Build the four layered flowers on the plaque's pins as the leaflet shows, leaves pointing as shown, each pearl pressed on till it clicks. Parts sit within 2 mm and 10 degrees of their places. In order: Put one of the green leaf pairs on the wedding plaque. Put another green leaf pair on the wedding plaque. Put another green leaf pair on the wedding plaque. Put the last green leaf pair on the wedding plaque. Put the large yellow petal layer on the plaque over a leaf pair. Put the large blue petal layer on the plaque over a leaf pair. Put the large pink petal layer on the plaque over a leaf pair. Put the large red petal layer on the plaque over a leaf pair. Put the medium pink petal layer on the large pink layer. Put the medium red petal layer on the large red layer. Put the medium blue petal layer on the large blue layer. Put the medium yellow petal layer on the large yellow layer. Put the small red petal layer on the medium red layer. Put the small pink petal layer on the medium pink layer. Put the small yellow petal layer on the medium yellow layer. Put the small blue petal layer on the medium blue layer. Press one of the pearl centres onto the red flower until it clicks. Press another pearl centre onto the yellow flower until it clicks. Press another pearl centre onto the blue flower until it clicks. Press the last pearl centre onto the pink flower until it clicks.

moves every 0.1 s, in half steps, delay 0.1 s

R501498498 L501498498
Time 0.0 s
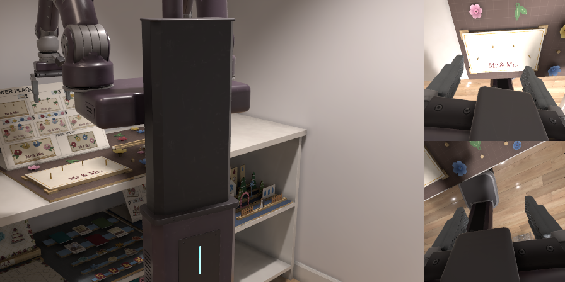C517 R474574679500600500586500551094e490460641 L367587659500600500587500550094e391479616

B500499497
B499495487
B497490474
B496485462
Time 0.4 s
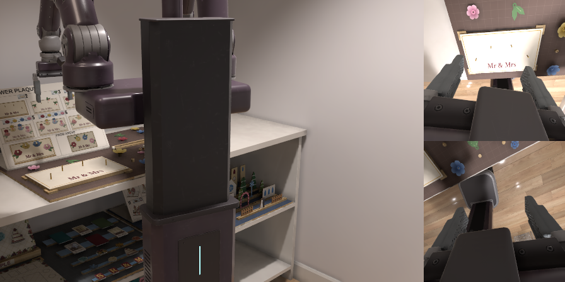C517 R479574679501600500588500547094e494460641 L371587663501600501588499547094e394479619

B495480451
B493476440
B492473432
B491471425
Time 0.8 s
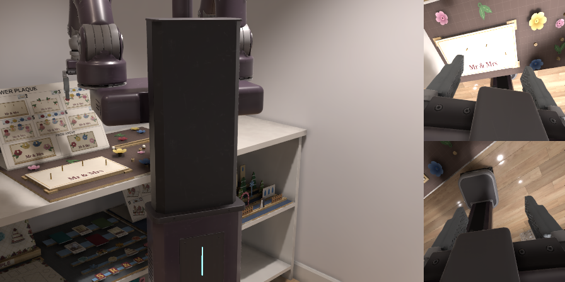C517 R506574678500600499595500532094e514460638 L397587680500600500595500531094e412479633

B491469421
B490468420
B490469421
B491470423
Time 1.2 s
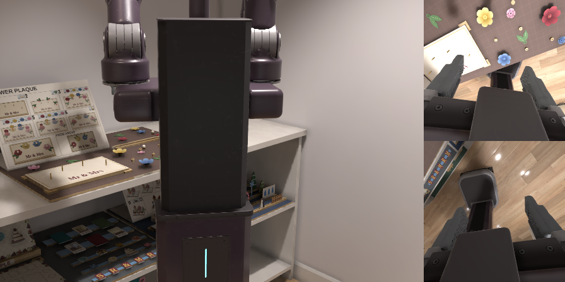C517 R546574668500600499600500507094e541460628 L441587697500600500600500506094e439479647

B492472429
B493475436
B493478445
B495483456
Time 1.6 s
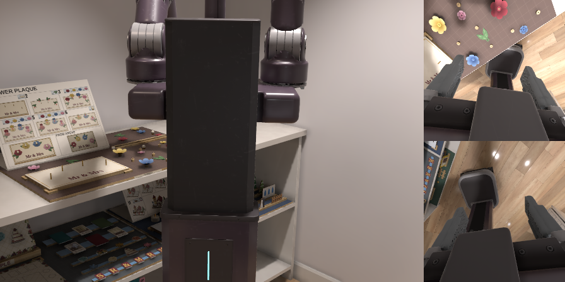C517 R572574655500600500599500489094e560460616 L473586702500600500599500489094e464479653

B497487468
B498493481
B500498491
B504503490
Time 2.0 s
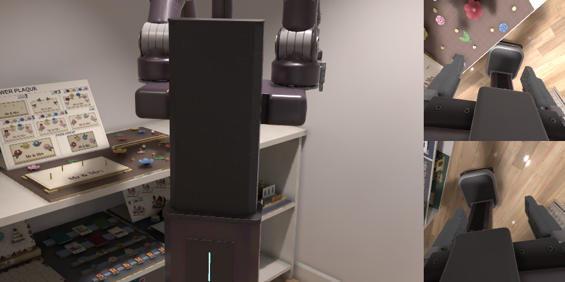C517 R578574650499600500599500484094e566460611 L482586703500600500599500484094e473479655

B510507479
B515512465
B521515453
B526518442
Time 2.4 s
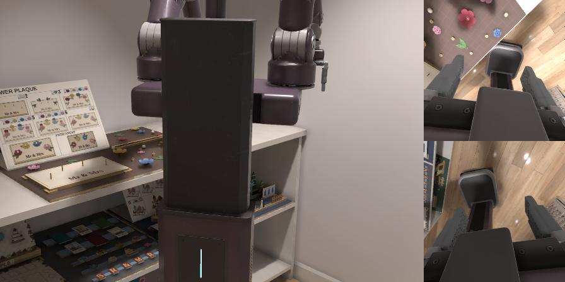C517 R581574650500600500597500475094e566460613 L490586711500600500597500475094e477479664

B530521433
B532523427
B535523422
B536523420
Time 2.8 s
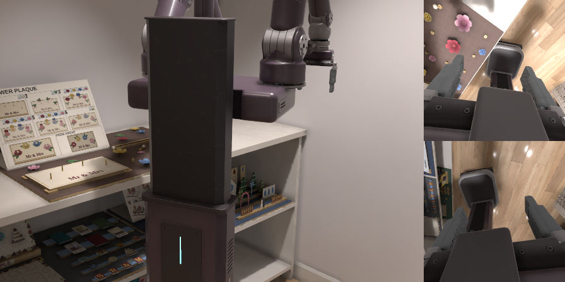C517 R590574648500600500588500453094e566460615 L516587729500600500588500453094e490479683

B535524421
B533523425
B531521430
B528519437
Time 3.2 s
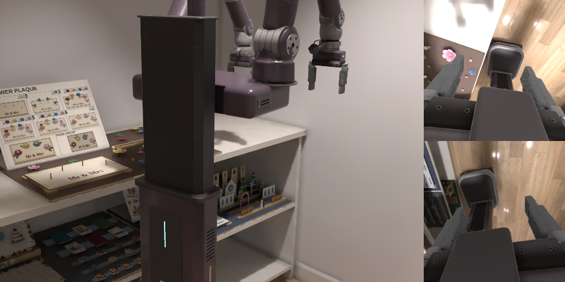C517 R597574644500600500577500436094e567460616 L542587739500600500576500435094e508479700

B524517447
B518513459
B512509471
B506505485
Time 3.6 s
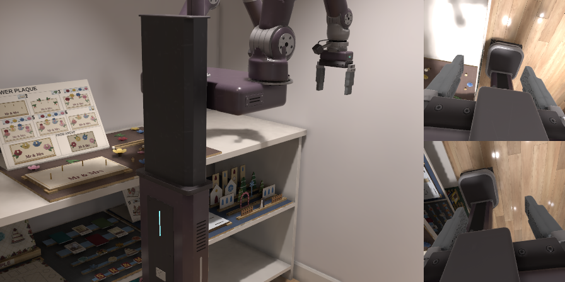C517 R600574642500600500569500428094e568460617 L555587742500600500569500428094e519479708

hold
hold
hold
hold
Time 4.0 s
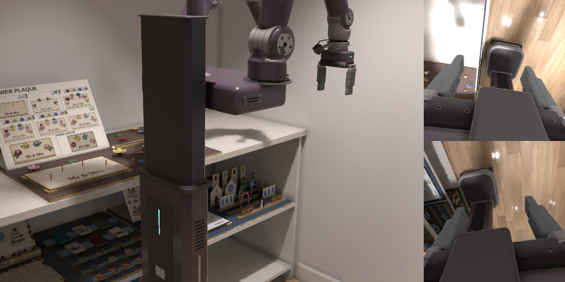C517 R600574641500600500569500428094e568460617 L556586741500600500568500427094e520479708

hold
hold
hold
hold
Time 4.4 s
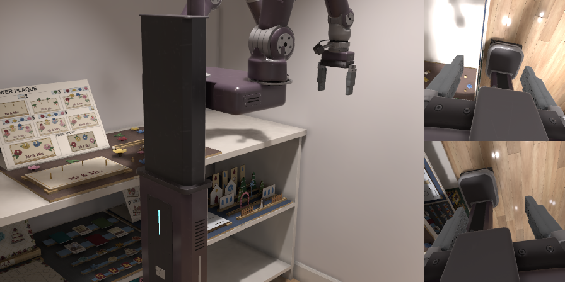C517 R601574641500600500569500428094e568460617 L556587742500600500568500427094e520479708

hold
R498508499e502510501 L498508499e502510501
R500520500e502522501 L498522499e502524501
R498534499e502536501 L498536499e500538500
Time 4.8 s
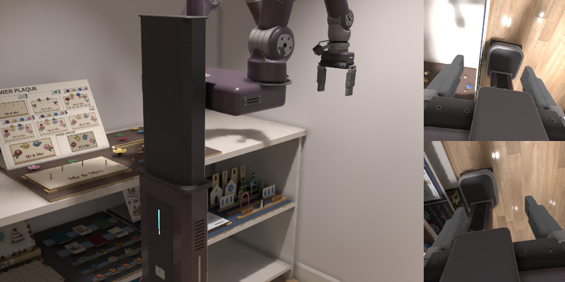C517 R601577641500600500569500428094e568462618 L556590741500600500568500427094e520481709

R498546499e503544502 L500544500e502546501
R497554498e507550504 L498552499e503550502
R498550499e507548504 L498550499e503548502
R498544499e503544502 L498544499e502544501
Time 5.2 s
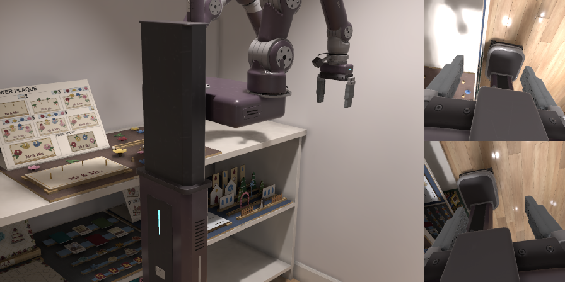C517 R601587641499600500569500428094e569472618 L556600741500600500568500427094e521491709

R498540499e502542501 L498540499e500542500
R498540499e500542500 L498538499e500542500
R498540499e500544500 L498538499e500542500
R498540499e500544500 L498540499e500544500
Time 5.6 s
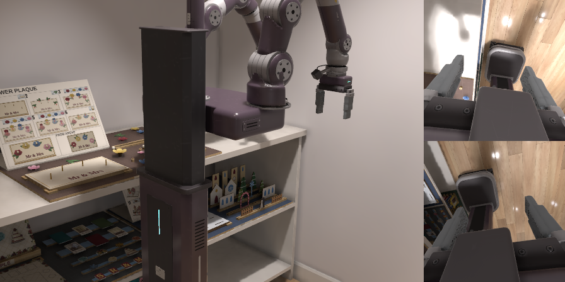C517 R601597641500600500569500428094e569481618 L556609742500600500568500427094e521500709

R498540499e498544499 L498540499e500544500
R498540499e500544500 L498540499e500544500
R498538499e498542499 L498538499e500542500
R497532498e495538497 L498530499e497538498
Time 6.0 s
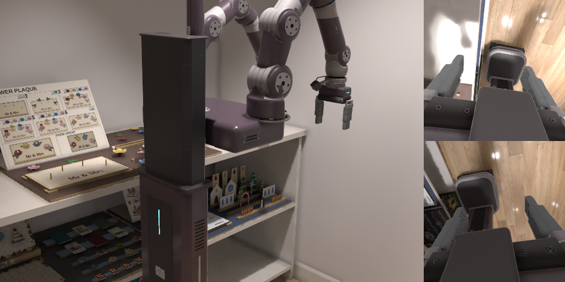C517 R601605641500600500569500428094e569490618 L556618742500600500568500427094e520509709

R498518499e493526496 L498518499e498526496
hold
hold
hold
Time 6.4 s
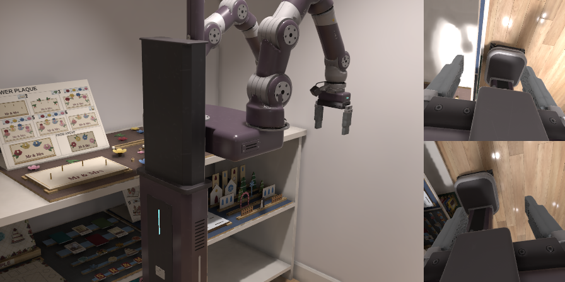C517 R601607641500600500569500428094e568493617 L556619742500600500568500427094e520512708

hold
hold
L484538499500494500460
L466572502500486500460
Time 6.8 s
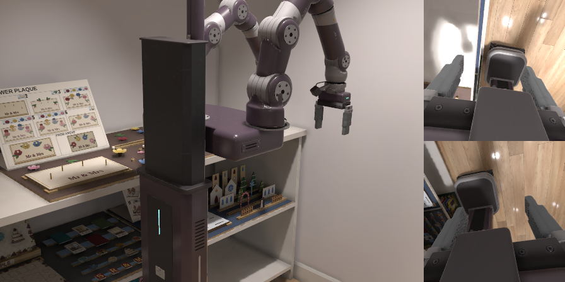C517 R601607641500600500569500428094e568493618 L555622742500600500569500428093e520513709

L437572505500472500460
L409546508500460500500
R497498498 L385520509501450498500
L370506509501444498500
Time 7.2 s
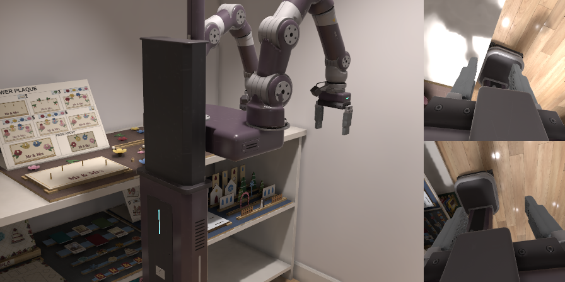C517 R601607642499600500569500428094e568493617 L538633744501600500586499449053e515516715

L366502508502440501500
L366502511501440503500
L366502511499440502500
L366504511499440502500
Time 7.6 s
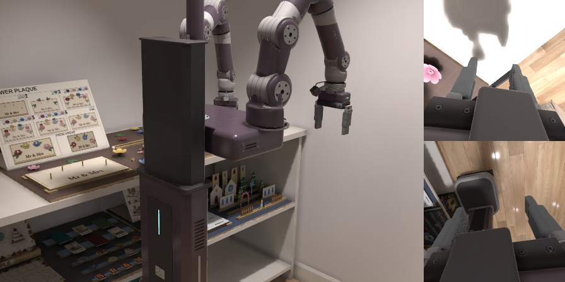C517 R600607641499600500569500428094e568493617 L511634746501600500599499489053e499513720

L366504511501440503500
L365504510501440503500
L365504510501440503500
L365506510501440503500
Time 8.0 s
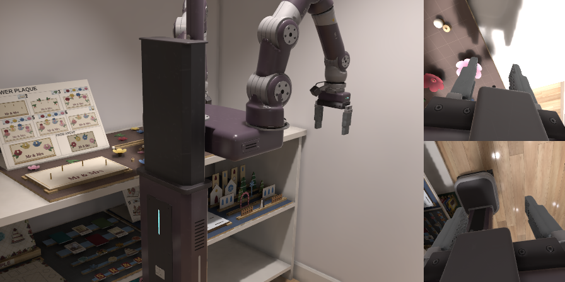C517 R600607641499600500569500428094e568493618 L483635749501600500595499532053e480512723

L365506513501442503500
L365506513499440504500
L364506512498440503500
L364506512501440503500
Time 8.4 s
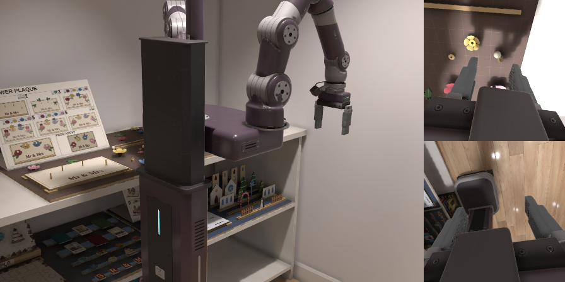C517 R600607642500600500569500428094e568493618 L452637752501600500569499572053e462515724

L365506513501440503500
L366506511501440503500
L365508510499440504500
L366508511499442504500
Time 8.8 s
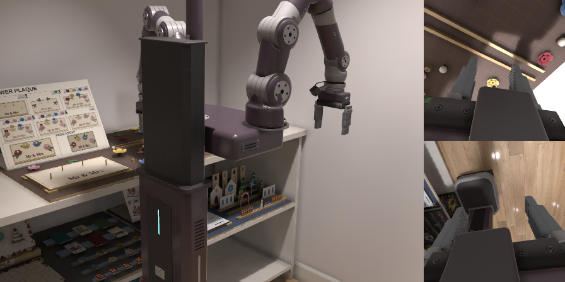C517 R600607641500600500569500428094e568493618 L424639754501600500533500595053e445521723

L379506510501446503500
L397504507501454503500
L426502504501468503500
L455500504501480503500
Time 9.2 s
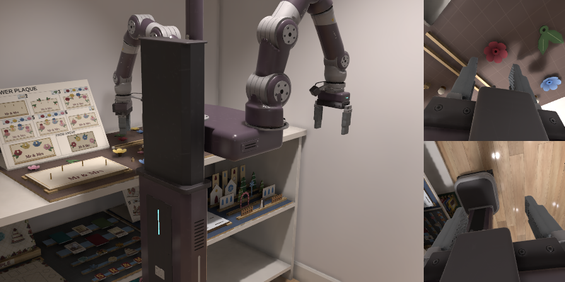C517 R600607641500600500569500428094e568493618 L406640756501600500506500600053e433529721

L480500501
L493498500
L498498499
hold
hold
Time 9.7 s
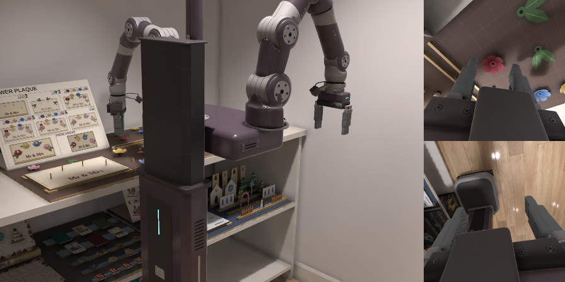C517 R600607641500600500569500428094e568493618 L404640756500600500502500600053e432530721

L500498500500498500500
L498498503500496500500
L494498513500494500500
L480498527500486500500
L460500543500474500500
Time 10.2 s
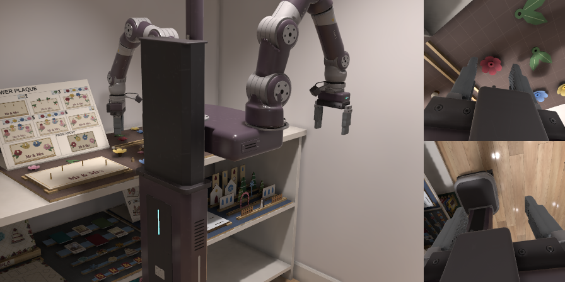C517 R600607641500600500569500428094e568493618 L402640759500600500496500600053e431532722

L439504542500464500500
L420506527502458501500
L424506508502462501500
L446504496502474501500
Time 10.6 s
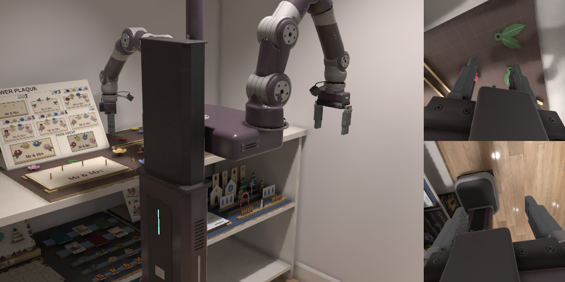C517 R600607642500600500569500428094e568493618 L389642766501600500473501596053e425544724

L469500492501488503500
L489498495501496503500
hold
hold
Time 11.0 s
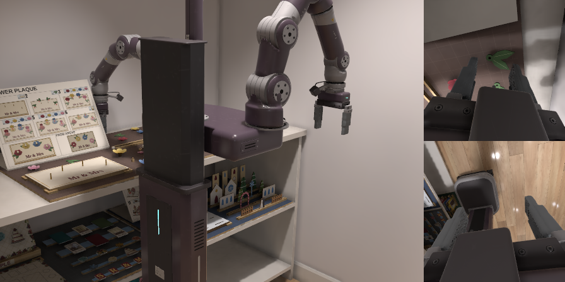C517 R600607641500600500569500428094e568493618 L383642765500600500465500593053e423546723

hold
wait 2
L502496497
hold
hold
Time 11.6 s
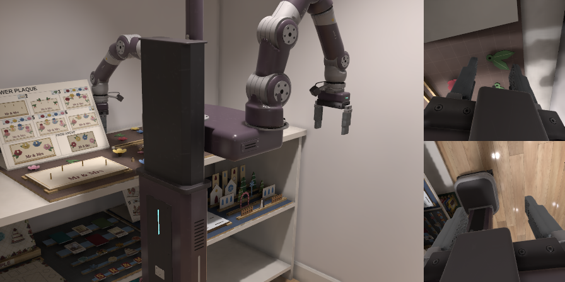C517 R600607641500600500569500428094e568493618 L384642765500600500465500594053e423546723

hold
L497504501
L496510502
L496518502
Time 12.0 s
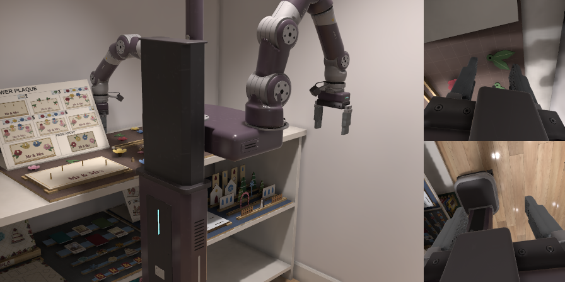C517 R600607641500600500569500428094e568493618 L383643765500600500465500594053e423547723

L495520504
L496522502
L499520502
L500516500
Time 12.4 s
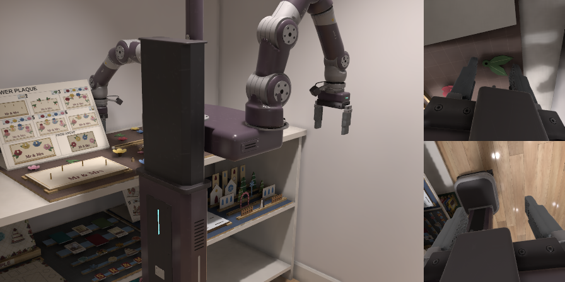C517 R600607641500600500569500428094e568493618 L382648766500600500465500594053e422552724

L500512500
L501506498
hold
hold
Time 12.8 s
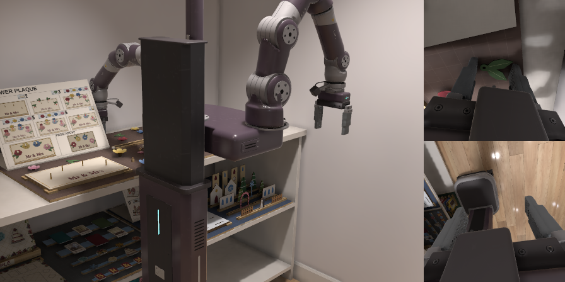C517 R600607641500600500569500428094e568493618 L382649766500600500465500594053e422554724

L502502497500500500497
hold
R501500498 L501502498498500499497
hold
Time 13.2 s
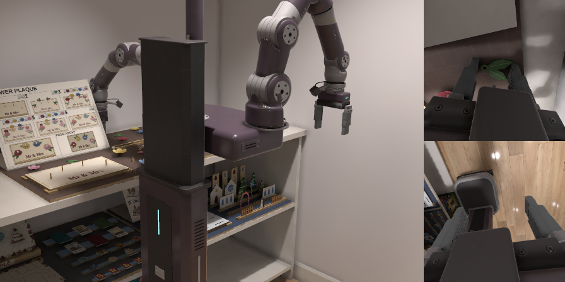C517 R600607641500600500569500428094e568493618 L382649766500600500465500594048e422554724

L501502498500500500497
hold
L502502497500500500497
hold
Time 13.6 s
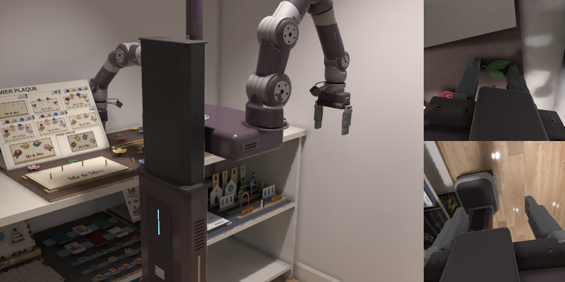C517 R600607641500600500569500428094e568493618 L382650766500600501465499594045e422554724

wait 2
L502500497
L502492497
L504482498
L506464499
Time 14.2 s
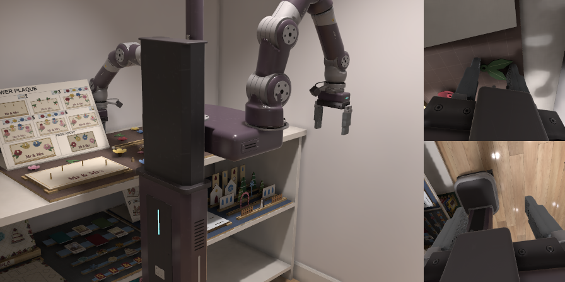C517 R600607641500600500569500428094e568493618 L382648766500600500465500594045e422552724

L516450498500498500500
L541436496
L568428491498498499500
L594420480498496499500
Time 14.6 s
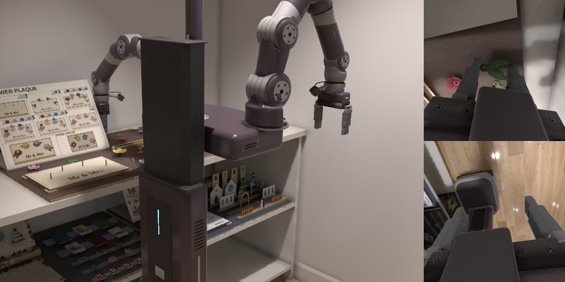C517 R600607641500600500569500428094e568493618 L388638765500600501464499593045e427538723

L608418465498494499500
L604418446500494500500
L591422430499494497500
L572430415499494497497
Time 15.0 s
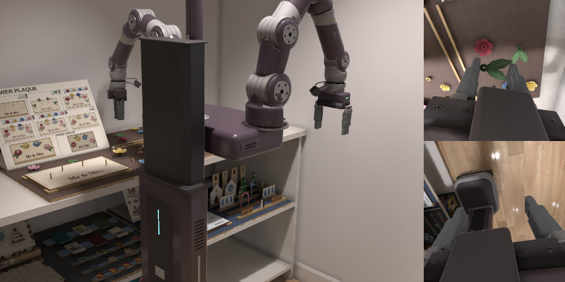C517 R600607641500600500569500428094e568493618 L408622758499600501460498592045e441514715

L555438404498494496500
L537452402497494498500
L524466408
L514482430498498499500
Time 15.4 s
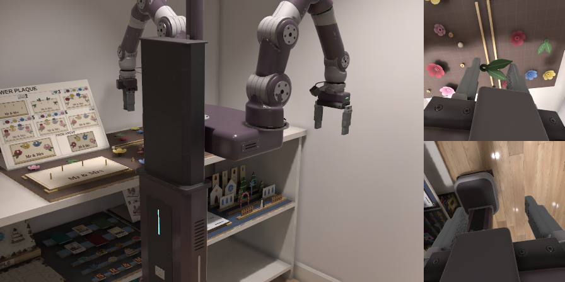C517 R600607641500600500569500428094e568493618 L418611739499600501456499590045e449501701

L506492454498498499500
L504498476
hold
hold
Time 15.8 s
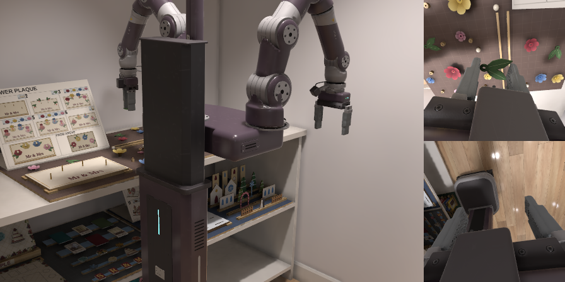C517 R600607641500600500569500428094e568493618 L419609731500600501456499590044e450499697

L500498500498500499500
hold
hold
B500500501
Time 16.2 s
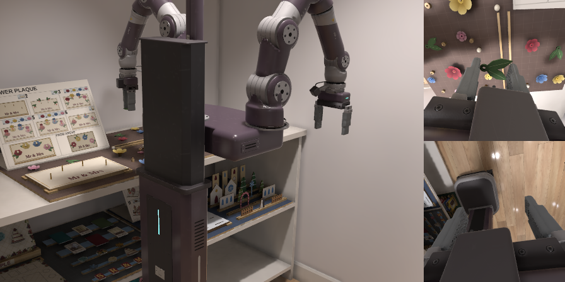C517 R600607641500600500569500428094e568493618 L419609731500600500456500590044e450499698

B497497511
B492492528
B488487545
B486485555
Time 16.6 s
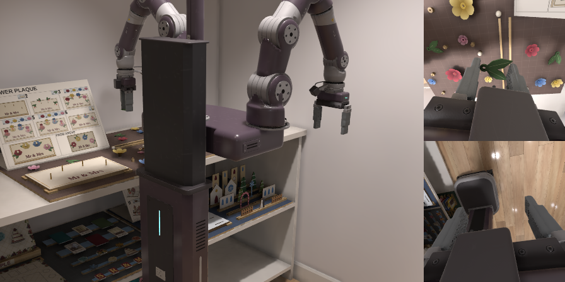C517 R599607645500600499574500433094e568493619 L412609721500600499449501586044e445499690

B486485555
B487487547
B492491531
B496496516
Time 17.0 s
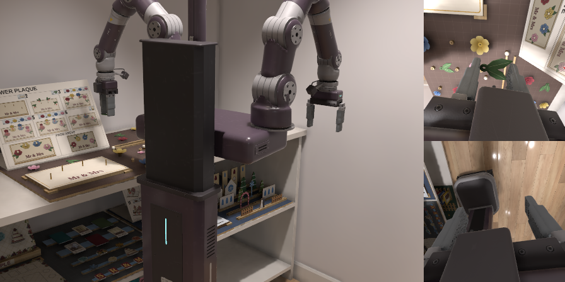C517 R595607650500600500582500443094e568493621 L400609700500600500438500579044e436499675

B495497517
B490494532
B485490549
B483488556
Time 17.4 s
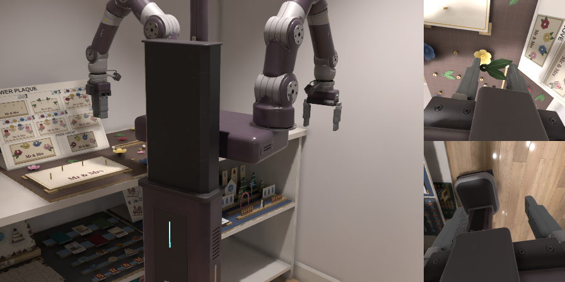C517 R592607654500600499586500449094e567493622 L394610692500600499433501574044e431499664

B483488555
B486491544
B492495527
hold
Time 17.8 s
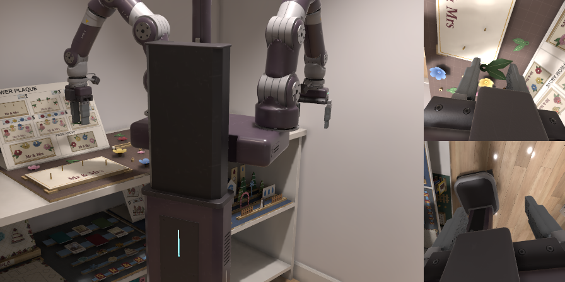C517 R585607658500600500592500462094e566493624 L384609666500600500423500564044e425499648

hold
hold
hold
hold
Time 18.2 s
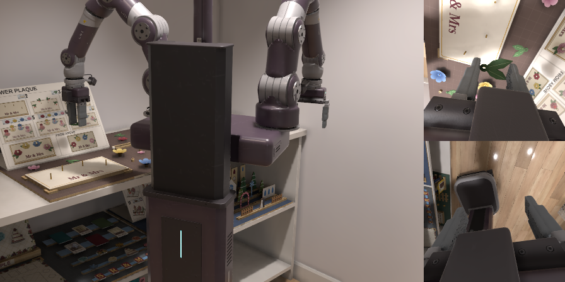C517 R585607659500600499593500462094e566493624 L384609667500600500423500564044e425499648

hold
R501508498e500508500 L501506498e500508500
R502522501e500524500 L502522501e500524500
R500538500e500538500 L502538501e500540500
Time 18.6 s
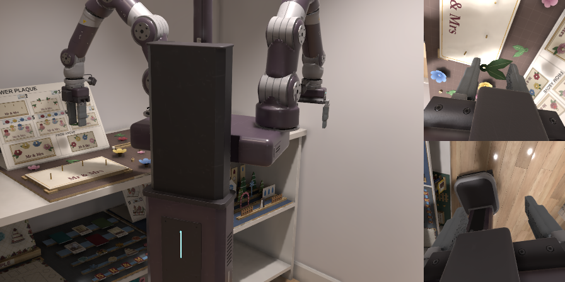C517 R585609659500600500593500462094e566495624 L384611666500600500423500564044e425501649

R501550498e502548504 L501550498e496548502
R501556498e505550508 L501554498e493550503
R501550498e502546504 L501548498e497546501
R501544498e500544500 L501542498e500544500
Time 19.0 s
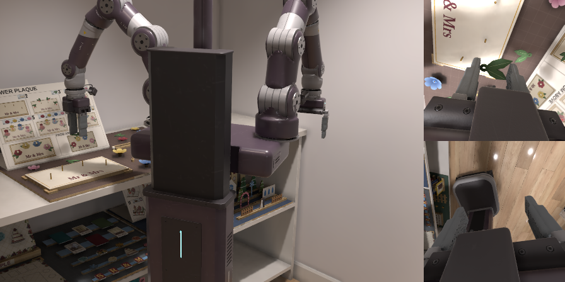C517 R585619659500600500593500462094e566505625 L384621666501600500423501564044e424511649

R503540499e498542499 L501540498e501542498
R503542499e500544500 L501540498e500542500
R501542498e498542499 L500538500e503542499
R501536498e496540495 L501534498e506540499
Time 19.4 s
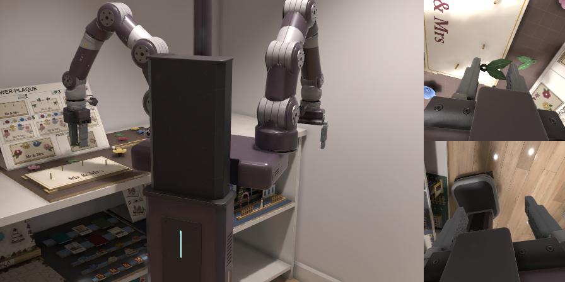C517 R585628659500600500593500462094e566514625 L384630666500600500423500564044e424520649

R501522498e494530491 L503522499e507530497
Le506514499
L501500498
hold
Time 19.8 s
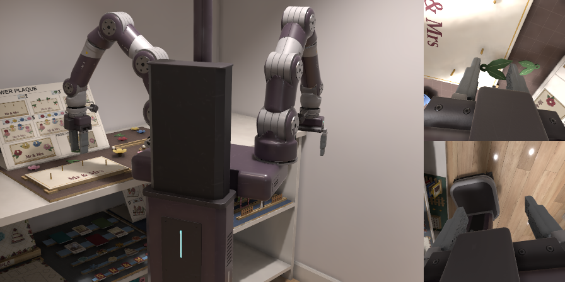C517 R585632659500600500593500462094e565518623 L384634666500600500423500564044e425524648

hold
hold
L494494491500494500500
L484488477500484500500
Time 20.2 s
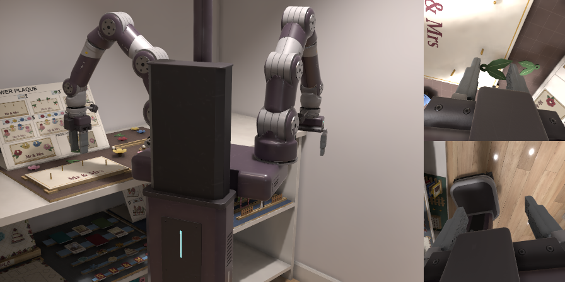C517 R585632659500600500593500462094e565518624 L384634666500600500423500563044e425524648

L468486458500470500500
L456488443499460502500
L449494436499454502500
L450496437499454502500
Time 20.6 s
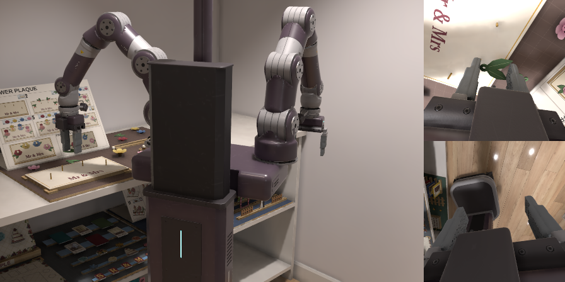C517 R585632659500600500593500462094e566518624 L376632657500600500410500544045e421524643

L463498450499464502500
L477498469499478502500
L490500486499490502500
hold
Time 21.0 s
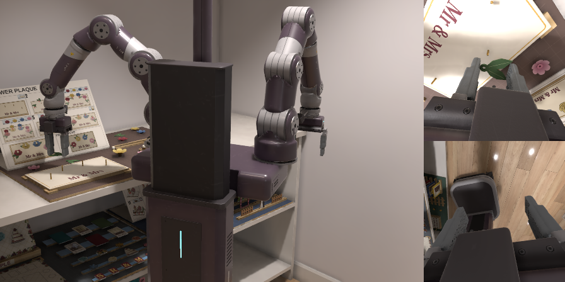C517 R585632659500600500593500462094e566518624 L369632648500600500403500523044e418526640

L501498498
hold
L501500498499500502490
L501508498499500502490
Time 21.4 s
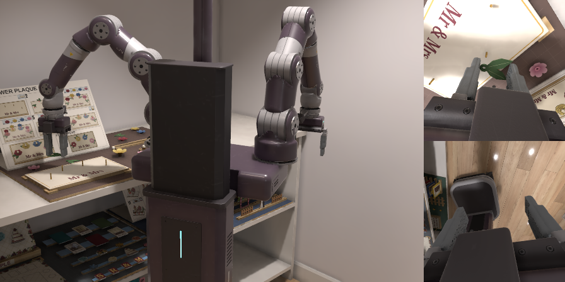C517 R585632659500600500593500462094e565518624 L369632648499600499403499522044e418526640

L503516499498500499490
L503524499
L500528500
L500524500
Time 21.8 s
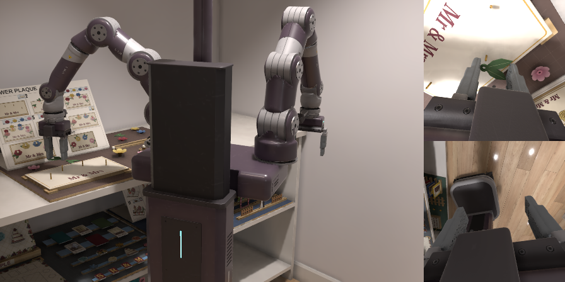C517 R585632659500600500593500462094e566518624 L369637648500600499403501522044e415528640

L500516500
L503512499
L503510499
L503510499
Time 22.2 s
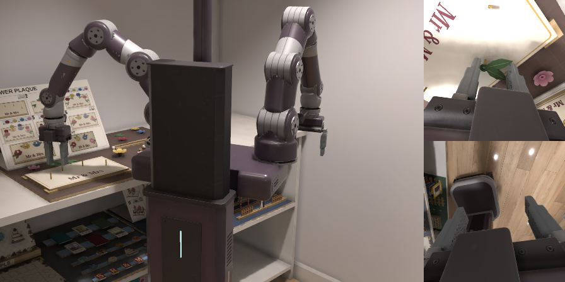C517 R585632659500600500593500462094e566518624 L369640648500600499403500522044e414530641

L501512498
hold
hold
hold
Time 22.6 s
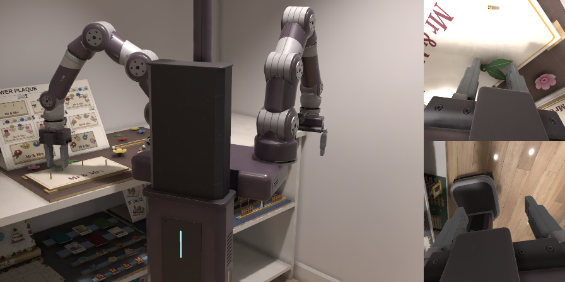C517 R585632659500600500593500462094e566518624 L369642648500600499403500522044e413531641

L503506499
L502514501
L500516500
L501512498
L501506498
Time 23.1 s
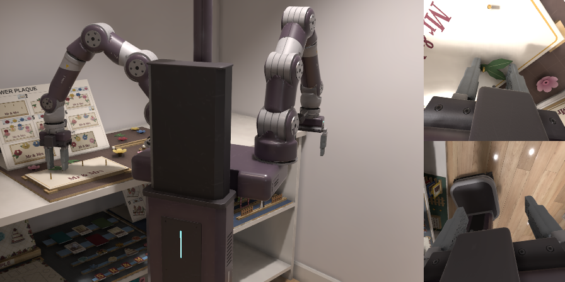C517 R585632659500600500593500462094e566518624 L369645648500600499403501522044e411533641

hold
hold
L503498499500500500510
L503498499500500500508
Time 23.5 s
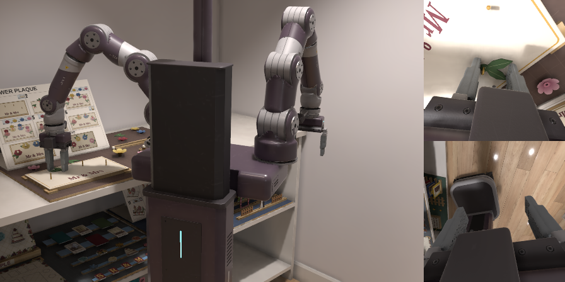C517 R585632659500600500593500462094e565518624 L369645648500600499403500522054e411533641

hold
hold
hold
L500488500
L502478501
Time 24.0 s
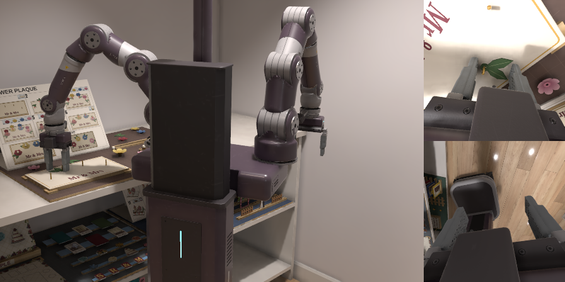C517 R585632659500600500593500462094e565518624 L369645648500600499403501522052e411532641

L506466502500504500500
L514462504500508500500
L530468517502522501500
L552482529500538500500
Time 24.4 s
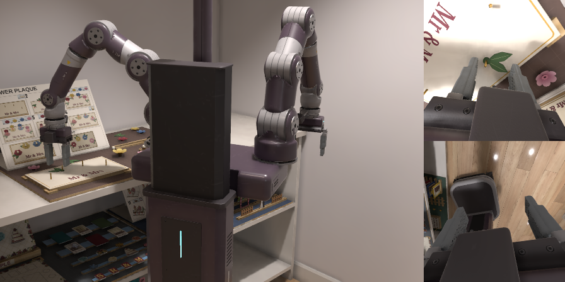C517 R585632659500600500593500462094e565518624 L371639649500600499404500527052e417528641

L576492545500556500500
L593496555501568498500
L603498562501576498500
L604498563501580498500
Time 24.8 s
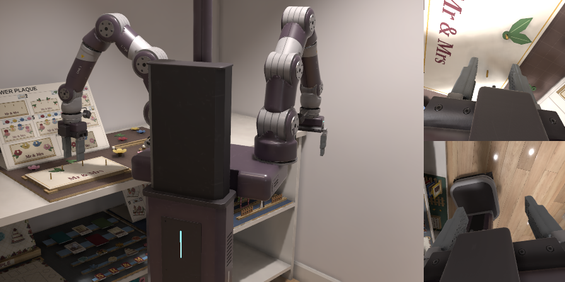C517 R585632659500600500593500462094e565518624 L389637661498600499427500569052e427523646

L607498563501580498500
L607498563502580497500
L606500561501578496500
R500500500 L604500560501578496500
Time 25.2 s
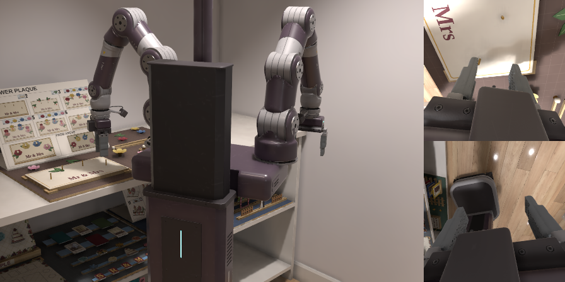C517 R585632659500600500593500462094e565518624 L411637674498600499476501597052e439520652

L602502559502578497500
L601506561502576497500
L599510560502574497500
L596512558501572496500
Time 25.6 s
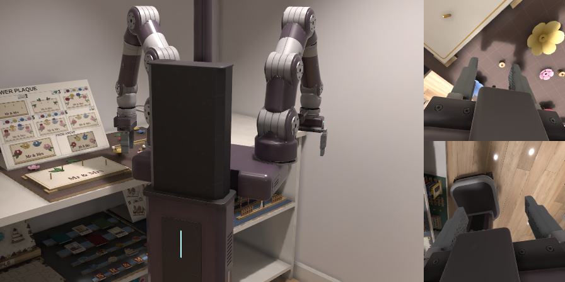C517 R585632659500600500593500462094e565518624 L429638685498600499524501597052e449519658

L589514553502566497500
L579514547502558497500
L558512533502542497500
L536506521501528496500
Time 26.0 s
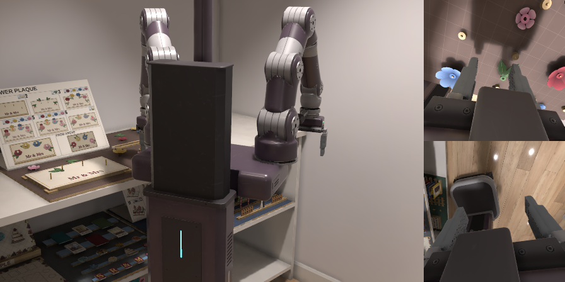C517 R585632659500600500593500462094e565518624 L447641695498600500564501577052e455522665

L518502509
hold
hold
hold
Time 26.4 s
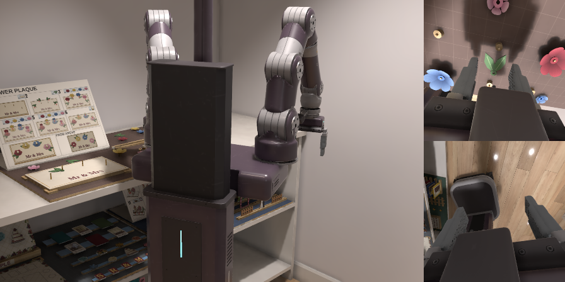C517 R585632659500600500593500462094e566518624 L450642697500600500570500571052e456522666

hold
hold
L497500498
hold
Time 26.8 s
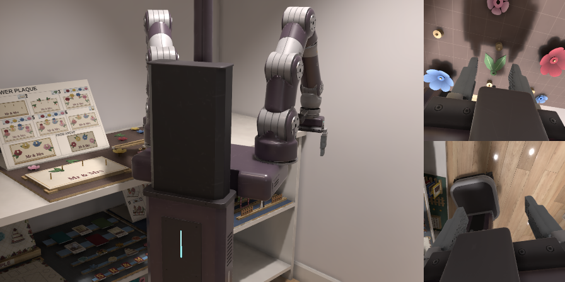C517 R585632659500600500593500462094e566518624 L450642697500600500570500571052e456522666

L498500499
hold
hold
L500508500500500500496
L502518501
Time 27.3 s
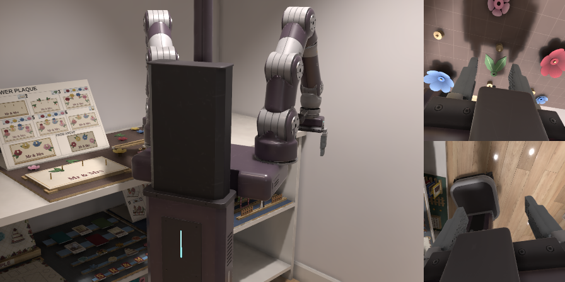C517 R585632659500600500593500462094e566518624 L450642697500600500570500572051e455523667

L502526501
L502528501
L502524501
L501518498
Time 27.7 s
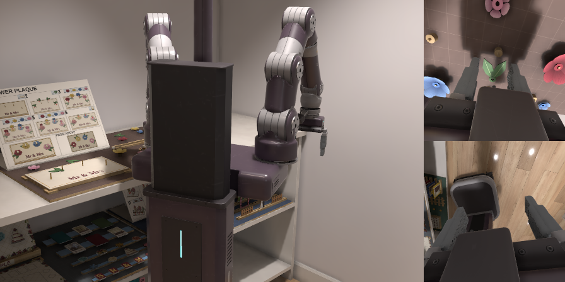C517 R585632659500600500593500462094e565518624 L450648698500600500570500572048e455526672

L499510497
hold
hold
hold
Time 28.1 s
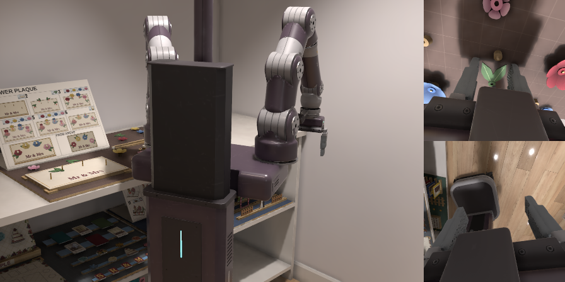C517 R586632659500600500593500462094e566518624 L450649698500600500570500571048e454527673

L498500499500500500497
hold
L501500498500500500497
hold
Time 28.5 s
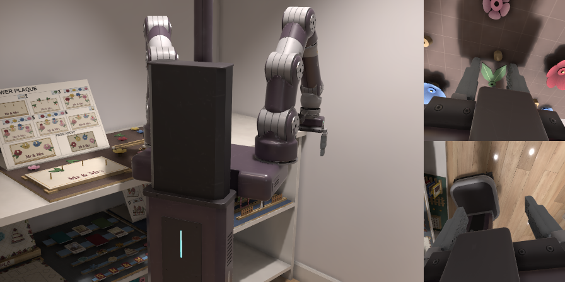C517 R586632659500600500593500462094e566518624 L450649698500600500570500571042e454527673

L499500497500500500497
hold
L499500497500500500497
hold
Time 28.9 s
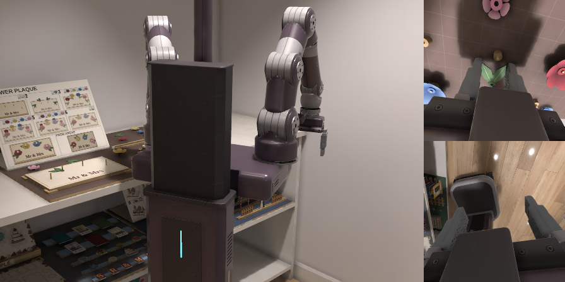C517 R585632659500600500593500462094e566518624 L450649698500600500570500571040e454527673

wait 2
L500494500
L500484500
L498468496500498500500
L494454491500496500500
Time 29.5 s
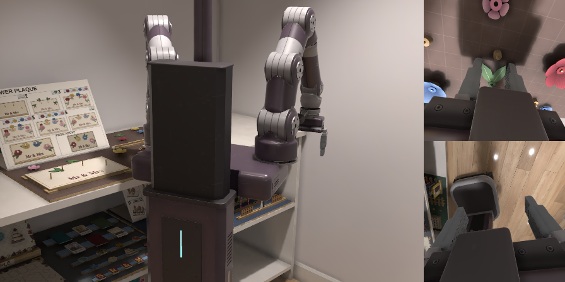C517 R585632659500600500593500462094e565518624 L450646698500600500570500572040e455525670

L481446481500486500500
L465448463500472500500
L444458442500458500500
L426474426499446502500
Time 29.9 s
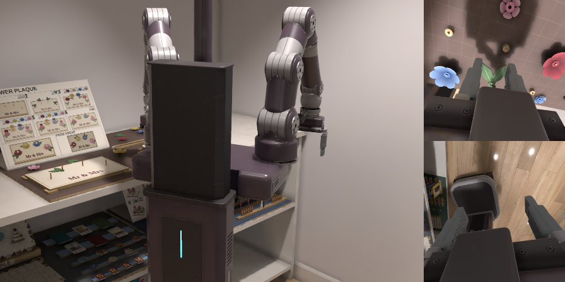C517 R586632659500600500593500462094e566518624 L445637693500600501559499580040e454518658

L417488418497440501500
L416496417497438501500
L419500419499438502500
L421500420498440503500
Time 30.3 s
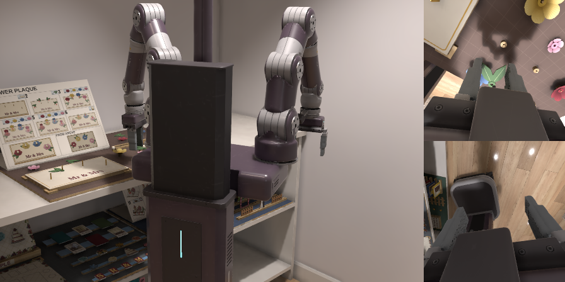C517 R585632659500600500593500462094e566518624 L426635674501600502515498599040e448517648

L420500417496440502500
L417500415496438502500
L414500413496436502500
L409498410496432502500
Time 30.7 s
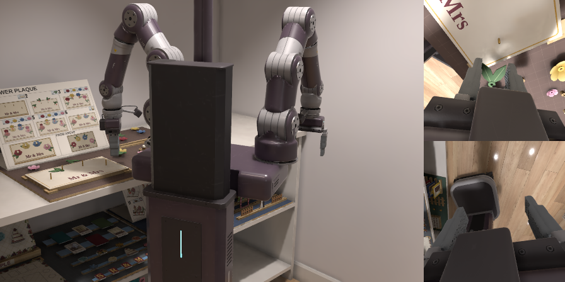C517 R585632659500600500593500462094e566518624 L409635657501600501472499596040e441517642

L406498406496430502500
L403500404496428502500
L403500404496428502500
L403500404496430502500
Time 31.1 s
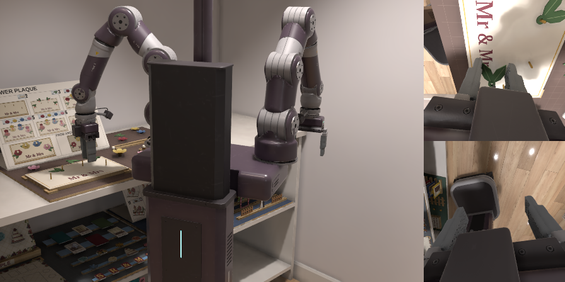C517 R585632659500600500593500462094e566518624 L389635638501600501429500570040e429521635

L410500408496434502500
L420500417496440502500
L437500435496452502500
L459500457496468502500
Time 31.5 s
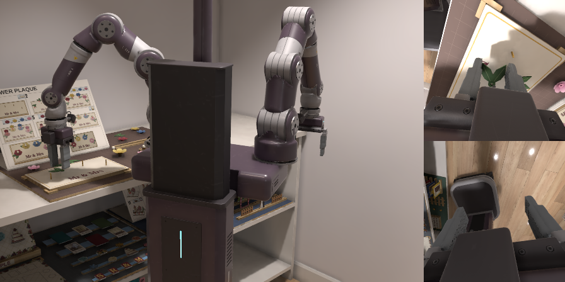C517 R585632659500600500593500462094e566518624 L374635623501600501407500538040e419526627

L478498476498482503500
hold
hold
hold
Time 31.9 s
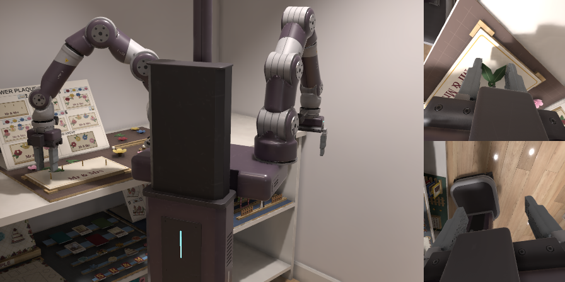C517 R585632659500600500593500462094e566518624 L370635619500600500404500527040e418527625

L500500500
L500500500500500500490
L496504502500500500490
L492510502500500500490
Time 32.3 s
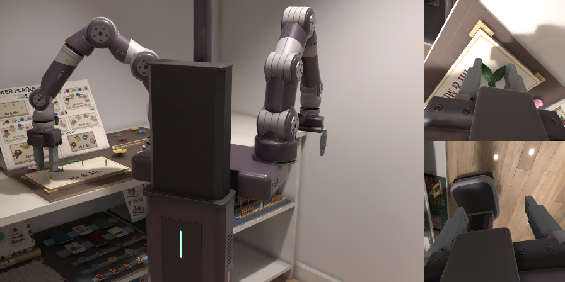C517 R585632659500600500593500462094e566518624 L369635619500600500404500527040e417527626

L489516502
L490518501501500498500
L494514501
L500508500500500500500
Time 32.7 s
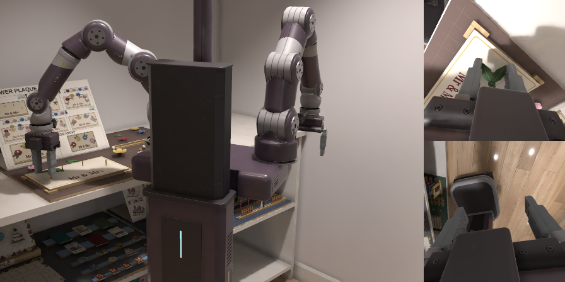C517 R585632659500600500593500462094e566518624 L367639619501600500404501527039e414530625

L502506501
L503506499
L500508500
L500508500
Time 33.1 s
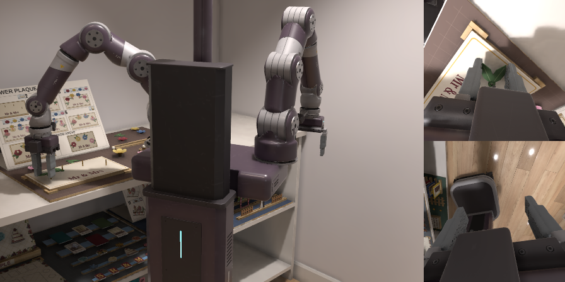C517 R585632659500600500593500462094e566518624 L367640619501600500404500527039e413531625

L502506501
hold
hold
hold
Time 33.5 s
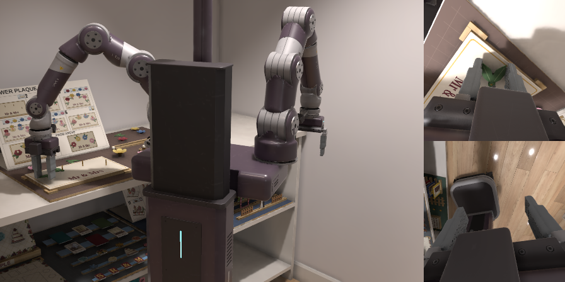C517 R585632659500600500593500462094e566518624 L367642619500600500404500527039e412532625

hold
hold
L504498501
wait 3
L503502499
L502508501
L502514501
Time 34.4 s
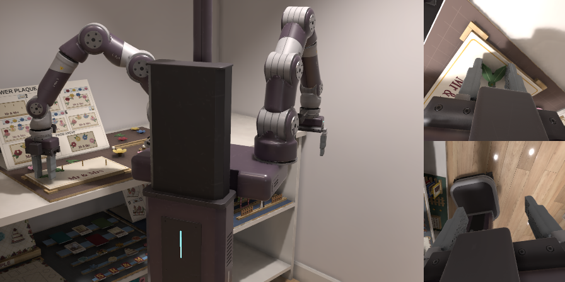C517 R585632659500600500593500462094e566518624 L368642619500600500404500527039e412532625

L502516501
L503512502
L502508501
hold
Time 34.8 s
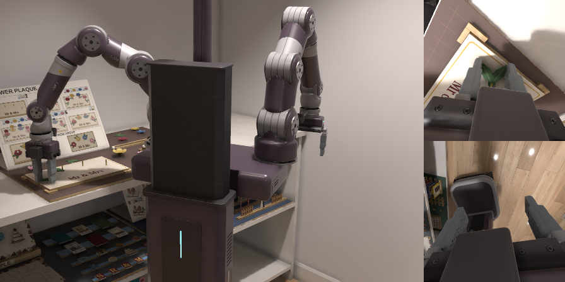C517 R585632659500600500593500462094e566518624 L367645619500600500404500527039e410533625

hold
hold
L503498499500500500510
L504498501500500500508
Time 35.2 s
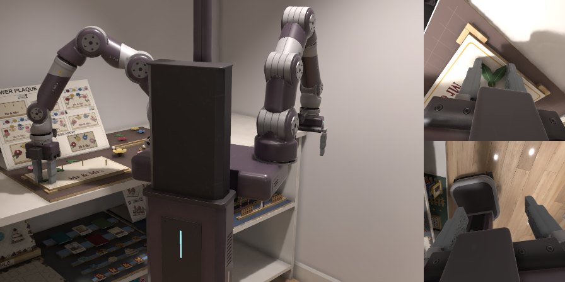C517 R585632659500600500593500462094e566518624 L368646619501600500404501527049e410534625

hold
hold
L500492500
L500482500
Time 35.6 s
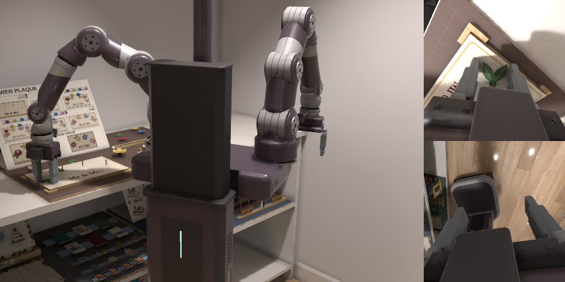C517 R585632659500600500593500462094e566518624 L368645619501600500404501527047e411533625

L501470503
L503460507500502500500
L506462520500506500500
L510470540500512500500
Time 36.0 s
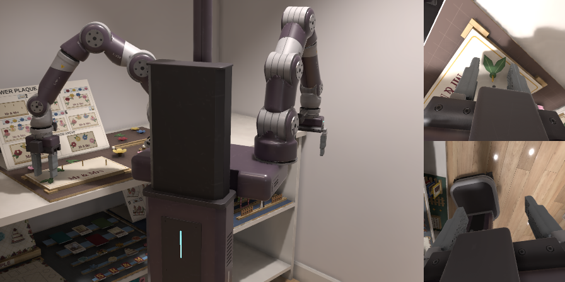C517 R585632659500600500593500462094e565518624 L368638621500600500404500529047e414529627

L514482548500514500500
L512492541500514500500
L507498526
hold
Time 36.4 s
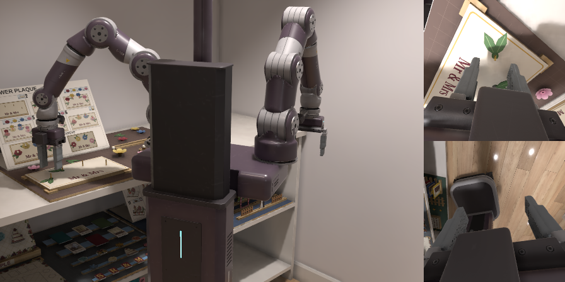C517 R585632659500600500593500462094e565518624 L370636629500600499407500537047e417527631

hold
hold
hold
B501500499
B505501489
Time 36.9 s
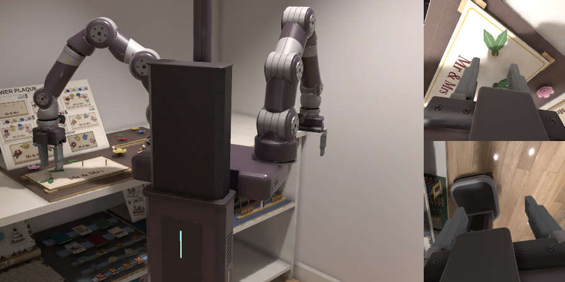C517 R585632659500600500593500462094e566518624 L370636630500600500407500537047e417527631

B512503472
B519505455
B524506445
B525506444
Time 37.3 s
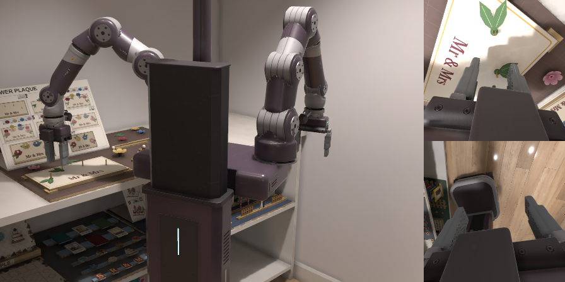C517 R591632656500600500589500454094e569518624 L374636647500600500411500545047e422527647

B520505453
B512503471
B506503485
B508506481
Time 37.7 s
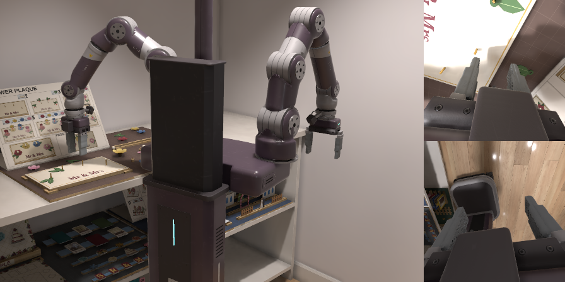C517 R599632653500600500583500444094e572518623 L382636670500600500417500556047e428527661

B514512466
B521518451
B524520444
B522519446
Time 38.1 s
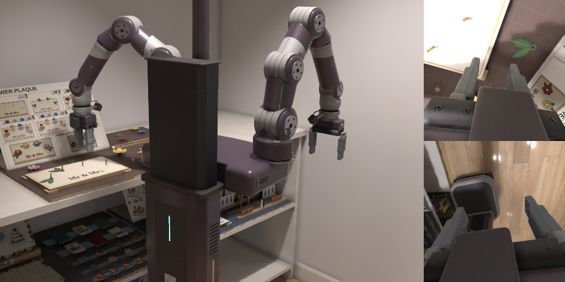C517 R602632651500600500575500434094e572518624 L389636694500600500424500565047e433527680

B517515458
B509508477
hold
hold
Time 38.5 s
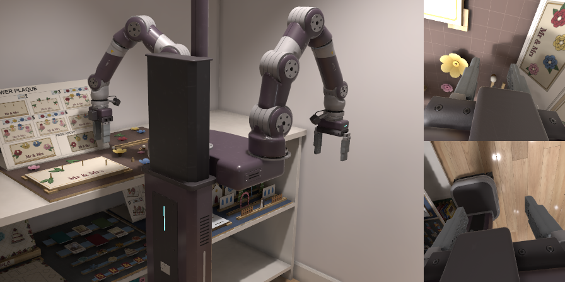C517 R604632649500600500569500428094e571518625 L395636710500600499430501571047e438527691

hold
hold
hold
hold
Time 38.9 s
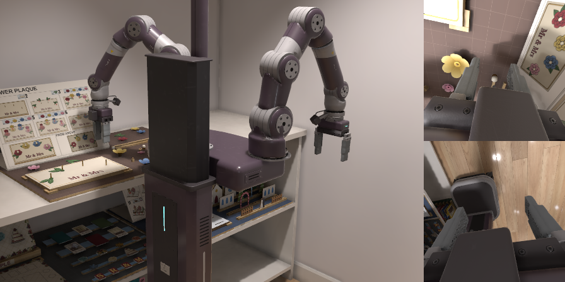C517 R603632649500600500569500428094e571518625 L395636709500600500430500571047e438527691

hold
L509498508500500500474
L521498523
L537498546
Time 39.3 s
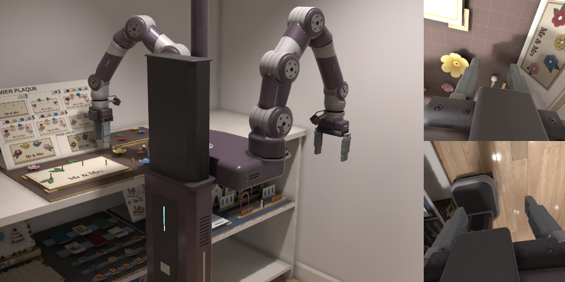C517 R603632648500600500569500428094e571518625 L397636711500600500430501571021e439527692

L550498566
L559498586500502500500
L559500600
L548500610503504499500
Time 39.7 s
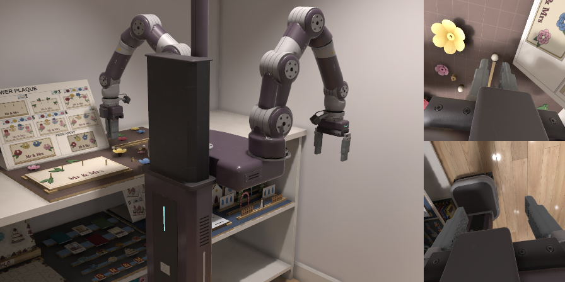C517 R603632649500600500569500428094e571518625 L406636725500600499430501572021e444527701

L530500615
L504504612503502499500
L479508606503502499500
L460514595503502499500
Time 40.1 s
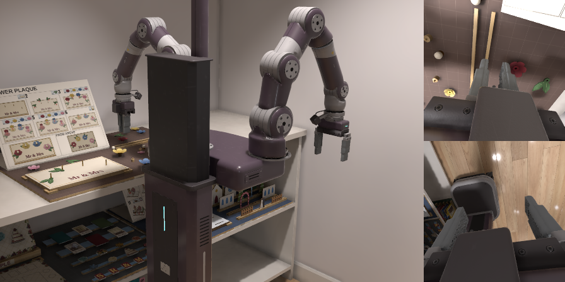C517 R604632649500600500569500428094e571518625 L410637748500600499432501573021e444533713

L450516584502502501500
L447516571502502501500
L451514557
L463510538
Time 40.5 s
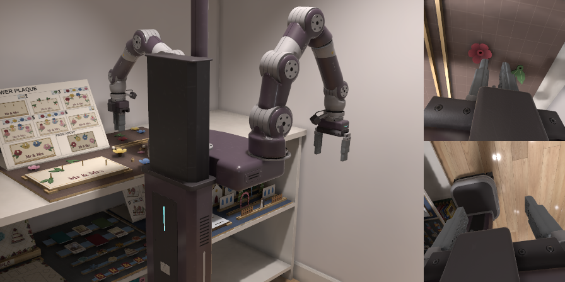C517 R603632649500600500569500428094e571518625 L400640765501600499433501574021e437545723

L476506522
L487500508
L496498502
hold
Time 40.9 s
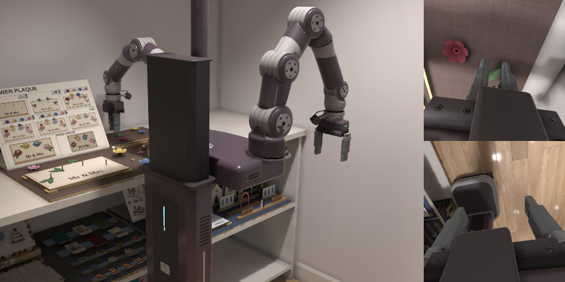C517 R604632649500600500569500428094e571518625 L396642769500600499433501574021e435549725

hold
L496504502
L493512507502502501500
L491518511
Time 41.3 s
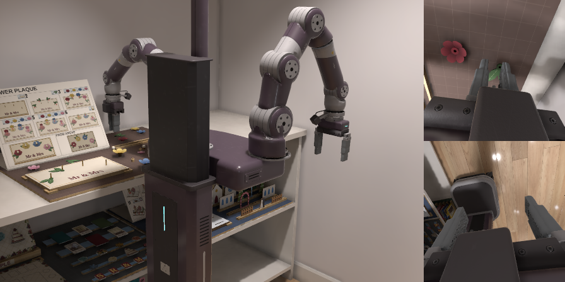C517 R604632649500600500569500428094e571518625 L395643770500600500433500574021e435550725

L491520511
L494522506
L498520503
L500516500
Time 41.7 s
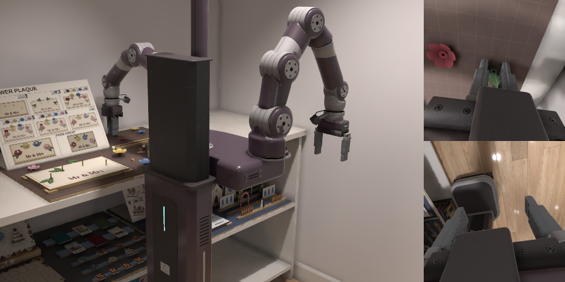C517 R603632649500600500569500428094e571518625 L394648772500600500433500575021e433555727

L500510500
L501506498
hold
hold
L501500498500500500497
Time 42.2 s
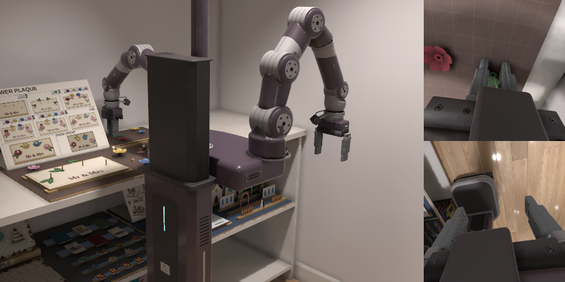C517 R604632649500600500569500428094e571518625 L394649772500600500433499575021e433556727

hold
L501500498500500500497
hold
L501500498500500500497
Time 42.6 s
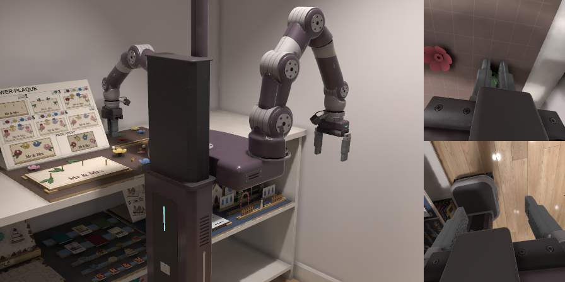C517 R604632649500600500569500428094e571518625 L394649772500600500433500575015e433556727

hold
L501500498500500500497
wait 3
L501494498
L501484498
L502468497
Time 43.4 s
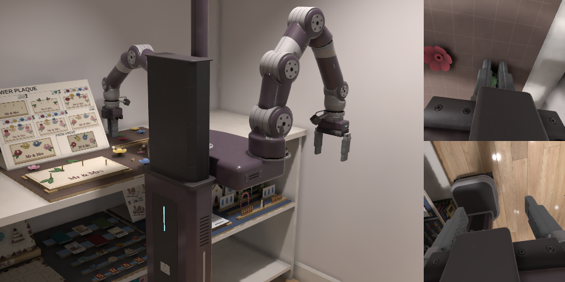C517 R603632649500600500569500428094e571518625 L394649772500600500433500575013e433555727

L504452493
L512442482
L523444465500498500500
L533456445500496500500
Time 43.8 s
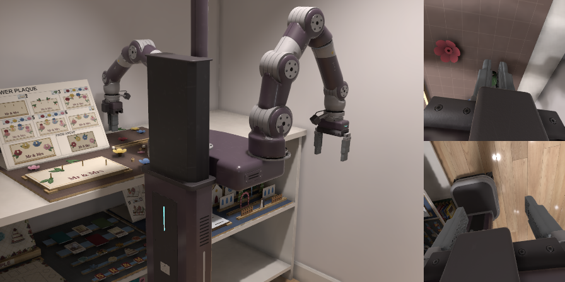C517 R604632649500600500569500428094e571518625 L395640770499600501433499575013e436546723

L544470428498496499500
L553484418498496499500
L557494413498494499500
L556498414
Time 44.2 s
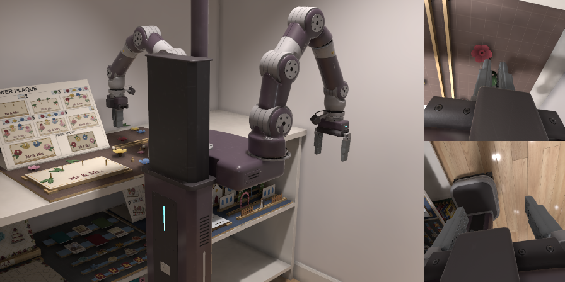C517 R604632649500600500569500428094e571518625 L405634755499600501431499572013e443533713

L550498423498496499500
L539498440
L524500459498498499500
L512500477
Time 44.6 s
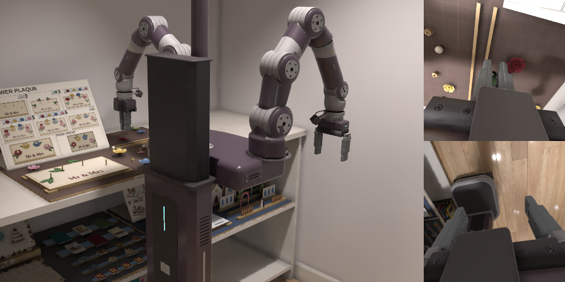C517 R604632649500600500569500428094e571518625 L414634741499600501429499570013e449527706

L507500490
hold
hold
hold
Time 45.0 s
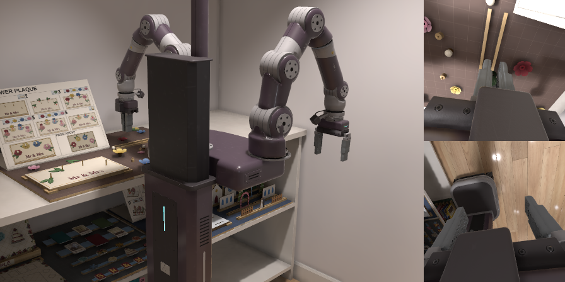C517 R604632649500600500569500428094e571518625 L415635740499600500429500570013e449527705

B500499504
B500495514
B500489530
B500484545
B500479558
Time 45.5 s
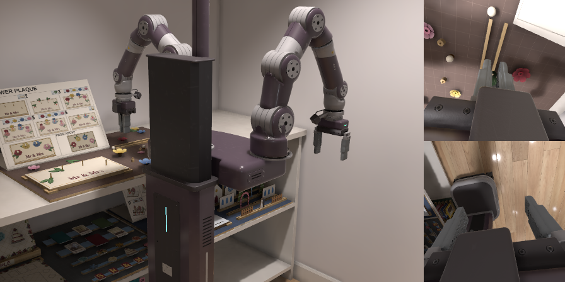C517 R604632654500600500575500434094e574518627 L409635730499600500424500565013e446527698

B500476567
B500474572
B500474573
B500476570
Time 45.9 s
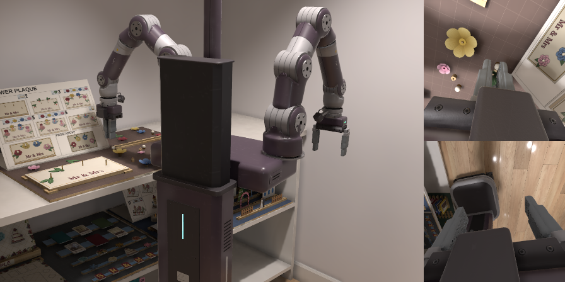C517 R605632665500600500585500448094e581518634 L400635705500600500414500550013e441527678

B501478563
B500482552
B500486538
B500492523
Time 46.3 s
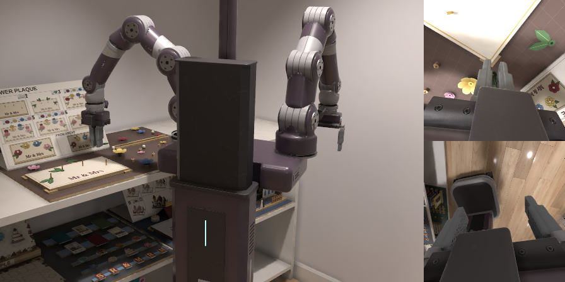C517 R604632676500600500593500463094e585518641 L395634681499600500406499535013e440527663

B501499508
B502506501
B504508499
hold
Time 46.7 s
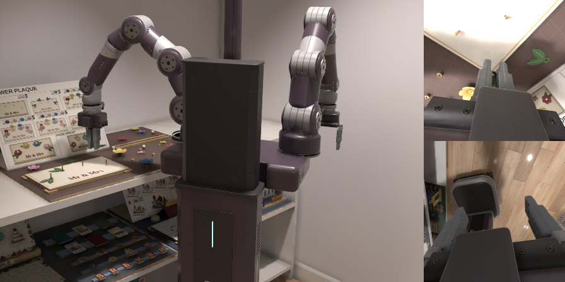C517 R603632678500600500594500465094e584518643 L393634678499600500405499532013e438527663

hold
hold
hold
hold
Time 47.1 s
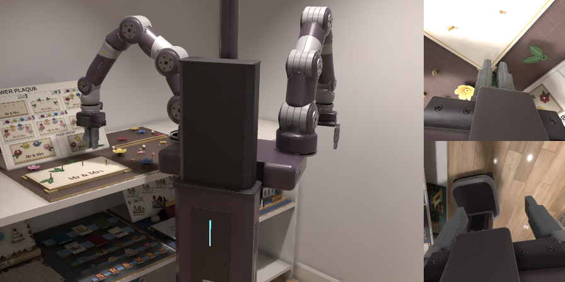C517 R602632679500600500594500465094e584518643 L393634679499600500405499533013e438527663

hold
hold
hold
hold
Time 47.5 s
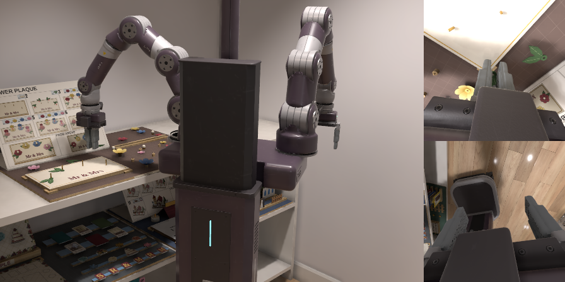C517 R602632679500600500594500465094e583518643 L392635679500600500405500533013e438527663

L504498491500492500500
L503498481500484500500
L504498464500470500500
L507500452500458500500
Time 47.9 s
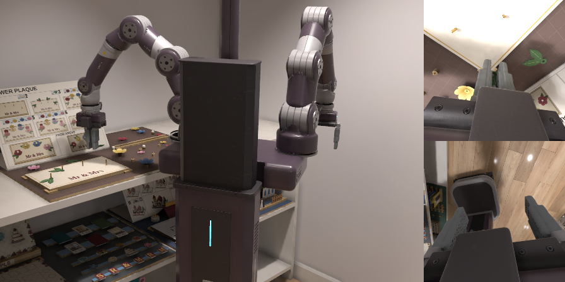C517 R602632679500600500594500465094e583518643 L393635675500600500402500521013e438526661

L509500446500452500500
L508500448500454500500
L505500460499464502500
L504500476499478502500
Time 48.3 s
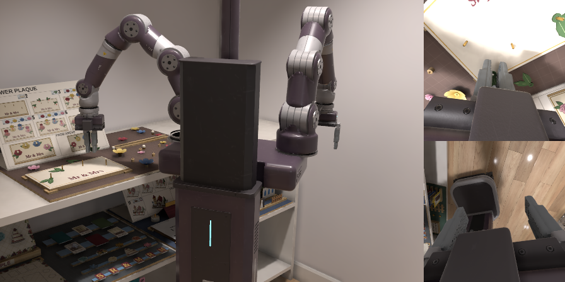C517 R602632679500600500594500465094e583518643 L394635665499600500400499490013e439525656

L503498488500490500500
hold
hold
hold
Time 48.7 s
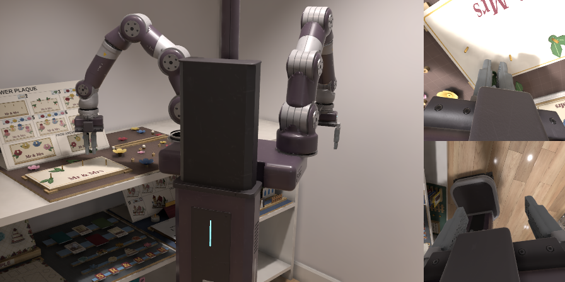C517 R602632679500600500594500465094e583518643 L394635664499600500401499486013e440525656

L491502492498500499494
L480506482498500499494
L475510476497500501494
L474512474
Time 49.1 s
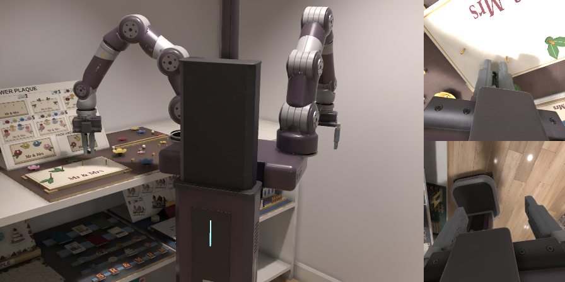C517 R602632679500600500594500465094e583518643 L391636662500600500401500485012e436527655

L480512480
L489512488
L496508495
L500504500
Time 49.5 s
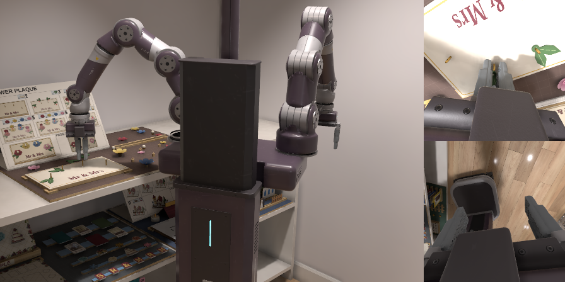C517 R602632679500600500594500465094e583518643 L387639658500600499401499486012e433529654

L502504501
L503508499
L501510498
L501512498
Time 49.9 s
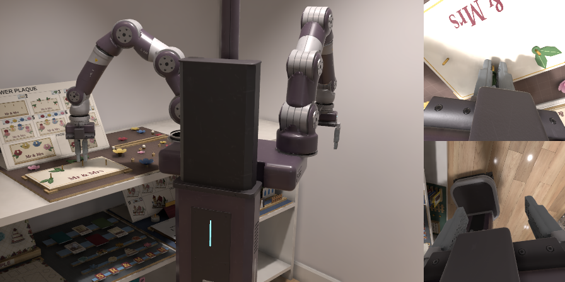C517 R602632679500600500594500465094e583518643 L388641658500600499401499486012e432530654

hold
L502502501
hold
hold
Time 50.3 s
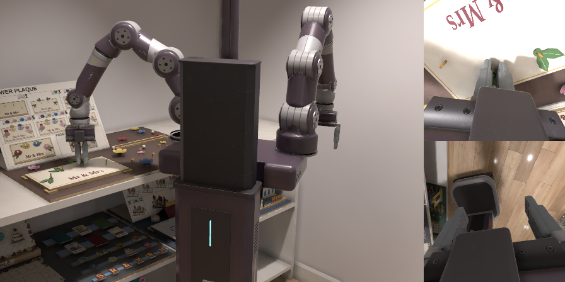C517 R602632679500600500594500465094e583518643 L387642658499600499401499486012e432531654

L503506499
L503514499
L502516501
L502512501
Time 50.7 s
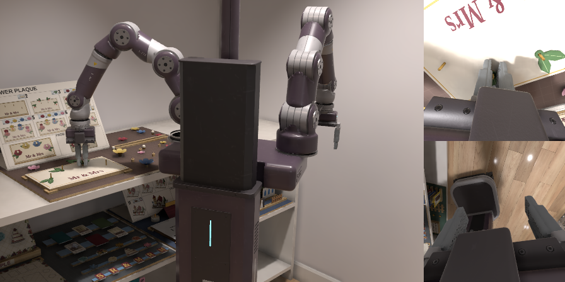C517 R602632679500600500594500465094e583518643 L387645658500600499401499486012e430532654

L502506501
hold
hold
L502500501500500500536
hold
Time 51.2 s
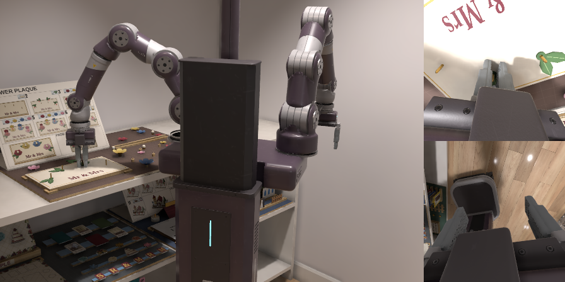C517 R602632679500600500594500465094e583518643 L387645658499600498401499485012e430533654

hold
L501498498
L501496498
L501488498
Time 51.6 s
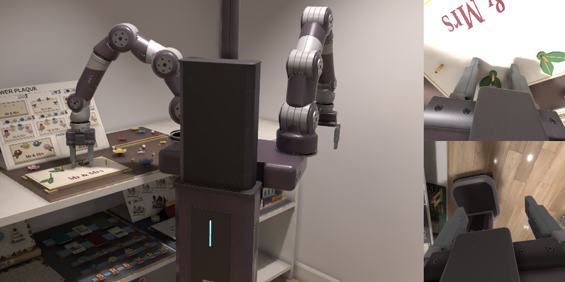C517 R602632679500600500594500465094e583518643 L387645658500600498401499486048e430533654

L503478499
L502466501500502500500
L498460503500508500500
L496468509501522498500
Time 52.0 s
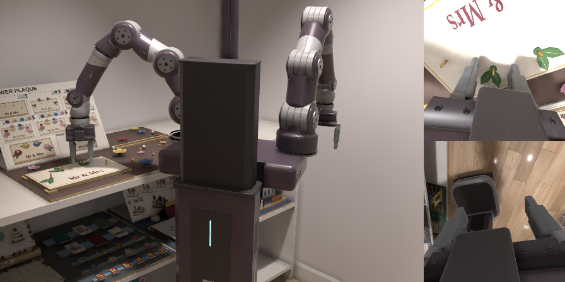C517 R602632679500600500594500465094e583518643 L387639659499600499401499490048e433529654

L493482515501536498500
L489492521500552500500
L485496526500564500500
L485498531503570499500
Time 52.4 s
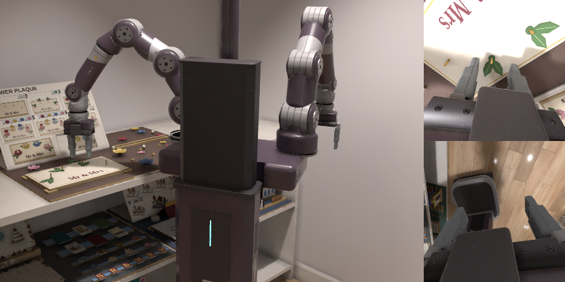C517 R602632679500600500594500465094e583518643 L385637663499600499403500523048e433529656

L485500531503572499500
L485498531500572500500
L485498531500572500500
L485498531500572500500
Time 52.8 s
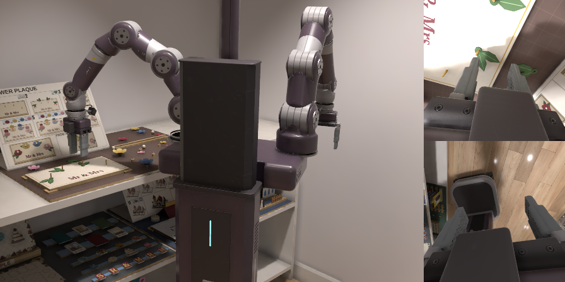C517 R602632679500600500594500465094e583518643 L381637670500600499432500573048e431531659

L485498531502572501500
L486500529501572498500
L486502529501572498500
L486510529500572500500
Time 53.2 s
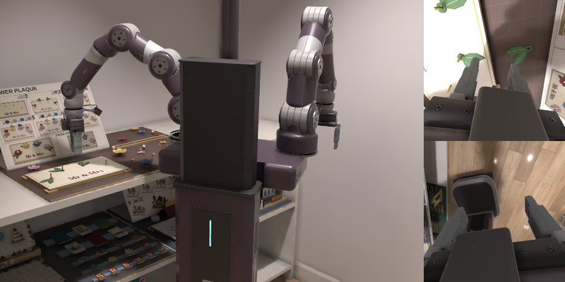C517 R602632679500600500594500465094e583518643 L378638676500600500471500596048e428534662

L486512529502570501500
L487514527502564501500
L490514522500554500500
L492510516500538500500
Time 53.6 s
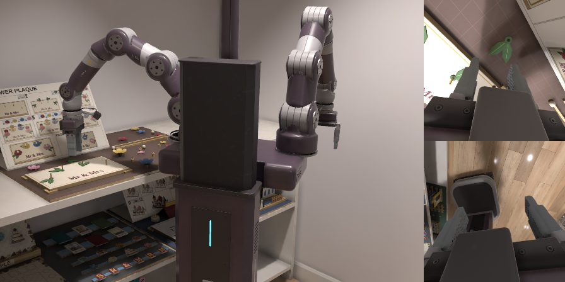C517 R602632679500600500594500465094e583518643 L375641682500600500517500598048e425538666

L496504509502522501500
L501500503502510501500
hold
L501498498
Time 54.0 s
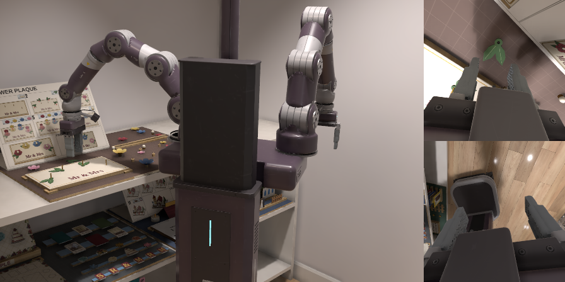C517 R602632679500600500594500465094e583518643 L374642683500600500528500596048e424539666

hold
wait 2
L501508498
L501518498
L500526500
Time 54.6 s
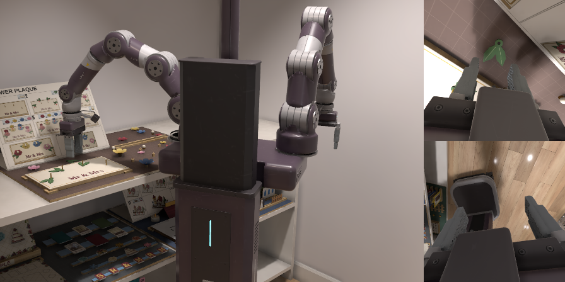C517 R602632679500600500594500465094e583518643 L374645683500600500528500596048e423540667

L500528500
L501524498
L501518498
L501508498
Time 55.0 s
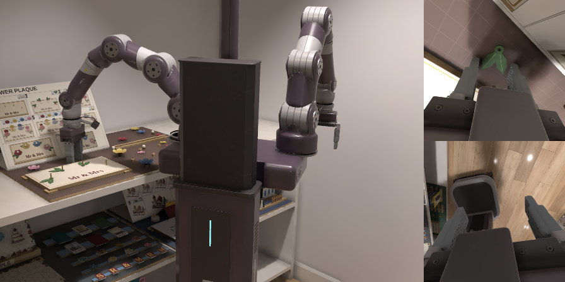C517 R602632679500600500594500465094e583518643 L374649683500600500528500596048e421543667

hold
hold
L501500498500500500497
hold
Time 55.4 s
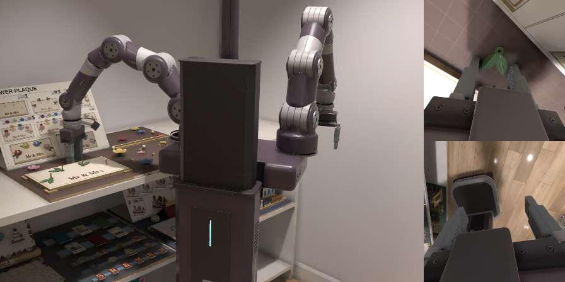C517 R602632679500600500594500465094e583518643 L374649683500600500528500596045e421543667

L501500498500500500497
hold
L503500499500500500497
hold
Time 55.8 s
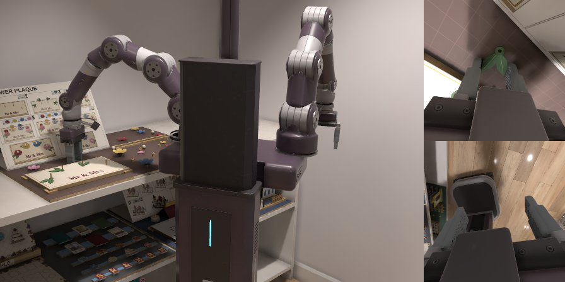C517 R602632679500600500594500465094e583518643 L374649683500600500528500596040e421543667

L502500501500500500497
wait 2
L501500498500500500497
L501498498
L501490498
L501476498
L504458498500498500500
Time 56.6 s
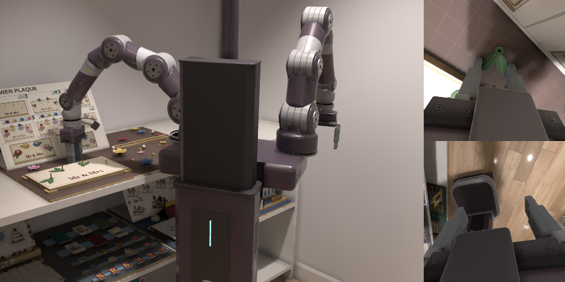C517 R602632679500600500594500465094e583518643 L374648683500600500528500596039e422542667

L513448494500496500500
L528446487500490500500
L546450477498482499500
L567464467498472499500
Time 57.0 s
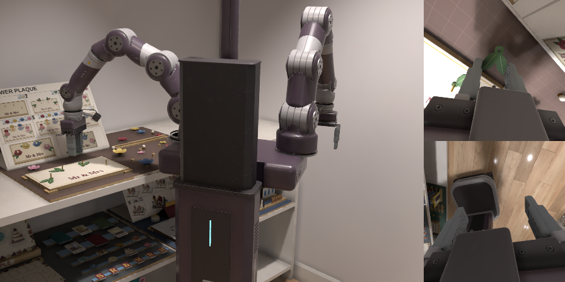C517 R602632679500600500594500465094e583518643 L379637681499600500521500598039e429534664

L584482459500466500500
L592492455500464500500
L593496453501462498500
L586498456499464497500
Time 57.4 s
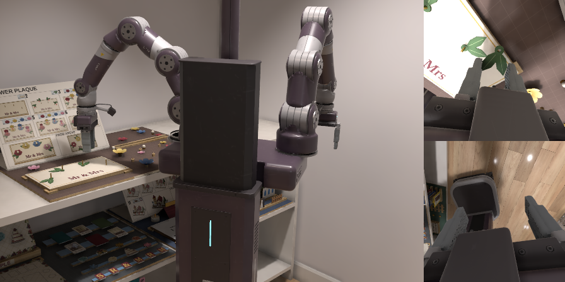C517 R602632679500600500594500465094e583518643 L394635673499600500499500600039e441525659

L574500463499470497500
L554500476498480499500
L534500484498488499500
L516500494500494500500
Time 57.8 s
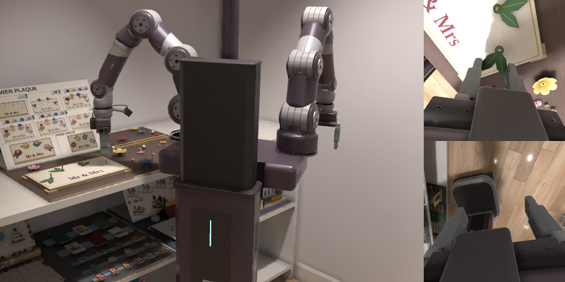C517 R602632679500600500594500465094e583518643 L408635666499600500479500598039e449521656

hold
hold
L501498498499500497500
hold
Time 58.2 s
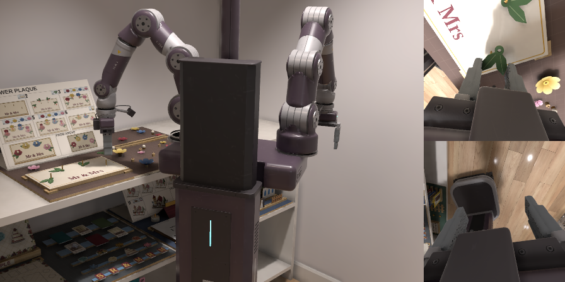C517 R602632679500600500594500465094e583518643 L409635666499600500478499598039e449521656

hold
L511502498502500501490
L521506497502500501490
L528510497502500501490
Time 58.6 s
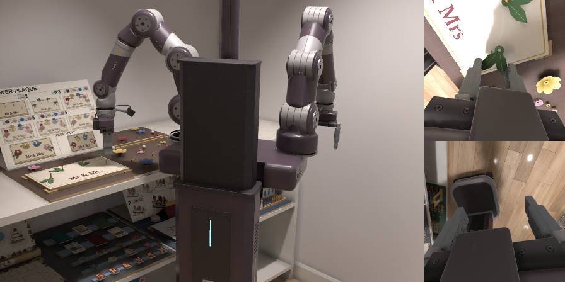C517 R602632679500600500594500465094e583518643 L410635666500600501478499598039e450521656

L528512497
L522512495
L514510497
L506508499
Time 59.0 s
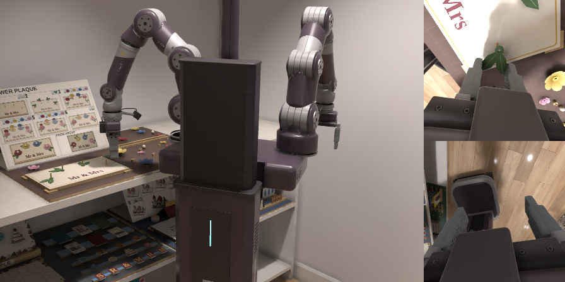C517 R602632679500600500594500465094e583518643 L415638665499600501478499598039e450521656

L503506499
L500506500
L500508500
L500508500
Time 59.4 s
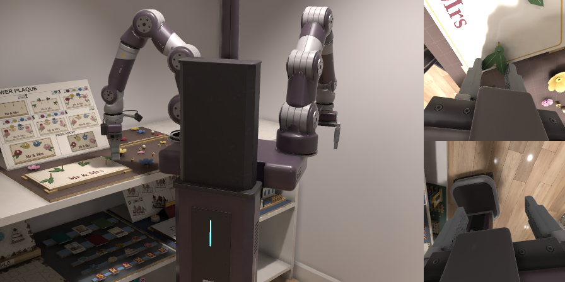C517 R602632679500600500594500465094e583518643 L415640665499600501478499598039e449522656

L501508498
hold
hold
L503500499
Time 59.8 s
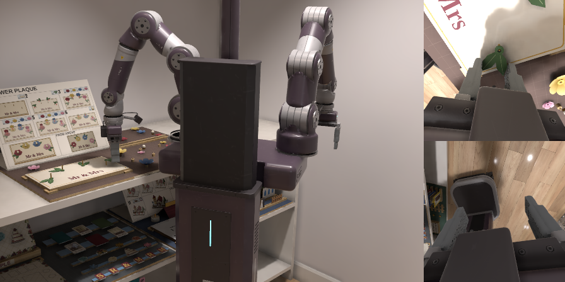C517 R602632679500600500594500465094e583518643 L415641665499600501478499598039e448523656

hold
L503500499500500500500
L501504498
L501510498
L501514498
L502514501
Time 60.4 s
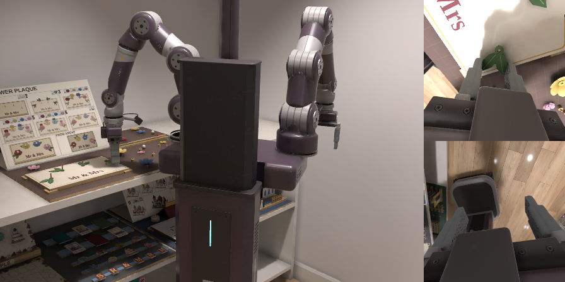C517 R602632679500600500594500465094e583518643 L415643665499600501478499598039e447524657

L502512501
L501508498
L501504498
hold
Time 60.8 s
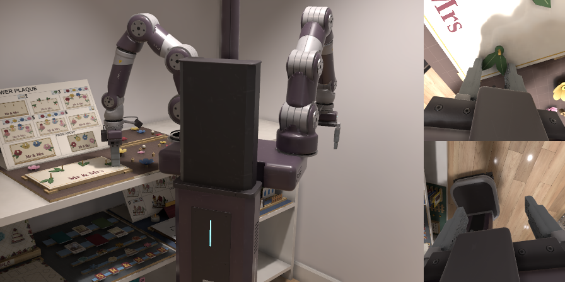C517 R602632679500600500594500465094e583518643 L415645665499600501478499598039e445525657

hold
hold
L500498500500500500522
hold
hold
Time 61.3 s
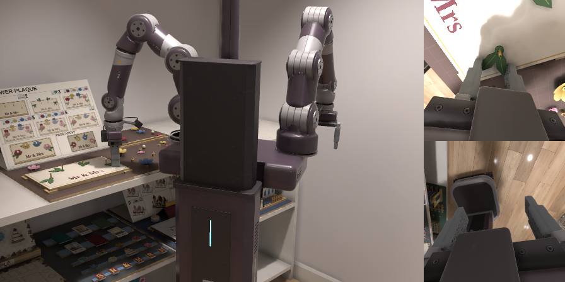C517 R602632679500600500594500465094e583518643 L415645665499600501478499598061e445525657

hold
L503492499
L503484499
L502472501500502500500
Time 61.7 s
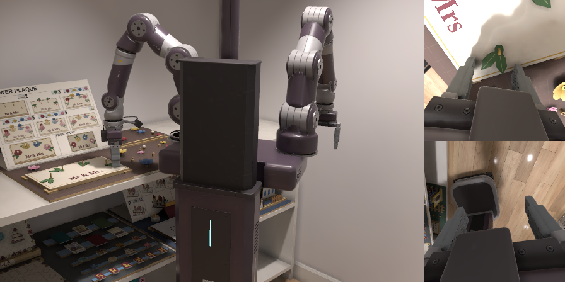C517 R602632679500600500594500465094e583518643 L415643665499600501478499598061e446524657

L498464506500504500500
L498466525500510500500
L497476548500520500500
L495486578500532500500
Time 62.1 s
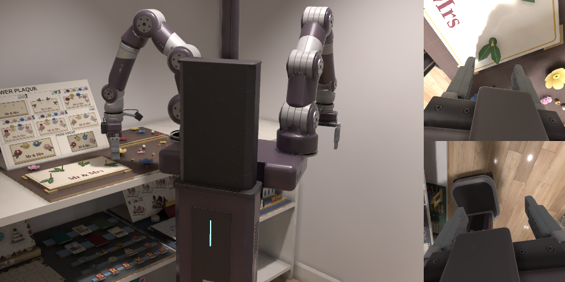C517 R602632679500600500594500465094e583518643 L415638670499600501486499599061e451521658

L493496605498544499500
L493500617498550499500
L495500611501546498500
L495500588503536499500
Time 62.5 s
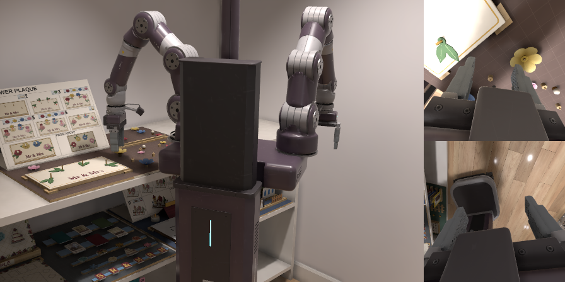C517 R602632679500600500594500465094e583518643 L413637695500600499521501598061e448524670

L498500558503524499500
L499500531503514499500
L500498512
hold
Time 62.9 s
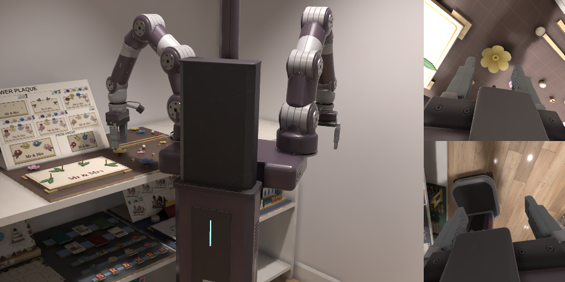C517 R602632679500600500594500465094e583518643 L413637701500600500529500596061e448526674

hold
hold
hold
L501508498
L500520500
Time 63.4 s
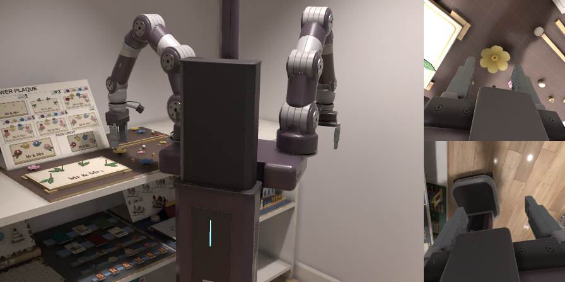C517 R602632679500600500594500465094e583518643 L413638701500600500529500596061e447526674

L500528500
L500530500
L500524500
L501516498
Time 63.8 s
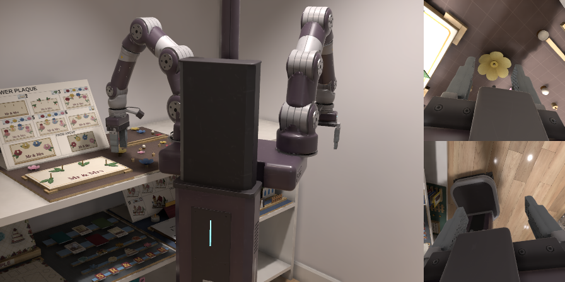C517 R602632679500600500594500465094e583518643 L413644701500600500529500596061e444529676

L502508497
hold
L503498499
hold
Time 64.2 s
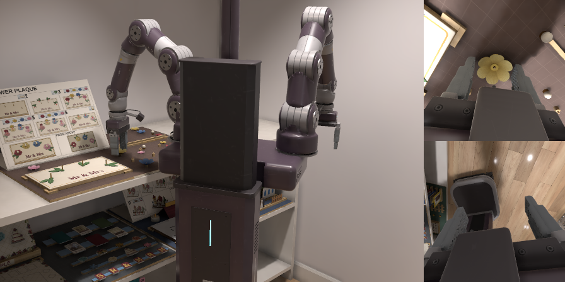C517 R602632679500600500594500465094e583518643 L413645701500600500529500596061e444530677

L501498498500500500496
hold
hold
L501498498500500500496
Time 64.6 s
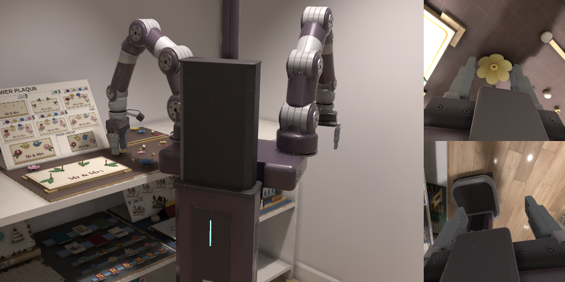C517 R602632679500600500594500465094e583518643 L413645701500600500529500596053e444530677

hold
L500498500500500500496
hold
L501498498500500500496
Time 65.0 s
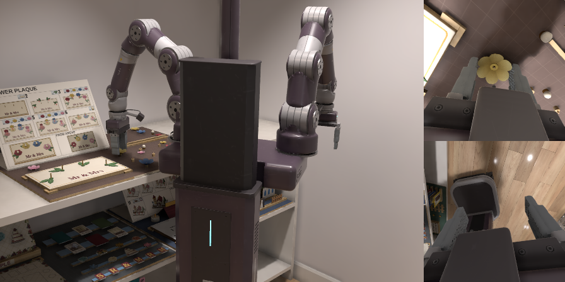C517 R602632679500600500594500465094e583518643 L413645701500600500529500596051e444530677

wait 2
L501496498
L501488498
L501476498
L498460496500498500500
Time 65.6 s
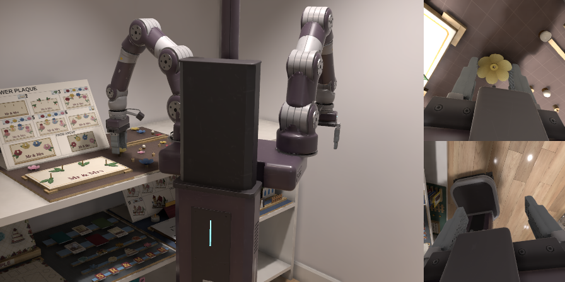C517 R602632679500600500594500465094e583518643 L413643701500600500529500596051e445529676

L493448488500496500500
L480444473500486500500
L465448451500474500500
L448462430500462500500
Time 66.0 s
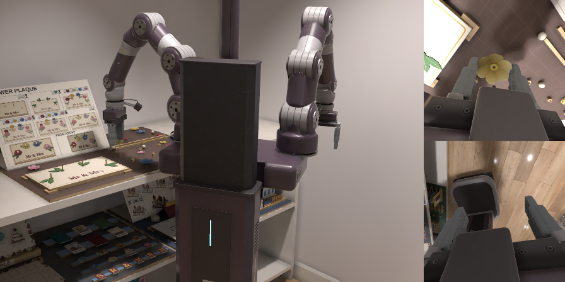C517 R602632679500600500594500465094e583518644 L409632696500600501520499598051e448523669

L437478414498454499500
L430492407497450501500
L427498403497448501500
L426500402499446502500
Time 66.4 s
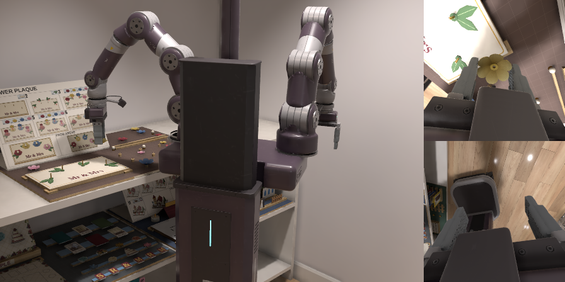C517 R602632679500600500594500465094e584518643 L393629675501600501481499598051e442524661

L427500400499446502500
L428500401496448502500
L429500404496448502500
L435500413496452502500
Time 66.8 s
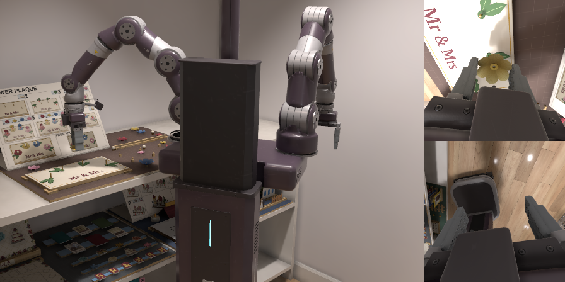C517 R602632679500600500594500465094e584518643 L380630657500600501450500587051e433528652

L445500424499458502500
L461500446499472502500
L477498466499482502500
L489498483
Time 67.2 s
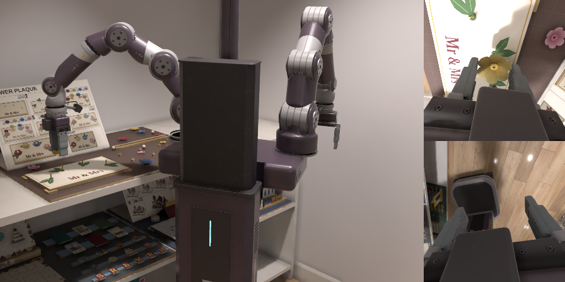C517 R602632679500600500594500465094e583518643 L371630645500600500431500573051e428532647

hold
hold
L502500501
hold
hold
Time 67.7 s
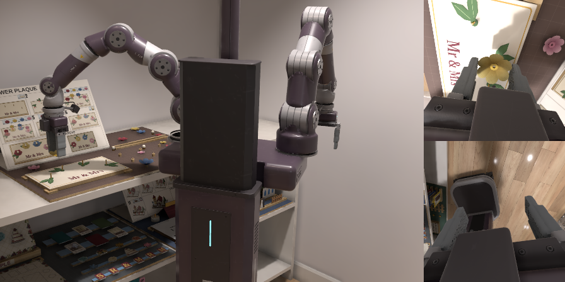C517 R602632679500600500594500465094e583518643 L370630645500600500431500573051e427532646

L507508507
L513518513499498502500
L515526514
L514530511
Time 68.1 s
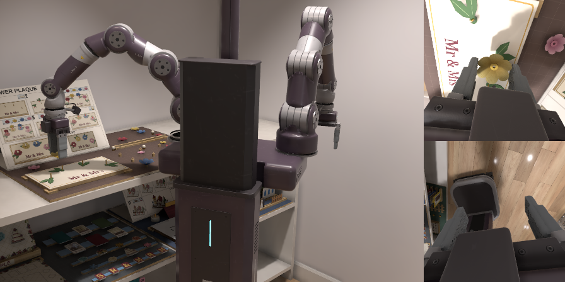C517 R602632679500600500594500465094e583518643 L372633647499600499431500572051e427533648

L507526507
L503518502
L503510499
L503508499
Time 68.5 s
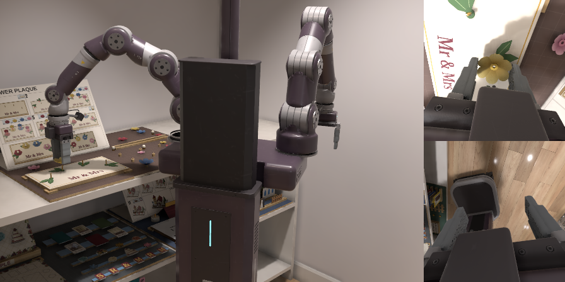C517 R602632679500600500594500465094e583518643 L373638648499600499431500572051e426535648

L503508499
L503510499
L503510499498500499500
L500512500
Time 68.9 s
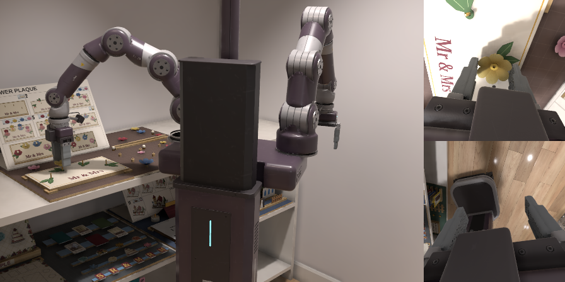C517 R602632679500600500594500465094e583518643 L373640648499600499431500572051e425536648

L500514500
L503514499
L503508499
hold
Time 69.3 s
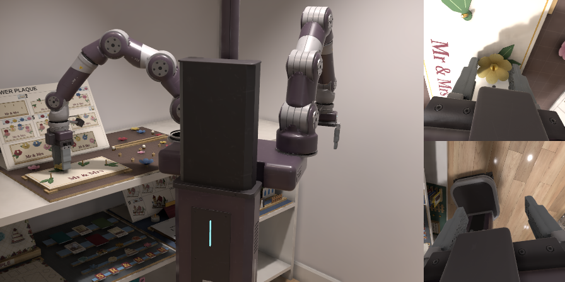C517 R602632679500600500594500465094e583518643 L373643648500600499431501572051e423538648

hold
L503498499500500500510
hold
hold
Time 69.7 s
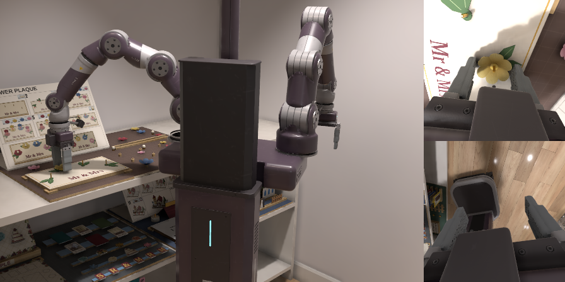C517 R602632679500600500594500465094e583518643 L373643648500600499431501572061e423538648

L500498500
L500492500
L502484501
L504476501
L508470503
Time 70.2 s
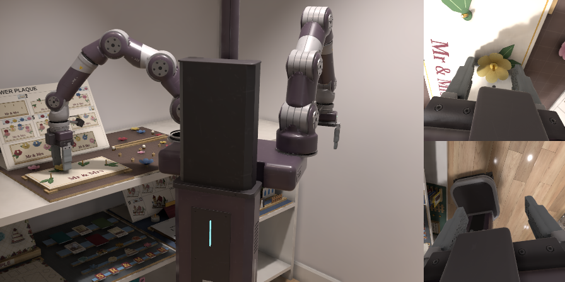C517 R602632679500600500594500465094e583518643 L373641648500600499431501572061e425536648

L522474510
L544484524503500499500
L570492536504500498500
L592496546
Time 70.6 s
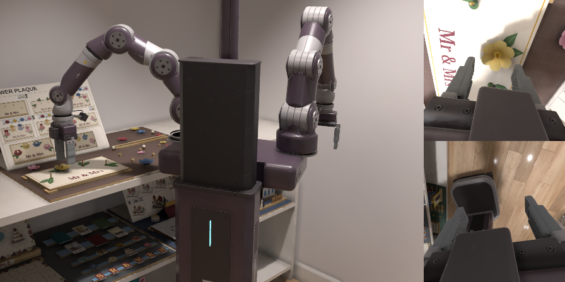C517 R602632679500600500594500465094e583518643 L379637651500600500430500572061e431531650

L609498549503500495500
L617498547506502494500
L619498544506502494500
L623498539504500493500
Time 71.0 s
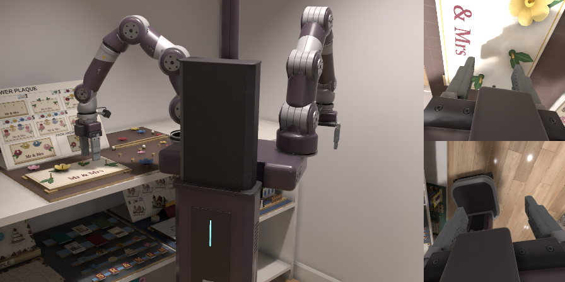C517 R602632679500600500594500465094e583518643 L404637662502600503431500572061e444524654

L625498536504500493500
L625498531506500494500
L619500522506500494500
L609500516
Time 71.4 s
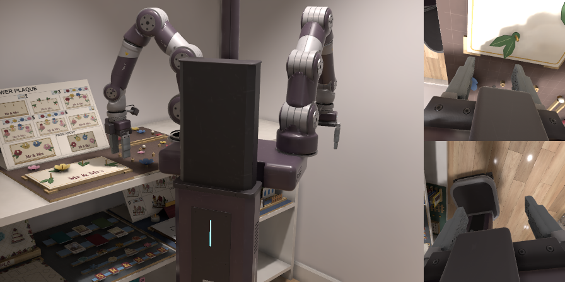C517 R602632679500600500594500465094e583518643 L429637669505600505431500572061e458519656

L586498511503500495500
L558498507
L531500504
L513500502502500497500
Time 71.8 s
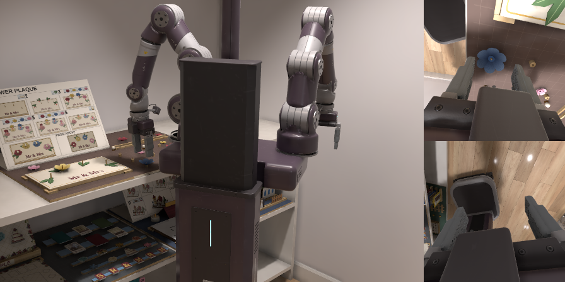C517 R602632679500600500594500465094e583518643 L443637670506600506431500572061e466517655

hold
hold
hold
hold
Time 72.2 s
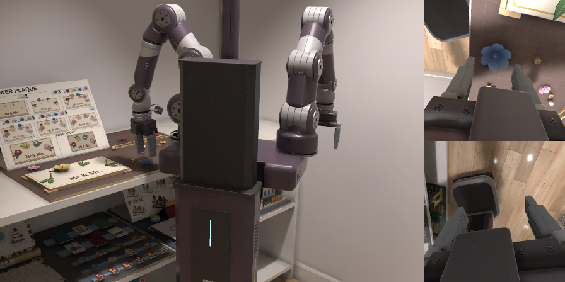C517 R602632679500600500594500465094e583518643 L443637670507599507431500572061e466517655

L498508499
L498520499
L498528499
L500530500
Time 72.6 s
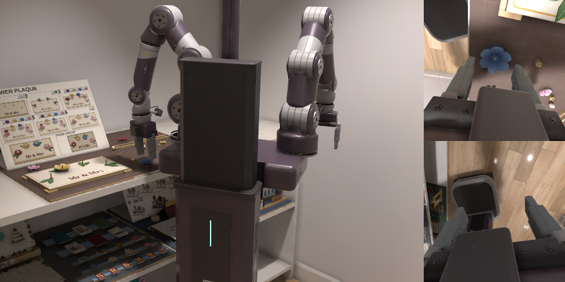C517 R602632679500600500594500465094e583518643 L443641670508599507431500572061e462519656

L500524500
L500518500
hold
hold
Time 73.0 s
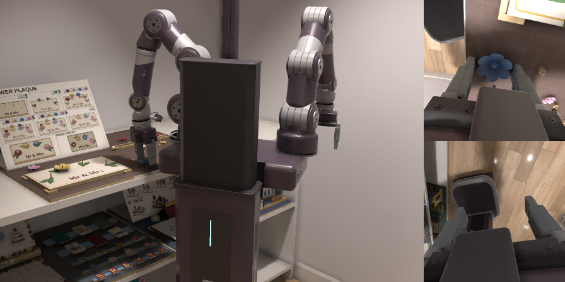C517 R602632679500600500594500465094e583518643 L443645670508599507431500572061e458522658

hold
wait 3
L498500499
hold
hold
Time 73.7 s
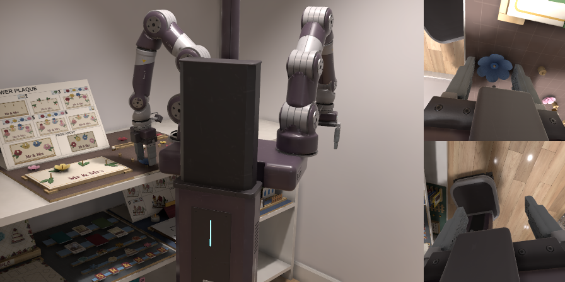C517 R602632679500600500594500465094e583518643 L442645670508599507431500572061e458522658

hold
L500498500500500500496
hold
L501500498500500500496
L501500498
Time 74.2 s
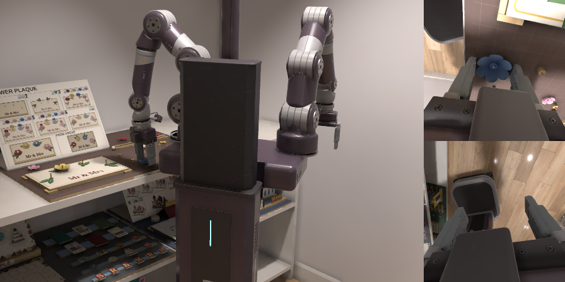C517 R602632679500600500594500465094e583518643 L442645670508599507431500572055e458522658

L500498500500500500496
L500498500
L500500500500500500496
hold
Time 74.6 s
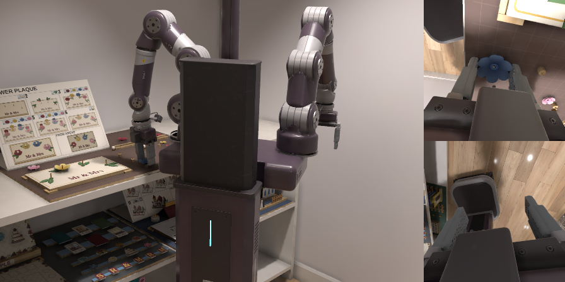C517 R602632679500600500594500465094e583518643 L442645670508599507431500572052e458522658

hold
L501498498
L501492498500500500506
L500482500
L497468498
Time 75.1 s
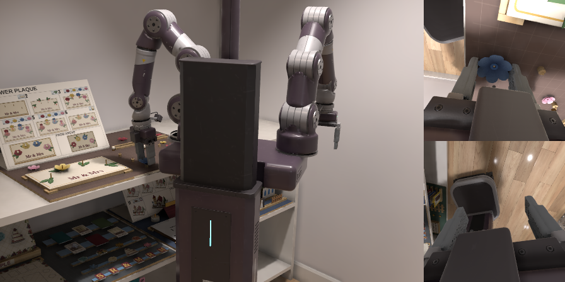C517 R602632679500600500594500465094e583518643 L442644670507599507431500572051e460521657

L493456496
L477450492
L454452487
L426464478
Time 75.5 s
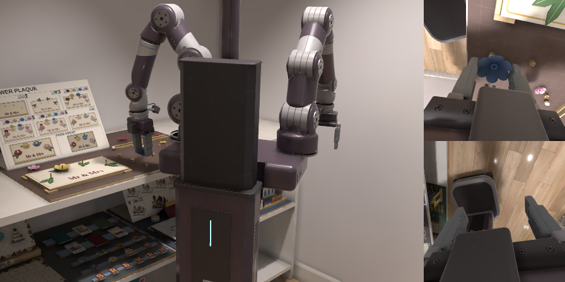C517 R602632679500600500594500465094e583518643 L435633669507599508431500572051e465516654

L401480472
L388492467
L385498468
L388500467
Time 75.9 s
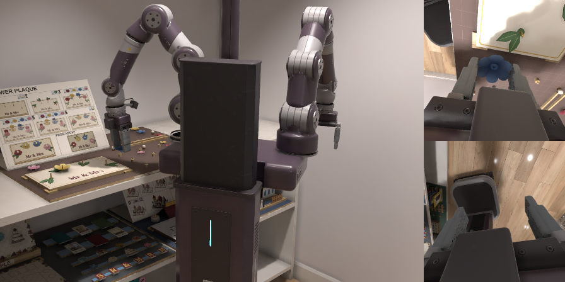C517 R602632679500600500594500465094e583518644 L416631663509599508431500572051e453519653

L390500467
L396500468
L408500473
L428500479
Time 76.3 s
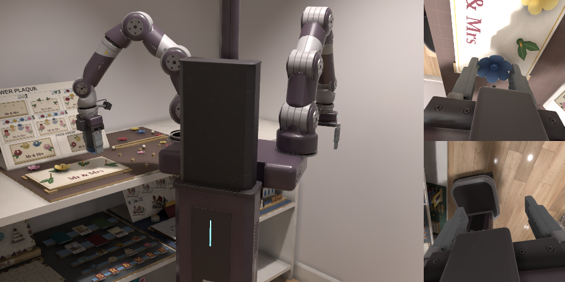C517 R602632679500600500594500465094e584518643 L393631656508599507431501572051e439525650

L454500487
L477500492
hold
L498498499
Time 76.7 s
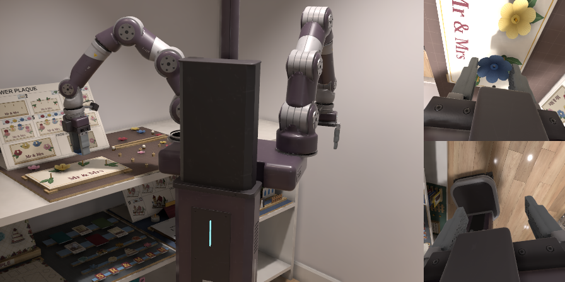C517 R602632679500600500594500465094e583518643 L388631655508599507431500572051e435527649

hold
hold
L501504510
L500510519
L498514525
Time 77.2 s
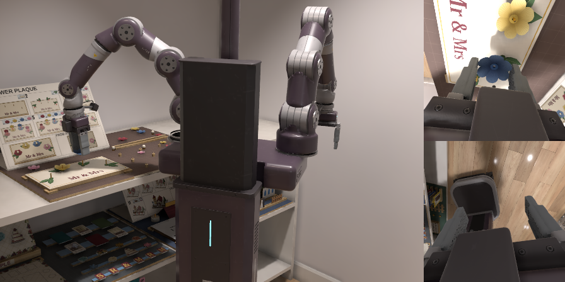C517 R602632679500600500594500465094e583518643 L388633657508599507431500572051e434528650

L497516527500502500500
L499518521
L501516510
L502510504
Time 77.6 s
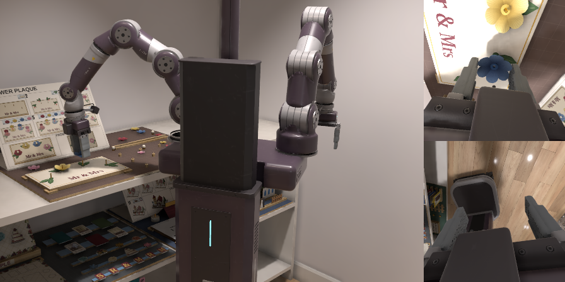C517 R602632679500600500594500465094e583518643 L387637661508599507432501573051e431530653

L502506501
L502506501
L501508498
L501508498
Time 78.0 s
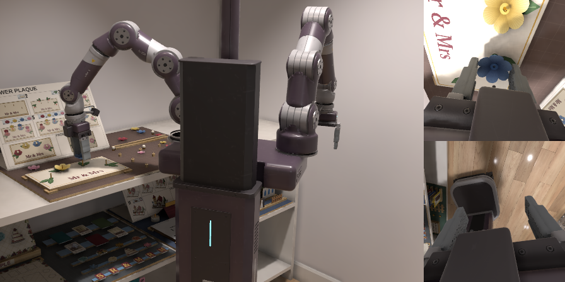C517 R602632679500600500594500465094e583518643 L387639661508599507432500573051e431531653

L501508498
L502510501
L503514499
L501514498
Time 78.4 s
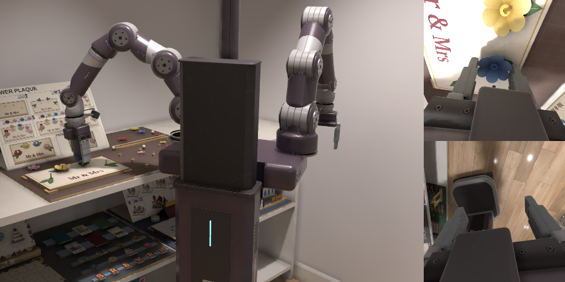C517 R602632679500600500594500465094e583518643 L387641661508599507432501573051e429532653

L501514498
hold
hold
L502498501
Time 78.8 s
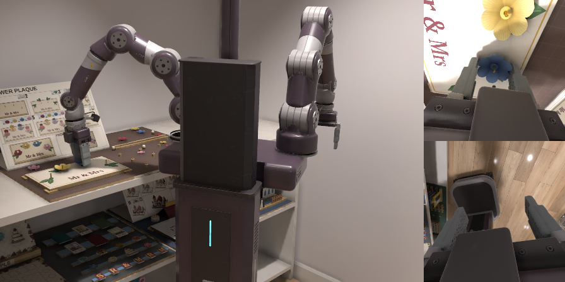C517 R602632679500600500594500465094e583518643 L387643661508599507432500573051e428533653

hold
L503498499500500500510
L501498498
hold
hold
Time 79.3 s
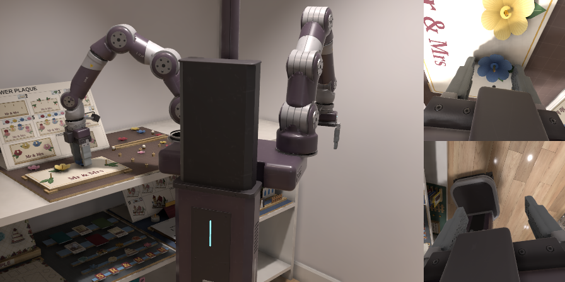C517 R602632679500600500594500465094e583518643 L387643661508599507432500573061e428533653

hold
L503490499
L502480501
L505472503500502500500
L513472509500508500500
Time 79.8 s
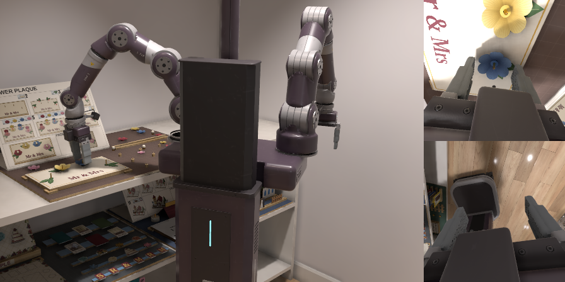C517 R602632679500600500594500465094e583518643 L388639662508599507432500574061e430532653

L531480522500520500500
L553490539500532500500
L577496557499546502500
L595498571499558502500
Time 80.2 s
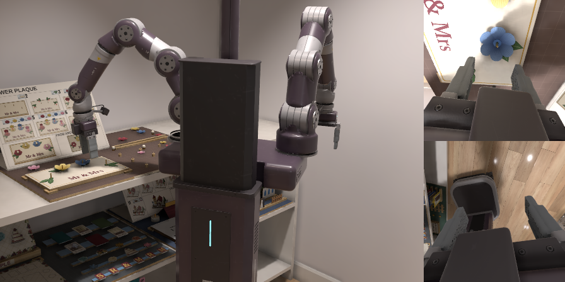C517 R602632679500600500594500465094e583518643 L400637671508600504454501589061e437527657

L604498579501566503500
L605498580501568503500
L605498580501566503500
L604498582502566501500
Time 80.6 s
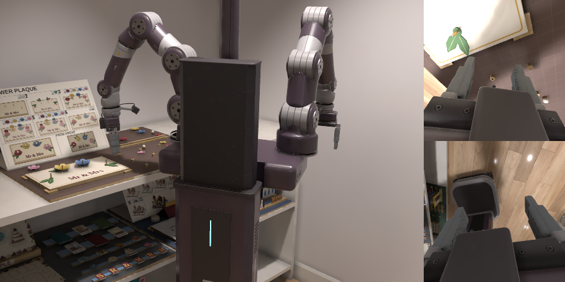C517 R602632679500600500594500465094e583518643 L419637686506600499495501600061e449523666

L606498583503568499500
L606498583503568499500
L604498582504568501500
L604498582504566501500
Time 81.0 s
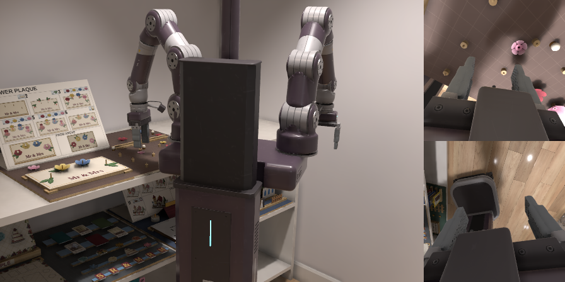C517 R602632679500600500594500465094e583518643 L440637703503600497542501591061e461521674

L606498583504566501500
L605500585503568499500
L605500585504568498500
L603500584504566498500
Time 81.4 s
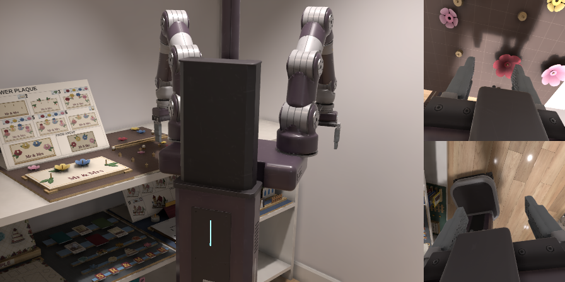C517 R602632679500600500594500465094e583518643 L465637723500600497583502556061e471523683

L594498575506560499500
L582498565504552498500
L558498547504536498500
L536500528504522498500
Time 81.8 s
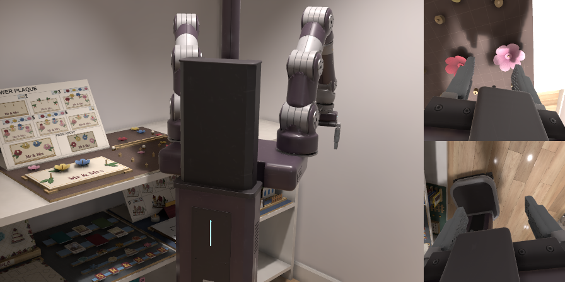C517 R602632679500600500594500465094e583518643 L479637734499600499596502528061e479526691

L517500514502512497500
hold
L500498500501500498500
hold
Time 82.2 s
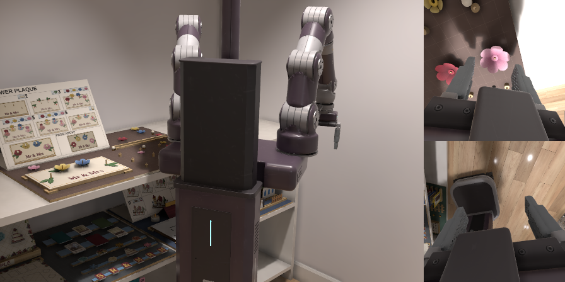C517 R602632679500600500594500465094e583518643 L481637736500600500597500523061e480527692

hold
L500508500
L500518500
L501526498
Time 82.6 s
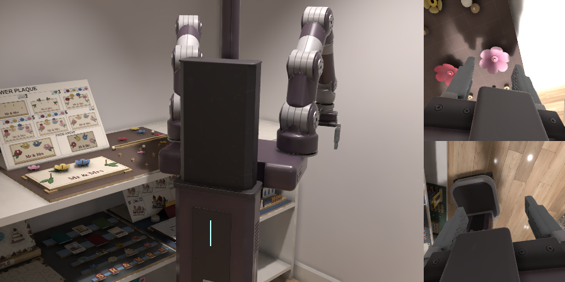C517 R602632679500600500594500465094e583518643 L481639736500600500597500523061e480528693

L501528498
L501524498
L499516497
L499508497
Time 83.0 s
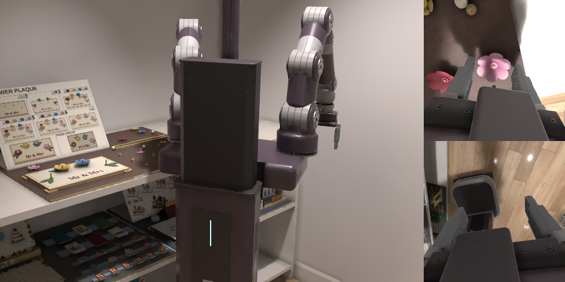C517 R602632679500600500594500465094e583518643 L481645736500600500597500523061e480530696

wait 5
L499498497
hold
hold
hold
L499498497500500500496
hold
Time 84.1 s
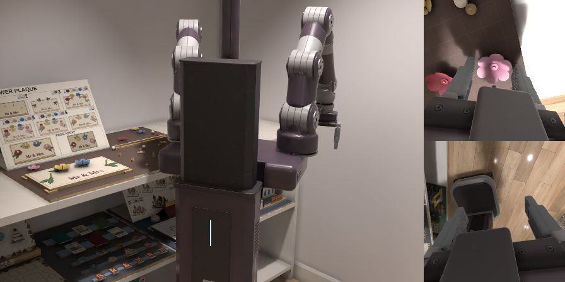C517 R602632679500600500594500465094e583518643 L481645736500600500597500523061e480531696

hold
L501498498500500500496
hold
L501498498500500500496
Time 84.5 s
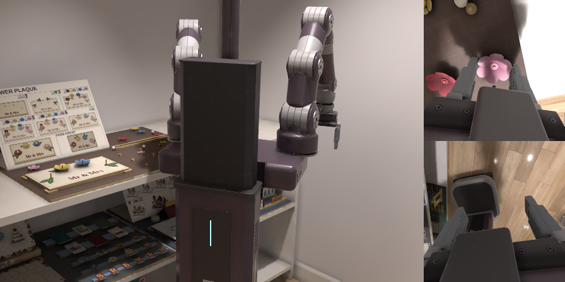C517 R602632679500600500594500465094e583518643 L481645736500600500597500523053e480531696

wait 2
L498498499
L498498499502500501496
L499492497
L499482497
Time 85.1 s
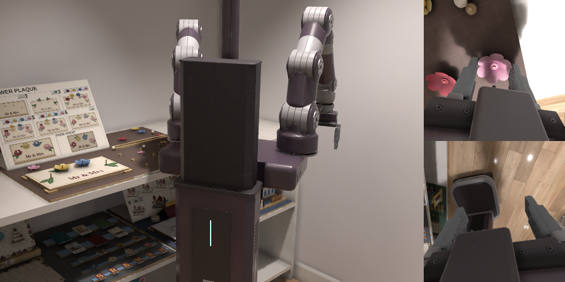C517 R602632679500600500594500465094e583518643 L481644736500600500597500524051e480530695

L498468496
L494456494500498500500
L482452484500492500500
L464456467498484499500
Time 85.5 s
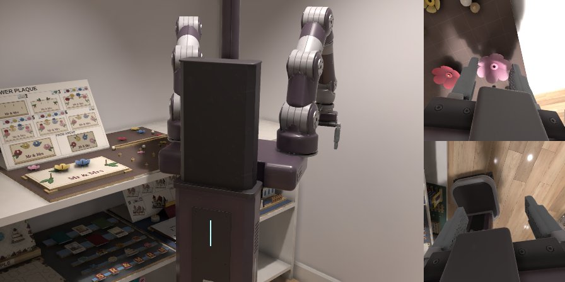C517 R602632679500600500594500465094e583518643 L480638735500600501597500525051e480525690

L443470449498476499500
L424484434500470500500
L410496422499464502500
L406500417499462502500
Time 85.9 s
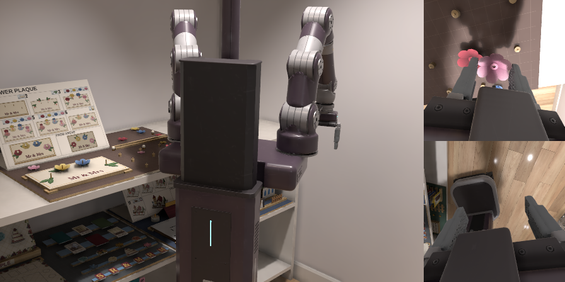C517 R602632679500600500594500465094e583518643 L465633722501600501589499545051e473521679

L404500416499462502500
L405498415498462503500
L405498415496462502500
L406500417496462502500
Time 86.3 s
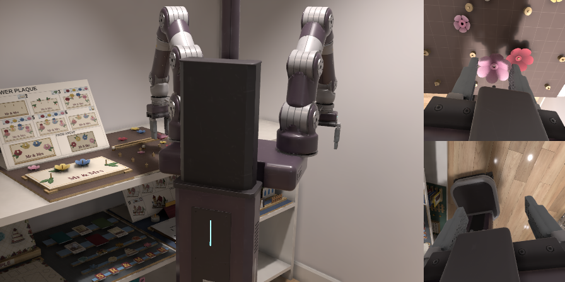C517 R602632679500600500594500465094e584518643 L448633707501600501576499565051e466519670

L406500417498462503500
L404500416498460503500
L404498416496460502500
L404500416496462502500
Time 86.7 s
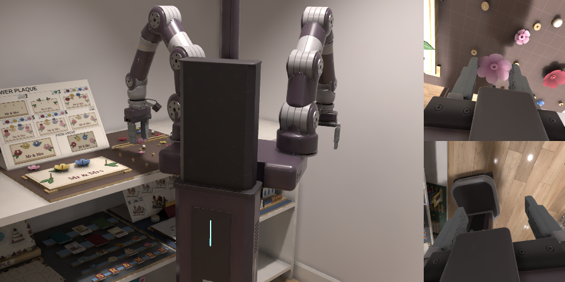C517 R602632679500600500594500465094e584518644 L428633691501600501556498583051e458519664

L409500420498464503500
L418500428498468503500
L436498444497474501500
L457500463497482501500
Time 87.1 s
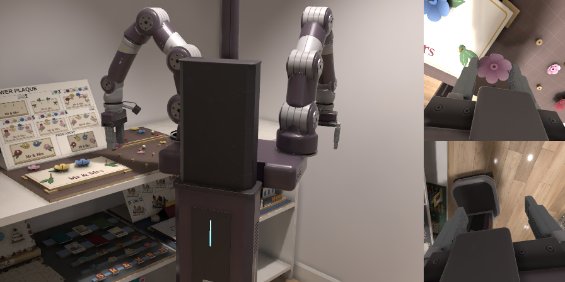C517 R602632679500600500594500465094e584518643 L410633675501600501534499594051e450521659

L478500479
L491500492499496502500
hold
L500498500
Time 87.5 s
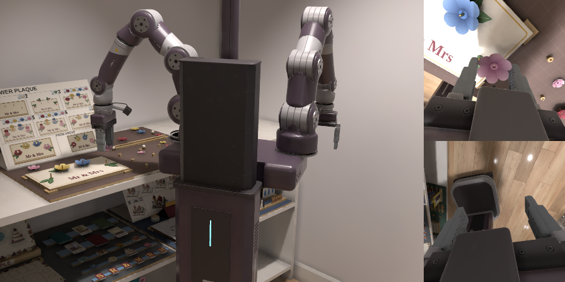C517 R602632679500600500594500465094e583518643 L406633672501600500528500596051e448522658

hold
hold
hold
L502500501
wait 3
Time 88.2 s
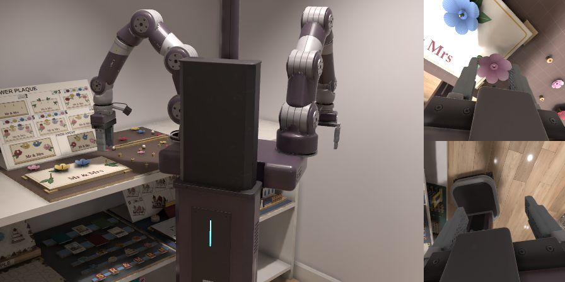C517 R602632679500600500594500465094e583518643 L406633672500600500528500596051e448522659

L504502486
L506506476
L507510467499498502500
L508512465
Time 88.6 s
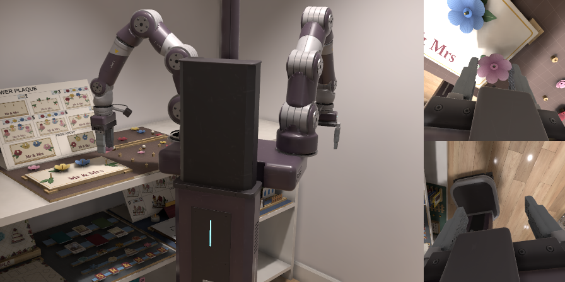C517 R602632679500600500594500465094e583518643 L407634668500600500528500596051e448522657

L506512473
L504510483
L503508492
L502506497
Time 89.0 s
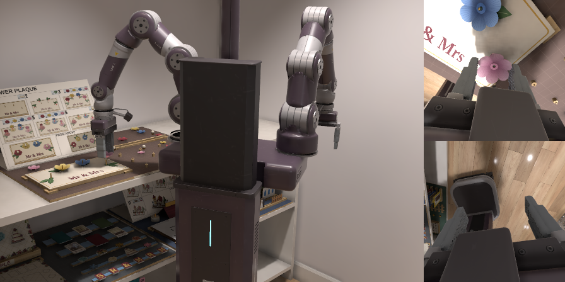C517 R602632679500600500594500465094e583518643 L407637664500600500527501596051e447523656

L501506498
L500506500
L500508500502500501500
L502510501
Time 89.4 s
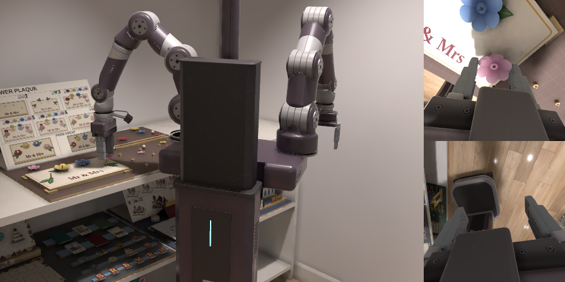C517 R602632679500600500594500465094e583518643 L407638664500600500527500596051e446523656

L503512499
L503514499
L501514498
L501514498
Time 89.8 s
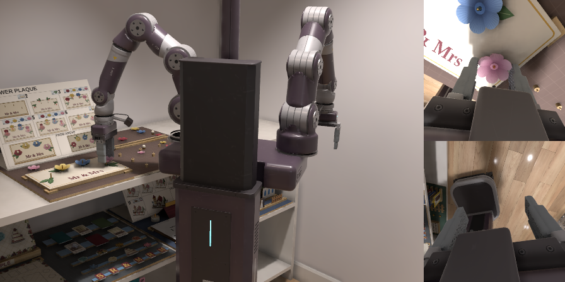C517 R602632679500600500594500465094e583518643 L407642664499600500527500596051e444525656

hold
hold
hold
L502500501500500500510
hold
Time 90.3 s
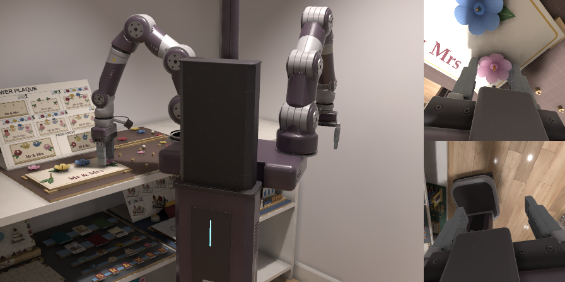C517 R602632679500600500594500465094e583518643 L407643664499600500527500596051e443526656

L501498498
hold
hold
L500490500
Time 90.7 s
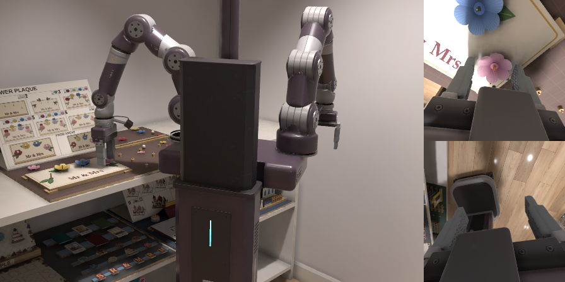C517 R602632679500600500594500465094e583518643 L407643664499600500527500596061e443525656

L502480501
L505474503500502500500
L512472510500506500500
L529480526500516500500
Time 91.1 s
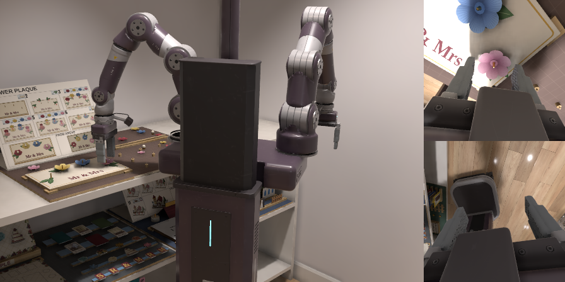C517 R602632679500600500594500465094e583518643 L408639664499600500528500596061e447523656

L549490546500526500500
L572498568500538500500
L586500584500546500500e539488535
L593498592501550498500e542490539
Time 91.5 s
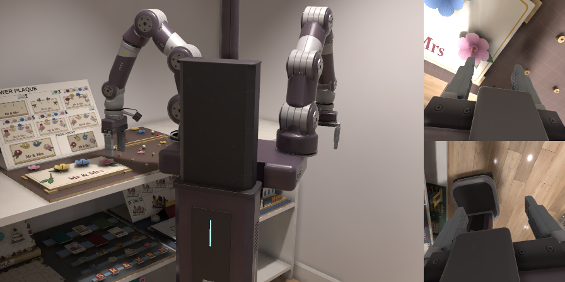C517 R602632679500600500594500465094e583518644 L419637675499600499548501588061e455520662

L595498593502552497500e540494538
L596500591502552497500e540500538
L594500590502550497500e539502539
L595500593502552497500e538504541
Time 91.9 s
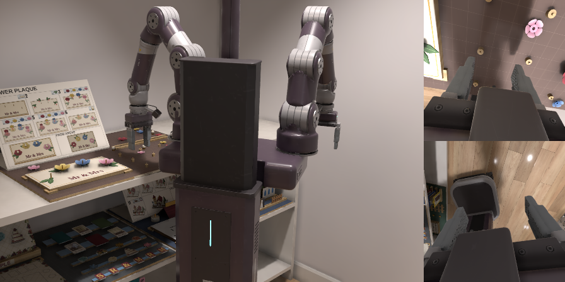C517 R602632679500600500594500465094e584518644 L441637697498600499579502561061e463519670

L595500593502552497500e535508545
L589500587502548497500e534508543
L577500576503540495500e529510540
L556500553503528495500e520508527
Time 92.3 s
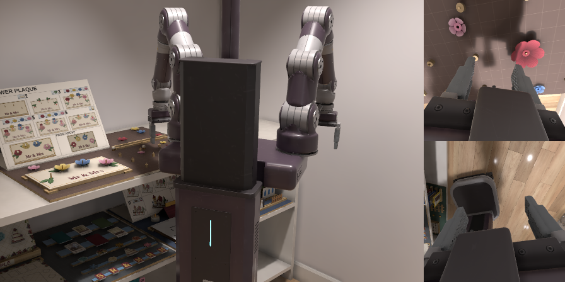C517 R602632679500600500594500465094e584518644 L457637713498600499594502535061e471521679

L534500532504518498500e512506518
L515498514e506502509
L505498503
L501498498501500498500
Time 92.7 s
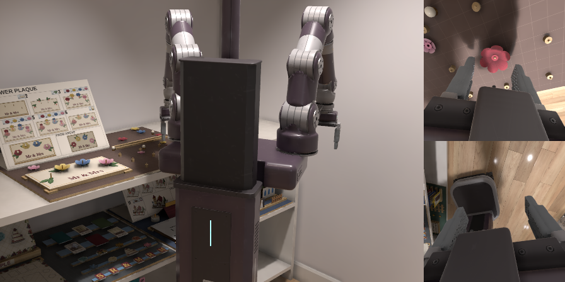C517 R602632679500600500594500465094e584517644 L463637719499600500597501524061e472522682

hold
L500500500
L500510500
L500520500
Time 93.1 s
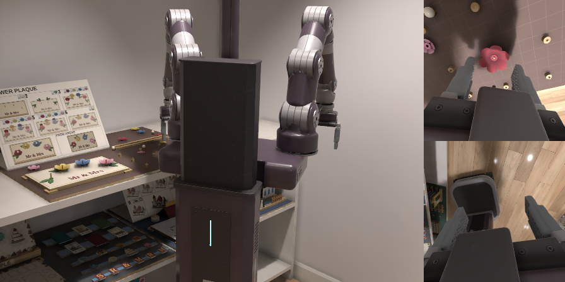C517 R602632679500600500594500465094e584518644 L464638719500600500597500524061e472522682

L498526499
L498528499
L500524500
L501516498
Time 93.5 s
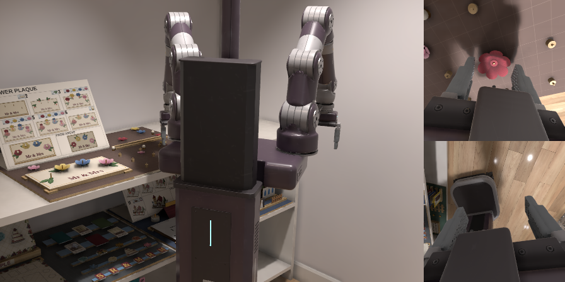C517 R602632679500600500594500465094e584518644 L463643719500600500597500524061e471525687

L499508497
hold
hold
hold
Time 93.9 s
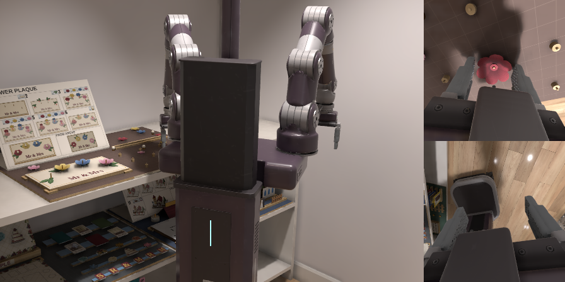C517 R602632679500600500594500465094e584518644 L463645719500600500597500524061e471526688

L501498498
L501498498500500500496
hold
L500498500500500500496
hold
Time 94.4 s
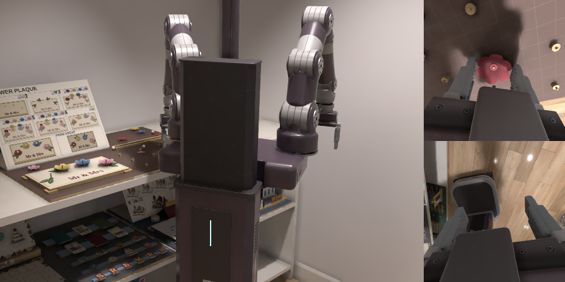C517 R602632679500600500594500465094e584518644 L463645720500600500597500524053e471526688

L499498497501500498496
hold
L499498497500500500500
hold
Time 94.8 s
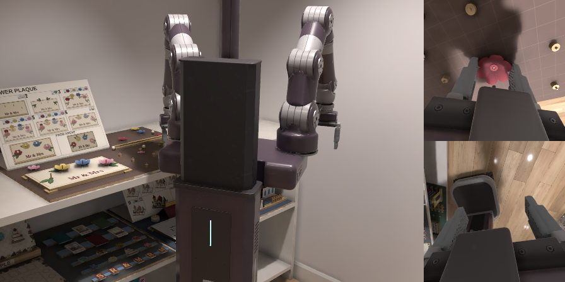C517 R602632679500600500594500465094e584518644 L463645719500600500597500524052e471526687

L501496498500500500496
L501488498
L499476497
L496462495
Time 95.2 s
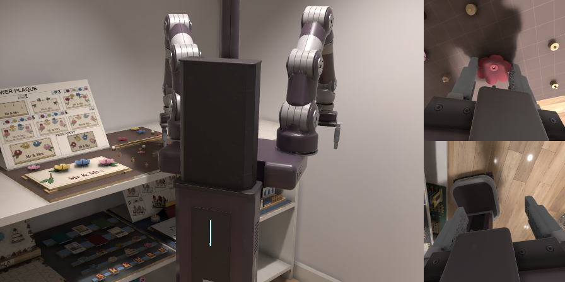C517 R602632679500600500594500465094e584518644 L463643719500600501597500524051e471525686

L490454489500498500500
L474454474498492499500
L453462458498484499500
L430478438499478502500
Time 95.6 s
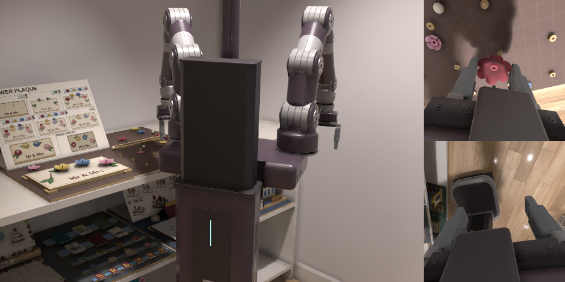C517 R602632679500600500594500465094e584518644 L456633713501600501595499531051e470520677

L413492424499474502500
L409498417499470502500
L407500416498470503500
L407500416498470503500
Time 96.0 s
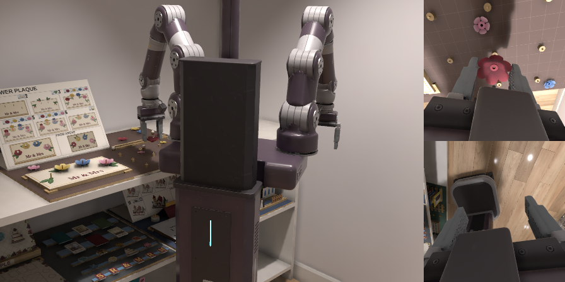C517 R602632679500600500594500465094e584518644 L440633699501600502588498548051e464518668

L405500415496470502500
L404500413496470502500
L404498413496470502500
L404500413496468502500
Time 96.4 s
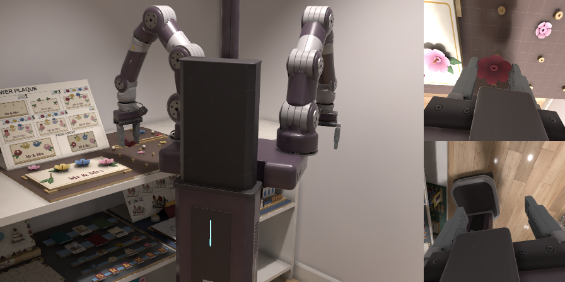C517 R602632679500600500594500465094e584518644 L420633682501600502576498565051e455519662

L402500412496468502500
L402500412498470503500
L402500412498470503500
L404500413496468502500
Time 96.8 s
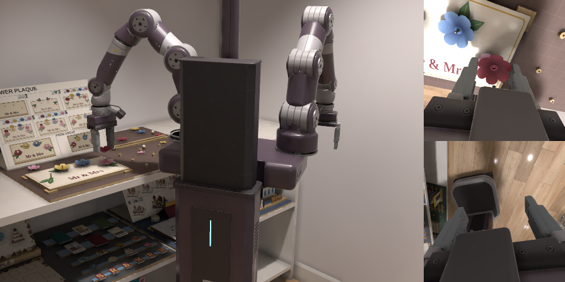C517 R602632679500600500594500465094e584518644 L400633664501600502560498580051e444522655

L404500413496468502500
L402500412499470502500
L405500415499470502500
L414500423497472501500
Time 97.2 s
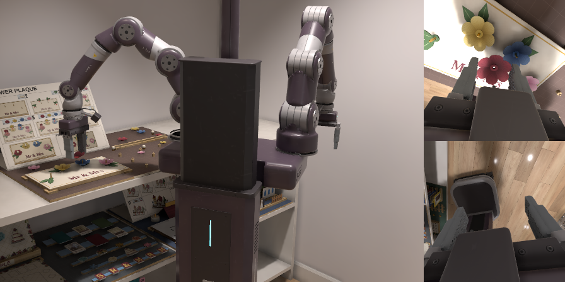C517 R602632679500600500594500465094e584518644 L378633644501600501538498592051e431529647

L425500435496476502500
L447500453498484503500
L469500470498490503500
L487500487
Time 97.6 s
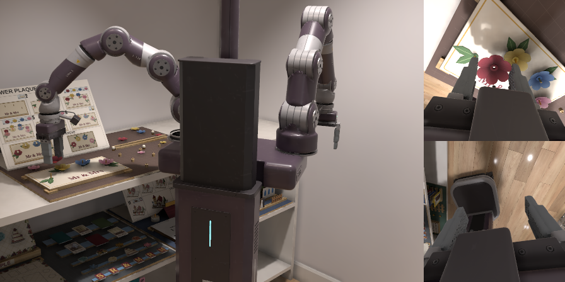C517 R602632679500600500594500465094e584518644 L368633636500600500529500596051e424535642

L498498496
hold
hold
L503502488
L505506474
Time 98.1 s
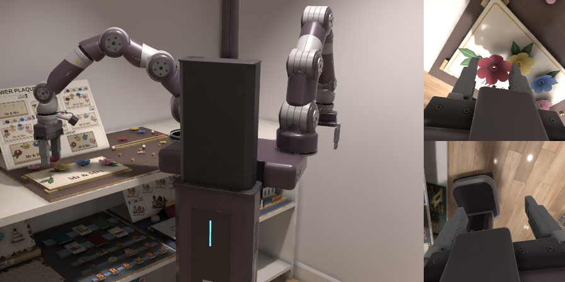C517 R602632679500600500594500465094e584518644 L368633635500600500528500596051e424536641

L507510467
L508512465
L507512474500502500500
L505510484
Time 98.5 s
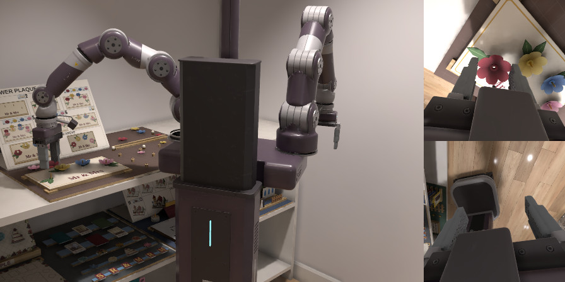C517 R602632679500600500594500465094e584518644 L369636629500600500528500596051e424537638

L502508494500500500500
L501506498
L502504501
L503506499
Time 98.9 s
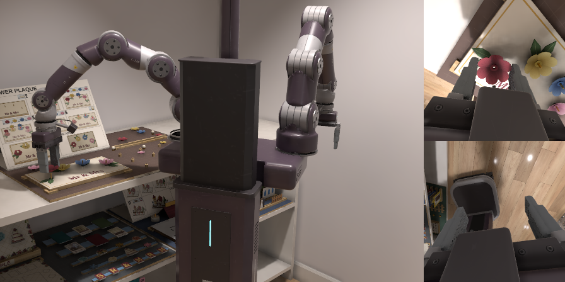C517 R602632679500600500594500465094e584518644 L369638627500600500529500596051e423538637

L503508499
L503508499
L502510501
L502514501
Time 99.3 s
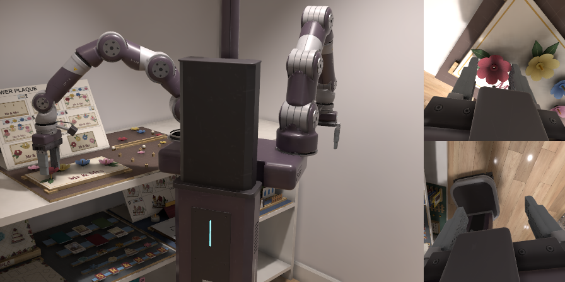C517 R602632679500600500594500465094e584518644 L369640627500600500529500596051e422539637

L502516501
L503512499
L503506499
hold
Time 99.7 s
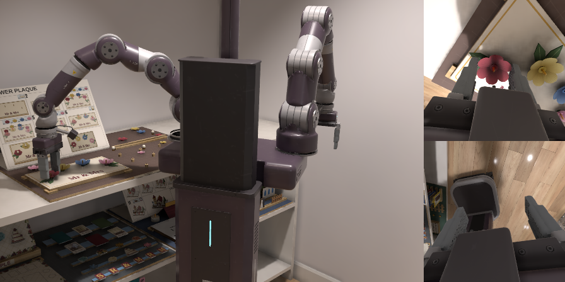C517 R602632679500600500594500465094e584518644 L369643627500600500529500596051e421540637

hold
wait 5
L503498499500500500510
L503498499500500500508
hold
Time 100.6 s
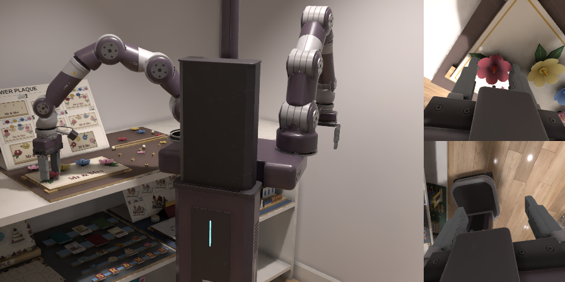C517 R602632679500600500594500465094e584518644 L369643627500600500529500596059e421540637

L502498501
L502492501
L502484501
L501476503
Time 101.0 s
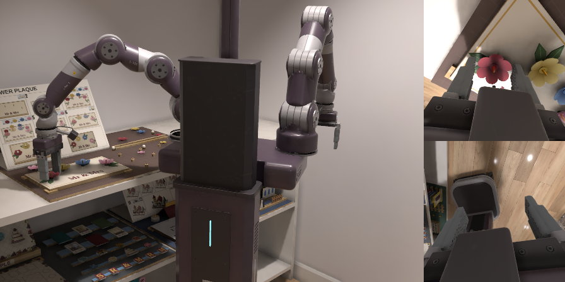C517 R602632679500600500594500465094e584518644 L369642628500600500529500596059e422540637

L497470508
L488474523502498501500
L471484545501496503500
L453494572501492503500
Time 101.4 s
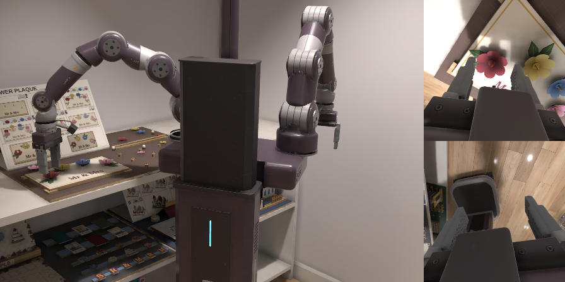C517 R602632679500600500594500465094e584518644 L366637632499600501528500596059e422539640

L438498596501490503500
L431502606501490506500
L435508601501490506500
L450510580501492506500
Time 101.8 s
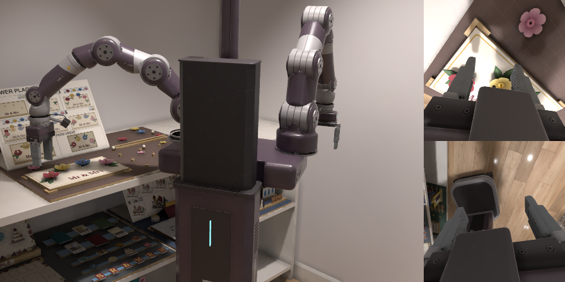C517 R602632679500600500594500465094e584518644 L354638650497600500522500598059e414546650

L468512553502494504500
L483508527
L493502510
hold
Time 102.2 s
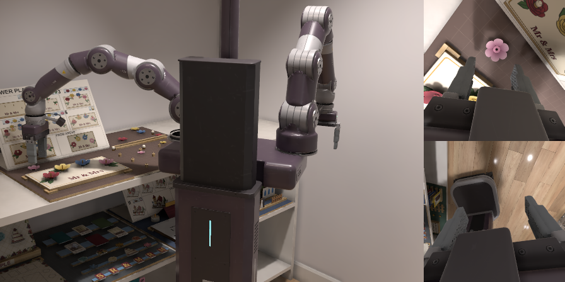C517 R602632679500600500594500465094e584518644 L348640660496600501518500598059e412551654

hold
hold
L496504499501500503488
L493512500
L490518501
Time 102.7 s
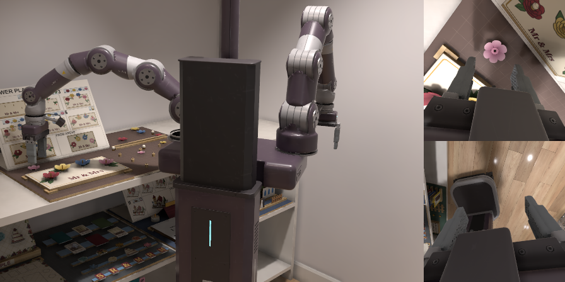C517 R602632679500600500594500465094e584518644 L347641660495600501518500598047e411552654

L488522500
L491522499
L496520499
L500514500
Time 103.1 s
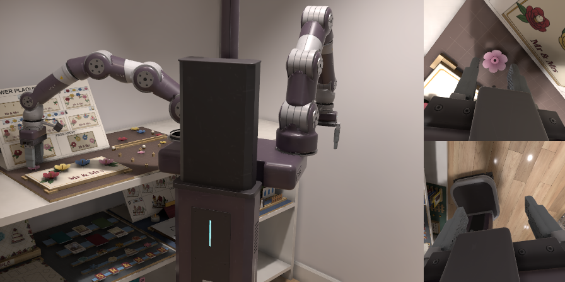C517 R602632679500600500594500465094e584518644 L345646660495600501518500598047e409556654

L503510499
hold
hold
hold
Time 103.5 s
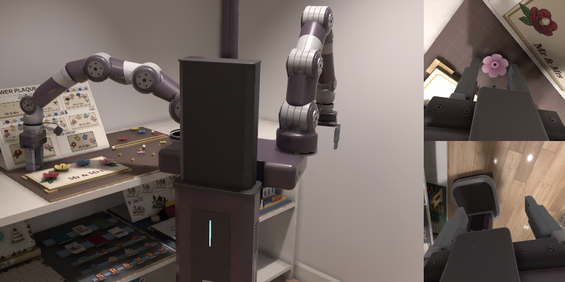C517 R602632679500600500594500465094e584518644 L345648660495600501518500598047e409557654

L502498501500500500497
hold
hold
L501496498500500500497
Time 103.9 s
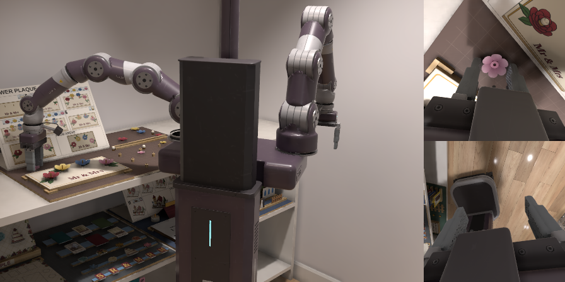C517 R602632679500600500594500465094e584518644 L345648660495600501518500598041e409557654

hold
L501498498500500500497
hold
L502498501500500500497
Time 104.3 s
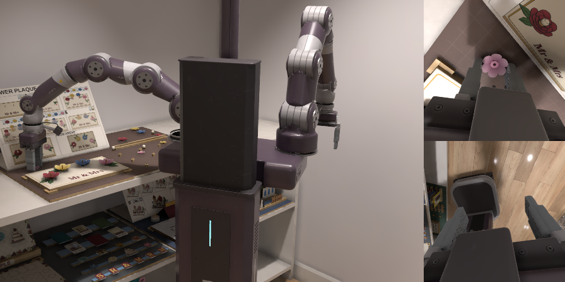C517 R602632679500600500594500465094e584518644 L345648660495600501518500598039e408557654

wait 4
L503492499
L503482499
L503468499
L507454500
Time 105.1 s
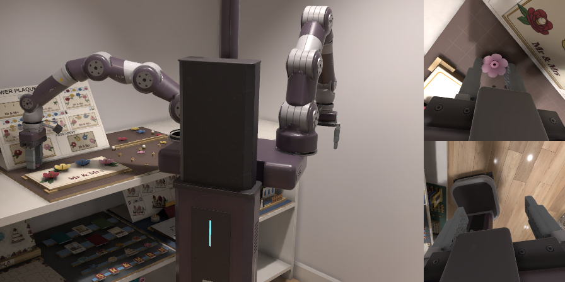C517 R602632679500600500594500465094e584518644 L345643660495600501518500598039e409555654

L522446500500496500500
L542448501500492500500
L564458504500488500500
L587474506500484500500
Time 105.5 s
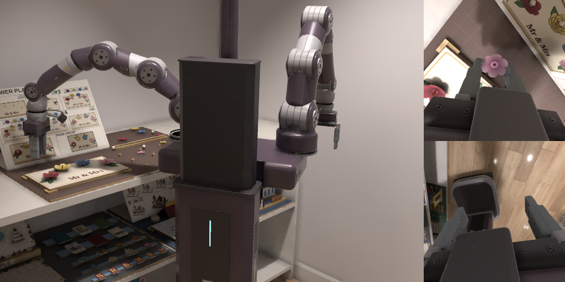C517 R602632679500600500594500465094e584518644 L352635661494600501513500599039e416544654

L601488506500480500500
L607496505501480498500
L608498503499480497500
L609498504499478497500
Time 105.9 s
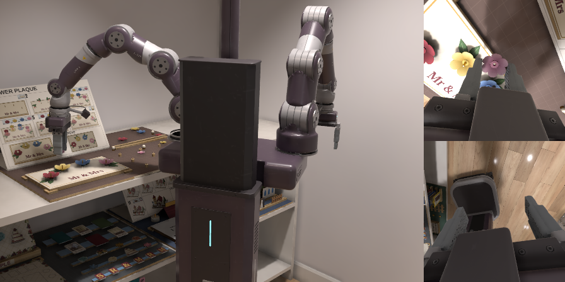C517 R602632679500600500594500465094e584518644 L376633662494600500497500600039e430531655

L609498504501478498500
L609498504501480498500
L604500505499480497500
L592500505499482497500
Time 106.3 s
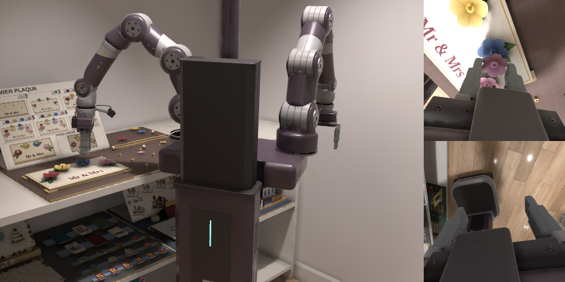C517 R602632679500600500594500465094e584518644 L397633663494600499482500598039e443523655

L572500504501486498500
L548498500501490498500
L527498499
L512500500
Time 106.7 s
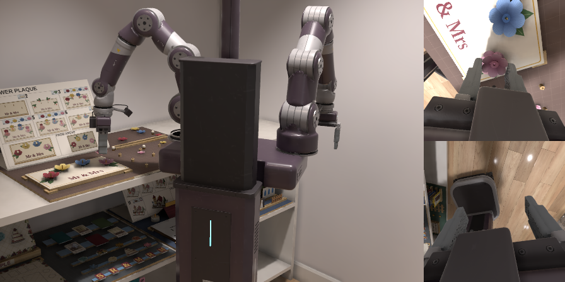C517 R602632679500600500594500465094e584518644 L406633663494600499476499597039e450520655

hold
hold
hold
hold
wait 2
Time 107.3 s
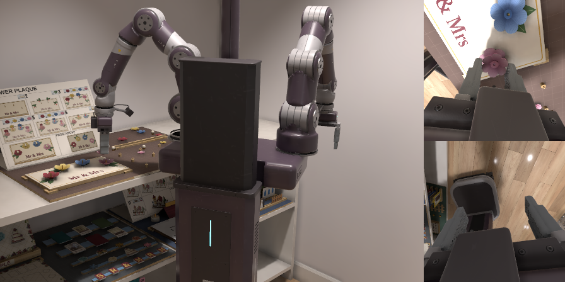C517 R602632679500600500594500465094e584518644 L406633664494600499477499597039e450520655

L499500497
hold
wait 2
L508502503500498500495
L512508503
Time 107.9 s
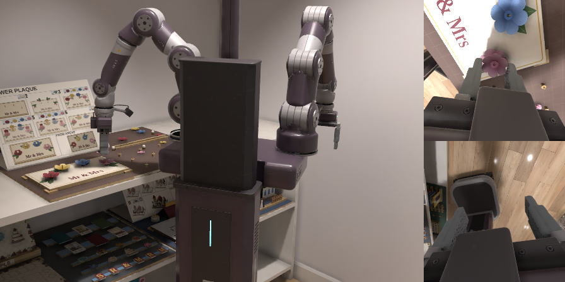C517 R602632679500600500594500465094e584518644 L406634663494600499476499597039e450520655

L513514502502498501500
L511514502502498501500
L507512500
L504508501
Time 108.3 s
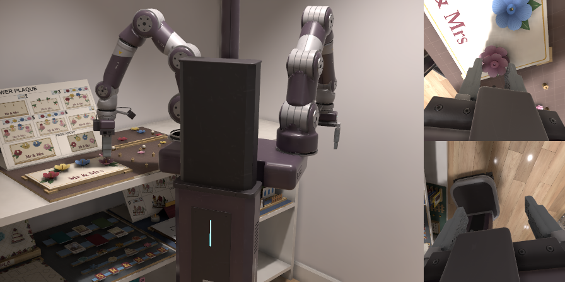C517 R602632679500600500594500465094e584518644 L408636664494600500475499597039e449521656

L503508499
L500508500
L500508500
L500508500
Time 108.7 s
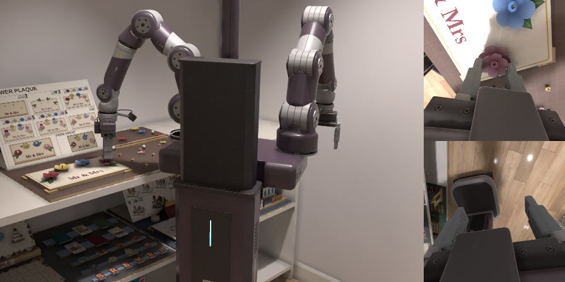C517 R602632679500600500594500465094e584518644 L408638664494600500475499597039e448522656

L501510498
L501512498
hold
hold
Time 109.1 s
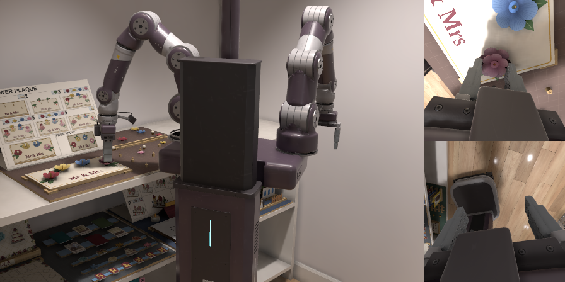C517 R602632679500600500594500465094e584518644 L408641664494600500475499597039e446524656

hold
L503498499500500500510
L501500498500500500509
L500500500
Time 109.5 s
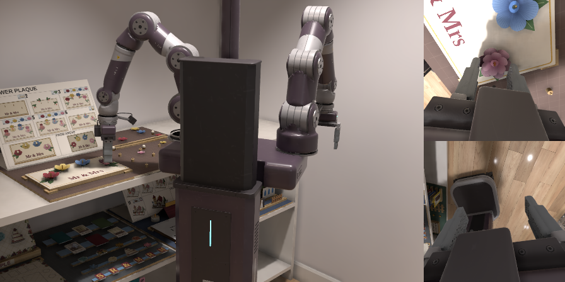C517 R602632679500600500594500465094e584518644 L408641664494600500475499597048e446524656

hold
L502496501
L501490498
L501484498
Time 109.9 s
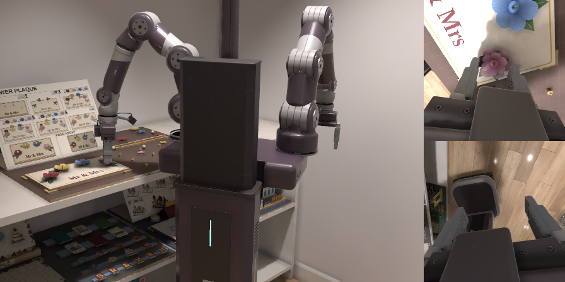C517 R602632679500600500594500465094e584518644 L408640664494600500475499597048e447523656

L502482504
L505482515500504500500
L509488537500512500500
L514494564501520498500
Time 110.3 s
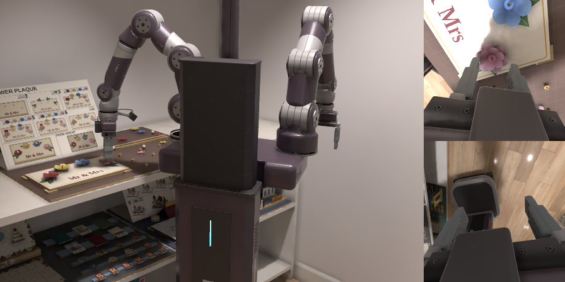C517 R602632679500600500594500465094e584518644 L410637669494600500480499598048e450522657

L516498594499528497500
L516500618499536497500
L515500631502540497500
L513500635502540497500
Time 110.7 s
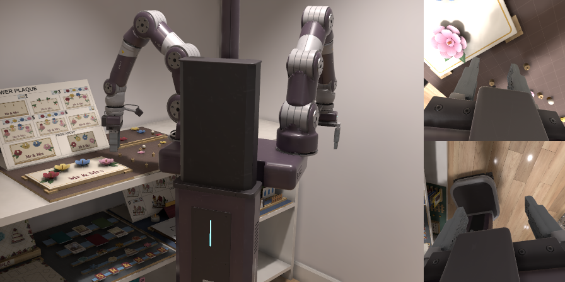C517 R602632679500600500594500465094e584518644 L412637690496600500502500600048e449523668

L508498634502542497500
L504500636502542497500
L498500635502542497500
L494502634502540497500
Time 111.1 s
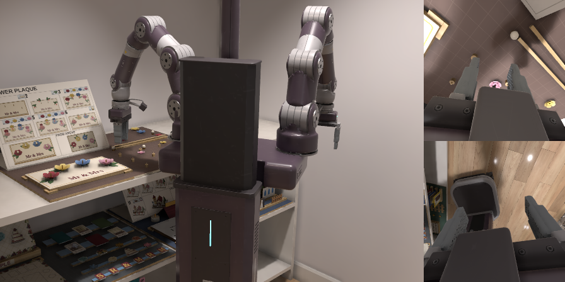C517 R602632679500600500594500465094e584518644 L413637718498600500531501595048e447529683

L489506631501540498500
L486508624501538498500
L485510607501534498500
L486508588501528498500
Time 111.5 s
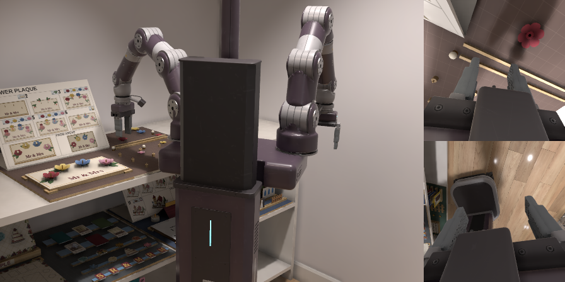C517 R602632679500600500594500465094e584518644 L410639746500600499557501582048e444541698

L489506562503518499500
L492502538503512499500
L495500516
L498498503
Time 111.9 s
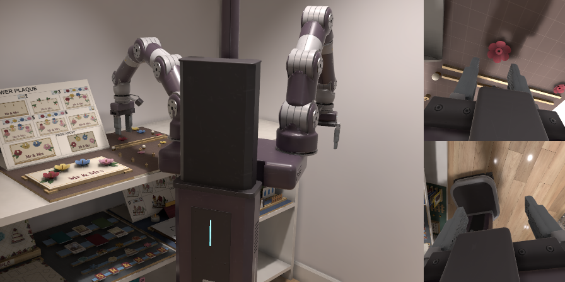C517 R602632679500600500594500465094e584517644 L409640753500600499563500577048e442548704

hold
hold
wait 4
L497502501
L495510504
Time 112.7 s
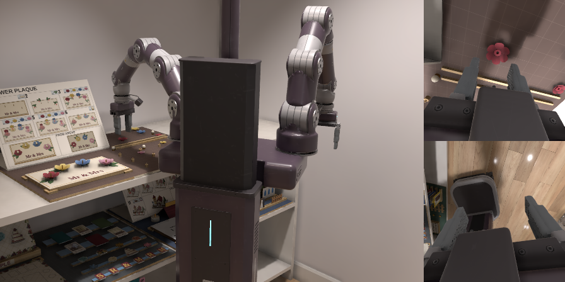C517 R602632679500600500594500465094e584518644 L408640753500600500563500577048e442548704

L495518508
L493522510
L496522507502500501500
L498518503
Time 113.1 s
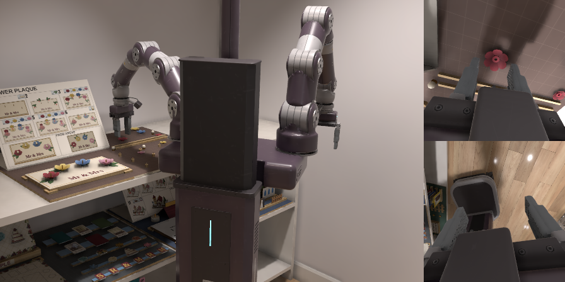C517 R602632679500600500594500465094e584518644 L407645755500600500563500577048e440553706

L500512500
L501508498
hold
hold
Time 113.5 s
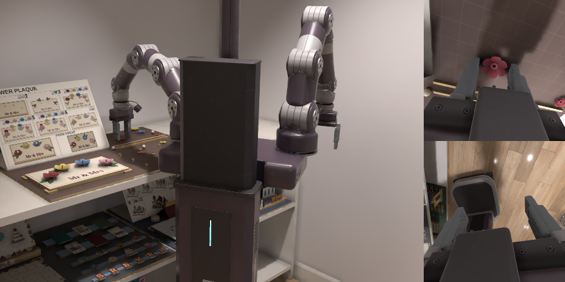C517 R602632679500600500594500465094e584518644 L407648756500600500563500578048e440554706

hold
hold
L499498497500500500495
hold
L501498498500500500495
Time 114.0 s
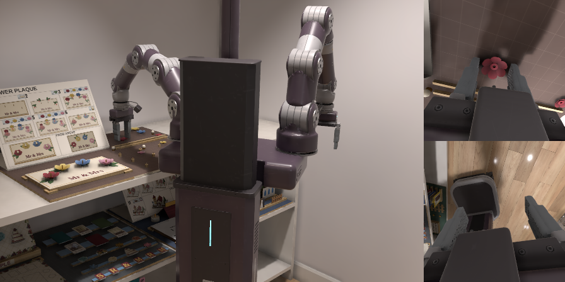C517 R602632679500600500594500465094e584518644 L407648756500600500563500578043e440554706

L501496498500500500495
L502496497500500500495
hold
L501498498502500501495
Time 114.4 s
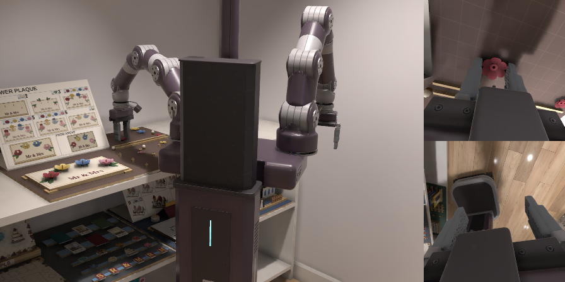C517 R602632679500600500594500465094e584518644 L407648756500600500563500578039e440554706

hold
L501492498
L502480497
L502466494500498500500
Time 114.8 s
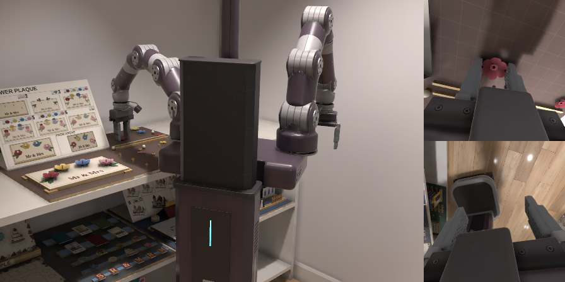C517 R602632679500600500594500465094e584518644 L407647756500600500563500578039e440553706

L504452491
L505446477500492500500
L508446455500482500500
L507458423498472499500
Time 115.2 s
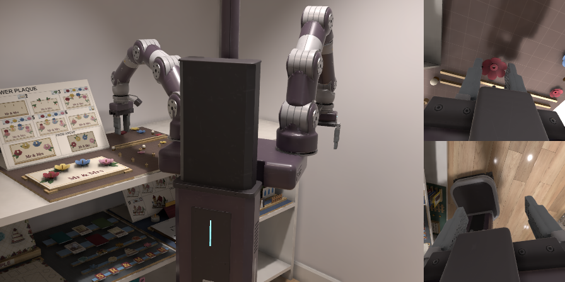C517 R602632679500600499594500465094e584518644 L408637751499600501558500582039e443544701

L501472396498462499500
L491486375498456499500
L479494367498456499500
L469498368498460499500
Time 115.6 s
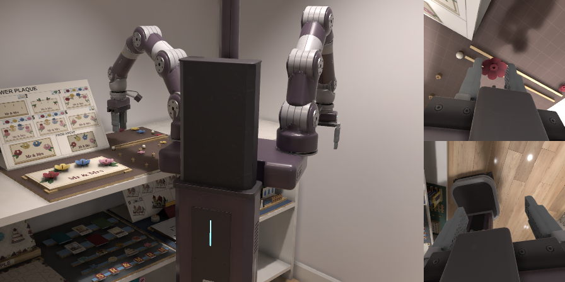C517 R602632679500600500594500465094e584518644 L406633728500600501532499595039e443533687

L462498368498464499500
L458498370497468501500
L455500371497472501500
L451500373497474501500
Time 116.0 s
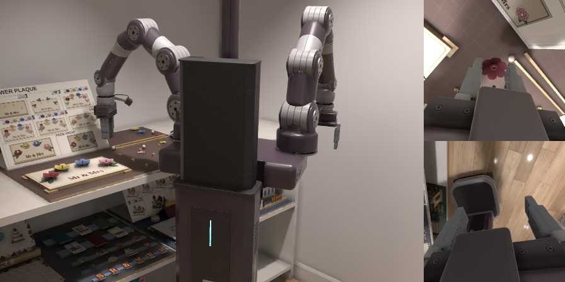C517 R602632679500600500594500465094e584518644 L398633705500600501512499599039e440529673

L449500374497476501500
L447498375497478501500
L447498375497480501500
L446498374499482502500
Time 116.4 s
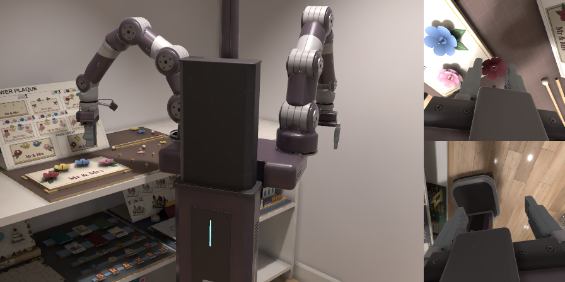C517 R602632679500600500594500465094e584518644 L387633679500600501495499600039e435528661

L446500374499484502500
L445500376497486501500
L442498376497486501500
L448498382497486501500
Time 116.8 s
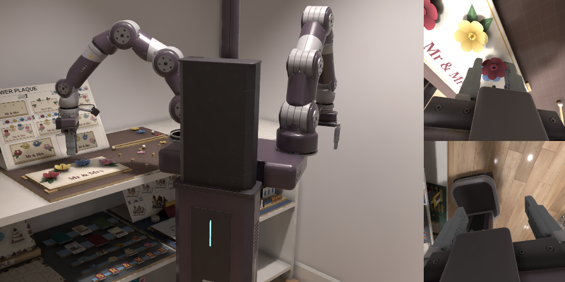C517 R602632679500600500594500465094e584518644 L374633650500600501483499599039e428532649

L453500396499490502500
L464500417499492502500
L474498445
L486498470
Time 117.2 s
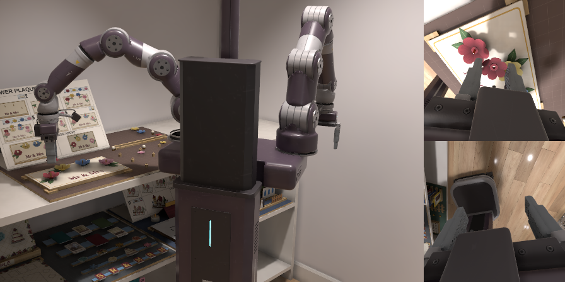C517 R602632679500600500594500465094e584518644 L366633633500600501477499597039e423537640

hold
hold
hold
hold
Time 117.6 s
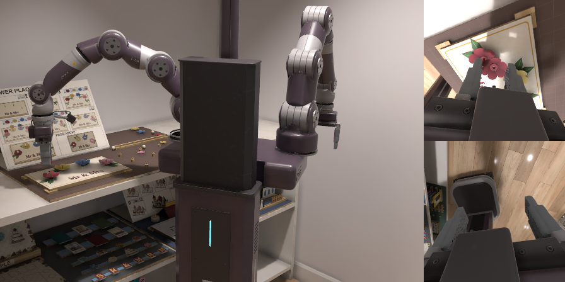C517 R602632679500600500594500465094e584518644 L365633632500600500477500597039e423537640

hold
L503498502
hold
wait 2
L507502493500498500500
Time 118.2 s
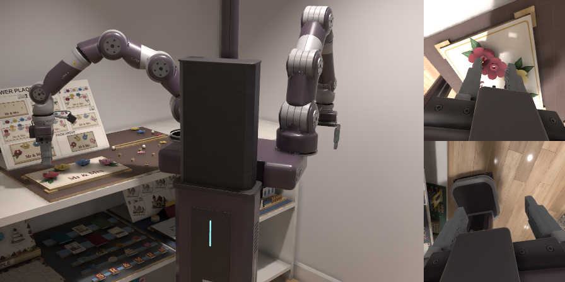C517 R602632679500600500594500465094e584518644 L366633632500600500477500597039e423537640

L511508486502496501500
L516510482
L518512480502498501500
L514512485
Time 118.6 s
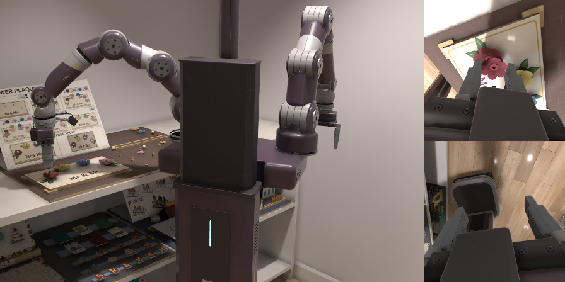C517 R602632679500600500594500465094e584518644 L368635628499600502475498597039e424537638

L508512491502498501500
L504508498
L503506499
L502506501
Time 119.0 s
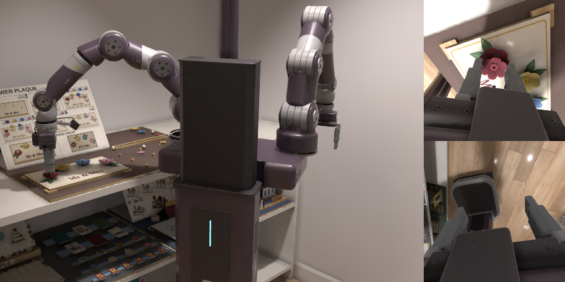C517 R602632679500600500594500465094e584518644 L369638627499600502474497597039e424538637

L502506501
L502508501
L503508499
L503510499
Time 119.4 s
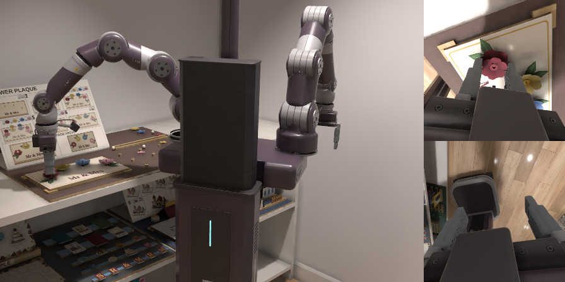C517 R602632679500600500594500465094e584518644 L369640627499600502474498597039e423539637

L502508501
L502504501
hold
hold
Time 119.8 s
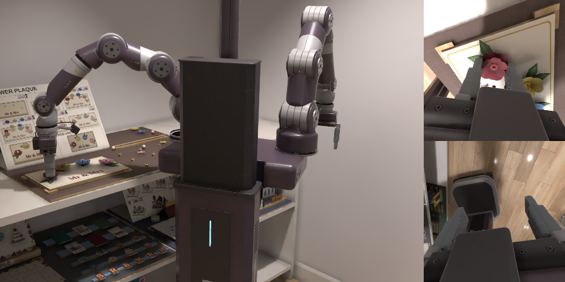C517 R602632679500600500594500465094e584518644 L369641627499600502474498597039e423540637

L503498499500500500510
L503498499500500500509
hold
L500498500
L500496500
L502490501
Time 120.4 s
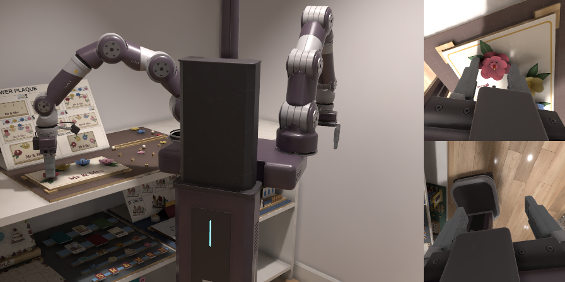C517 R602632679500600500594500465094e584518644 L369641627499600502474498597048e422540636

L502484501
L504480505500502500500
L508480513500504500500
L520486532500510500500
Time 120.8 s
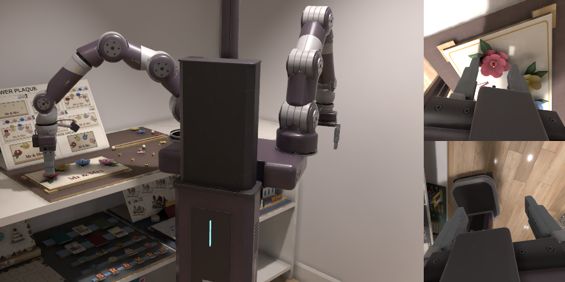C517 R602632679500600500594500465094e584518644 L369638628499600502475498597048e424537637

L529494555499516502500
L540498581499522504500
L549498601499528504500
L551498612501530503500
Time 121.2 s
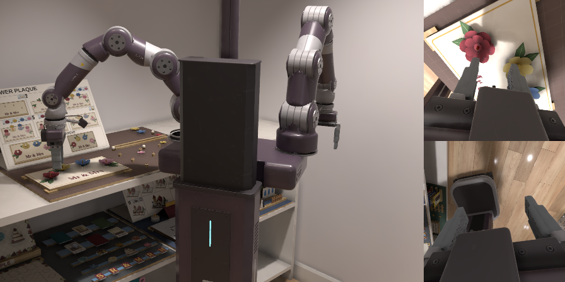C517 R602632679500600500594500465094e584518644 L377637644497600502490498600048e430532646

L552498615501532503500
L551498616501532503500
L551498616502532504500
L550498618502532504500
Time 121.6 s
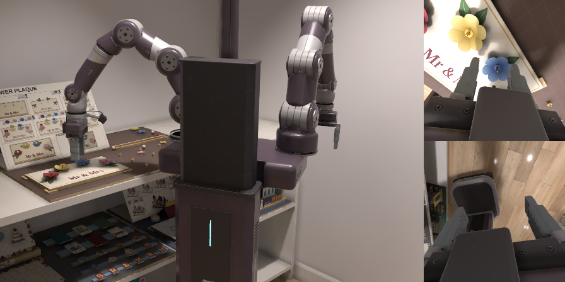C517 R602632679500600500594500465094e584518644 L386637665495600501510499599048e436528658

L550498618502532504500
L546498620502532504500
L544498619502532504500
L543498621505532503500
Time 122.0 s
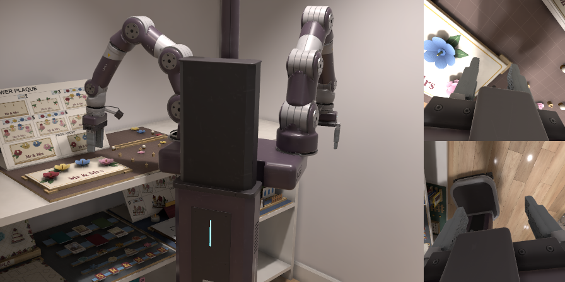C517 R602632679500600500594500465094e584518644 L397637693491600503535500594048e442527669

L543498621505534503500
L540498622505534503500
L539498623505532503500
L539500623505532503500
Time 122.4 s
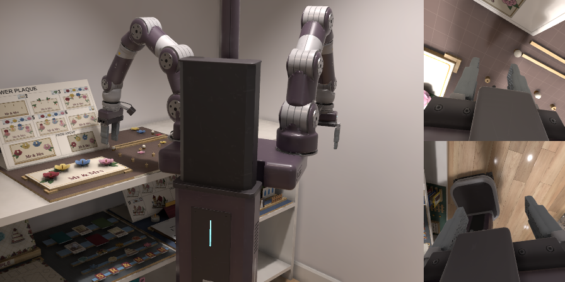C517 R602632679500600500594500465094e584518644 L405637718490599507556500583048e446530681

L539498623505532503500
L536498624505532503500
L536498624505532503500
L534498624505532503500
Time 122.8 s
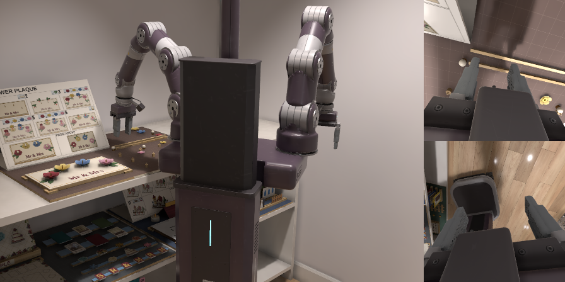C517 R602632679500600500594500465094e584518644 L413637744489599511573500568048e449535694

L534500624505532503500
L533504626506534502500
L532508623506532502500
L527508613506528502500
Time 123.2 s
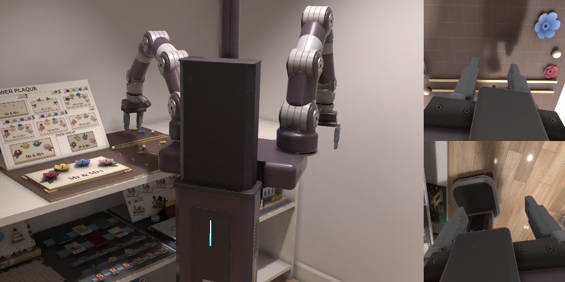C517 R602632679500600500594500465094e584518644 L419638767491598515586500551048e451546707

L522508595506524502500
L514506566506518502500
L510502540504512501500
L505498518
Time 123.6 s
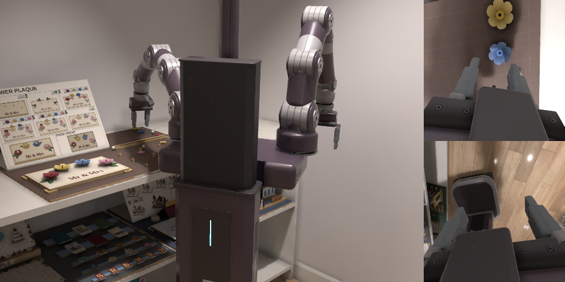C517 R602632679500600500594500465094e584517644 L423640784492598518593500538048e452556715

hold
L500498500502500501500
hold
hold
hold
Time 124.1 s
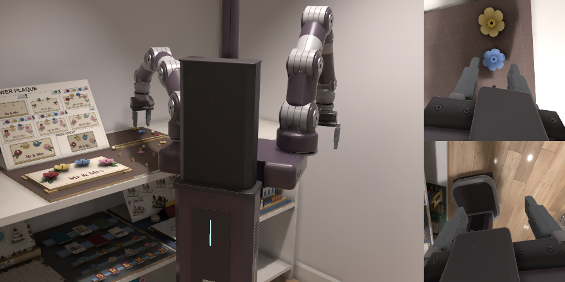C517 R602632679500600500594500465094e584517644 L424640786492598519593500536048e452557715

hold
L501496496
L499496494
hold
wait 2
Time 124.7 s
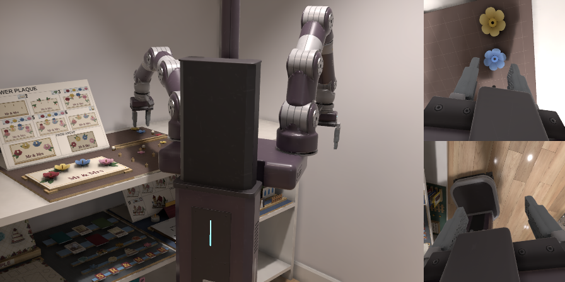C517 R602632679500600500594500465094e584517644 L423640786492598519593500536048e452557715

L501502503
L498510506
L497518508
L497522508
L498520506
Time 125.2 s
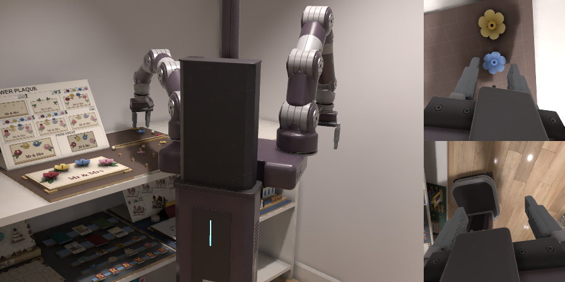C517 R602632679500600500594500465094e584517644 L423644787492598519593500536048e451561717

L501518503
L501514498
L501508498
L501502498
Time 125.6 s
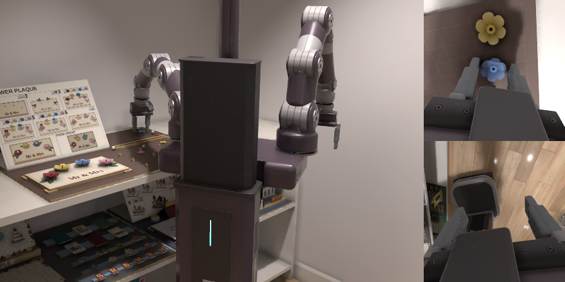C517 R602632679500600500594500465094e584517644 L423647788492598519593500536048e451564718

hold
hold
L502498497500500500497
hold
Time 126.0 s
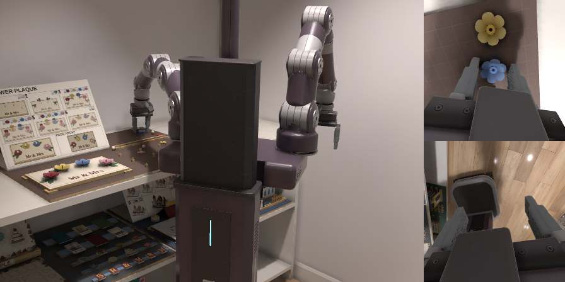C517 R602632679500600500594500465094e584517644 L423648788492598519593500536045e451564718

L501496498500500500497
hold
L499496497502500501497
hold
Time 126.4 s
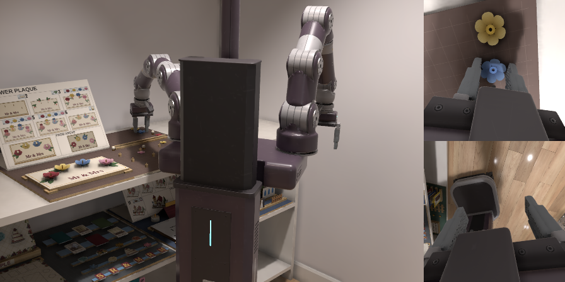C517 R602632679500600500594500465094e584517644 L423648788492598520593500536039e451564718

L502498497500500500497
L501498498
hold
hold
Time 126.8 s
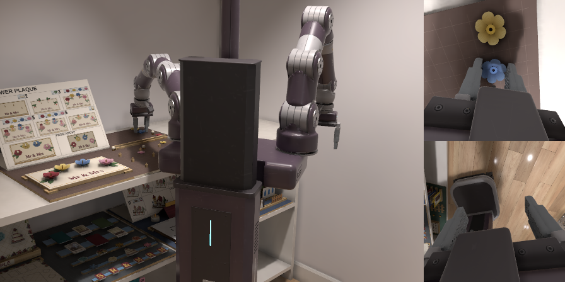C517 R602632679500600500594500465094e584517644 L423648788492598519593500536039e451564718

L502492497
L502480497
L501466496
L499452490500498500500
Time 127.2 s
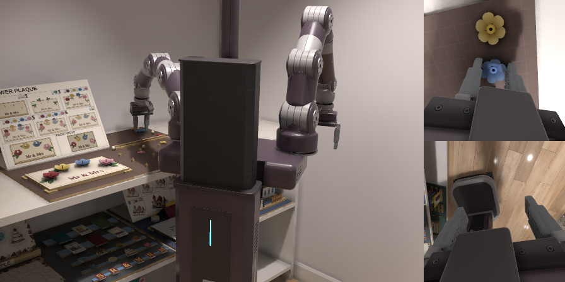C517 R602632679500600500594500465094e584517644 L423643788492598519593500537039e451561717

L493444474500492500500
L487440451500484500500
L477450421500474500500
L469464394500466500500
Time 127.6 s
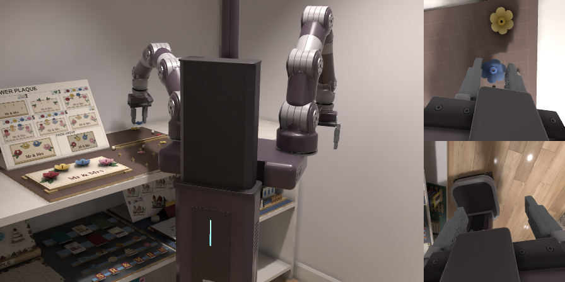C517 R602632679500600499594500465094e584517644 L420634779490598519589500546039e452549710

L465480377500462500500
L465490370498460499500
L465498370498458499500
L464500369497458501500
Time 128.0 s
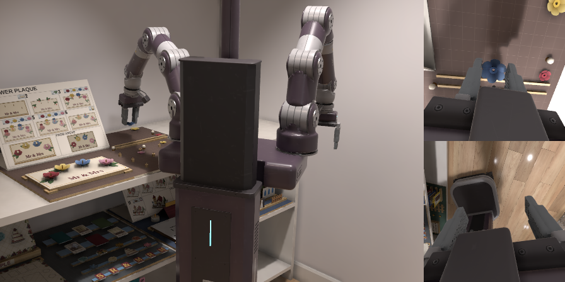C517 R602632679500600499594500465094e584518644 L412631753485598516572499569039e451535695

L464498369497458501500
L465498367498458499500
Re498500499 L465498367498456499500e489468443
L465500367497458501500
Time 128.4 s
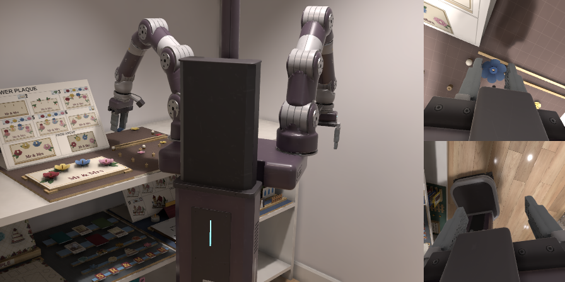C517 R602632679500600499594500465094e584518644 L404631724481598511545499589039e449528682

L464500369497458501500
L464500369497458501500
L466498368497456501500
L466498368497458501500
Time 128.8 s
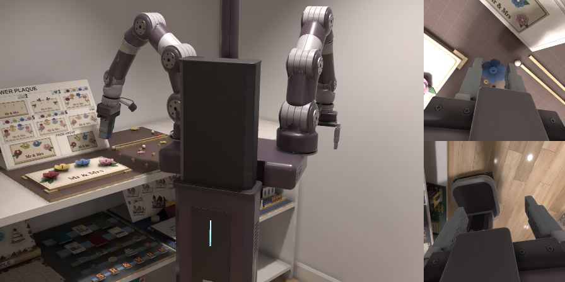C517 R602632679500600500594500465094e584518644 L396631697479598504517499599039e448524670

L464498369498458499500
L464498369498458499500
L466500376497460501500
L471500391497464501500
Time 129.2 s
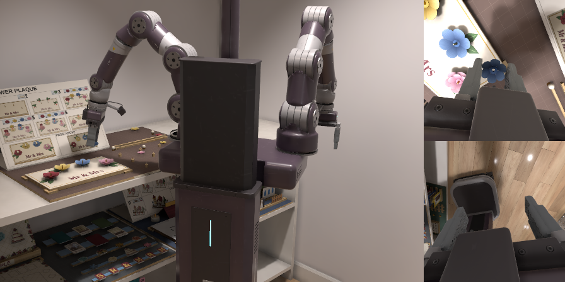C517 R602632679500600500594500465094e584518644 L390631674480598499492499600039e445523660

L477498414497470501500
L484498440497480501500
L491498466497490501500
hold
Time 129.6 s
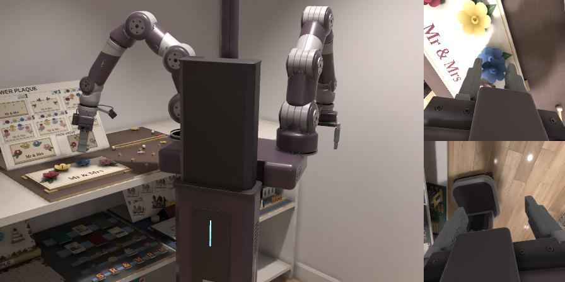C517 R602632679500600500594500465094e584518644 L386631661480598496477499597039e444523655

hold
hold
L501498498499500502500
L501500498499498502495
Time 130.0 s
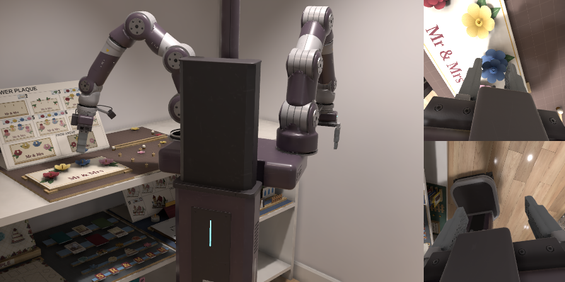C517 R602632679500600500594500465094e584518644 L386631660479598495476500597039e444523655

L500506500498498499500
L500514500
L500520500497500501500
L500522500497498501500
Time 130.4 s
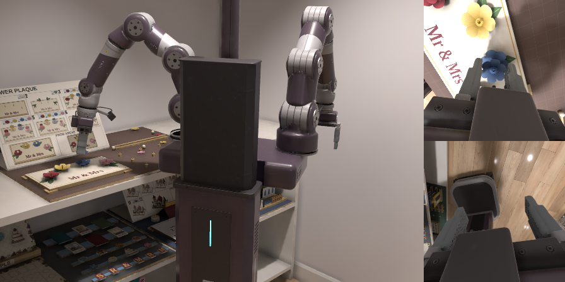C517 R602632679500600500594500465094e584518644 L386635661480598493476502597039e442525656

L502520501
L503514499
L501510498
L501508498
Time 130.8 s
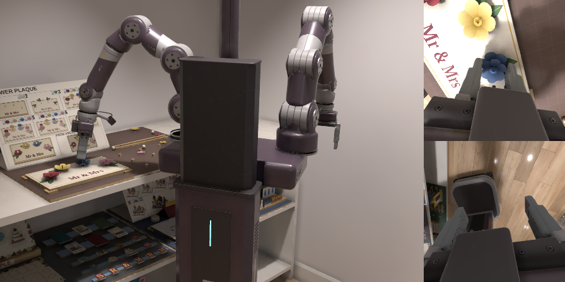C517 R602632679500600500594500465094e584518644 L386638661480598493475502597039e439527656

L503508499
L503508499
L501508498
L501506498
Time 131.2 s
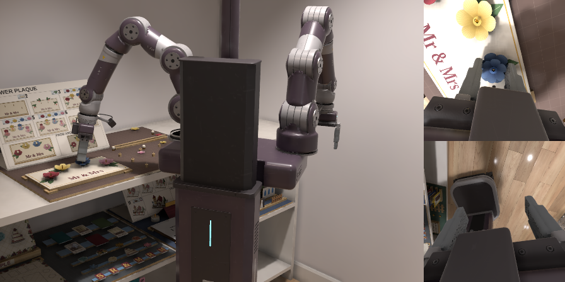C517 R602632679500600500594500465094e584518644 L386640661480598493475502597039e438528657

hold
L503500499
hold
hold
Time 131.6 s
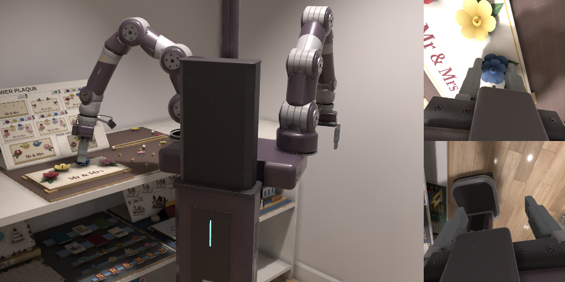C517 R602632679500600500594500465094e584518644 L386640661480598493475502597039e438528657

hold
hold
L501498498500500500510
L501498498500500500509
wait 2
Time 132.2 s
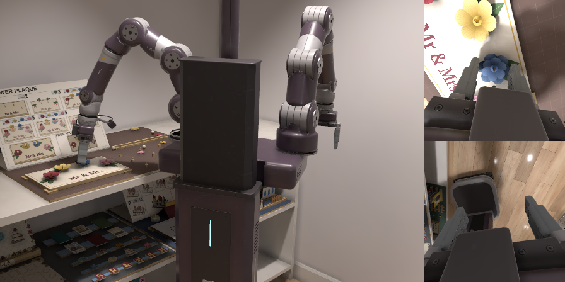C517 R602632679500600500594500465094e584518644 L386640660480598493475502597048e438528657

L505496508500502500500
L509490520500506500500
L517484544499510502500
L525482571499516504500
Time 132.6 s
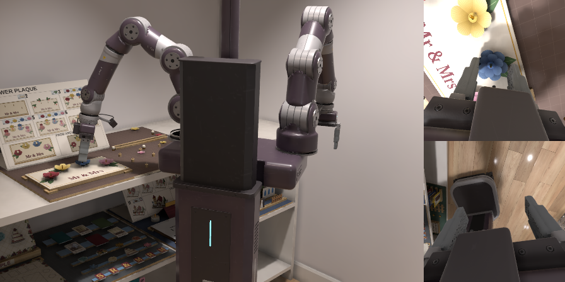C517 R602632679500600500594500465094e584518644 L388638667479598493480503598048e440527659

L532486597499522504500
L539492616502526504500
L540498626502530504500
L539500630501530506500
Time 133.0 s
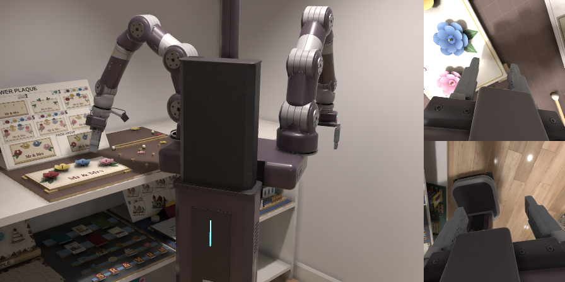C517 R602632679500600500594500465094e584518644 L394637688475597497496503600048e446526668

L539500630502530504500
L536498631504530505500
L533498633504530505500
L532498635504530505500
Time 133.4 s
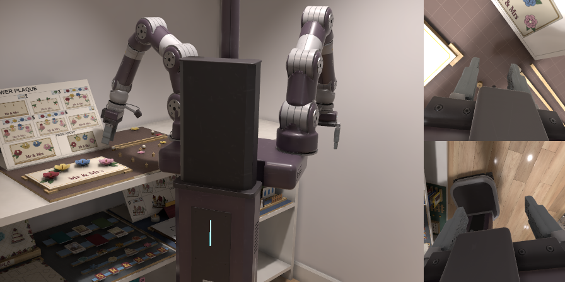C517 R602632679500600500594500465094e584518644 L403637719471596503520503598048e450529680

L532498635505530503500
L530498634505530503500
L527498634505530503500
L524498635507530504500
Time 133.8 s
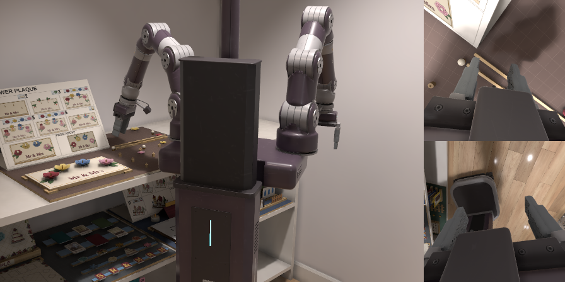C517 R602632679500600500594500465094e584518644 L408637743470595510537502593048e452535693

L522500636507532504500
L522500636507532504500
L520502635505530503500
L517506632505528503500
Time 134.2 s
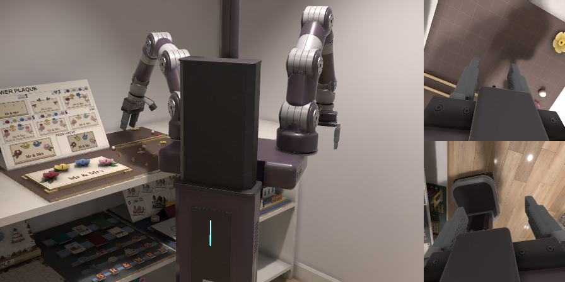C517 R602632679500600500594500465094e584518644 L413637775471594520558501581048e453546707

L513508620507526504500
L511508605507524504500
L509506582505520503500
L506504554504512501500
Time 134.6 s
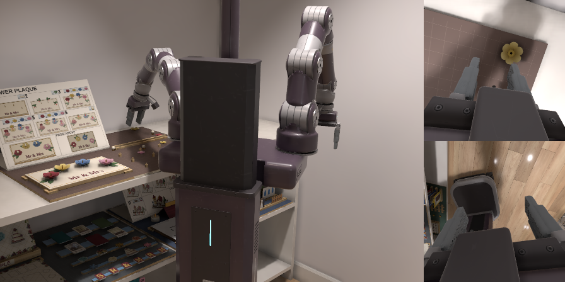C517 R602632679500600500594500465094e584518644 L414639793472593525569501572048e453561718

L503502528504506501500
L501498510
hold
hold
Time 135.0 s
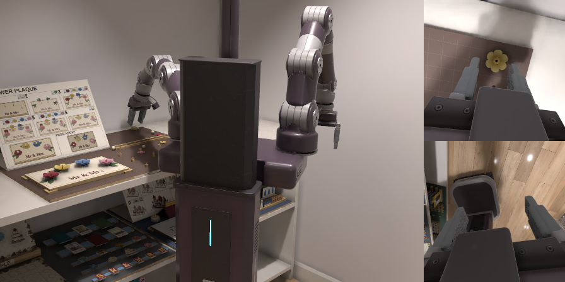C517 R602632679500600500594500465094e584518644 L415640797473592528571500571048e453565719

hold
L498504503
L497512508
L495520511
L494520513
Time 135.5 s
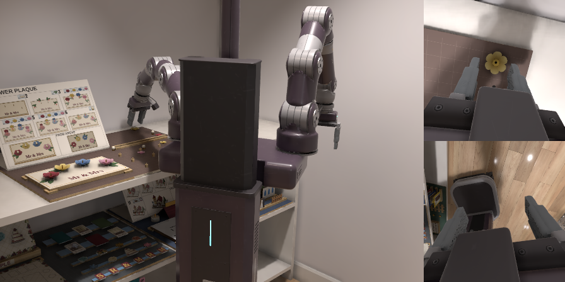C517 R602632679500600500594500465094e584518644 L414642798473592527571500571048e453569721

L495522508
L497520505
L500514500
L501506498
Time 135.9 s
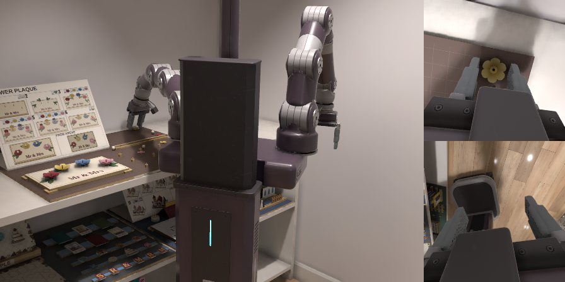C517 R602632679500600500594500465094e584518644 L413647800473592527571500571048e452575722

L501502498
hold
hold
hold
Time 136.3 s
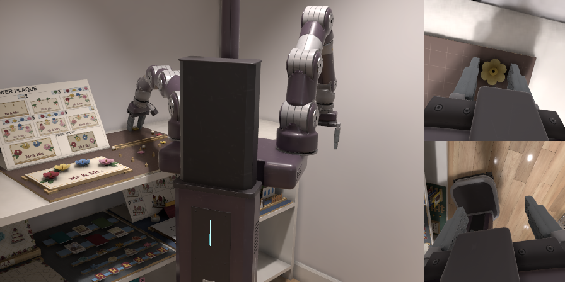C517 R602632679500600500594500465094e584518644 L413648801473592528571500571048e452575722

L502496497500500500497
hold
L502496497502500501497
hold
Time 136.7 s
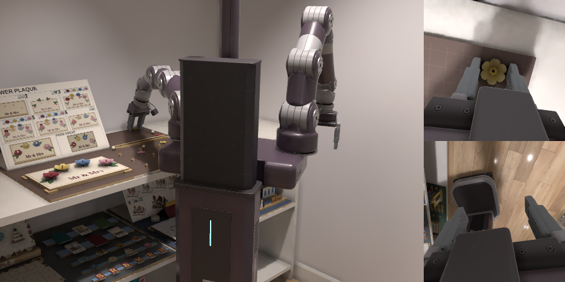C517 R602632679500600500594500465094e584518644 L413648800472592528571500571042e452575722

L501498498500500500497
hold
L499498497500500500497
hold
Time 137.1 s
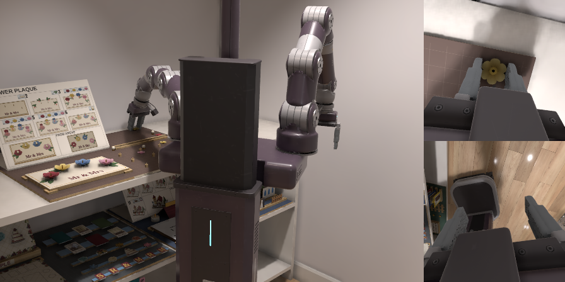C517 R602632679500600500594500465094e584518644 L413648801472592528571500571039e452575722

L502496497500500500497
hold
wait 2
L499486497
L501474496
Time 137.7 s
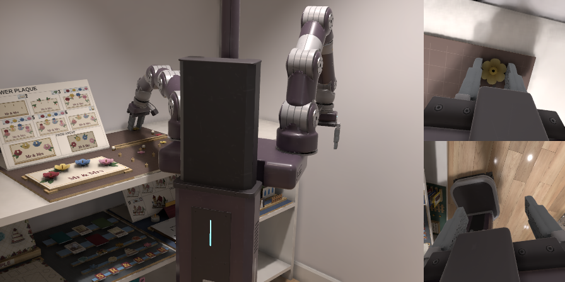C517 R602632679500600500594500465094e584518644 L413647801472592528571500571039e452575722

L502458494
L503448485500496500500
L504444464500488500500
L505450441500480500500
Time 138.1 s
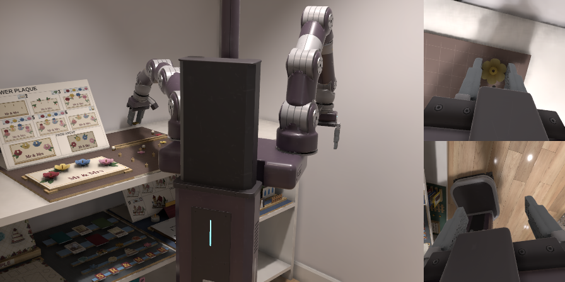C517 R602632679500600499594500465094e584518644 L413637796471592527567500574039e453565719

L508466414500468500500
L508480393499458502500
L505492379497450501500
L499496373498444499500
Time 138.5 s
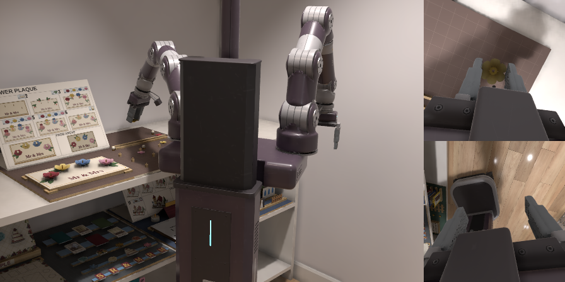C517 R602632679500600499594500465094e584518644 L414633778465592519546500589039e456547710

L492498366498438499500
L488498361498434499500
L481498357498430499500
L477498356497430501500
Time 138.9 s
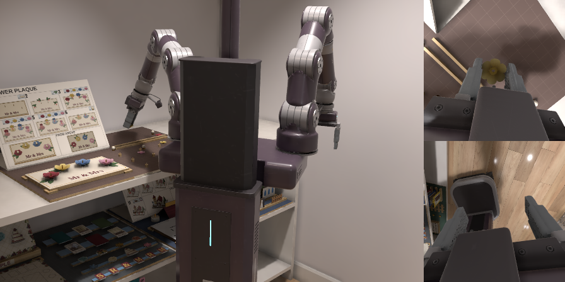C517 R602632679500600499594500465094e584518644 L411633746461592499496499600039e457538699

L471498357497430501500
L466498358497432501500
L460498360497436501500
L458500363499440502500
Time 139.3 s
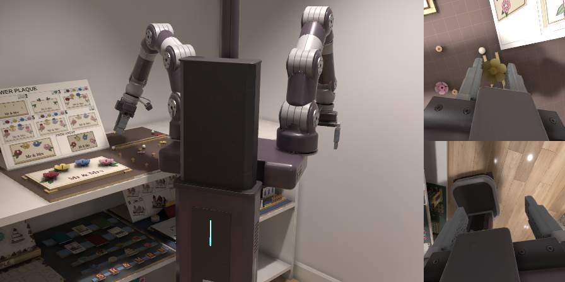C517 R602632679500600499594500465094e584518644 L405633721464592483456499590039e454533688

L455498364500444500500
L454498365498446499500
L450498367497450501500
L448498371497454501500
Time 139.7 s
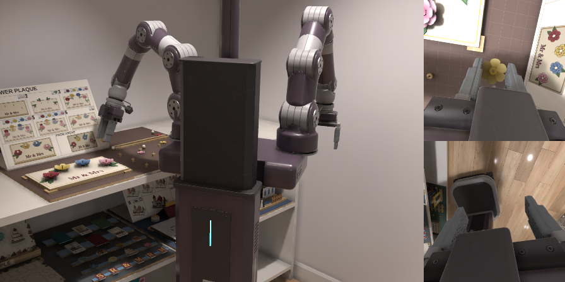C517 R602632679500600500594500465094e584518644 L395633694474592472426499567039e447531678

L445498371497458501500
L444498373497462501500
L443498375499464502500
L442498376499466502500
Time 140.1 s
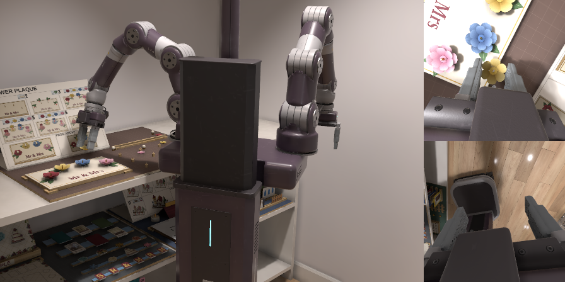C517 R602632679500600500594500465094e584518644 L383633668483592465410500544039e439532667

L447498387499472502500
L455498404496478502500
L468496432496484502500
L480496458499490502500
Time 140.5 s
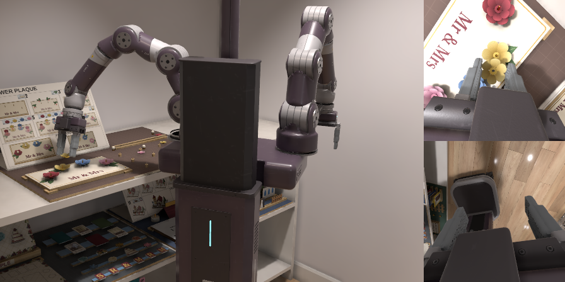C517 R602632679500600500594500465094e584518644 L374633648489592462404500528039e432535659

L490498479
hold
L501498498
hold
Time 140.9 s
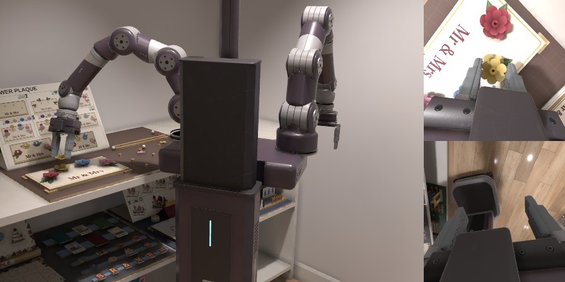C517 R602632679500600500594500465094e584518644 L373633646489592462404500527039e431535658

hold
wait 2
L502500501
hold
hold
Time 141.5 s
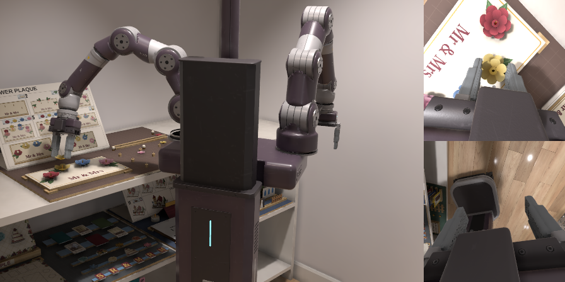C517 R602632679500600500594500465094e584518644 L373634647489592462404499527039e431535658

L503498499
hold
L503500499500500500495
L503506499
L502512497
L502514497
L504514498
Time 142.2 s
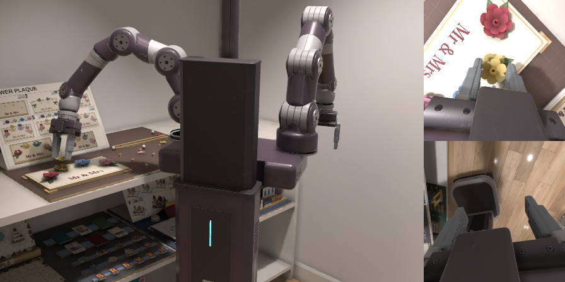C517 R602632679500600500594500465094e584518644 L373636646489592462404500527039e430537658

L503510499
L501508498
L501506498
L503508499
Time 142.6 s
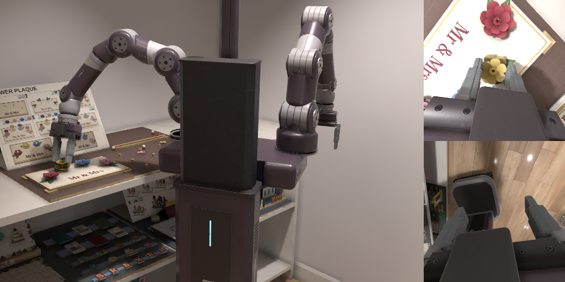C517 R602632679500600500594500465094e584518644 L373638646489592462404500527039e429538658

L502508501
L502506501
L503504499
hold
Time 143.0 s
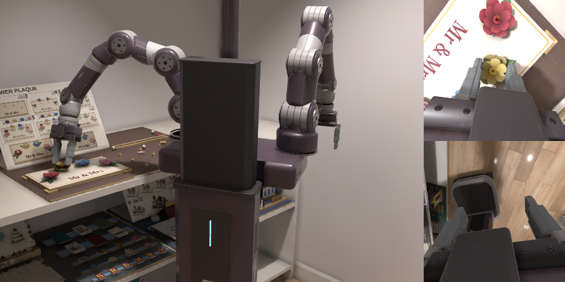C517 R602632679500600500594500465094e584518644 L373640646489592462404499527039e428539659

hold
L503498499500500500510
L503498499500500500508
hold
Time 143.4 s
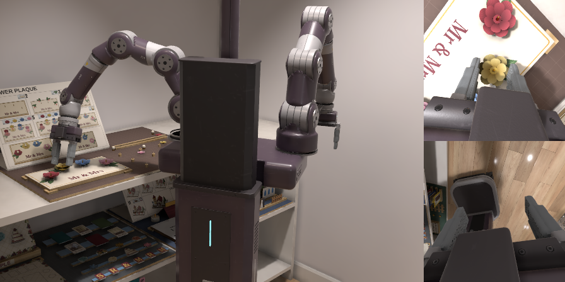C517 R602632679500600500594500465094e584518644 L373640646489592462404500527047e428539659

L501498498
L502496501
L507490512500506500500
L514484526502512501500
L528482552503524499500
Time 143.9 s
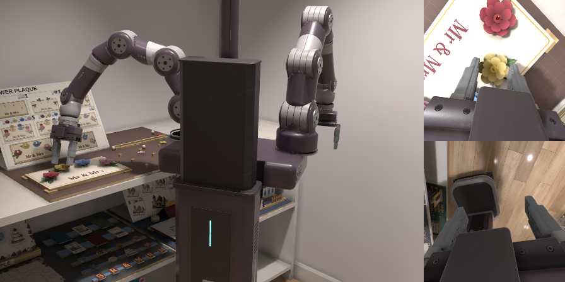C517 R602632679500600500594500465094e584518644 L374639648488592462404500529047e430537660

L542484575507534497500
L552490596508544495500
L556496608509550494500
L560500613507552493500
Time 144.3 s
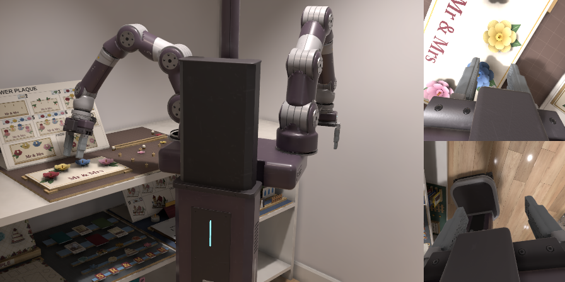C517 R602632679500600500594500465094e584518644 L382636665480593470415499553047e439532666

L562500614507552493500
L562500614507552493500
L562500614508552491500
L563500615507552490500
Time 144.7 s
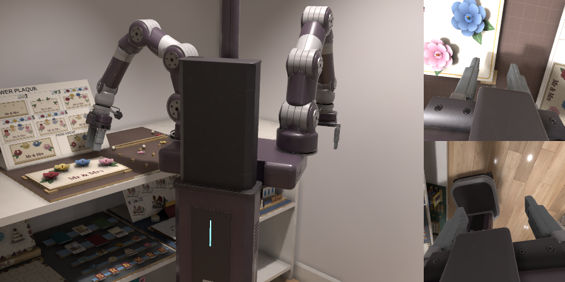C517 R602632679500600500594500465094e584518644 L396637691475596484444500583047e447529673

L563502615505552489500
L563500615505552489500
L565500614505554489500
L565500614505554489500
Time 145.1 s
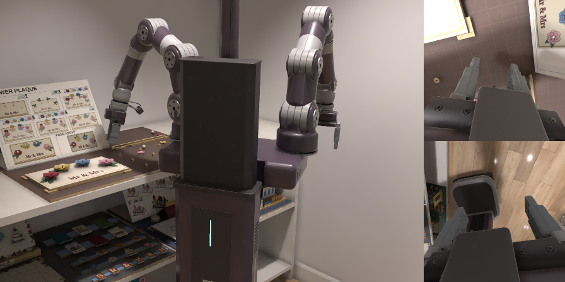C517 R602632679500600500594500465094e584518644 L408637712477597493474501597047e452530682

L565500614502552489500
L565500614502552489500
L565500614502552489500
L566502612500554488500
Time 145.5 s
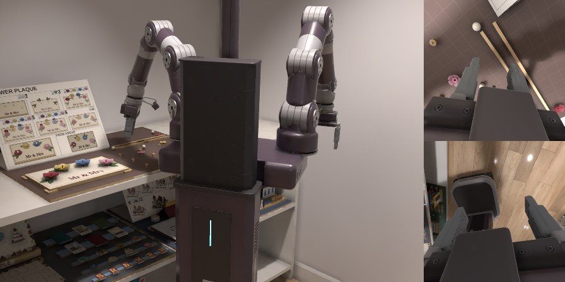C517 R602632679500600500594500465094e584518644 L422637739484599502516501599047e456533693

L564502611499554490500
L564506611499552490500
L563510608497552491500
L557512599497548491500
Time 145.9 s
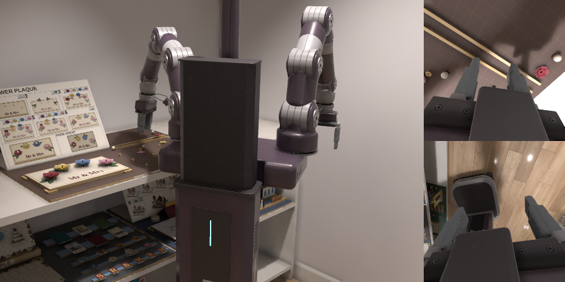C517 R602632679500600500594500465094e584518644 L436638762491600504551501586047e459542706

L550512585497540493500
L536508559501528496500
L522504536502518497500
L511500517501510498500
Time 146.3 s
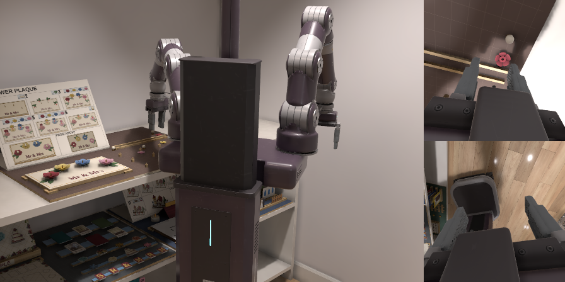C517 R602632679500600500594500465094e584518644 L443641775495600503568501573047e462550714

hold
hold
hold
hold
hold
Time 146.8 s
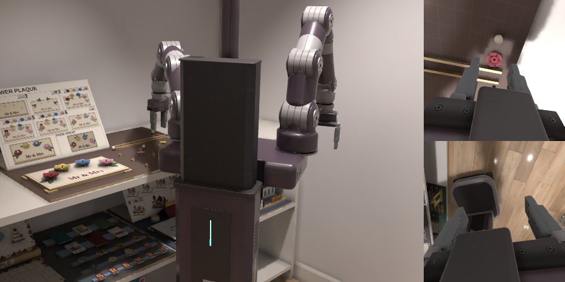C517 R602632679500600500594500465094e584518644 L444641776496600503570500571047e462551715

L499496497
hold
L501498496
L501498496
hold
L501498498500500500490
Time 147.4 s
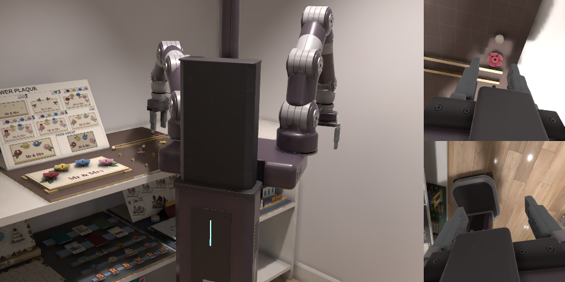C517 R602632679500600500594500465094e584518644 L444641776496600503570500571047e462551714

L500508500
L499518502
L499526502
L499528502
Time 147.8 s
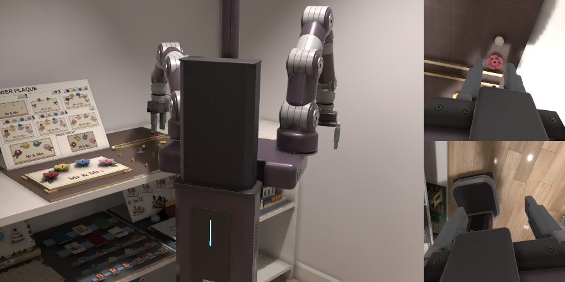C517 R602632679500600500594500465094e584518644 L443645777496600503570501571037e461554716

L500524500
L499516497
L499506497
L502502497
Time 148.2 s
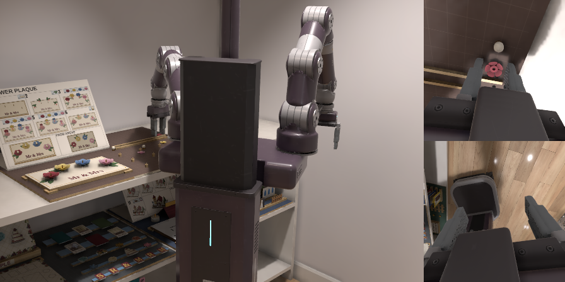C517 R602632679500600500594500465094e584518644 L443648777496600503570501571037e461556717

L501498498
hold
hold
hold
L501498498501500498495
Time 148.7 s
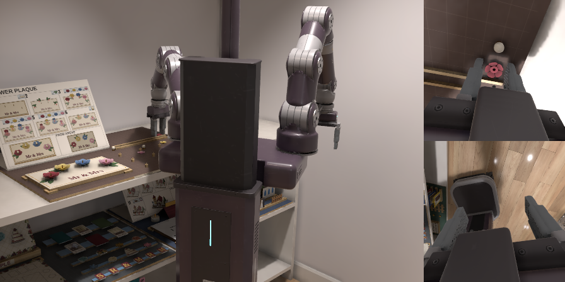C517 R602632679500600500594500465094e584518644 L443649777496600503570500571037e461556717

hold
L502498497502500501495
hold
L501496498500500500495
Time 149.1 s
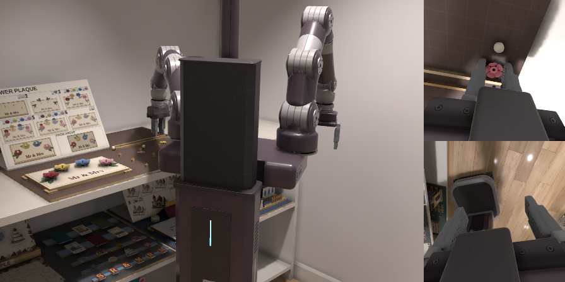C517 R602632679500600500594500465094e584518644 L443649777496600504570500571028e461556716

hold
hold
hold
L501492496
L501482496
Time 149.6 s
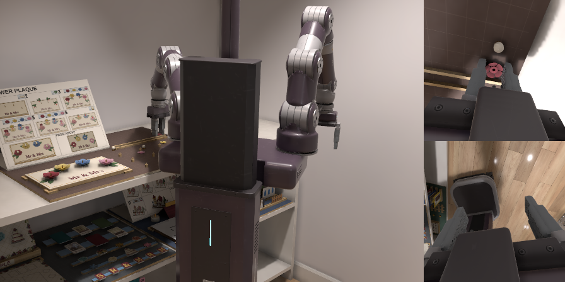C517 R602632679500600500594500465094e584518644 L443648777496600504570500571028e461556716

L501466496500498500500
L497450493
L489442476500494500500
L480438454500486500500
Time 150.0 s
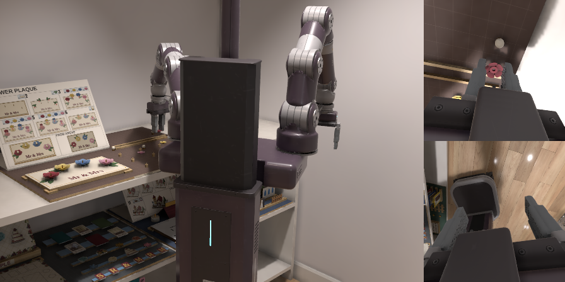C517 R602632679500600499594500465094e584518644 L442640775496600504569500573028e461549713

L466446428500478500500
L454456406497470501500
L448474390497466501500
L445488383497464501500
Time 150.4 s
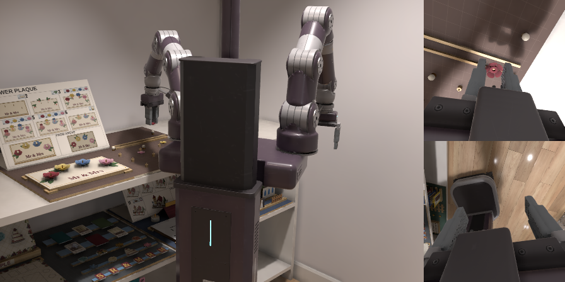C517 R602632679500600499594500465094e584518644 L435631760495600504556499583028e458536701

L443496382498464499500
L443498382498464499500
L443498382497464501500
L444498380497462501500
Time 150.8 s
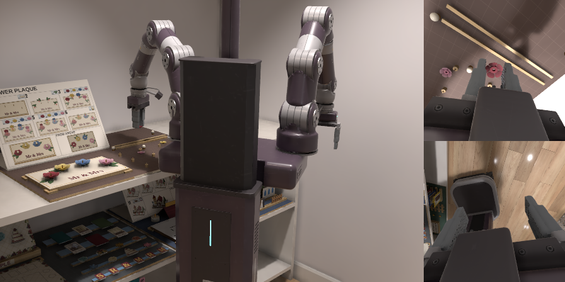C517 R602632679500600499594500465094e584518644 L422630734495600503530499595028e454529687

L444498380497462501500
L443498382497464501500
L443500382497464501500
L443500382499464502500
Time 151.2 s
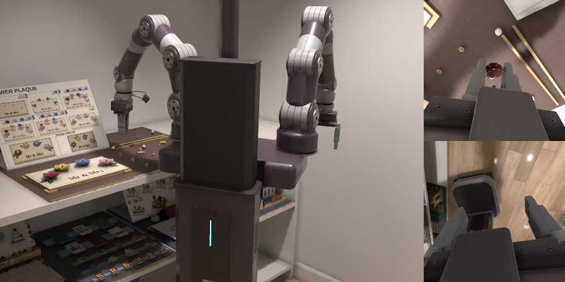C517 R602632679500600500594500465094e584518644 L411630713495600501508499600028e450525675

L445500383497464501500
L445498383497464501500
L443498382497462501500
L443498382496462502500
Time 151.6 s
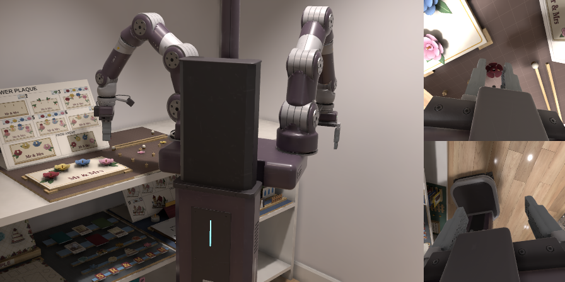C517 R602632679500600500594500465094e584518644 L398630686495600500478499598028e446524665

L442500384496464502500
L445500383497464501500
L445500383497464501500
L443498382497464501500
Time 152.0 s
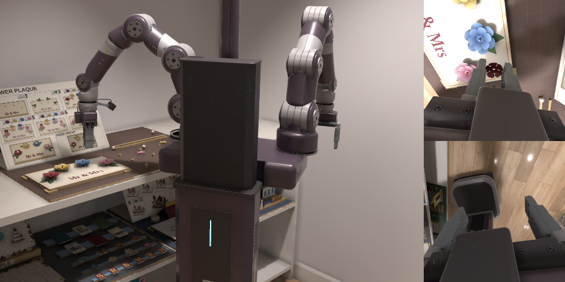C517 R602632679500600500594500465094e584518644 L386630662496600498454500589028e439526655

L442498384499462502500
L445500383499462502500
L448500390496466502500
L452500402496470502500
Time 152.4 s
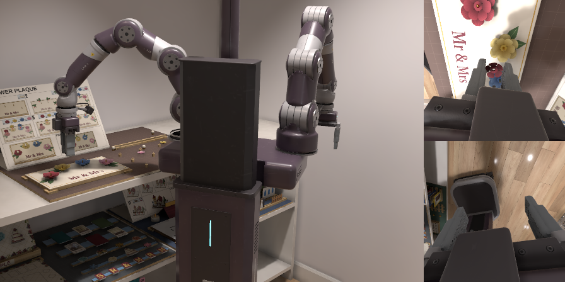C517 R602632679500600500594500465094e584518644 L375630639497600497433500574028e432531645

L462498423497476501500
L476498449499484502500
L488498471499490502500
L496500488
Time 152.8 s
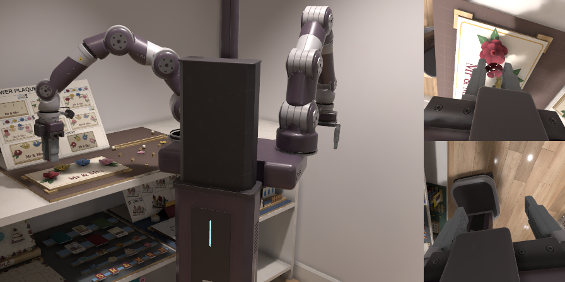C517 R602632679500600500594500465094e584518644 L369630627497600496424500565028e428534639

hold
hold
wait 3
L503498502
hold
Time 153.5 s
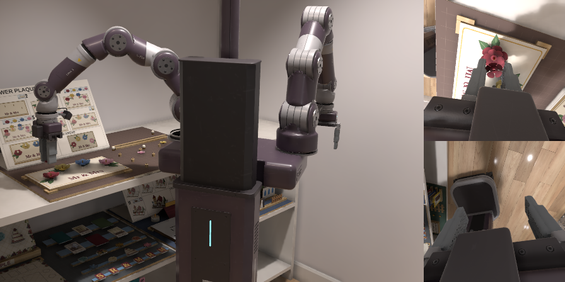C517 R602632679500600500594500465094e584518644 L369631627497600496424500565028e427534639

hold
hold
L502508501502500501500
L503518499502500504500
L503528499502500504500
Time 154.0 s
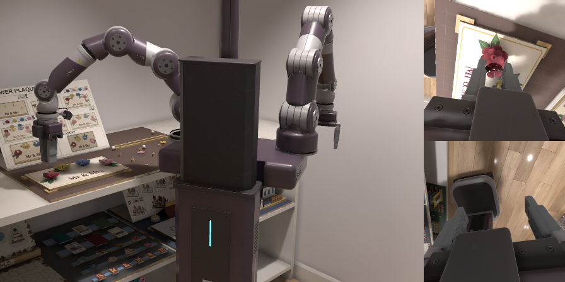C517 R602632679500600500594500465094e584518644 L369633627496600497424499565028e427535639

L503530499502500504500
L502524501
L502516501
L502512501
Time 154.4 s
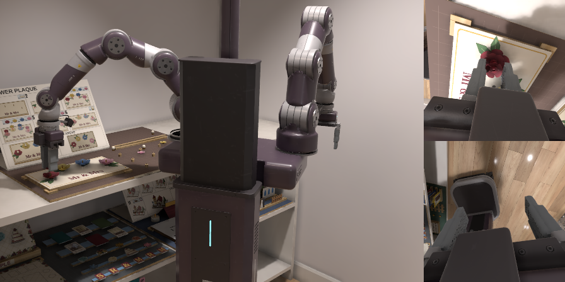C517 R602632679500600500594500465094e584518644 L369638627494600498424497564028e426537638

L503510499
L503508499
L503508499
L502506501
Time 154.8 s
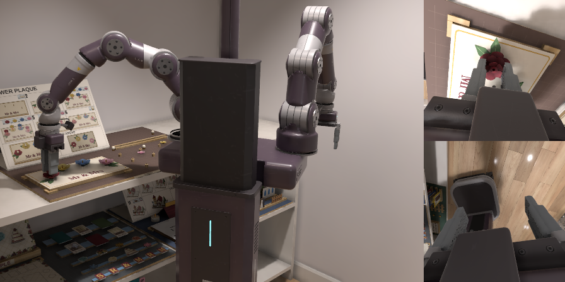C517 R602632679500600500594500465094e584518644 L369640627494600498424497564028e425538638

hold
hold
L503498499
L503498499500500500510
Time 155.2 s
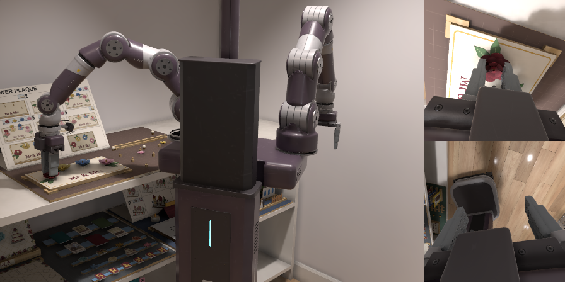C517 R602632679500600500594500465094e584518644 L369641627494600498424497564030e425539638

L503498499500500500509
hold
hold
L502496501
L502488501
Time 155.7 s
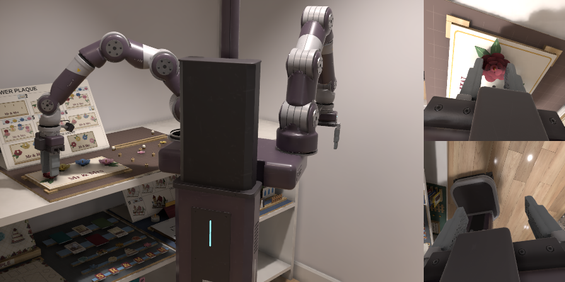C517 R602632679500600500594500465094e584518644 L369641627494600498424497564037e425539638

L502478501
L505470503502504501500
L510468511500508500500
L524476530500520500500
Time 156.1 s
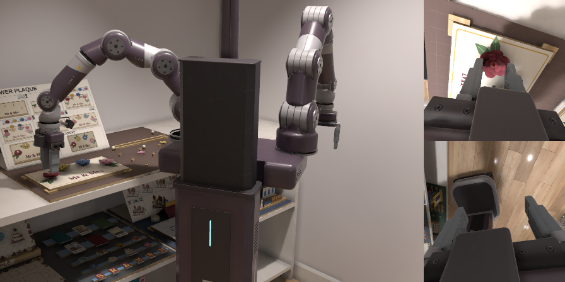C517 R602632679500600500594500465094e584518644 L370636628494600498425497566037e427535639

L540488552501534498500
L560496577501552498500
L573498593499564497500
L581498603501570496500
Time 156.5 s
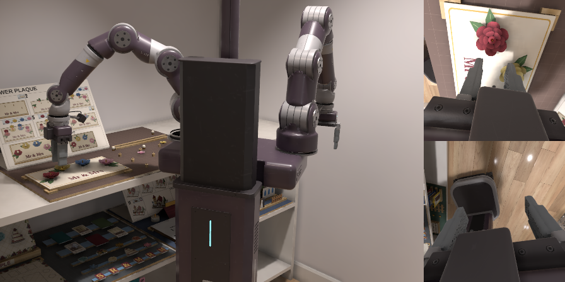C517 R602632679500600500594500465094e584518644 L380634642494600500452497588037e435529646

L583498607501572496500
L583498607501572496500
L582498606501572496500
L582500606502572497500
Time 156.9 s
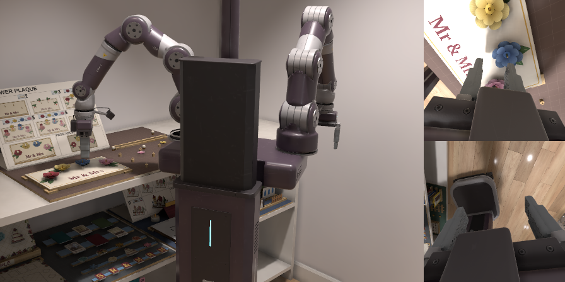C517 R602632679500600500594500465094e584518644 L395634662496600501495499600037e444524655

L583500607502572497500
L584502605501572496500
L583504604499572497500
L582510606499572497500
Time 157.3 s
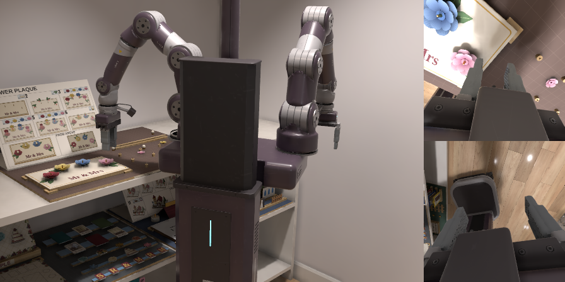C517 R602632679500600500594500465094e584518644 L414635686498600501550500586037e452523665

L581518603501572496500
L572522595501566496500
L562522581501556498500
L546518558501540498500
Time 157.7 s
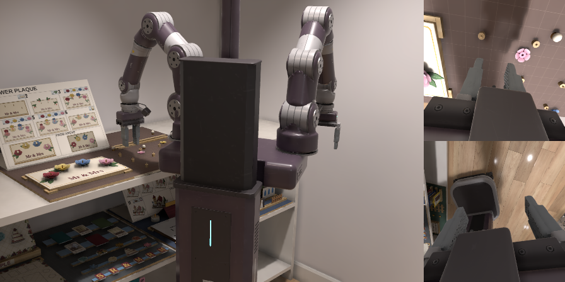C517 R602632679500600500594500465094e584518644 L428639704499600499581501558037e456525676

L529510536504524498500
L514504516504512498500
hold
hold
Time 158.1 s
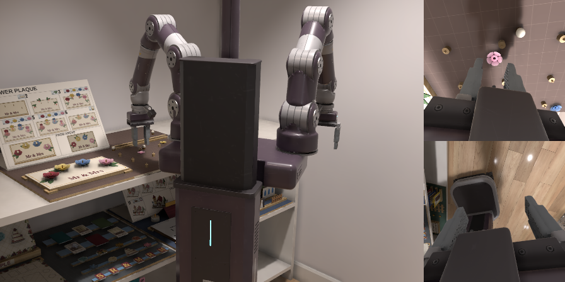C517 R602632679500600500594500465094e584518644 L433641711500600500590500544037e457526679

hold
hold
hold
L499500497
hold
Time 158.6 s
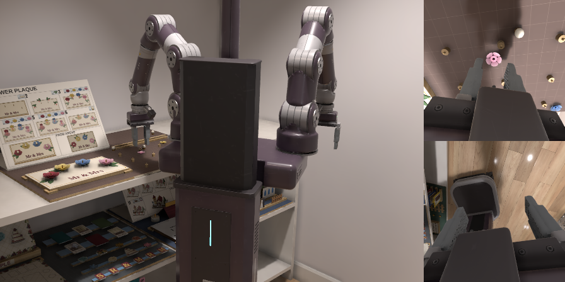C517 R602632679500600500594500465094e584518644 L433641711500600501590500544037e457526679

L499498497
hold
hold
L501508498
L500520500
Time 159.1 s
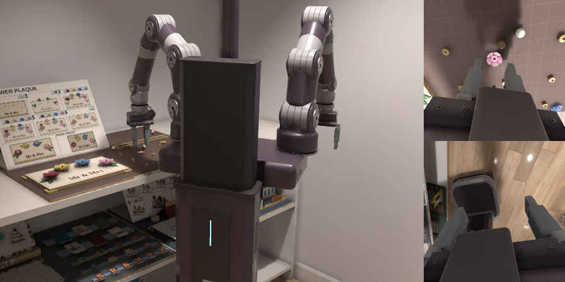C517 R602632679500600500594500465094e584518644 L433642710500600501590500544037e457527679

L500528500
L500528500
L501524498
L501516498
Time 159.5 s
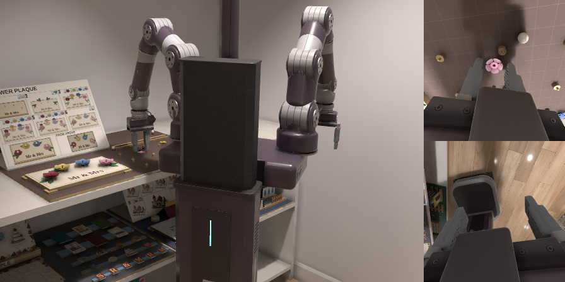C517 R602632679500600500594500465094e584518644 L433648711500600500590500544037e454530682

L501506498500500500500
L501500498
hold
hold
L501498498500500500495
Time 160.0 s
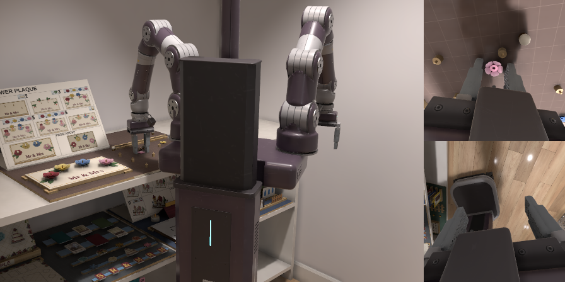C517 R602632679500600500594500465094e584518644 L433648711500600500590500544036e454531683

hold
L501498498500500500495
hold
L498498499500500500495
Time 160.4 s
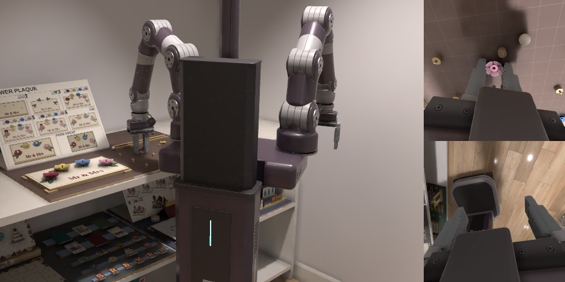C517 R602632679500600500594500465094e584518644 L433648711500600500590500544028e454531683

hold
L501500498
hold
L501492498
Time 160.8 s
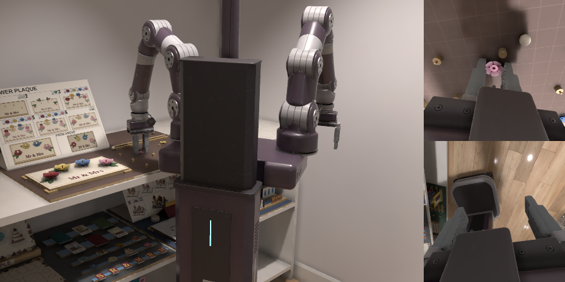C517 R602632679500600500594500465094e584518644 L433649711500600500590500544028e454531683

L501482498
L499466497500498500500
L497452493500494500500
L491444477500484500500
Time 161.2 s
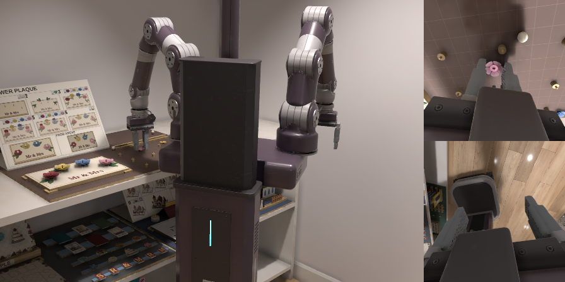C517 R602632679500600500594500465094e584518644 L432642710500600500589500546028e456527679

L480440461500470500500
L468448439498452499500
L457460420497434501500
L451476406497424501500
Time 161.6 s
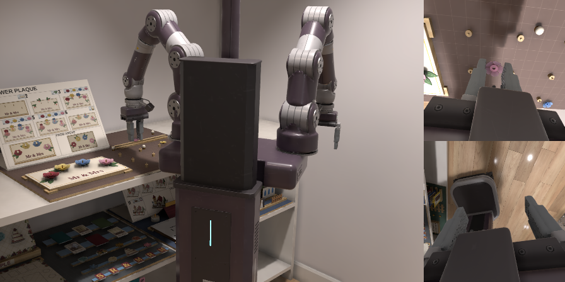C517 R602632679500600500594500465094e584518644 L426632699500600501570499572028e458521668

L449488402497420501500
L447496401497420501500
L447500399497418501500
L451500404497422501500
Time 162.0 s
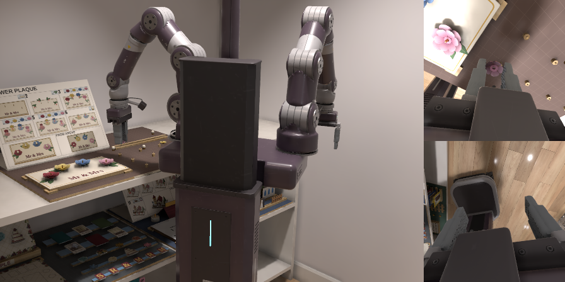C517 R602632679500600500594500465094e584518644 L415630679501600501519499598028e455520660

L456500414496430502500
L467500433496446502500
L477500454497464501500
L488500475497480501500
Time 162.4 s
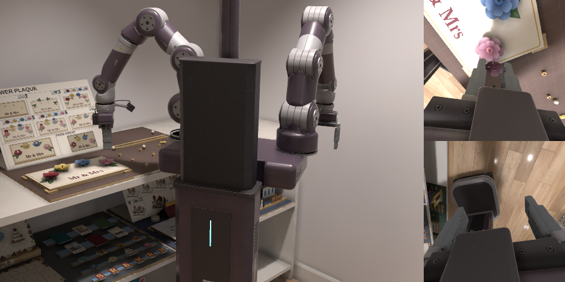C517 R602632679500600500594500465094e584518644 L407630664500600500478500598028e452520655

hold
hold
hold
L501508498
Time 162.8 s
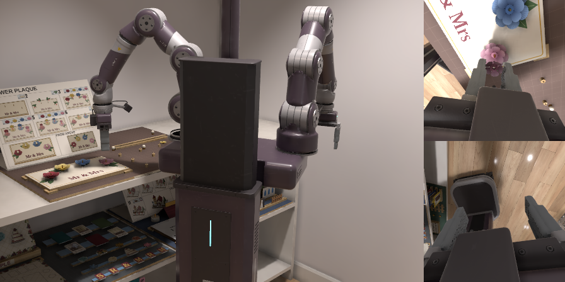C517 R602632679500600500594500465094e584518644 L407631664500600500476500597028e452521655

L503520499498502499500
L502528501497502498500
L499530502496502499500
L500524500
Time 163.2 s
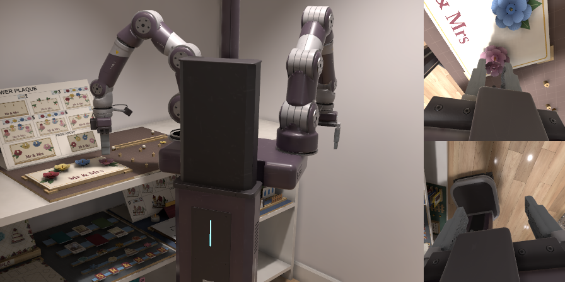C517 R602632679500600500594500465094e584518644 L407636664501600497477503597028e447523656

L503518499500500500500
L503512499
L501508498
L501510498
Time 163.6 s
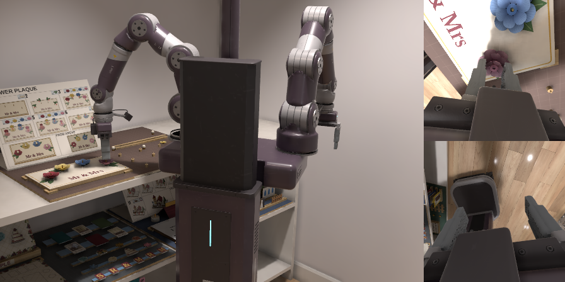C517 R602632679500600500594500465094e584518644 L407639664501600497477503597028e445525656

L501512498
hold
hold
hold
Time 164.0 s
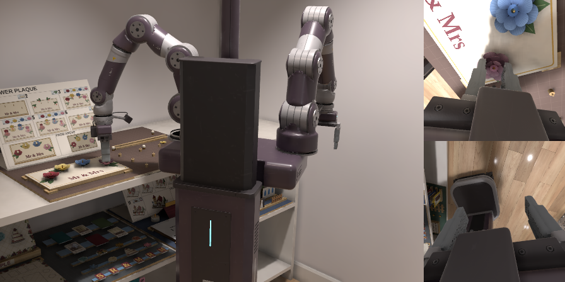C517 R602632679500600500594500465094e584518644 L407641664501600497477503597028e444526657

L502500501500500500510
L500500500500500500509
hold
L501498498
L503492499
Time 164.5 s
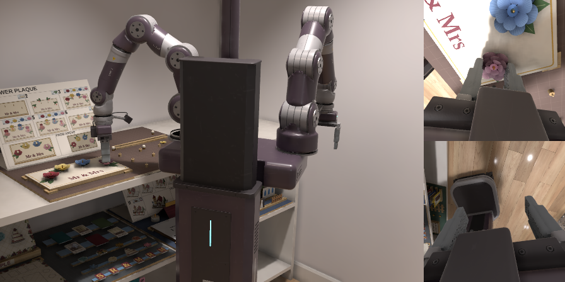C517 R602632679500600500594500465094e584518644 L407641664501600497477503597037e444526657

L503484499
L502476501
L504470505500502500500
L512472522500510500500
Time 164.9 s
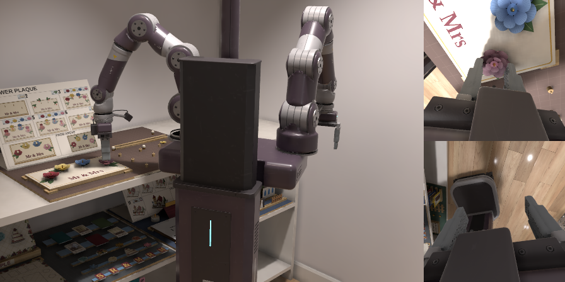C517 R602632679500600500594500465094e584518644 L407638664501600497477503597037e447523656

L525482545500520500500
L539492573500530500500
L551496598501538498500
L560498613503544499500
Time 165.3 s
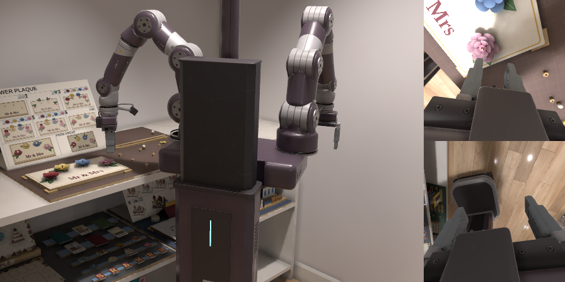C517 R602632679500600500594500465094e584518644 L415634678501600496497504600037e452522662

L564500618503548499500
L565500621503550499500
L564500622504550498500
L566500622505550496500
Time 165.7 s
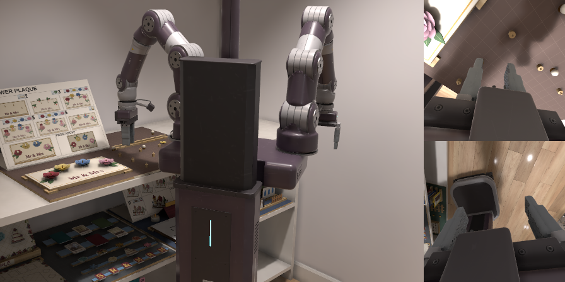C517 R602632679500600500594500465094e584518644 L426634700499600496528504596037e458523673

L566502622505550496500
L566506622504550498500
L565514621504550498500
L561520616504546498500
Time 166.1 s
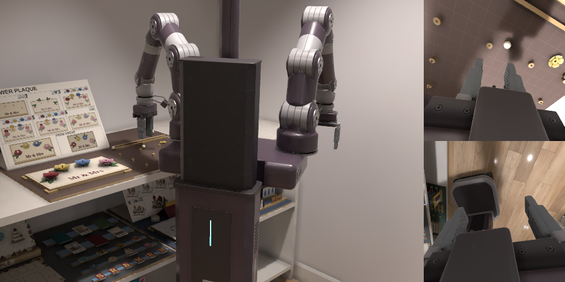C517 R602632679500600500594500465094e584518644 L440635725499600498559503580037e462527687

L555524603504542498500
L543522580504532498500
L530516553504522498500
L518506528504512498500
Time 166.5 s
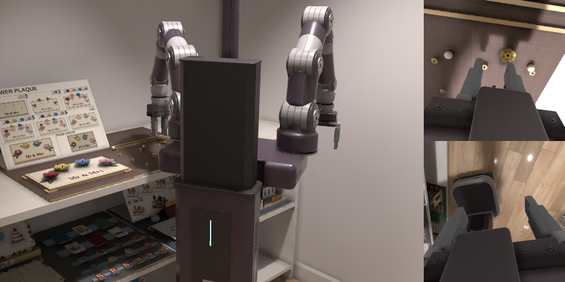C517 R602632679500600500594500465094e584518644 L450641746499600498579501561037e465534699

hold
hold
hold
L500508500
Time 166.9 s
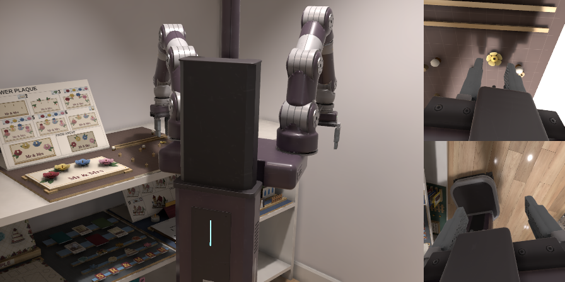C517 R602632679500600500594500465094e584518644 L451641747500600500581500559037e465535699

L498520499
L498528499
L498528499
L501524498
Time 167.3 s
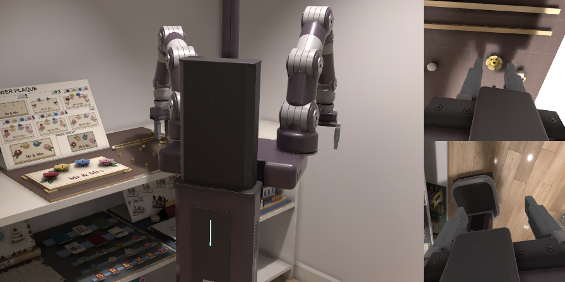C517 R602632679500600500594500465094e584518644 L451645747500600499581500559037e464538702

L501516498
hold
hold
hold
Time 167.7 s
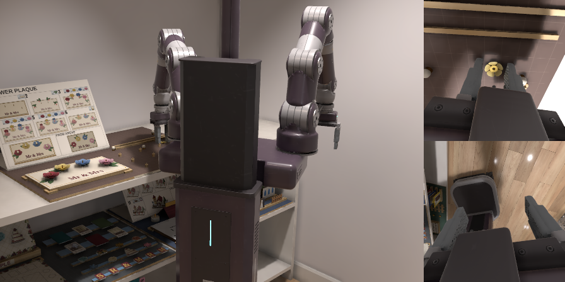C517 R602632679500600500594500465094e584518644 L451649747500600500581500559037e464539703

hold
L499498497502500501495
hold
L501498498500500500495
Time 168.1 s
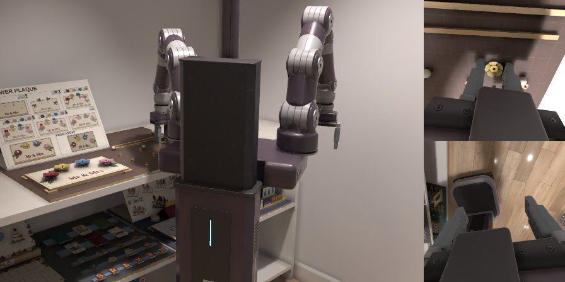C517 R602632679500600500594500465094e584518644 L451649747500600500581500559032e464539702

L501498498
L501498498500502500495
hold
hold
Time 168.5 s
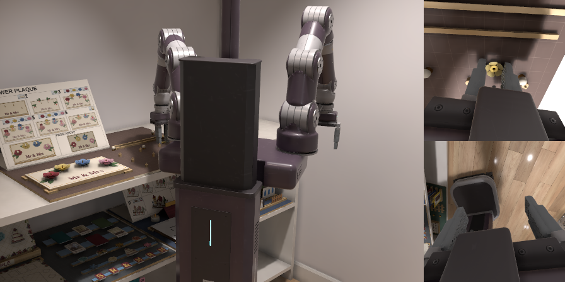C517 R602632679500600500594500465094e584518644 L451649747500600500581500558028e464539703

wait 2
L499488497
L499474497
L497458493500498500500
L492446487
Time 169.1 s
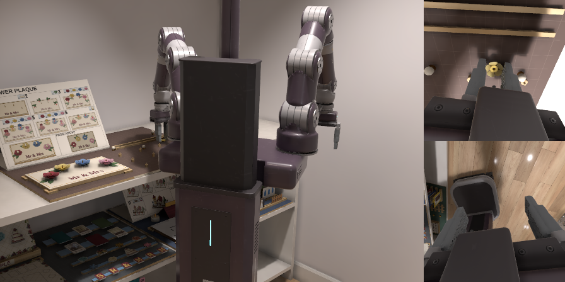C517 R602632679500600500594500465094e584518644 L451643747500600500581500559028e464536700

L479440470500496500500
L463442450500492500500
L445454426500488500500
L432466410498486499500
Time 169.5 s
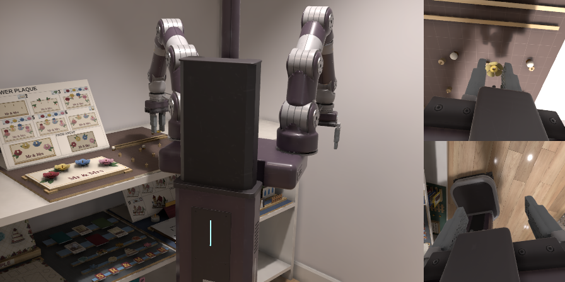C517 R602632679500600499594500465094e584518644 L444633738500600501578499563028e463528690

L424482400497484501500
L423494398497484501500
L422500397497484501500
L422498397499484502500
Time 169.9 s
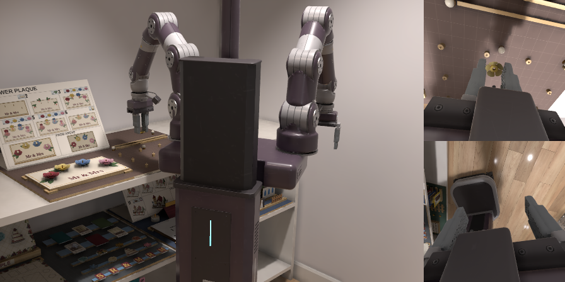C517 R602632679500600500594500465094e584518644 L426631715501600501569498572028e457524678

L422498397499484502500
L423498398497484501500
L422500397496484502500
L422500397496484502500
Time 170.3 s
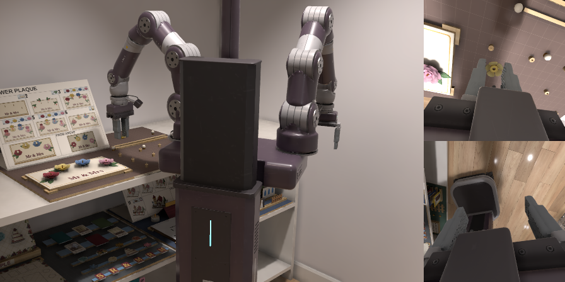C517 R602632679500600500594500465094e584518644 L411631696501600501561498579028e451523669

L422500397497484501500
L421498398499484502500
L421500398498484503500
L423500398496484502500
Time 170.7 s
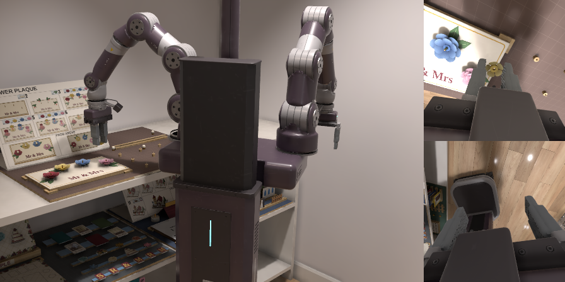C517 R602632679500600500594500465094e584518644 L395631676501600501552498585028e442525660

L423500398497484501500
L422498399499484502500
L428500408499484502500
L440500420496488502500
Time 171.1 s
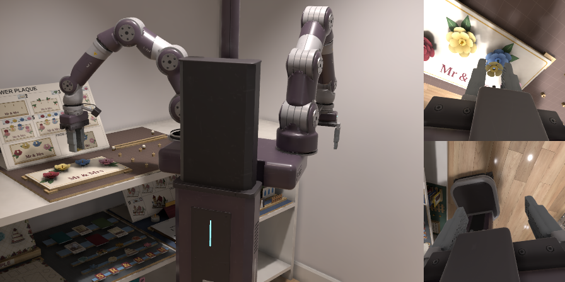C517 R602632679500600500594500465094e584518644 L379631656501600501542498591028e433529651

L458500444496492502500
L474498466499494502500
L489498483
hold
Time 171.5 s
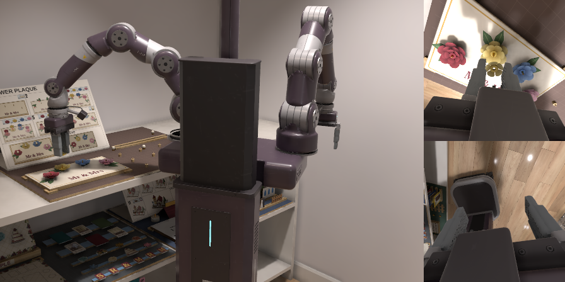C517 R602632679500600500594500465094e584518644 L373631647501600501538499593028e429532648

hold
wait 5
L502508501503500499500
L501518503506500499500
L501526503506500499500
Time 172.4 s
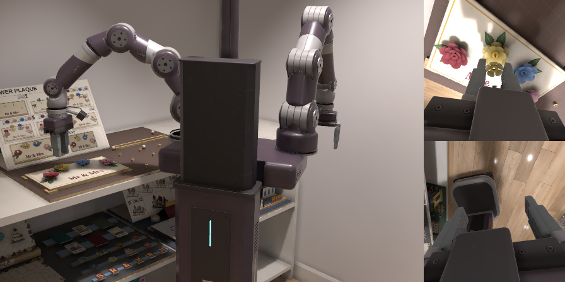C517 R602632679500600500594500465094e584518644 L373632647501600502538498593028e428533647

L502530501506500499500
L502524501
L503516499
L503510499
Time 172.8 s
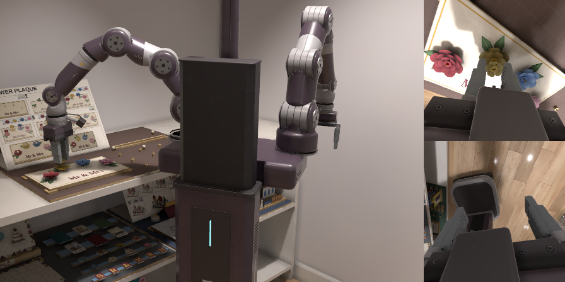C517 R602632679500600500594500465094e584518644 L373638648501600505538495593028e425536646

L503508499
L502510501
L500510500
L501506498
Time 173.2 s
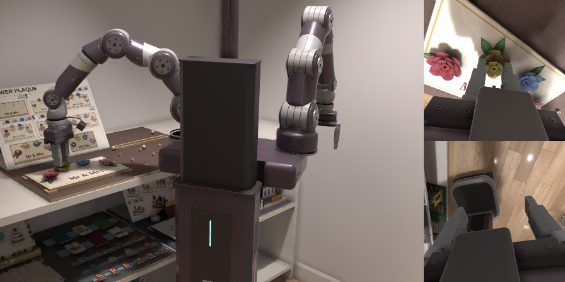C517 R602632679500600500594500465094e584518644 L373641648501600505538495593028e424537646

hold
hold
hold
L502498501500500500510
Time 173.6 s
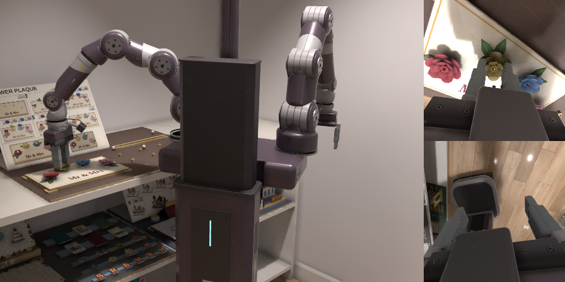C517 R602632679500600500594500465094e584518644 L373641648501600505538495593028e424538646

L502498501500500500509
hold
hold
L503494499
L503484499
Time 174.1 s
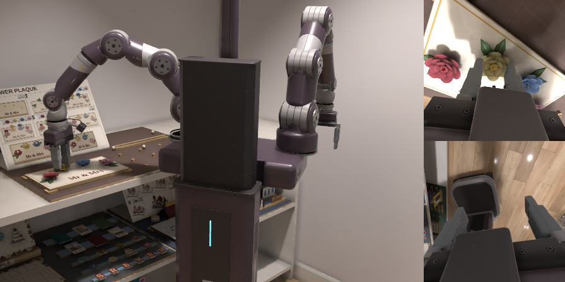C517 R602632679500600500594500465094e584518644 L373641648501600505538495593037e424537646

L503474502
L506468506500502500500
L516470520500508500500
L530482538500518500500
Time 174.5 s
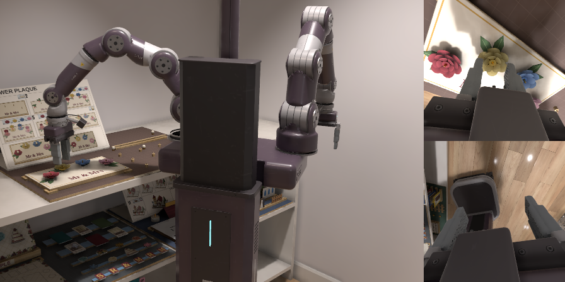C517 R602632679500600500594500465094e584518644 L374635649501600505540495592037e427534647

L547490559500528500500
L567496577500536500500
L581498588500542500500
L590498589500546500500
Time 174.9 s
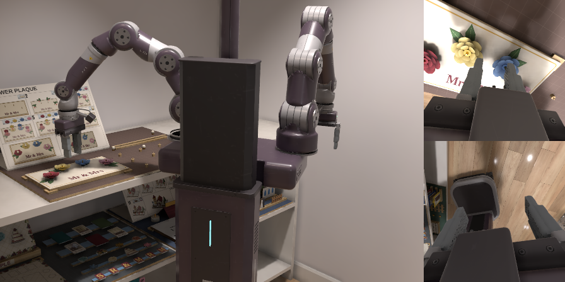C517 R602632679500600500594500465094e584518644 L386634665502600503561496579037e435529655

L596498587500546500500
L601498580500546500500
L604498575500546500500
L607498570501546498500
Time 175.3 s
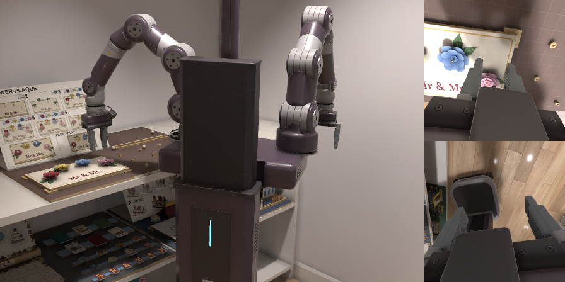C517 R602632679500600500594500465094e584518644 L404634680501600502581498559037e447524663

L611498565501548498500
L614500560501548498500
L617498555501548498500
L619498549501548498500
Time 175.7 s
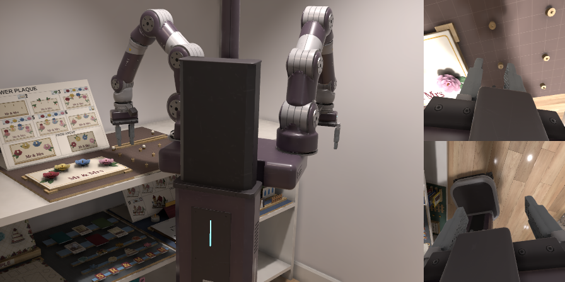C517 R602632679500600500594500465094e584518644 L430634695501600500597499524037e460520667

L619498541501550498500
Re498500499 L617500536501550498500e544484517
L616502530502550497500e540488516
L615506525502548497500e541494515
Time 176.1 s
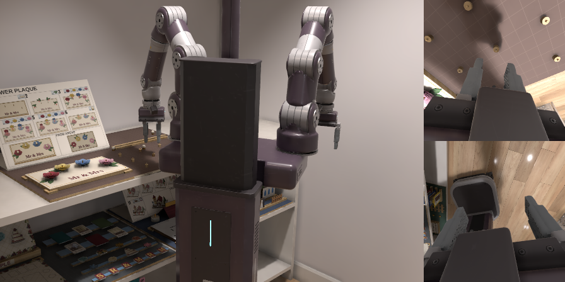C517 R602632679500600500594500465094e584518644 L451634702500600499600500493037e470518670

L612512518502548497500e542502513
L611516513501548498500e540506519
L604520508501548498500e541510522
L592520505502544497500e538512522
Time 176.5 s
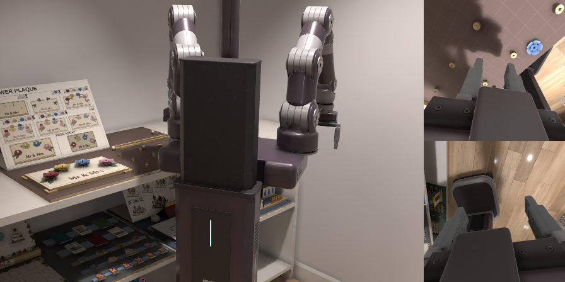C517 R602632679500600500594500465094e584518644 L474637706499600500592501460037e479519674

L571516501501534496500
L549512498501524496500
L527506499501514496500
L512502500
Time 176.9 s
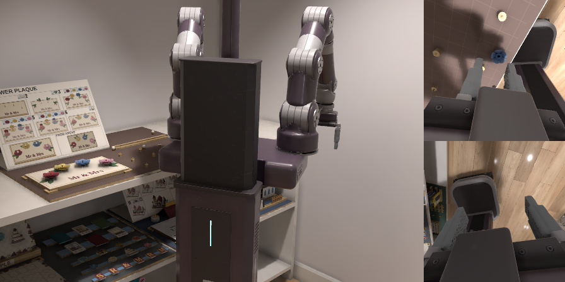C517 R602632679500600500594500465094e583518644 L488641706499600500580500440037e484520676

hold
L500500500500500500500
hold
hold
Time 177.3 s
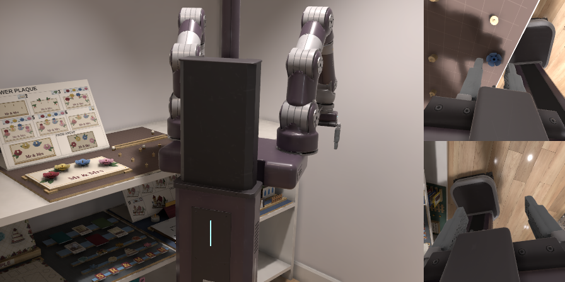C517 R602632679500600500594500465094e584518644 L488641706500600500579500439037e484520677

hold
L499498497
L499500497
L501508498
L500518500
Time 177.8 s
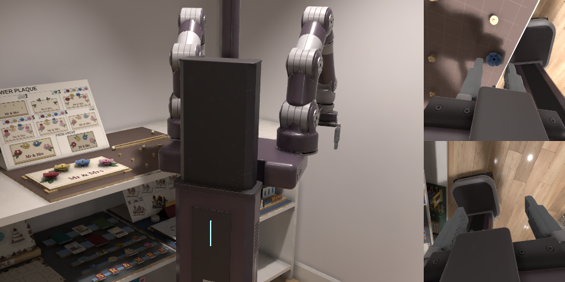C517 R602632679500600500594500465094e584518644 L489642706500600500579500439037e484521677

L500526500
L498528499
L499524497
L499516497
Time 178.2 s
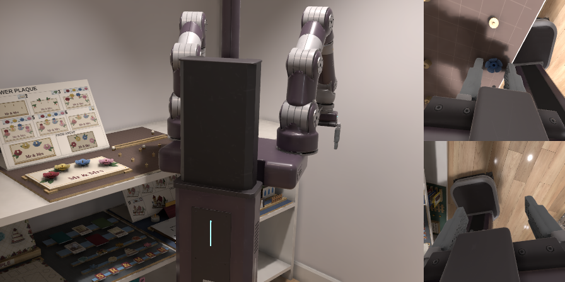C517 R602632679500600500594500465094e584518644 L488647706500600500580500439037e485524683

hold
hold
L500498500
hold
L500498500500500500495
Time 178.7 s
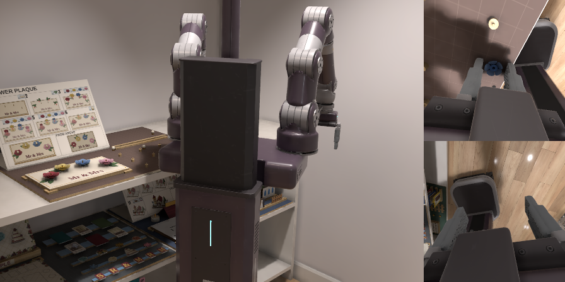C517 R602632679500600500594500465094e584518644 L488648706500600500579500439037e485525684

hold
hold
L499500497501500498495
hold
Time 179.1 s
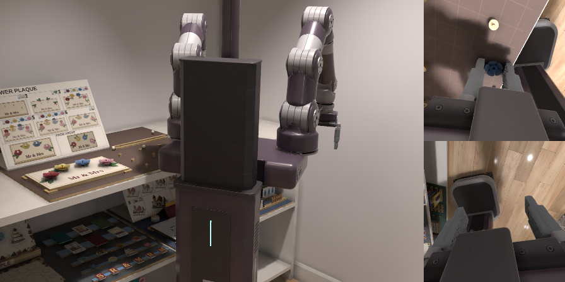C517 R602632679500600500594500465094e584518644 L488648706501600500580499439028e485525684

L498498499500500500495
hold
hold
hold
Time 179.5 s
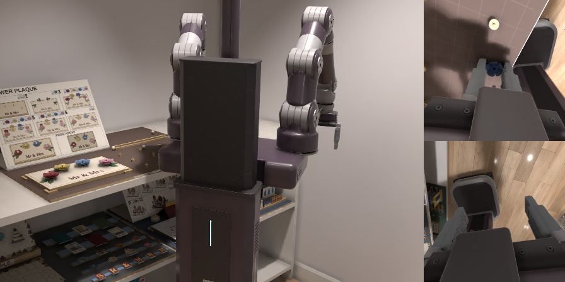C517 R602632679500600500594500465094e584518644 L488648706500600500580500439028e485525684

hold
L499498497
L499488497
L498476499
L496460499500498500500
L487448498500494500500
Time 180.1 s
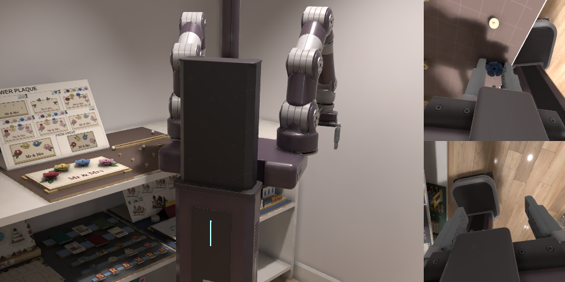C517 R602632679500600500594500465094e584518644 L488645706500600500580500439028e484522679

L466442497500482500500
L444442497500468500500
Re498500499 L418454494499456502500e470474466
L398466491498448503500
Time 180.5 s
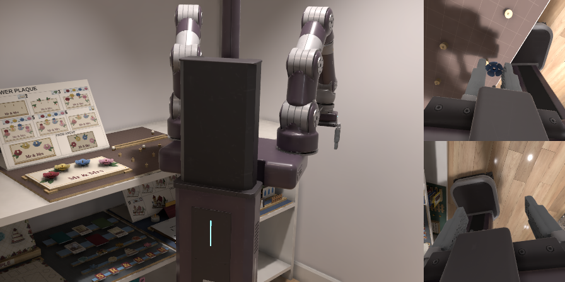C517 R602632679500600500594500465094e584518644 L477632706502600501590499457028e479516669

L387484486498442503500
L383494481498442503500
L379498474499442504500
L379500466499440504500
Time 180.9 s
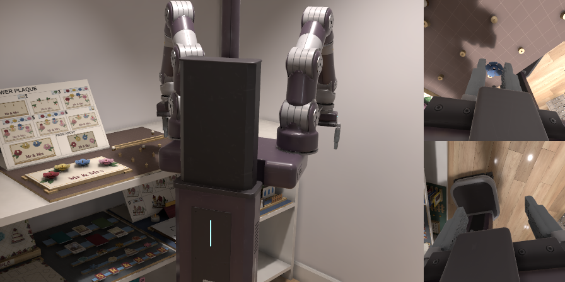C517 R602632679500600500594500465094e584518644 L457630703502600500600498491028e470515667

L377500458498440503500
L374500452498440503500
L374500444498440503500
L378500438498438503500
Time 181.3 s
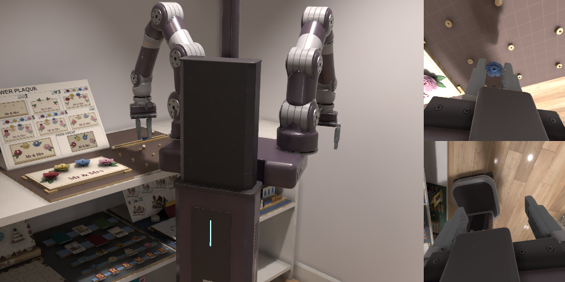C517 R602632679500600500594500465094e584518644 L428630693501600501592498538028e459517666

L383500431498440503500
L385498423498440503500
L390500416496442502500
L396500414496442502500
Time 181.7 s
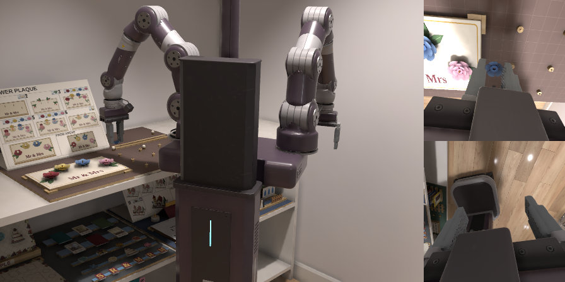C517 R602632679500600500594500465094e584518644 L407630680501600502572498570028e446520661

L410500418498448503500
L426500426498456503500
L449500443499468502500
L469498463499478502500
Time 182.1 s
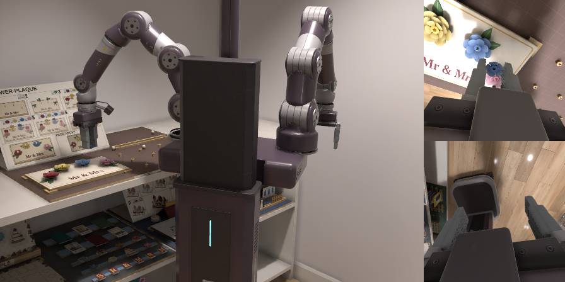C517 R602632679500600500594500465094e584518644 L390630664500600501544499590028e437524655

L488498482
L497500493
L501500498
hold
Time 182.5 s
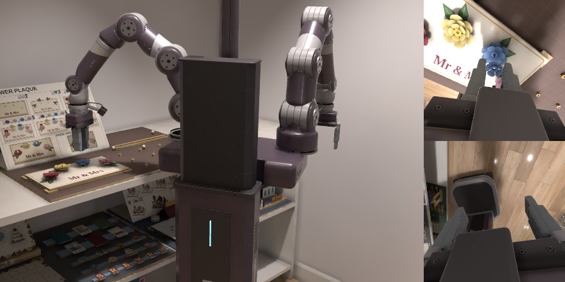C517 R602632679500600500594500465094e584518644 L387630661500600501538500592028e436525654

Re494508491 Le506508502
L502508501497500501500
L503518499494500501500
L500526500493500500500
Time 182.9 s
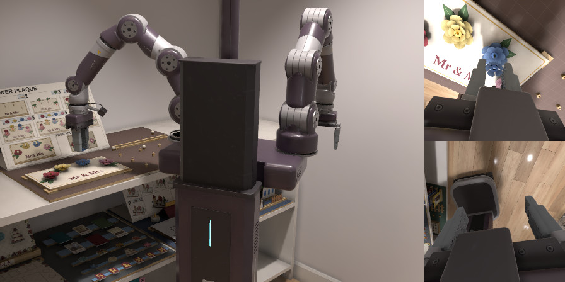C517 R602632679500600500594500465094e583519642 L387632661499600499538502592028e437526655

L500532500494500501500
L500526500496500502500
L503518499
L503510499
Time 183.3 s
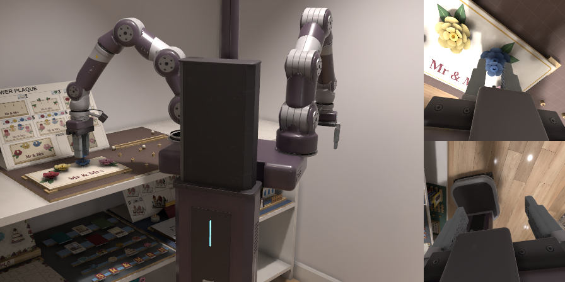C517 R602632679500600500594500465094e583519642 L387638661499600496538505592028e433529656

L503508499
L501510498
L501512498
L501508498
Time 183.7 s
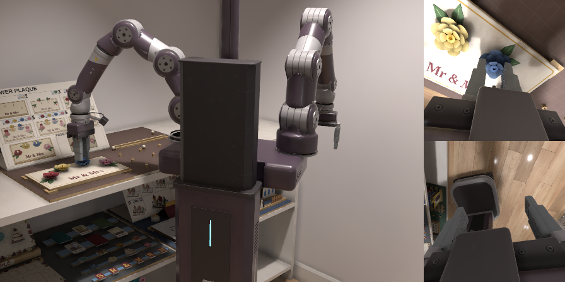C517 R602632679500600500594500465094e583519642 L387640661499600496538505592028e432530656

hold
hold
hold
L502498501500500500510
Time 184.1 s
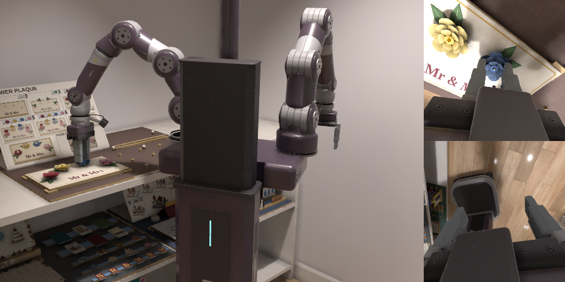C517 R602632679500600500594500465094e583519642 L387641661499600496538505592028e432531656

L502498501500500500508
hold
hold
L501492498
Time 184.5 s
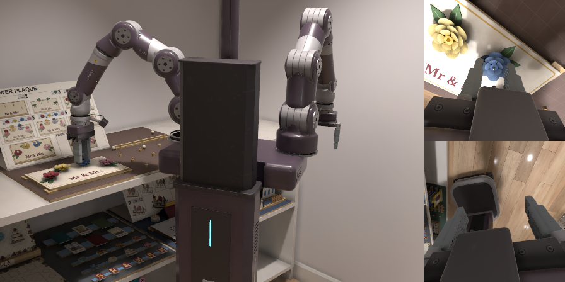C517 R602632679500600500594500465094e583519642 L387641661499600496538505592036e432531656

L501484498
L504476501
L508468505500502500500
L516470520500506500500
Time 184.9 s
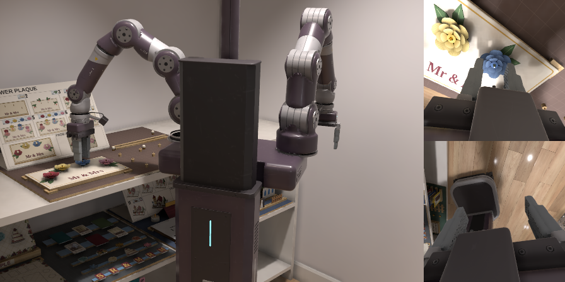C517 R602632679500600500594500465094e583519642 L387638661499600496538505592036e435528656

L530482541501512498500
L549492568501520498500
L565498590503526499500
L576498604503532499500
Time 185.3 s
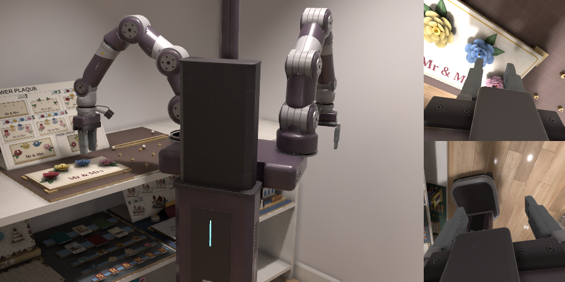C517 R602632679500600500594500465094e583519642 L396634675498600496550504587036e441525662

L579498609503534499500
L581500610504534498500
L583502611505532496500
L583506611505532496500
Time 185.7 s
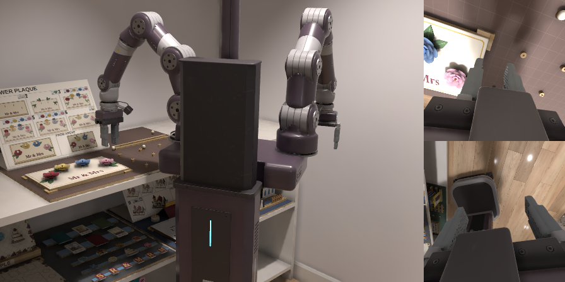C517 R602632679500600500594500465094e583519642 L411634695498600497567503574036e449524672

L583514611504534498500
L577520605504532498500
L568522594502528497500
L553518573503522495500
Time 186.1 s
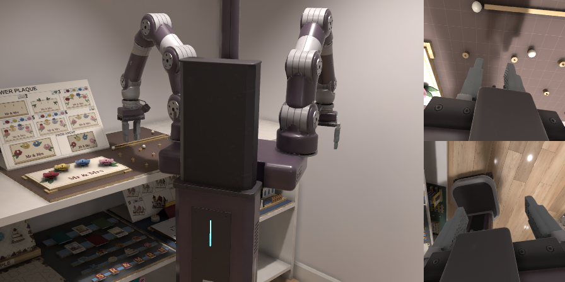C517 R602632679500600500594500465094e583519642 L428638719498600498583502556036e455527684

L537514550504516498500
L521508526504508498500
L508502510
L502498501
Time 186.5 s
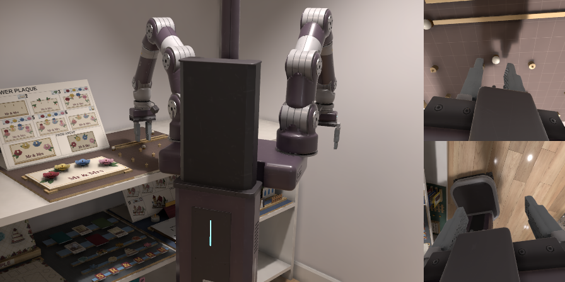C517 R602632679500600500594500465094e583519642 L433641726500600499587500549036e456529689

hold
hold
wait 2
L501498496
hold
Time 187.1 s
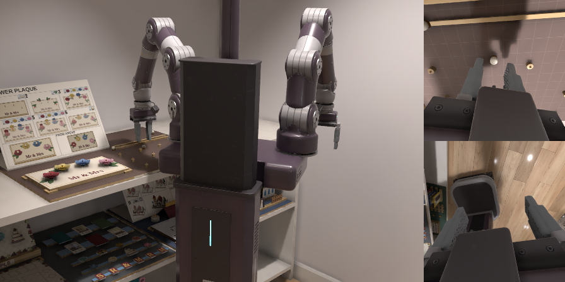C517 R602632679500600500594500465094e583519642 L433640726500600500587500549036e456529688

hold
hold
L501508498500500500486
L501518498
L498528499
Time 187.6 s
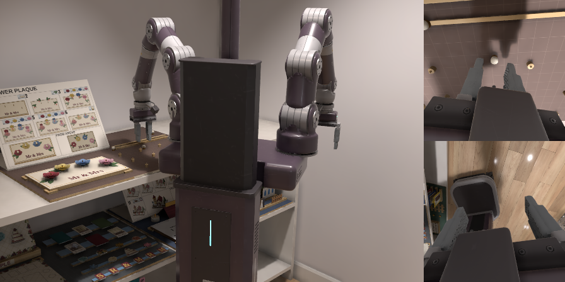C517 R602632679500600500594500465094e583519642 L433642726500600500587500549022e455530689

L498530499
L501524498
L501516498
hold
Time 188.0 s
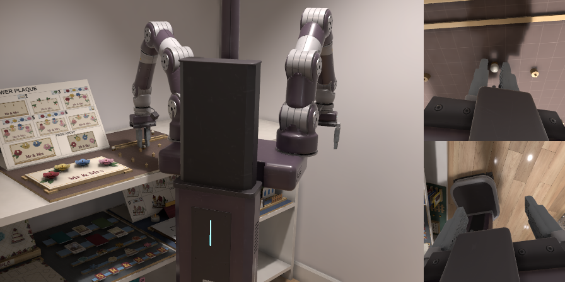C517 R602632679500600500594500465094e583519642 L433648726500600500587500549022e454533692

hold
L501498498
hold
L501498498500500500478
hold
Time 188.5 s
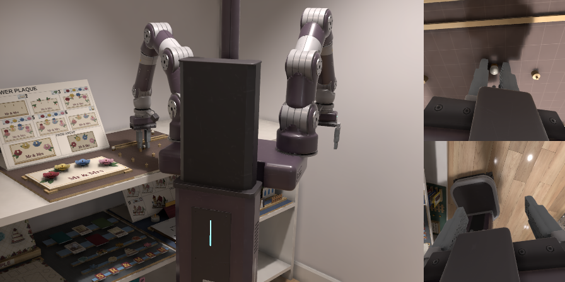C517 R602632679500600500594500465094e583519642 L433648726500600500587500549015e453533692

hold
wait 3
L501496498
L501488498
L499476497
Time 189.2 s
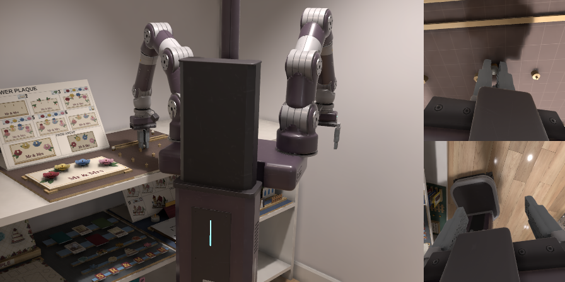C517 R602632679500600500594500465094e583519642 L433648726500600500587500549013e454533692

L497458493
L493446486500496500500
L481440466500488500500
L467442445500480500500
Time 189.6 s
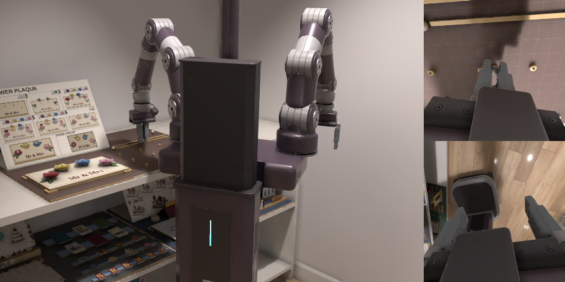C517 R602632679500600500594500465094e583519642 L432639724500600500586500551013e456527685

L450452420500470500500
L438466400497462501500
L430482390497460501500
L430494388497458501500
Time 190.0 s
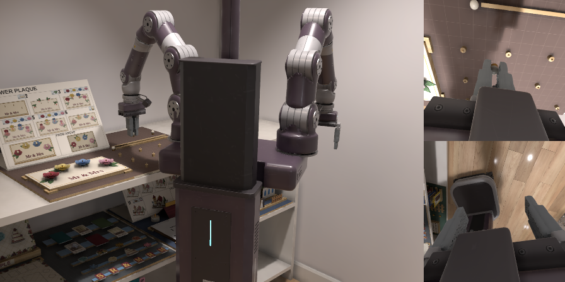C517 R602632679500600500594500465094e583519642 L421630707500600501572499569013e454522672

L429498385497458501500
L429500385497458501500
L428500387496458502500
L430500388496458502500
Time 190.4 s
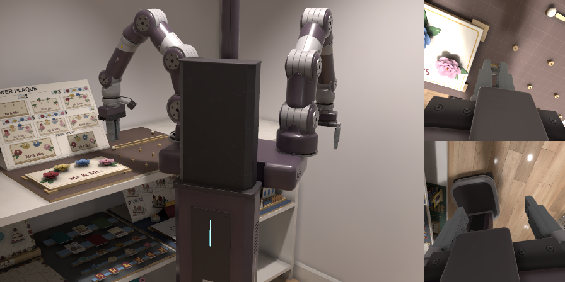C517 R602632679500600500594500465094e583519642 L404630682501600501545499589013e447522662

L430500388497458501500
L428498387497458501500
L428500387496458502500
L428500387496458502500
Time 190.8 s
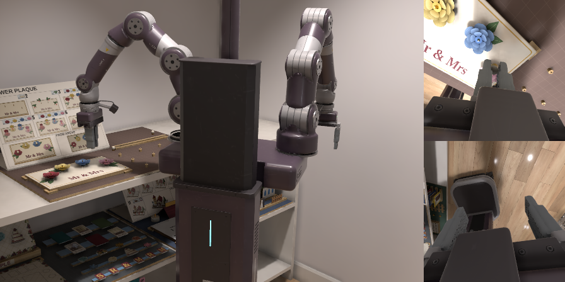C517 R602632679500600500594500465094e583519642 L391630661501600501521499598013e439525653

L428500387497458501500
L430500388499458502500
L438500398499462502500
L447500413497468501500
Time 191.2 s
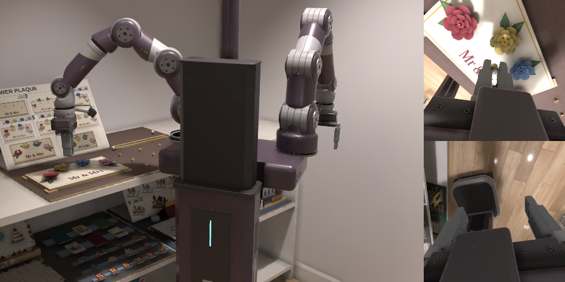C517 R602632679500600500594500465094e583519642 L377630639501600501491499600013e430531642

L461500439496476502500
L477500461498484503500
L490498482
hold
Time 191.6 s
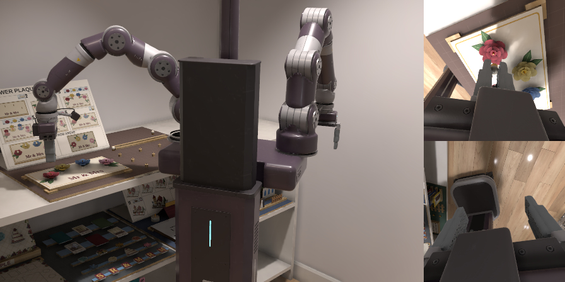C517 R602632679500600500594500465094e583519642 L369630627500600500476500597013e426534638

hold
hold
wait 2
L502500501
hold
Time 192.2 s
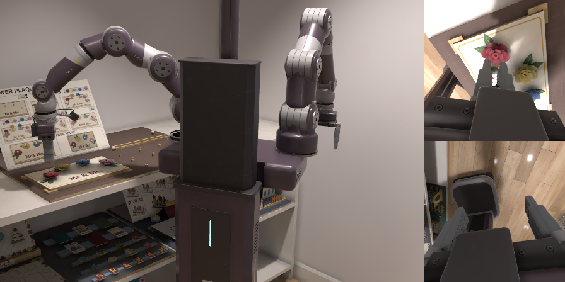C517 R602632679500600500594500465094e583519642 L369630627500600500476500597013e426534638

L503498502
hold
hold
L502508501
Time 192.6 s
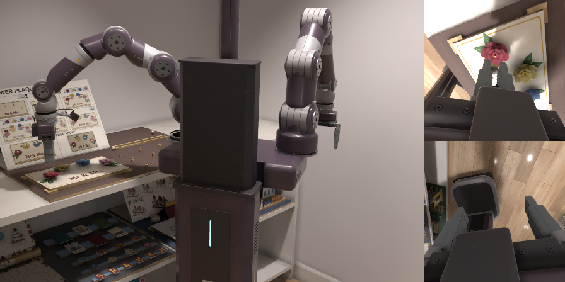C517 R602632679500600500594500465094e583519642 L369630627500600500476500597013e426534638

L502518501
L502528501
L502528501500500500500
L500524500
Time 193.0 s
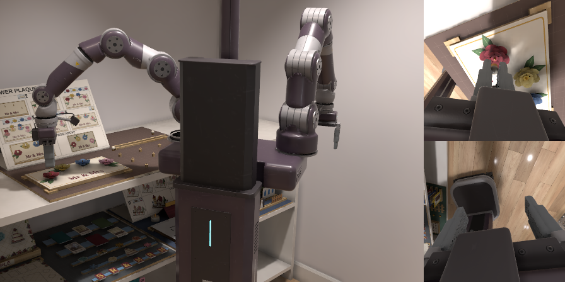C517 R602632679500600500594500465094e583519642 L369636627500600500476500597013e424537638

L502516501
L502512501
L502508501
L503508499
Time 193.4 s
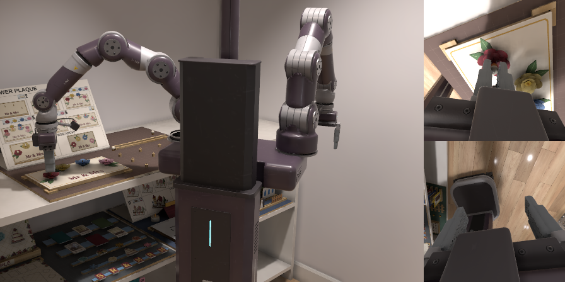C517 R602632679500600500594500465094e583519642 L369639628500600500476500597013e423538637

L503506499
L503504499
hold
hold
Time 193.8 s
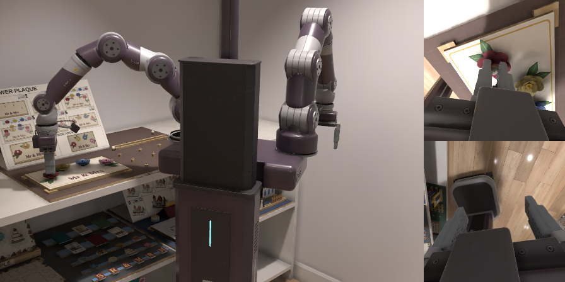C517 R602632679500600500594500465094e583519642 L369640627500600500476500597013e423539637

hold
L502502501
L502506501
L502508501
L502512501
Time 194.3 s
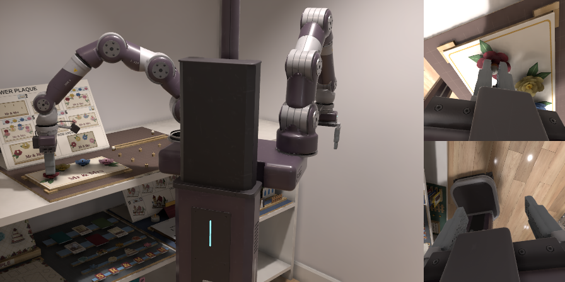C517 R602632679500600500594500465094e583519642 L369641627499600500476500597013e422539637

hold
hold
L503504499
L503500499
L503496499
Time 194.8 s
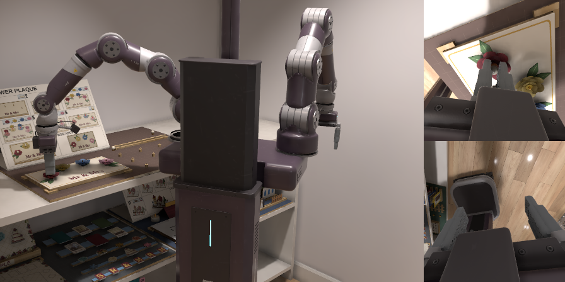C517 R602632679500600500594500465094e583519642 L369641627500600500476500597013e422539637

L503494499
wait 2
L502496501
L502498501
hold
L502498501
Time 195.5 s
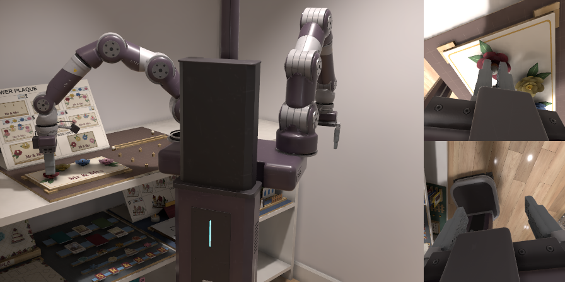C517 R602632679500600500594500465094e583519642 L369641627500600500476500597013e422539637

hold
hold
L502498501500500500510
L502498501500500500509
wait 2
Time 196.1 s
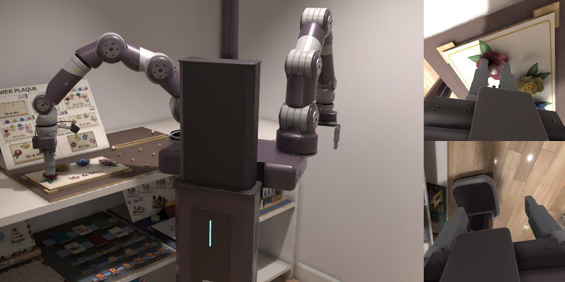C517 R602632679500600500594500465094e583519642 L369641628500600500476500597022e422539637

L503494499
L503484499
L503476502
L506470506500502500500
L512472522500506500500
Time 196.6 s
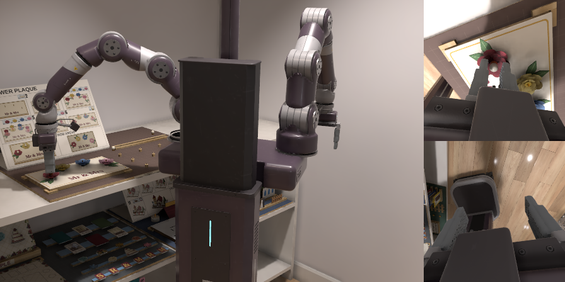C517 R602632679500600500594500465094e583519642 L369638628500600500476500597022e424537638

L521482545500514500500
L532492571499522502500
L544496593499528502500
L552498608502532501500
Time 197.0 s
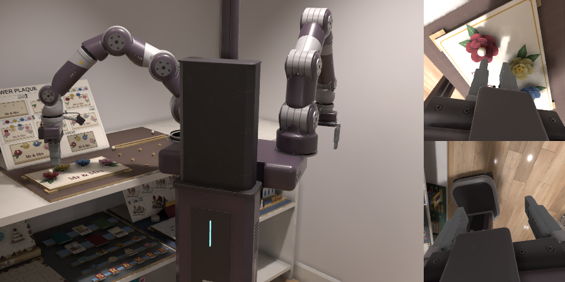C517 R602632679500600500594500465094e583519642 L374634639499600499488501599022e429532645

L554498616502534501500
L554498616502534501500
L554498616502534501500
L554498616502534501500
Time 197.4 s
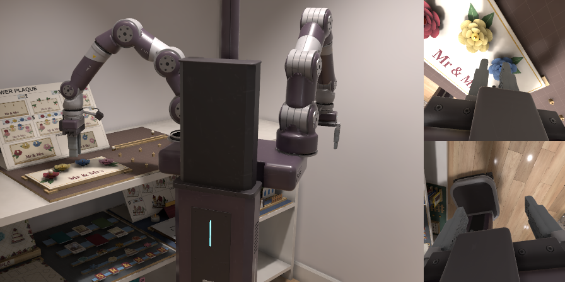C517 R602632679500600500594500465094e583519642 L386634665497600499515501599022e436528657

L554498616503534502500
L554498616503534502500
L552500618503534499500
L552498618503534499500
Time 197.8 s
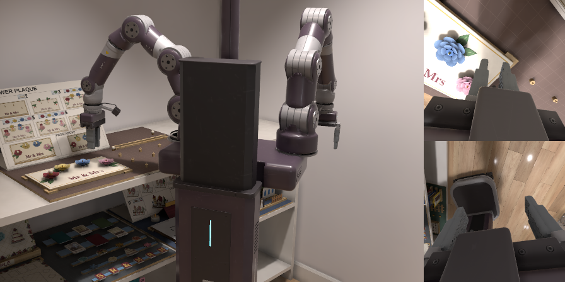C517 R602632679500600500594500465094e583519642 L395634687495600500536501593022e442526668

L552498618504534501500
L552498618503534502500
L554500616503534502500
L554500616504534501500
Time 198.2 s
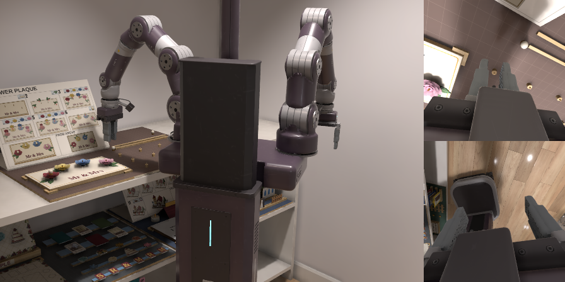C517 R602632679500600500594500465094e583519642 L408634714494600502560502580022e447528679

L552498618504536501500
L551498619504536501500
L554498619504534501500
L554500619503534499500
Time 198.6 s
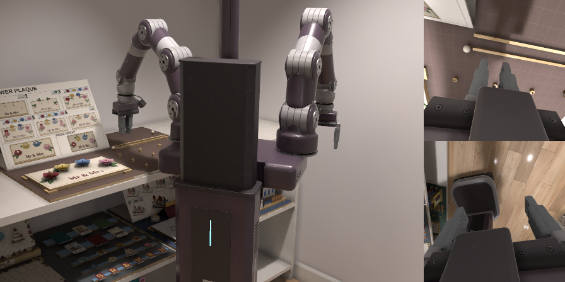C517 R602632679500600500594500465094e583519642 L419634739494600505578501563022e451532691

L552502618504534501500
L552506618504534501500
L552512618504534501500
L551518612504532501500
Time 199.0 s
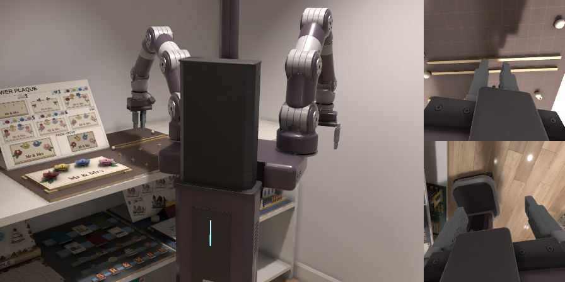C517 R602632679500600500594500465094e583519642 L428636760495600507589501545022e455541705

L546520599506530499500
L536518576506524499500
L522512550504516501500
L513506528
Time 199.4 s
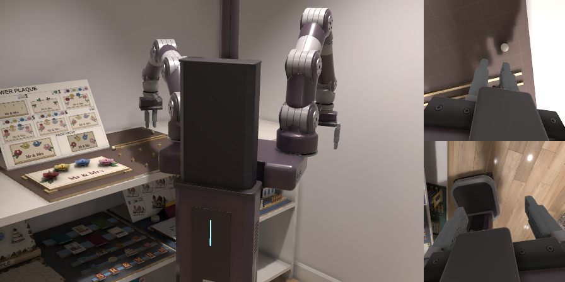C517 R602632679500600500594500465094e583519642 L437640779497600509596500527022e458552715

L505500510503502499500
hold
hold
hold
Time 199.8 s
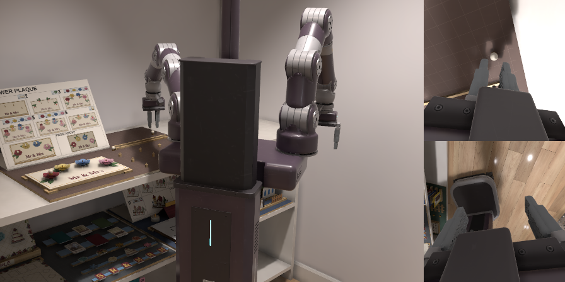C517 R602632679500600500594500465094e583519642 L438640781497599510597500525022e458553715

hold
hold
L501496496
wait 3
L498504503
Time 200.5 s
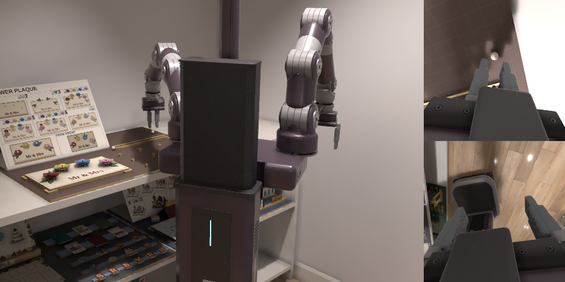C517 R602632679500600500594500465094e583519642 L438640781497599510597500525022e458553715

L496512509
L496518514
L495522516
L495522511
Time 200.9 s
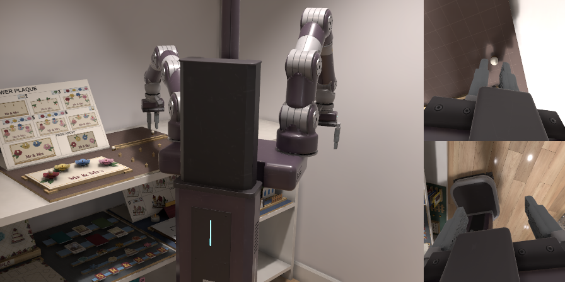C517 R602632679500600500594500465094e583519642 L437643783497599510597500525022e457558718

L498520503
L500514500
L501508498
hold
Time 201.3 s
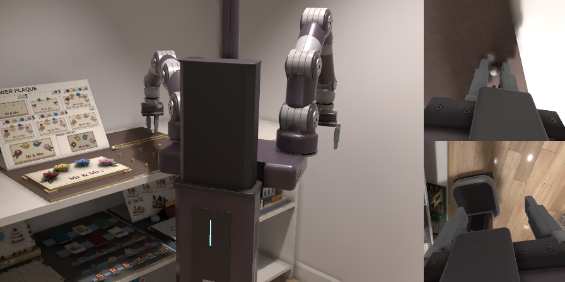C517 R602632679500600500594500465094e583519642 L436648785497599510597500525022e457561719

L501498498
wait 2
L501498498500502500479
hold
L501498498500500500500
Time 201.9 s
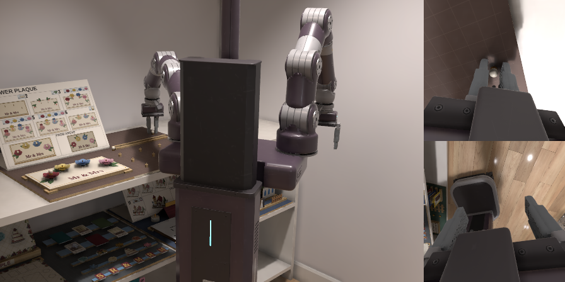C517 R602632679500600500594500465094e583519642 L436648785497599510597500524013e457561719

hold
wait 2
L501490496
L501480496
L499466494
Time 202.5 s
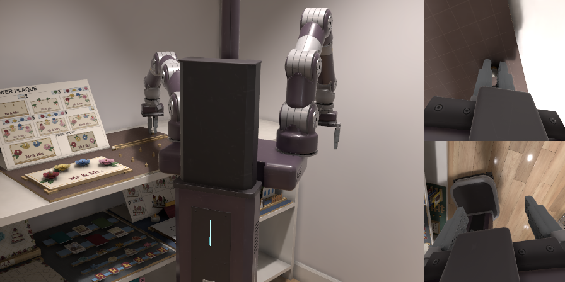C517 R602632679500600500594500465094e583519642 L436647785497599510597500525013e457560718

L498452492500498500500
L490444475500494500500
L479444451500486500500
L465454422500480500500
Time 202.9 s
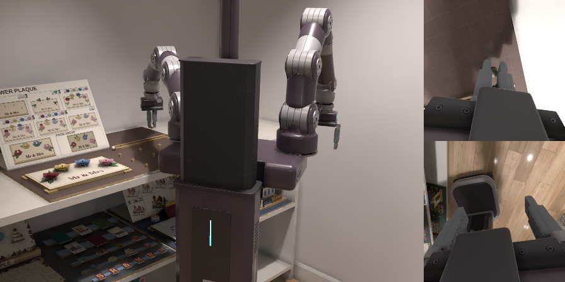C517 R602632679500600499594500465094e583519642 L435638781497599511596500528013e456551714

L453470396497474501500
L447484380497468501500
L444494373498466499500
L444498373498466499500
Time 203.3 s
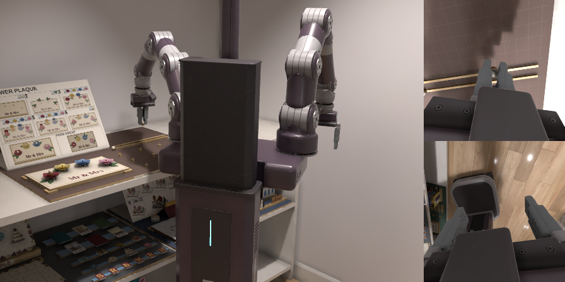C517 R602632679500600499594500465094e583519642 L423633757495599510587500549013e453537700

L442498372497466501500
L442498372497466501500
L442498372497466501500
L442498372497466501500
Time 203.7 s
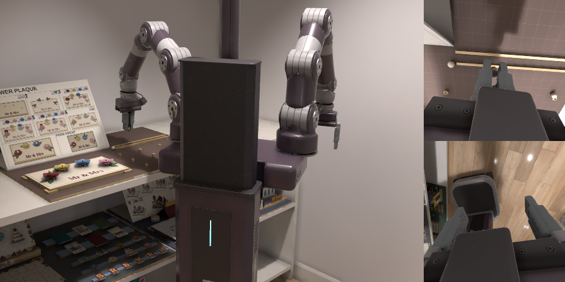C517 R602632679500600499594500465094e583519642 L412633735493599509575499566013e449530686

L442498372497466501500
Re500502500 L442498372497466501500e474480445
L442500372497466501500
L442500372497466501500
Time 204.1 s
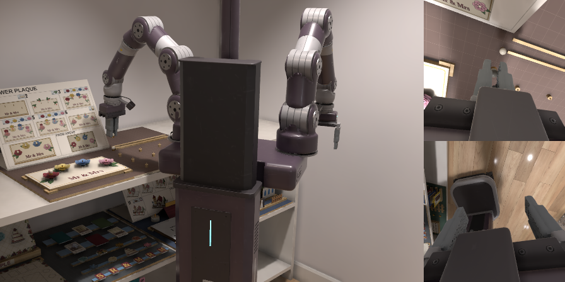C517 R602632679500600499594500465094e583519642 L400633709492599506557499582013e444526674

L442500372497464501500
L442498372499464502500
L441498374499466502500
L441498374497466501500
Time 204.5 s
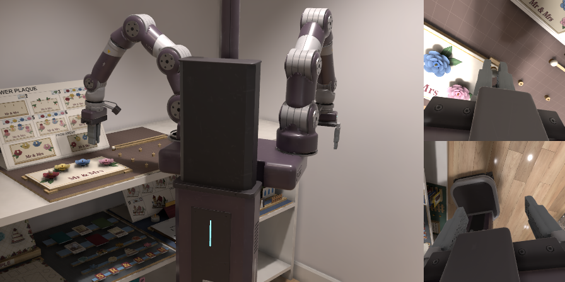C517 R602632679500600500594500465094e583519642 L387633679490599505532499595013e439526662

L442498372497466501500
L447500380497468501500
L453500393497472501500
L462502416497476501500
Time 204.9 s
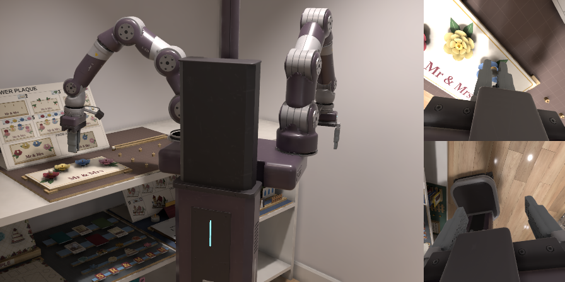C517 R602632679500600500594500465094e583519642 L377633658491600502512499599013e432529651

L475504443496484502500
L486504470496492502500
L496500488
hold
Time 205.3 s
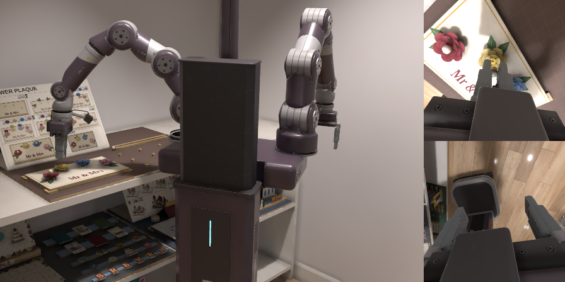C517 R602632679500600500594500465094e583519642 L372634647490599500503501600013e430531648

hold
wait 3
L502500501
hold
hold
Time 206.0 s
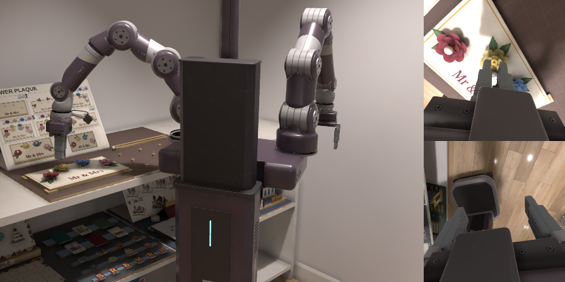C517 R602632679500600500594500465094e583519642 L372634647490599499503501600013e430531648

hold
L503502499
L503508499
L501514498
L500516500
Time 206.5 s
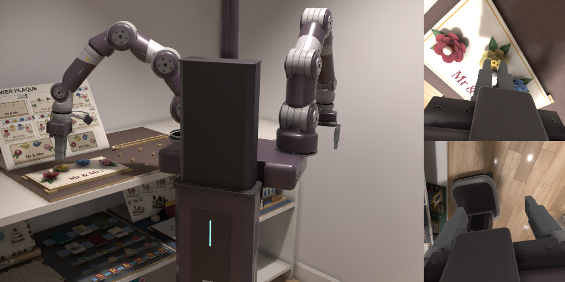C517 R602632679500600500594500465094e583519642 L372636647490599499503501600013e429531648

L500514500
L502508501502500501500
L503506499
L503506499
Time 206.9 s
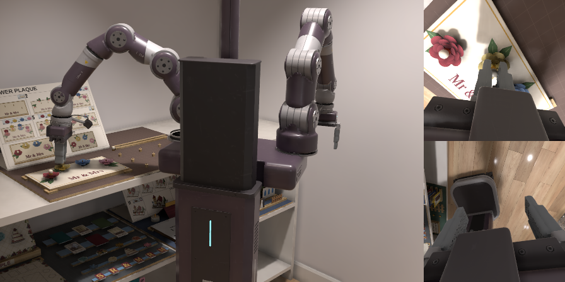C517 R602632679500600500594500465094e583519642 L372638647489599500503500600013e428533648

L503508499
L500508500
hold
hold
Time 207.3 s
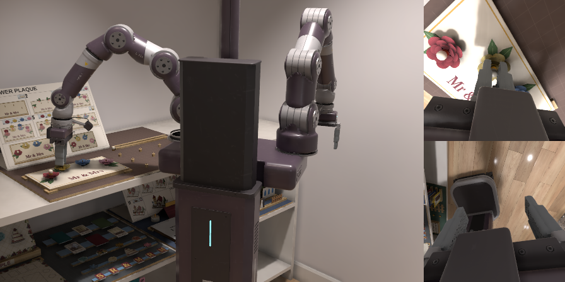C517 R602632679500600500594500465094e583519642 L371640647489599500503500600013e427534648

hold
L503502499
L503506499
L503510499
L503512499
L503512499
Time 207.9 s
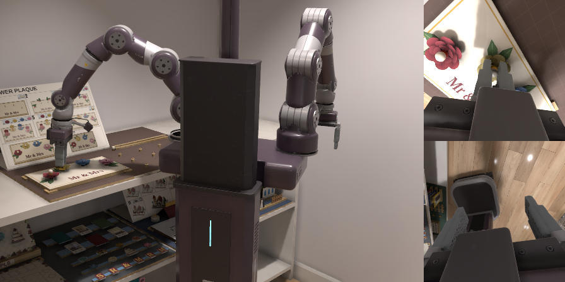C517 R602632679500600500594500465094e583519642 L371640647489599500503500600013e427534648

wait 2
L503504499
L503498499
L503496499
L503494499
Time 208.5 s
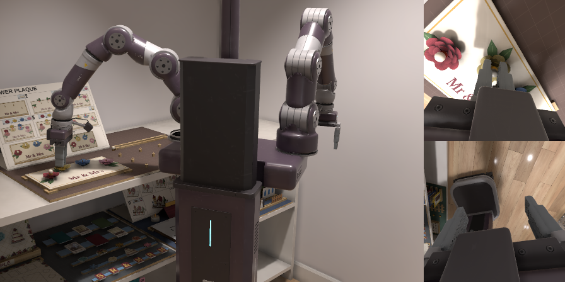C517 R602632679500600500594500465094e583519642 L371640647489599500503500600013e427534648

L503492499
hold
hold
hold
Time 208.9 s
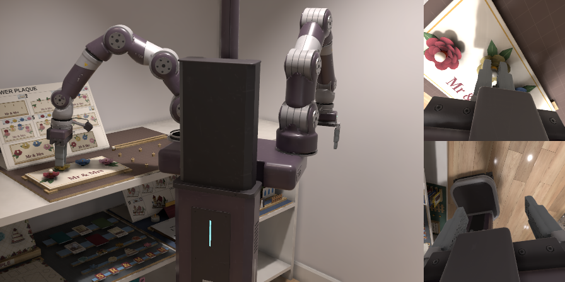C517 R602632679500600500594500465094e583519642 L371640647489599500503500600013e427534648

hold
L503498499
hold
L503498499
L503498499
L503498499
L503498499
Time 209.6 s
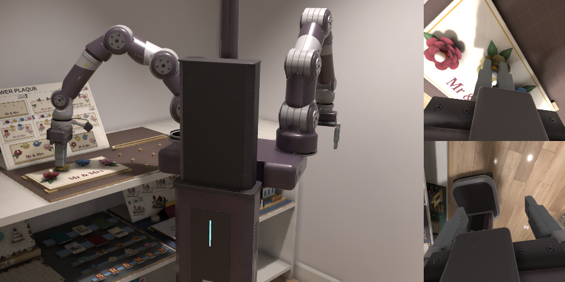C517 R602632679500600500594500465094e583519642 L371640647489599500503500600013e427534648

hold
hold
L503498499500500500510
L503498499500500500509
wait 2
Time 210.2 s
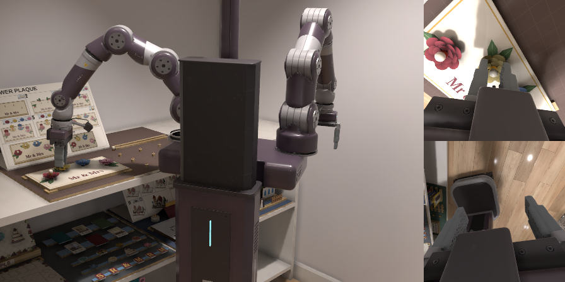C517 R602632679500600500594500465094e583519642 L372640647489599500503500600022e427534648

L503494499
L503484499
L503474502500502500500
L505468508500504500500
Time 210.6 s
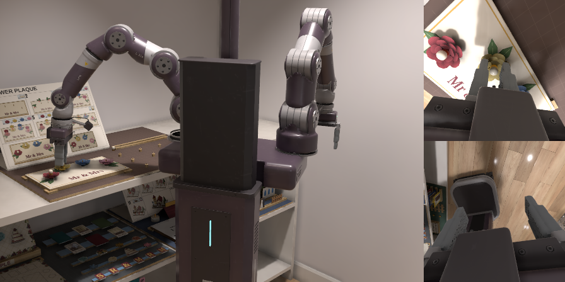C517 R602632679500600500594500465094e583519642 L372637648489599500503500600022e428532648

L511472524500516500500
L520484546499534497500
L533492574501554496500
L546498599499572494500
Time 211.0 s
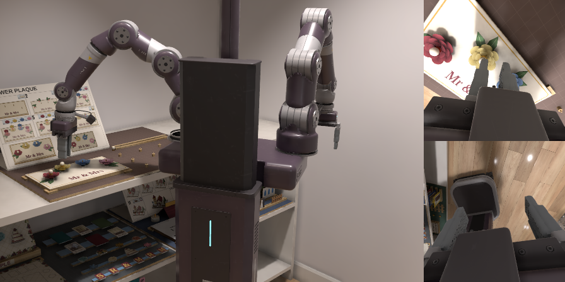C517 R602632679500600500594500465094e583519642 L377634659492600502532500595022e431530652

L553498613498584496500
L556498620499588494500
L555500621499590494500
L556502620498590496500
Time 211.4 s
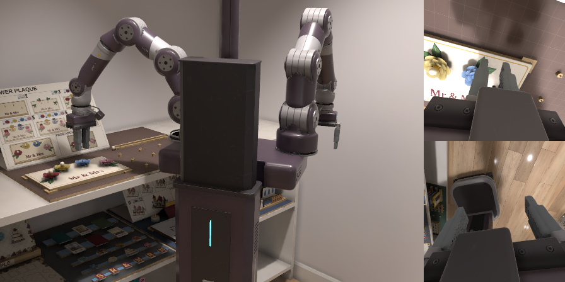C517 R602632679500600500594500465094e583519642 L386634681496600503577501564022e436528663

L556508620498590496500
L556514620498590496500
L552520615497586498500
L546522602497576498500
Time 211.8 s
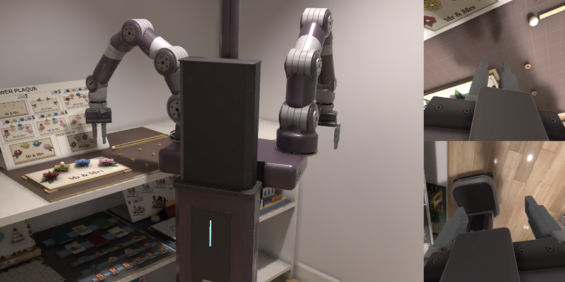C517 R602632679500600500594500465094e583519642 L399638709500600500600500499022e438531677

L534518579498560499500
L524512551500540500500
L513506528502522501500
hold
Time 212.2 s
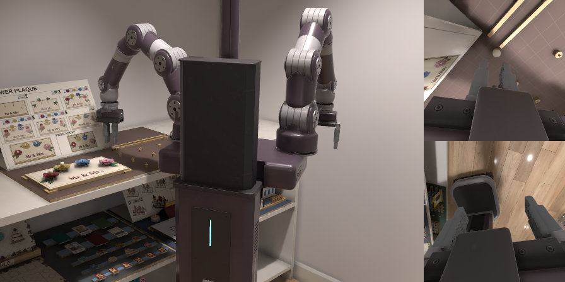C517 R602632679500600500594500465094e583519642 L403640718500600499597500474022e440534685

L502498501
hold
hold
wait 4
L502506497
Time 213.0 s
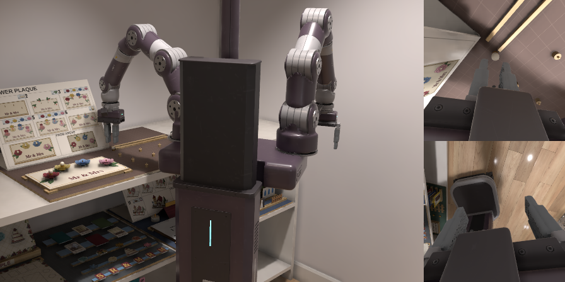C517 R602632679500600500594500465094e583519642 L403641719500600500596500473022e440534685

L502518497
L501526498
L501530498
L501524498
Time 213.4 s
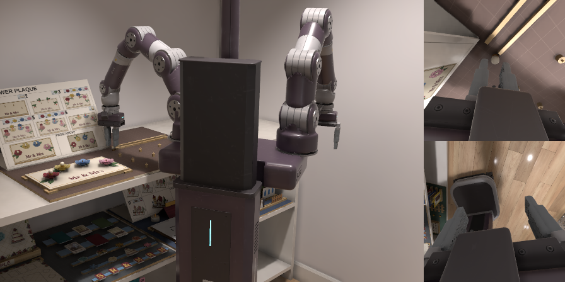C517 R602632679500600500594500465094e583519642 L403646718500600500596500473022e438537686

L501516498
hold
hold
L501498498
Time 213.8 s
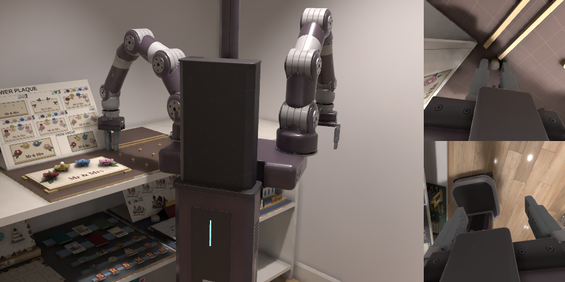C517 R602632679500600500594500465094e583519642 L403648718500600500596500473022e437539687

hold
L501498498501500498479
hold
hold
hold
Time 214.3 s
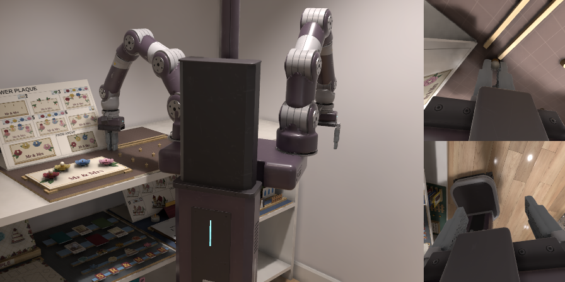C517 R602632679500600500594500465094e583519642 L403648718500600500596500473013e437539687

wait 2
L501496498
L501488498
L501474498
L502458494
L498448484500496500500
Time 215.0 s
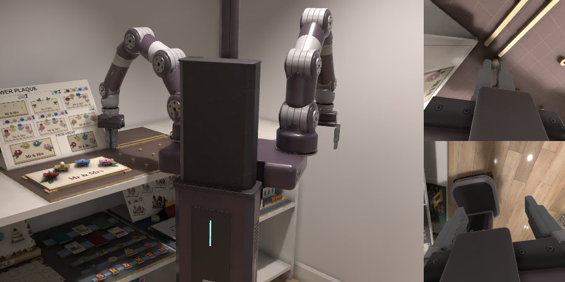C517 R602632679500600500594500465094e583519642 L403643718500600500596500473013e439536685

L492446464500486500500
L483450441500476500500
L476462415498468499500
L470478395498460499500
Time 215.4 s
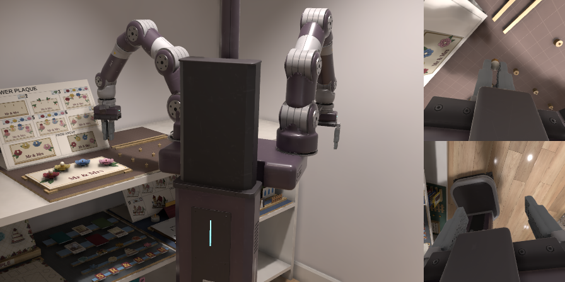C517 R602632679500600500594500465094e583519642 L399633704500600501600500492013e441529677

L467490386497454501500
L468498381497454501500
L468500381497454501500
L468500381497454501500
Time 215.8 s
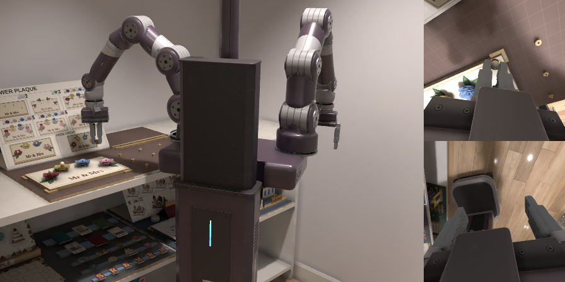C517 R602632679500600500594500465094e583519642 L392633680500600501597499525013e439527665

L470500392497458501500
L476500408497464501500
L483502434497474501500
L490502460497484501500
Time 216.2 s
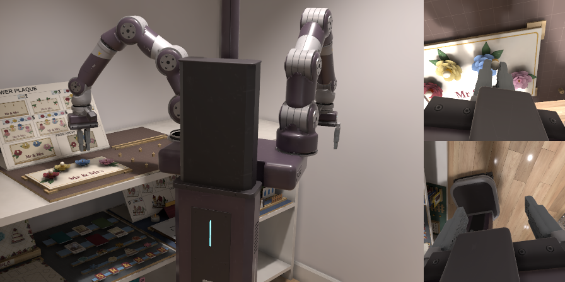C517 R602632679500600500594500465094e583519642 L387633664500600500589500545013e436527656

L496502481
L499500494500498500500
hold
hold
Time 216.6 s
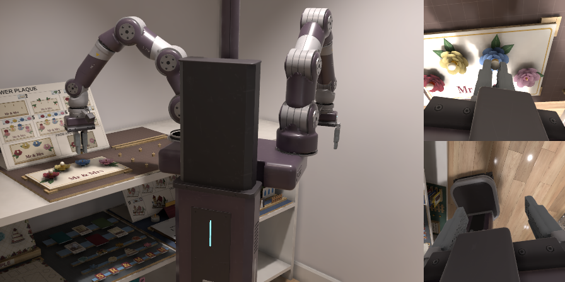C517 R602632679500600500594500465094e583519642 L386634662500600500588500548013e435527655

L501498498
hold
L503500495
L508506488
L510512485
L510516485
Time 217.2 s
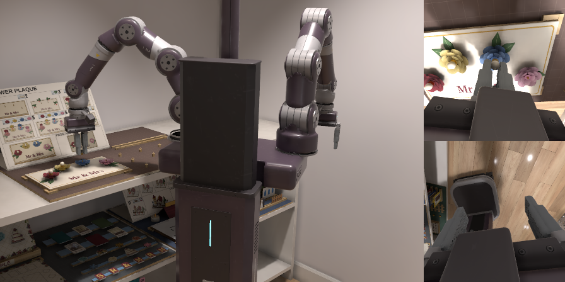C517 R602632679500600500594500465094e583519642 L387635660500600500588500548013e435528654

L509516489
L506512494
L503508499
L500506500
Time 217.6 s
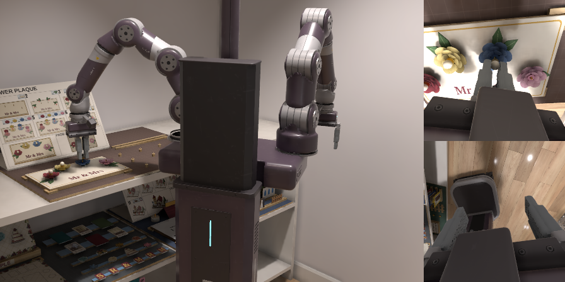C517 R602632679500600500594500465094e583519642 L388638659501600500588500548013e434529654

L500506500
L501508498
L503506499
hold
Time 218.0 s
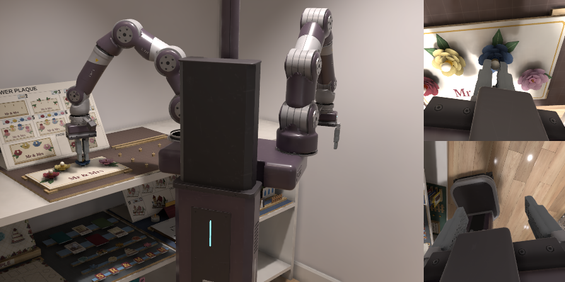C517 R602632679500600500594500465094e583519642 L388640659500600500588500548013e433530654

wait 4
L503500499
hold
hold
L503498499
hold
hold
L503502499
L503506499
L503510499
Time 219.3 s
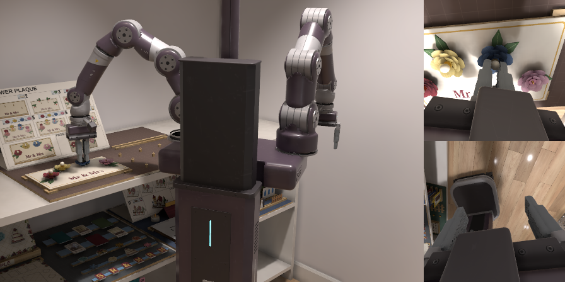C517 R602632679500600500594500465094e583519642 L388640659500600500588500548013e433530654

L503512499
L503512499
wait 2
L503506499
L503500499
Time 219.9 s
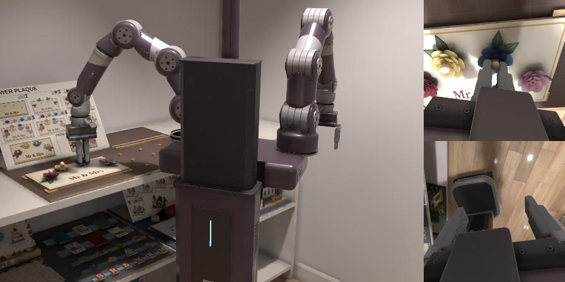C517 R602632679500600500594500465094e583519642 L388641659500600500588500548013e433530654

L503496499
L503494499
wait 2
L503496499
L503498499
hold
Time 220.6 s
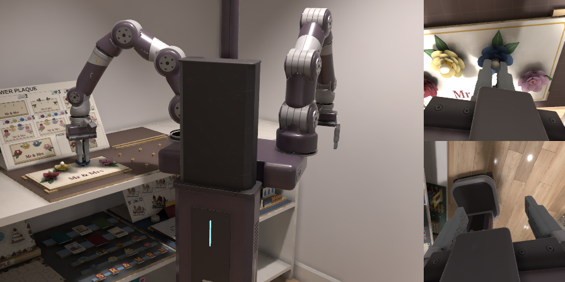C517 R602632679500600500594500465094e583519642 L388641659500600500588500548013e433530654

L503500499
hold
hold
L503500499500500500510
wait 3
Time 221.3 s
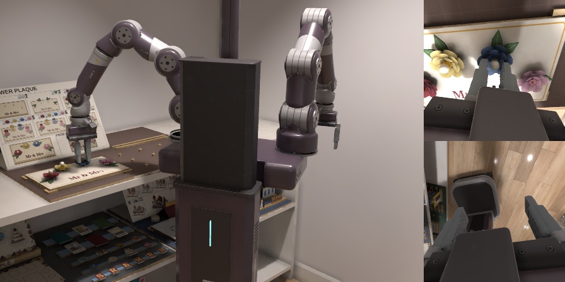C517 R602632679500600500594500465094e583519642 L388641659500600500588500548023e433530654

L501492498
L501484498
L503476502
L507470507500498500500
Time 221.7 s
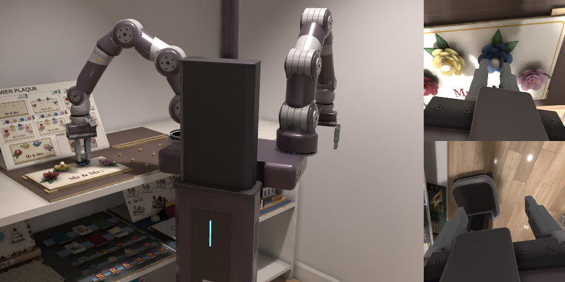C517 R602632679500600500594500465094e583519642 L389638659500600500588500548023e434529654

L517472521500494500500
L533482541500490500500
L551492564500484500500
L569496585500478500500
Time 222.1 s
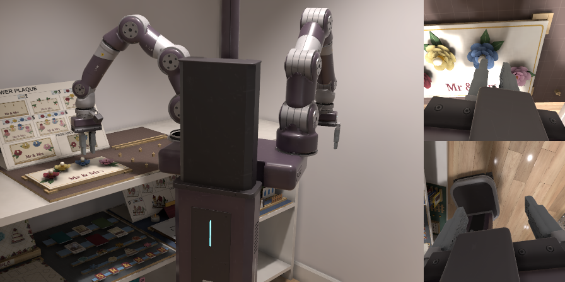C517 R602632679500600500594500465094e583519642 L395634667500600500584500554023e440525657

L577498598500476500500
L582500601501476498500
L582500601503476499500
L581498600503474499500
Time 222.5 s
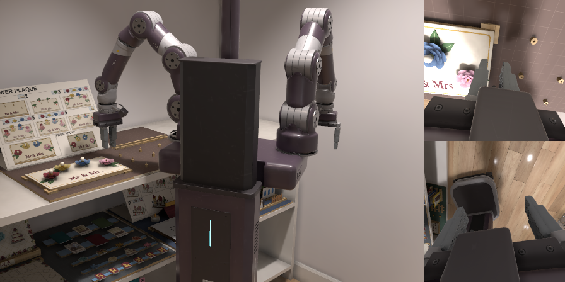C517 R602632679500600500594500465094e583519642 L413634691499600499572501569023e449523667

L579498599503474499500
L579500599503476499500
L579500602504476498500
L581500603502474497500
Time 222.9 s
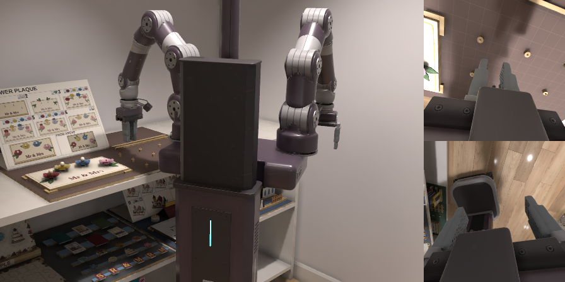C517 R602632679500600500594500465094e583519642 L429634712499600499558501581023e456523676

L583500604502474497500
L583502607503474499500
L583506607503474499500
L585512608503474499500
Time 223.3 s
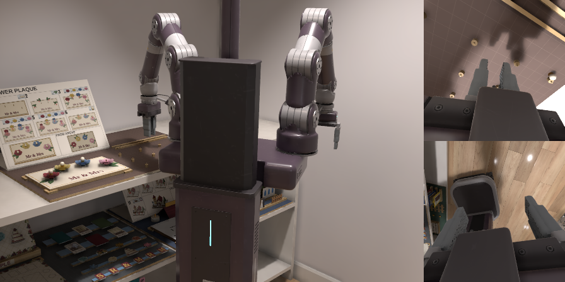C517 R602632679500600500594500465094e583519642 L444635731499600499544502590023e463526688

L579518602504476498500
L572522592504478498500
L556520572504482498500
L538514548503488499500
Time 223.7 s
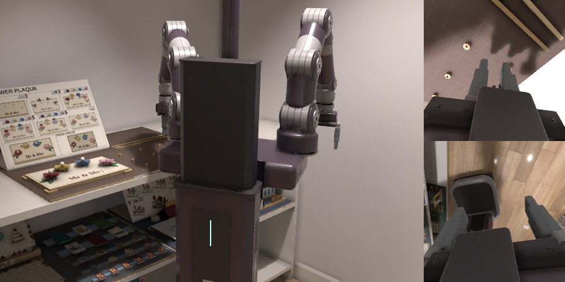C517 R602632679500600500594500465094e583519642 L460640751499600499529501596023e469534701

L520506525503494499500
L509502508
hold
hold
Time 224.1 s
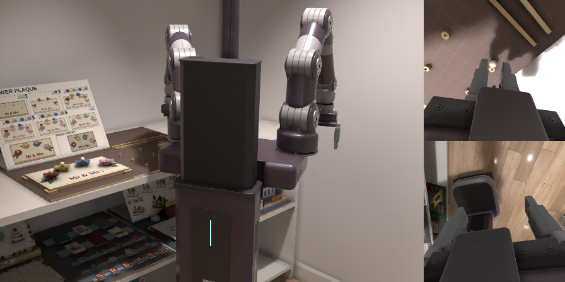C517 R602632679500600500594500465094e583519642 L462641753500600500527500596023e470535703

hold
hold
L498498499
L497498498
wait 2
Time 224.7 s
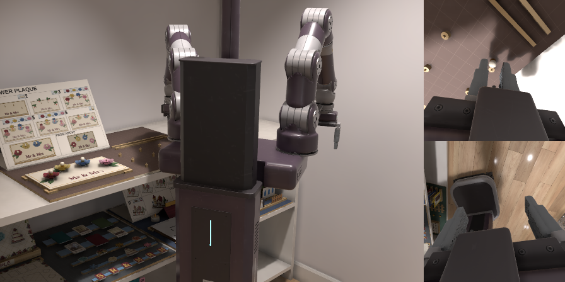C517 R602632679500600500594500465094e583519642 L461641753500600500527500596023e470535703

hold
L499506497
L499518497
L501526496
L501528496
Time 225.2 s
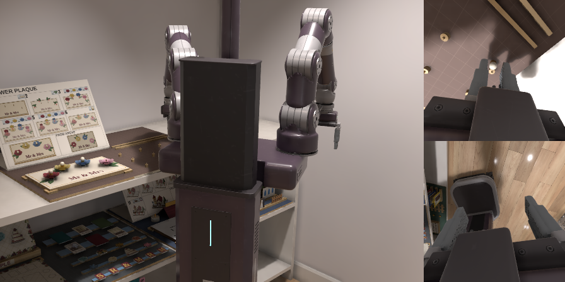C517 R602632679500600500594500465094e583519642 L461643753500600500527500596023e470537704

L501524498501498498500
L501516498
hold
L499500497
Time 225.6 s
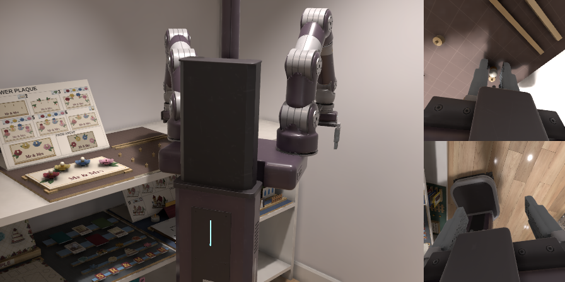C517 R602632679500600500594500465094e583519642 L461648753500600500526500596023e469540706

hold
hold
L500498500500500500478
hold
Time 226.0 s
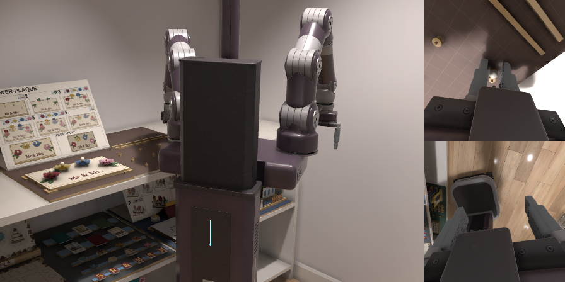C517 R602632679500600500594500465094e583519642 L461648753500600500526500596021e469540706

L501498498
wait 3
L499496497
L499488497
L499474497
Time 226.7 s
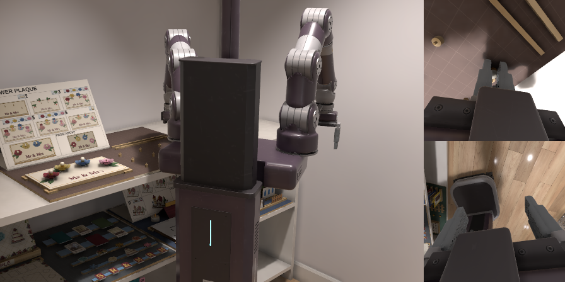C517 R602632679500600500594500465094e583519642 L461648753500600500526500596013e469539706

L497458493
L493448486500496500500
L481444466500490500500
L468446443499482502500
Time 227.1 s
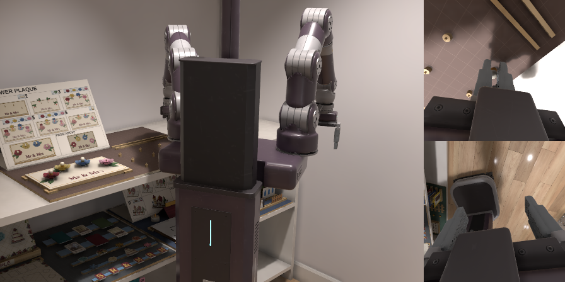C517 R602632679500600499594500465094e583519642 L459638750500600501523499597013e469533699

L452458416499474502500
L439474396498466499500
L431488386498462499500
L430496383497462501500
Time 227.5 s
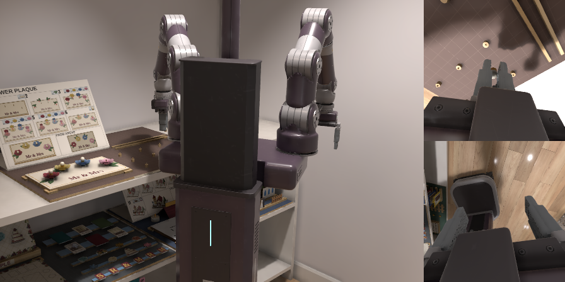C517 R602632679500600500594500465094e583519642 L449632733501600501505499600013e465524685

L430498383496462502500
L431500382497462501500
L431500382497462501500
L430500383496462502500
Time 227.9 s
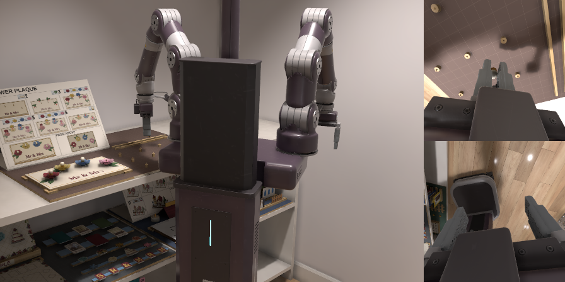C517 R602632679500600500594500465094e583519642 L433632707501600501474499597013e460520672

L430498383496462502500
L430498383497462501500
L430500383497462501500
L432500384496462502500
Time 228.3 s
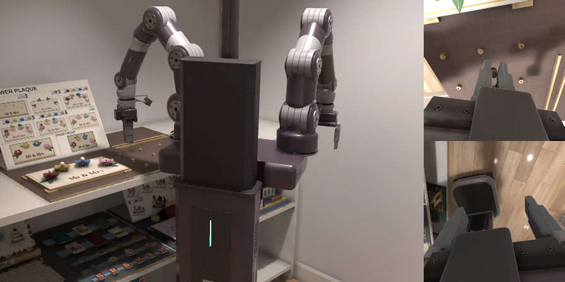C517 R602632679500600500594500465094e583519642 L418632683502600502449499586013e455519662

L439500396496466502500
L446500410496472502500
L460500436496480502500
L477498459497486501500
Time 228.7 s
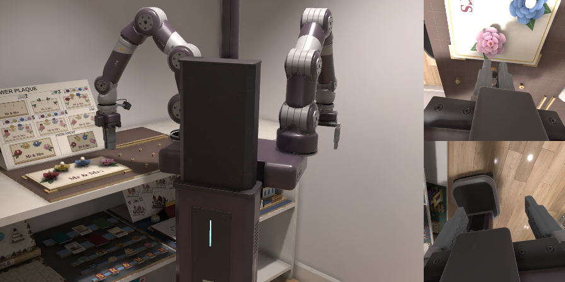C517 R602632679500600500594500465094e583519642 L407632665501600501433500574013e450520655

L490498482
L497500493499498502500
hold
hold
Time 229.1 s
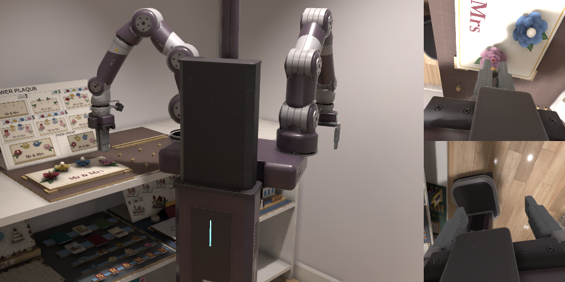C517 R602632679500600500594500465094e583519642 L406632662500600500431500572013e449521654

hold
hold
hold
L502498501
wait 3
L501506498
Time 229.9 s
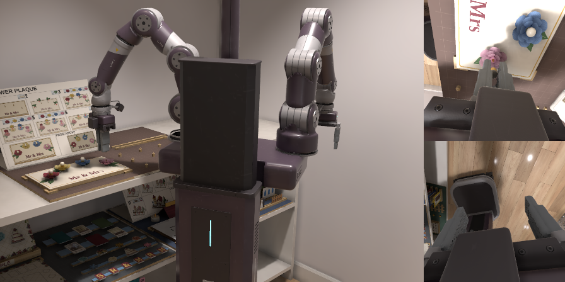C517 R602632679500600500594500465094e583519642 L406632662500600500431500572013e449521654

L504516498
L504522498
L501524498
L501520498
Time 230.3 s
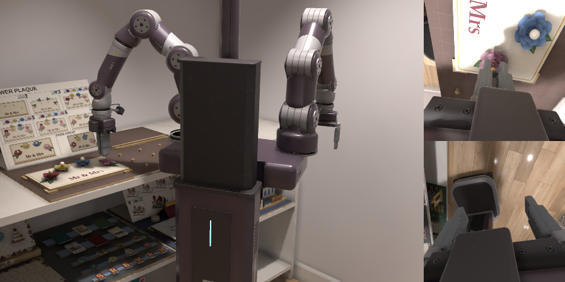C517 R602632679500600500594500465094e583519642 L406636662500600500431500572013e446522655

L500514500
L502508501
L502508501
L501508498
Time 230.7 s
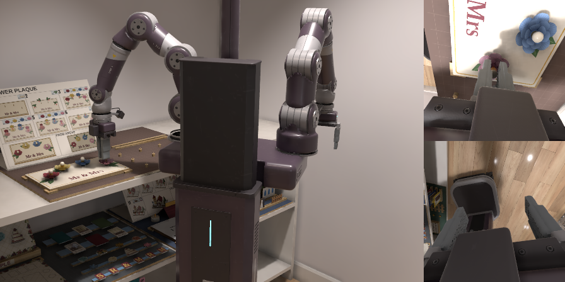C517 R602632679500600500594500465094e583519642 L406639662500600500431500572013e444524655

L501508498
hold
hold
hold
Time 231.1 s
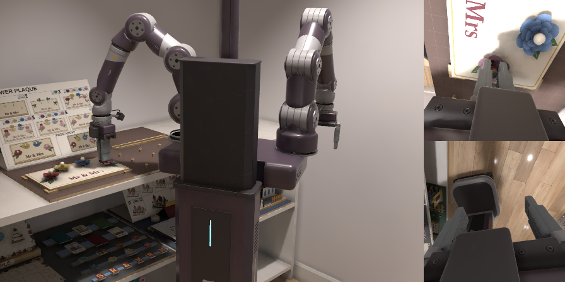C517 R602632679500600500594500465094e583519642 L406640662500600500430500572013e444524655

L503504499
L503508499
L503510499
L503514499
L503512499
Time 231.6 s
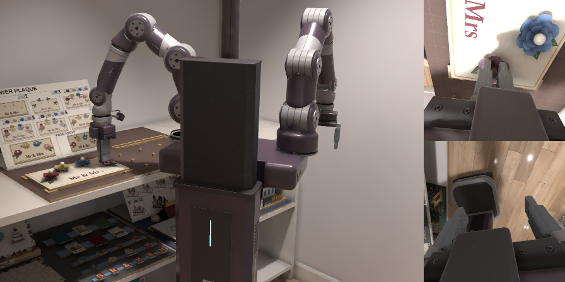C517 R602632679500600500594500465094e583519642 L406641662500600501430499572013e443525655

hold
hold
L503506499
L503500499
L503496499
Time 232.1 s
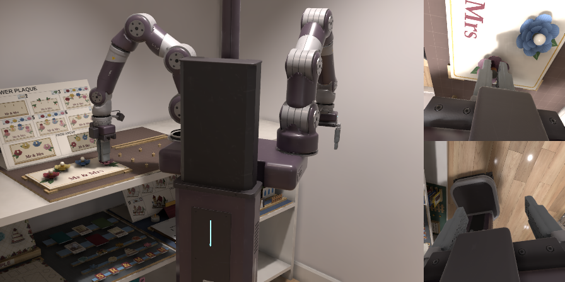C517 R602632679500600500594500465094e583519642 L406641662500600500430499572013e443525655

L503494499
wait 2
L503496499
L503498499
hold
L503500499
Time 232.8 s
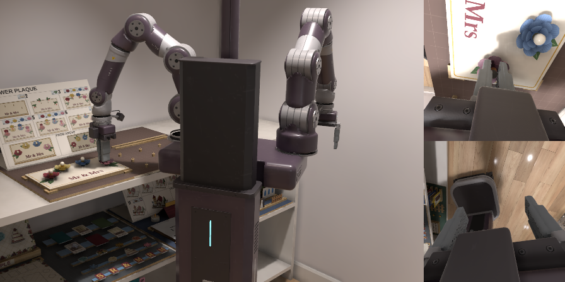C517 R602632679500600500594500465094e583519642 L406641662500600500430500572013e443525655

hold
hold
L503500499500500500518
hold
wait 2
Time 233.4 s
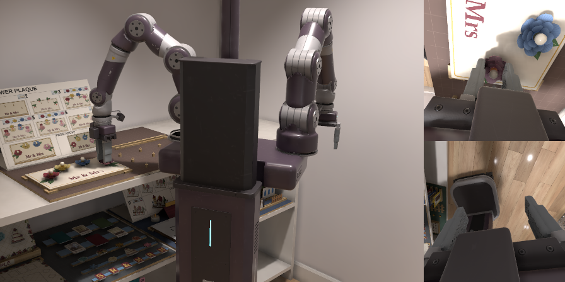C517 R602632679500600500594500465094e583519642 L406641662500600500430500572031e443525655

L500492500
L501482498
L503468499
L508452503500502500500
L520442513500510500500
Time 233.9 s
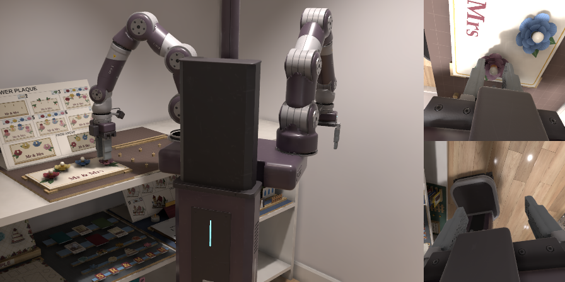C517 R602632679500600500594500465094e583519642 L407635662499600500431499572031e448521655

L539438528500518500500
L563442543498528499500
Re500502500 L582452558499538497500e576468504
L588468562501542498500
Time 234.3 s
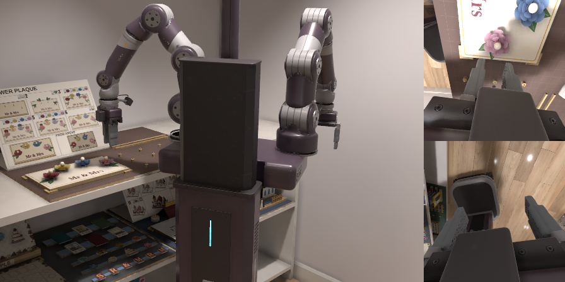C517 R602632679500600500594500465094e583519642 L418623671499600499446500584031e463515655

L583486559501538498500
L566496545501530498500
L545500529502520497500
L523500515502512497500
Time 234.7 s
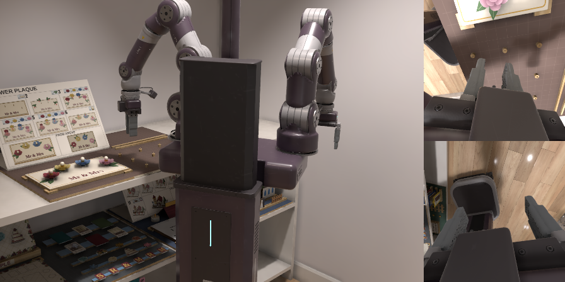C517 R602632679500600500594500465094e583519642 L431621680498600499464500593031e472513654

L510500507
hold
hold
hold
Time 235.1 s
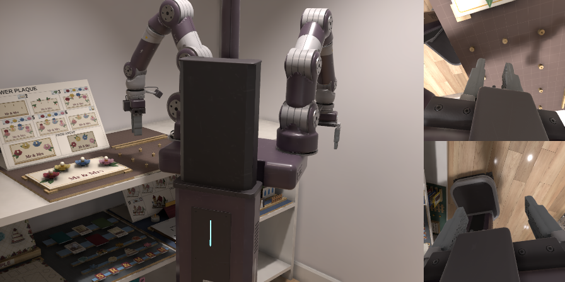C517 R602632679500600500594500465094e583519642 L433621682500600500467500595031e472513655

hold
hold
hold
hold
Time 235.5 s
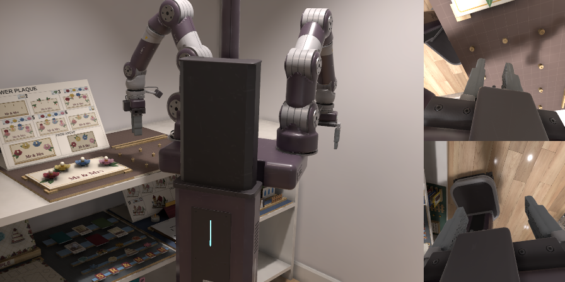C517 R602632679500600500594500465094e583519642 L433621682500600500467500595031e472513655

hold
hold
hold
hold
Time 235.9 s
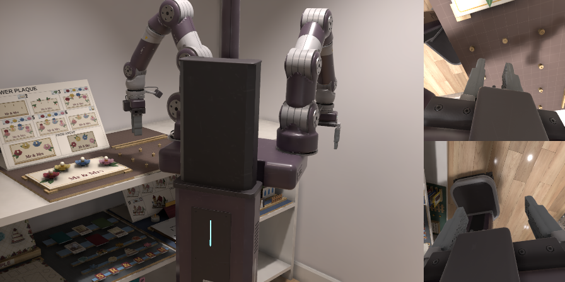C517 R602632679500600500594500465094e583519642 L433621682500600500467500595031e472513655

done
